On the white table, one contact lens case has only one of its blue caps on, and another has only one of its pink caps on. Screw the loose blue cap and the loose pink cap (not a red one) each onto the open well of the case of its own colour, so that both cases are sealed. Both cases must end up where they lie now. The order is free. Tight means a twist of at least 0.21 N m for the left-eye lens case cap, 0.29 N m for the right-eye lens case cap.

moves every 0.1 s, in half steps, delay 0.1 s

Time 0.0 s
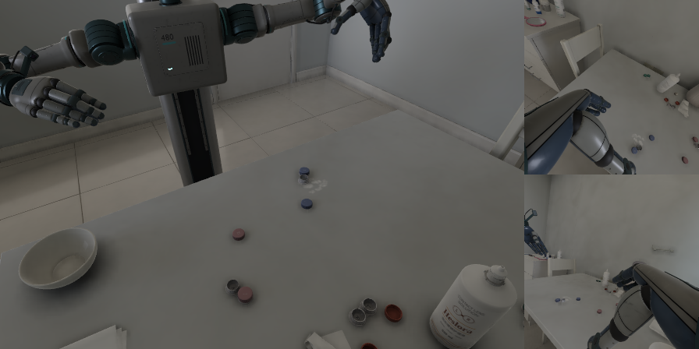C539 R417567383571569514561449439093t515490622i521603619m504605623r487605619l472601598e317571455 L551550427452568445413457524093t515510622i521397619m504395623r487394619l472398598e551553535

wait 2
Ri501500500r500493502l500498501
Ri502500500m501500500r500464501l501481507
Rm502500500r501442485l504457503
Rm502500500r503438464l509439482
Ri501500500r504460461l509451468
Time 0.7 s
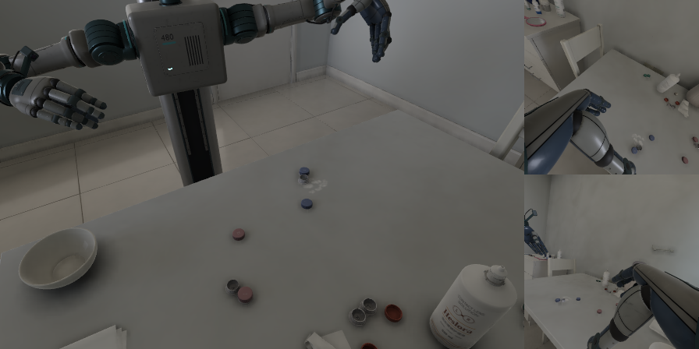C539 R417567383571569514561449439093t515490622i523603619m505605623r487572621l473582605e317571455 L551550427452568445413457524093t515510622i521397619m504395623r487394619l472398598e551553535

Rr503483471
Rr501496487l503492483
Rl502498494
Rr500500498 Lt507496501i500497499m500499500
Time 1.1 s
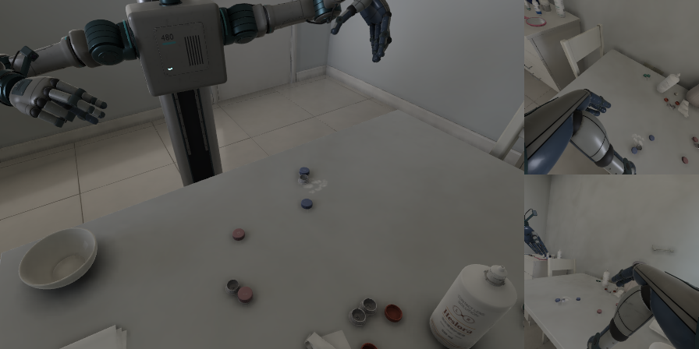C539 R417567383571569514561449439093t515490622i524603619m506605623r491532580l481533574e317571455 L551550427452568445413457524093t515510622i521397619m504395623r487394619l472398598e551553535

Rl501500498 Lt534477501i501491496m500490498r500496499
Rl501500499 Lt556447489i503477487m500481494r498486493l497496497
Lt552421469i505470479m500465482r497476485l494491493
Lt517412455i504474478m501469481r496470477l491485487
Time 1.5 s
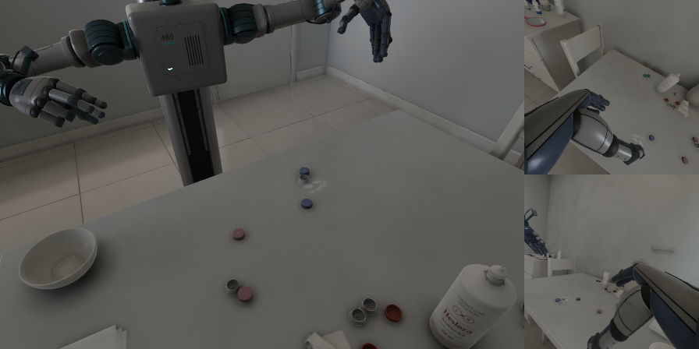C539 R417567383571569514561449439093t515490622i524603619m506605623r491532579l481532571e317571455 L551550427452568445413457524089t548490623i522387615m504386621r487390618l471398598e551553535

Lt486432460i503485485r497478480l491485485
Lt480466480i501497497m500491492r498493493l495494493
Lt487490496i500502502r499498498l498498498
Lt495504507i501510510m500521515r500507507l500502502
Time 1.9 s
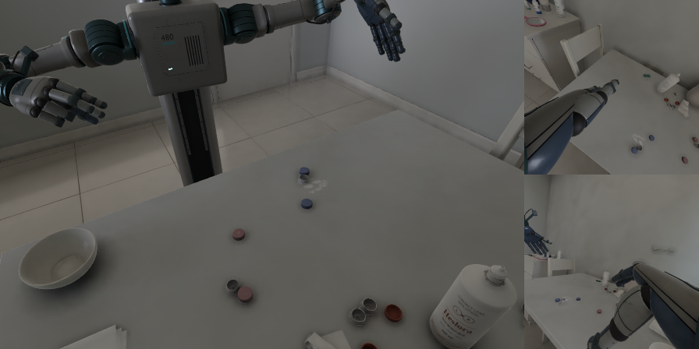C539 R417567383571569514561449439093t515490622i524603619m506605623r491532579l482532571e317571455 L551550427452568445413457524028t563401576i527361594m505355602r483361596l461382584e551553535

Lt491511514i502515513m500576520r503551522l502522515
Lt482517516i503519514m501608488r507597503l511562515
Lt476518511i502515510m501592456r508598473l517580490
Lt482511505r507563456l516566469
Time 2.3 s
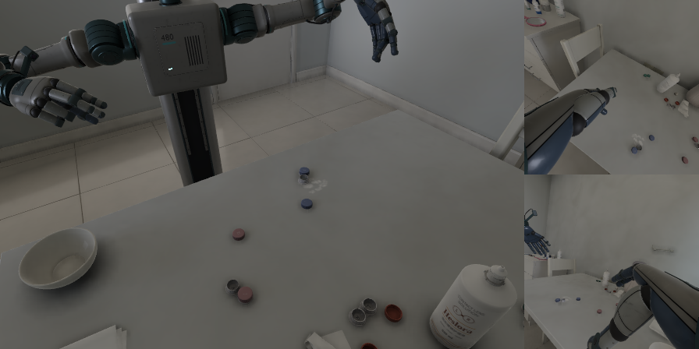C539 R417567383571569514561449439093t515490622i524603619m506605623r491532579l482532571e317571455 L551550427452568445413457524000t551409589i528376608m504424623r484410619l465406600e551553535

Lt491504499i500506504r503521465l512531468
Lt497503501i499506503m500502492r501506482
Lr500501493
Lm500500499r500501497l501501497
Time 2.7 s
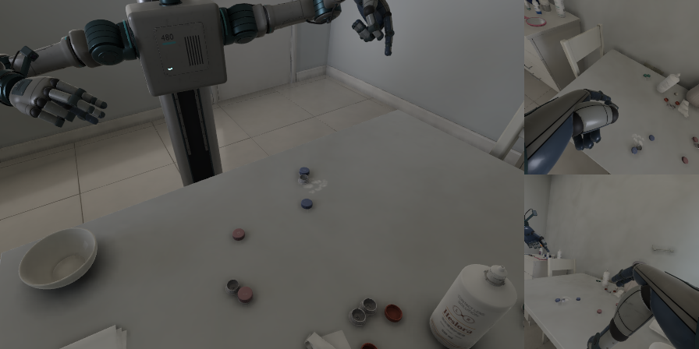C539 R417567383571569514561449439093t515490622i524603619m506605623r491532579l482532571e317571455 L551550427452568445413457524000t533420593i529387615m505471575r492473574l481470570e551553535

L502498496498500496500r500501497
L509498491495500490500l501500497
L513496485491500483500l501500497
L515492479487502479500
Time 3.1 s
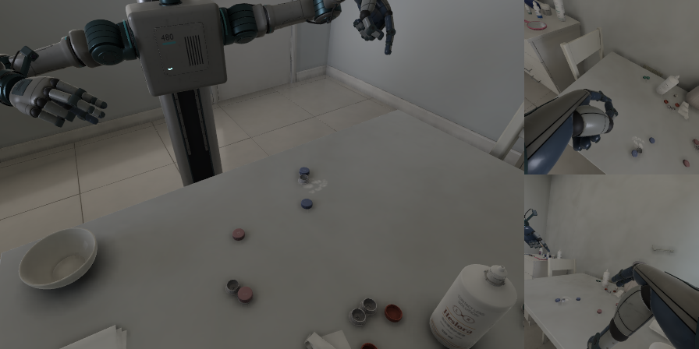C539 R417567383571569514561449439093t515490622i524603619m506605623r491532579l482532571e317571455 L552550426454568443411461525000t533422595i528390616m505471574r492474570l481471567e551553535

L516486475486504473500l501500498
L516480469482504465500
L514474465478506459500
L506468462475508454500
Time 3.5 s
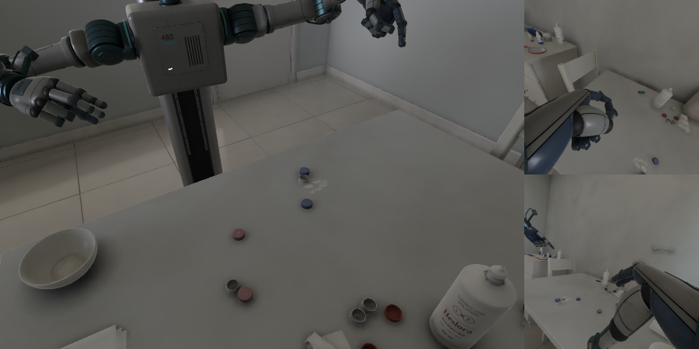C539 R417567383571569514561449439093t515490622i524603619m506605623r491532579l482532571e317571455 L556547420467570437406483530000t533422595i528390616m505471574r492474569l481471565e551553535

L498460462471512450500
L488454461469516448500e496496508
L478448461465518448500
L468438466461520450500
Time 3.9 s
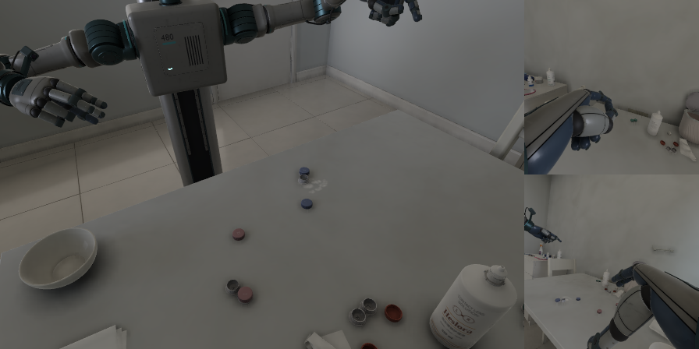C539 R417567383571569514561449439093t515490622i524603619m506605623r491532579l482532571e317571455 L556539411486565425411524538000t533422595i528390616m505471574r492474569l481471564e551552535

L462440470459522451500
L453440477455524457500
L443448484456530463500
L428464490462540466500
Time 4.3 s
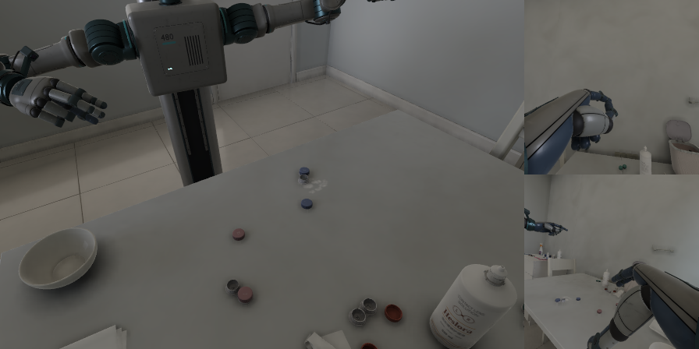C539 R417567383571569514561449439093t515490622i524603619m506605623r491532579l482532571e317571455 L548524404492543410433565537000t533422595i528390616m505471574r492474569l481471564e551553536

L416490497474546466500
L408522502488550465500
L405552508502552466500
L411580513516550467500
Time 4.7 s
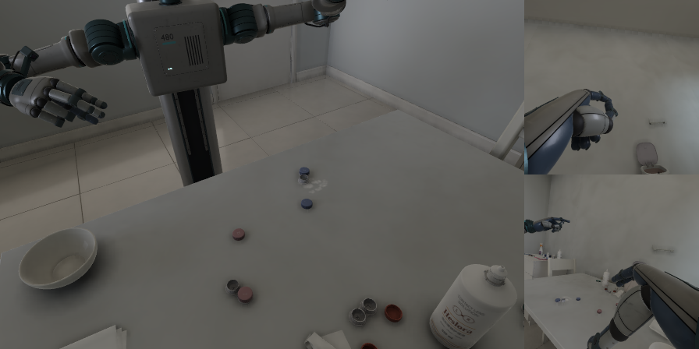C539 R417567383571569514561449439093t515490622i524603619m506605623r491532579l482532571e317571455 L530521403472530409466586538000t533422595i528390616m505471574r492474569l481471564e551555537

L425604517528544468500
L445620523540536466500
L464642526552528465500
L488640527552518467500
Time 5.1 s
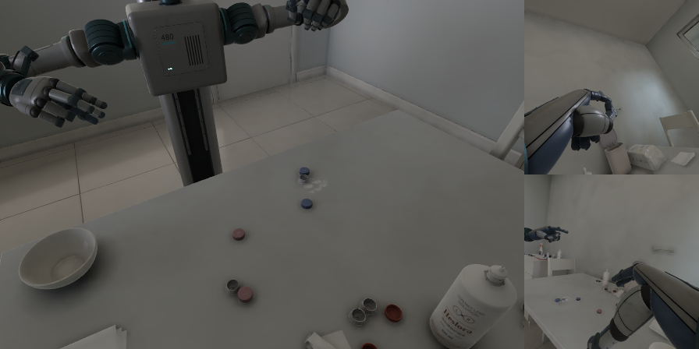C539 R417567383571569514561449439093t515490622i524603619m506605623r491532579l482532571e317571455 L513543407455554429503581559000t533422595i528390616m505471574r492474569l481471564e550556538

L508632531552508467500
L524618534550500469500
L536606534546494471500
L542590531540488472500
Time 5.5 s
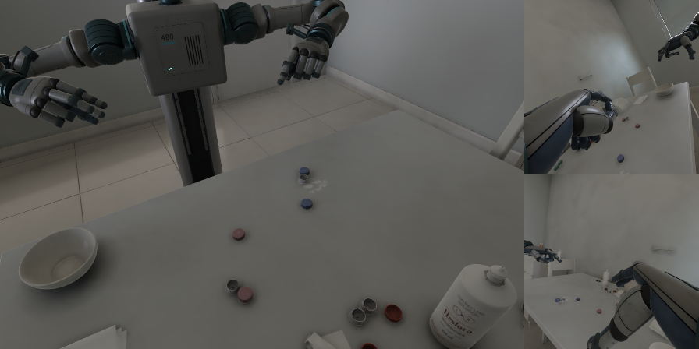C539 R417567383571569514561449439093t515490622i524603619m506605623r491532579l482532571e317571455 L514574415468586459524549584000t533422595i528390616m505471574r492474569l481471564e550557539

L544576529536486474500
L542560527529486478500
L539546522523488479500
L531534518517490483500
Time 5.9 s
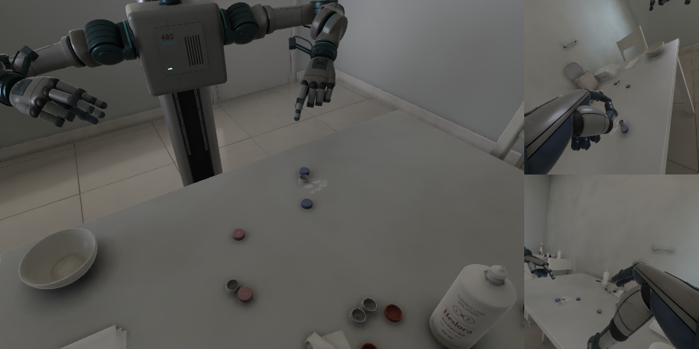C539 R417567383571569514561449439093t515490622i524603619m506605623r491532579l482532571e317571455 L524592422488597481522521595000t533422595i528390616m505471574r492474569l481471564e550558539

L521522511511492489500
L512510507506494494500
hold
L500500500
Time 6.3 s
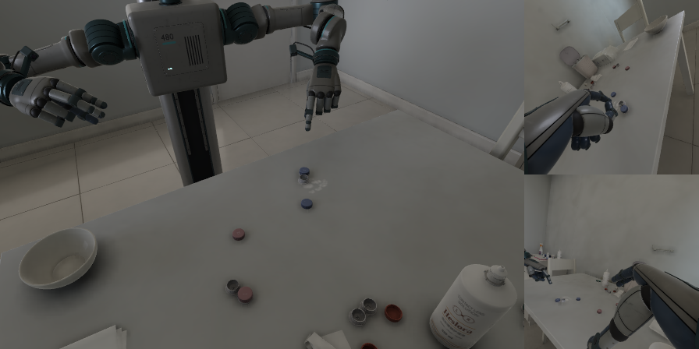C539 R417567383571569514561449439093t515490622i524603619m506605623r491532579l482532571e317571455 L530597425498599490517511598000t533422595i528390616m505471574r492474569l481471564e550558539

hold
hold
R518500499t500507500i500494502m500493500 L504510492
R538500496500500502500t500512500i500490503m500488500 L509520485
R555504493500500506500t500512500m500488500 L511534483
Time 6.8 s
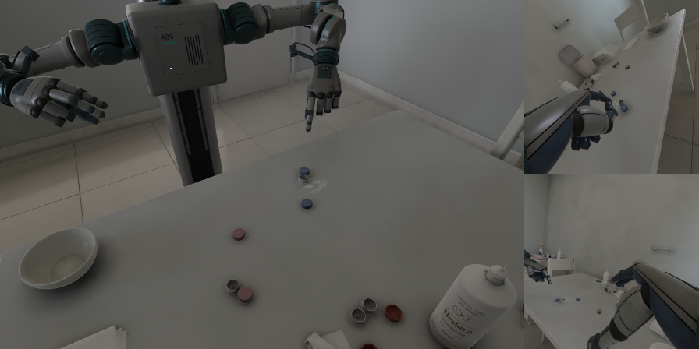C539 R418567383571569514560449439093t515491622i524602620m506604623r491532579l482532571e317570454 L530598425498599490517510598000t533422595i528390616m505471574r492474569l481471564e550558539

R567510492497502510500t500511500i500490502m500488500 L509542485e505496486
R577516493497502514500t500512500i500488501m500488500 L507540488
R589520493497502518500t500511500i500489501m500488500 L504536492
R595524492495502522500i500487500m500488500 L502520496
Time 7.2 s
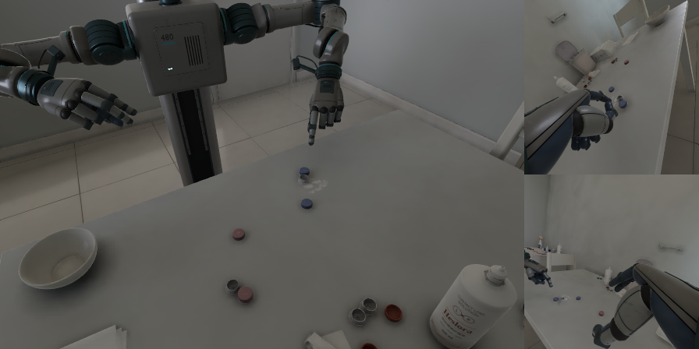C539 R432569381566574513564453439067t515506622i524589623m506588623r491532579l482532571e321557445 L532606421498599490517510598000t533422595i528390616m505471574r492474569l481471564e551556535

R597526492495502524500t500506500i500489500m500489500
R597528492495502524500t500505500i500496500m500495500
R597530492494504526500t500506500i500496500m500496500
R597530492494504526500t500504500i500499500m500499500
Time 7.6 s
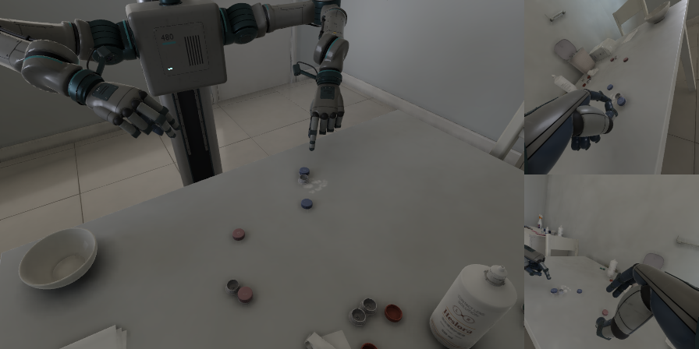C539 R452576379552585510571464440044t515516622i524575623m506575623r491532579l482532571e336536433 L532608421498599490517510598000t533422595i528390616m505471574r492474569l481471564e551555534

R597532492492504526500t500504499i499494500m500494499r500499498l501500499
R595534492493502524500t500501500i500499500m500499500r500499499l501500500
R595534492495502524500t500506499i500496500m500497499
R595538490494504526500t500501500i500501500m500502500l500500501e640472497
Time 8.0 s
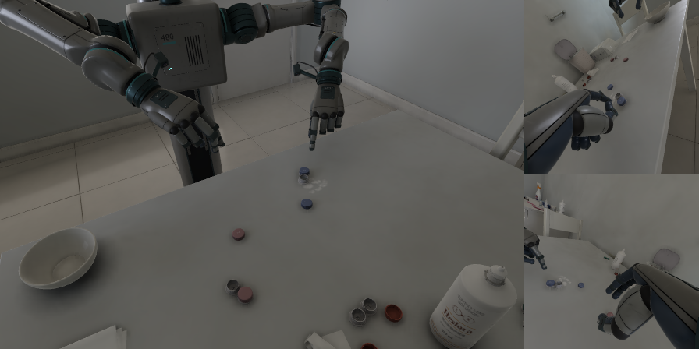C539 R472583377535593506576475440036t515521622i523572623m506571623r491531578l482532570e364518426 L532608421498599490517510598000t533422595i528390616m505471574r492474569l481471564e551555535

R597538490494504526500i500501500
R597540492495502524500
R595542494495502522500
R591544493495504520500
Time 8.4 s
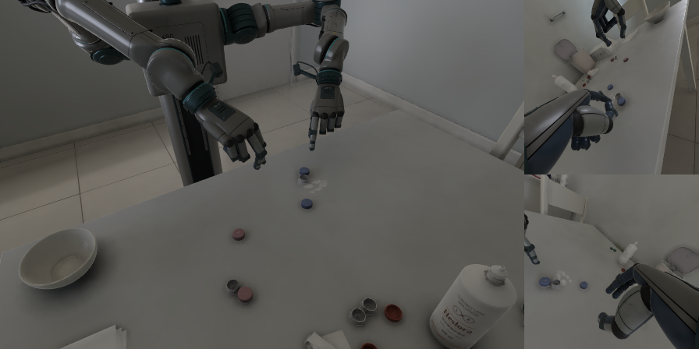C539 R492592375517599503579489439035t515522622i524573623m506572623r491531578l481532571e393516425 L532608421498599490517510598000t533422595i528390616m505471574r492474569l481471564e551555535

R587542493495502518500
R577540493495502512500
R564538494496502508500
R548534495
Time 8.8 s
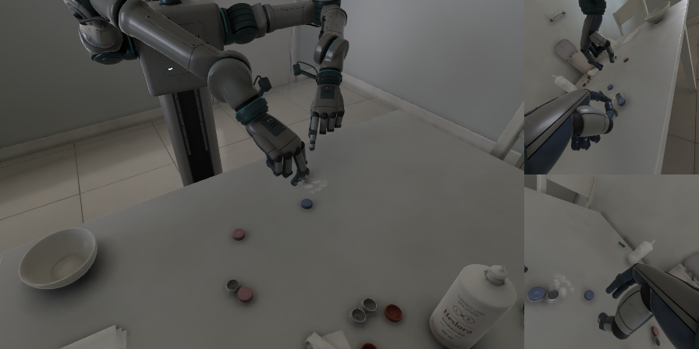C539 R510602374503600500579497438036t515522622i524573623m506573623r491531578l481532571e416526426 L532608421498599490517510598000t533422595i528390616m505471574r492474569l481471564e551555535

R534528496498500502500
R518514497
R506504498
hold
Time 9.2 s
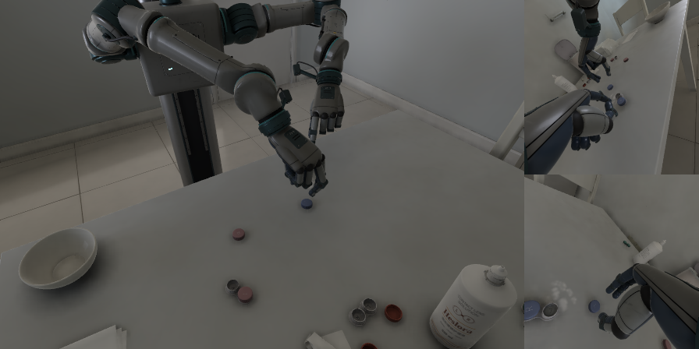C539 R518608373501600499579499438036t515522622i524573623m506573623r491531578l481532571e424535427 L532608421498599490517510598000t533422595i528390616m505471574r492474569l481471564e551556535

hold
R504516500t500501500i500499500 L494512494494500500500
R508532502 L489526487486500501500
R510540505 L487536481480500503500
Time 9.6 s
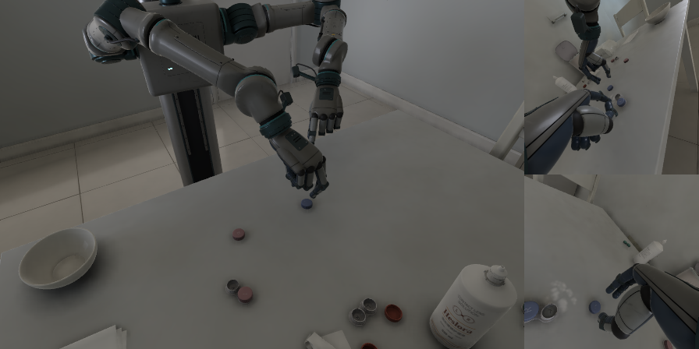C539 R518610373501600499579498438035t515522622i524573623m506573623r491531578l481532571e425536427 L531610420498599486517514598000t533422595i528390616m505471574r492474569l481471564e551556535

R508538502 L487538479476498505500
R504534500 L485538483480498505500
R502526500 L485534487484500503500
R500516500 L491524491
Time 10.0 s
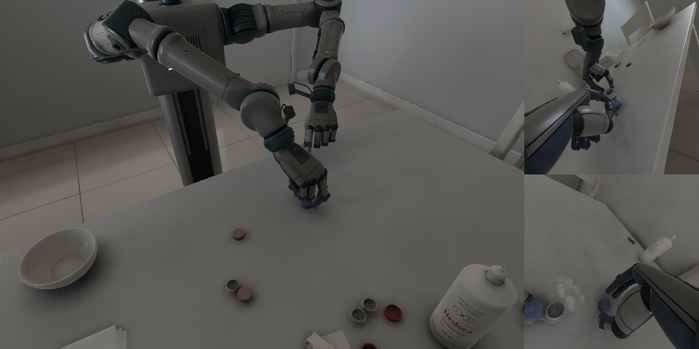C539 R520618373501600499579498438034t515523622i524572623m506573623r491531578l481532571e428541427 L528618415495596472515528595000t533422595i528390616m505471574r492474569l481471564e551557534

R498512500 L496516498
R500506500 L500512500
R500502500 L502510502
L502510502
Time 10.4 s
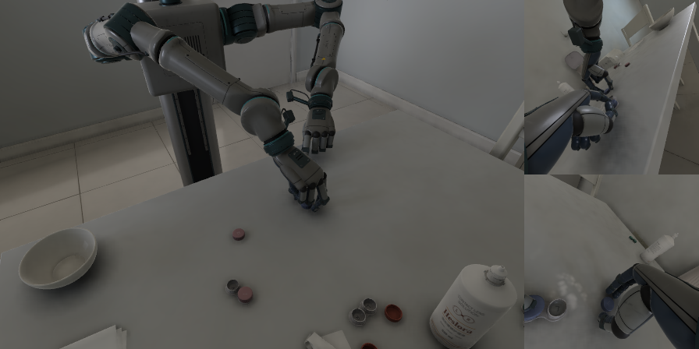C539 R520620373501600499579498438034t515523622i524572623m506573623r491531578l481532571e428542427 L527621414495595470516531594000t533422595i528390616m505471574r492474569l481471564e552557532

Rt500499500 L502508502
L500506500
L500504500
Rt500499501 Li501502501
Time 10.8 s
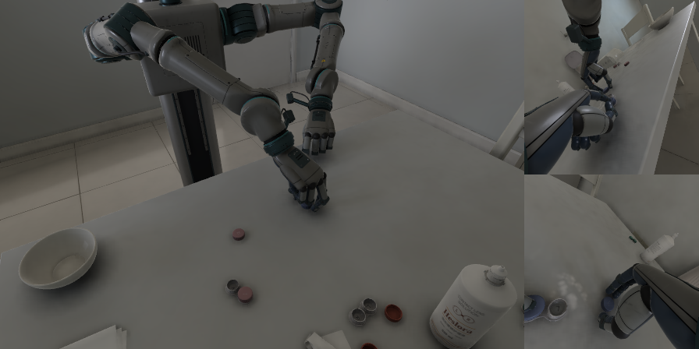C539 R520620373501600499579498438034t515523622i524572623m506573623r491531578l481532571e428542427 L527622415495595469516531594000t533422595i528388615m505471574r492474569l481471564e552557532

hold
hold
R500504500 Li500503502
R500506500
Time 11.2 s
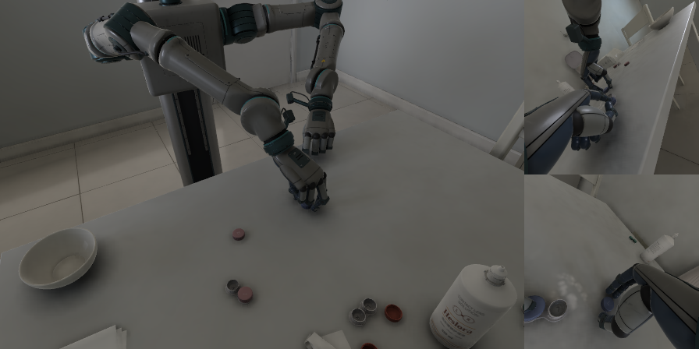C539 R520620373501600499579498438034t515523622i524572623m506573623r491531578l481532571e428542427 L527622415495595469515531594000t533422595i529388615m505471574r492474569l481471564e552557532

hold
Li500501501
Rt499498500 Li500502501
Li500503501
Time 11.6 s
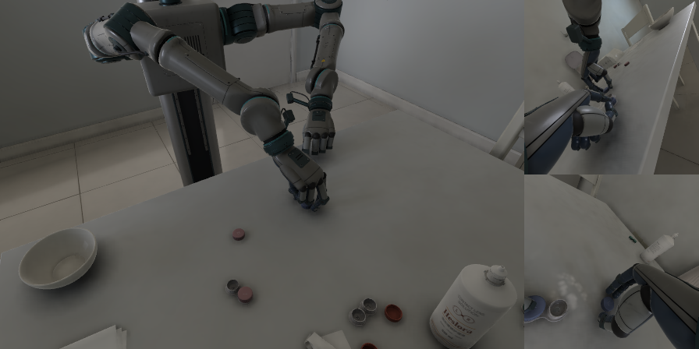C539 R520620373501600499579498438034t515523622i524572623m506573623r491531578l481532571e428542427 L527622415495595469515531594000t533422595i529388615m505471574r492474569l481471564e552557532

hold
hold
R500504500 Li500503501
R500500500t500503500i500494500m500496500 Li500504501
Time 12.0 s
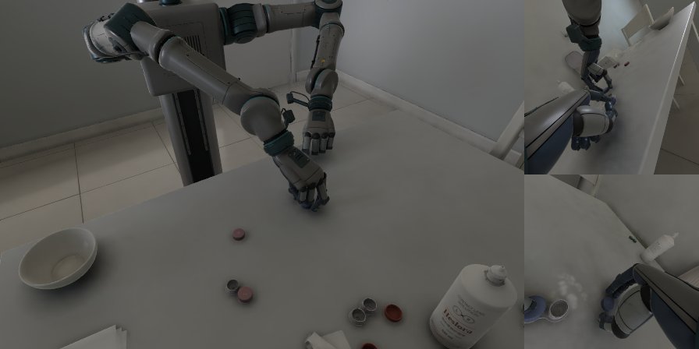C539 R520620373501600499579498438034t515523622i524572623m506573623r491531578l481532571e428542427 L527622415495595469515531594000t533422595i529388615m505471574r492474569l481471564e552557532

Rt500504500
Rt500504500i500494500m500496500 Li499505502
Rt500504500i500494499m500496500
Rt500504500i500494499m500496500 Li499505502
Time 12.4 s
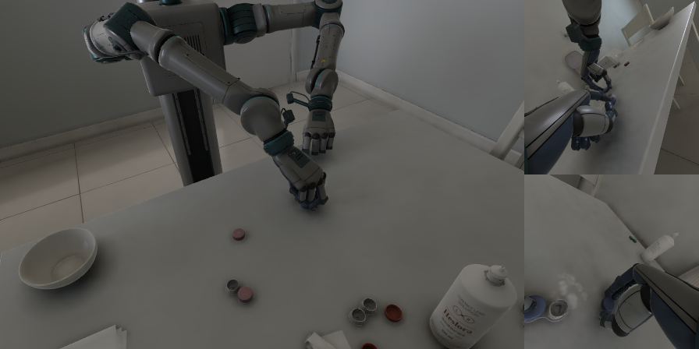C539 R520620373501600499579498438025t515527622i524566623m506569623r491531578l481532571e428542427 L527622415495595469515531594000t533422595i529389615m505471574r492474569l481471564e552557532

Rt500504500m500496500 Li500506502
Rt500504500m500496500
Rt500501500i500503501m501500500
Rt500502499i500502500r500500498l501500499
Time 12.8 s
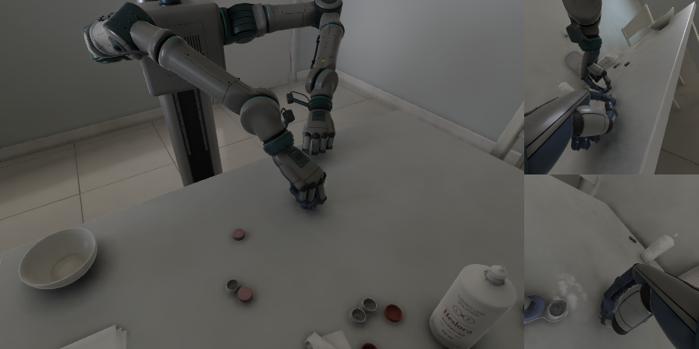C539 R520619373501600499579498438020t515529622i524562622m506565623r491531578l481532571e428541427 L527622415495595469516531594000t533422595i529390615m505471574r492474569l481471564e552557532

R500498498m500500499r500500497l501500498
R500492498t500503499i500499500m500497499 Li499505502
R500486500
R500484500r500499498l501500499
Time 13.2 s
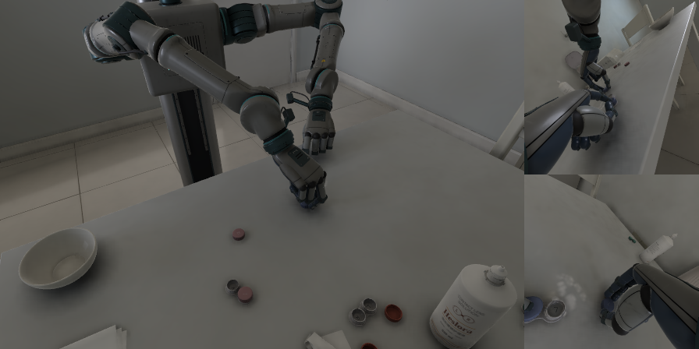C539 R520618373501600499579498438020t515529622i524564623m507566623r491531576l482532569e428541427 L527622415494595469515532594000t533422595i529390615m505471574r492474569l481471564e552557532

R500490500 Li499505503
hold
hold
Li499504502
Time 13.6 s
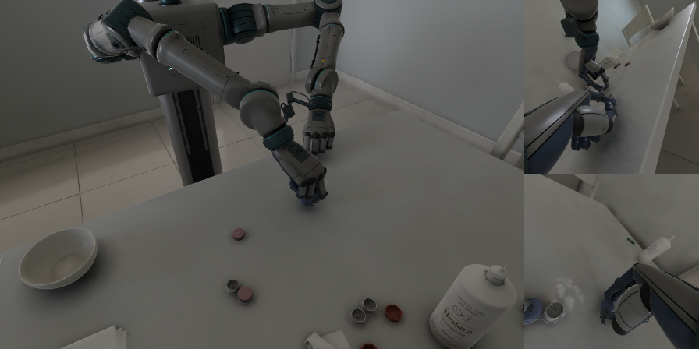C539 R520616373501600499579498438020t515529622i524563623m507565623r492530575l482532568e427540427 L527622415494595469516532594000t533422595i529390616m505471574r492474569l481471564e552557533

Li499506502
Li499507502
hold
Li499504501
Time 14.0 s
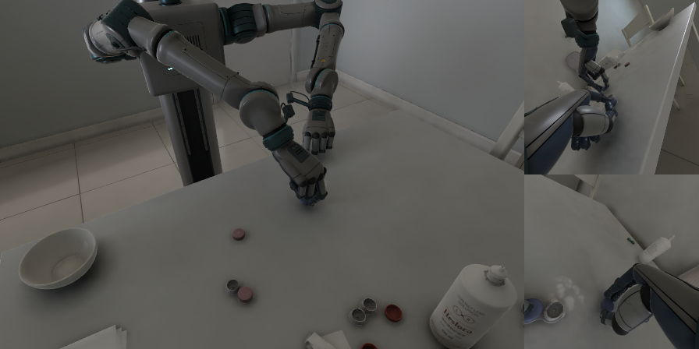C539 R519616373501600499579498438020t515529622i524563623m507565623r492530575l482532568e427540427 L527622415494595469516532593000t533422595i529391616m505471574r492474569l481471564e552557533

R502500500 Li500503501
hold
Li500503501
hold
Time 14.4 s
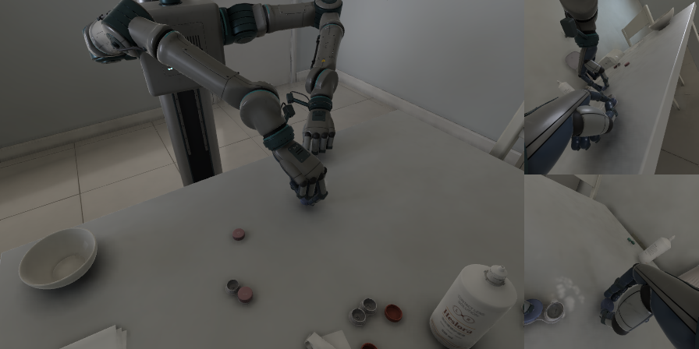C539 R520616373501600499579498438020t515529622i524563623m507565623r492530575l482532568e427540427 L527622415494595469516532594000t533422595i529390616m505471574r492474569l481471564e552557533

hold
hold
R501488510500492500500
R501476522500482500500
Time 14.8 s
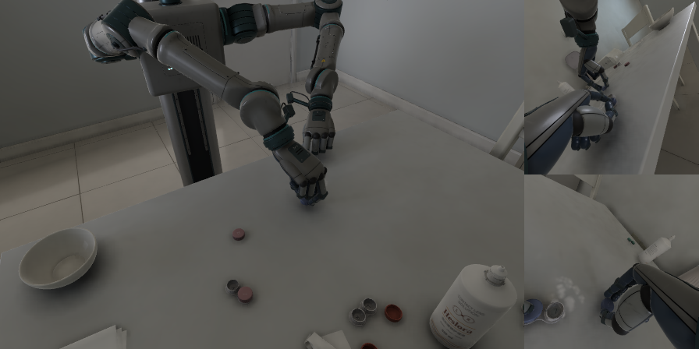C539 R520616374501600499579498439020t515529622i524563623m507565623r492530575l482532568e427540427 L527622415494595469515532594000t533422595i529390616m505471574r492474569l481471564e552557533

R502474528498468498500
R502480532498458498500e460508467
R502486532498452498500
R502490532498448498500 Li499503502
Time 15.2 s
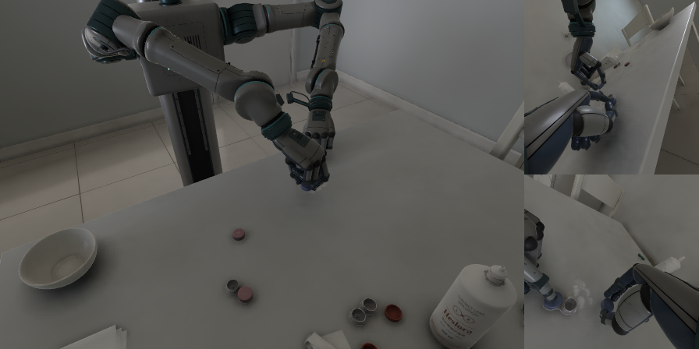C539 R520611380503600498592496461020t515529622i524563623m507565623r492530575l482532568e421538424 L527622415494595469515532594000t533422595i529390616m505471574r492474569l481471564e552557532

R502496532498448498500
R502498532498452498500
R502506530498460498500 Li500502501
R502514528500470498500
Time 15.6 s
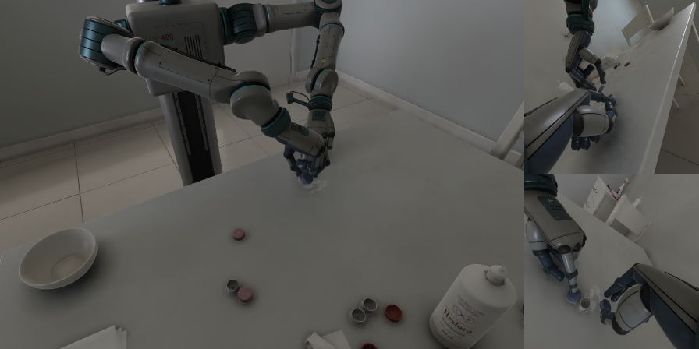C539 R521609388506600497600494498018t515531622i524563623m507564622r492530575l482532568e416545418 L527622415494595469516532594000t533422595i529389616m505471574r492474569l481471564e552557533

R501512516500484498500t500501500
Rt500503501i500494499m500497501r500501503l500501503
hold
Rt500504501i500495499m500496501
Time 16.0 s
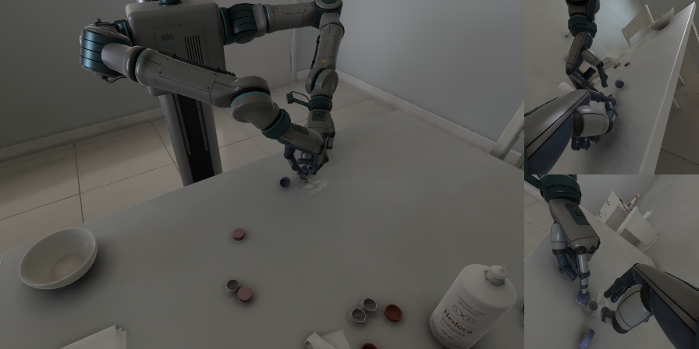C539 R521611391507600497599493508013t515533622i524560622m507562623r492531577l482532569e415549417 L527622415494595469516532594000t533422595i529389616m505471574r492474569l481471564e552557533

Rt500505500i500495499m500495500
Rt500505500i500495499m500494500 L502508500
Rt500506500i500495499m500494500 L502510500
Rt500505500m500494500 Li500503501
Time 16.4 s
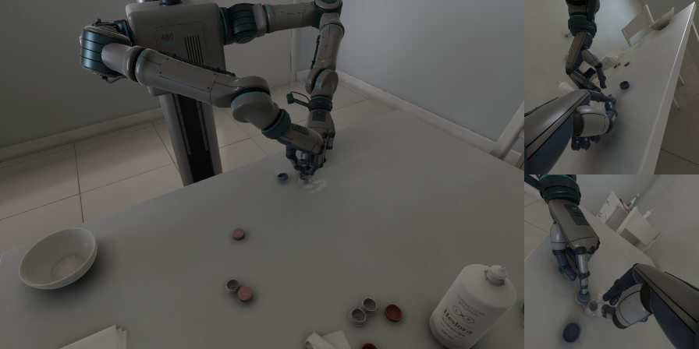C539 R521611391507600497599493508002t515538622i524554621m507556623r492531578l482532570e415549417 L527622415494595469516532593000t533422595i529388615m505471574r492474569l481471564e552557533

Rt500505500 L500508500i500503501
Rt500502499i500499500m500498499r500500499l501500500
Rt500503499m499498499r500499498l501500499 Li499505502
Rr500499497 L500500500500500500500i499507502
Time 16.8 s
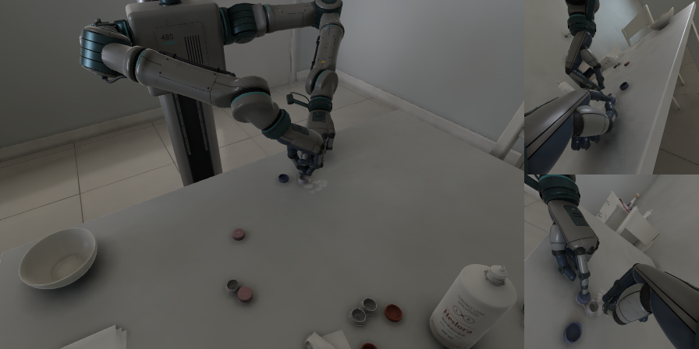C539 R521611391507600497599493508000t515541623i524552620m507552623r492531578l482532570e415549417 L527623415494595468516532593000t533422595i529387614m505471574r492474569l481471564e552558532

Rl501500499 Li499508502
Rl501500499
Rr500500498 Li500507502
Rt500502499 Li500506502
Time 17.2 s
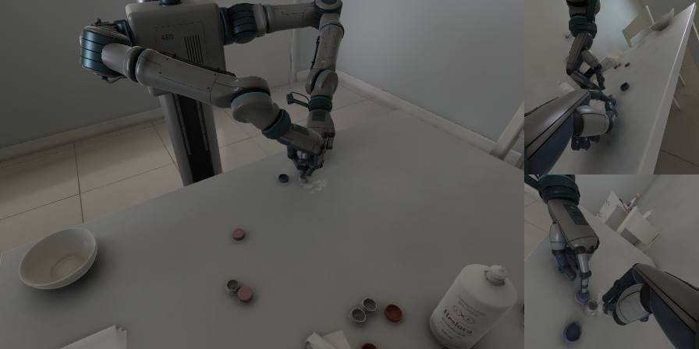C539 R521611391507600497599493508000t515542622i524552620m506551623r492531576l482532568e415549417 L527622415494594468515533593000t533422595i529391615m505471574r492474569l481471564e552558533

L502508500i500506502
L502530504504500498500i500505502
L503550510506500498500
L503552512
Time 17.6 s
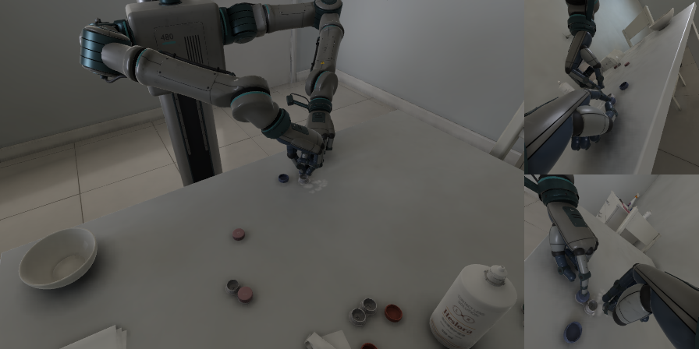C539 R521611391507600497599493508000t515542622i524552620m506551623r492531575l482532568e415549417 L527624415494594467516534593000t533422595i529385613m505471574r492474569l481471564e552558533

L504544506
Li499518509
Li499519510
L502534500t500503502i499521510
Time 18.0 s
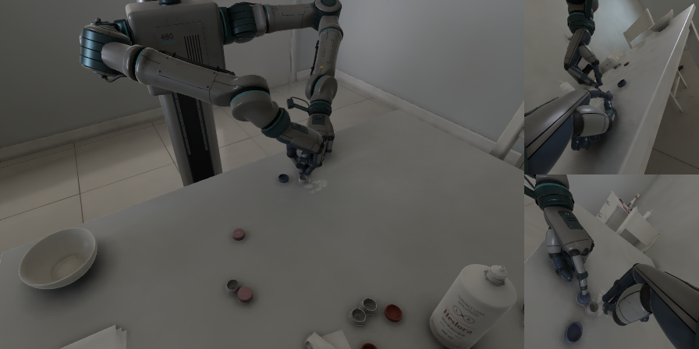C539 R521611391507600497599493508000t515542622i524552620m506551623r492531575l482532568e415549417 L528626416493593464515536592000t533420592i530378608m505471574r492474569l481471564e552559534

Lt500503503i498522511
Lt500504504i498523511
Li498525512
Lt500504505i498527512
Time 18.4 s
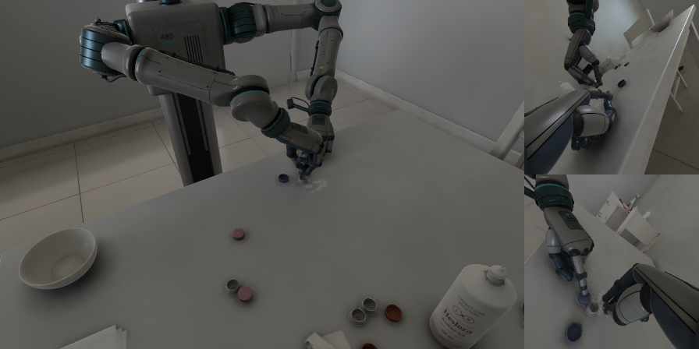C539 R521611391507600497599493508000t515542622i524552620m506551623r492531575l482532568e415549417 L528626416493593464515537592000t532420592i530378609m505471574r492474569l481471564e552559534

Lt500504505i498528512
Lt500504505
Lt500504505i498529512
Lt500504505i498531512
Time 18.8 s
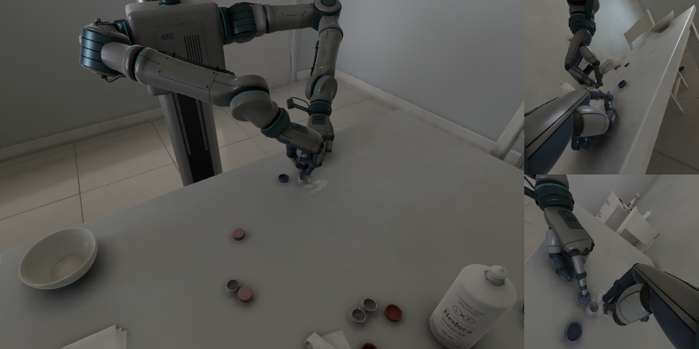C539 R521611391507600497599493508000t515542622i524552620m506551623r492531575l482532568e415549417 L527626416493593463515537592000t532421594i530379610m505471574r492474569l481471564e552559534

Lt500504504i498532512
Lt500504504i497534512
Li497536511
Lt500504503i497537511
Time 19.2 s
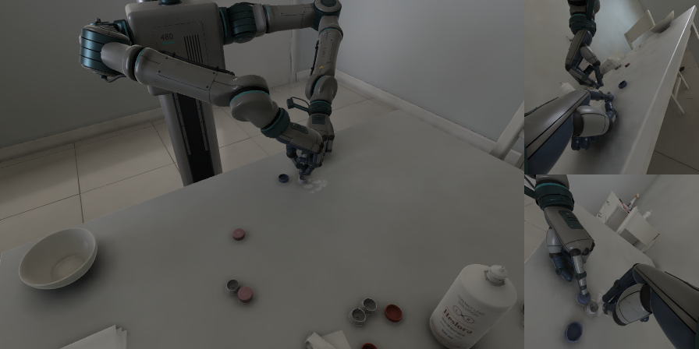C539 R521611391507600497599493508000t515542622i524552620m506551623r492531575l482532568e415549417 L527625416493593463515538592000t533422595i530381611m505471574r492474569l481471564e552559534

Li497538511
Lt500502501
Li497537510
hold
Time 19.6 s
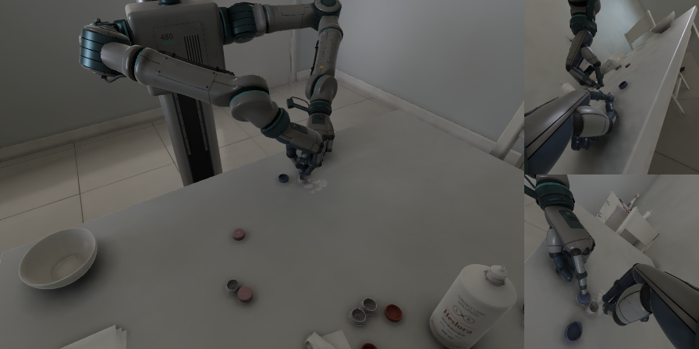C539 R521611391507600497599493508000t515542622i524552620m506551623r492531575l482532568e415549417 L527625415493593463515538591000t533424596i530382612m505471574r492474569l481471564e552559534

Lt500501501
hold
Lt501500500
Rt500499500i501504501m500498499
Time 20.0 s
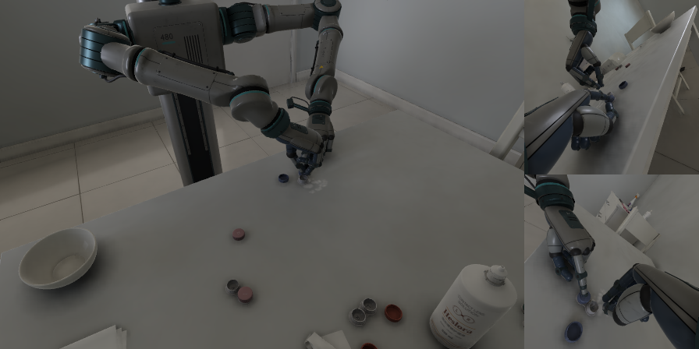C539 R521611391507600497599493508000t515542622i524552620m506551623r492531575l482532568e415549417 L527625415493593463515538591000t533424596i530382612m505471574r492474569l481471564e551559534

Rt499485503i500520503m499494494 Lt500499500
Rt499468504i497537502m499486480r499500500l500500501 Lt500499500
Rt500457501i494540499m500487471r500500502l500500502
Rt501465498i492531495m501492474 L504540506t500499499
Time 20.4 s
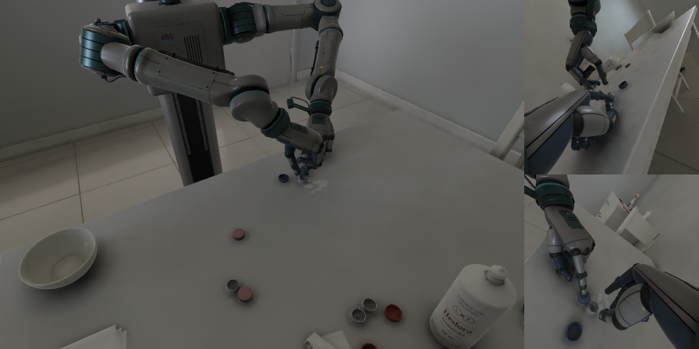C539 R521611391507600497599493508023t514521626i523578624m505541611r491531576l482532568e415549417 L527625415493593463515538591000t533423596i530382612m505471574r492474569l481471564e552559534

Rt501477496i494518495l500501502
Rt500487497i496509497 Li496537510
Rt500494498m500500496
hold
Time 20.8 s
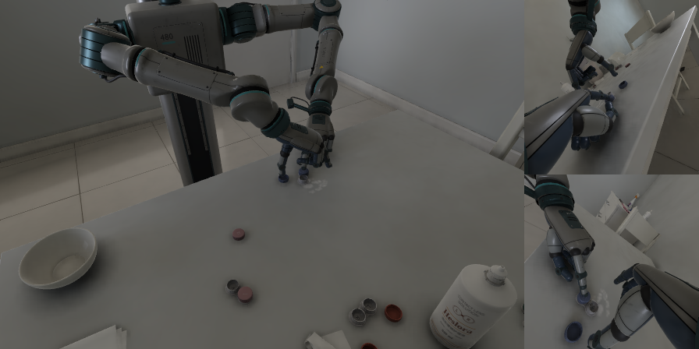C539 R521611391507600497599493508064t515491623i516603619m506536590r492531578l482532570e415549417 L527625416493593463515538591000t533422595i530382612m505471574r492474569l481471564e551560534

R502502496t500508499i500493502 Li496537510
R496498498504504500500t500512500i500489503m500500499
R492494498510508499500t500512500 Li496536510
R490494497514512495500t500512500i500493502
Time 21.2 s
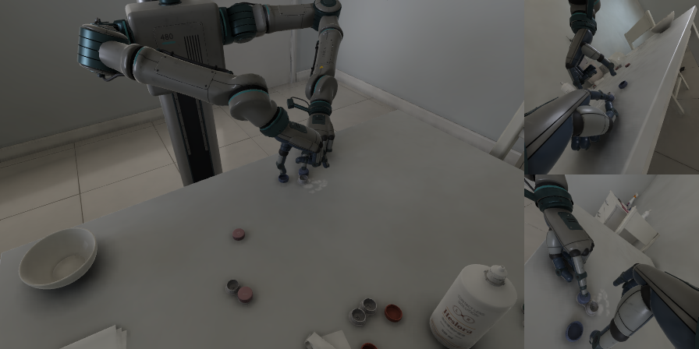C539 R520610391508600498600492506052t515499622i516596621m506536587r492531578l482533570e414548417 L527625416493593463515538591000t533422595i530382612m505471574r492474569l481471564e551560534

R490498495518516495500t500511500i500493501
R490500495520518495500t499510500i499492501 Li497536510
R490502495522520495500t499508500i499491501
R490502495522520493500t500506500i500488501
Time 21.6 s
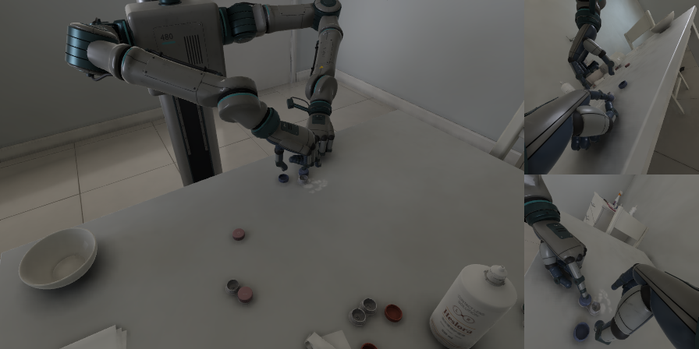C539 R518608392512599511599488492035t515511622i515587622m506536587r492531578l482533570e409547415 L527625416493593463515538591000t533422595i530381611m505471574r492474569l481471564e551559534

R490504495522520493500
R490504495522520495500t500504500i500494500
R490504495522520495500t500504500i500499500
R490504495522520493500t500499500i500498500
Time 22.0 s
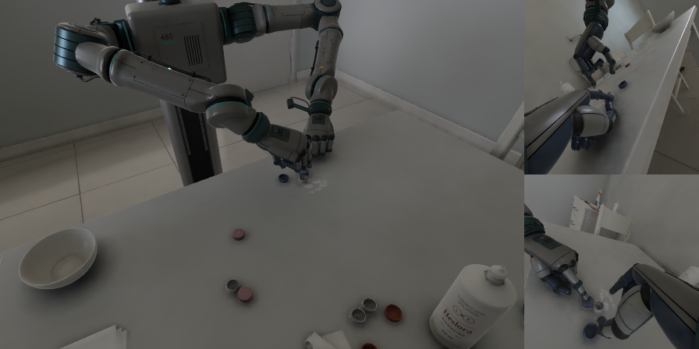C539 R515608392520595524596487475024t515517622i515576623m506536587r492531578l482533570e405546413 L528625416493593463515538591000t533422595i530381611m505471574r492474569l481471564e551559534

R490506497522520493500t501500500
R490508495522520493500t500501500
R490508497522520493500i500496500m500500499 Li496536510
R490508497522520495500t500502500i499500500m500501500
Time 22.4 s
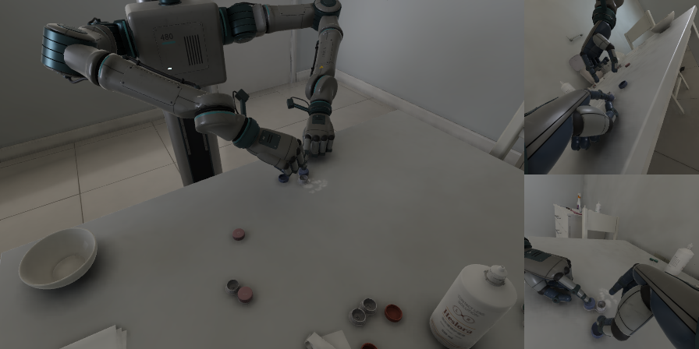C539 R513608392529589536590487458022t515518622i516575623m506536587r492531578l482533570e399546412 L528625416493593463515538591000t533422595i530381611m505471574r492474569l481471564e551559534

R490506497522520495500
R490508497522520495500t500501500
R488508497520520493500i500501500 Li496537510
R488510497520518493500m500499500
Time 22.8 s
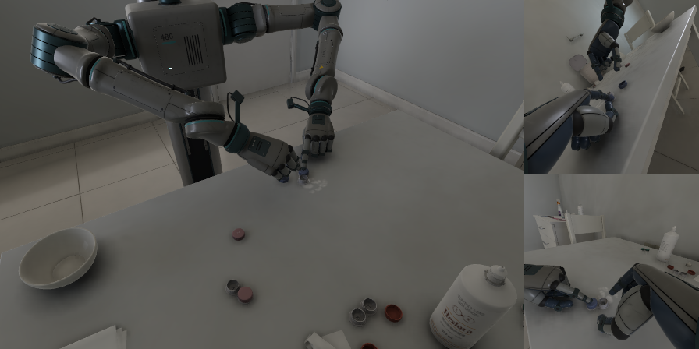C539 R510609393539581544582491443021t515520622i515575623m506537587r492531578l482533570e395546411 L527625416493593463515538591000t533422595i530381611m505471574r492474569l481471564e552559534

R490512497520518495500
R490512497520518495500
R490512497518516495500
R488518499514512497500
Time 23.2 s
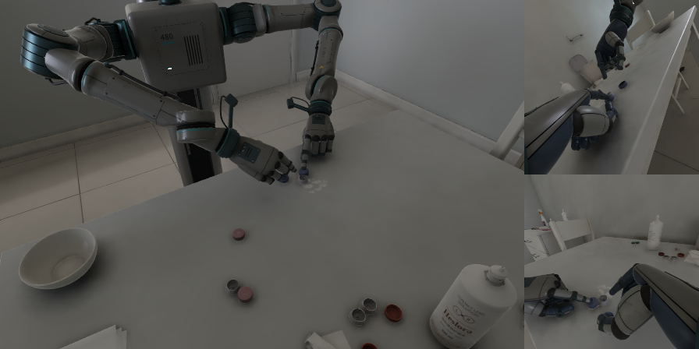C539 R507610393549572549573497432021t515520622i515575623m506536587r492531578l482533570e390546410 L527625416493593463515538591000t533422595i530382611m505471574r492474569l481471564e551559534

R492518498508508498500 Li497537510
R498512498
R502506498502500500500
hold
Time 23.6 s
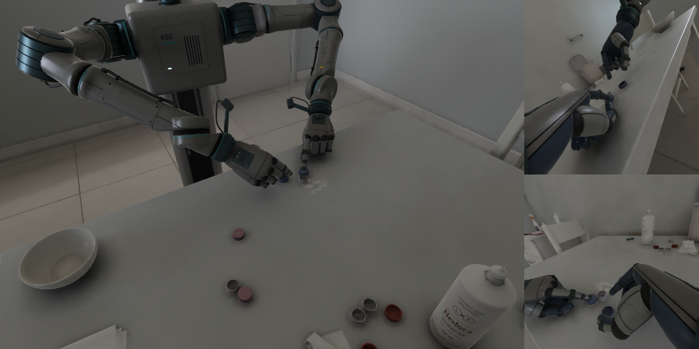C539 R506612394553568550569500428021t515520622i515575623m506536587r492531578l482533570e387547410 L527625416493593463515538591000t533422595i530382611m505471574r492474569l481471564e552559534

hold
hold
hold
R504506494
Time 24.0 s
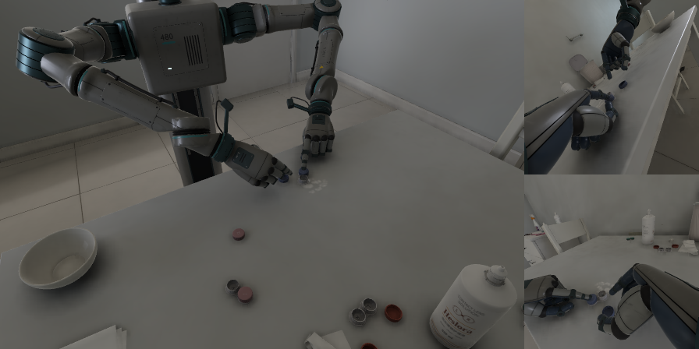C539 R506612394553568551569500428021t515520622i515575623m506536587r492531578l482533570e387547410 L527625416493593463515538591000t533422595i530382611m505471574r492474569l481471564e551559534

R506508494
hold
hold
Rt500501500i500499500
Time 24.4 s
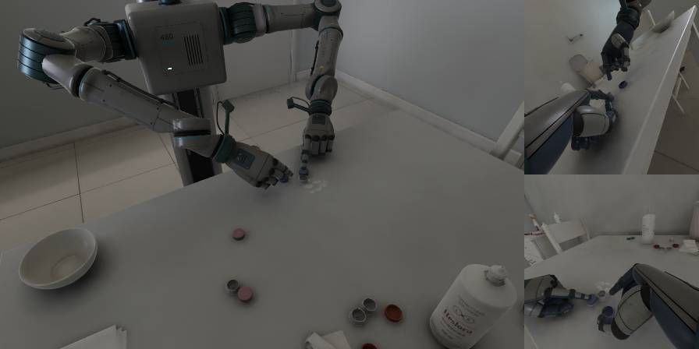C539 R506612393553568551569500428021t515520622i515575623m506536587r492531578l482533570e388548410 L528625416493593463515538591000t533422595i530382611m505471574r492474569l481471564e551559534

R506512498
R508522500
R510528503
R508526500
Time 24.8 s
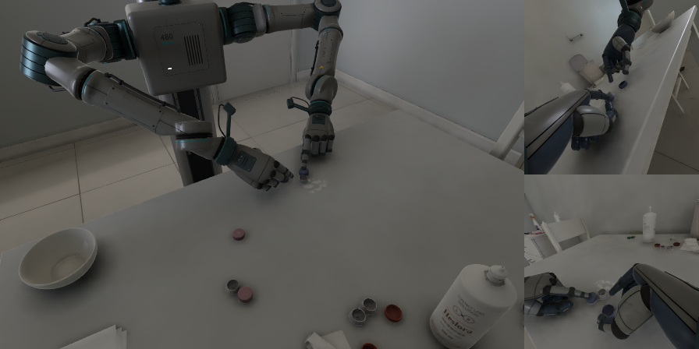C539 R507615394553568551570500428019t515520622i515574623m506536587r492531578l482533570e388549410 L528625416493593463515538591000t533422595i530382611m505471574r492474569l481471564e551559534

R506526498
R504526496
R502522496
R502516496 Li496537510
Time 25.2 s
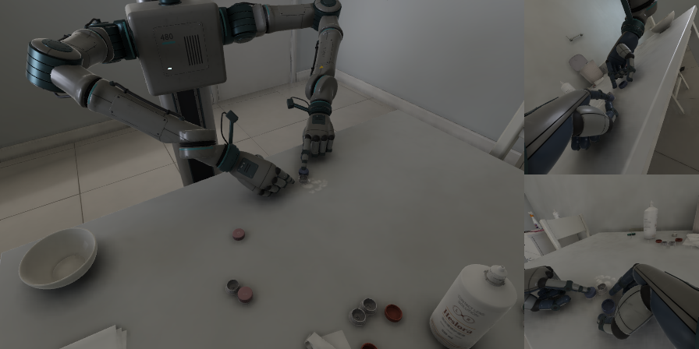C539 R507619394553568551570500428019t515520622i515574623m506536587r492531578l482533570e390553409 L528625416493593463515538591000t533422595i530382611m505471574r492474569l481471564e551559534

hold
hold
Rt498501500
Rt497501500
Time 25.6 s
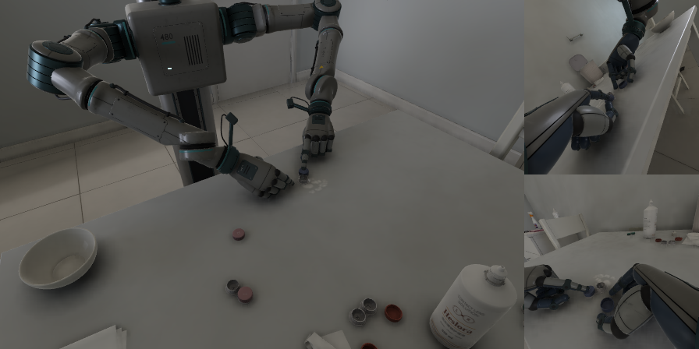C539 R507620394553568551569500428019t517520622i515574623m506536587r492531578l482533570e389554409 L527625416493593463515538591000t533422595i530382611m505471574r492474569l481471564e552559534

hold
Rt496501500
Rt496502500i500499500
R504506498
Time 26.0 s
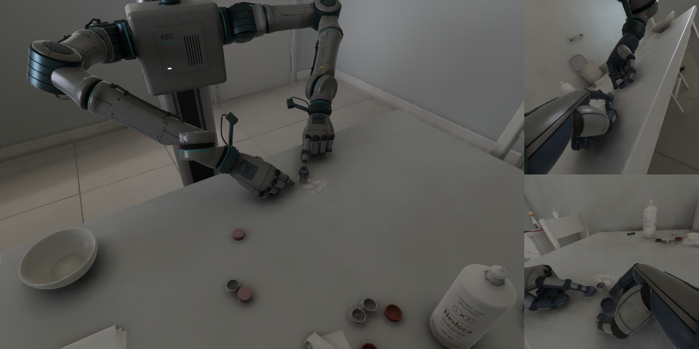C539 R507620394553568551569500428019t517521622i515574623m506536587r492531578l482533570e390554409 L527625416493593463515538591000t533422595i530382611m505471574r492474569l481471564e552559534

R504504498t497506499i500491499
Rt498506499i500491499
Rt499506500
Ri500498500
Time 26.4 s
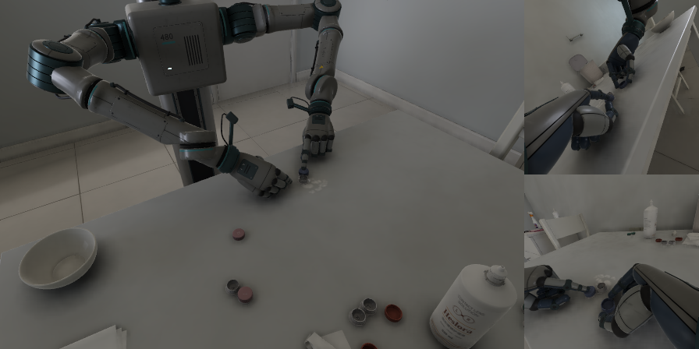C539 R507620394553568551569500428011t515525622i515566622m506536587r492531578l482533570e390553409 L527625416493593463515538591000t533422595i530382611m505471574r492474569l481471564e552559534

Rt499504500
Rt499505500i500499500
Rt499506500i500496500
Rt499503499i500497500m500500499
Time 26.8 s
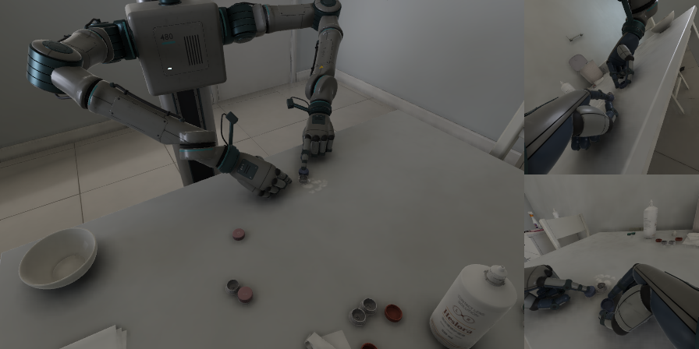C539 R507620394553568551569500428008t516528623i515566623m506536587r492531578l482533570e390553409 L527625416493593463515538591000t533422595i530382611m505471574r492474569l481471564e551559534

Rm500499497r500500498l501499499
R504502496r500499497l501499498
R502494496t499503499m500499496r500499496l501499497
R502486498
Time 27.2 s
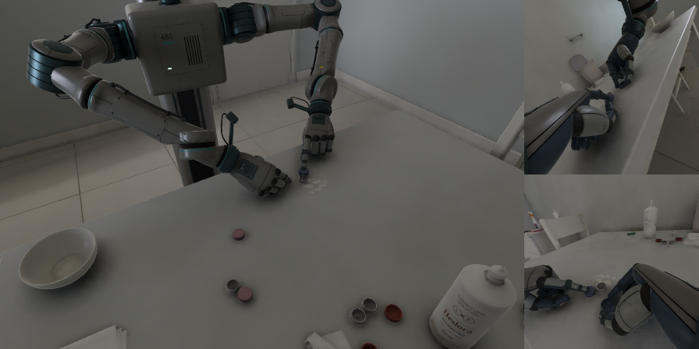C539 R507619394553568551569500428007t515528622i515565623m506535584r492531576l482532569e390553409 L527625416493593463515538591000t533422595i530382611m505471574r492474569l481471564e551559534

R502486496
R504494496
hold
hold
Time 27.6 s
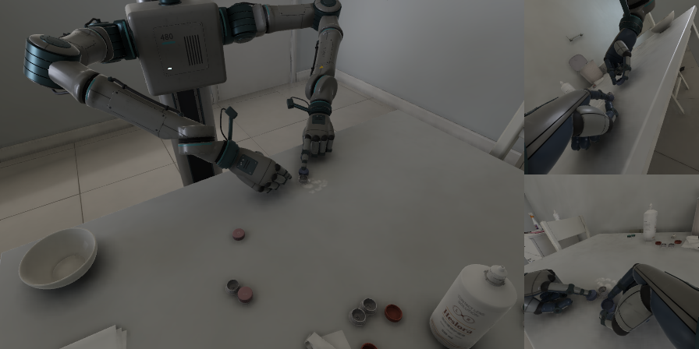C539 R507617394553568551569500428007t515528622i515565623m506535582r492530574l482531567e389551410 L527625416493593463515538591000t533422595i530382611m505471574r492474569l481471564e551559534

hold
hold
Re492514498
Re484524497
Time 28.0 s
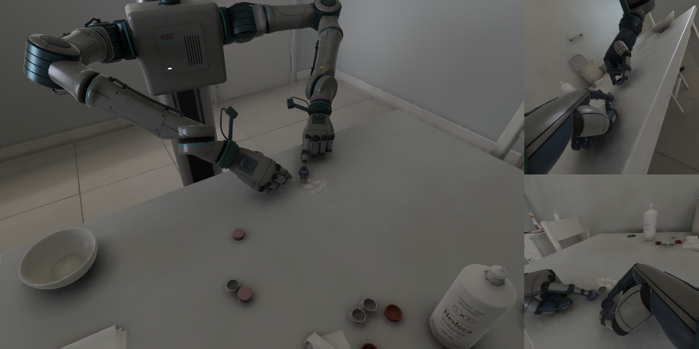C539 R507616394553568551570500428007t515528622i515565623m506535582r492530574l482531567e389551410 L527625416493593463515538591000t533422595i530382611m505471574r492474569l481471564e551559534

Rt501503499m500499499r500500498l501500499e486524497
Re488526497
Re486530497
Re486534497
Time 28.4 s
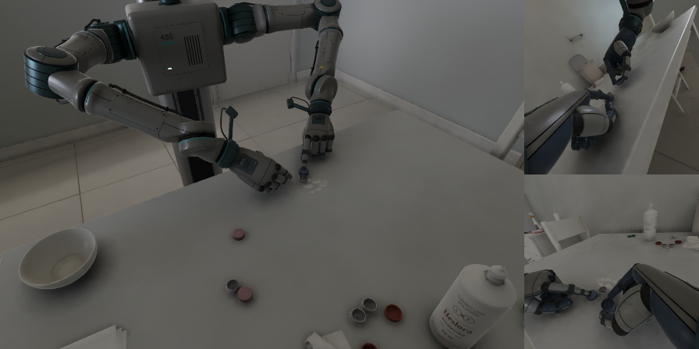C539 R507616394553568551569500428007t515528622i515565623m506534581r492530573l482531566e387556409 L527625416493593463515538591000t533422595i530382611m505471574r492474569l481471564e551560534

R502502496e486532501
R496490494494500504500e488504499
R491474491486498507500e494466500
R489470491473494514500e504430504
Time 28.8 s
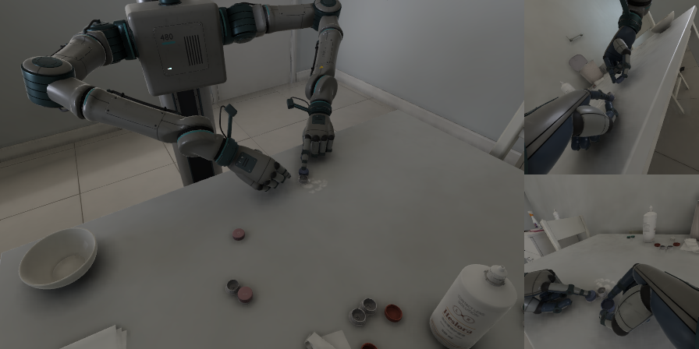C539 R506614394552571548570498428007t515528622i515565623m506534581r492530573l482531566e384561409 L527625415493593463515538591000t533422595i530382611m505471574r492474569l481471564e551560534

R489474491460490524500e515404513
R488480493452490527500e527396522
R490486493450490527500e530400530
R490490493448490529500e538412534
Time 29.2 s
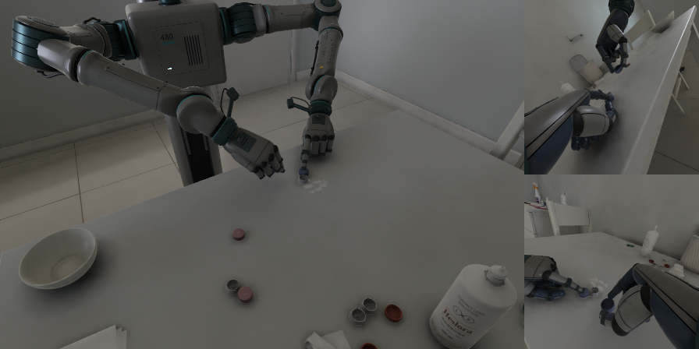C539 R502609392536590526575489435007t515528622i515565623m506534581r492530573l482531566e387542411 L527625416493593463515538591000t533422595i530382611m505471574r492474569l481471564e551560534

R490494493448490529500
R490496493448490529500
R490498495448490529500
R492500496448490527500
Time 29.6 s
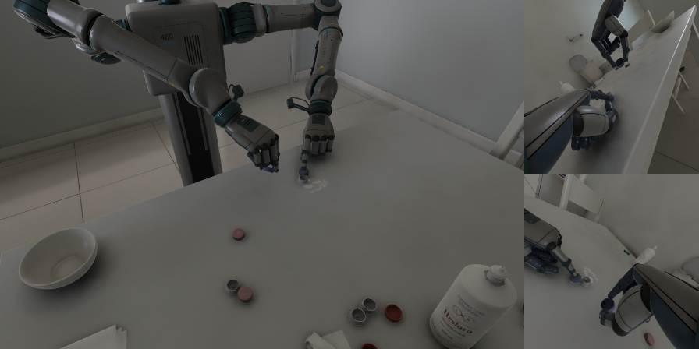C539 R499608390515598490583482447007t515528622i515565623m506534581r492530573l482531566e394526418 L527625416493593463515538591000t533422595i530382611m505471574r492474569l481471564e552559534

R492504496448490527500
R490506495448490529500
R490508495450492529500
R490510495450492527500e541492521
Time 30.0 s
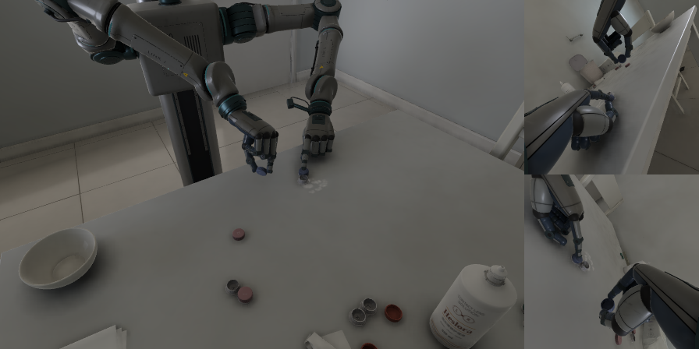C539 R495607388497589454590482461007t515528622i515565623m506534581r492530573l482531566e401521423 L527625416493593463515538591000t533422595i530382611m505471574r492474569l481471564e551559534

R490512495448490527500e543498519
R488514493448490529500
R488518493450490529500
R486522493450490527500
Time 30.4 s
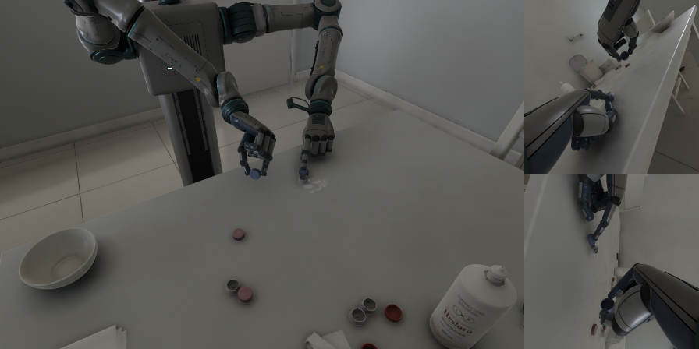C539 R491608386486562423596489474007t515528622i515565623m506534581r492530573l482531566e410519428 L527625416493593463515538591000t533422595i530382611m505471574r492474569l481471564e552559534

R485526489452492525500
R485532487463494520500
R487538489475496515500
R492534494488498507500e515530491
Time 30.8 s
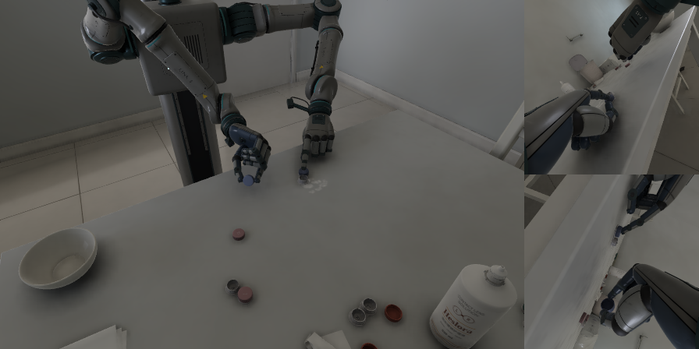C539 R487612384484533407598498482007t515528622i515565623m506534581r492530573l482531566e421523432 L527625416493593463515538591000t533422595i530382611m505471574r492474569l481471564e551559534

R498528500e499526482
R504522504e495524482
R504518504e497520486
R504514502e499514490
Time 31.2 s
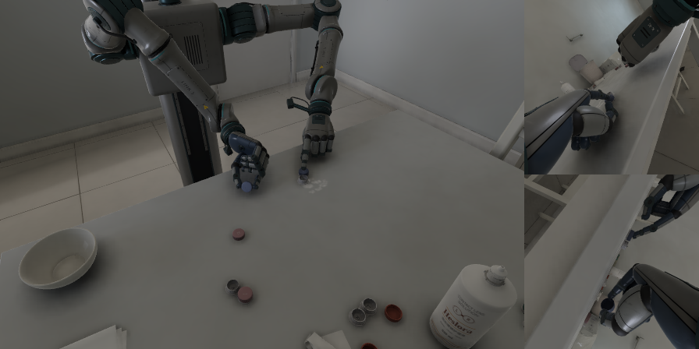C539 R487617385484529406598499483007t515528622i515565623m506534581r492530573l482531566e422529429 L527625416493593463515538591000t533422595i530382611m505471574r492474569l481471564e551559534

hold
hold
hold
R504508502
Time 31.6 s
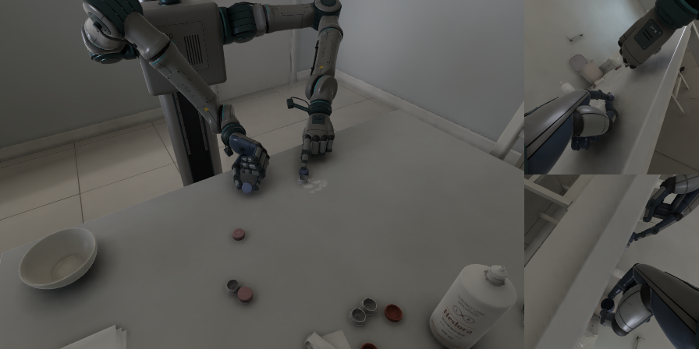C539 R487618385483529406598499483007t515528622i515565623m506534581r492530573l482531566e422530428 L527625416493593463515538591000t533422595i530382611m505471574r492474569l481471564e551559534

R504514506
R504514506500500502500
R504512506
R506510506
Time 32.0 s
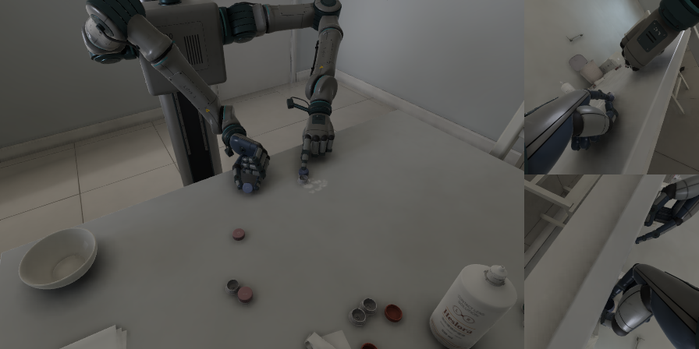C539 R487619387483529406598500483007t515528622i515565623m506534581r492530573l482531566e423531428 L527625416493593463515538591000t533422595i530382611m505471574r492474569l481471564e551559534

R506510506
hold
hold
hold
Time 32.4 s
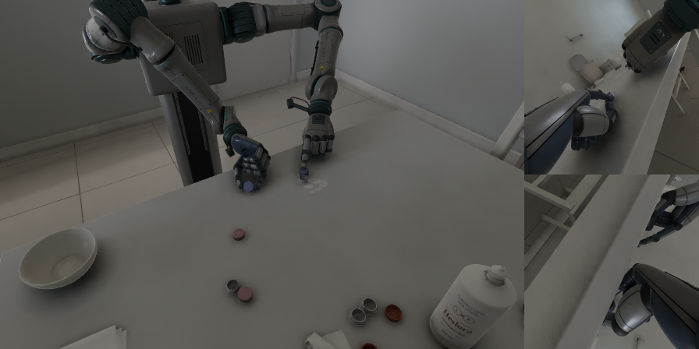C539 R487620388483529406598500483007t515528622i515565623m506534581r492530573l482531566e424532428 L527625416493593463515538591000t533422595i530382611m505471574r492474569l481471564e551559534

R502506498t502507499i501493499
R504508500t502512497i502487498m501500497r500500497l501500498
Rt502516495i502484496m501499496r500499496l501500496
Rt501512496i501489497m500499497r500499497l501500498
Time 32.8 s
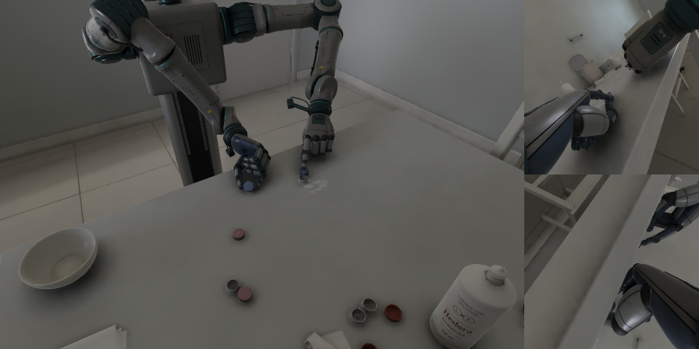C539 R488621389483529406598500483005t516528622i516563622m507534580r492530572l483531565e424533428 L527625416493593463515538591000t533422595i530382611m505471574r492474569l481471564e551559534

Rt501504499i501497500m499500501r500500501l500500501
Rt501498500i500502500m499501503r500501503
Rt501496500i500504500l500500502
Rt500494500i499505500l500500502
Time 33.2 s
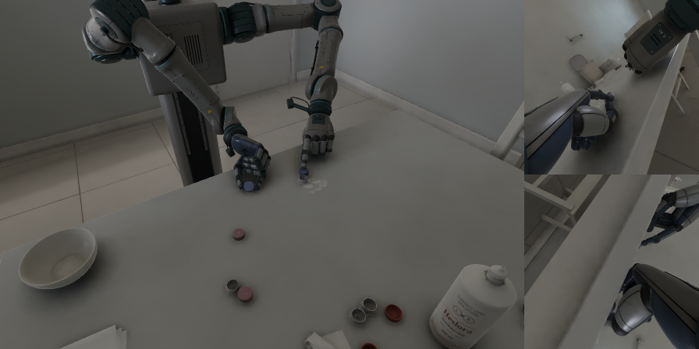C539 R488621389483529406598500483007t515527622i516565623m506534580r492530572l482531564e424533428 L527625416493593463515538591000t533422595i530382611m505471574r492474569l481471564e551559534

Rt500491500i499510500m500501503r499500503l500501502
Rt500492500i500507500r499501503l500501502
Rm500501503r499501503l500501502
Rt500499500i500501500m500501503r500501502l500501502
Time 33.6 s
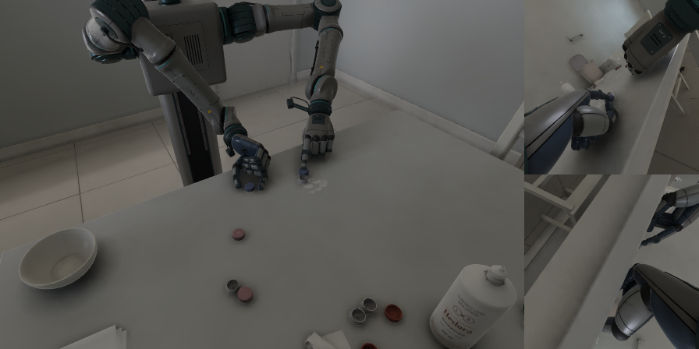C539 R488621389483529406598500483020t515519622i515573623m506535583r492531575l482532566e424533428 L527625416493593463515538591000t533422595i530382611m505471574r492474569l481471564e551559534

Rt500501500m500501503r500500502l500501502
Rl500501502
R502498496r500500501l500500503
R502492496502500500500
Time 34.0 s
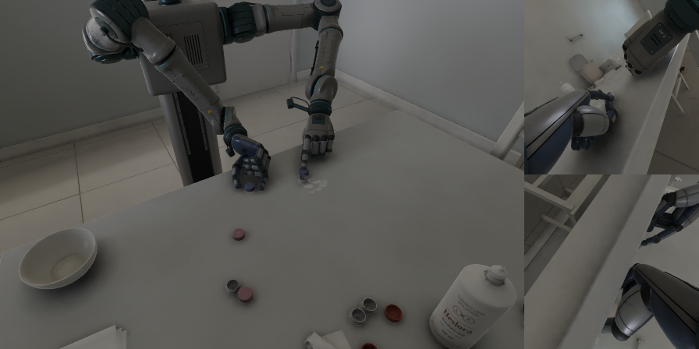C539 R488621389483529406598500483021t515519622i515574623m506536586r491531578l482533569e424533428 L527625416493593463515538591000t533422595i530382611m505471574r492474569l481471564e551559534

R502480494508502498500t500502500l500500501
R502470492514504497500l500500501
R503468490522506495500
R503472488528506494500
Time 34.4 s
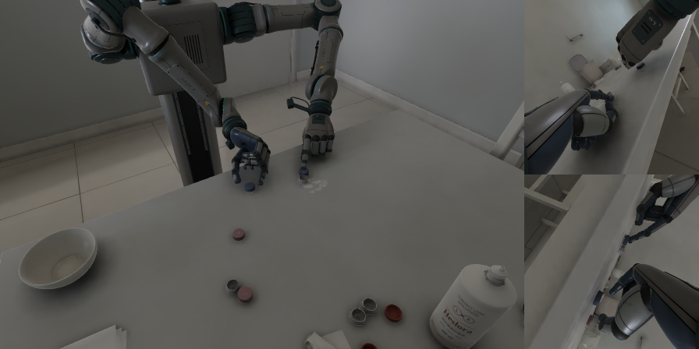C539 R487615388482536409598499481019t515521622i515574623m506536586r491531578l482532570e421528428 L527625416493593463515538591000t533422595i530382611m505471574r492474569l481471564e551559534

R501478488530508494500
R501478488532508494500
R503478488530508494500
R503480486524506495500
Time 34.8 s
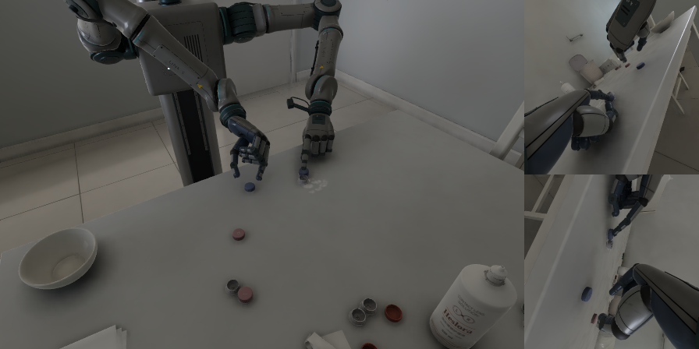C539 R487610387479557420597499475019t515521622i515574623m506536586r491531578l482532571e412521427 L527625416493593463515538591000t533422595i530382611m505471574r492474569l481471564e552559534

R505490490514502497500
R504498494
R502502496502500500500
R502504496
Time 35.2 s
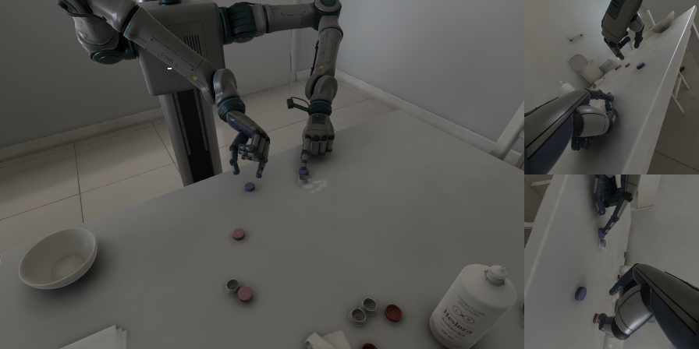C539 R487608386479564426596499473019t515521622i515574623m506536586r491531578l482532571e408519427 L527625416493593463515538591000t533422595i530382611m505471574r492474569l481471564e551559534

hold
hold
Rt500497501i500505500m500502504
Rt500488502i501514499m499512519
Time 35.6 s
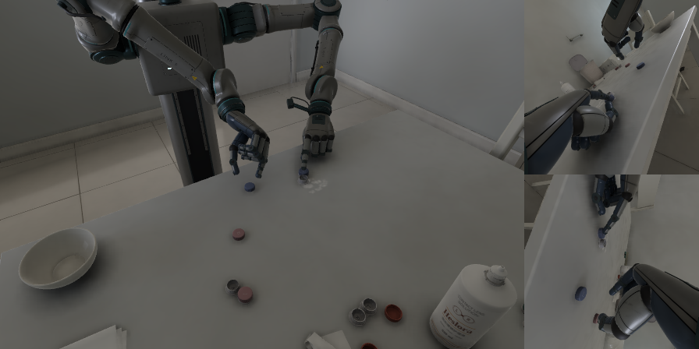C539 R487608386479564426596500473019t515521622i515574623m506536586r491531578l482532571e407519427 L527625416493593463515538591000t533422595i530382611m505471574r492474569l481471564e551559534

Rt500477501i504523497m498539534
Rt500475500i507523497m498560532
Rt500480498i506516497m501551518
Ri505508498m502534503
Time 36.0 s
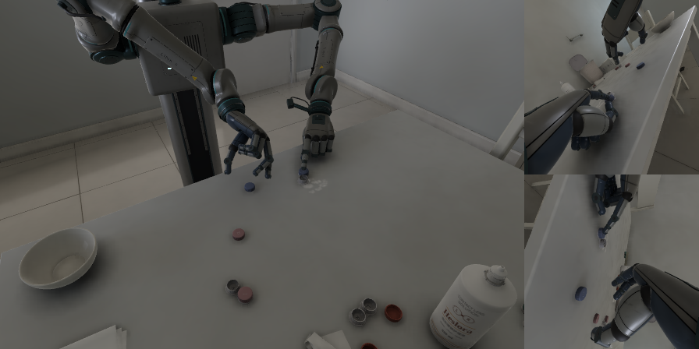C539 R487608386479564426596500473077t515497623i520598620m504581623r491531578l482532571e407519427 L527625416493593463515538591000t533422595i530382611m505471574r492474569l481471564e551559534

Rm502515499
hold
R504504496502500500500t500506500i500495502m500494500
R502502496508498500500t500513500i500489503m500489500
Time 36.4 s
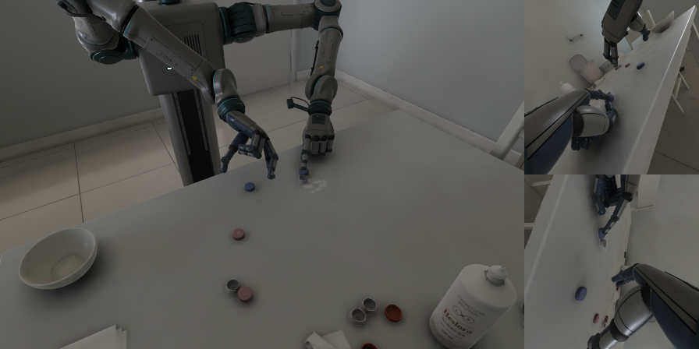C539 R487608386479564426596500473093t515491622i524603619m506604623r491531578l482532571e407519427 L527625416493593463515538591000t533422595i530382611m505471574r492474569l481471564e551559534

R500502496514496499500i500489503m500489500
R500502496518494497500t500512500i500489502m500489500e467502486
R502502496520492497500t500512500i500490501m500489500
R502502496522492499500t500511500i500487501m500489500
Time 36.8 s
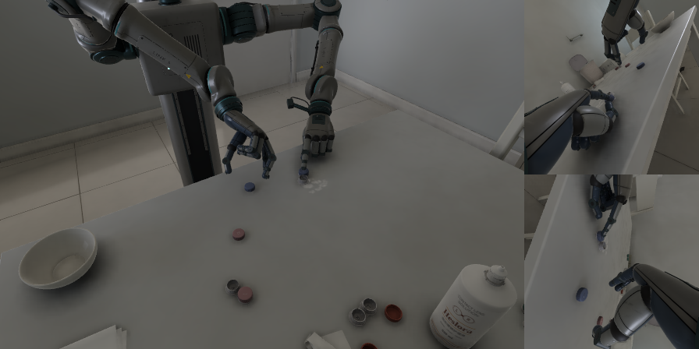C539 R487608386483572433597501476070t515505622i524590623m506590623r491531578l482532571e403519425 L527625416493593463515538591000t533422595i530382611m505471574r492474569l481471564e551559534

R500502496522492499500i500487500m500488500
R500504496520492497500t500505500i500489500m500489500
R500504494520492497500t500504500m500494500
R500506494522492499500t500506500m500496500
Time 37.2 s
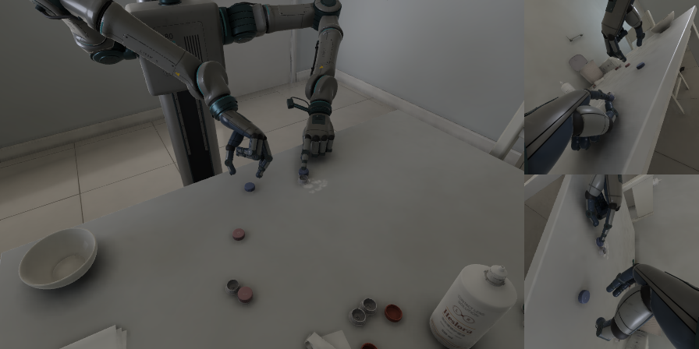C539 R487608387488582444598502482045t515515622i524575623m506576623r491531578l482532571e397519423 L527625416493593463515538591000t533422595i530382611m505471574r492474569l481471564e552559534

R502504494520494499500t500501500
R502504496520494497500t500505499i500495500m500493499r500500498l501500499
R500504494520492497500t500501500i500499500m500499500r500500499l501500500
R500506494522492497500t500505499i500498500m500498499
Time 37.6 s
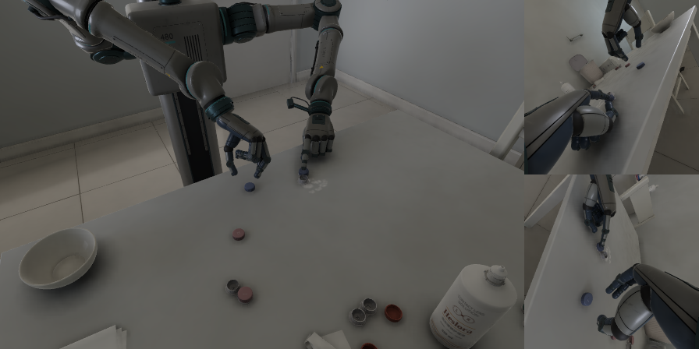C539 R486609387492589456599503488036t515520622i524571623m506571623r492531578l482532570e394519423 L527625416493593463515538591000t533422595i530382611m505471574r492474569l481471564e552559534

R500506494522492497500t500502500i500502500m500503500l500500501
R502504494520492499500i500502500
R500506494520492499500
R500506494520492497500
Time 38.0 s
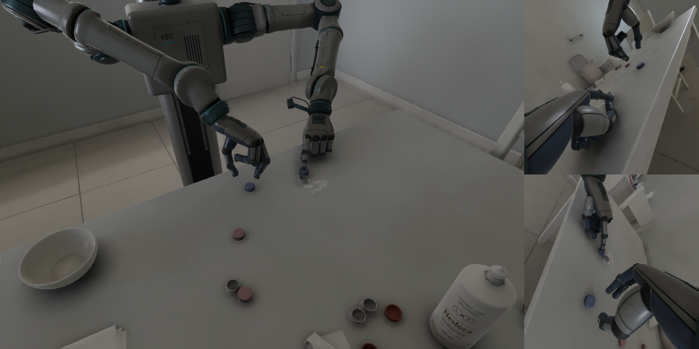C539 R486609387496595470600502495036t515522622i524573623m506573623r492531578l482532570e389524419 L527625416493593463515538591000t533422595i530382611m505471574r492474569l481471564e552559534

R500506494520492497500
R502506494520492499500
R502508496520494499500
R502508496520494497500
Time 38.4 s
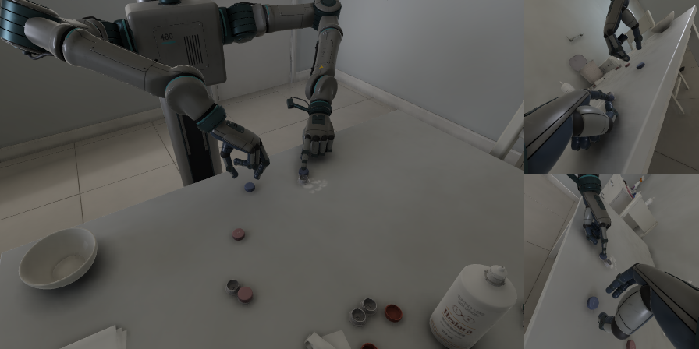C539 R486610387499599484600501501036t515522622i524573623m506573623r492531578l482532570e384534414 L527625416493593463515538591000t533422595i530382611m505471574r492474569l481471564e552559534

R500508494520492497500
R500510494518494499500
R502510496514496499500
hold
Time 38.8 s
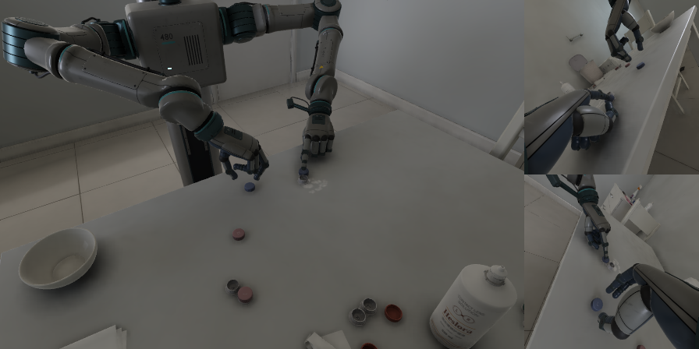C539 R486611387501600498600499505036t515522622i524573623m506573623r492531578l482532570e382542411 L527625415493593463515538591000t533422595i530382611m505471574r492474569l481471564e551559534

R502506496504498500500
hold
hold
R506514498t500501500i500499500
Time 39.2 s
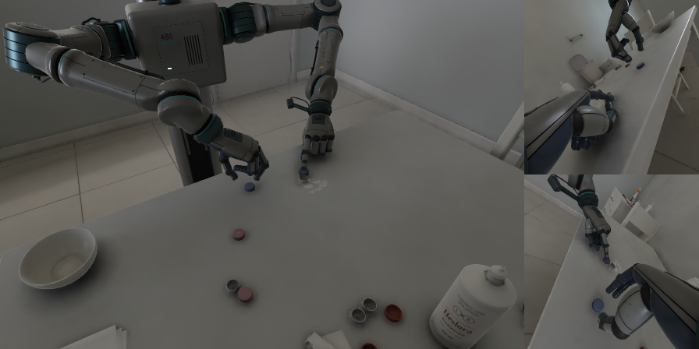C539 R486611388502600500600498506036t515522622i524573623m506573623r492531578l482532570e382544411 L527625416493593463515538591000t533422595i530382611m505471574r492474569l481471564e552559534

R510526501m500499500
R510530503
R508528500
R506528498e502514498
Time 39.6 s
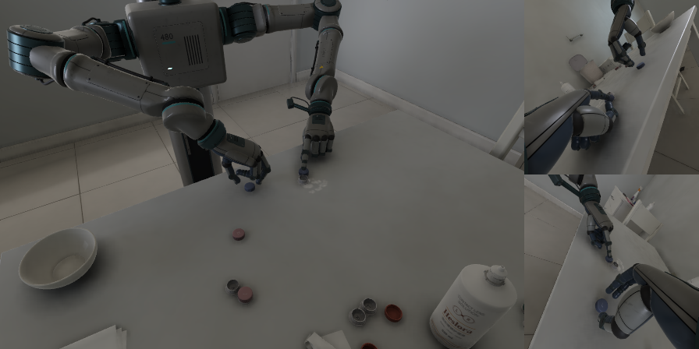C539 R487615388502600500600498506034t515523622i524572623m506572623r492531578l482532570e383546410 L527625416493593463515538591000t533422595i530382611m505471574r492474569l481471564e552559534

R504528498e500514498
R504522498t500499500e502510498
R504516496e504506498
Re500502500
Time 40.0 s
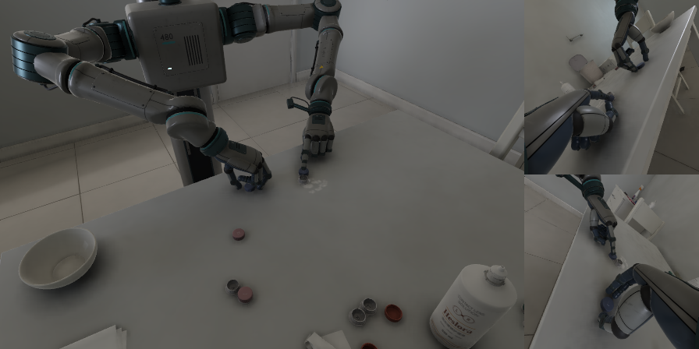C539 R487619389502600500600498506035t516523622i524572623m506572623r492531578l482532570e384548410 L527625416493593463515538591000t533422595i530382611m505471574r492474569l481471564e551559534

Rt499500501
hold
hold
R500508496
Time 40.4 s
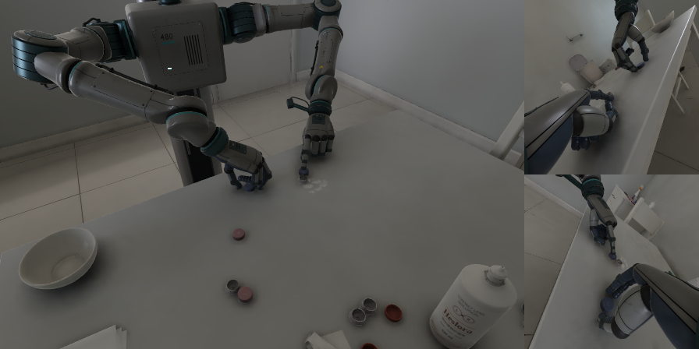C539 R487619389502600500600498506035t516523622i524572623m506572623r492531578l482532570e385548410 L527625416493593463515538591000t533422595i530382611m505471574r492474569l481471564e552559534

Rt499505500i500494500m500495500
R500508496
Ri500494500m500495500
Rt500505500i500494500m500495500
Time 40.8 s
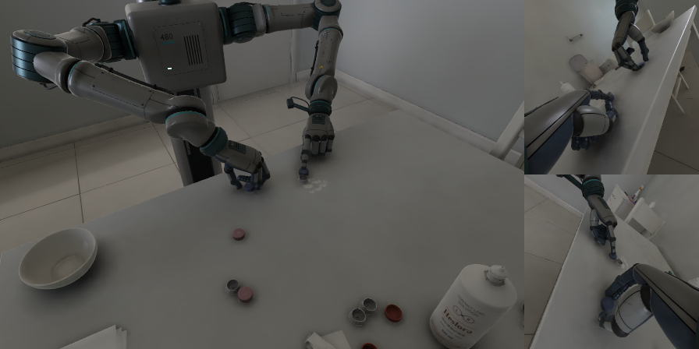C539 R487619389502600500600498506028t515525622i524567623m506568623r492531578l482532570e384548410 L527625416493593463515538591000t533422595i530382611m505471574r492474569l481471564e552559534

Rt500505500i500494499m500495500
Rt500505500i500494499m500495500
Rt500506499m500495500
Rt500503499i500502500m500499500
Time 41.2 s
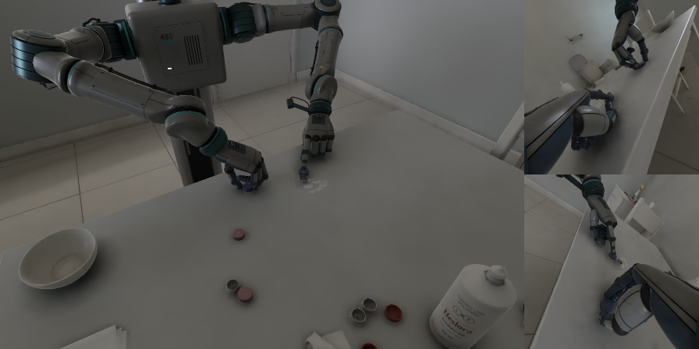C539 R487619389502600500600498506021t515526623i524561622m506563623r492531578l482532570e384548410 L527625416493593463515538592000t533422595i530382611m505471574r492474569l481471564e552559534

R504508496t500504499r500500499l501500499
R502504496i500502500r500499498
R502500496r500499497l501500498
R504492496
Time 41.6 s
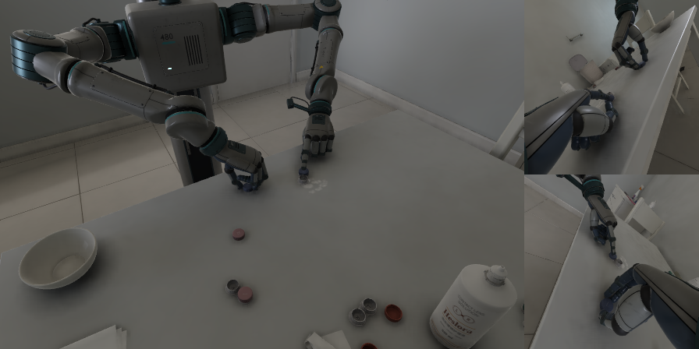C539 R487619389502600500600498506021t516527622i524563623m506564623r492531577l482532569e384548410 L527625416493593463515538591000t533422595i530382611m505471574r492474569l481471564e551559534

R504486496m500498499
R502490498
hold
hold
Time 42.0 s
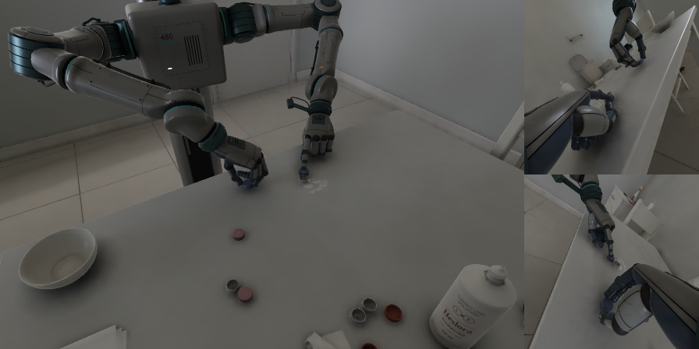C539 R487616389502600500600498506021t516528622i524564623m506564623r492531576l482532568e384546410 L527625416493593463515538591000t533422595i530382611m505471574r492474569l481471564e552559534

hold
R516490497
R532476498
R552470499
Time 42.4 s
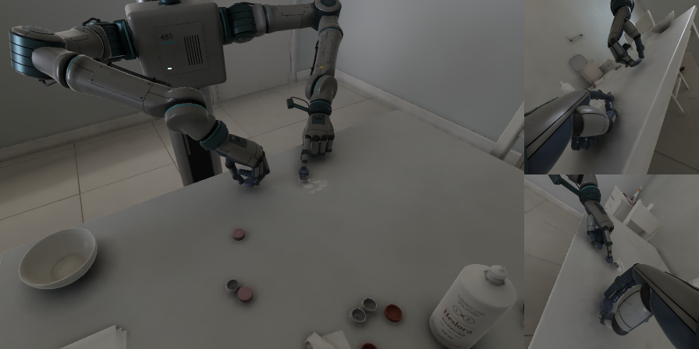C539 R489614389502600500600498506021t516528622i524564623m506564623r492531576l482532568e384546410 L527625415493593463515538591000t533422595i530382611m505471574r492474569l481471564e551559534

R570470500498500500500e560498506
R586478503
R596488504498498500500
R594500504
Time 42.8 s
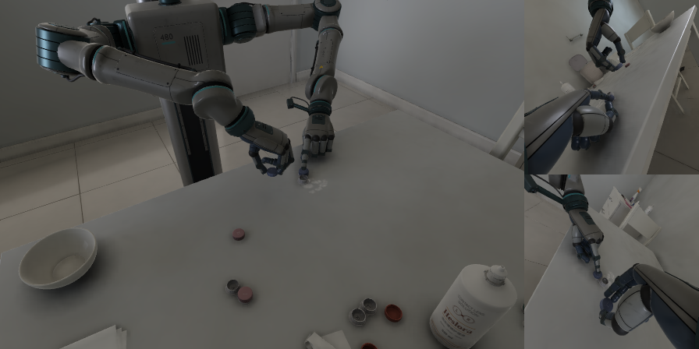C539 R504608390502600499600498507021t516528622i524564623m506564623r492531576l482532568e397545412 L527625416493593463515538591000t533422595i530382611m505471574r492474569l481471564e552559534

R584510503
R564520500
R544526499
R524520497
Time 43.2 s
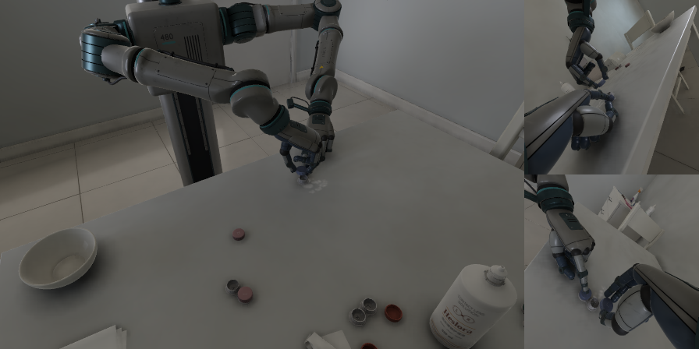C539 R520610391502600499600498508021t516528622i524564623m506564623r492531576l482532568e415550417 L527625416493593463515538591000t533422595i530382611m505471574r492474569l481471564e551559534

R510510495
R502506494
hold
R502506498
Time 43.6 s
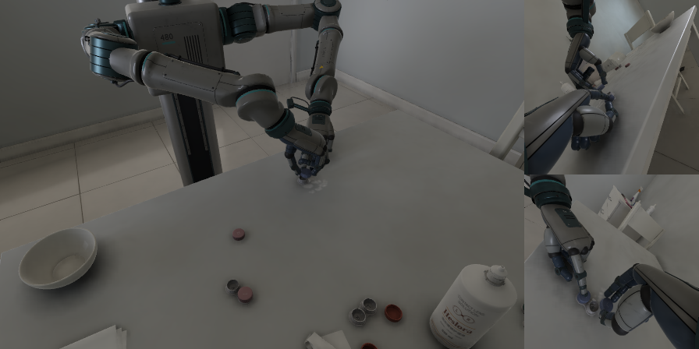C539 R521611391502600499600498508021t516528622i524564623m506564623r492531576l482532568e418552418 L527625416493593463515538591000t533422595i530382611m505471574r492474569l481471564e552559534

R502512502500498500500
R500518508
R497522512500498500500
R499520510
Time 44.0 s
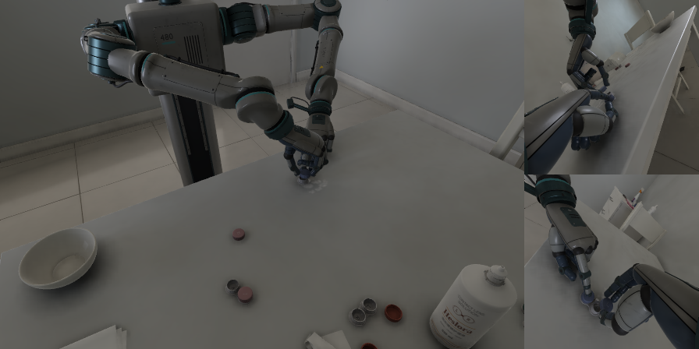C539 R521613392502600498600498508021t516528622i524564623m506564623r492531576l482532568e417552418 L527625416493593463515538591000t533422595i530382611m505471574r492474569l481471564e551559534

R502516506
R502512500500500502500
R502508496
hold
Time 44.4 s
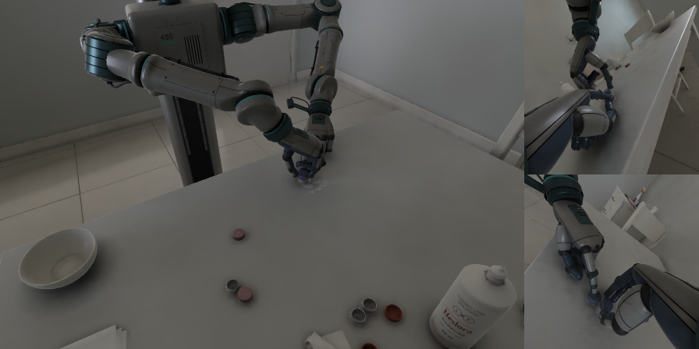C539 R520616394502600498600498509021t516528622i524564623m506564623r492531576l482532568e416552417 L527625416493593463515538591000t533422595i530382611m505471574r492474569l481471564e552559534

R504504496500500500500
hold
hold
R502506498
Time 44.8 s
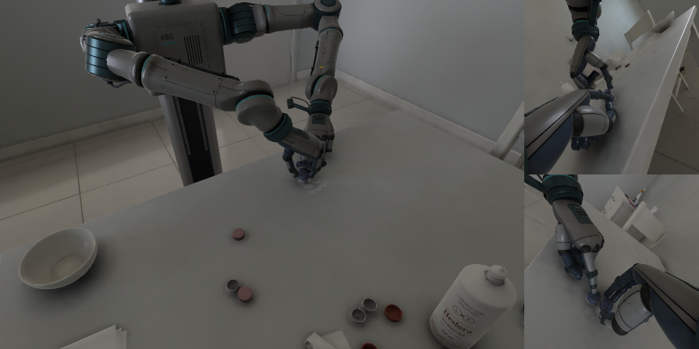C539 R521616394502600498600498509021t516528622i524564623m506564623r492531576l482532568e416552417 L527625416493593463515538591000t533422595i530382611m505471574r492474569l481471564e551559534

R502508498
R502510496
R502512496
R502512496
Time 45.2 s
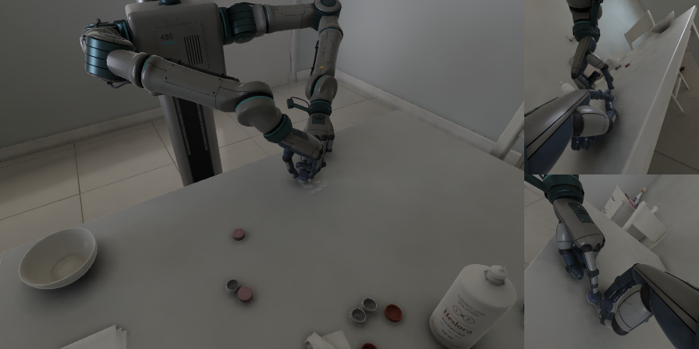C539 R520616394502600498600498509021t516528622i524564623m506564623r492531576l482532568e416552417 L527625416493593463515538591000t533422595i530382611m505471574r492474569l481471564e551559534

R502510496
R504510496
hold
hold
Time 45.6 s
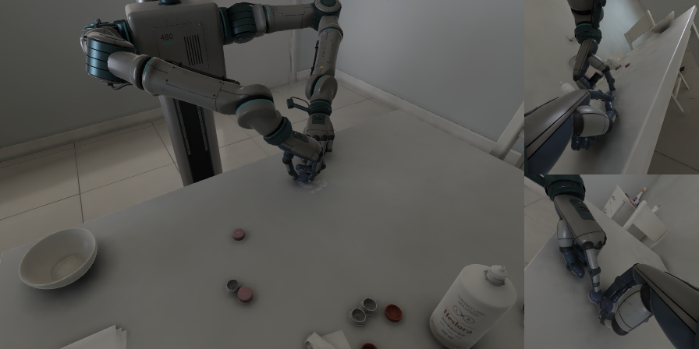C539 R520618394502600498600498509021t516528622i524564623m506563623r492531576l482532568e416553417 L527625416493593463515538591000t533422595i530382611m505471574r492474569l481471564e552559534

hold
hold
R502506496
hold
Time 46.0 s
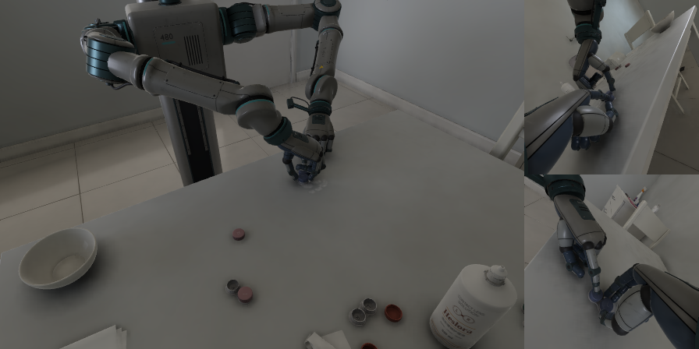C539 R520618394502600497600498509021t516528622i524564623m506563623r492531576l482532568e416553417 L527625416493593463515538591000t533422595i530382611m505471574r492474569l481471564e551559534

hold
hold
Re496516496
Re490528493
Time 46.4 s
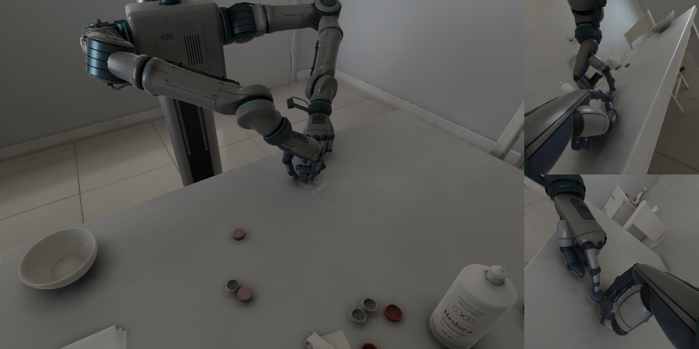C539 R520618394502600497600498509021t516528622i524564623m506563623r492531576l482532568e416553417 L527625416493593463515538591000t533422595i530382611m505471574r492474569l481471564e551559534

Re492530494
Re492528496
R504506498500510500500e490514495
R504506496500534500500e488482495
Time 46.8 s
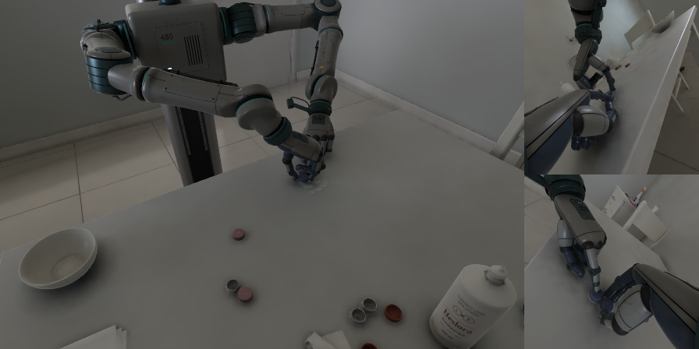C539 R520618394502600497600498508021t516528622i524564623m506564623r492531576l482532568e415559416 L527625416493593463515538591000t533422595i530382611m505471574r492474569l481471564e551559534

R504504496500554500500
R504504498502564500500
R506504500502570500500e526424528
R504504498502572500500
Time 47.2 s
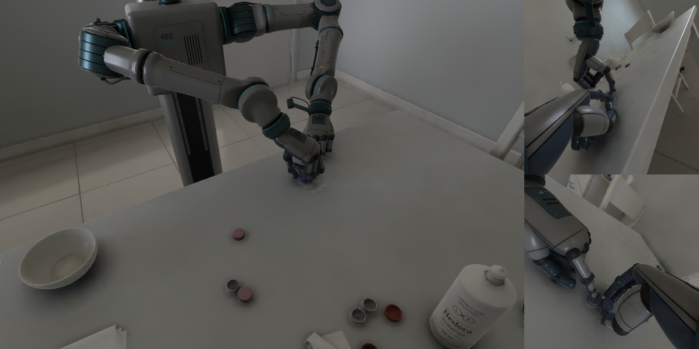C539 R520618394501600497595498467021t514528622i524564623m506564623r492531576l482532568e414549416 L527625416493593463515538591000t533422595i530382611m505471574r492474569l481471564e552559534

R504504496500570500500e543448543
R504504496500564500500
R504504496500548500500
R504504498500524500500
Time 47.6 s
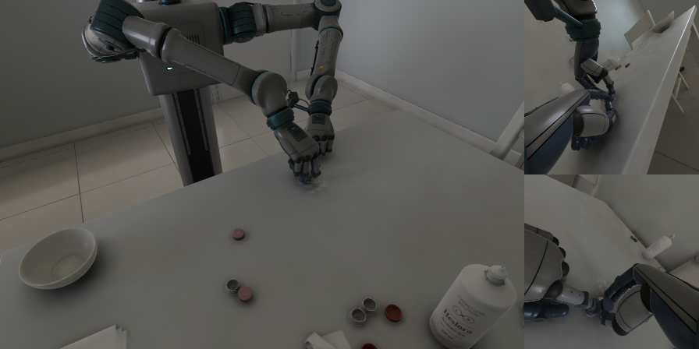C539 R520618394500600497568498427021t514528622i524564623m506564623r492531576l482532568e423538425 L527625416493593463515538591000t533422595i530382611m505471574r492474569l481471564e551559534

R504504498
Rr500500499
hold
hold
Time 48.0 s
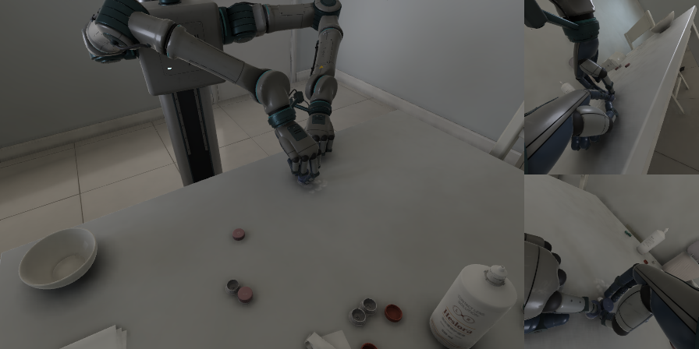C539 R520618394500600497563498423021t514528622i524564623m506564623r492531576l482532568e425537427 L527625416493593463515538591000t533422595i530382611m505471574r492474569l481471564e551559534

Rt502502499m500498499
R504504498500498502500t501501500m500499500
Rt500499500i500501500m500501500r500500501
R504504496502492500500t500497500i500503500m500503500r500500501
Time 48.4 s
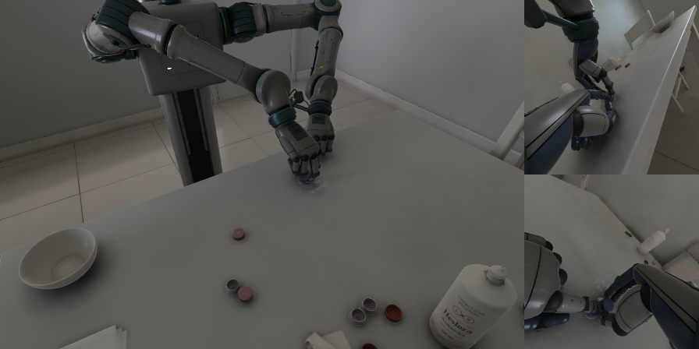C539 R520618394499600496564498423022t514527622i524564623m506564623r492531575l482532568e426537427 L527625416493593463515538591000t533422595i530382611m505471574r492474569l481471564e551559534

R502506496504462500500t500496500i500504500m500504500r500500499e468522468
R500508498504430502500r500500499e443552444
R498508494502418502500t500499500i500502500m500504500r499500500l500500501e441572444
R498508492502420500500t501500500i500502500r500500501l500500502e459586457
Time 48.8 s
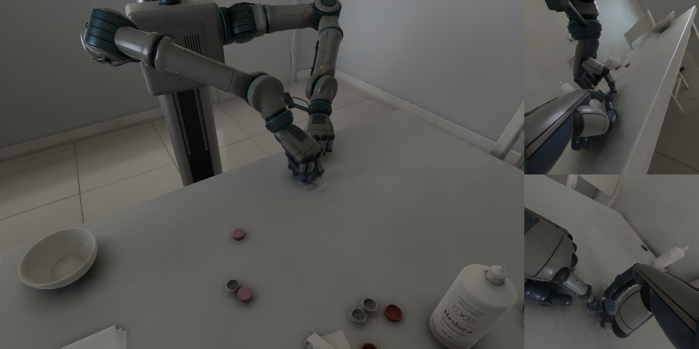C539 R521618394499600498587500450029t514524622i524567623m506568623r492531576l482532568e419542421 L527625416493593463515538591000t533422595i530382611m505471574r492474569l481471564e551559534

R500508494502420500500t501507500i500498501m500494500r500501502l500501503e478594475
R500508492504416502500m500494500e508594498
R498508492504430502500i500496500m500494500
R500508496502464500500t500501499i500496499m500498499
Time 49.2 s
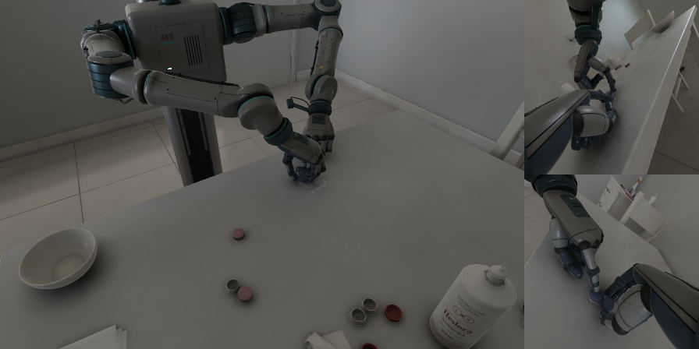C539 R520619394500600500600500508022t515529622i524566623m506565623r492532578l482532570e415561416 L527625415493593463515538591000t533422595i530382611m505471574r492474569l481471564e552559534

R502506498t501509497i499493499m500494498r500499498l501500499
R502506498500502500500t501519493i498489498m500489496r500499496l501499496
R502506498500518500500t502526489i498485496m499486494
R502506498500548502500t502522492i498488497m499488495r500499496l502499496e475470486
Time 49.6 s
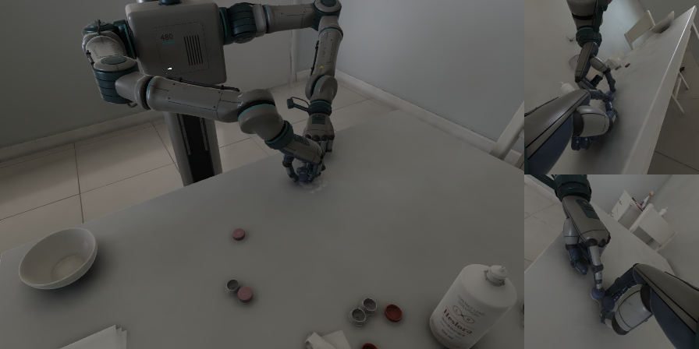C539 R520619394501600500599499515018t515530622i524564623m506564623r492531576l482532568e417564417 L527625415493593463515538591000t533422595i530382611m505471574r492474569l481471564e551559534

R502504498502570500500t502520492i498490497r500499496l502500496
R504504498502578498500t503519493r500499496l502500496e492430502
R504504498500580500500t504518493i498491498m500490496r500499496l501499496
R504502500500582500500r500499496l500499496e536430530
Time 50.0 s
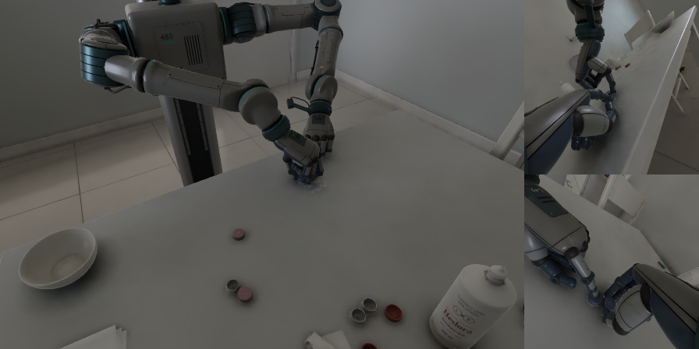C539 R520619394500600500593500464017t513531621i524563623m505564623r492530572l484531563e413554415 L527625416493593463515538591000t533422595i530382611m505471574r492474569l481471564e552559534

R504502498500584500500t504519493i499490498
R504502498500562500500t503516495i499491498m500491497l500500499
Rt502507498i500499499m501497498r500501503l500501504
Rt502497500i500506500m501504499
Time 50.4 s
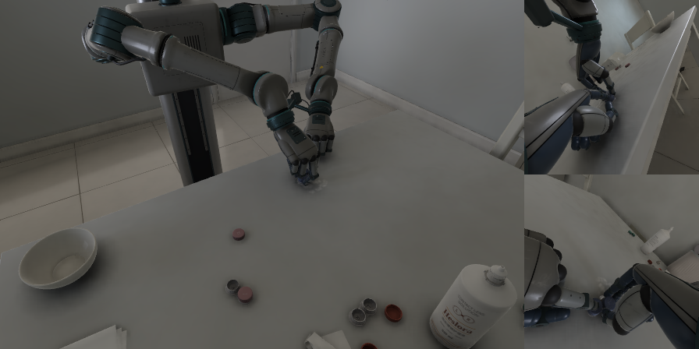C539 R520619394500600500565500424018t513531621i524563623m505564623r492529569l483530560e422542422 L527625416493593463515538591000t533422595i530382611m505471574r492474569l481471564e551560534

Rt502494501i500509501m501506500l499502510
R504504496500476502500t502494501i499506500m500505500r499501503
R504504496500442502500t501495501r499501503e460536466
R500506494500424500500i500500499m500501500r499501503e451564455
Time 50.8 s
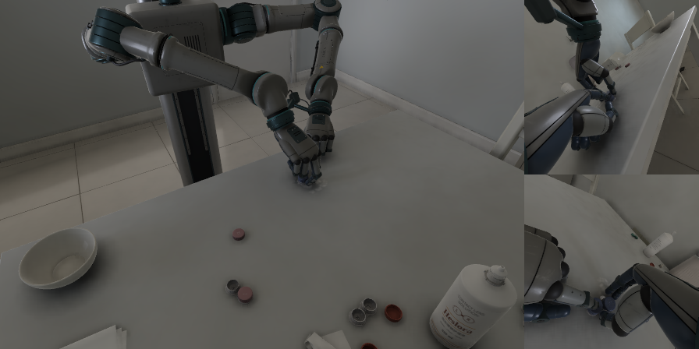C539 R520619394499600500574500433030t515526622i524571623m506570623r492531575l482532568e421542422 L528625416493593463515538591000t533422595i530382611m505471574r492474569l481471564e551560534

R498506492500422500500t500499500i500499500r500500502
R502506494500422500500t500507500i500495500m500495500e477576481
R504506496502418500500t500507500i500496500
R500508492502418502500i500494500m500495500e523574513
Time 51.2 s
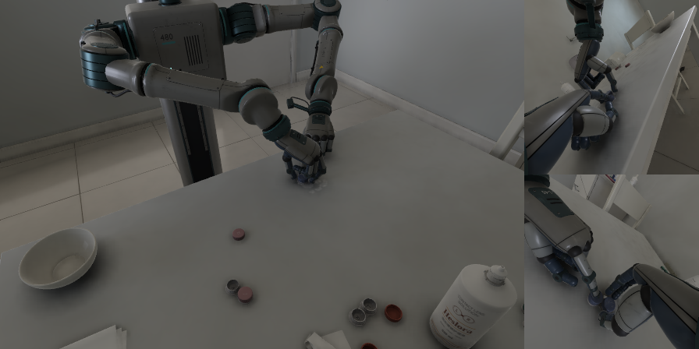C539 R520619394500600499599500485026t515527622i524568623m506568623r491531578l482532570e413556415 L527625416493593463515538591000t533422595i530382611m505471574r492474569l481471564e551560534

R502506494500444500500t500501500i500495500m500495500
Rt500507497i500498499m500498499
Rt501516494i499494498m500495497r500499496l501499497
R502506498502506502500t502523491i499491497m499492496l502499496
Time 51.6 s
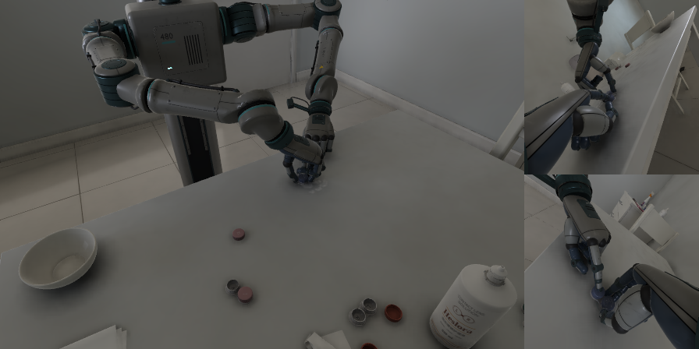C539 R520619394501600500598499517020t516530622i524565623m506565623r492531578l482532570e417566417 L527625416493593463515538591000t533422595i530382611m505471574r492474569l481471564e551559534

R502504498502534502500t501521492r500499496
R504502498500562500500t502524490i498488497m499489496r500499496l502500496
R506502498500576498500t503526488i498488496m500488495r500499496l501499496
R506502498500578498500t504527488i498487496m500487495r500499496
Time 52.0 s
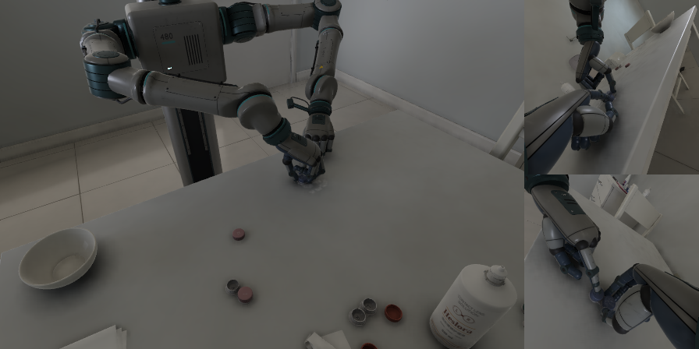C539 R520619394500600500599500486017t514532621i524564623m505564622r492530573l483531565e414561415 L527625416493593463515538591000t533422595i530382612m505471574r492474569l481471564e552559534

R506502500502580500500t504526489i498488497r500499496l501499496
R506502498502584500500t505525489m500488495r500499496
R504500498500578500500t504518493i498492498m500491497r500500498
R504500498498546500500t501505498i500497499m500497499r500500501l500500501
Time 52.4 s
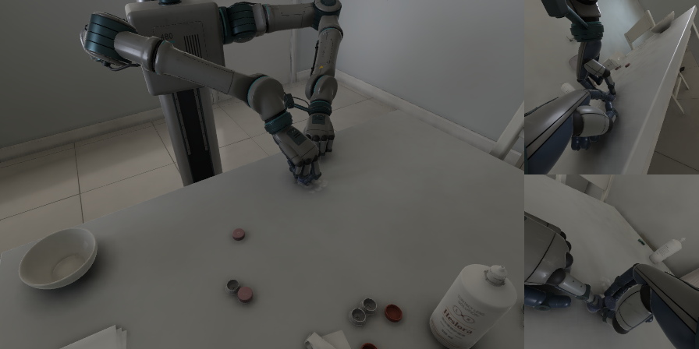C539 R520619394500600500573500432017t514532622i524563623m506564622r492529569l484530560e419544420 L527625416493593463515538591000t533422595i530382612m505471574r492474569l481471564e552559534

Rt500499500i500501500m500501500r500501502l500500502
R504502496500500500500t500497500i500503500m500503500
R504502498502488500500t500496500i500504500m500504500
R504504498502460502500
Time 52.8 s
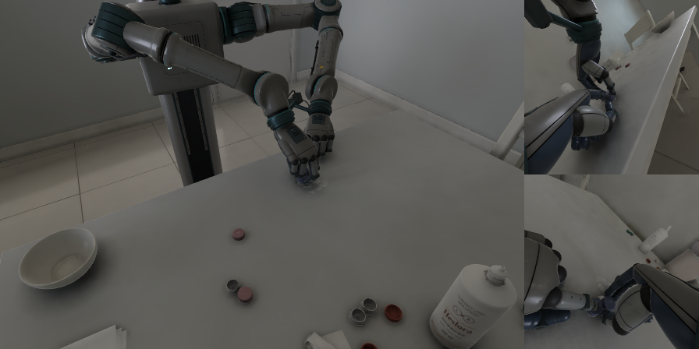C539 R520619394501600500565499424022t513529622i524566623m506567622r492529571l483530561e423540424 L527625416493593463515538591000t533422595i530382612m505471574r492474569l481471564e551559534

R502506496502432502500t500497500i500499500m500501500r500500501l500500501e456544461
R500506494500420502500t501497500i499500500r499501503l500500503e451572457
R500506492500418500500t502501500i500502500r499502506l499502508
R502506492500418500500t501505500i500497500m500496500r499502506l499503508e485592483
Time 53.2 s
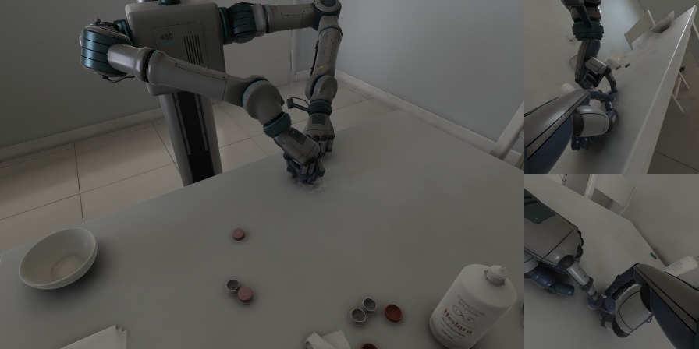C539 R520619394499600500593500464027t514526622i524567623m506569623r492530573l483530563e415549417 L527625416493593463515538591000t533422595i530382612m505471574r492474569l481471564e551559534

R502506494502414500500t501505500i500498500e510586505
R500508494502432500500t500504500m500496500r500500501
R502508496500468500500t500498500i500497500m500496500
R502506498t500505499i500499500m500498500l500500501
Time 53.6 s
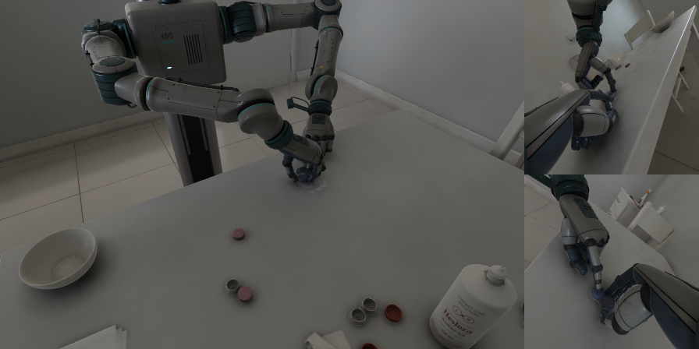C539 R520619394501600500599499516021t515529622i524566623m506565623r491532579l482532570e416565417 L527625415493593463515538591000t533422595i530382612m505471574r492474569l481471564e552559534

R502506496502502502500t502519493i499493498m500492497r500499496l501499498
R502506496502520500500t503530487i498486496m499486494l501499496
R504504498500552500500t503527488m499486493r500499496l502499496e473468482
R504502500500572500500t502518493i498492498m500491496r500499496l502500496e479430491
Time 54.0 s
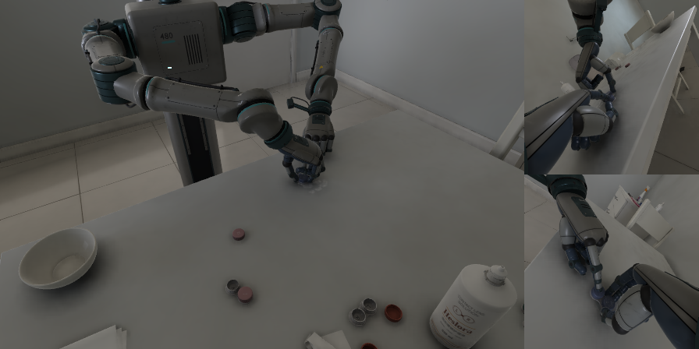C539 R520619394500600500600500505017t515532621i524564622m506564622r491531576l482532567e416564416 L527625416493593463515538591000t533422595i530382612m505471574r492474569l481471564e552559534

R506502500500578500500t502519493i498492498m500491496r500499496l502500496
R506502500502580500500t503522491i498490497m500489495r500499496l501499496
R504502500502582498500t504524490i499489497m500488495r500499496l500499496
R504502498500582500500t504521491i499490497m500489495l501500497
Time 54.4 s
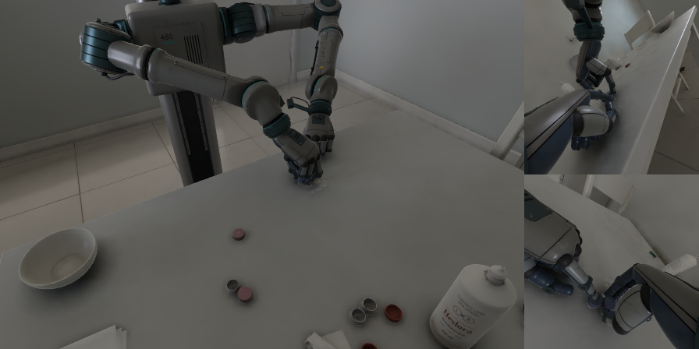C539 R520619394500600501586500449017t514532621i523564622m506564622r491530572l484531562e416547418 L527625416493593463515538591000t533422595i530382612m505471574r492474569l481471564e551559534

R506500498498560500500t502509497i499496499m500495498r500500499l500501500
R506500498t500499500i499501500m499500500r500501502l500501502
Rt500497500i499503500m499502500
R504502498502498502500t500496500i500504500m500504500
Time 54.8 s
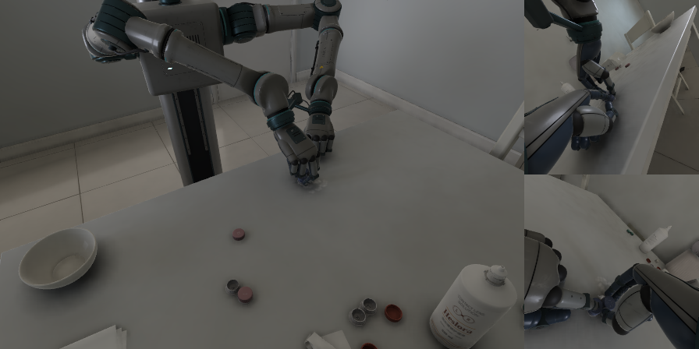C539 R520619394500600500564499423020t514530622i523565622m506565623r492530572l484531561e424538425 L527625416493593463515538591000t533422595i530382612m505471574r492474569l481471564e551559534

R504504498502472502500e477518479
R504506496500436502500i500501500
R500506494500420500500t500498500i500499500l500500501e449568449
R500504492500418500500t501498500i500500501r500500502l499500502
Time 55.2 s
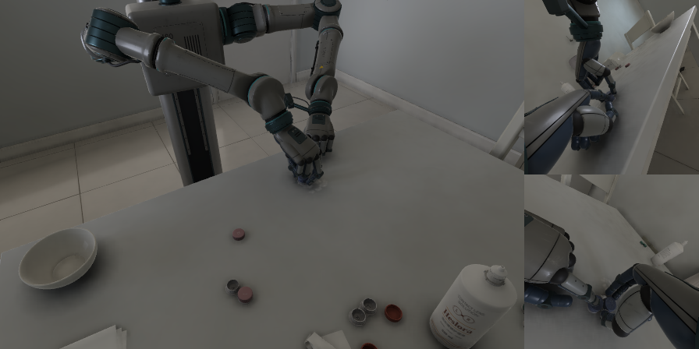C539 R520619394499600500584500446026t514527621i523568622m506569622r492530573l484531562e420542421 L527625416493593463515538591000t533422595i530382612m505471574r492474569l481471564e552559534

R500506492500418500500t501504501i500499501m500496501r500501505l499501509e478592475
R502506494502416500500i500497500m500496500r500501505e504594494
R500508492502424502500i500494499m500496500
R502506496500456500500i500497500m500499500
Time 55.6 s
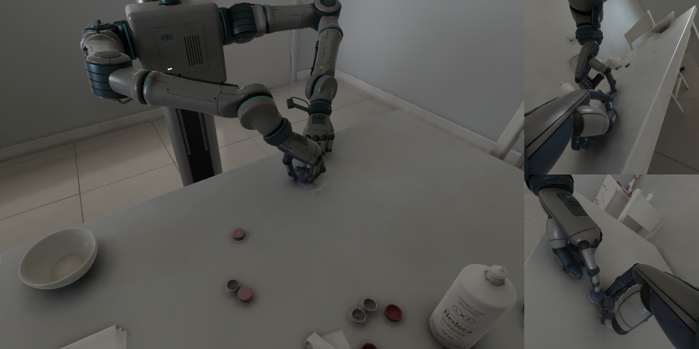C539 R520619394500600500600500505022t515529622i523566623m506566623r492531578l482532569e414561415 L527625416493593463515538591000t533422595i530382612m505471574r492474569l481471564e551560534

R502506498t501512496i499493499m500494498r500499497l500500499
Rt502522491i499488497m500490496r500499496l501499496
R502506496502512500500t502517494i499490498m500492497
R504504496502542500500t501511496i499493498m500494498r500499496l502499496
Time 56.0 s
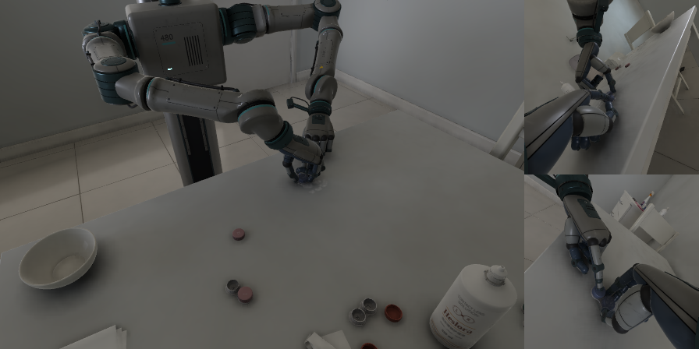C539 R520619394500600500599500516018t515532622i524564623m506564623r492531576l483532567e417565417 L527625416493593463515538591000t533422595i530382612m505471574r492474569l481471564e551560534

R504502498500568500500r500499496l501499496
R506502500500578500500t502513495i499493498m500493497r500499496
R506504498502578500500t502516494i499492498r500499496l501499496
R504502498502582500500t503521492i498490498m500490496r500499496l501500496
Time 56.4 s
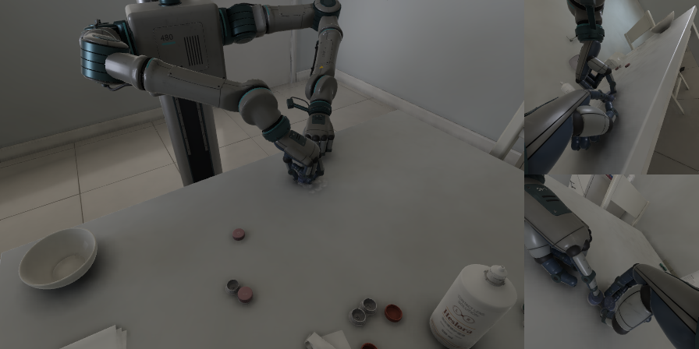C539 R520619394500600500595500467018t515531622i524563623m506564622r492529572l483530563e414553416 L527625416493593463515538591000t533422595i530382612m505471574r492474569l481471564e551560534

R504502500500586500500t504522491i498489497m499490496r500499496
R504502498498570498500t504523491i498488497m499488496r500499496
R504500498498536500500t504521492r500499496l500500498
Rm500489496r500500496
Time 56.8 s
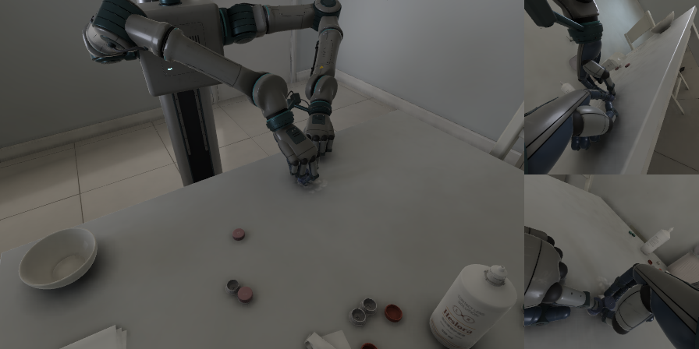C539 R520620394501600499564499423017t515532621i524563623m506564623r492528568l484530559e424537426 L527625416493593463515538591000t533422595i530382611m505471574r492474569l481471564e551560534

R504502496t503518493i498490498m500490496l500501499
R504502498502500500500t502513496i498493499m500493498r500500497l500501499e498506494
Rt502512496m500494497r500500497
hold
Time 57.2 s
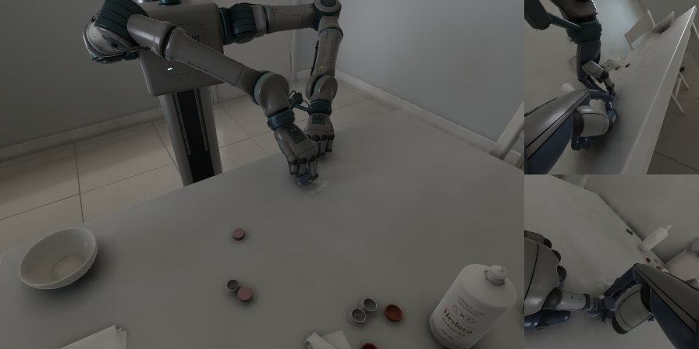C539 R520619394500600500563500423018t515531622i524563623m506564623r492528565l483531556e425537426 L527625416493593463515538591000t533422595i530382612m505471574r492474569l481471564e551560534

R504502498t503510497i499495499m500495498r500501498
Rt503509497
Rt503511497
Rm500494498
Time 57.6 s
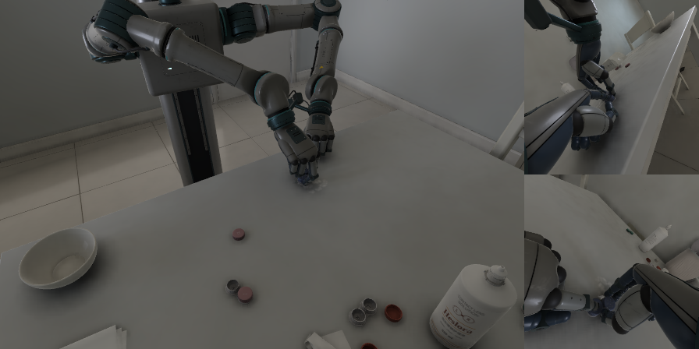C539 R520619394500600500563500423018t515530622i523563623m506564623r492529564l483531556e425538426 L527625416493593463515538591000t533422595i530382612m505471574r492474569l481471564e551560534

Rt503512496i499494499
Rt501505498i500497499m500497499r500500499
R504502498500498500500t500499500i500501500m500501500r500499500
Rt500497500i500503500m500503500r499500500
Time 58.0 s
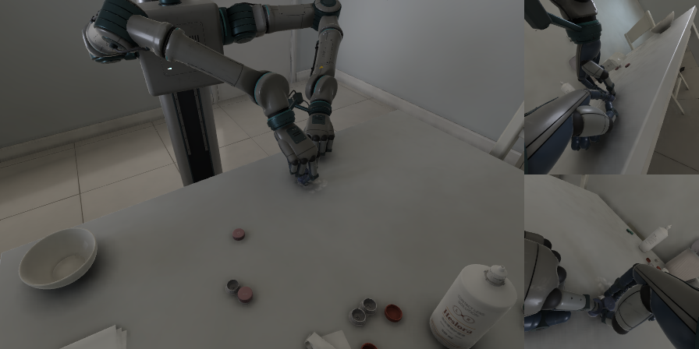C539 R520619394500600500563500423019t515530622i524563623m506565623r492529564l483531556e425538426 L527625416493593463515538591000t533422595i530382612m505471574r492474569l481471564e551560534

R502504498500496500500t500496500i500505500m500505500r500501500
R502504496500474502500t501495500i500508500m500506500r500500503l500500502
R502506496502442502500t501495500i500506500m500503500r500500503l499500508e457538457
R500506494502424502500t501498500i500503500r499501509l500499509e445568445
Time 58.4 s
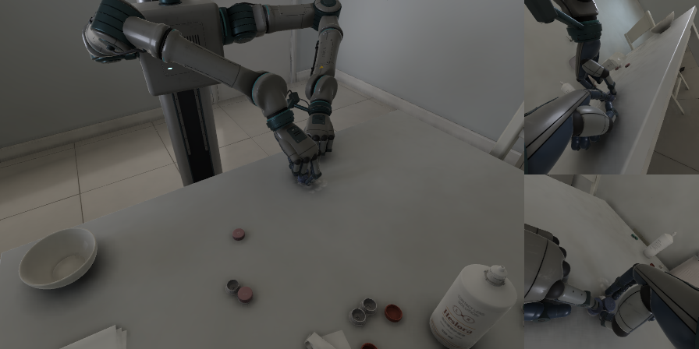C539 R520619394500600499575500433030t515525622i524570624m506570623r492529566l483531557e423538425 L527625416493593463515538591000t533422595i530382612m505471574r492474569l481471564e551559534

R499506490500424500500i500499499l499501507
R500506492500422500500t500506500i500491499m500495500r499503509l500502509
R502508494502418502500i500491499
R502508494502420502500i500494500m500495500r500501503
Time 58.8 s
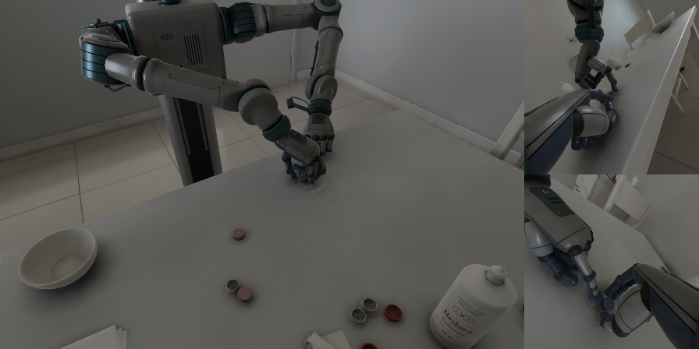C539 R520619394500600499599500486026t515527622i524567623m506568623r491531576l482532568e414553416 L527625416493593463515538591000t533422595i530382612m505471574r492474569l481471564e552559534

R500508494502444500500t500501500i500497500m500495500
Rt501510497i499495499m500496498r500499498l501500500
R502506496500498500500t502522492i498489497m500490496r500499496l501499497
R502506496500504500500t503527488i498485496m500487494l501499496
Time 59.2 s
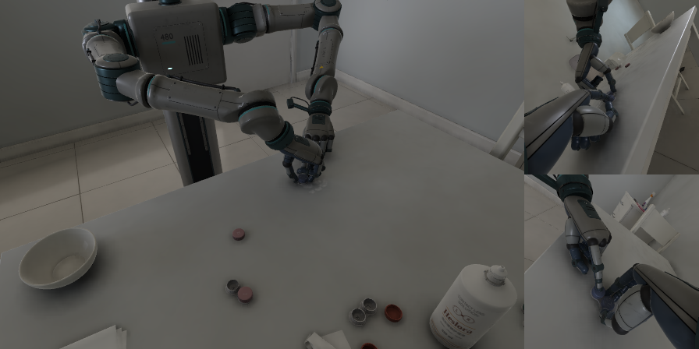C539 R520619394500600500598500518019t515530622i524564623m506564623r491531578l482532570e418563417 L527625416493593463515538591000t533422595i530382612m505471574r492474569l481471564e551559534

R502504496500528500500t502520492i499489497m500491496r500499496l501499496e481486489
R504504496500560500500t502516495i499490498m500492497r500499496l502499496
R506502498500576500500t502517494r500499496l501500496
R506502500502578500500t502519493i498489498m499491497r500499496l501500496
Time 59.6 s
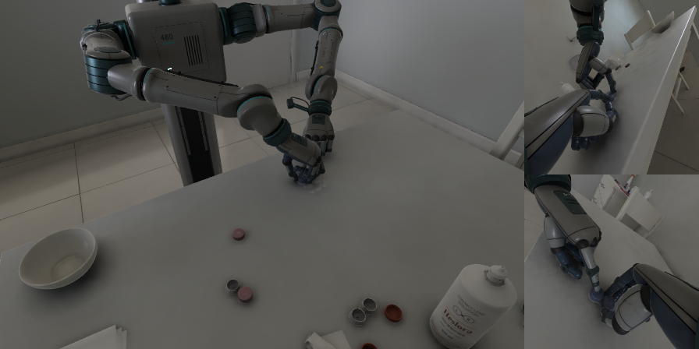C539 R520619394500600500599500488018t515531622i524563623m506564622r492530574l483531564e414559416 L527625416493593463515538591000t533422595i530382612m505471574r492474569l481471564e551560534

R504502500502580500500t503520492r500499496l501499496
R504502500500582500500t504519493i498491498r500499496l500500496e549422549
R504502498500580498500t504516495i498493498m500492497r500499496
R504502496500552498500t504514495i498494498m500493497r500499496
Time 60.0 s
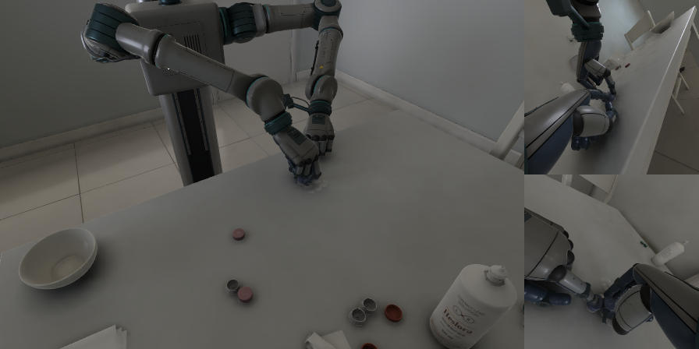C539 R520620394500600500575500434017t514531622i524562623m506564623r492529569l484530559e420540422 L527625416493593463515538591000t533422595i530382612m505471574r492474569l481471564e551559534

R504502498500520500500t504513496r500500496l500500498
Rt503511497i499494499m500495498r500500496
hold
Rt503513496i499493499m500494498r500500497
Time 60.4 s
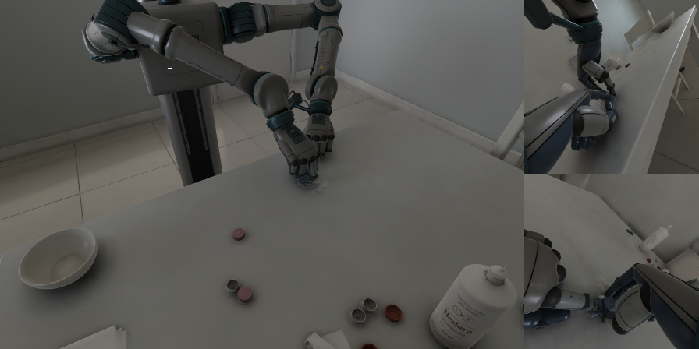C539 R520620394501600500564500423018t515530622i524564623m506564622r492528565l483531556e425536427 L527625416493593463515538591000t533422595i530382612m505471574r492474569l481471564e551559534

Rt503512496
Rt503513496r500501498
Rt503514495i499493498
Rt502510497i499495499m500495498r500500499
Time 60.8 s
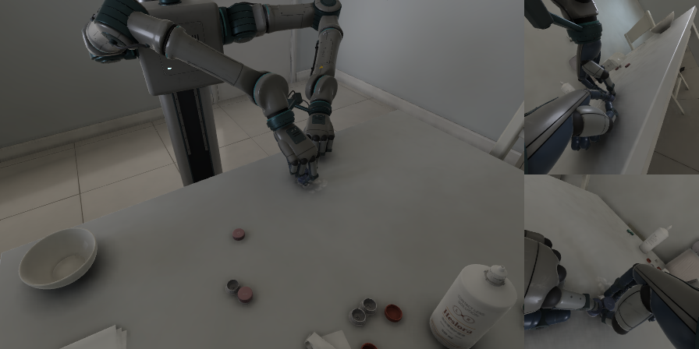C539 R520619394501600500564500423018t515530622i524563623m506564623r492529564l483531556e425536427 L527625416493593463515538591000t533422595i530382612m505471574r492474569l481471564e551559534

R504502498500498502500t501503499i500498499m500499499r500499500
Rt500498500i500501500m500501500
R504502498500498500500t500496500i500503500m500503500
R504504496500490500500t500495500i500506500m500505500r500500501
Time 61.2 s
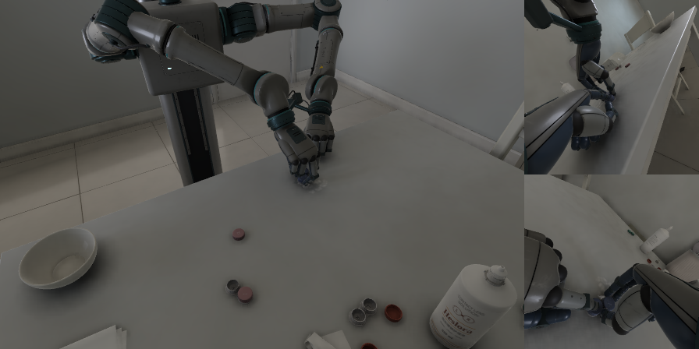C539 R520619394500600500565500424021t514529622i524564623m506565623r492528565l483531556e425536427 L527625416493593463515538591000t533422595i530382612m505471574r492474569l481471564e551559534

R502506496502460502500t501495500i500506500m500506500r500500503l500500505
R502506496502432502500t501496500m500503500r499502507l500499507e445554447
R500506494500420500500t501499500i500501500r499502507l499501508
R498506492500420500500t500502500i500499500m501499500r499503510l499502511
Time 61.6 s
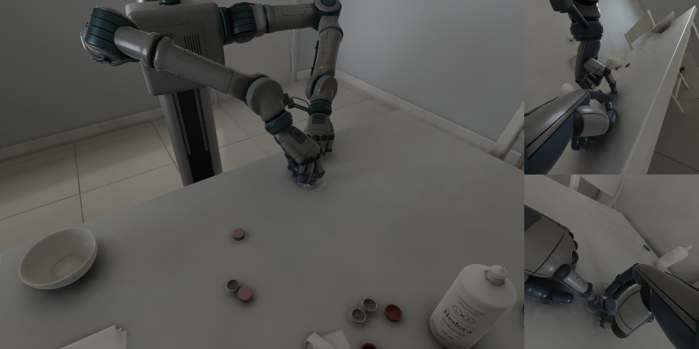C539 R520619394500600500587500451032t515524622i524570623m506571623r492529570l483530561e419542421 L527625416493593463515538591000t533422595i530382612m505471574r492474569l481471564e552559534

R500506494500416500500t500506500i500495500m501495500e480598475
R500508492502414502500
R498508492502434502500t500505500i500495500m500495500
R502506496502468500500t500504500i500495500m500495500
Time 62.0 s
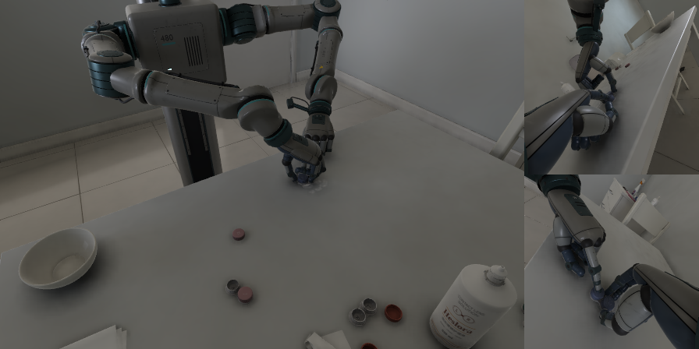C539 R520619394500600500599500511023t515529622i524566623m507566623r491531578l482532570e415561416 L527625416493593463515538591000t533422595i530382612m505471574r492474569l481471564e551560534

R502506498500494500500t500499500i500499500m499500500
R502506498500502500500t501511497i499494499m499495498r500499497l501500499
R502506496502524500500t502522491i498489497m499490495r500499496l501499496e484488493
R504504496502554500500t503527488i498485496m500486494l502499496e473470486
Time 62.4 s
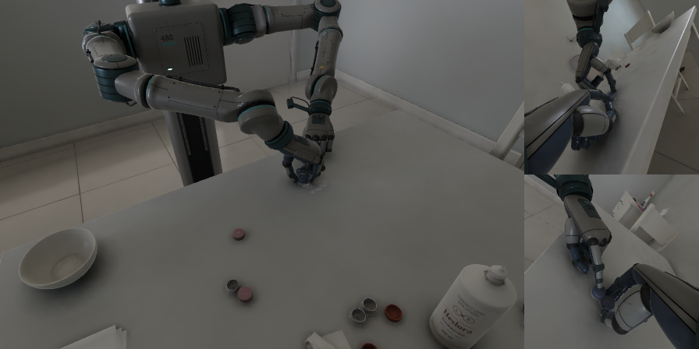C539 R520619394500600500599500515019t515531622i524565623m506565623r491531578l482532570e417563417 L527625416493593463515538591000t533422595i530382612m505471574r492474569l481471564e551560534

R504504498500574500500t502520492i498489497m500490496r500499496l502500496
R504502500500578500500t503521492i498488497m500489496r500499496l502500496e500424506
R506502500500580500500t503522491r500499496l501499496
R506502498500582498500t504521491i498489497r500499496l501499496e538432534
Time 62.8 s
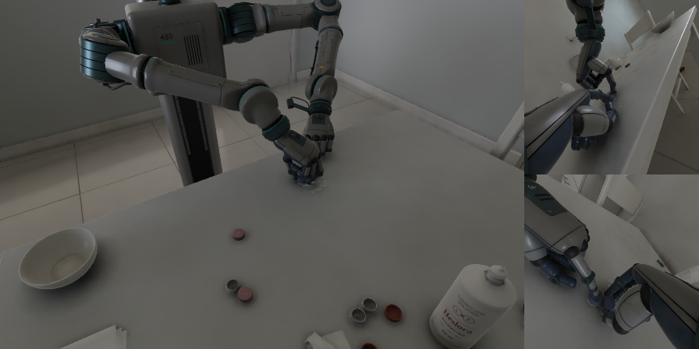C539 R520620394500600500593500462017t513532621i524563623m506565623r491530573l484531564e414552416 L527625416493593463515538591000t533422595i530382612m505471574r492474569l481471564e551559534

R504502498500584498500t506519493i498491498r500499496l500499496
R504502496500558500500t505519493i498491498m499488496r500499496
Rt506518494m499489496r500499496l500500498
R502502494500506500500t507516494i498493498r500499496l500501498
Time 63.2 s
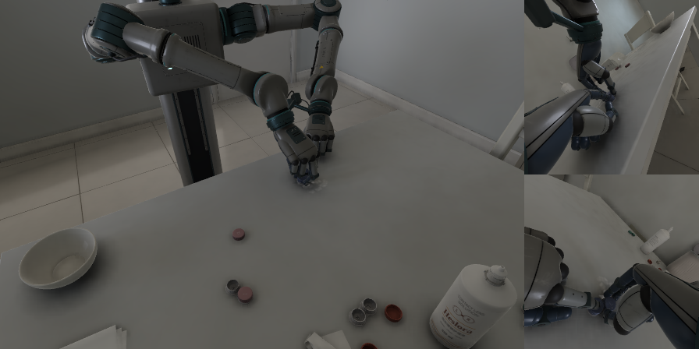C539 R520620394500600500565500424017t509532621i524561623m506565623r492529569l483530559e422541423 L527625416493593463515538591000t533422595i530382612m505471574r492474569l481471564e551559534

R502502494t507514496i498494499m500491497r500500496
Rt507513496i499495499m500492497
Rt507512497i499496499m500493498r500500497
Rr500500497
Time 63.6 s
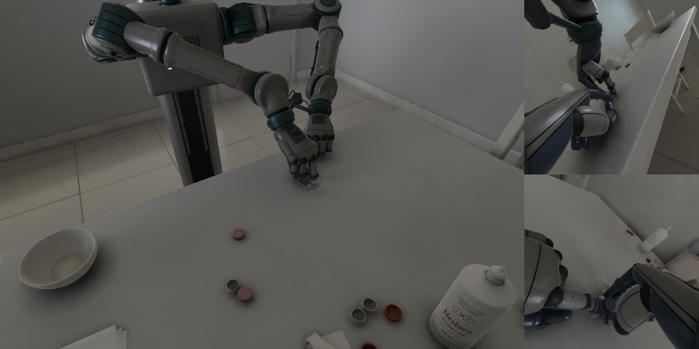C539 R520619394501600499564499423017t509531622i524561623m506565623r492528566l483531557e423540424 L527625416493593463515538591000t533422595i530382612m505471574r492474569l481471564e551559534

Rt506510497i499498499m500495498r500500498
Rt503505499i500499500m500498499r500500499
R502502496502498502500t499500500i500499500m500501500r500500501
Rt500498500i500502501m500502500
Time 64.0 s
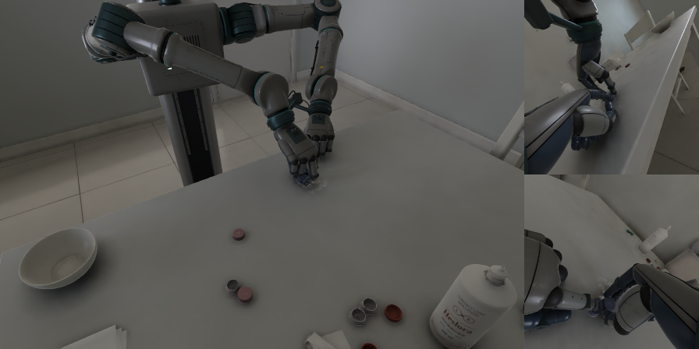C539 R520619394500600499564499423019t509530622i524562623m506565623r492528565l483531557e423540424 L527625416493593463515538591000t533422595i530382612m505471574r492474569l481471564e551559534

R504504498500498500500t500496500i500504501m500504500
R502504498500474500500t503494500i500508500m500506500r500500503l500500504
R502506496502440502500t504496500i500509500m500503500r500501506l499500505e456540461
R500508494502422502500t505498500i499505500l499501509e447568453
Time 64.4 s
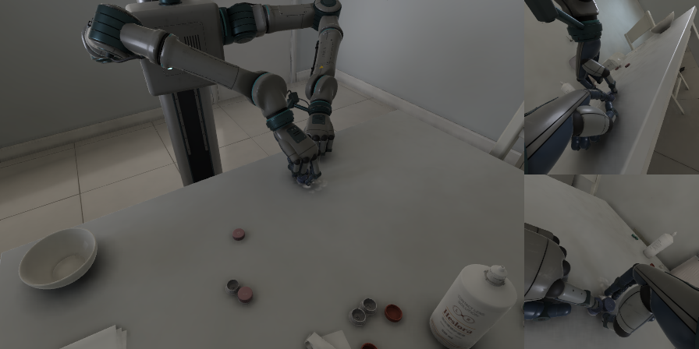C539 R520619394500600499575500434029t510525622i525568624m506570623r492528568l483531559e421541423 L527625416493593463515538591000t533422595i530382612m505471574r492474569l481471564e551559534

R498508492500420500500l500501506e458574463
R500506494500420500500t502499500m500501499r499502506l500501507e477578479
R502506494502420500500t501499500r500501503l500501503
R500506494502428500500m500501500r500501503 Li496537510
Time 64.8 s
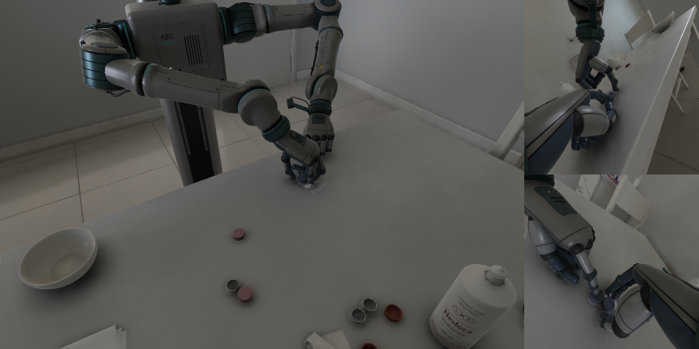C539 R520619394500600499599500487032t514524622i524571623m506571623r492530575l482532567e413556415 L527625416493593463515538591000t533422595i530382612m505471574r492474569l481471564e552559534

R502506498502456500500r500501502l500501502
Rl500500503
R504506498500498500500
R502506496
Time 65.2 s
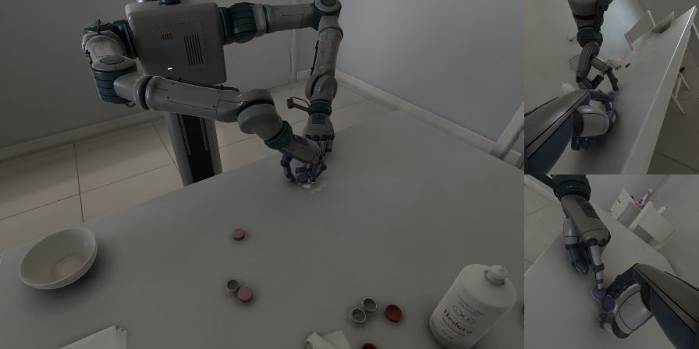C539 R520619394500600500599500514033t514523622i524571623m506572623r492531578l482532570e416564416 L527625416493593463515538591000t533422595i530382612m505471574r492474569l481471564e551559534

Rt501500500
hold
hold
hold
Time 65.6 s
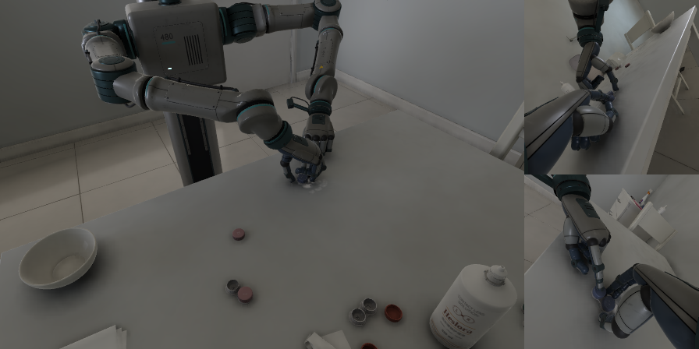C539 R520619394500600500599500514033t515524622i524571623m506572623r491531578l482532570e416564416 L527625416493593463515538591000t533422595i530382612m505471574r492474569l481471564e551559534

hold
hold
R504504494t501505501i500492500m500493500
R504504494500502500500t500511501m500487500
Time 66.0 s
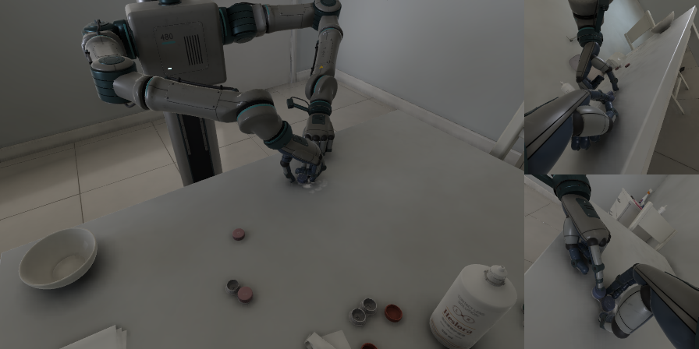C539 R520619394500600500599500514032t515524622i524571623m506571623r491531578l482532570e416564416 L527625416493593463515538591000t533422595i530382612m505471574r492474569l481471564e551559534

Rt500512500i500491499
Rt500506499m500497499
R502508496502502502500t501508497i499494499m499495497r500500499
Rt502519493i498489498m499489495r500499496l501500497
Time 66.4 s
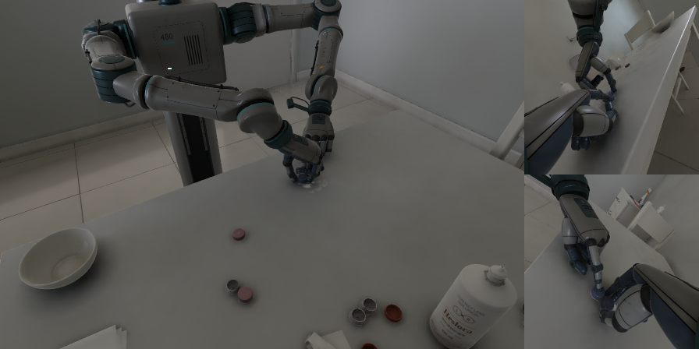C539 R520619394500600500599500513020t515529623i524565623m507564624r491531578l482532570e416564416 L527625416493593463515538591000t533422595i530382612m505471574r492474569l481471564e551559534

R502506496500504500500t504529487i498483496m499483493l502499496
R504506496500518500500t505535482i497480494m499480491r500499496
R506506496500532500500t505534482i497482494m499481491r500499496l502499496e486482493
R506504496500538498500t506533484i497484495m499482492r500499496l501499496
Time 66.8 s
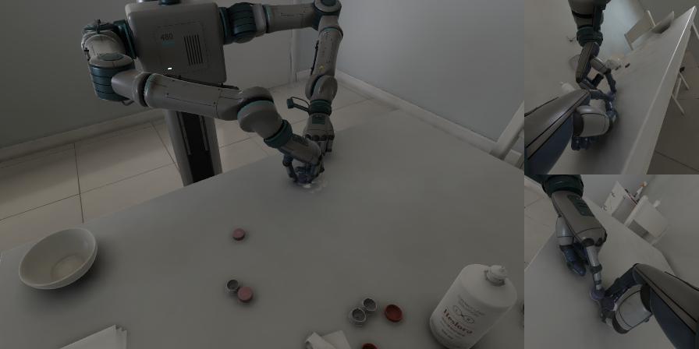C539 R520619394500600500600500504016t513531622i524562623m506563623r492530575l483531566e415562416 L527625416493593463515538591000t533422595i530382612m505471574r492474569l481471564e551559534

R508504494500540498500t507531485i497485495m499483492r500499496
R508504494500542500500t509530486i497487496m499484492r500499496l501500496
R510504497502542500500t510530486m500486493r500499496
R510504495502542500500t512529487i498488497m501487494r500499496l501500497e513468511
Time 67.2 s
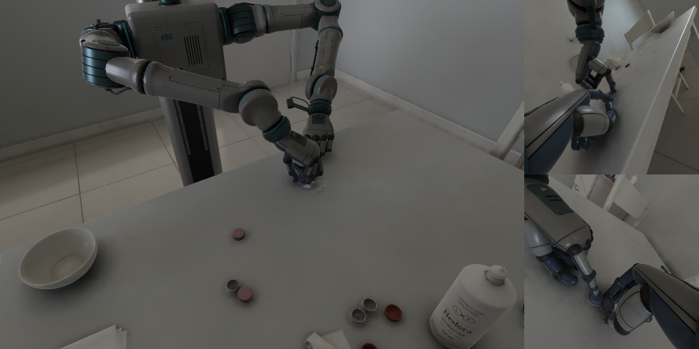C539 R520619394500600500596500474015t508530622i524560622m505561623r492529570l483530561e414555416 L527625416493593463515538591000t533422595i530382612m505471574r492474569l481471564e551559534

R510502495500542500500t514529487i498489497r500499496l500500497
R510502495500542498500t516529487i498490497r500500496
R510502495500542498500t516528489i498493498m498488495r500500496
R510502497500540500500t516525491i498496499m498490496l500501499
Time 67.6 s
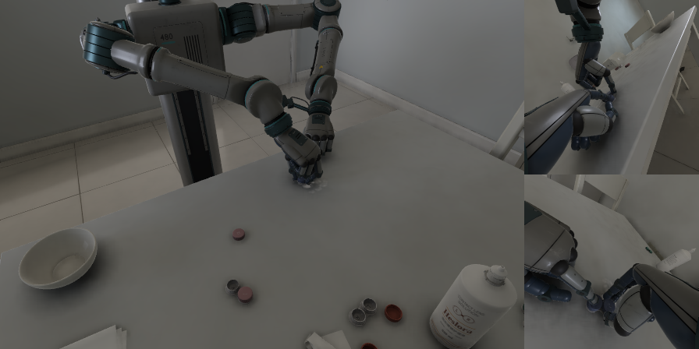C539 R521620394500600500584500445016t507529622i524558622m508561623r492528566l483530558e417547418 L527625416493593463515538591000t533422595i530382612m505471574r492474569l481471564e551559534

R508502496500538500500t517523492i498498499m498491496r500500497
R508502496500526500500t517521493m499492497
Rt516520494i499499500r500501498
hold
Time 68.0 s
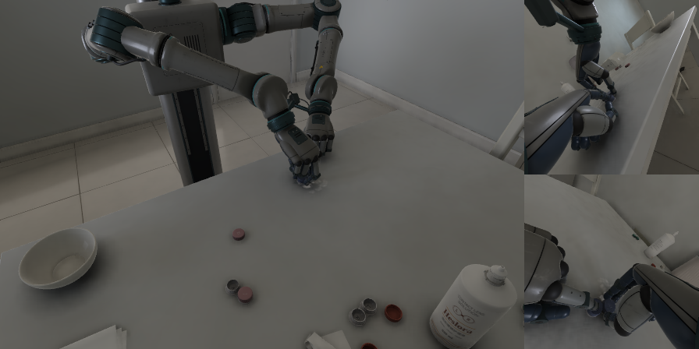C539 R521620394500600500570500429016t507529622i523558622m506562623r492528564l483531556e422542422 L527625416493593463515538591000t533422595i530382612m505471574r492474569l481471564e551559534

Rt516520493
Rt517521493i499497499
Rt517522492m499491496
Rt518524492i499495499m499490496
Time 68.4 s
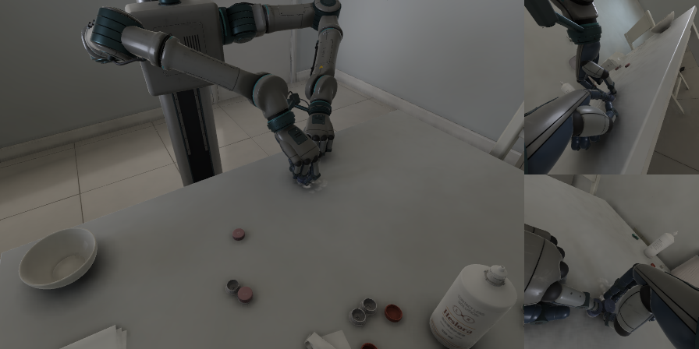C539 R521620394500600500570500429017t507528622i523559622m506562623r492529564l483531556e422542423 L527625416493593463515538591000t533422595i530382612m505471574r492474569l481471564e551559534

Rt518527489i498494498m499489495
Rt517528489i498492498m500489495
Rt508512497i499497499m500496498
R510502497500500500500t500499500i500501500m500501500r500499500
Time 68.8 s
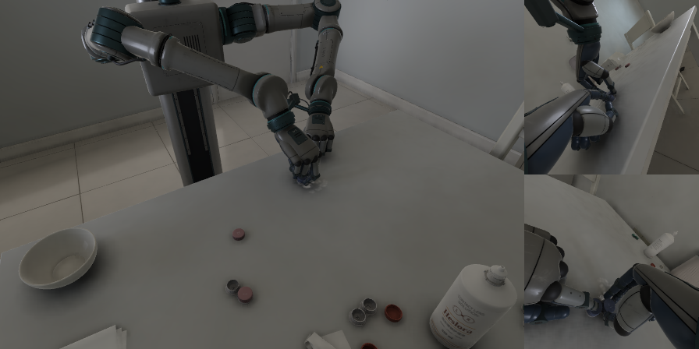C539 R521620394500600500570500429016t508529622i523559622m505561623r492529564l483531556e422542423 L527625416493593463515538591000t533422595i530382612m505471574r492474569l481471564e551559534

R510502499500498500500t500497500i500503500m500503500r500499500
R506504498500496500500t502496500i501508501m500505500r500500499e498506496
R504504498500470502500t506496500i501508500m500508500r499501505l500500504e479522481
R500506498502440502500t509498500i500507500m501506500r499501506l500500508
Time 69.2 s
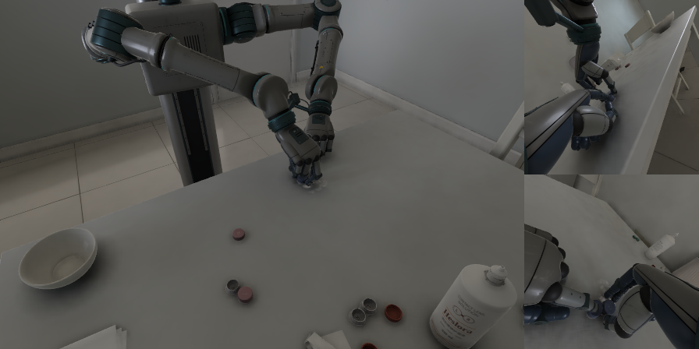C539 R521619394500600499574500432026t507524622i523564623m505565623r492528564l483531556e422543422 L527625416493593463515538591000t533422595i530382612m505471574r492474569l481471564e551559534

R496506494502424500500t507500500i500504500l500500510
R496504494500422500500t504502500i500503499r500502508l500500505
R496504496500420500500t501501500i500503499m500502500r500502506l500500505e485580483
R496506496502420502500i500503500l500500504
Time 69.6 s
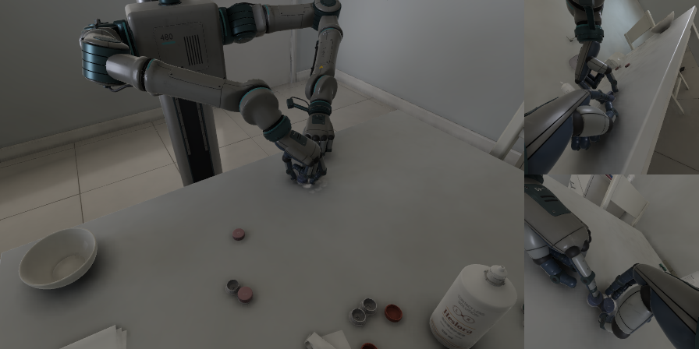C539 R520619394500600499598500482031t514523622i524569623m506570623r492530573l482531565e414553416 L527625416493593463515538591000t533422595i530382612m505471574r492474569l481471564e551559534

R496508494502444500500r499501503l500501505
R502506498502476498500l500501502
R504506498500494500500l500501502
Rl500501502
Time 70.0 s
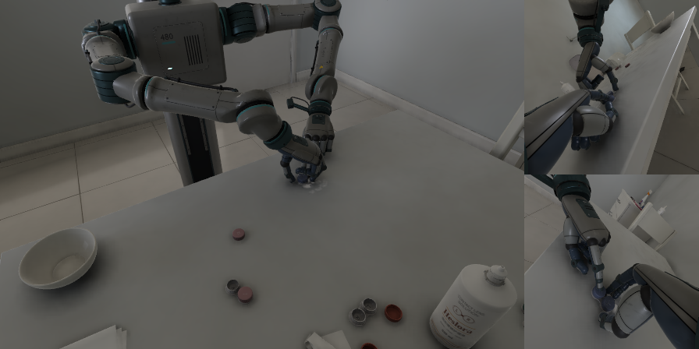C539 R520619394501600500599499515033t515524622i524572623m506572623r491532578l482532569e416564416 L527625416493593463515538591000t533422595i530382612m505471574r492474569l481471564e551559534

Rt501500500
hold
hold
hold
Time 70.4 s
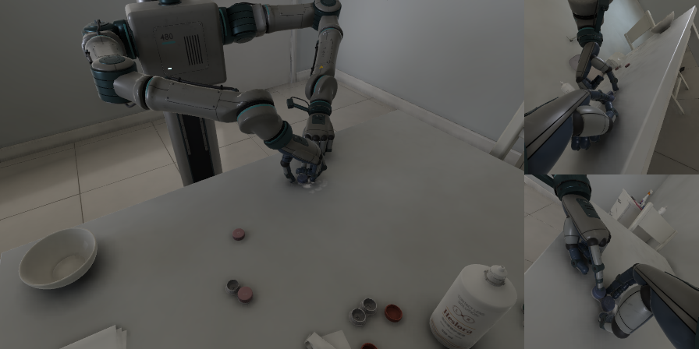C539 R520619394500600500599500515033t515523622i524572623m506572623r491532578l482532570e416564416 L527625416493593463515538591000t533422595i530382612m505471574r492474569l481471564e551559534

R504506496500502500500t501506500i500492500m500495500
Rt500512500i500487499m500488500
R502506494502502502500i500492499
R502506494502502502500t500505500i500497500m500498500
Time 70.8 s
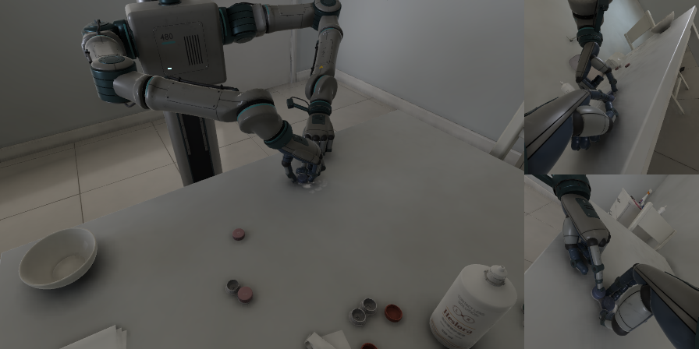C539 R520619394500600500599500514021t515529622i524565623m506565623r491532578l482532570e416564416 L527625416493593463515538591000t533422595i530382612m505471574r492474569l481471564e551559534

R502506496500502500500t501511495i499492498m500497497r500499498l501500499
Rt503523489i498485496m499490494r501499496l501499496
R504506496502504500500t503526487i497483495m499487493l502499496
R506504496502518500500t504529486i497482495m499486494r500499496l502499496
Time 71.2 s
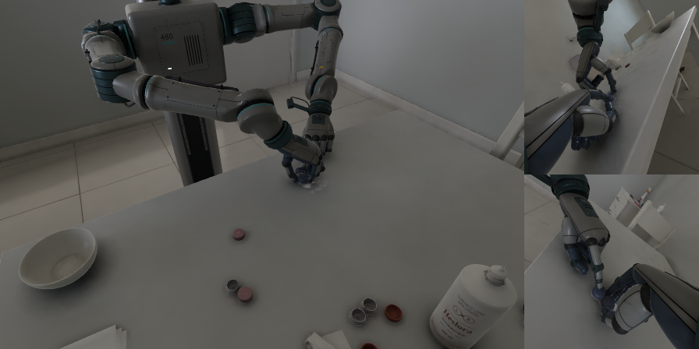C539 R520619394500600500599500513017t515531621i524563623m506564622r491531576l482531568e416563416 L527625416493593463515538591000t533422595i530382612m505471574r492474569l481471564e551559534

R506504496500532500500t502521491i498486496m500491496r500499496l502500496
R506502494500538500500t504522490r500499496l501500496e486470495
R508502494500542500500t506526488i497486496m500489496r500499496l501499496
R508502494500542500500t507530486i497486496m500487495r500499496l501499496 Li497537510
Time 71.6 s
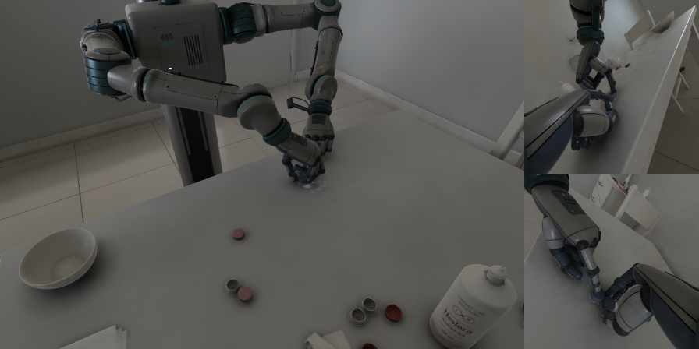C539 R520620394500600500599500489017t512530621i525560622m506563621r492530572l484531563e414559415 L527625416493593463515538591000t533422595i530382612m505471574r492474569l481471564e551559534

R508502494500540500500t509532484m499487494r500499496e508464506
R510502493500542498500t512532484r500499496l500500498
R510502493500542498500t514531485i497489496m499487494r500499496
R510502493500542500500t515529487i497491497m500489495r500500496l500501499
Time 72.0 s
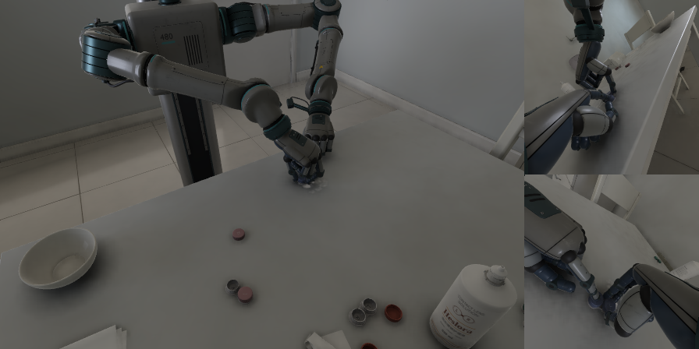C539 R521620394500600500592500460015t507530620i525558622m505563621r492529568l484530559e415551417 L527625416493593463515538591000t533422595i530382612m505471574r492474569l481471564e552559534

R510500493500542500500t517526488i497492497m500491496r500500496l500501499
R510500495500542500500t518527488i497491497l500501499
R508500494500540500500t518532485i497490497m499489495r500500497e527482522
R508500494500526500500t519534484m499488495e517490515
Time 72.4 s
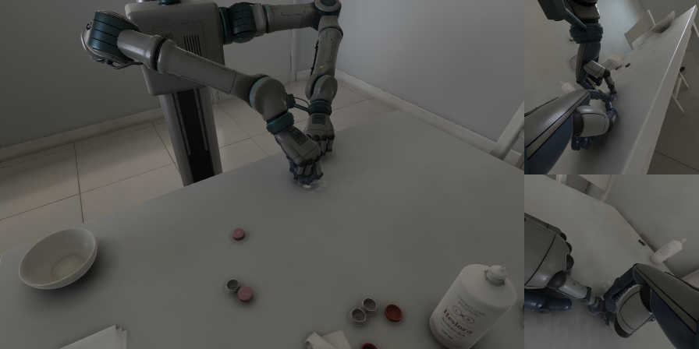C539 R521620394500600500576500435015t507530621i523557622m506563621r492529565l483531557e420543421 L528625416493593463515538591000t533422595i530382612m505471574r492474569l481471564e551559534

Rt519534482i498490496m499487494e509494509
Rt520533484i498490497
Rt521531485i498492497m500488495
Rt521532484i498491497
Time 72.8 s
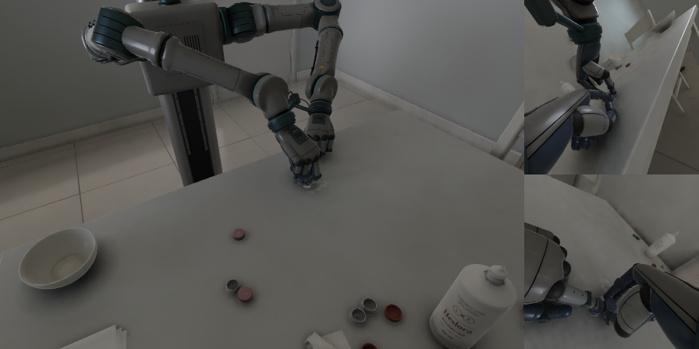C539 R521620394500600500571500429015t507530621i523557622m505563621r492529564l483531556e422542423 L528625416493593463514538592000t533422595i529382612m505471574r492474569l481471564e552559534

hold
Rt520530486i498492497m500490496 Li498537510
Rt519529486
R506500494t512520493i498494498m500493497
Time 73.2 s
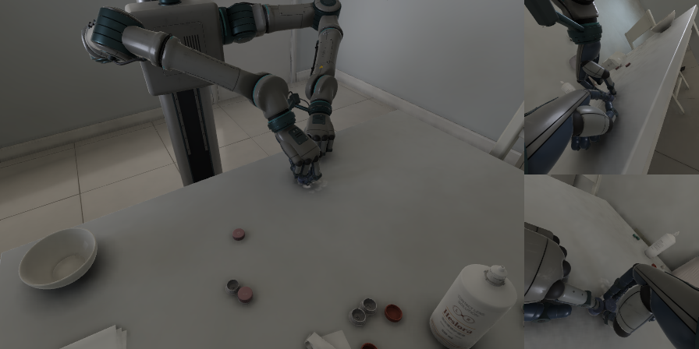C539 R521620394500600500571500430016t510529621i523558622m506563622r492529564l483531556e422542423 L528625416493593463514538592000t533422595i529382612m505471574r492474569l481471564e551559534

R502500494500496500500t503505499i500498500m500498499r500500499
R498500494500488500500t494498500i501502501m500501500r500500501
R496502494500482500500t495496499i501504500m500503500r499500500 Li498537510
R494502494500476500500t503507500m500500501r499503513l499501514
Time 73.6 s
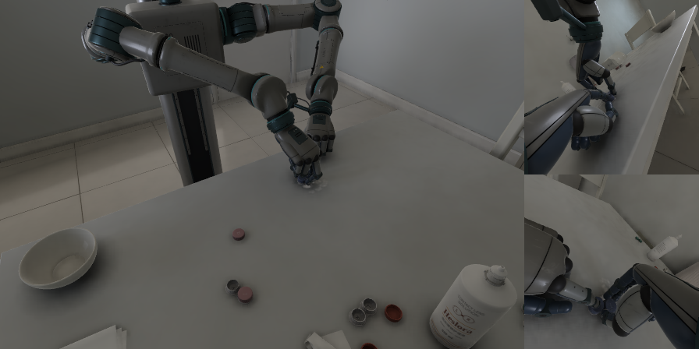C539 R521620394500600500575500434019t512528622i524559622m506565622r492529565l483531556e421542422 L528625416493593463514538592000t533422595i530382612m505471574r492474569l481471564e551559534

R496502494500476500500t504513499i499499500m500497500r499502511l500501512
R500504496500480502500t505520495i498494498m500493498r500501505l500501507 L500538504
R502504496500488502500t504524491i498489497m500489496r500499496l501500497 L500530502
R502504494t503514496i499494499m500494498r500499496l502500496 L500524500
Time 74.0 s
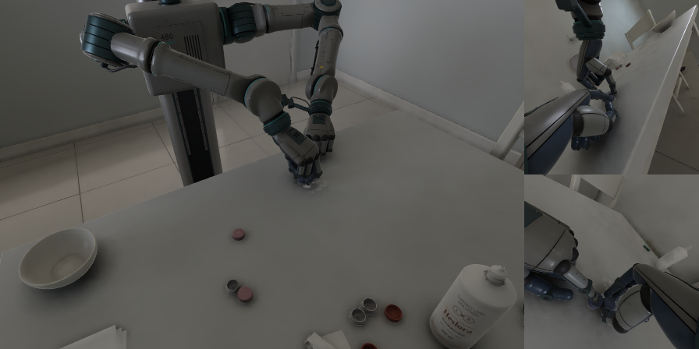C539 R520619394500600500585500447018t514532622i524563623m506566623r492530575l482532566e417544419 L528625415493593463514537592000t533422595i530382612m505471574r492474569l481471564e552559534

Rt502510497i499496499m500497499r500499496l502500496 L498518496
Rt502511497i499495499m500496499r500499496l501500496 L498512496i497536508
Rr500499496 L500506498i497535507
Ri499495499m500497499r500499496l500499496 L500498500
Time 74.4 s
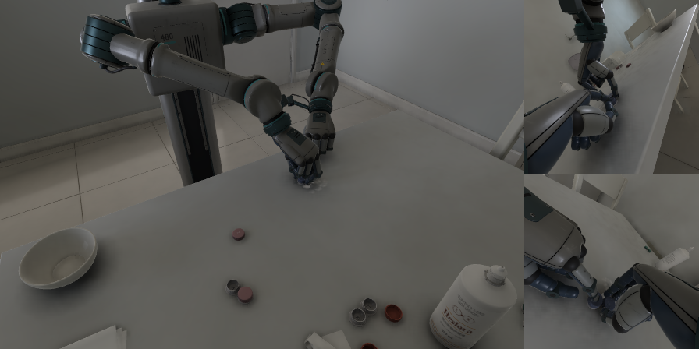C539 R520619394500600500585500447018t514531622i524563623m506565623r492529570l484531561e417544419 L528623414493594465515535592000t533422595i530391616m505471574r492474569l481471564e552558532

Rt501511497i499496499r500499496l500500498 L500486504i497529505
Rt501510497m500498499r500500496 L499478510
Rl500500501 L503474514i498513502
Rt501506498i499497499m500498499r500501499l500500501 L503468520i501484497
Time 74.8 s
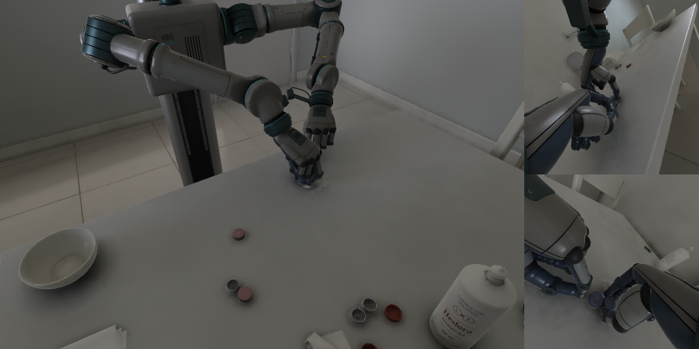C539 R520619394500600500585500447018t514532622i525564623m506566623r492528566l483531558e417544419 L528618416495595469515531594000t533424597i527414621m505471574r492474569l481471564e551557534

Rt500501500i500499500m500499500r500500501 L504470530i501478495
Rt500498500i500501500m500501500l501500500 L506476536
Rt500496500i500503500m500503500 L506482538i501489496
R500502500t500492500i500509500m500506500r500500501l500500501 L504488534i501495498
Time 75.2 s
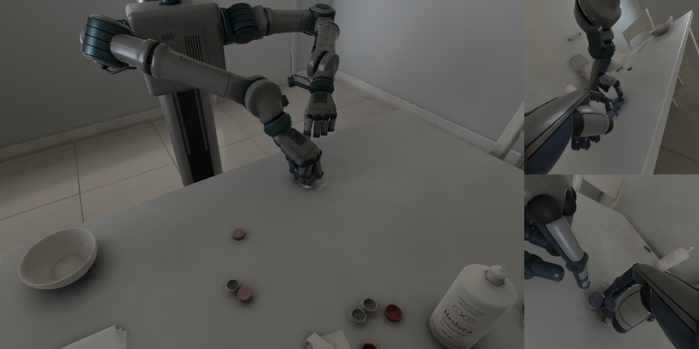C539 R520619394500600500585500447021t514531622i525565623m506568623r492528567l483531558e417544419 L529612423495595470515531594000t533422595i528394617m505471574r492474569l481471564e549566544

Rt500490500i500511500m500508500r500500503l500500503e496506498 L503494520
R500500500t501490500i499507500m500503500r500500505l499501508
R500494500t501494500i499500499r499502508l500500506
R500486500m500498500r499502505l500500506
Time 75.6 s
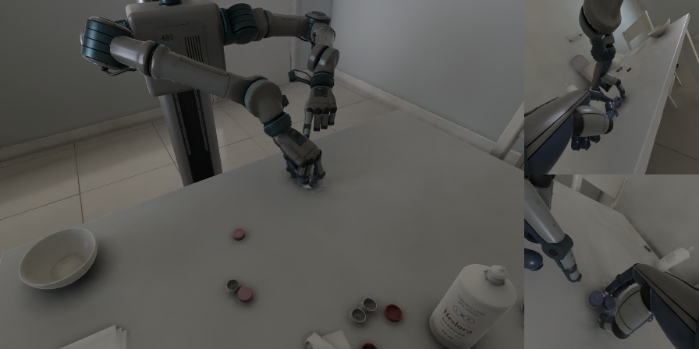C539 R520619394500600500585500447038t515521622i524575624m506574623r492528571l483531563e417545419 L530611426495595470516530594000t533422595i529390616m505471574r492474569l481471564e546572549

R500476500t500501500r499502504l500500505
R500468502t500503500m500499500r500501502
R500466502r500501502
R500468500l500501502
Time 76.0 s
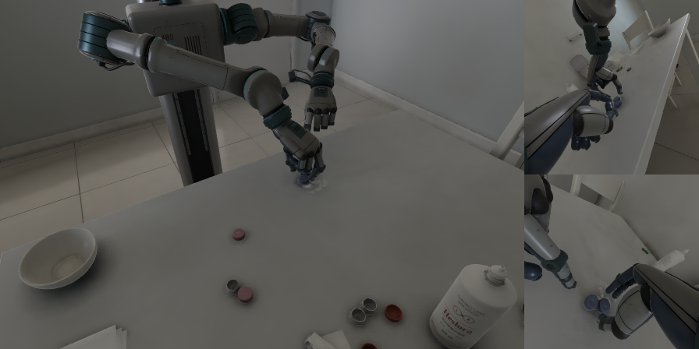C539 R520614394500600500585500447035t515522622i524572623m506572623r491531577l482531568e416543419 L530611426495595470516530594000t533422595i529390616m505471574r492474569l481471564e546572549

R502482500l500501502
hold
R500500500l500501502
hold
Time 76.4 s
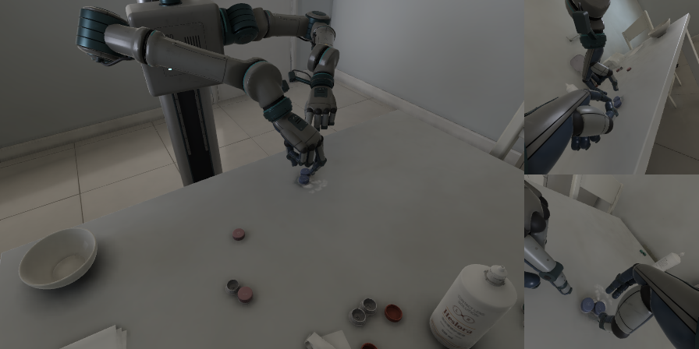C539 R520610394500600500585500447034t515523622i524572623m506572623r491531578l482532569e416541419 L530611426495595470516530594000t533422595i529390616m505471574r492474569l481471564e546572549

hold
hold
hold
hold
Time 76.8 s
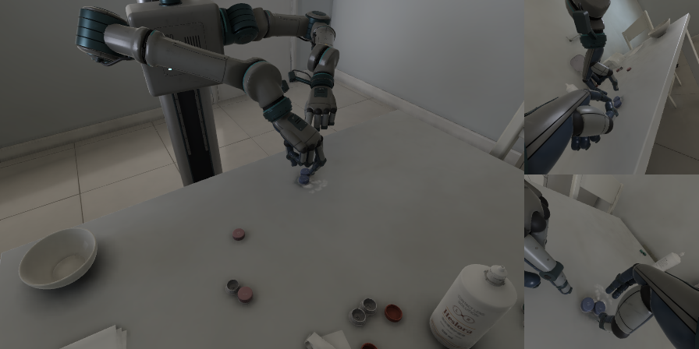C539 R520610394500600500585500447034t515523622i524572623m506572623r491531578l482532570e415540419 L530611426495595470516530594000t533422595i529390616m505471574r492474569l481471564e546572549

hold
hold
hold
hold
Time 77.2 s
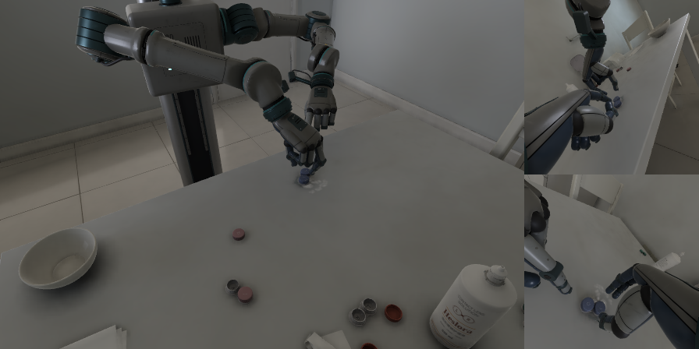C539 R520610394500600500585500447034t515523622i524572623m506572623r491531578l482532570e415540419 L530611426495595470516530594000t533422595i529390616m505471574r492474569l481471564e546572549

Rt499497501i499505501m500497499
Rt499487502i497515500m499487495
Rt500476501i495524497m499474481
Rt501474499i494525495m500470470
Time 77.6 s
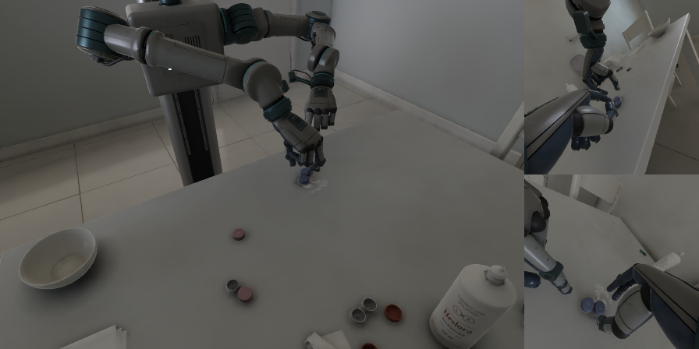C539 R520610394500600500585500447042t514516624i522582624m506564620r491531578l482532570e415541419 L530611426495595470516530594000t533422595i529390616m505471574r492474569l481471564e546572549

Rt501479498i495517495m501481475
Rt500488498m501491483
Ri498503499m500496491
hold
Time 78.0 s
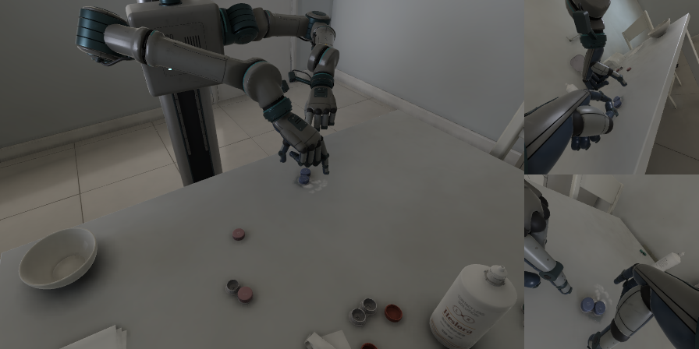C539 R520610394500600500585500447065t515491622i516603618m506539591r491531578l482532570e415541419 L530611426495595470516530594000t533422595i529390616m505471574r492474569l481471564e546572549

R498498496t500506500i499495502
R493492482500502498500t500513500i500489503
R484484465502506496500t500513500i500490503e481504489
R475482450503516490500t500512500i500492502e471498486
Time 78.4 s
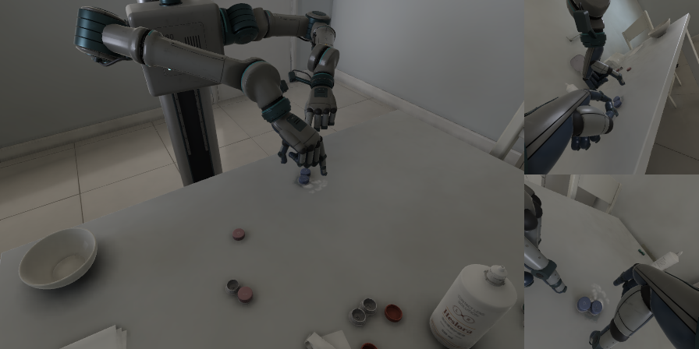C539 R519609391501600500584499446053t515499622i515596621m506537587r491531578l482532570e415540419 L530611426495595470516530594000t533422595i529390616m505471574r492474569l481471564e546572549

R470486440505524486500t500512500i500493501e469496486
R468490436505530482500t500510500i500490501e467494488
R464492432507538478500t500507500i500490501
R464494432508540474500t500505500i500489501
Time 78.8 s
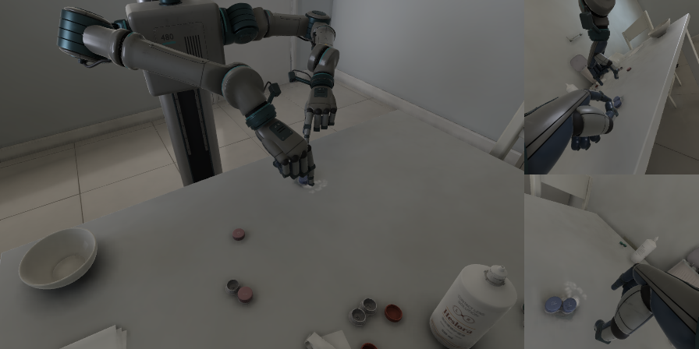C539 R513606378512599503572493431034t515512622i516586622m506537587r491531578l482532570e408540416 L530611426495595470516530594000t533422595i529390616m505471574r492474569l481471564e546572549

R466496434508542474500t500504500i500491500
R466498434507542476500t500504500
R466500436507542476500i499500500e482500495
R466502436508542474500t500504499i500491500m500499498r500500498l501500499
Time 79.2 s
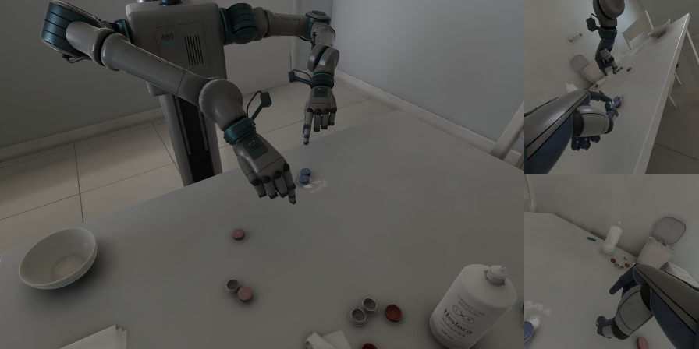C539 R506605363531595501544487411024t515517622i516575623m506537587r491531578l482532570e402537415 L530611426495595470516530594000t533422595i529390616m505471574r492474569l481471564e546572549

R466504436508544474500t500499500i500499500m500500499r500500499l500500501
R466504434508544474500t500501500
R468506436508544474500t500501500m500500501
R468508436508544474500
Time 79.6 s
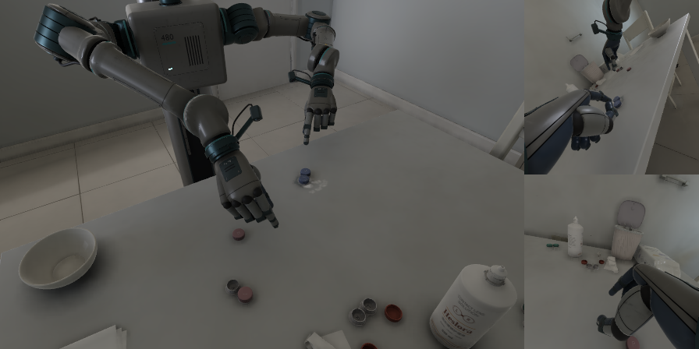C539 R499606349548587494511487401022t515519622i516574623m506537586r491531578l482532570e400538414 L530611426495595470516530594000t533422595i529390616m505471574r492474569l481471564e546572549

R468510436508544474500e498528492
R466512434505542476500
R466514434505538478500
R470516438505534480500
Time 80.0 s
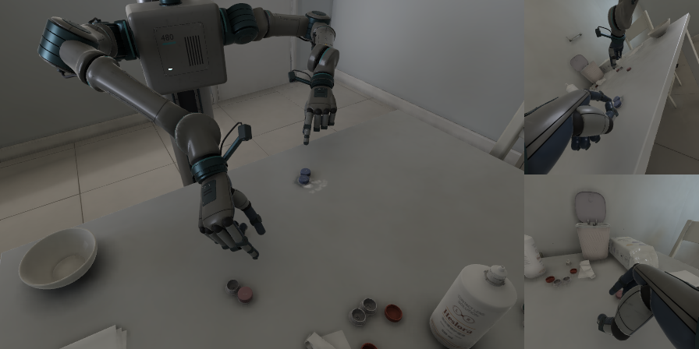C539 R492608334559578481477493403020t515520622i516575623m506536587r491532578l481532571e399544413 L530611426495595470516530594000t533422595i529390616m505471574r492474569l481471564e546572549

R471518442505530482500
R475520448503520488500
R480520459500510494500
R489512477
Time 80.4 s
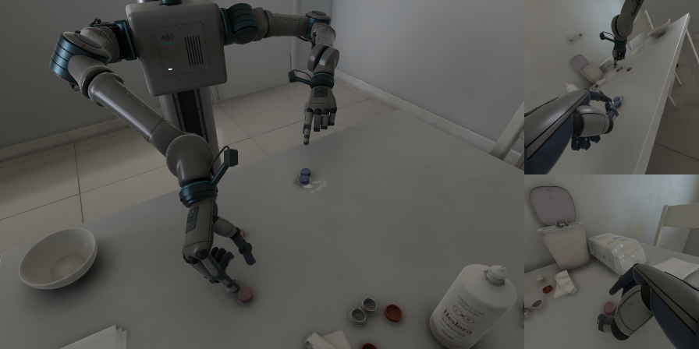C539 R486612322563572472459500409020t515520622i516575623m506536587r491532578l481532571e402551412 L530611426495595470516530594000t533422595i529390616m505471574r492474569l481471564e546572549

hold
hold
hold
hold
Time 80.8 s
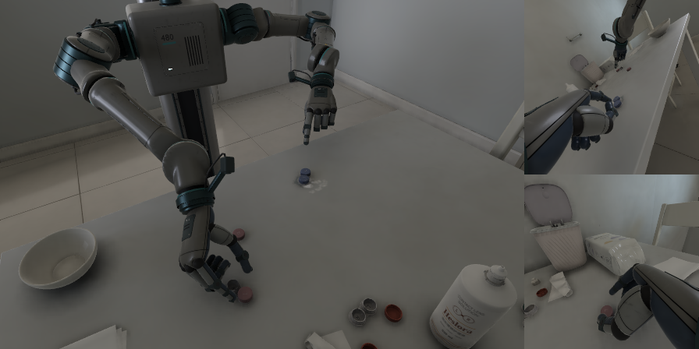C539 R485613320563572471459500409020t515520622i516575623m506536587r491532578l481532571e403553412 L530611426495595470516530594000t533422595i529390616m505471574r492474569l481471564e546572549

hold
R500498502
R498496504
hold
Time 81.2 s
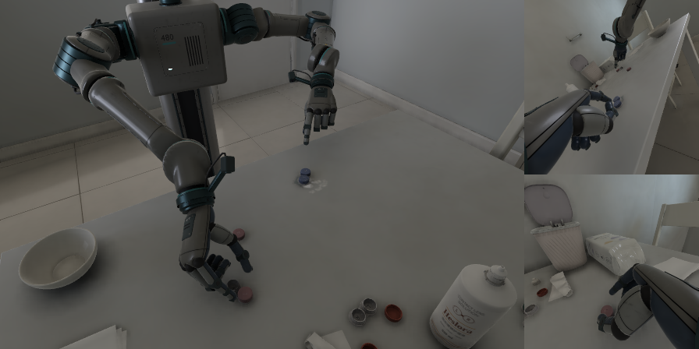C539 R485612320563572471459500409020t515520622i516575623m506536587r491532578l481532571e403553412 L530611426495595470516530594000t533422595i529390616m505471574r492474569l481471564e546572549

hold
hold
R504510498t500503500i500499500l501501500
R508518496t500508499i500494500m500499497r500499498l501500498
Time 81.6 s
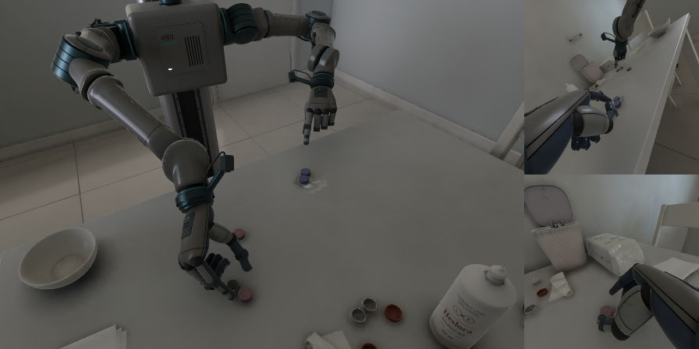C539 R485612321563572471459500409020t515520622i516575623m506536587r491532578l481532571e403552412 L530611426495595470516530594000t533422595i529390616m505471574r492474569l481471564e546572549

R510524497t500502500i500499500m500500499r500499500l501500500
R506522496t500507499i500493500m500499498r500499498l501500499
R504522498t499496501i499503500m500500501r500500501l500501502
R502522500
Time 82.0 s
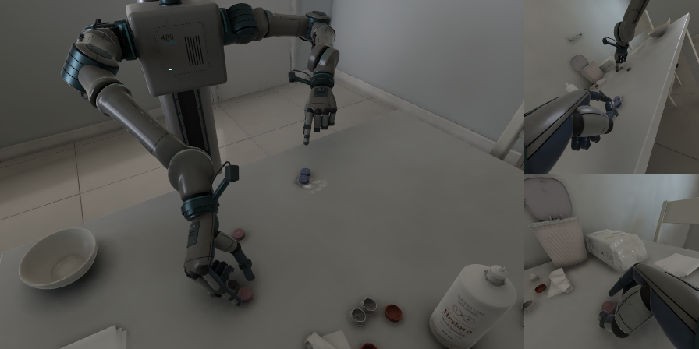C539 R487617320563572471459500409012t515526621i516570623m506536585r491531577l482532569e406556412 L530611426495595470516530594000t533422595i529390616m505471574r492474569l481471564e546572549

R500518500
R500512500t500498500
R500506500
Rt500499500
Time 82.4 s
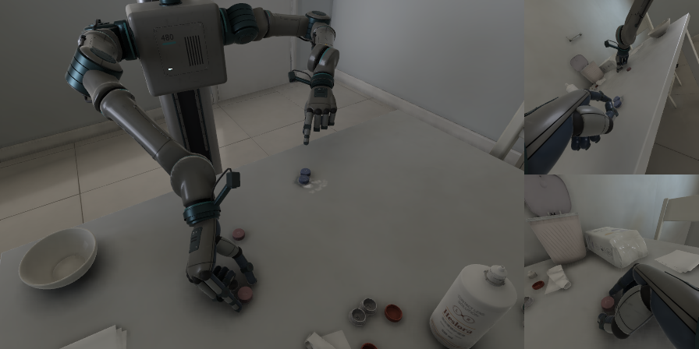C539 R487620320563572471459500409018t515522622i515574623m506536586r491531579l481533571e407558413 L530611426495595470516530594000t533422595i529390616m505471574r492474569l481471564e546572549

hold
hold
R500506500
R500508500t498498500
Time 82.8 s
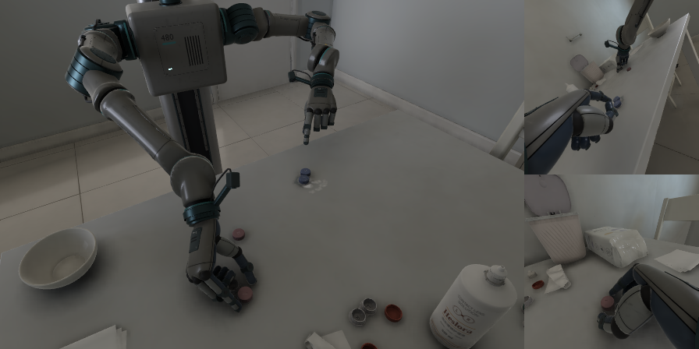C539 R487620320564572471459500409018t516522622i515574623m506536586r491531579l481533571e407558413 L530611426495595470516530594000t533422595i529390616m505471574r492474569l481471564e546572549

hold
hold
R502504498t496499501i500499500
R502502498t497503500i501489499
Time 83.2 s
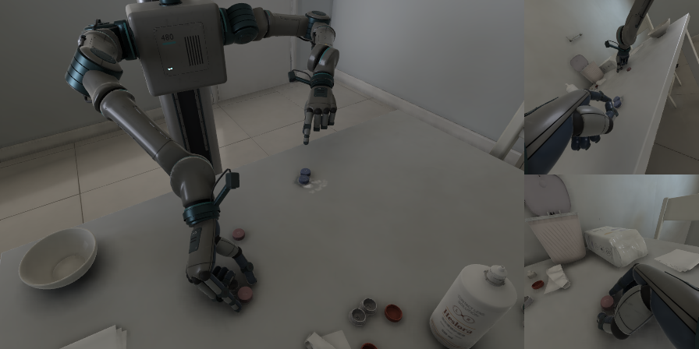C539 R487620320564571471459500409018t517522622i515574623m506536586r491531579l481533571e407558413 L530611426495595470516530594000t533422595i529390616m505471574r492474569l481471564e546572549

Rt498504500
Rt499505500
hold
Rt499504500
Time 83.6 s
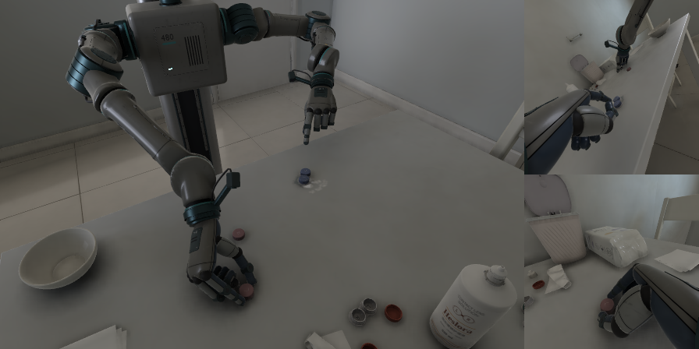C539 R487620320564572471459500409011t516524622i516563622m506536586r491531579l481533571e407558413 L530611426495595470516530594000t533422595i529390616m505471574r492474569l481471564e546572549

Rt499505500
Rt499501499i500503500
Rt499503499i500501500m500500499r500500497l501499499
Ri500499500m500499497r500499497l501499497
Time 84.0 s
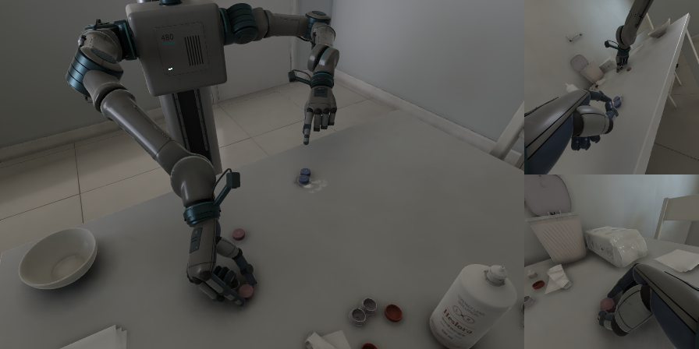C539 R487620320564572471459500409010t517525622i516565622m506536586r491531579l481533571e407558413 L530611426495595470516530594000t533422595i529390616m505471574r492474569l481471564e546572549

R500498500i500499500m500499496r500499496
R500494500r500499496l501500497
R500486498t499502500i500499500m500499498
R500480500t500502500i500498500
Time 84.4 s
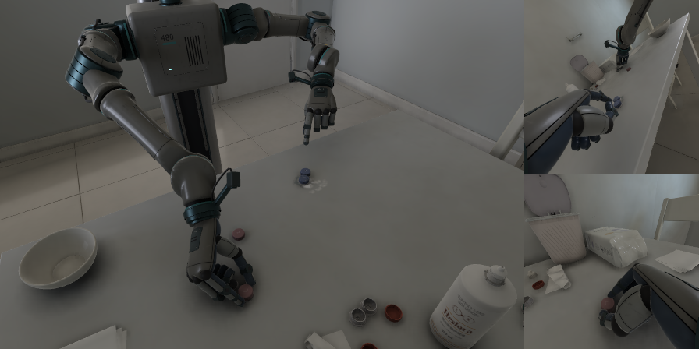C539 R487620320563572471459500409008t516527622i516565623m506535583r491530575l482532567e407558413 L530611426495595470516530594000t533422595i529390616m505471574r492474569l481471564e546572549

R500484500r500500498
Rt500503499i500497499m500500499
R500500500i500497499
hold
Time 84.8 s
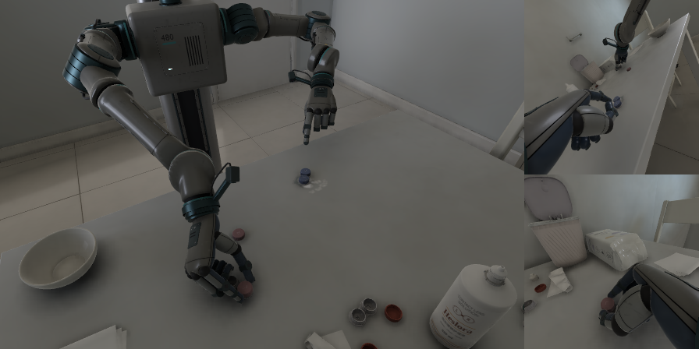C539 R487617320563572471459500409007t516527622i515564622m506534582r492530573l482532566e406556413 L530611426495595470516530594000t533422595i529390616m505471574r492474569l481471564e546572549

Rt501503500
R496498504i500497500
R485494517500496500500e467482490
R474492532500488500500
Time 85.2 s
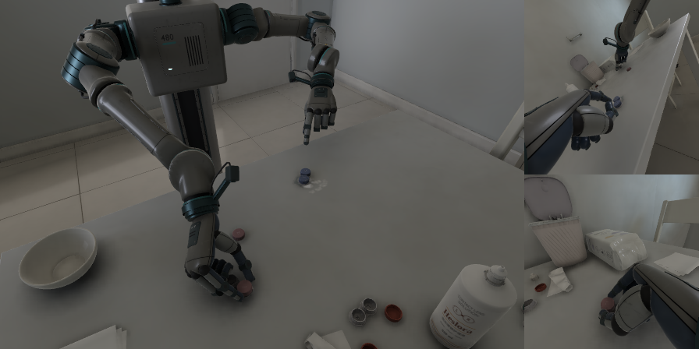C539 R486617321563572471459500409007t516527622i515564622m506535581r492530573l482532566e406556412 L530611426495595470516530594000t533422595i529390616m505471574r492474569l481471564e546572549

R463490544500478500500
R459494552502468500500
R456496557502460500500
R452498559500456502500
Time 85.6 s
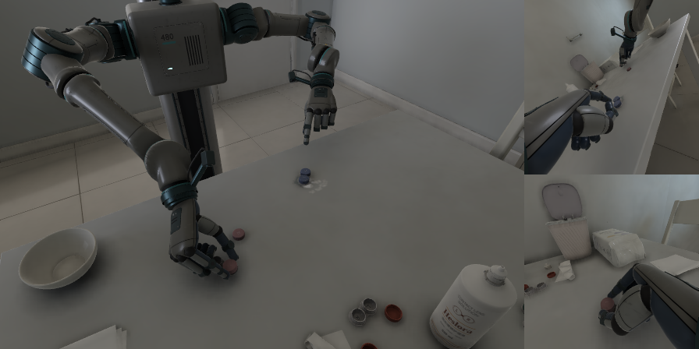C539 R479615331568572483476500403007t516527622i515564622m506534581r492530573l482532566e390548410 L530611426495595470516530594000t533422595i529390616m505471574r492474569l481471564e546572549

R450498561500452500500
R452500561502450500500
R454502559502450500500
R454502559500450500500
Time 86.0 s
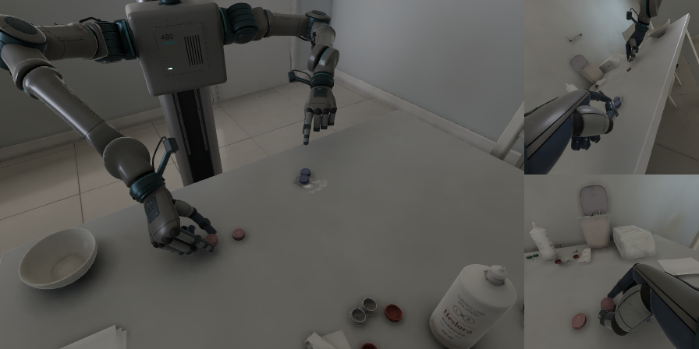C539 R469615345569572507511500401007t516527622i515564622m506534581r492530573l482532566e373542412 L529611426495595470516530594000t533422595i529390616m505471574r492474569l481471564e546572549

R454502559500452500500
R454504557502456500500
R457506555502460502500
R459508554502466502500
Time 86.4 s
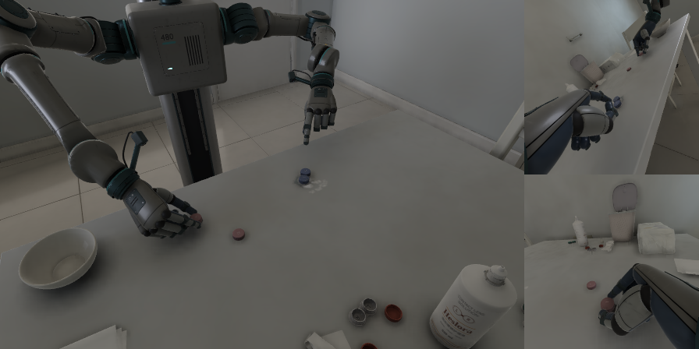C539 R459615359563572530543500410007t516527622i515564622m506534581r492530573l482532566e369533416 L530611426495595470516530594000t533422595i529390616m505471574r492474569l481471564e546572549

R465510544500476500500
R474512532500486500500
R485516517
R496518506
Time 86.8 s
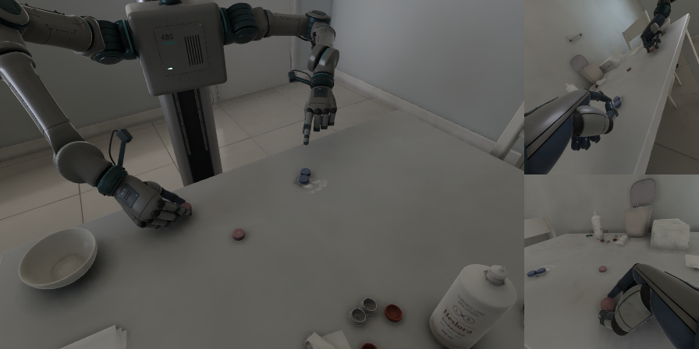C539 R452618368558572539556500417007t516527622i515564622m506534581r492530573l482532566e365530418 L530611426495595470516530594000t533422595i529390616m505471574r492474569l481471564e546572549

R500518500
R500514498
R500508500
R500508500t498504499i500498500
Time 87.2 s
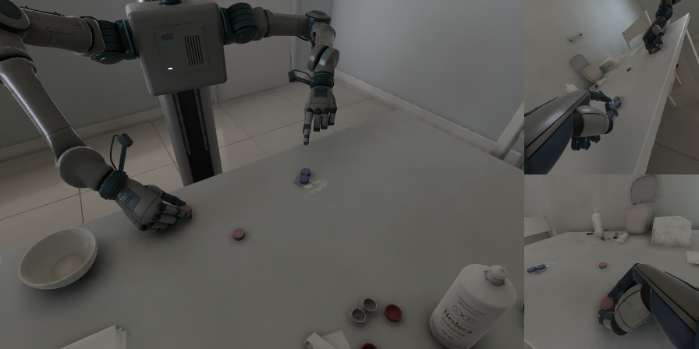C539 R452620368558572539556500417007t518527622i515564622m506534581r492530573l482532566e365532417 L530611426495595470516530594000t533422595i529390616m505471574r492474569l481471564e546572549

hold
hold
R500506500t498507498i501495499
R500502500t498509498i501493499
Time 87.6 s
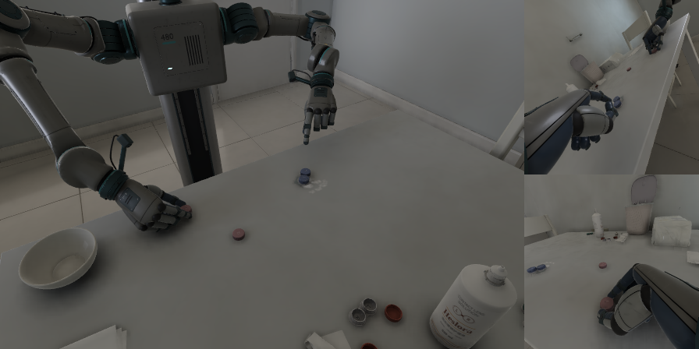C539 R452620368558572539556500417007t518527622i516564622m506534581r492530573l482532566e365532417 L530611426495595470516530594000t533422595i529390616m505471574r492474569l481471564e546572549

Rt499503499i500497499r500500499
Rt500498500i499501500r500500499
Rt500496500i499503500r499500500
Rt500494500i499506500r499500500
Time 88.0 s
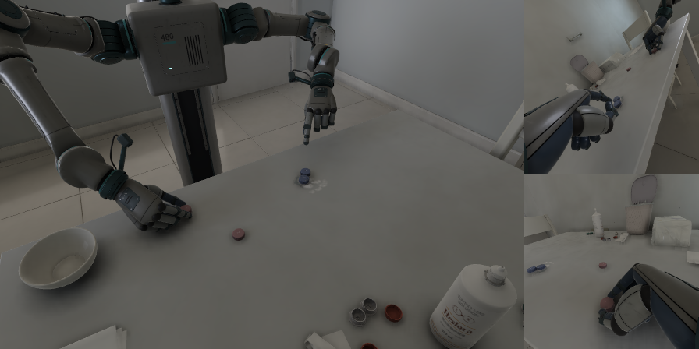C539 R452620368558572539556500417008t518526622i515564622m506534581r492530573l482532566e365532417 L530611426495595470516530594000t533422595i529390616m505471574r492474569l481471564e546572549

Rt499493500i500511500m500501503r500500502l500500502
Rt498494500i500512500m500501504r500501503l500501502
Rt497497500i499511500m500501503r500501503l500501504
Rm500501503l500501502
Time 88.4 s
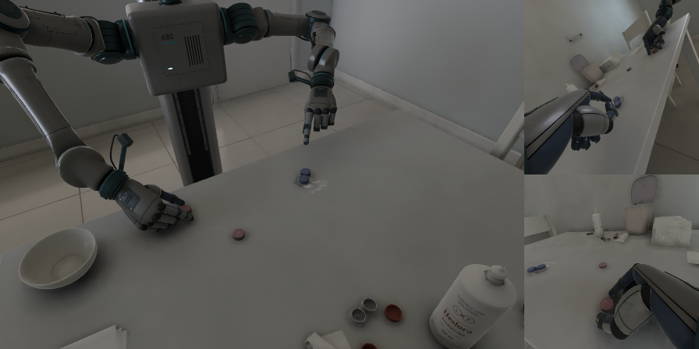C539 R452620368558572539556500417019t518521622i515574623m506535584r491531576l482532568e365532417 L530611426495595470516530594000t533422595i529390616m505471574r492474569l481471564e546572549

Rt496499500i499504499r500500501l500500502
R500502500t496499500i500502499
R500498500t497503500i500497500
R500492500t498511498i501488499m500499498r500499498l501500499
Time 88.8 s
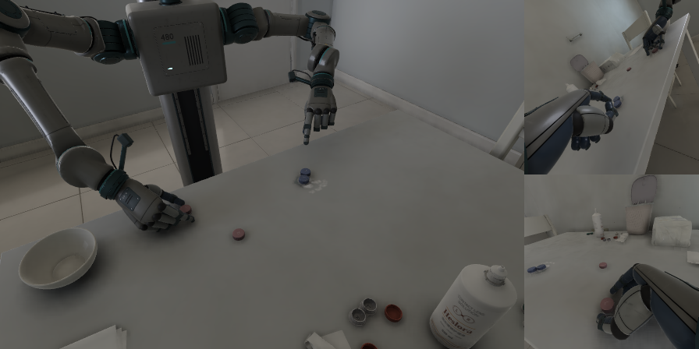C539 R452620368558572539556500417021t517520622i515578622m506536586r491531578l481532570e365532417 L530611426495595470516530594000t533422595i529390616m505471574r492474569l481471564e546572549

R500482498t500519495i502479498m500498496r500499496l502499496
R500472500t502521493i503477495m500498496r500499496
R500464500t500492502i499507501m500501502r500501501l500501502e513468513
R502464500r500501503l500501502
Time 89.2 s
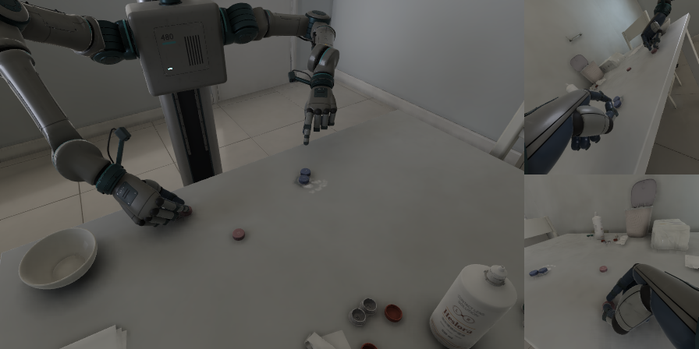C539 R452615368558572539556500417000t516539617i517555620m506534583r491530575l483531566e365529419 L530611426495595470516530594000t533422595i529390616m505471574r492474569l481471564e546572549

R502478500i498516503
R500492500l500500502
hold
hold
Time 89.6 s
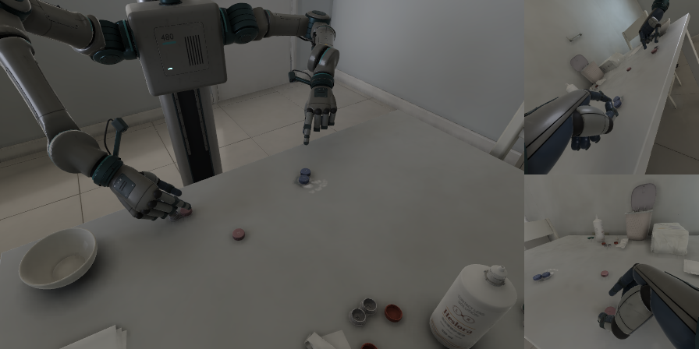C539 R452611368558572539556500417017t515522622i515573623m506536586r491531578l482532569e367525421 L530611426495595470516530594000t533422595i529390616m505471574r492474569l481471564e546572549

hold
Rt500497501i500505500m500502504
Rt500487502i501515499m499509518
Rt500477501i503522498m498535533
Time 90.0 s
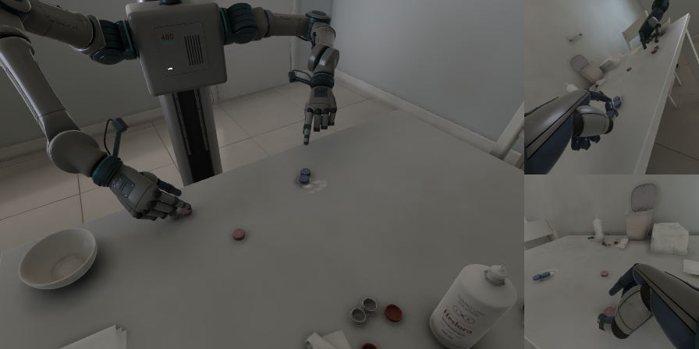C539 R452611368558572539556500417021t515520623i515575623m506537589r491531578l482532570e367525421 L530611426495595470516530594000t533422595i529390616m505471574r492474569l481471564e546572549

Rt500475499i507525496m498554531
Rt500480498i507517497m500551519
Rm503534505
Ri503503499m502520500
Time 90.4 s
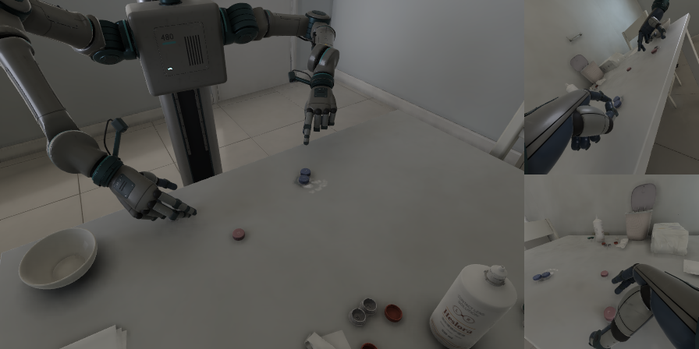C539 R452611368558572539556500417088t515493622i522602620m504591624r491531578l482532570e367525421 L530611426495595470516530594000t533422595i529390616m505471574r492474569l481471564e546572549

hold
Rt500499500
R504498496498500500500
R513494485490502501500
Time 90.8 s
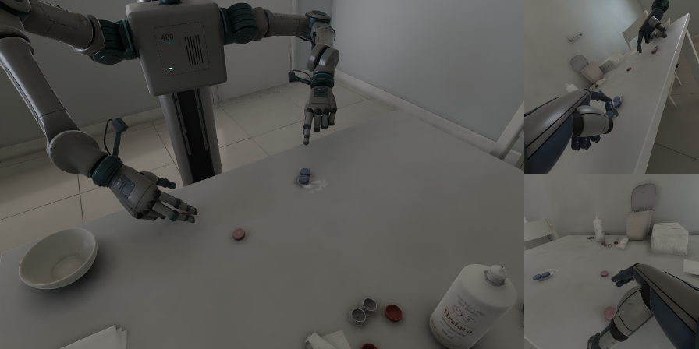C539 R452611368558572539556500417093t515490622i524603619m506605623r491531578l482532570e367525421 L530611426495595470516530594000t533422595i529390616m505471574r492474569l481471564e546572549

R524488469480506503500
R537480456472508506500e518500497
R545476447465510510500e528498496
R550472443463512514500e528502494
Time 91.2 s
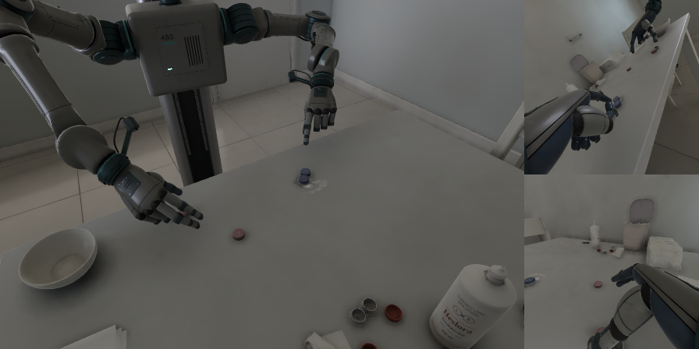C539 R458608360556579524553488416093t515490622i524603619m506605623r491531578l482532570e369525420 L529611426495595470516530594000t533422595i529390616m505471574r492474569l481471564e546572549

R551470445463514518500e527504492
R549470453466514524500e529506492
R546474467472512530500e529510492
R541476478480510535500e527512492
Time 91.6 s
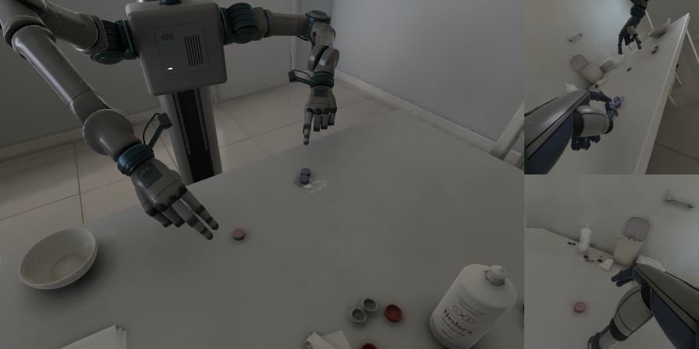C539 R468603348544590498548475416093t515490622i524603619m506605623r491531578l482532570e376525419 L530611426495595470516530594000t533422595i529390616m505471574r492474569l481471564e546572549

R536484496490506537500e529512492
R531490514498500536500e528510494
R528494530502494534500e528506498
R522496535506490530500e526504500
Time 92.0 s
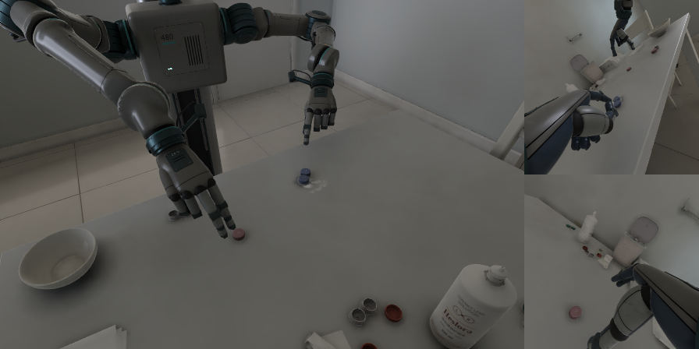C539 R474600348518598491552483417093t515490622i524603619m506605623r491531578l482532570e383527417 L530611426495595470516530594000t533422595i529390616m505471574r492474569l481471564e546572549

R518496537509490525500e520504499
R512498531509490517500
R507500520507492510500
R503500510504496506500
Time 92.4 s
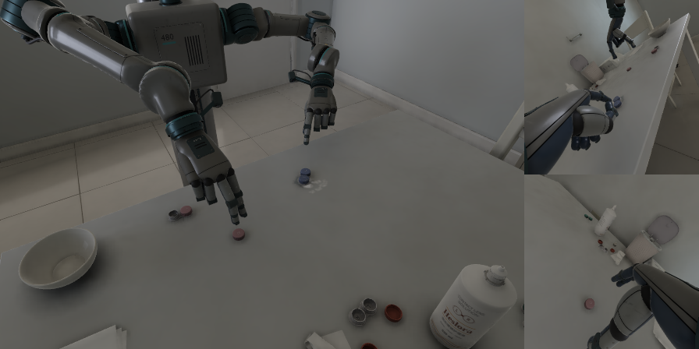C539 R477600356502600498561497420093t515490622i524603619m506605623r491531578l482532570e387528416 L530611426495595470516530594000t533422595i529390616m505471574r492474569l481471564e546572549

hold
hold
hold
R500498496t500507500i500494502m500493500 L502480494500498502500
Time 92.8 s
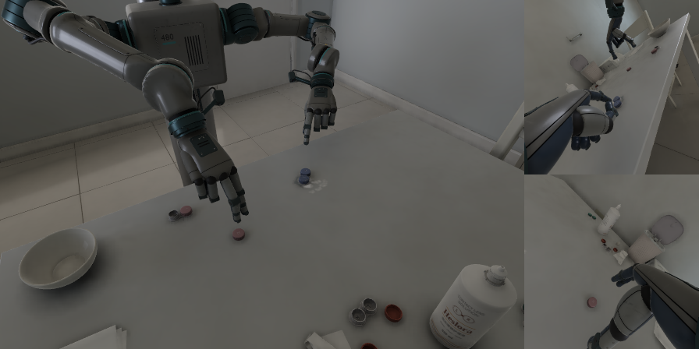C539 R478600357501600499561499421093t515490622i524603619m506605623r491531578l482532570e388529416 L530611426495595470516530594000t533422595i529390616m505471574r492474569l481471564e546572549

R502498496t500512500i500489503m500488500 L507458488500494508500
R504502496t500511500i500489503 L511446485501484518500
R504506496t500511499i500489502m500490499 L515446483502474526500
R502508496t500511500i500490501m500489500 L517448481502468532500
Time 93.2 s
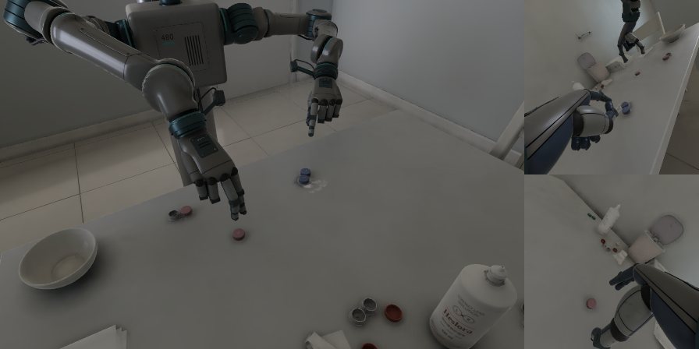C539 R478600356501600499561499421077t515501622i524593622m506594623r491531578l482532570e388529416 L531602424488595470504531595000t533422595i529390616m505471574r492474569l481471564e547570548

R502508496t500511500i500486501m500489500 L515450479500464538500
R502508496t500509500i500487500m500488500 L515454479500460540500
R504510496t500506500i500489500m500488500 L515458481502460540500
R504510496t500505500i500497500m500495500 L515462483502462540500
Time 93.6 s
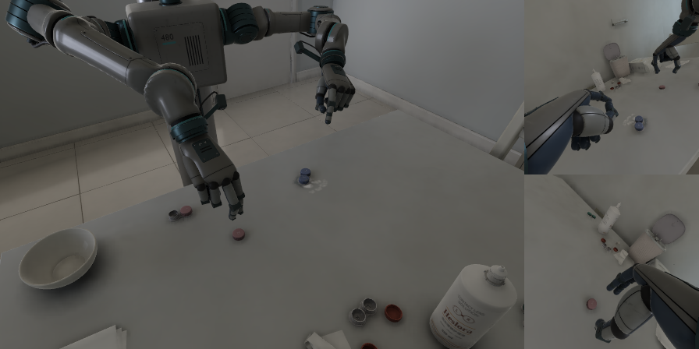C539 R479602355501600499561499421050t515513622i524577623m506580623r491531578l482532570e389530416 L534592419471589465470526592000t533422595i529390616m505471574r492474569l481471564e548567545

R502510496t500505500i500497500m500495500 L515464481502462540500
R502512496t500506500 L515468481502462538500
R502514496t500504499i499494499m500493499r500500498 L513472481500464536500
R502512496t500501500i500499500m500499500r500500499 L515482481500468532500
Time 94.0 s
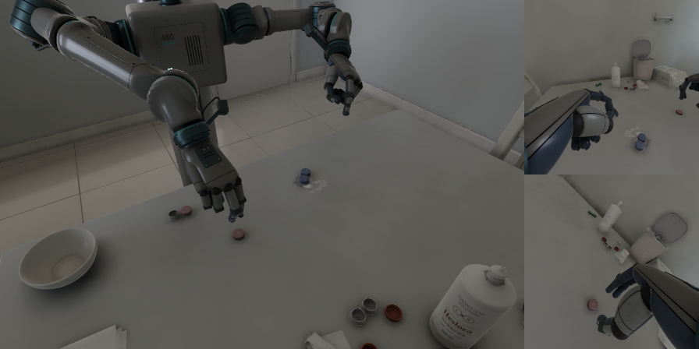C539 R479604354501600499561499421039t515520622i524573623m506574623r491531578l482532570e391531415 L536583415457578456440511579000t533422595i529390616m505471574r492474569l481471564e549563542

R504512496t500504499i499498500m500497499 L515490481500474526500
R504512496t501514497i499495499m500494498r500499496l501500498 L509496489501484516500
R502512496t500501500i500501500m500501500r499500500l500501501
R500510498r500500501 L500500500
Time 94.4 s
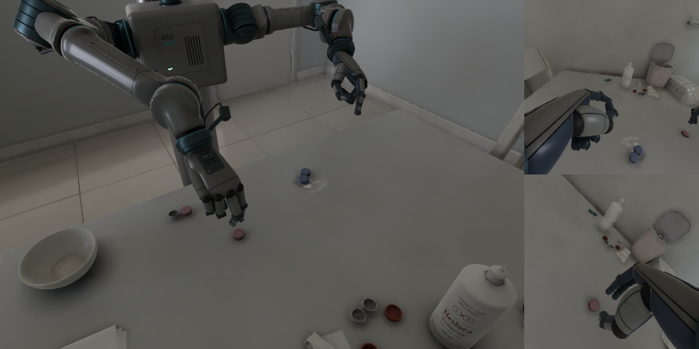C539 R480607353501600499561499421026t516528620i523569622m506568622r491531577l482532569e392533415 L538581411452571449427499568000t533422595i529390616m505471574r492474569l481471564e550559540

R502510498
R502510498i500502500
R502510498i500501500
R500508498
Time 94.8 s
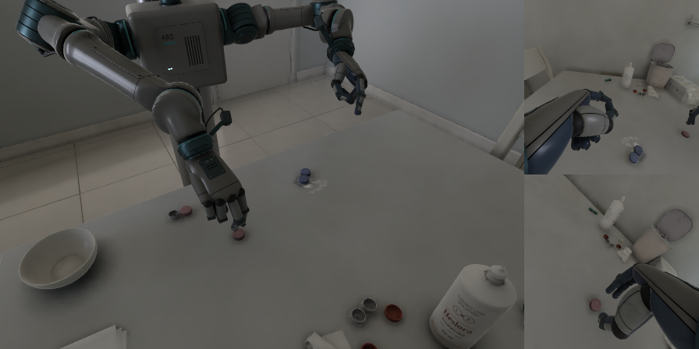C539 R480609353501600499561499421035t515522622i524573623m506572623r491531579l482533570e393534415 L538581411452571449427500568000t533422595i529390616m505471574r492474569l481471564e550559540

R500508498
R500506498
R500506498
hold
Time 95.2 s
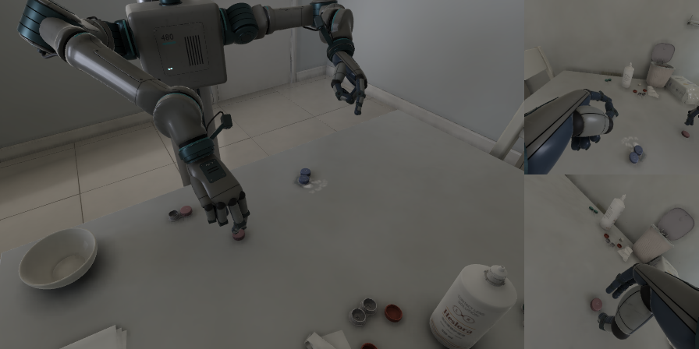C539 R481611353501600499561499421036t515522622i524573623m506572623r491531579l482533570e394535414 L538581411452571449427500568000t533422595i529390616m505471574r492474569l481471564e550559540

hold
hold
R506510500
R512520503e510514497
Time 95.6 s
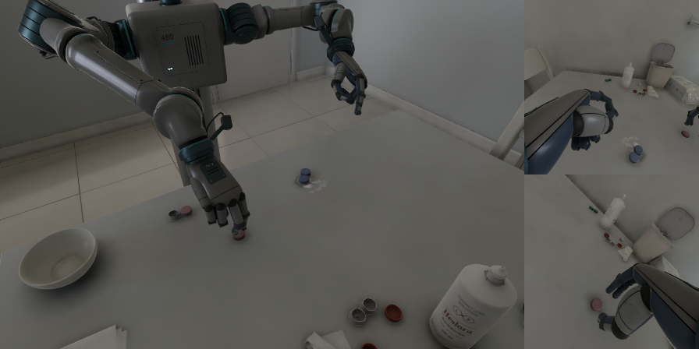C539 R481611352501600499561499421036t515522622i524573623m506573623r491531579l482533570e394535414 L538581411452571449427500568000t533422595i529390616m505471574r492474569l481471564e550559540

R514526503e512516497
R512524501e512514497
R506526500
R502522500
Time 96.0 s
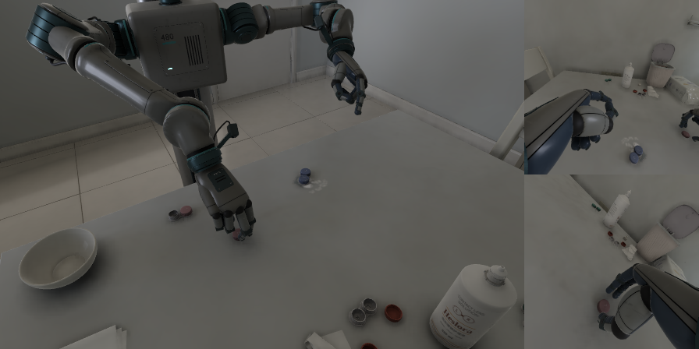C539 R483616353501600499561499421036t515522622i524573623m506573623r491531579l482533570e396538413 L538581411452571449427500568000t533422595i529390616m505471574r492474569l481471564e550559540

R500518500
R500512500
R500506500
R500504500t500501500
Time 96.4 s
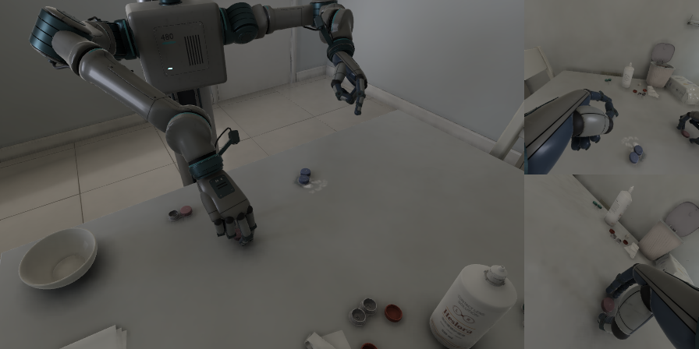C539 R483620353501600499561499421036t515522622i524573623m506573623r491531579l482533570e397540413 L538581411452571449427500568000t533422595i529390616m505471574r492474569l481471564e550559540

hold
hold
R500502500t500501501
R498500498t500504500i500496500m500496500
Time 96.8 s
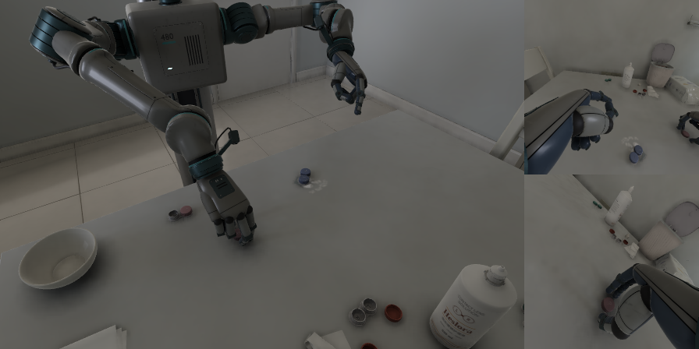C539 R483620353501600499561499421035t515522622i524573623m506573623r491531579l482533570e397540413 L538581411452571449427500568000t533422595i529390616m505471574r492474569l481471564e550559540

Rt500504500
Rt500505500i500495500m500496500
Rt500504500i500495500m500496500
Rt500504500i500495500m500496500
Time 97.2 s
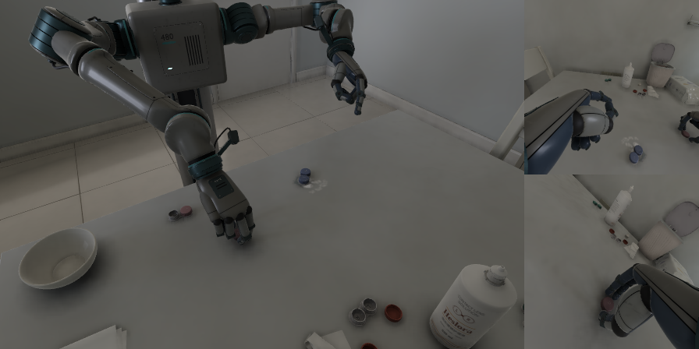C539 R483620353501600499561499421027t515526622i524568623m506568623r491531579l482533570e397540413 L538581411452571449427500568000t533422595i529390616m505471574r492474569l481471564e550559540

Rt500504500i500495500m500496500
Rt500504500i500495500m500496500
Rt499500500i500495499m500495500
Rt500502499i500499500m501500500r500500499l501500500
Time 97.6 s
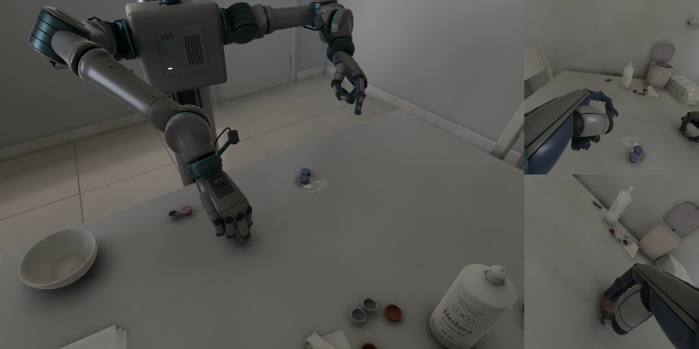C539 R483619353501600499561499421021t515528622i524563623m506564623r491531579l482533570e397539413 L538581411452571449427500568000t533422595i529390616m505471574r492474569l481471564e550559540

Rr500499498l501499499
Rm500501499r500499497l501499498
R500498500r500499497
R500492500
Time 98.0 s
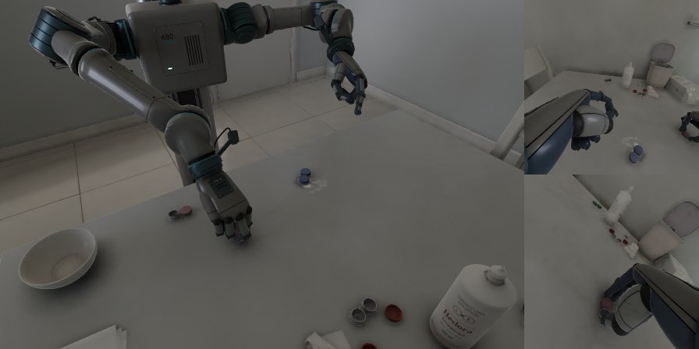C539 R483620353501600499561499421021t515528622i524564623m506565623r492531577l482532569e397540413 L538581411452571449427500568000t533422595i529390616m505471574r492474569l481471564e550559540

R500486500
R500482500r500500498
R500488500
hold
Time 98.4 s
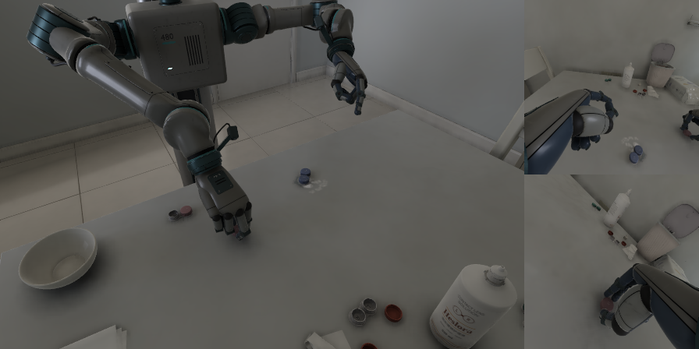C539 R483617353501600499561499421021t515528622i524564623m506565622r492531576l482531568e397538413 L538581411452571449427500568000t533422595i529390616m505471574r492474569l481471564e550559540

hold
R486486503l501500500 L483498489500504498500
R467470510 L465496478498510496500
R443464515500502498500 L454498471497520490500
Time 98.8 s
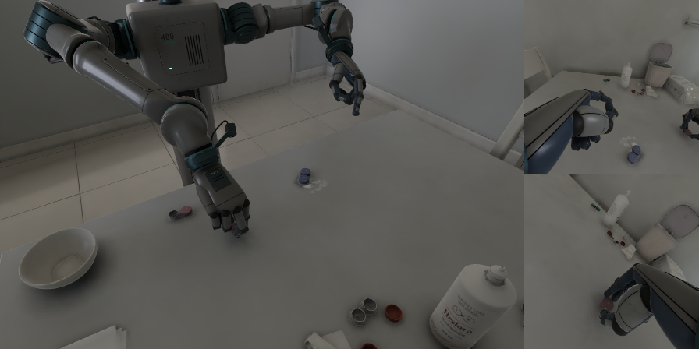C539 R481614353501600499561499421021t515528622i524564623m506565622r492531575l482531568e395537414 L536581410452572450428500570000t533422595i529390616m505471574r492474569l481471564e550558539

R423468519502502496500t501502500e417466509 L450504469497530484500
R404476524504502496500e397476512 L450510467497536480500
R394486528506502496500 L448512467495540480500
R398496528506502496500 L448512467495544478500
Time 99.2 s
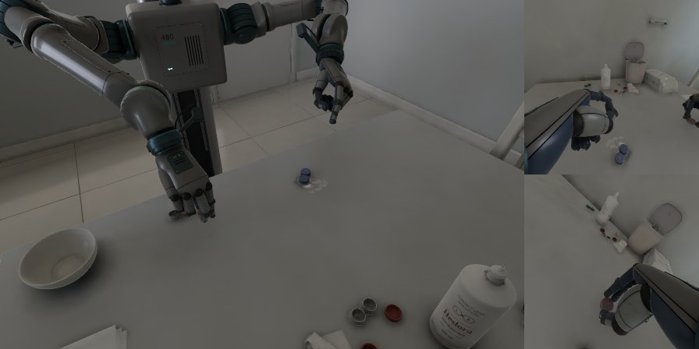C539 R463608358504600500560498420021t516528622i524564623m506565622r492531575l482531568e378529416 L525583403450577460447510584000t533422595i529390616m505471574r492474569l481471564e551550531

R408506524504502498500 L448516467495546478500
R431518518504502498500 L450518467493546478500
R453524513 L452520467493546476500
R476516507t500502499 L452520469495546476500
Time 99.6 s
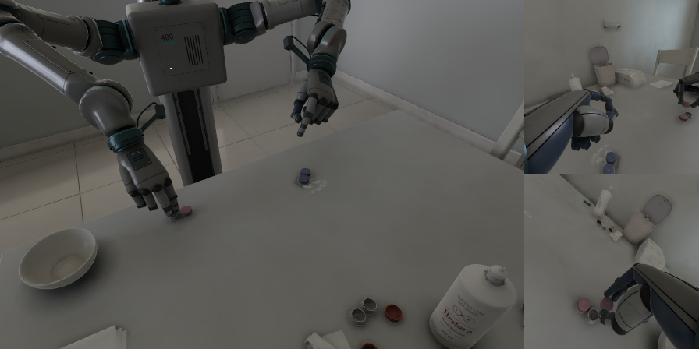C539 R446610363506600503558499419021t516528622i524564623m506565622r492531575l482531568e360528421 L513586397453584473482520596000t533422595i529390616m505471574r492474569l481471564e551544519

R492506502 L450520469495546476500e496510438
Re496506498 L450520469493546476500e494516436
L450522469493546476500
L448522469495546476500
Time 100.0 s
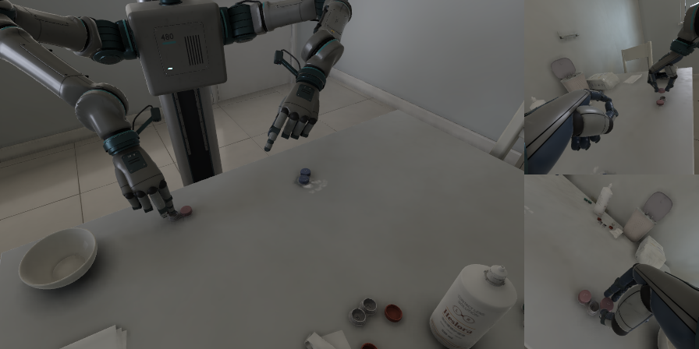C539 R444611364506600503558499419021t516528622i524564623m506565622r492531575l482531568e357529422 L503591390462591485520524595000t533422595i529390616m505471574r492474569l481471564e550545505

L448524469495546476500
L448526469495544478500
L448528469495544478500
L446530469495544478500
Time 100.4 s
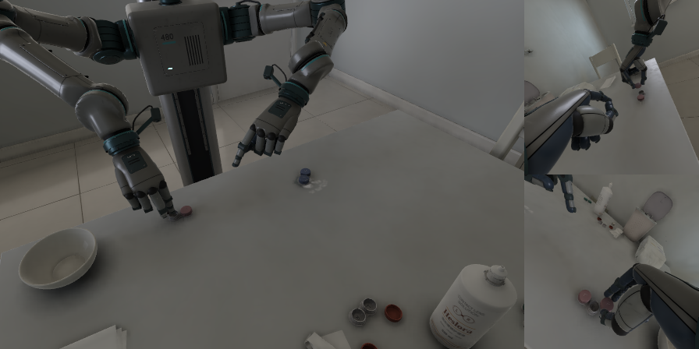C539 R444611364506600503558499419021t516528622i524564623m506565622r492531575l482531568e357529421 L491597384475597493555520581000t533422595i529390616m505471574r492474569l481471564e545548489

L446532469495540478500
L446534471495536482500e458520437
L450534473495530486500e459522445
L459534477497518490500e465516456
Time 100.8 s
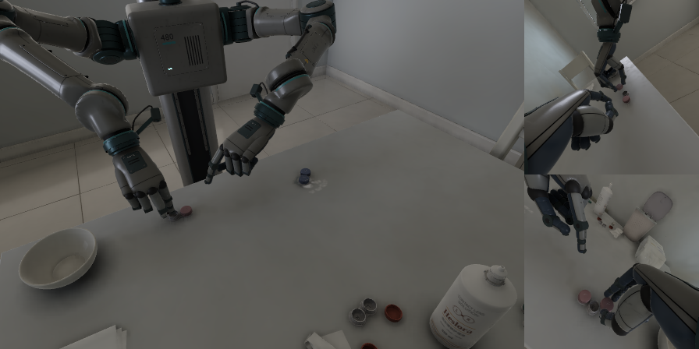C539 R444611364506600503558499419021t516528622i524564623m506565622r492531575l482531568e357529422 L480604377488599495578512561000t533422595i529390616m505471574r492474569l481471564e536551474

L469530482498508494500e474512470
L485518489e487512485
L496506496e496504496
L500500500
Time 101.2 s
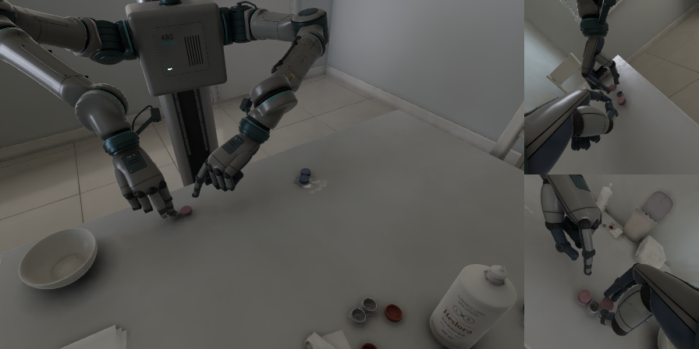C539 R444611364506600503559499419021t516528622i524564623m506565622r492531575l482531568e357529422 L474609374492600495583510556000t533422595i529390616m505471574r492474569l481471564e530554467

hold
L500502500
L492512502498500506500
L484524501493500512500
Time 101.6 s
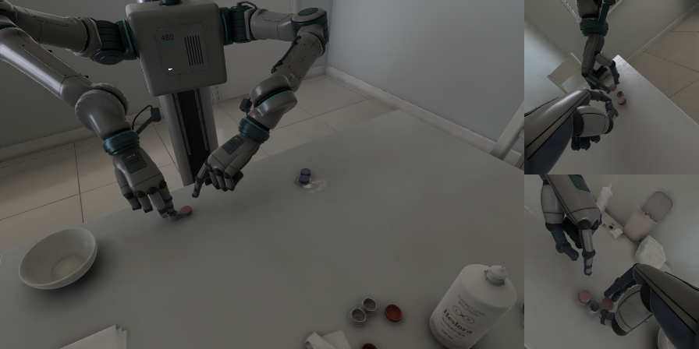C539 R444611364506600503559499419021t516528622i524564623m506565622r492531575l482531568e357530422 L474610374491599495582510556000t533422595i529390616m505471574r492474569l481471564e530554467

L478534503489500517500
L478538503487502519500
L480536503487500517500
L482532501489500513500
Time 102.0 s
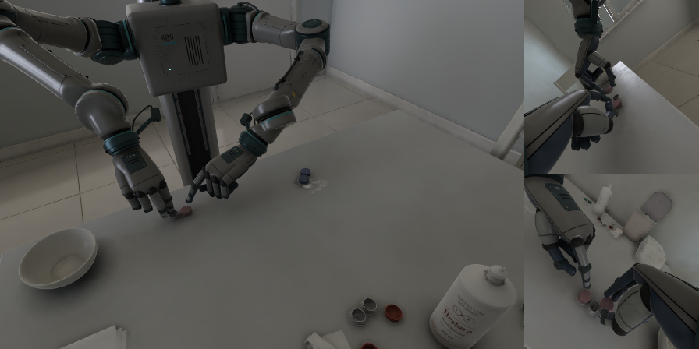C539 R444611364506600503559499419021t516528622i524564623m506565622r492531575l482531568e357530422 L469617374479597487581525554000t533422595i529390616m505471574r492474569l481471564e532562469

L490522501
L496518502
L500512500
L500510500
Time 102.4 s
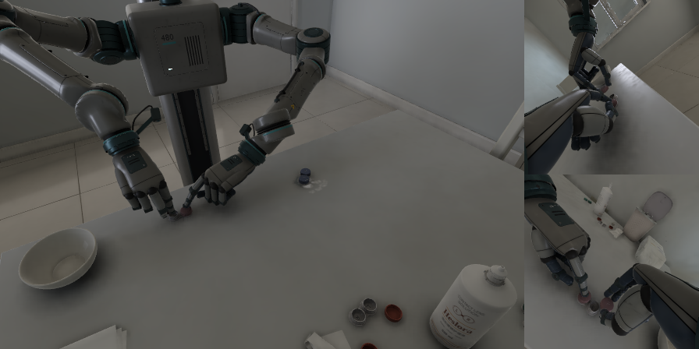C539 R444611364506600503558499419021t516528622i524564623m506565622r492531575l482531568e357530422 L467621374475595483579530553000t533422595i529390616m505471574r492474569l481471564e533567470

L502510500
L502510502
Li499502501
L500508500
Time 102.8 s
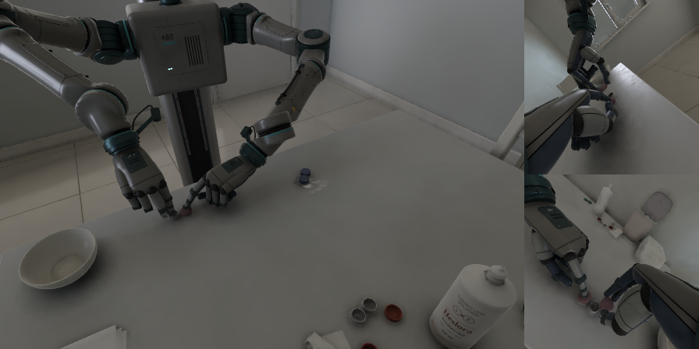C539 R444611364506600503559499419021t516528622i524564623m506565622r492531575l482531568e357530422 L467622374474595483579531553000t533422595i530387614m505471574r492474569l481471564e533568471

hold
Li499504502
Li499505502
L500508500i499506503
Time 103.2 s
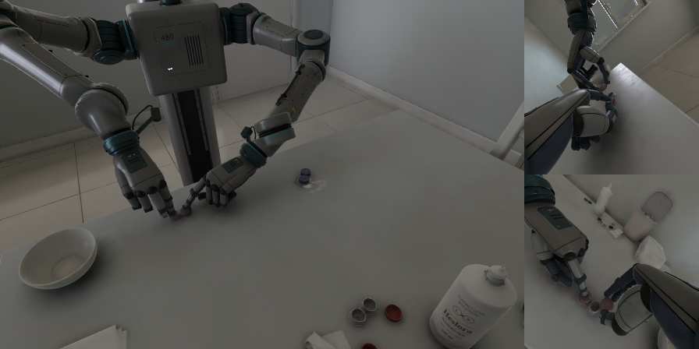C539 R444611364506600503559499419021t516528622i524564623m506565622r492531575l482531568e357530422 L467623374474595483579531553000t533422595i529387614m505471574r492474569l481471564e533568471

L500512500
L502512500i499507503
L502512500
hold
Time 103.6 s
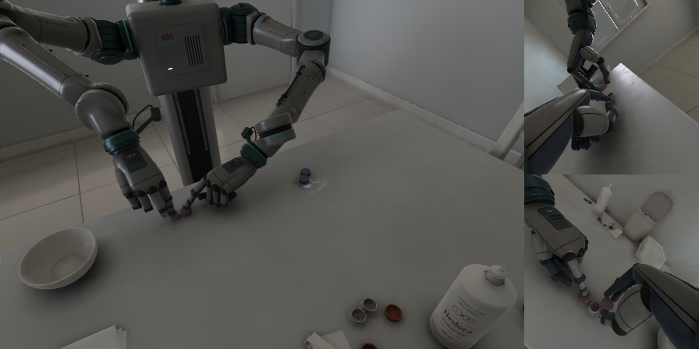C539 R444611364506600503559499419021t516528622i524564623m506565622r492531575l482531568e357530422 L468623374473595483579532553000t533422595i529386614m505471574r492474569l481471564e533569471

Li499509504
Li499510504
L500514502i499511505
L502520502
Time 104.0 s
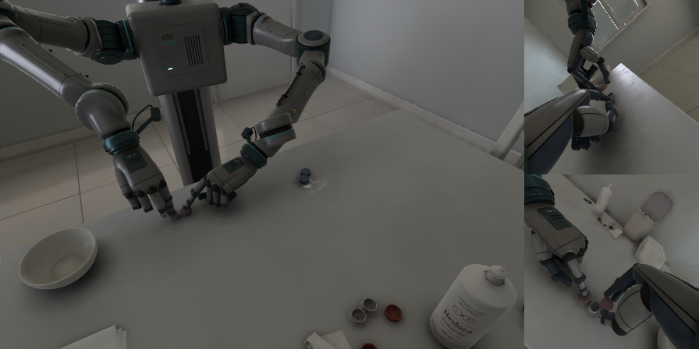C539 R444611364506600503559499419021t516528622i524564623m506565622r492531575l482531568e357530422 L468623374473595482579532553000t533422595i529387614m505471574r492474569l481471564e533569471

L504526502i498512505
L504532502i498514505
L502536502
L502538502i498517507
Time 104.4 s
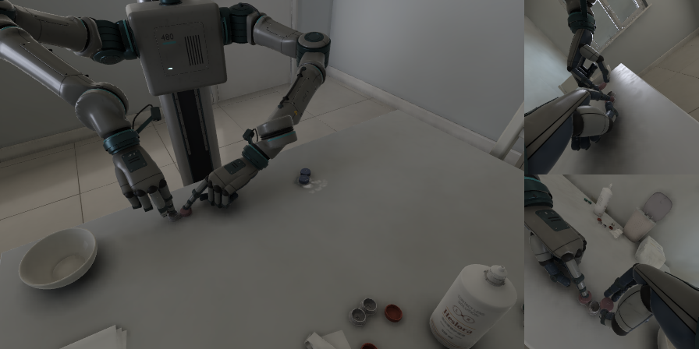C539 R444611364506600503559499419021t516528622i524564623m506565622r492531575l482531568e357530422 L468624375472594481578534552000t533422595i530382612m505471574r492474569l481471564e533570471

L502536502i498520508
hold
hold
R506510500 Li497524510
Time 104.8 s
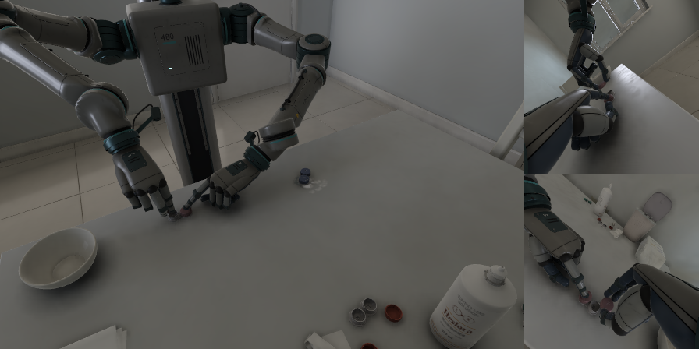C539 R444611364506600503559499419021t516528622i524564623m506565622r492531575l482531568e357530422 L468625375470593481578536552000t533422595i530380611m505471574r492474569l481471564e533572472

R510518507 Li497525510
R511522509500498498500 Li497527510
R512520507 Li497528510
R506516502 Li497529511
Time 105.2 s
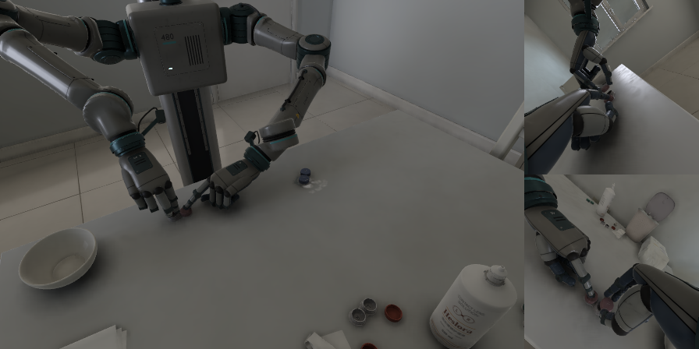C539 R446614366507600503559498419021t516528622i524564623m506565622r492531575l482531568e358530421 L468625375470593480577536552000t533422595i530381611m505471574r492474569l481471564e533572472

R502510498 Li497531510
Li497533510
Li496534510
R500504496
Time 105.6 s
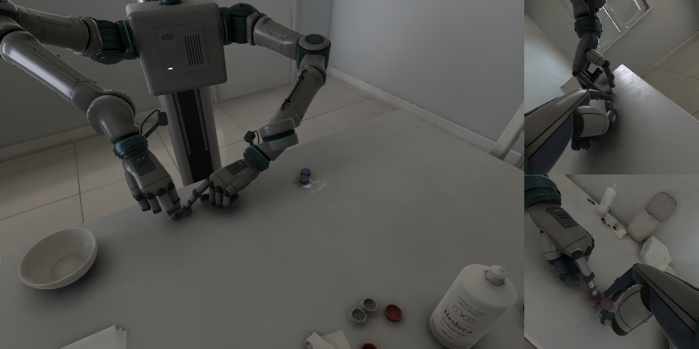C539 R446615367507600503559498419021t516528622i524564623m506565622r492531575l482531568e359530420 L468624375470593480577536552000t533422595i530383612m505471574r492474569l481471564e533572472

Li496535509
Li496536509
Li496537509
R500504494 Li496537509
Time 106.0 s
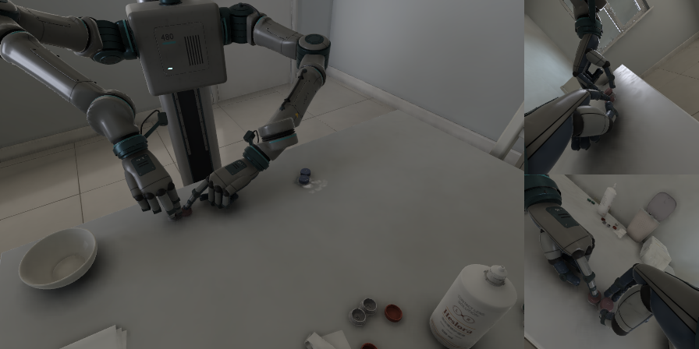C539 R446615367507600503559498419021t516528622i524564623m506565622r492531575l482531568e359530420 L468624375470593480577536552000t533422595i529384613m505471574r492474569l481471564e533572472

R502506492 Li496537509
hold
Li496535508
Li496535508
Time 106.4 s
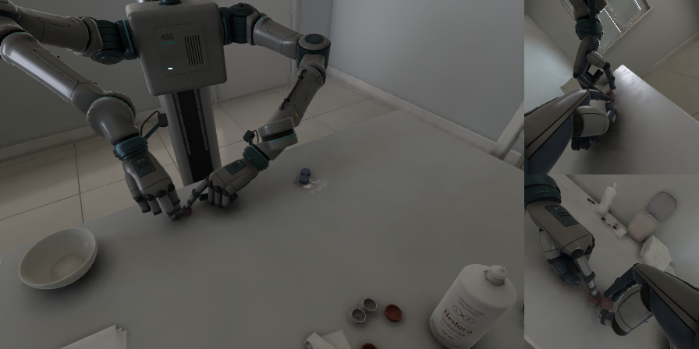C539 R446616366507600503559498419021t516528622i524564623m506565622r492531575l482531568e359530420 L468624374470593480577536552000t533422595i529385613m505471574r492474569l481471564e533572472

hold
R500504496
R500506496
R500508496
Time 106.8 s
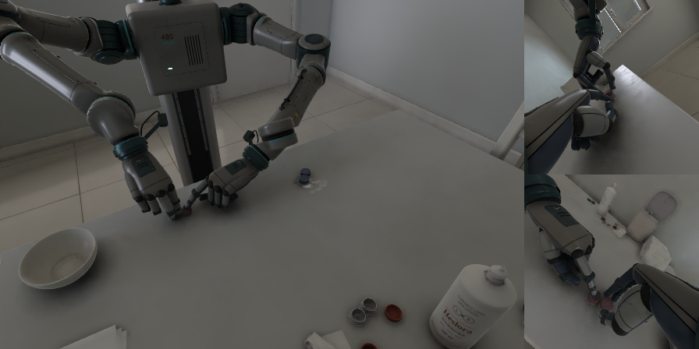C539 R446616366507600503559498419021t516528622i524564623m506565622r492531575l482531568e359530420 L468624374470593480577536552000t533422595i529385613m505471574r492474569l481471564e533572472

R502508496
R502510496
R502510496
R500510496
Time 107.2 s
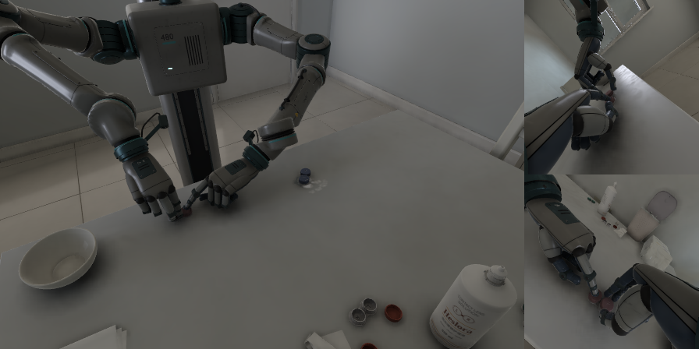C539 R446617366507600503559498419021t516528622i524564623m506565622r492531575l482531568e359530420 L468624374470593480577536552000t533422595i529385613m505471574r492474569l481471564e533572472

R500510496
Rt499502500
hold
hold
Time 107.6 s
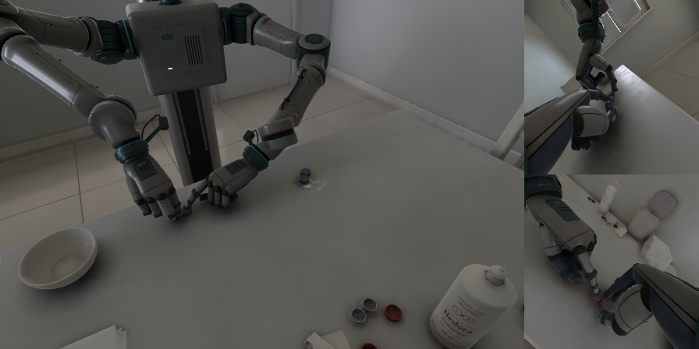C539 R446618366507600503559498419021t515528622i524564623m506565622r492531575l482531568e360531420 L468624374470593480577536552000t533422595i529385613m505471574r492474569l481471564e533572472

R502506496502524500500
R502506496502550500500e530480500
R502504496500562500500
R502504496500568500500
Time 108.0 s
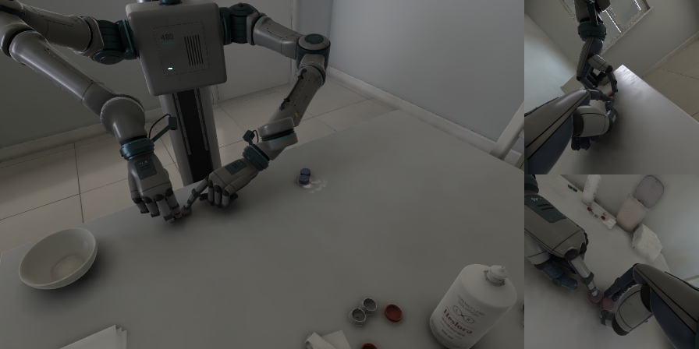C539 R446618366507600502538499408021t514528622i524564623m506565622r492531575l482531568e363529420 L468624375470593480577536552000t533422595i529385613m505471574r492474569l481471564e533572472

R502504496500572500500
R502504498500572500500e574478501 Li497535508
R502504498502566500500
R502506498502556500500
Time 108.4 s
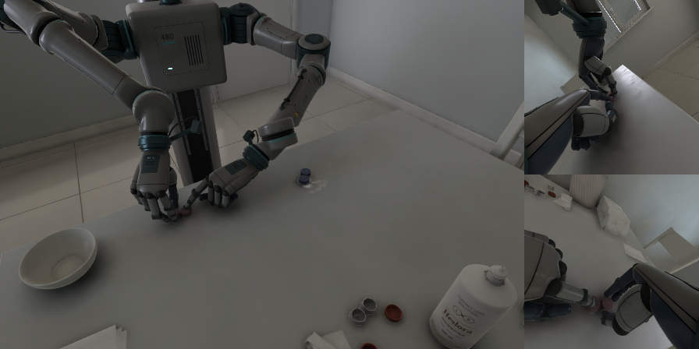C539 R446618366508600497487498401021t514528622i524564623m506565622r492531575l482531568e376523420 L468624374470593480577536552000t533422595i530385613m505471574r492474569l481471564e533572472

R502506496502534502500t502502500
R502504496500512502500
R500504498500502500500 Li496535508
hold
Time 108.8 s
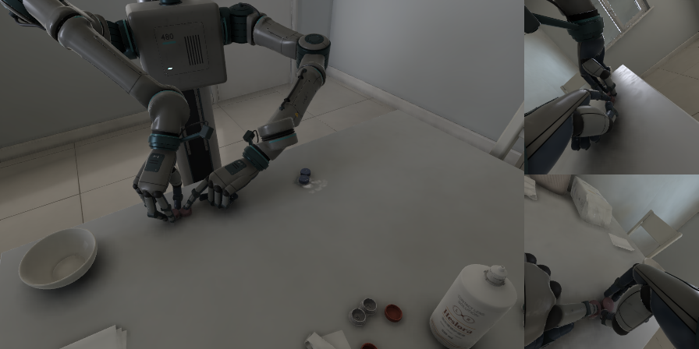C539 R446618366507600496466498406021t514528622i524564623m506565622r492531575l482531568e386521420 L468624374470593480577536552000t533422595i530386613m505471574r492474569l481471564e533572472

R502504496
Rt500501500r500500499
R502504496502498500500t500499500i500501500m500501500r500500499
Rt500496500i500503500m500504500r499500500
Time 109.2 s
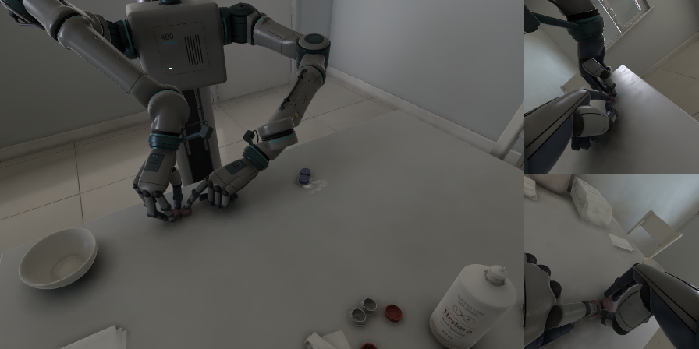C539 R446618366507600496466498406021t514528622i524564623m506565622r492531575l482531568e386521420 L468624374470593480577536552000t533422595i530386613m505471574r492474569l481471564e533572472

R500506496500490502500t500495500i500506500m500505500r499500500
R500506496500460504500i500504500m500503500r501500500e456512493
R500506496502426506500t500499500i500505500r500500501l500500501
R500506496502412506500i500502499l500501502
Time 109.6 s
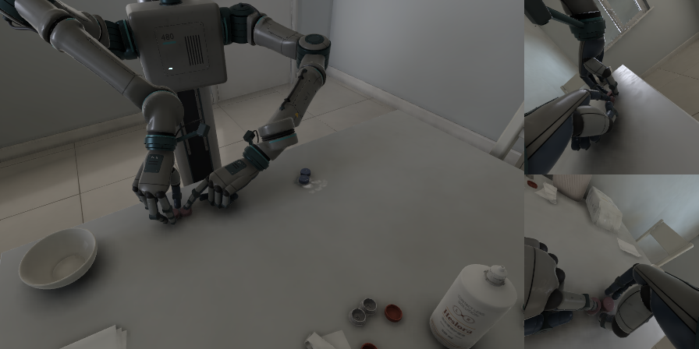C539 R446619366505600498487498401030t514524622i524569624m506570623r492531576l482531568e381522420 L468624374469593480577536552000t533422595i530385613m505471574r492474569l481471564e533572472

R502504496500408506500t501508499i500493499m500496500r499501502l500501503e418530497
R502506496500416506500t501507500i500493500
R500506496500424506500t501506500i500495500m500496500 Li496535508
R500504496500442504500t500504500i500498500m500496500
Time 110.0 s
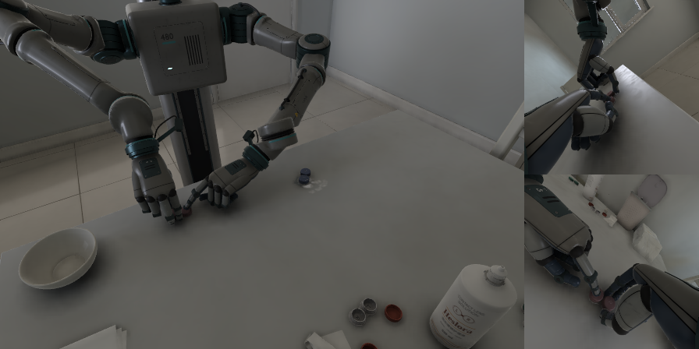C539 R446619367501600500549500413021t515529622i524565623m506566623r491532578l482532570e366528419 L468624374470593480577536552000t533422595i530386613m505471574r492474569l481471564e533572472

R502504496500470500500t500504498i499496499m500499499
Rt501516494i498490498m500493497r500499496l501500498e500498502
Rt501521492i498488497m500491496l502499496
R502504496500514500500t501521492i498487497m500490497r500499496
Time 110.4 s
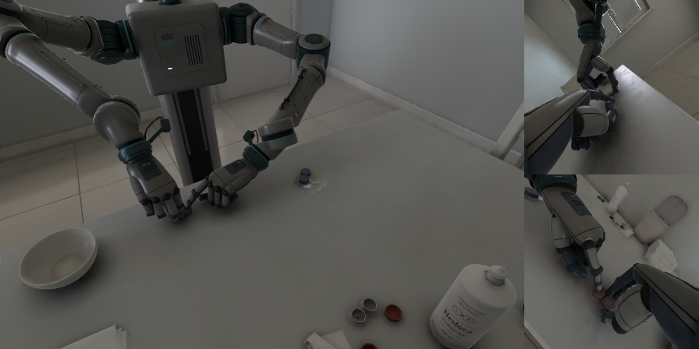C539 R446619367500600500565500424019t516531622i524564623m506565622r491531577l482532569e362529419 L468624374470593480577536552000t533422595i530386613m505471574r492474569l481471564e533572472

R502504496500540500500t501523490i498486496m500490496r500499496l502499496
R502504498502562500500t502523490r500499496l501499496
R502504496502584500500t503522491i498488497m499490496r500499496l501499496
R502502496500598500500t505520492i498489497r500499496l501499496
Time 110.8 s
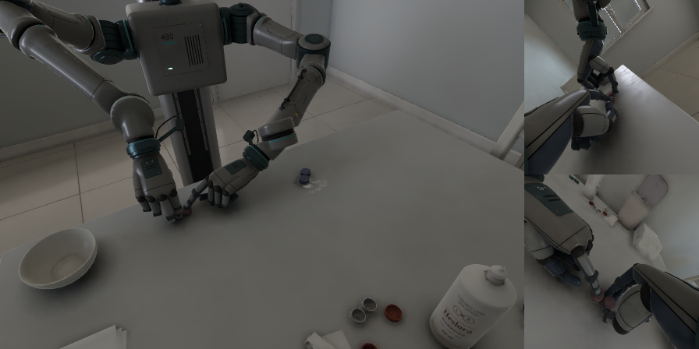C539 R446619367500600500536500407017t513532621i524563623m507565622r491530573l483530563e369525420 L468624374470593480577536552000t533422595i530385613m505471574r492474569l481471564e533572472

R502502496500600500500r500499496l501500497
R502502496500590500500t503515495i499492498m500492497
R502502498500554500500t500505498i500497499m500498499r500500501l500500501
Rt499499500i500501500m500502500r500501502l500500502
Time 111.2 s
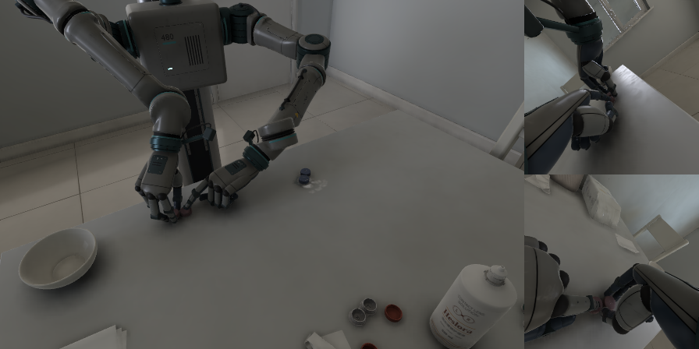C539 R446619367500600499469499405017t514532621i524563623m506565622r492529569l484530560e390519422 L468624374469593480577536552000t533422595i530386613m505471574r492474569l481471564e533572472

R500502496502500500500t499497500i500503500m500503500
R500504496502490500500t500495500i499505500m500504500e484504495
R500504496500460502500l500500501
R500504496500426502500m500501500r500500501l500500502e417510487
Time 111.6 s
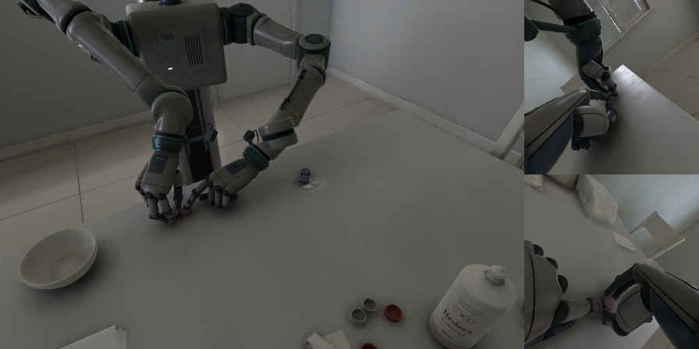C539 R446619367500600500473500404025t513528622i524568623m506569622r492530572l483530562e391519423 L468624374470593480577536552000t533422595i530386613m505471574r492474569l481471564e533572472

R500504496502410500500t501498500r500501503l499501504
R500504496502408500500t502505500i500496500m500496500r500501506l499503509
R500504496500418500500t502505500
R500504496500426500500i500495500m500496500e434532496
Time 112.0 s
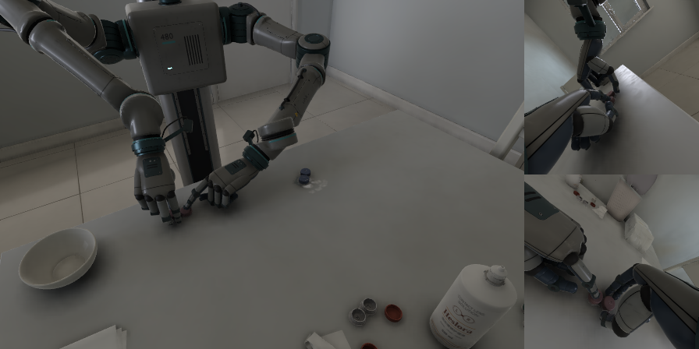C539 R446619367499600500536500407025t514528621i524567623m506568622r492531576l482531568e374522420 L468624374470593480577536552000t533422595i530386613m505471574r492474569l481471564e533572472

R498504496500440500500t500498501i500496500m500496501
R500504494500466498500t500498500m500496500
Rt500508498i499495499m500497499r500500499l500500499 Li495535508
Rt502521492i498489497m500492496r500499496l501499497
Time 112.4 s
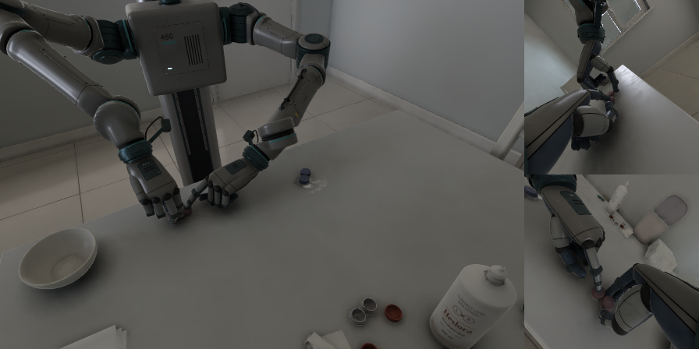C539 R446619366500600500565500424021t515528622i524564623m506564623r492531579l482532570e364527420 L468624374470593480577536552000t533422595i530386614m505471574r492474569l481471564e533572472

R500504498502510500500l502499496
R500504498500536500500i499489497m500491496r500499496l502499496 Li496535508
R502504496500558500500r500499496l502499496
R504502496500580500500t503520493i498487497m499489496r500499496l501499496e564472504
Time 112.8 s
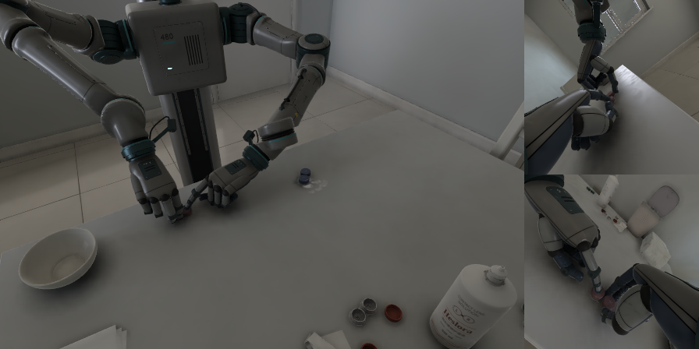C539 R446619367500600500551500414017t515531621i524564623m506564622r492530575l483531566e366525420 L468624375470593480577536552000t533422595i529386614m505471574r492474569l481471564e533572472

R504502498502596498500t504523491m499488495r500499496l501499496
R504502498500600498500t504524490i497486496r500499496l501499496
R502502498500592500500t503520493i498489497m500490496
R504502498500560502500t501508498i499495499m500496499r500500499l500500501
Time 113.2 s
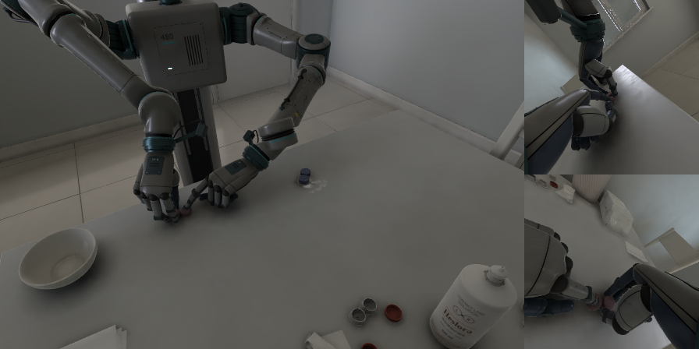C539 R446619367501600500484500401017t514532621i524563623m506563622r492529570l484530561e384520422 L468624374470593480577536552000t533422595i529386614m505471574r492474569l481471564e533572472

R502502496502522502500t500499500i500501500m500501500r500501502
Rt500497500i500503500m500503500e500504496 Li496535508
R500504496502496500500t501495500i500505500m500504500 Le493504492
R502504496500466502500
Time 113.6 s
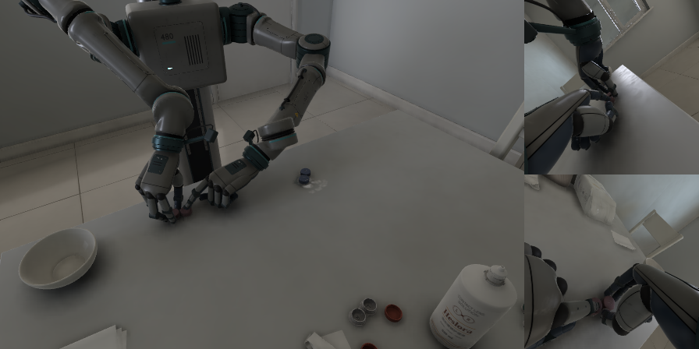C539 R446619367500600500467500405022t514529622i524565623m506566623r492530572l484530562e392519423 L468624375470593480577536552000t533422595i529386614m505471574r492474569l481471564e533572472

R502504496500430502500i500503500m500502500r500500501l500501502e427508490
R498504496500414500500i500502500m500501500r499501503l500500503
R498504496502410500500t501504500i499496500m501497500r499502506l498502508e400528490
R500504496500414500500t501505500i499495500m501496500
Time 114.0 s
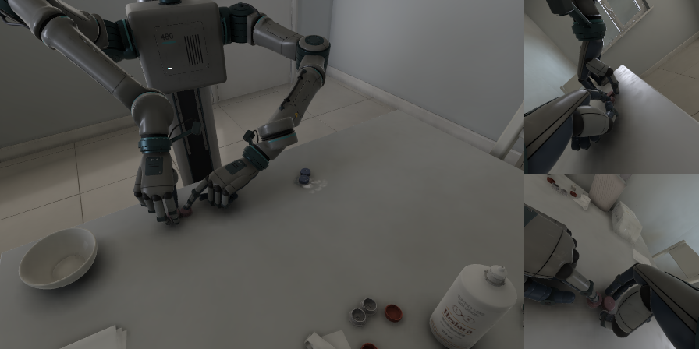C539 R446619367500600500517500401028t514526622i524569623m506569623r492530574l483530564e380520421 L468624374470593480577536552000t533422595i529386614m505471574r492474569l481471564e533573472

R500504496500424500500i500494500m500495500
R498506496500436500500t500499500m500498500l500501502
R500504496500462500500t500511496i499493498m500495498r500499498l501500500 Li497535508
Rt501523491i498488497m500490496r500499496l502499496
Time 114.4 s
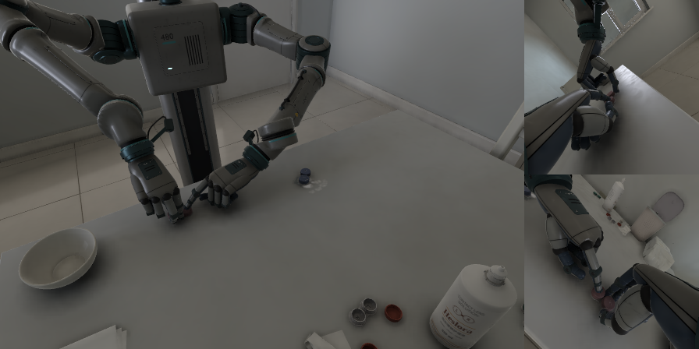C539 R446619367500600499564500423021t516528622i524565623m506565623r491532578l482532570e366526420 L468624375470593480577536552000t533422595i529386614m505471574r492474569l481471564e533573472

R502504496502500500500t502526489i498486496m499489495
R502504496502508498500t502519493i498490497m499492496r500499496l502499496
R502504496500530498500i498489497r500499496l502500496e516490501 Li496535508
R502502496500554500500m500492497r500499496l501500496
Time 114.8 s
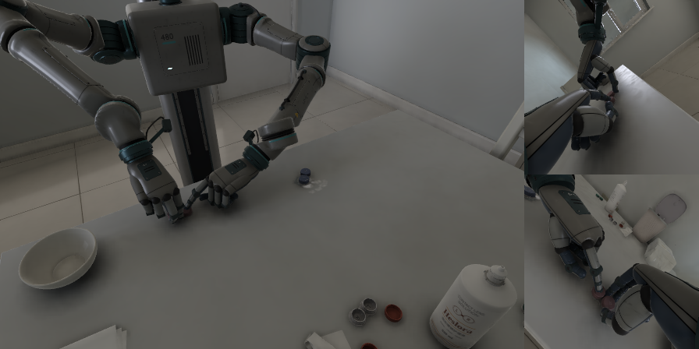C539 R446619367500600500561500421017t515531621i524564623m506564622r491531575l483531565e365526420 L468624374470593480577536552000t533422595i530386614m505471574r492474569l481471564e533573472

R502502496502576500500r500499496l501499496
R502504496502594500500t502519493r500499496l500499496
R502504496500600500500t503522492i498488497m500490496r500499496l500500497e604474510
R502502496500596500500t503523491i498487497m500489496
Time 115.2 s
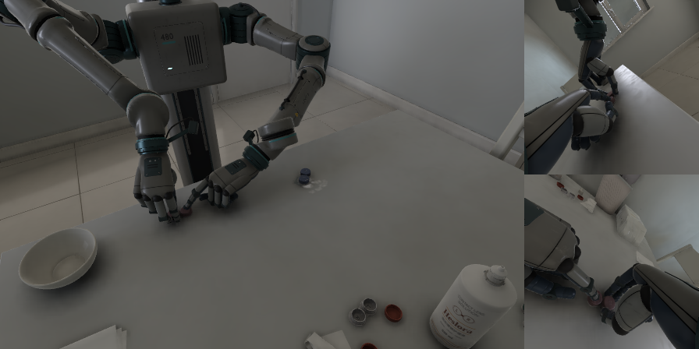C539 R446619367501600500506500400017t515531621i524563623m506564622r492529570l484530560e378521421 L468624374470593480577536552000t533422595i530386614m505471574r492474569l481471564e533573472

R502502498500568500500t501511496i499494498m500495498r500500499l501500500
Rt500499500i500501500m500501500r500501502l500500501
Rt500497500i500503500m500502500
R500504496502498502500t501496500i500504500m500503500l500500502
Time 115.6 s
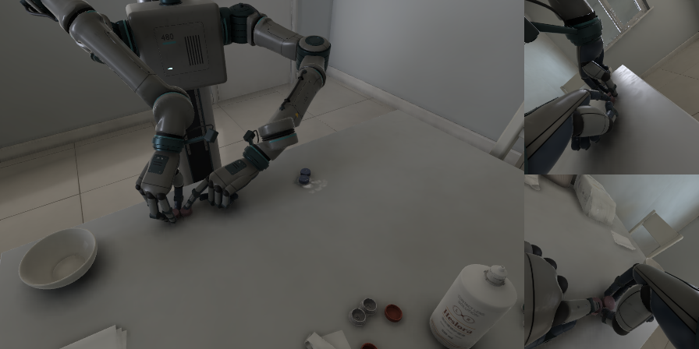C539 R446619367501600499467499406020t514530621i524565623m506565622r492529570l484530559e393518423 L468624374470593480577536552000t533422595i530386614m505471574r492474569l481471564e533573472

R502504496502474502500e468506492
R500504496502438502500
R498504496500414500500t500498500r500500501l500500502
R498504496500408500500t500500501r500501507l499501505e397526488
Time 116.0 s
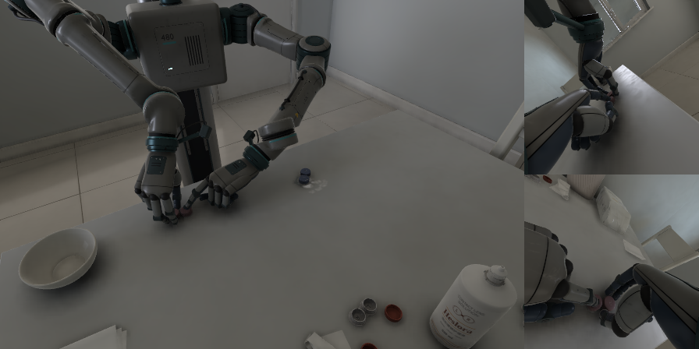C539 R446619367499600500497500400026t515527621i524568623m506568622r492530571l484530561e386519422 L468624374470593480577536552000t533422595i530386614m505471574r492474569l481471564e533573472

R500504496500414500500t500504500i500496500m500496500l499502510
R500504496500424500500t500504500 Li496535508
R500506496502432500500t500504500
R500504496502456498500t500502500i500498500m500499500
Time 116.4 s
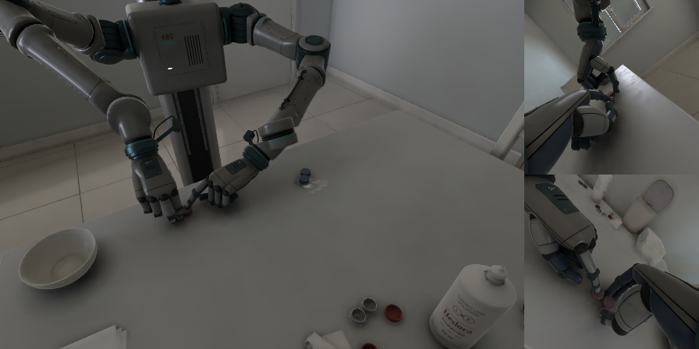C539 R446619367499600499555500416021t515529622i524565623m506565623r492531578l482532570e368524420 L468624374470593480577536552000t533422595i530386614m505471574r492474569l481471564e533573472

R500504496500484498500t501515495i499493498m500493497r500500497l500500499
Rt502527488i498486496m499487494r500499496l501499497
R502504496502504500500t503530486i497484495m499485493r500499496l501499496
R502504496502524500500i497484496r500499496l502499496e514492501
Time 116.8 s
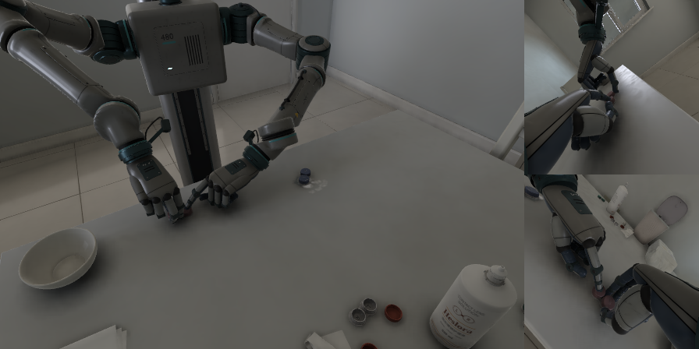C539 R446619367500600500565500424017t516532621i524564623m506564622r492531576l483531568e365526420 L468624374470593480577536552000t533422595i529386614m505471574r492474569l481471564e533573472

R502502496500550500500i497484495r500499496l502499496
R502502496500572500500t502525489i498485496m500487495r500499496l501500496
R502504496500592500500t501519493i499489497m501491497r500499496l501499496e582470505
R502504496500598498500t502519492r500499496l500500497
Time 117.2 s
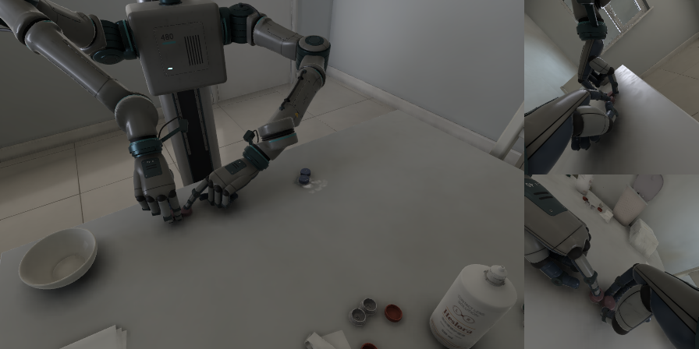C539 R446620367500600500528500404017t515532621i524564623m505563622r492529572l484530563e372522421 L468624374470593480577536552000t533422595i529386614m505471574r492474569l481471564e533573472

R502504496500596498500r500499496l500500497
R502502496502576500500t503519493i498491498r500499496
R502502496502538502500t503518493r500499496l500500498e542502505
hold
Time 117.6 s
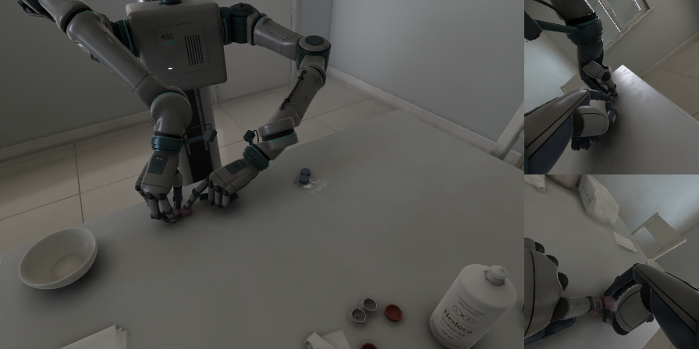C539 R446619367500600500468500405017t514531621i524564623m506564622r492528568l483530559e392518423 L468624374469593480577536552000t533422595i529386614m505471574r492474569l481471564e533573472

R500504498500502500500r500500497l500501499
hold
Rt504517494r500501497
R502502496t502510497i499495499m500495498r500500499
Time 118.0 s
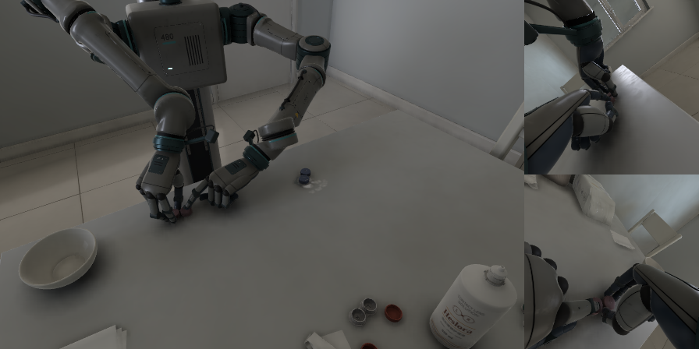C539 R446620367500600499466499406017t514532621i524564623m506564623r492528566l483531557e393519423 L468624374470593480577536552000t533422595i529386614m505471574r492474569l481471564e533573472

R502502496502498500500t500501500i500499500m500499500r500500501l500499500
Rt500498500i500502500m500502500
R500504496502498500500t500496500i500504500m500504500
R500504496500480500500i500504500m500504500
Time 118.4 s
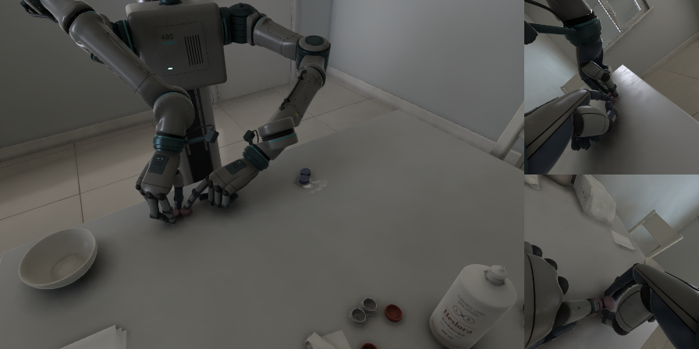C539 R446619367500600500467500406021t514529622i524565623m506566623r492528566l483530557e393519423 L468624374470593480577536552000t533422595i529386614m505471574r492474569l481471564e533573472

R500504496500446500500m500503500e440504490
R500504496500420500500t500498500i500502500r500500503l500501504
R498504496500412500500t501498500r500500505l500500505e403524488
R500504496500414502500t501504501i500494500m500495500r499503511l499502513
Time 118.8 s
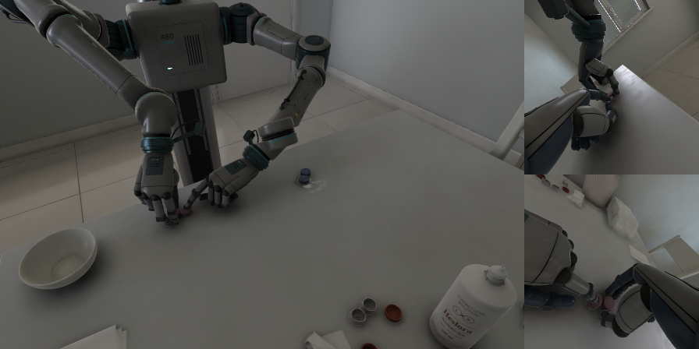C539 R446619367500600500510500401028t514526621i524569623m507570623r492528568l483530559e382520421 L468624374470593480577536552000t533422595i529386614m505471574r492474569l481471564e533573472

R500504496500424500500i500495500
R500504496502432500500i500494499m500495500e460508504
R500504496502452500500t500501500i499498500m500499500
Rt501510497i499493499m500495498r500500498l501500499
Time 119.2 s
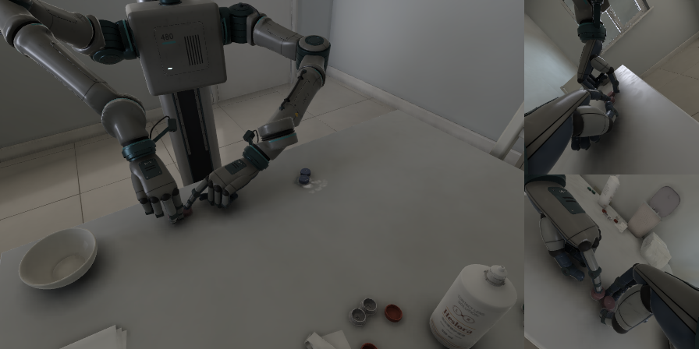C539 R446619367499600500560500420021t515530623i524565623m506565623r491531578l482532570e368524421 L468624374470593480577536552000t533422595i529386614m505471574r492474569l481471564e533573472

Rt501519492i498489497m499491496r500499496l501499497
Rt501515494i499490498m499493497l502499496
R502504496500520500500t501515494m500493497r500499496l502500496
R502504496500546500500t501517493i498489497m500492497r500499496l502500496
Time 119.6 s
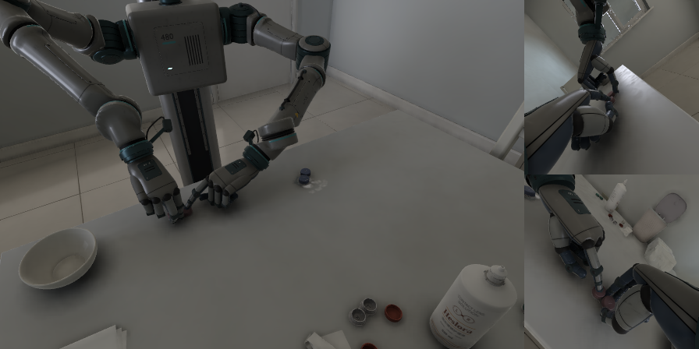C539 R446620367500600500562500421018t515531621i524564623m506564622r491530575l483531567e367524421 L468624374470593480577536552000t533422595i529386614m505471574r492474569l481471564e533573472

R502502496500566500500t502519493i498489497m500491497r500499496l501499496
R502502496500586498500r500499496l501499496
R502502496500600498500i498489497m500491496r500499496l500499496
R502502496500598500500r500499496e601488514
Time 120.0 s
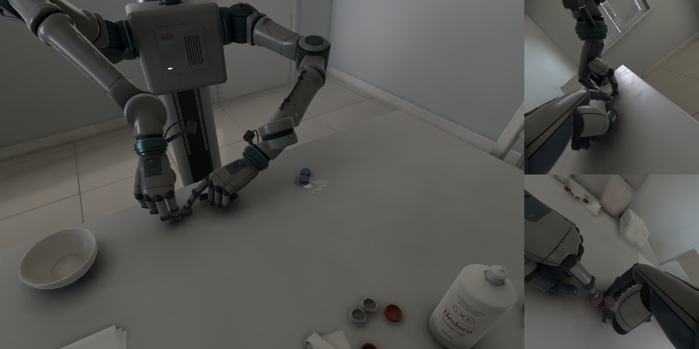C539 R446620367501600500511500401017t514531621i524563623m506564622r492529571l484530561e379518422 L468624374470593480577536552000t533422595i529386614m505471574r492474569l481471564e533573472

R502502498502582500500r500499496l500500498
R502502498502546500500m499492497r500499496
hold
Rm499491497r500500497l500501499
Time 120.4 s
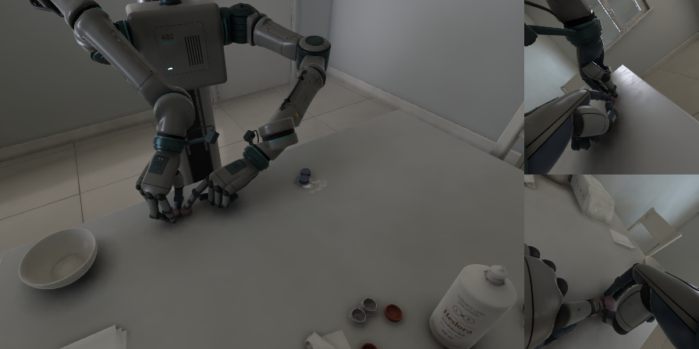C539 R446620367501600500464500407017t514531621i524563623m506564622r492528567l483530558e396517425 L468624374469593480577536552000t533422595i530386614m505471574r492474569l481471564e533573472

hold
Rt502512496i499493499m500494498
Rt500503499i500498499m500499499r500500501l500500501
R500502498500498500500t500498500i500501500m500502500
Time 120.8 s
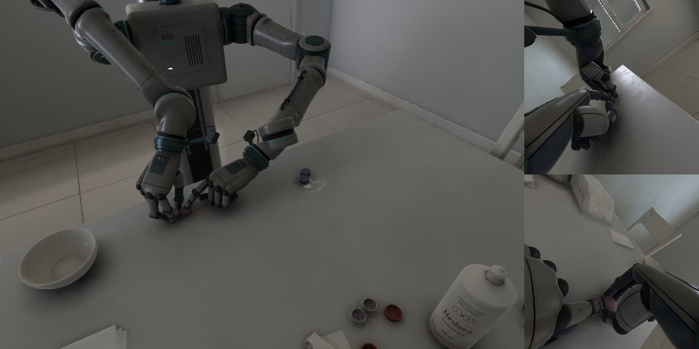C539 R446620367500600500464500407018t514531621i524564623m506564622r492528566l483531557e397517425 L468624374469593480577536552000t533422595i530386614m505471574r492474569l481471564e533573472

R500502496500496500500t500496500i500506500m500503500
R500504496502486500500t500496500i500508500m500504500
R500504496502454502500i500503500e450500491
R500504496500422502500t501497500m500501500r500500503l500499504
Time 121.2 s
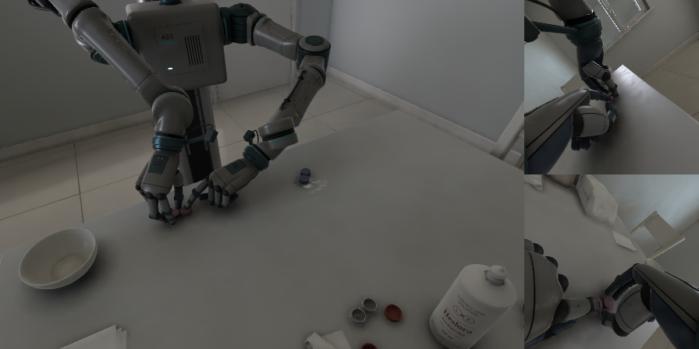C539 R446619367500600500473500404027t514527622i524570623m506568622r492528567l483531558e395517425 L468624375469593480577536552000t533422595i529386614m505471574r492474569l481471564e533573472

R500504496500410500500i499499500m500501500l500501505e401516484
R500504496500412500500t501505500i499493499m501496500r499503510l499502512
R500504496500422500500t501505500
R498506496502430500500
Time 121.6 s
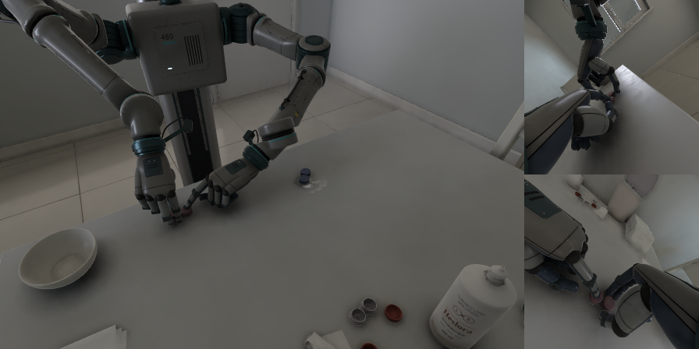C539 R446619367499600500536500407024t515528622i524566623m506568623r492529574l482531566e377519422 L468624374470593480577536552000t533422595i529386614m505471574r492474569l481471564e533573472

R500504496502446500500t500501500i500501500m500496500e468512498
R500504496500474498500t500510497i499495499m500495498r500500499l501500500
Rt502522491i498488497m499490496r501499496l501500497
R502504496500502500500t502523491i498487497m499490496l502499496
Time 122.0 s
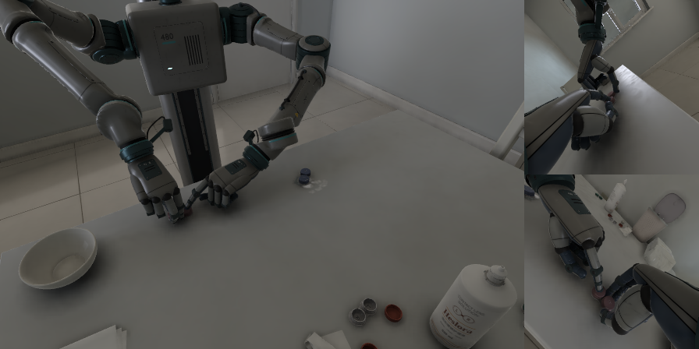C539 R446619367500600500563500422020t516530621i523565623m506565622r491531578l482532569e369522422 L468624374470593480577536552000t533422595i529386614m505471574r492474569l481471564e533573472

R502504496502516500500m499490496r500499496
R502502496502540500500r500499496l502500496
R502502496500562500500t502520492r500499496l501499496e559470514
R502504496500582500500i499489497r500499496
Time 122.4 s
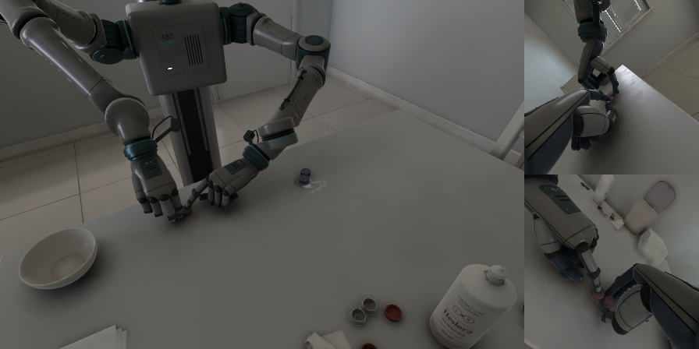C539 R446620367500600500546500411018t515532621i523564623m505564622r492530573l483531564e373520422 L468624374470593480577536552000t533422595i529386614m505471574r492474569l481471564e533573472

R502502496500598498500r500499496l500499496
R502502496500600500500t502521491i498488497r500499496
R502502496500590500500t502523490i498488496m500489495r500499496l501500497e595498516
R502502498502554500500t502524489i498487496r500499496
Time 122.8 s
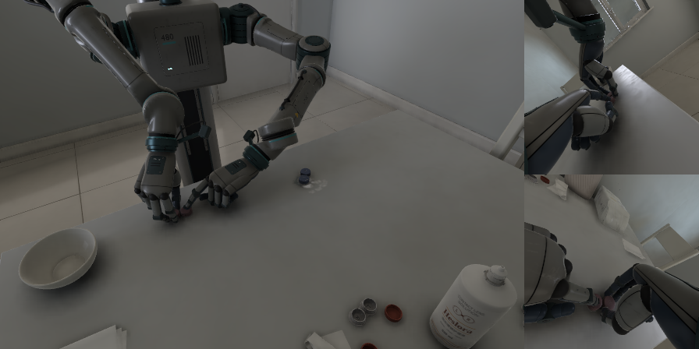C539 R446620367501600499478500402017t515532621i524564623m505564622r492528569l483530560e393515426 L468624374469593480577536552000t533422595i529386614m505471574r492474569l481471564e533573472

R502502498502520502500t503523490r500500496l500501498
R500502498t504519492i498490497m500490496
Rt504522491i498489497m500488495
Rt503518494i498491498m500491497
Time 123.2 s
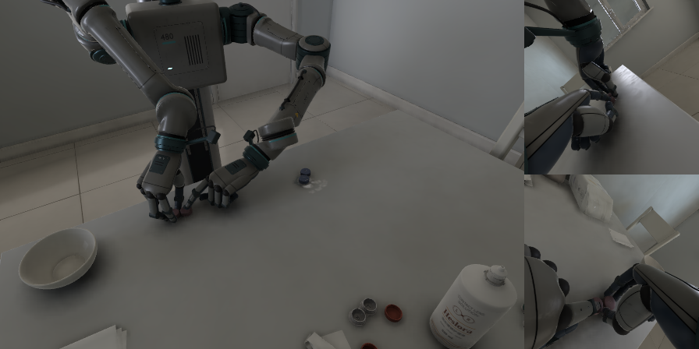C539 R446620367500600500463500407017t514532621i524564622m506565622r492528566l483531557e400515427 L468624374469593480577536552000t533422595i530386614m505471574r492474569l481471564e533573472

R500502496500498500500t501506498i499497499m500497499r500499500
Rt500499500i500501500m500501500r500500501
R500502496502498500500t500497500i500503500m500503500
R500504496502490500500t500497500i500503500m500504500 Li495535508
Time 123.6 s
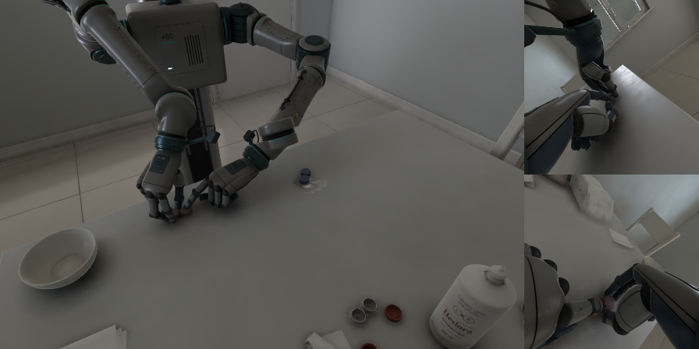C539 R446619367500600499464499407020t514530621i524565623m506566623r492528566l483531557e400515427 L468624374469593480577536552000t533422595i530386614m505471574r492474569l481471564e533573472

R500504496500460500500
R500504496500428500500t500497500i500501500m500501500r500500501l500500501e425498487
R498504496502414500500t501497500i500501500r500500503l500499505
R498504496500412500500t502504500i500498500m501496500r499503511l499501514
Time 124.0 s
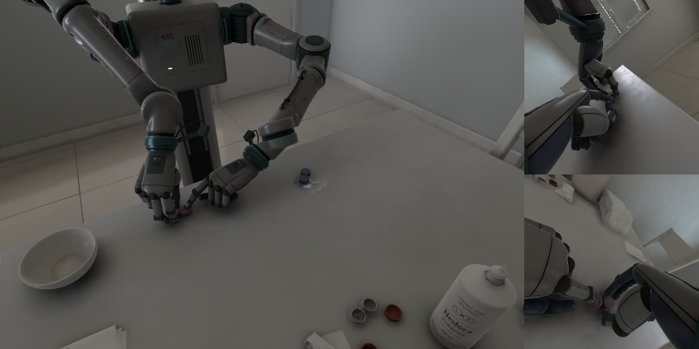C539 R446619367500600500500500400026t513527621i524568623m506570623r492528567l483531558e391515426 L468624375469593480577536552000t533422595i529386614m505471574r492474569l481471564e533573472

R500504496500420500500t501504500e417524485
R500506496502428500500m500496500e440520490
R500506494500442500500t500503500i500498500m500501500e476504501
R502504496500468498500t500499500i499499500m499500500l500501501 Li497535508
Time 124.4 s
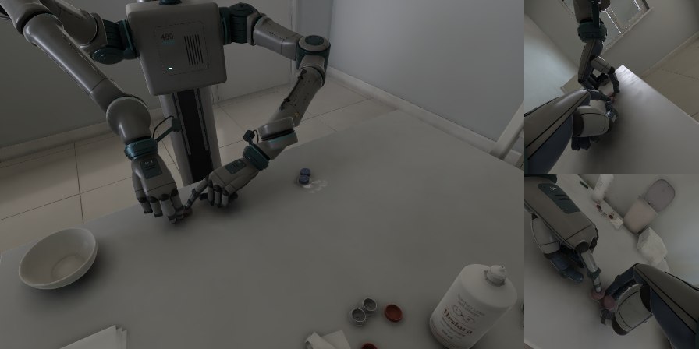C539 R446620367500600500555500416021t515530622i524566623m506566623r491531578l482532570e375518423 L468624375470593480577536552000t533422595i529386614m505471574r492474569l481471564e533573472

R502502496500492500500t501514496i499495499m500493498r500499497l501500499
Rt503526489i498488497m499486495r500499496l501499497
R502504496502510500500t502524490i498489497m500488495r500499496l502499496
R502504496502534498500i498489497m500488495r500499496l502499496
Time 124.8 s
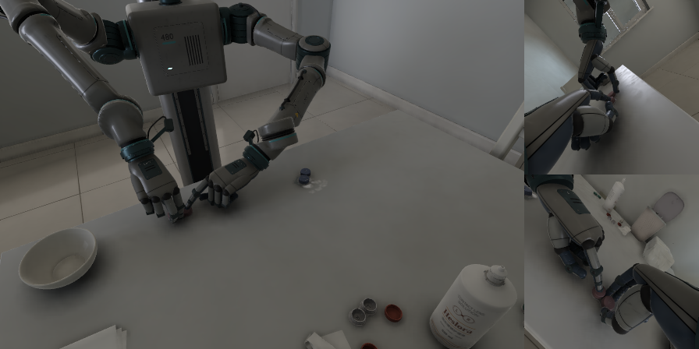C539 R446619367500600500561500420018t516532621i524565622m506565622r491531576l482531568e374518424 L468624374469593480577536552000t533422595i529386614m505471574r492474569l481471564e533573472

R502504496500556500500t502521491r500499496l502500496
R502502496500576500500t502521492i499490498r500499496l501499496
R502502496500594500500t504521492r500499496l501499496
R502502494500600500500t506521492i499492498r500499496l501499496
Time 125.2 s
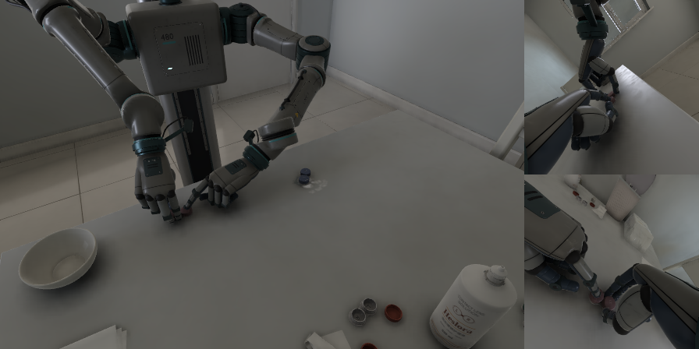C539 R446620367500600500518500402017t512532621i524563622m507565622r492530572l483530563e384514426 L468624374469593480577536552000t533422595i530386614m505471574r492474569l481471564e533573472

R500502496500594500500t509522491r500499496e589504515
R500504496502566500500t512523491i498495498r500499496
R500504494502528500500t514522491r500499496l500501499
L504540504
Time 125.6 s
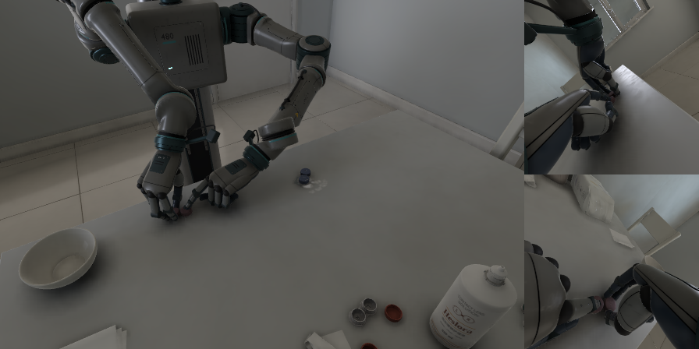C539 R446620368500600500462500407016t507532621i524560622m507565622r492528568l484529559e402514429 L468624374470593480577536552000t533422595i529386614m505471574r492474569l481471564e533573472

Rt516521491i499497499r500500496l500501499
Rt513520493m498489496r500500498
Rt507509498i500499500m499495499r500500499
R500502492500500500500t500499500i500501500m500501500r500500501
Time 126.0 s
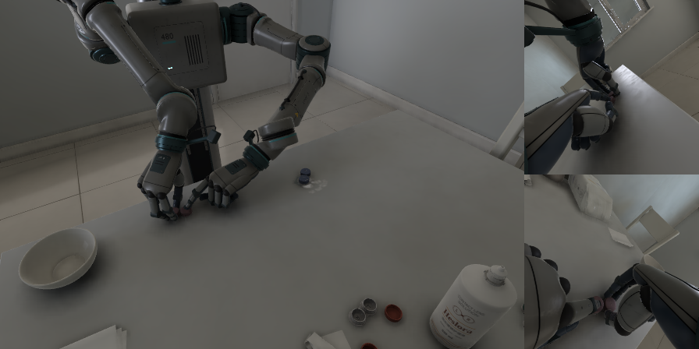C539 R446620368500600500462500408016t507531621i524561621m507565622r492528566l483530557e403514429 L468624374470593480577536552000t533422595i529386614m505471574r492474569l481471564e533573472

R500502492500498500500t500498500i500503500m501503500
R500504494502496500500t501496500i500505501m501505500
R500504496502476500500i500504500m500503500
R500504498500446500500i499500500m500501500
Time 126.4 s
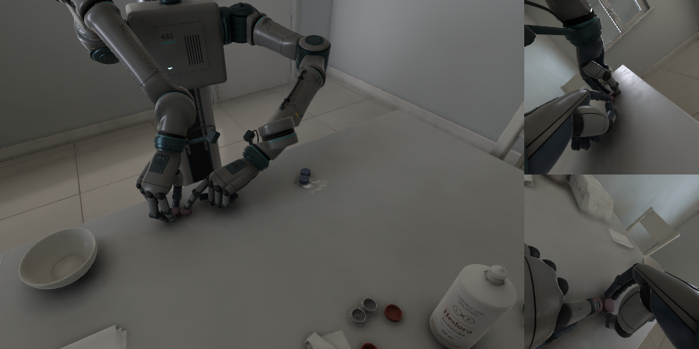C539 R446619367500600500465500406025t506527621i524564622m508569623r492528567l483530557e402514429 L468624374469593480577536552000t533422595i529386614m505471574r492474569l481471564e533573472

R498504500500428500500i500497500e427494488
R498504500502424500500t500498500i500499500m500501500r500500501l500500501
R500504500502424500500t504497500i500504500m500502500r500500503l499500502
R500504500500424500500t506497501i500506501m499502500l499500508 Li496536508
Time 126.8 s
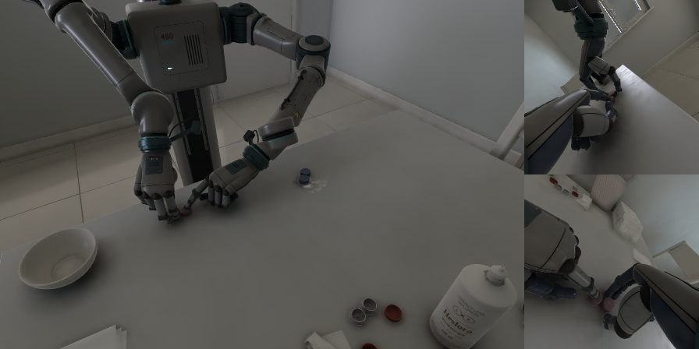C539 R446619368500600500517500401026t507525621i524564622m507569623r492528568l483530558e389513427 L468624374469593480577536552000t533422595i529386614m505471574r492474569l481471564e533573472

R500504498500446500500t506499501i500506501r499502508l499501507e444514491
Rm499501500l500501507
Rt502500500i500502500
Rt502500500r500502503l500501505
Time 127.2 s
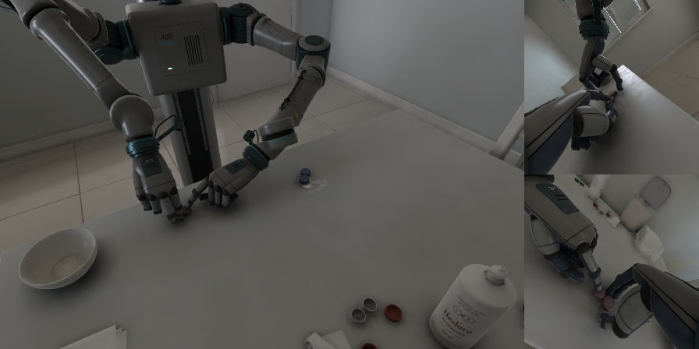C539 R446619368500600499546500411032t513524622i523570623m506571623r491530575l482531566e379515425 L468624374469593480577536552000t533422595i529386614m505471574r492474569l481471564e533573472

hold
R500504498500498500500
Rt500503500i500498500m500498500l500501502
Rt500512500i500489500m500488500
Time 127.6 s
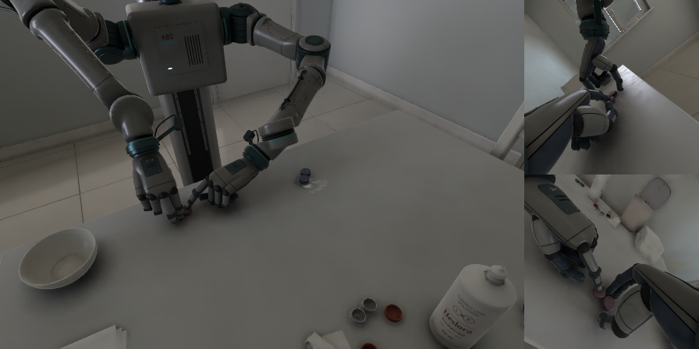C539 R446619368500600499547499412033t515524622i524571623m506572623r491531578l482532569e378515425 L468624374469593480577536552000t533422595i529386614m505471574r492474569l481471564e533573472

Rt500512500
R500504496502502500500t500503500i500495500m500497500
Rt501511495i499496498m500496497r500499498l501500499
Rt503524489i498489497m499489494r500499496l501499496
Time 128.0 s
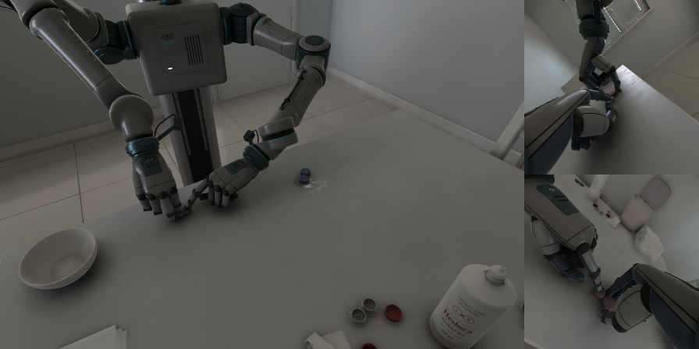C539 R446619368500600500546500411020t515530623i524565623m506566624r491531578l482532570e378515425 L468624374469593480577536552000t533422595i529386614m505471574r492474569l481471564e533573472

Rt504527487i498487496m499486493
R502504496500512500500t503523491m499487495r500499496l502499496
R502502494500530500500r500499496l502500496
R502502492500540500500t503523490r500499496l501500496
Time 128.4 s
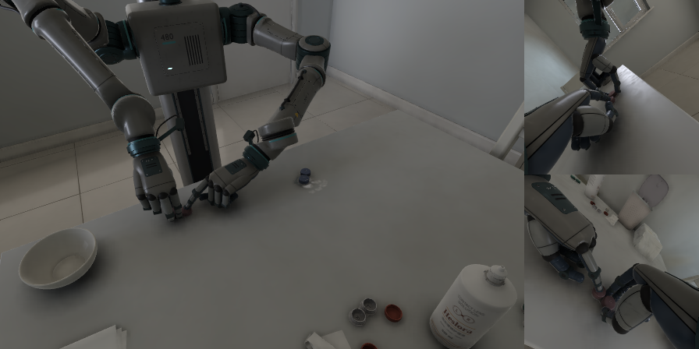C539 R446620368500600500540500408017t514532621i524564623m506565622r492530574l483531565e379515425 L468624374469593480577536552000t533422595i529386614m505471574r492474569l481471564e533573472

R503504490500542500500t505525489i498487497m500486495r500499496l501499496
R501504488500542500500t507529486i498486496m500484493r500499496l500499496
R501502488500540500500t510533484i498486496m499483492r500499496l500500496
R501502488500542500500t512534483m499483492r500499496
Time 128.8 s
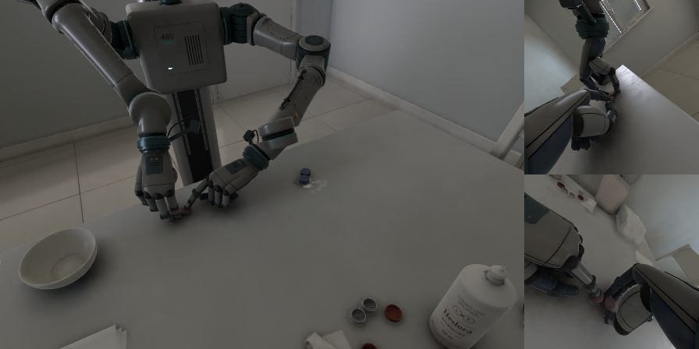C539 R446620368500600500511500401016t509531621i524561622m507564623r492529570l484530560e388513427 L468624375470593480577536552000t533422595i529386614m505471574r492474569l481471564e533573472

R501504488500542500500i497487496r500499496e540502504
R503504488502542500500t515534483r500500496l500500499e536506502
R501502488502542500500e540508504 Li497536508
R501502488500542500500t517534483i497490497r500500497e540508506
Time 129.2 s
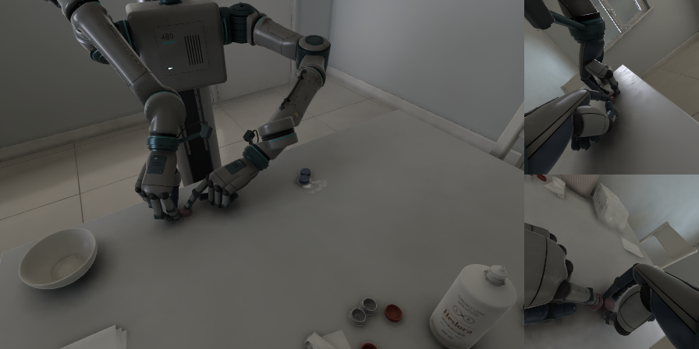C539 R446620367500600500480500402015t507531621i524559622m507563622r492528566l483531557e396513428 L468624374470593480577536552000t533422595i529386614m505471574r492474569l481471564e533573472

R501502490500542500500e538508504
R500502492500530500500t520533483i497492497m498485493r500501497e526508502
Rt522533483 Li497536508
R498502492500504500500
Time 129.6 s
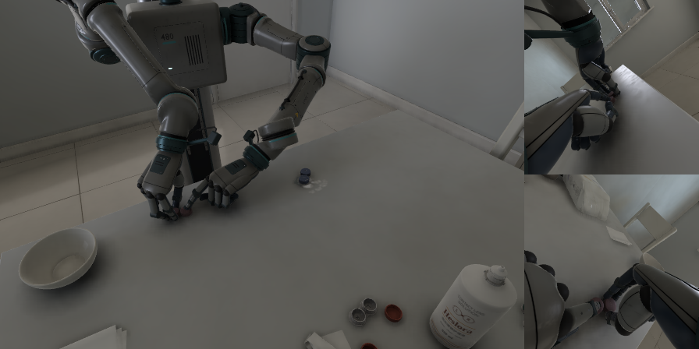C539 R446620367500600500458500409014t505532621i524558622m507564622r492529564l483531557e403515429 L468624374470593480577536552000t533422595i529386614m505471574r492474569l481471564e533573472

R499502490t523532483i498492497
hold
hold
Rt514522492i499495499m499490496r500500499 Li498536508
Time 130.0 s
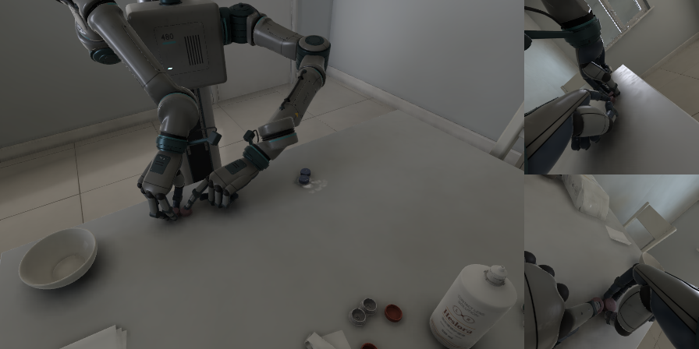C539 R446620367500600500458500409015t506531621i523559621m507564622r492529564l483531556e404515429 L468624374470593480577536553000t533422595i529386614m505471574r492474569l481471564e533573472

R499502490500500500500t504505499i500499500m500498499r500500499
Rt500499500i500501500m500502500r499500500l501500500
R500502492500494500500t501497500i500504500m500504500r499500500l500500499
R500502494500466502500t503493499i500508500m500507500r500500501l500500502
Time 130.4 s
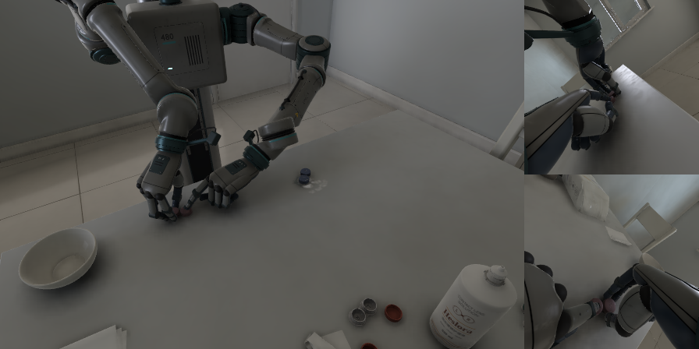C539 R446620367500600500459500409019t504528621i524559622m507564622r492529564l483531556e403515429 L468624374470593480577536553000t533422595i530386614m505471574r492474569l481471564e533573472

R500504498500436502500t508494501i500511501m500504501r500501505l500499505e442490490
R500504500502424500500t511497501i500506501r500501506l500501507
R500504502502420500500t508499501i500505501m500502501l500501510
R500504502500420500500t504501500r500500506e413510485
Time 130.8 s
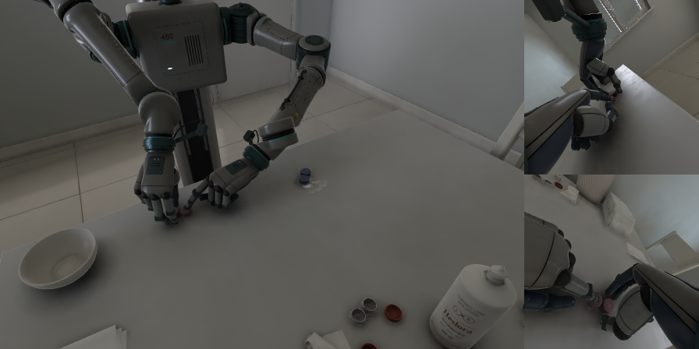C539 R446619367500600500504500400032t513522622i524569623m507569623r492530569l482531561e393513427 L468624374470593480577536553000t533422595i530386614m505471574r492474569l481471564e533573472

R500504502500426500500r500500506l500501505 Li496536508
R500504500500452500500t500501500
R500502498r499501503l500501502
Rl500501502
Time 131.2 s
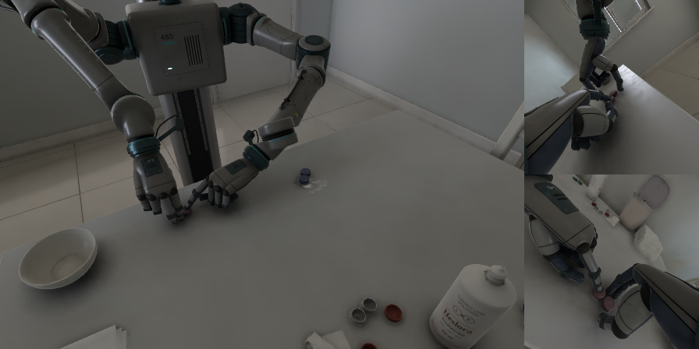C539 R446619368500600499546499411033t515523622i524571623m507571623r492530576l482532568e379515425 L468624374470593480577536553000t533422595i530386614m505471574r492474569l481471564e533573472

R500504496
Rr500501501l500500502
hold
R500504498502500500500t500506500i500494500m500493500
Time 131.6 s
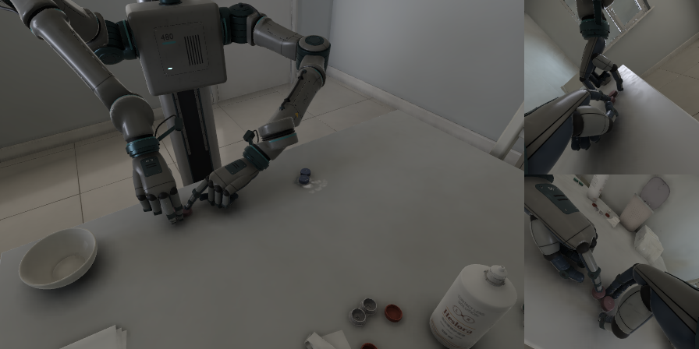C539 R446619368500600499546499411033t515523622i524571623m507571623r491531578l481532570e379515425 L468624374469593480577536553000t533422595i529386614m505471574r492474569l481471564e533573472

Rt500512500i500488499m500487500
R500504496500502500500
Rt500504500i500495499m500499499
R502506498502502500500t501507497i499498499m499495497r500500499l501500500
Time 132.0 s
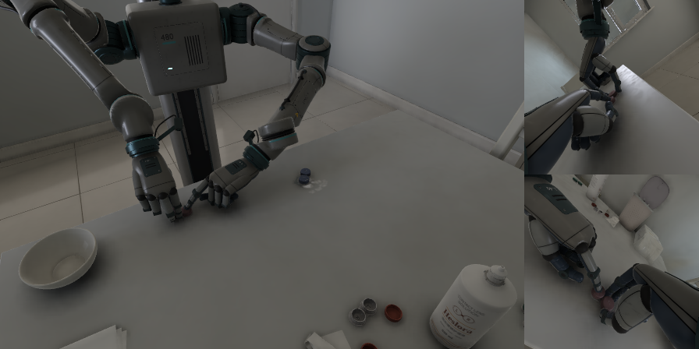C539 R446619368500600499545499411019t515530623i525564623m507564625r491531578l481532570e379515425 L468624374469593480577536553000t533422595i529386614m505471574r492474569l481471564e533573472

Rt502520492i498491498m499488494r500499496l501500497
R502504498500502500500t505531485i497484495m498481491l502499496
R502504496500516500500t505532484i497482495m499480491r500499496
R502504494500532500500t505532484i497481495m499480491r500499496l502500496
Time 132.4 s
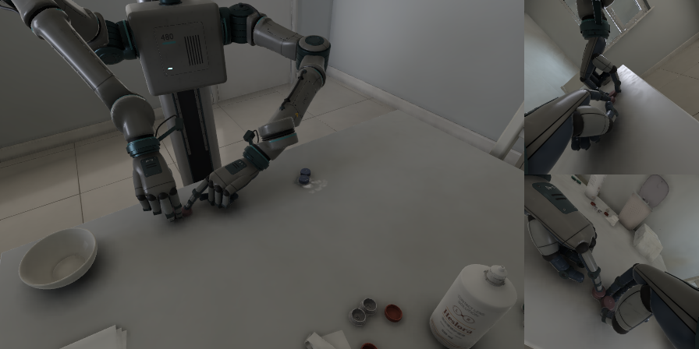C539 R446620368500600500542500409016t515532621i524563623m505563623r491531575l482531567e379515425 L468624374469593480577536553000t533422595i529386614m505471574r492474569l481471564e533573472

R502502492500540500500t505529486i497484495m500482492r500499496l502500496
R503502490500542500500t506531484i497484495m498481491r500499496
R501504490502542500500t508529486i498488496m499483492r500499496l501499496e540496504
R501504490502540500500t510528488i498490497m499484493r500499496l500499496e538500504
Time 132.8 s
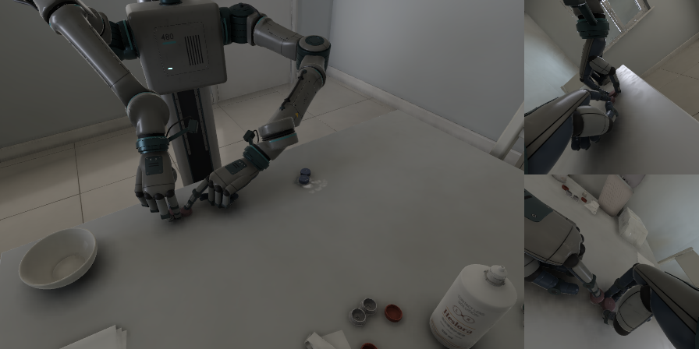C539 R446620368500600500514500401016t509531621i524560622m506563623r492530572l484531562e387513426 L468624374469593480577536553000t533422595i529386614m505471574r492474569l481471564e533573472

R499502488500540500500t512527488i498491497r500499496e542500507
R501502488500542500500t514528488r500499496l500500498e544502507
R501502488500544500500t515528488m499486494r500500496l500501498e544504507
R503502490500542500500t516529488r500500496e542506505
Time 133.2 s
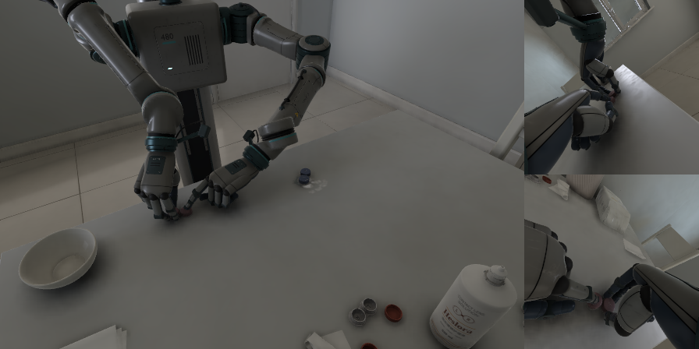C539 R446620367501600500484500401015t506530621i524559622m506561623r492528567l483530558e395513428 L468624374470593480577536553000t533422595i529386614m505471574r492474569l481471564e533573472

R503502490500542502500t518529488e540508504
R501502490500540502500t519529487r500500497
R501502490500526500500
Rt520530487
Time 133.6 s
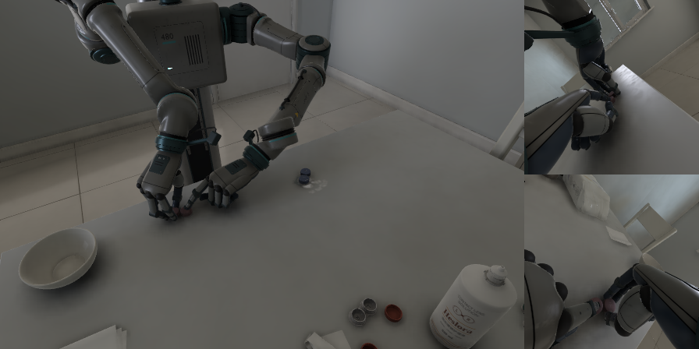C539 R446620367500600500457500410015t506530621i524558622m505562623r492528565l483531557e403515429 L468624374470593480577536553000t533422595i529386614m505471574r492474569l481471564e533573472

Rt521530486
hold
hold
R500502494500496500500t512516495i499497499m500493497r500500499
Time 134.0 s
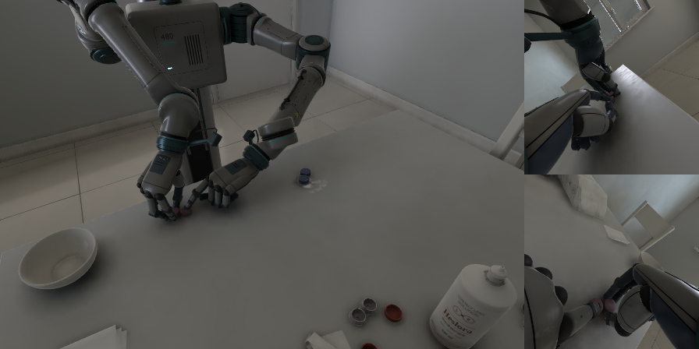C539 R446620367500600500456500410015t506530621i524558622m505562623r492528564l483531556e404515429 L468624374470593480577536553000t533422595i529386614m505471574r492474569l481471564e533573472

R500502498500490500500t499500500i500499500m500499500r500500501
R500502500500482500500t500498500i500502500m500502500r499500500
R500502502502476500500t501500500i500499500m500499500r500500499
R500504504502470500500t501501500r500500499e468494496
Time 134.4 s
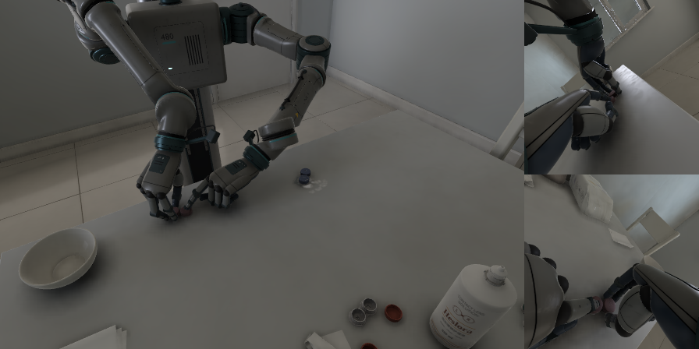C539 R446620368500600499466499406019t505528621i524560622m505564623r492528565l483531557e403514429 L468624374469593480577536553000t533422595i530386614m505471574r492474569l481471564e533573472

R500504500500468500500t510504500i499504500m501498499r499503513l499501514
R500504500500480500500t510509499i499501500m501495498r499503512l499501513 L502532502
R500504498502492500500t508514497i498498499m500493497r500501505l500501507 L498524502
Rt503516495i498492498m500491496r500499496l501500497 L498520500
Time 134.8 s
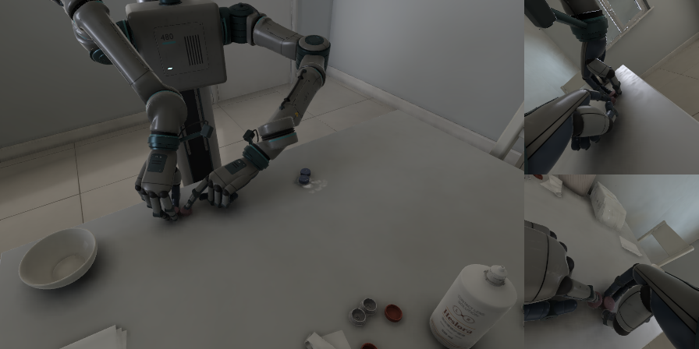C539 R446620368500600499482499402019t512530622i524564623m506564623r491531576l482532568e397513429 L468623374470593480577536552000t533422595i529388615m505471574r492474569l481471564e533573472

Rt501516495i499491498r500499496l502500496 L498514498i497533506
Rt501513496i499494499m500493497r500499496l502500496 L498508500i497530505
Rt501511497i499496499m500494498r500499496l501500496 L500500500i497528504
Rt501511497i499496499r500499496 L504488502i497524503
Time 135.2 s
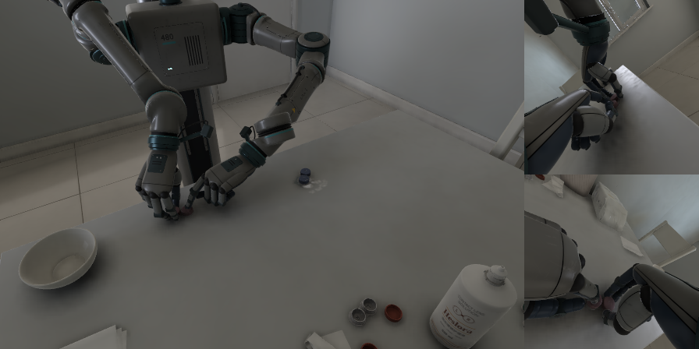C539 R446620368500600500483500401017t510530622i524562623m506563623r492529572l483531563e397513429 L466621374472594482578534553000t533422595i529399619m505471574r492474569l481471564e533570471

Rt501512496r500499496l500499496 L508476504i498518502
Rt501513496r500499496l500500497 L514472507i499505501
Rt501510497m499495498r500500497 L515468509i501485497
Rt501503499i500499499m500498499r500500501l500500501 L525470516i502479495
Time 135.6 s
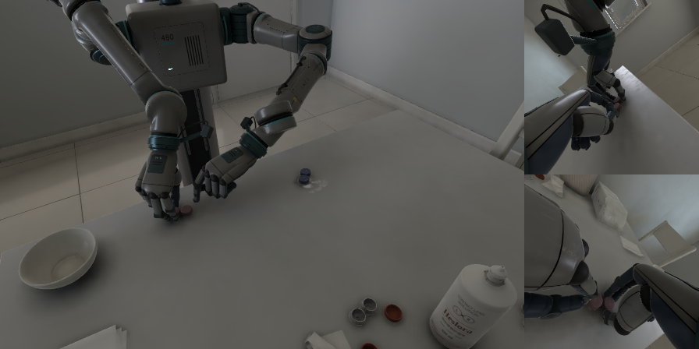C539 R446620368500600500483500402017t509531621i524562622m507564623r492528567l483531558e397513429 L468616375474595483579531553000t533424596i527412621m505471574r492474569l481471564e534565471

Rt501498500i500501500m500501500l500500502 L531474520
Rt501496500i500503500m500503500 L535482522i501490497
Rt500495500i500505500m500505500 L531486522i500495498
Rt503492501i500509501m500509500r500502505l500500504 L519492513i500497499
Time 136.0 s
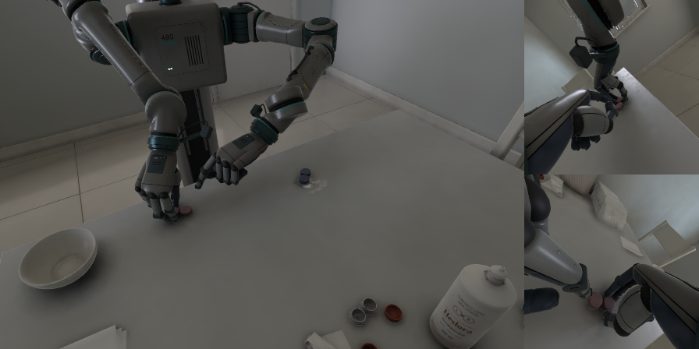C539 R446620368500600500483500402022t510528621i524565622m506566623r492528569l483531559e397513429 L475611379475595483579530553000t533422595i529392616m505471574r492474569l481471564e538562476

R500500500t505492501i500506501m500509500
R500494500t506493501r500502506l500499506
R500488500t506496500m500501500r499501505l499501508
R500478500t502501500m500498500r499501504
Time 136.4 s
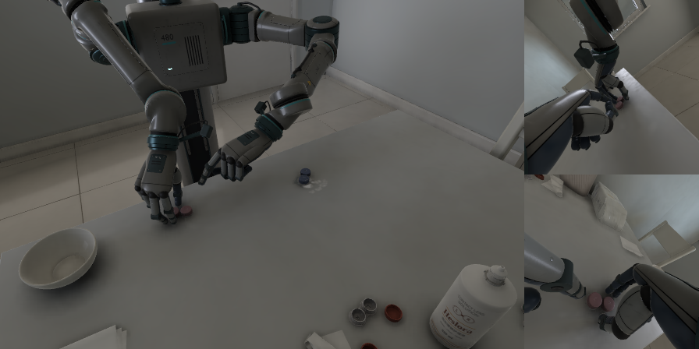C539 R446619368500600500483500402038t515520622i524572623m506575623r492530574l483530564e396512429 L477610380475595483579530553000t533422595i529390616m505471574r492474569l481471564e540561478

R500470500t500503500l500501503
R500466500l500501502
R500466500t499502500m500499500e482490507
R500480500
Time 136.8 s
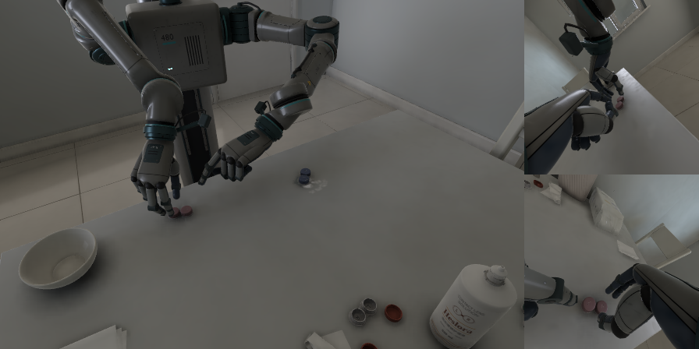C539 R446612368500600500483500402034t516523622i524571623m506573623r491531578l482532569e394510431 L477610380475595483579530553000t533422595i529390616m505471574r492474569l481471564e540561478

R500494500
hold
hold
R500500500
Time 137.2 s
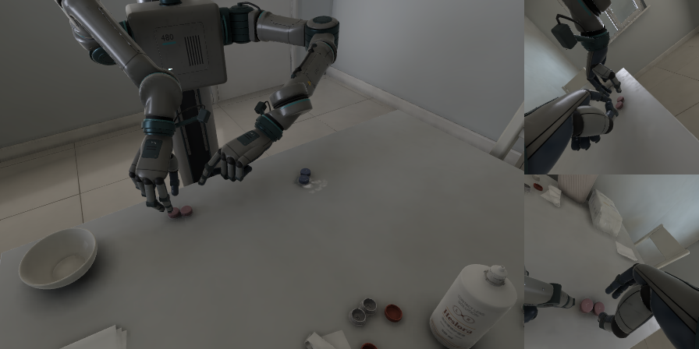C539 R446610368500600500483500402034t515523622i524571623m506572623r491531578l482532570e392509431 L477610380475595484579530553000t533422595i529390616m505471574r492474569l481471564e540562478

hold
R500498502
hold
R500498502
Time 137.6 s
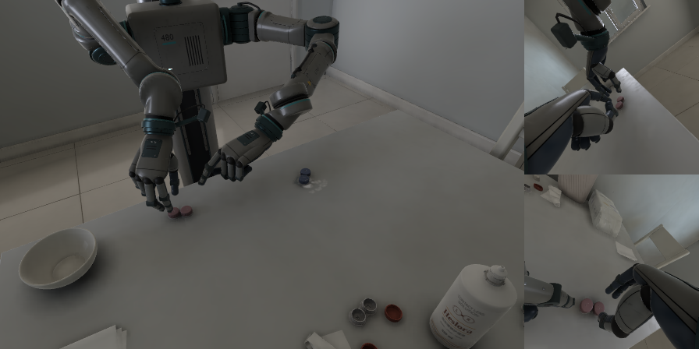C539 R446610368500600500483500402034t515523622i524571623m506572623r491531578l482532570e392509432 L477610380475595483579530553000t533422595i529390616m505471574r492474569l481471564e540562478

hold
hold
Ri500501500
Rt499498500i499504500m500498499
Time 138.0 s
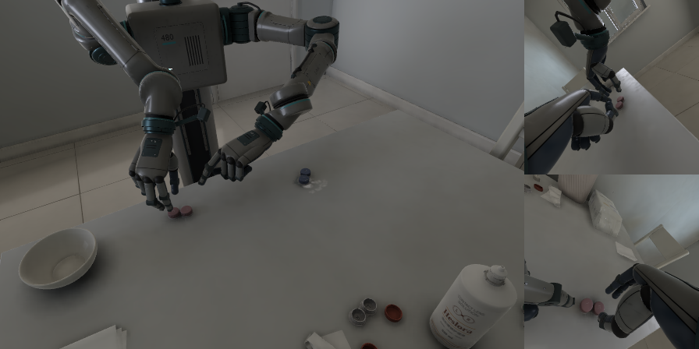C539 R446610368500600500483500402034t515523622i524572623m506572623r491531578l482532570e392509432 L477610380475595483579530553000t533422595i529390616m505471574r492474569l481471564e540562478

Rt499489502i497513500m499488495
Rt499478502i496523498m499474482
Rt500473500i495526496m500471472
Ri495519495m502478475
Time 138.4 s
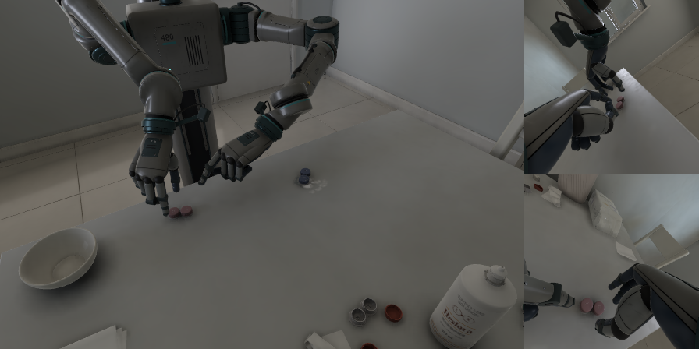C539 R446610368500600500483500402047t514509624i521589623m503553612r491531578l482532570e392509432 L477610380475595483579530553000t533422595i529390616m505471574r492474569l481471564e540562478

Rt501486498i496510497m502490485
Rm500495492
Rm500498494
Rt500502500i499497501m500499495 L502500502
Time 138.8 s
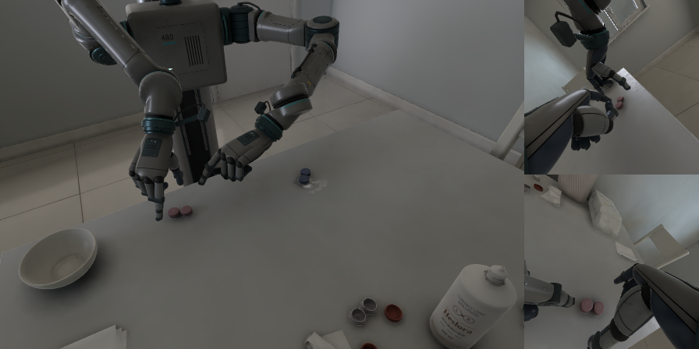C539 R446610368500600500483500402065t515491622i516603619m506537591r491531578l482532570e392509432 L477610380475595483579530553000t533422595i529390616m505471574r492474569l481471564e540562478

R500500500500496496500t500512500i499489503 L510490507500498502500
R502498500501492488500 L523476511502496502500
R502496500501490484500t500510499i500489502 L535464516504488506500
R500498500501488482500t500510500i500488502 L543462521505478512500
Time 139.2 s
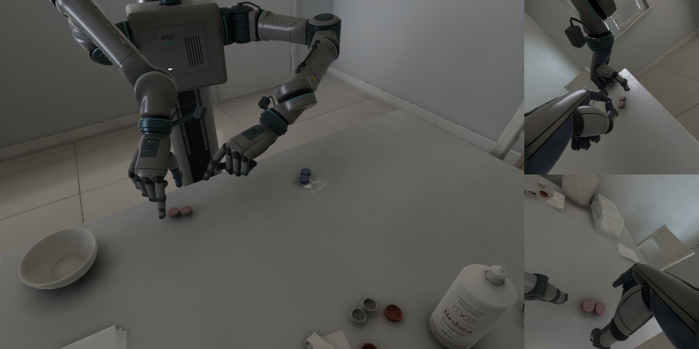C539 R447610368506600501487501401049t515501622i515593621m506537587r491531578l482532570e390508432 L480606382474595484578531555000t533422595i529390616m505471574r492474569l481471564e541560481

R500500500501488480500t500510499i500490501 L549464525507470516500e531494558
R502500500501488480500t500510500i500488501 L551468525509464519500e528494562
R500502498503488480500t500507500i500493500 L553470525511460521500e524482564
R498502498503486480500t500506500i500494500 L551470525511458523500e520478563
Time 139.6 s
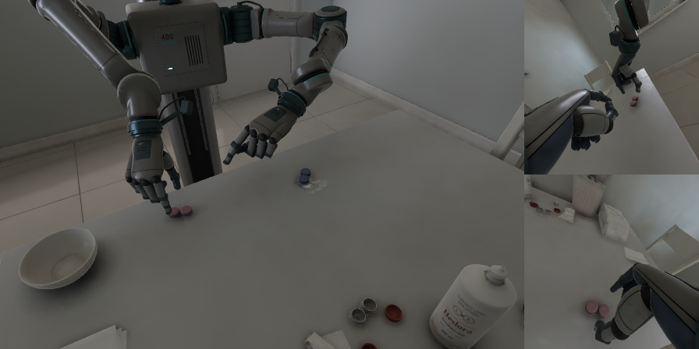C539 R447610368520598503496504400031t515512622i516580623m506537587r491531578l482532570e381509430 L491599387466592482558536574000t533422595i529390616m505471574r492474569l481471564e547558492

R498502498501486480500t500505500 L550472527511458523500e518484567
R500502500501488480500i500499500 L550476527511458523500
R502502500501488480500t500502499i500491499m500499499r500500499l501500500 L551476525511456525500
R500502498501488480500t500497500i500499500m500499500r501500500l500500501 L549476525511456525500
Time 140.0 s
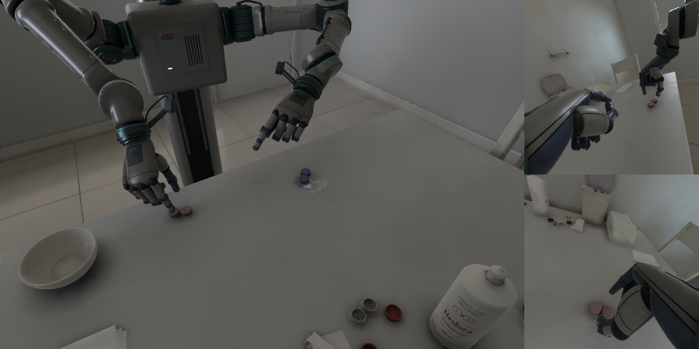C539 R448610368534594507506505400024t515518622i516576623m506537587r491531578l482532570e371513428 L501593393457587476524536590000t533422595i529390616m505471574r492474569l481471564e551554507

R498504498503488480500t500502500 L549478525513458523500
R500504498503488480500t500509499i500493499m500500499r500500498l501500500 L548480527513458523500
R500502498501488480500t500501500i499502500m500501500r499500500l500501501 L548480527511456523500
R500502498501486480500t500501500 L550480527511456523500
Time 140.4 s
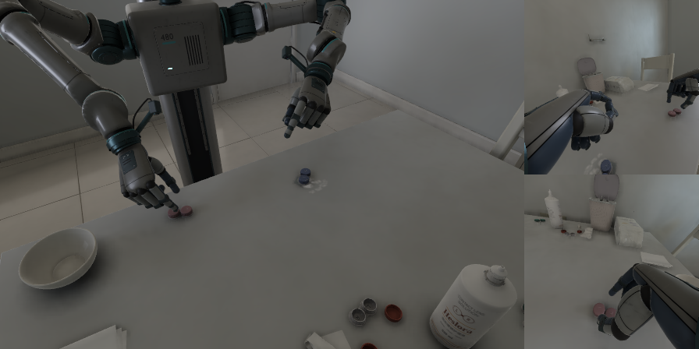C539 R449610368546588512516505401016t515522621i516570623m506536586r492531578l482532570e362518426 L512588398451581468488529595000t533422595i529390616m505471574r492474569l481471564e552550519

R500504498501486480500m500500501 L549482525513456523500
R502504498501488480500 L549484525513456523500
R502506498503488480500l501500500 L550484527513458523500
R502506498503488480500 L550484527511460523500
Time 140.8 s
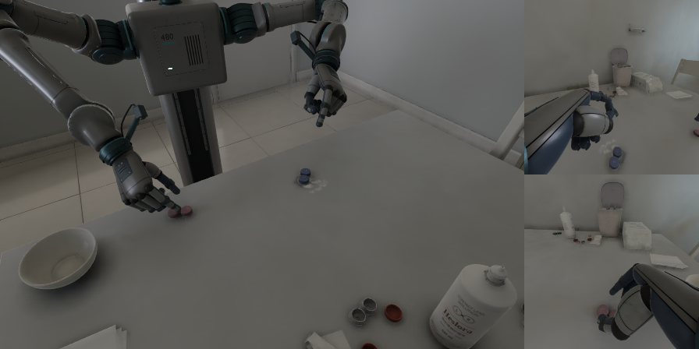C539 R449611368558580518527502404020t515520622i515575623m506536587r491531579l481532571e356525425 L523584403450576459453517587000t533422595i529390616m505471574r492474569l481471564e552552530

R502508500501490484500 L550488527511462521500
R502508498501492486500 L548492527509466517500
R502504498501494490500 L543496525507474512500
L541500521504484508500
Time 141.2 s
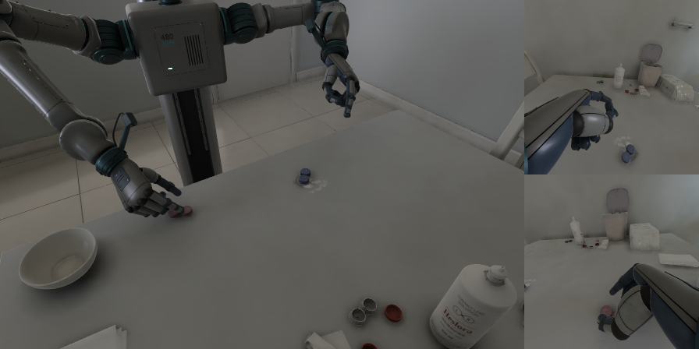C539 R450612368565572523534500406020t515520622i515575623m506536587r491531579l482532570e355528423 L534581409451572450430503572000t533422595i529390616m505471574r492474569l481471564e551557537

L525504514502494504500
L510502505
hold
hold
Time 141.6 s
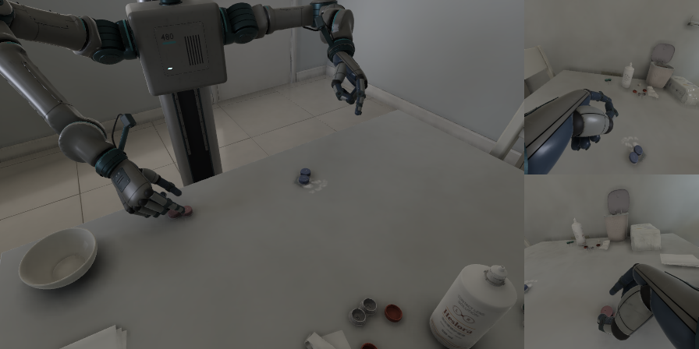C539 R450612368565572524534500406020t515520622i515575623m506536587r491531579l482532570e355529423 L539581411452571449427500568000t533422595i529390616m505471574r492474569l481471564e550559540

R502510502
R506520502500498500500t500505500i501495500m500499498r501499498l501500499
R506524502t500501500i500499500m500500499r500500499l501500500
R506522502500498500500
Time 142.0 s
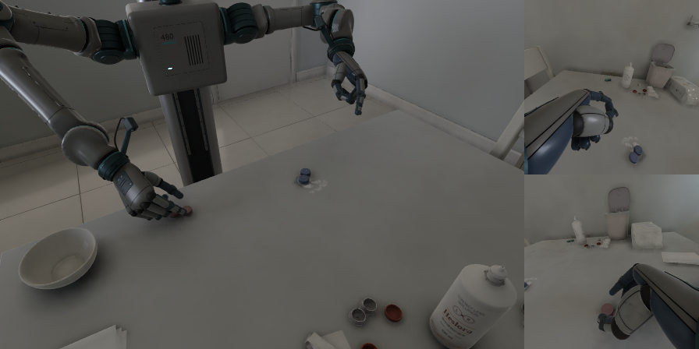C539 R451615368565572524535500406017t515523622i515573623m506536586r491531578l482532570e354531422 L538581411452571449427500568000t533422595i529390616m505471574r492474569l481471564e550559540

R502522500500498500500t500498500
R502520500m500500501
R500518500
R500514500
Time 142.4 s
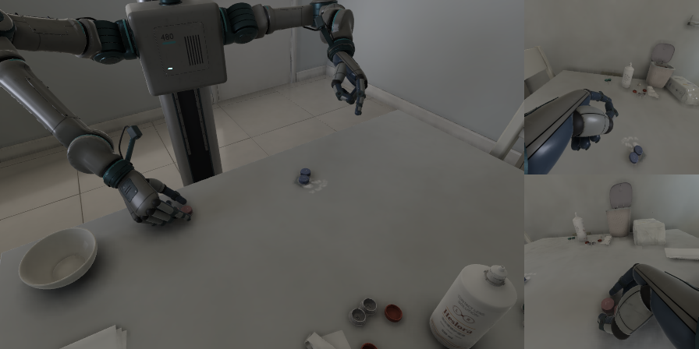C539 R452619369565572525536500407019t515521622i515574623m506536587r491531578l482532570e354536420 L539581411452571449427500568000t533422595i529390616m505471574r492474569l481471564e550559540

hold
hold
R500504500t497499501
hold
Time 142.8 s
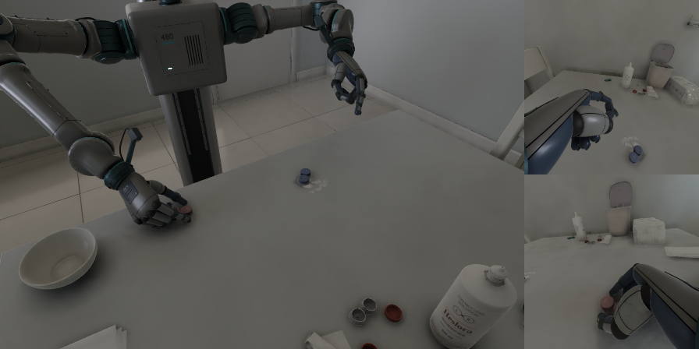C539 R452620369565572525536500407018t517522622i515574623m506536587r491531578l482532570e353538420 L538581411452571449427500568000t533422595i529390616m505471574r492474569l481471564e550559540

hold
R500502500t498502500i500497500m500499498r500499498l501500499
Rm500499496r500499496l501500498
R500502500t498503499m500499496l501500497
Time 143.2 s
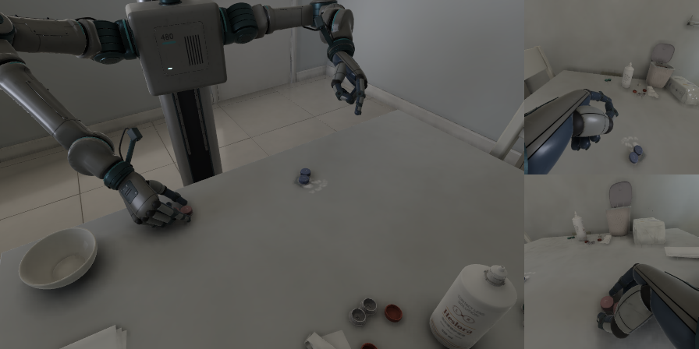C539 R451620369565572525536500407017t517522622i515572623m506536586r491531578l482532569e353537420 L538581411452571449427500568000t533422595i529390616m505471574r492474569l481471564e550559540

Rt498504499i500498500m500499497r500499496
Ri500498500m500499498l501500499
hold
Rt498502500i500498500m500500499
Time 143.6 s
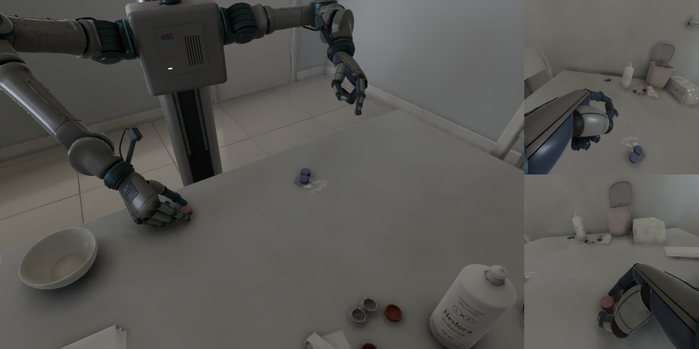C539 R451620369565572525536500407012t517525621i515570623m507535582r491530574l482532566e353537420 L538581411452571449427500568000t533422595i529390616m505471574r492474569l481471564e550559540

R500500500t498503500m500500499r500500498l501500500
R500496500i500498500
R500492498t498504500i500497500
R500484498
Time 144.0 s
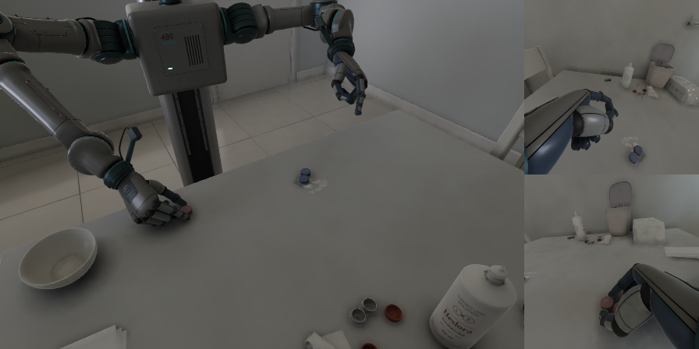C539 R451620369565572525536500407009t515527621i515568623m507534581r491530574l482531566e353537420 L538581411452571449427500568000t533422595i529390616m505471574r492474569l481471564e550559540

R500480500t500503500i500497500
R500486502t500503500i500497500
R500496500
Rt500504499
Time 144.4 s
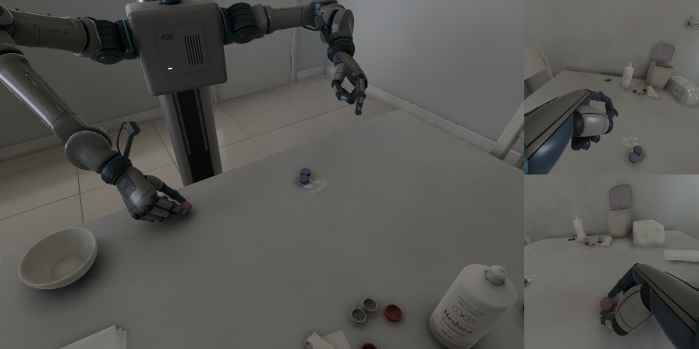C539 R451617369565572525536500407007t515528622i515566623m507534581r491530574l482531566e354533421 L539581411452571449427500568000t533422595i529390616m505471574r492474569l481471564e550559540

Ri501497500
Rt501504499
hold
R509496491500502500500
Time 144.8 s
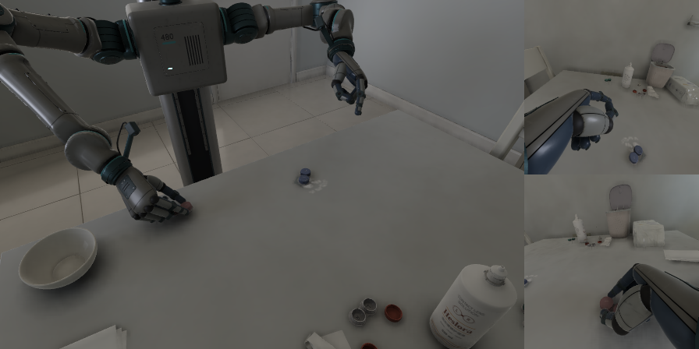C539 R451617369565572525536500407006t515529622i516566623m507534581r491530574l482531566e355533421 L538581411452571449427500568000t533422595i529390616m505471574r492474569l481471564e550559540

R520492475500504500500
R530492462500510500500
R537494454500518500500
R539496446500526500500e479594477
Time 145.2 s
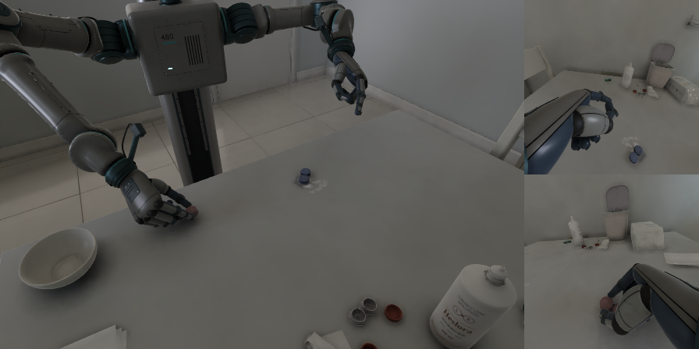C539 R457615362566572521531500405006t515529622i516566623m507534581r491530574l482531566e359533419 L539581411452571449427500568000t533422595i529390616m505471574r492474569l481471564e550559540

R536496438500534500500e495590478
R540494432500540500500e523568477
R548494431498542500500
R550498433498542500500
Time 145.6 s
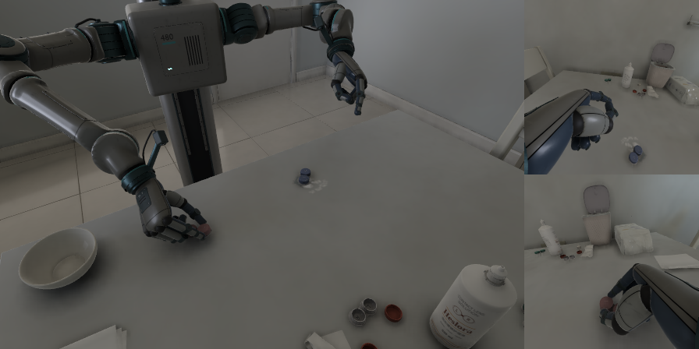C539 R466615349569572505507501400006t515529622i516566623m507534581r491530574l482531566e359550414 L538581411452571449427500568000t533422595i529390616m505471574r492474569l481471564e550559540

R548500435498542498500
R550502435498540498500
R550504437498538500500
R546504443500534500500
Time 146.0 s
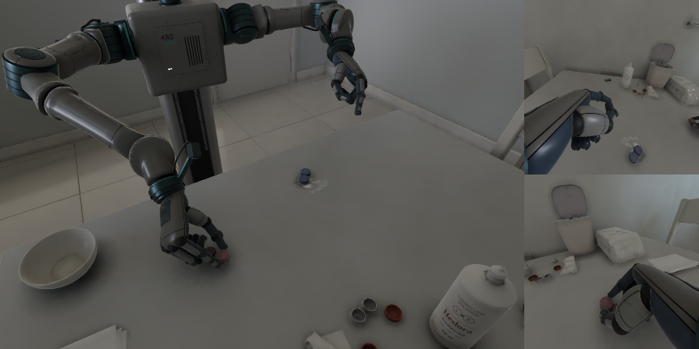C539 R477615334568572485478500403006t515529622i516566623m507534581r491530574l482531566e376556409 L538581411452571449427500568000t533422595i529390616m505471574r492474569l481471564e550559540

R543504445500530500500
R535508452498522502500
R530510462498512502500
R518512475498506500500
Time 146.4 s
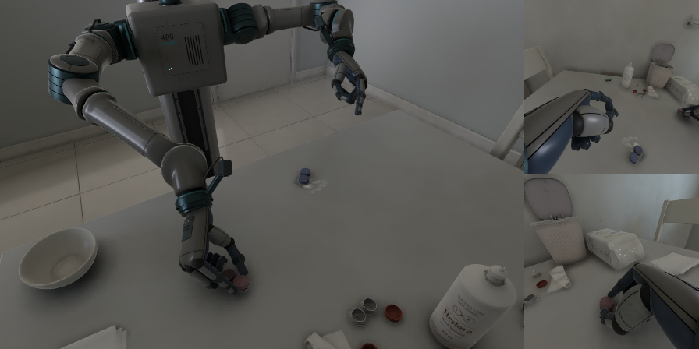C539 R485617322564572473460500408006t515529622i516566623m507534581r491530574l482531566e396560410 L539581411452571449427500568000t533422595i529390616m505471574r492474569l481471564e550559540

R507516488
R500516496
R500514500
R500512500
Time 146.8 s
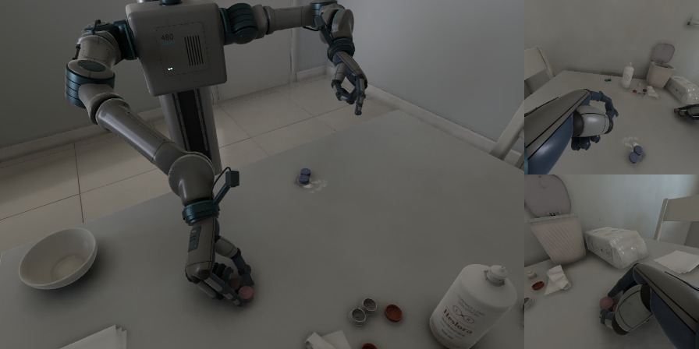C539 R487620320563572471459500409006t515529622i516566623m507534581r491530574l482531566e403564411 L538581411452571449427500568000t533422595i529390616m505471574r492474569l481471564e550559540

R500508500
hold
R500506500
hold
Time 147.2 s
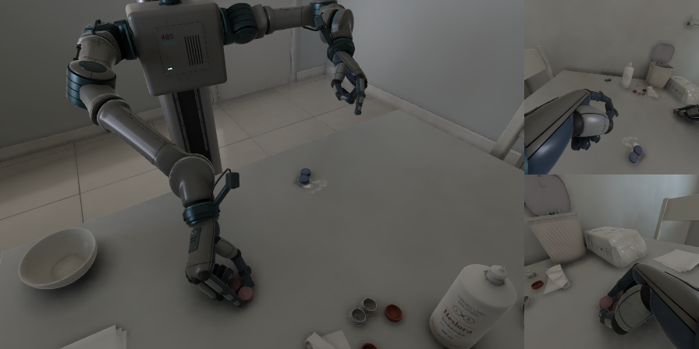C539 R487620320564572471459500409006t517529622i516566623m507534581r491530574l482531566e403564411 L538581411452571449427500568000t533422595i529390616m505471574r492474569l481471564e550559540

hold
R500504500t498506499i500494499r500500499
R500502500t499508498i501492499
Rt500503499i500497499
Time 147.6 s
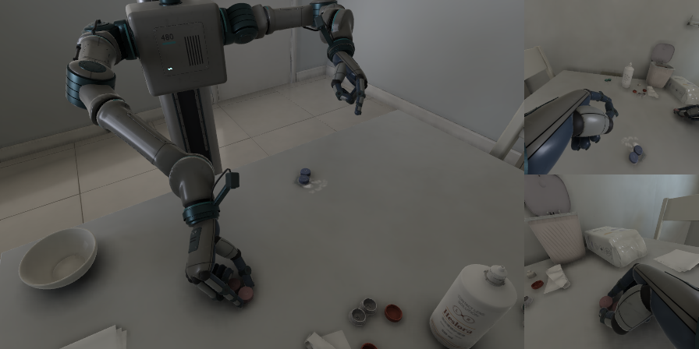C539 R487620320563572471459500409005t517530622i516566623m507534581r491530574l482531566e403564411 L538581411452571449427500568000t533422595i529390616m505471574r492474569l481471564e550559540

Rt500498500i500502500r499500500l499500500
R500502500t500496500i500504500r499500500l499500500
Rt500495500i500506500r500500499l501500500
Rt499492500i500507500m500501503r500500502l501501502
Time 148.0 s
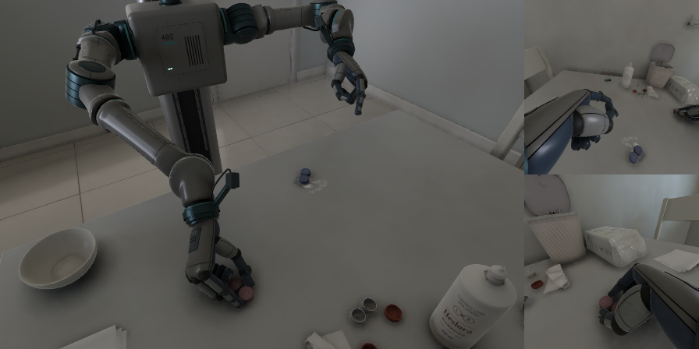C539 R487620320563572471459500409008t517528622i516568623m507534581r491530574l481531566e403564411 L538581411452571449427500568000t533422595i529390616m505471574r492474569l481471564e550559540

Rt498492500i500505500m500501504r500501503
Rt497492500i499502500m500501503r500501503
R500500500t496494500m500501503r500501502l500501502
R500496500
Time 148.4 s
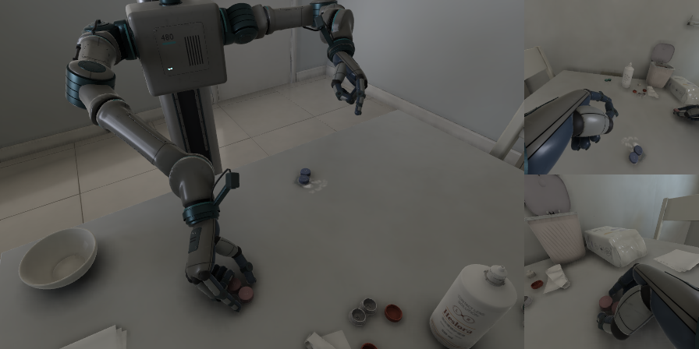C539 R487620320563572471459500409019t517521621i515573623m507535585r491531577l482532567e403564411 L538581411452571449427500568000t533422595i529390616m505471574r492474569l481471564e550559540

R500490500t496497501r500500501l500500502
R500480500
R500472500t501503500
R500464500t502505500l500500501
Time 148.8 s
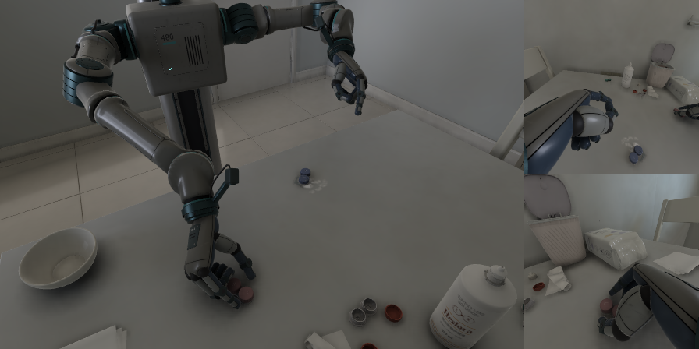C539 R486617320563572471459500409022t513517622i515573623m507536586r491531578l482532569e402563411 L538581411452571449427500568000t533422595i529390616m505471574r492474569l481471564e550559540

R502462500
R500476500
Rl501500501
hold
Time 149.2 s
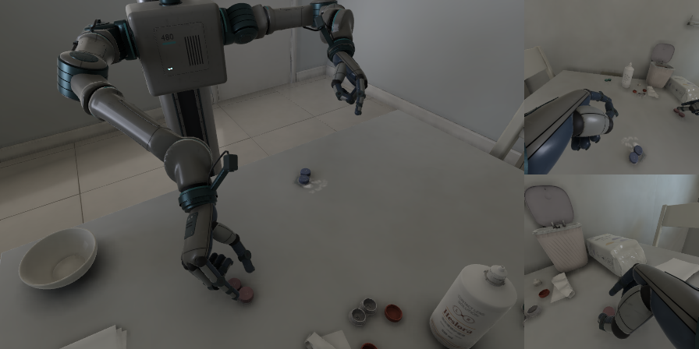C539 R487611320563572471459500409018t515522622i515573623m507536587r491531578l481532570e401559411 L538581411452571449427500568000t533422595i529390616m505471574r492474569l481471564e550559540

hold
hold
R492488504t500494500i500506500
R483472509t500483500i500517499
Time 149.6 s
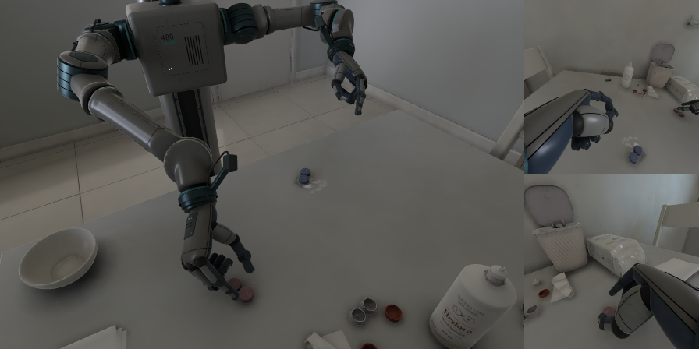C539 R487611320563572471459500409018t515522622i515573623m507536587r491531578l482532570e401559411 L539581411452571449427500568000t533422595i529390616m505471574r492474569l481471564e550559540

R471462516500496500500
R460458524500492500500
R450452529500490500500
R440450534502488500500
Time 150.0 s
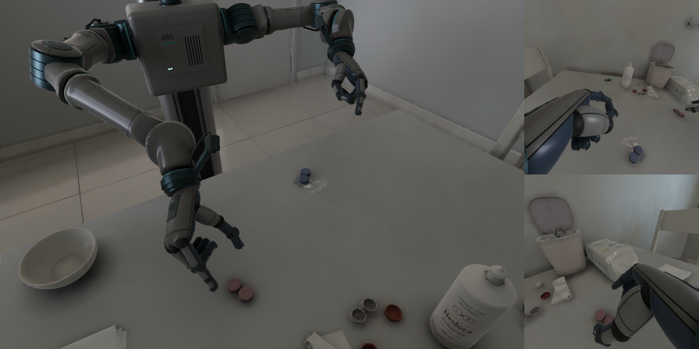C539 R479603324564572473462500408042t515506622i515589622m507536587r491531578l482532570e391553409 L539581411452571449427500568000t533422595i529390616m505471574r492474569l481471564e550560540

R432452538502484500500e397474510
R427454542500482500500
R427458542500482498500
R431466540500482498500
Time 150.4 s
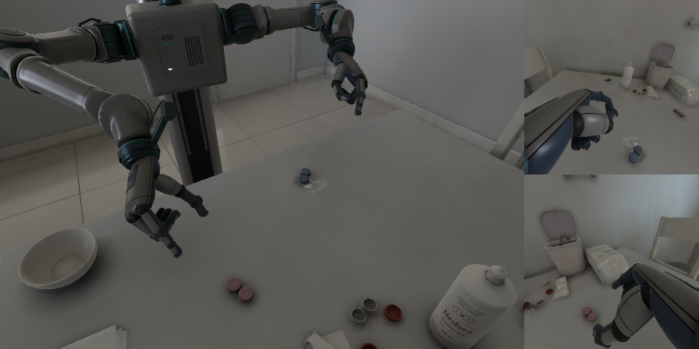C539 R465592333567571480472499404043t515505622i515590622m507536587r491531578l482532570e369546412 L538581411452571449427500568000t533422595i529390616m505471574r492474569l481471564e550560540

R438476536500484500500
R444484533502486500500
R456496525
R467504520500496500500
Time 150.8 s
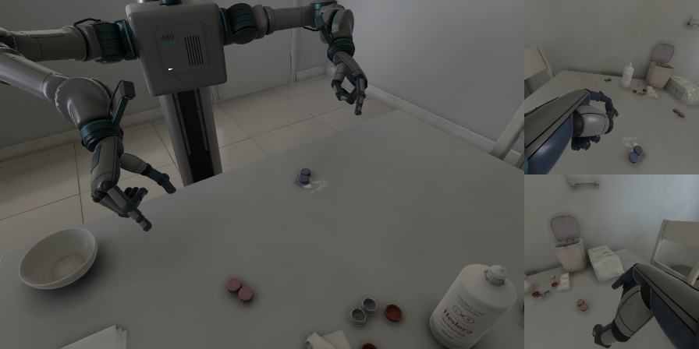C539 R452588341569571487482500402043t515505622i515590622m507536587r491531578l482532570e352545418 L538581411452571449427500568000t533422595i529390616m505471574r492474569l481471564e550560540

R483506511
hold
R500502500
hold
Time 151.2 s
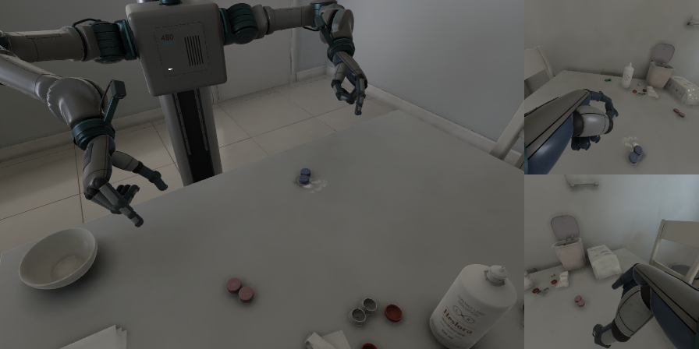C539 R449588343570571488483500401043t515505622i515590622m507536587r491531578l482532570e347546421 L538581411452571449427500568000t533422595i529390616m505471574r492474569l481471564e550560540

hold
hold
hold
hold
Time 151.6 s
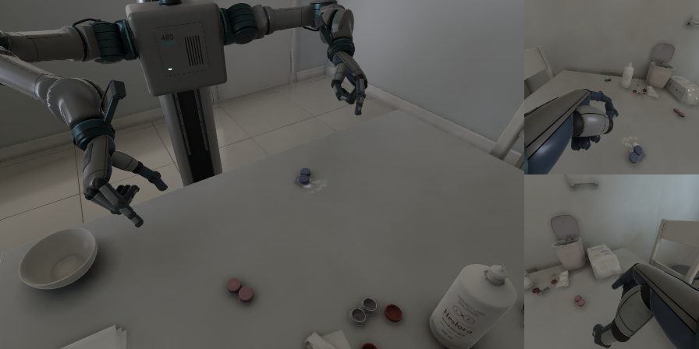C539 R449588343570571488483500401043t515505622i515590622m507536587r491531578l482532570e347546421 L538581411452571449427500568000t533422595i529390616m505471574r492474569l481471564e550560540

hold
hold
hold
hold
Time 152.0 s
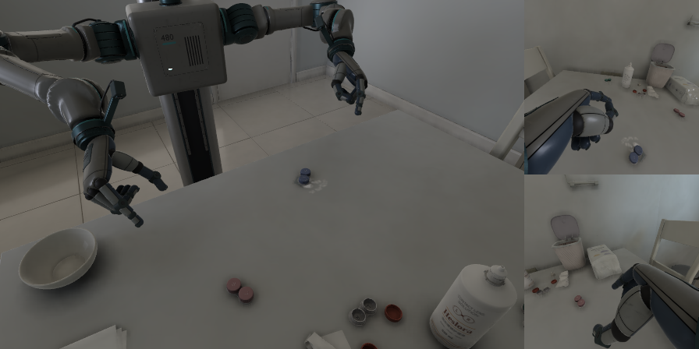C539 R449588343570571488483500401043t515505622i515590622m507536587r491531578l482532570e347546421 L538581411452571449427500568000t533422595i529390616m505471574r492474569l481471564e550560540

hold
hold
hold
hold
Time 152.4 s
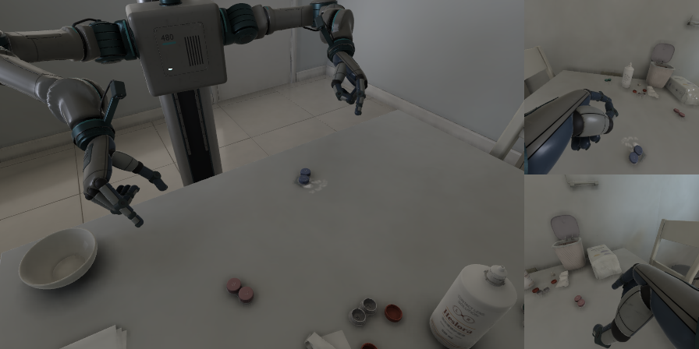C539 R449588343570571488483500401043t515505622i515590622m507536587r491531578l482532570e347546421 L538581411452571449427500568000t533422595i529390616m505471574r492474569l481471564e550560540

hold
hold
hold
hold
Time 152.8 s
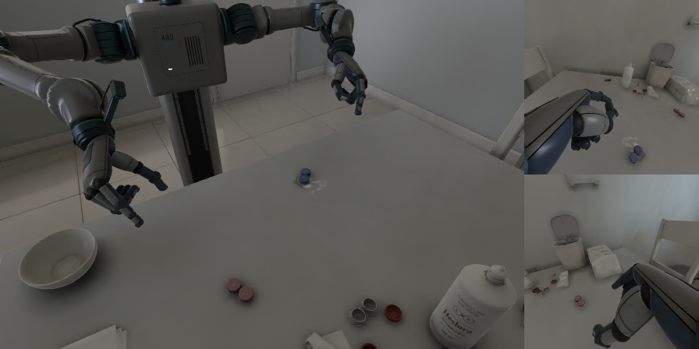C539 R449588343570571488483500401043t515505622i515590622m507536587r491531578l482532570e347546421 L538581411452571449427500568000t533422595i529390616m505471574r492474569l481471564e550560540

done
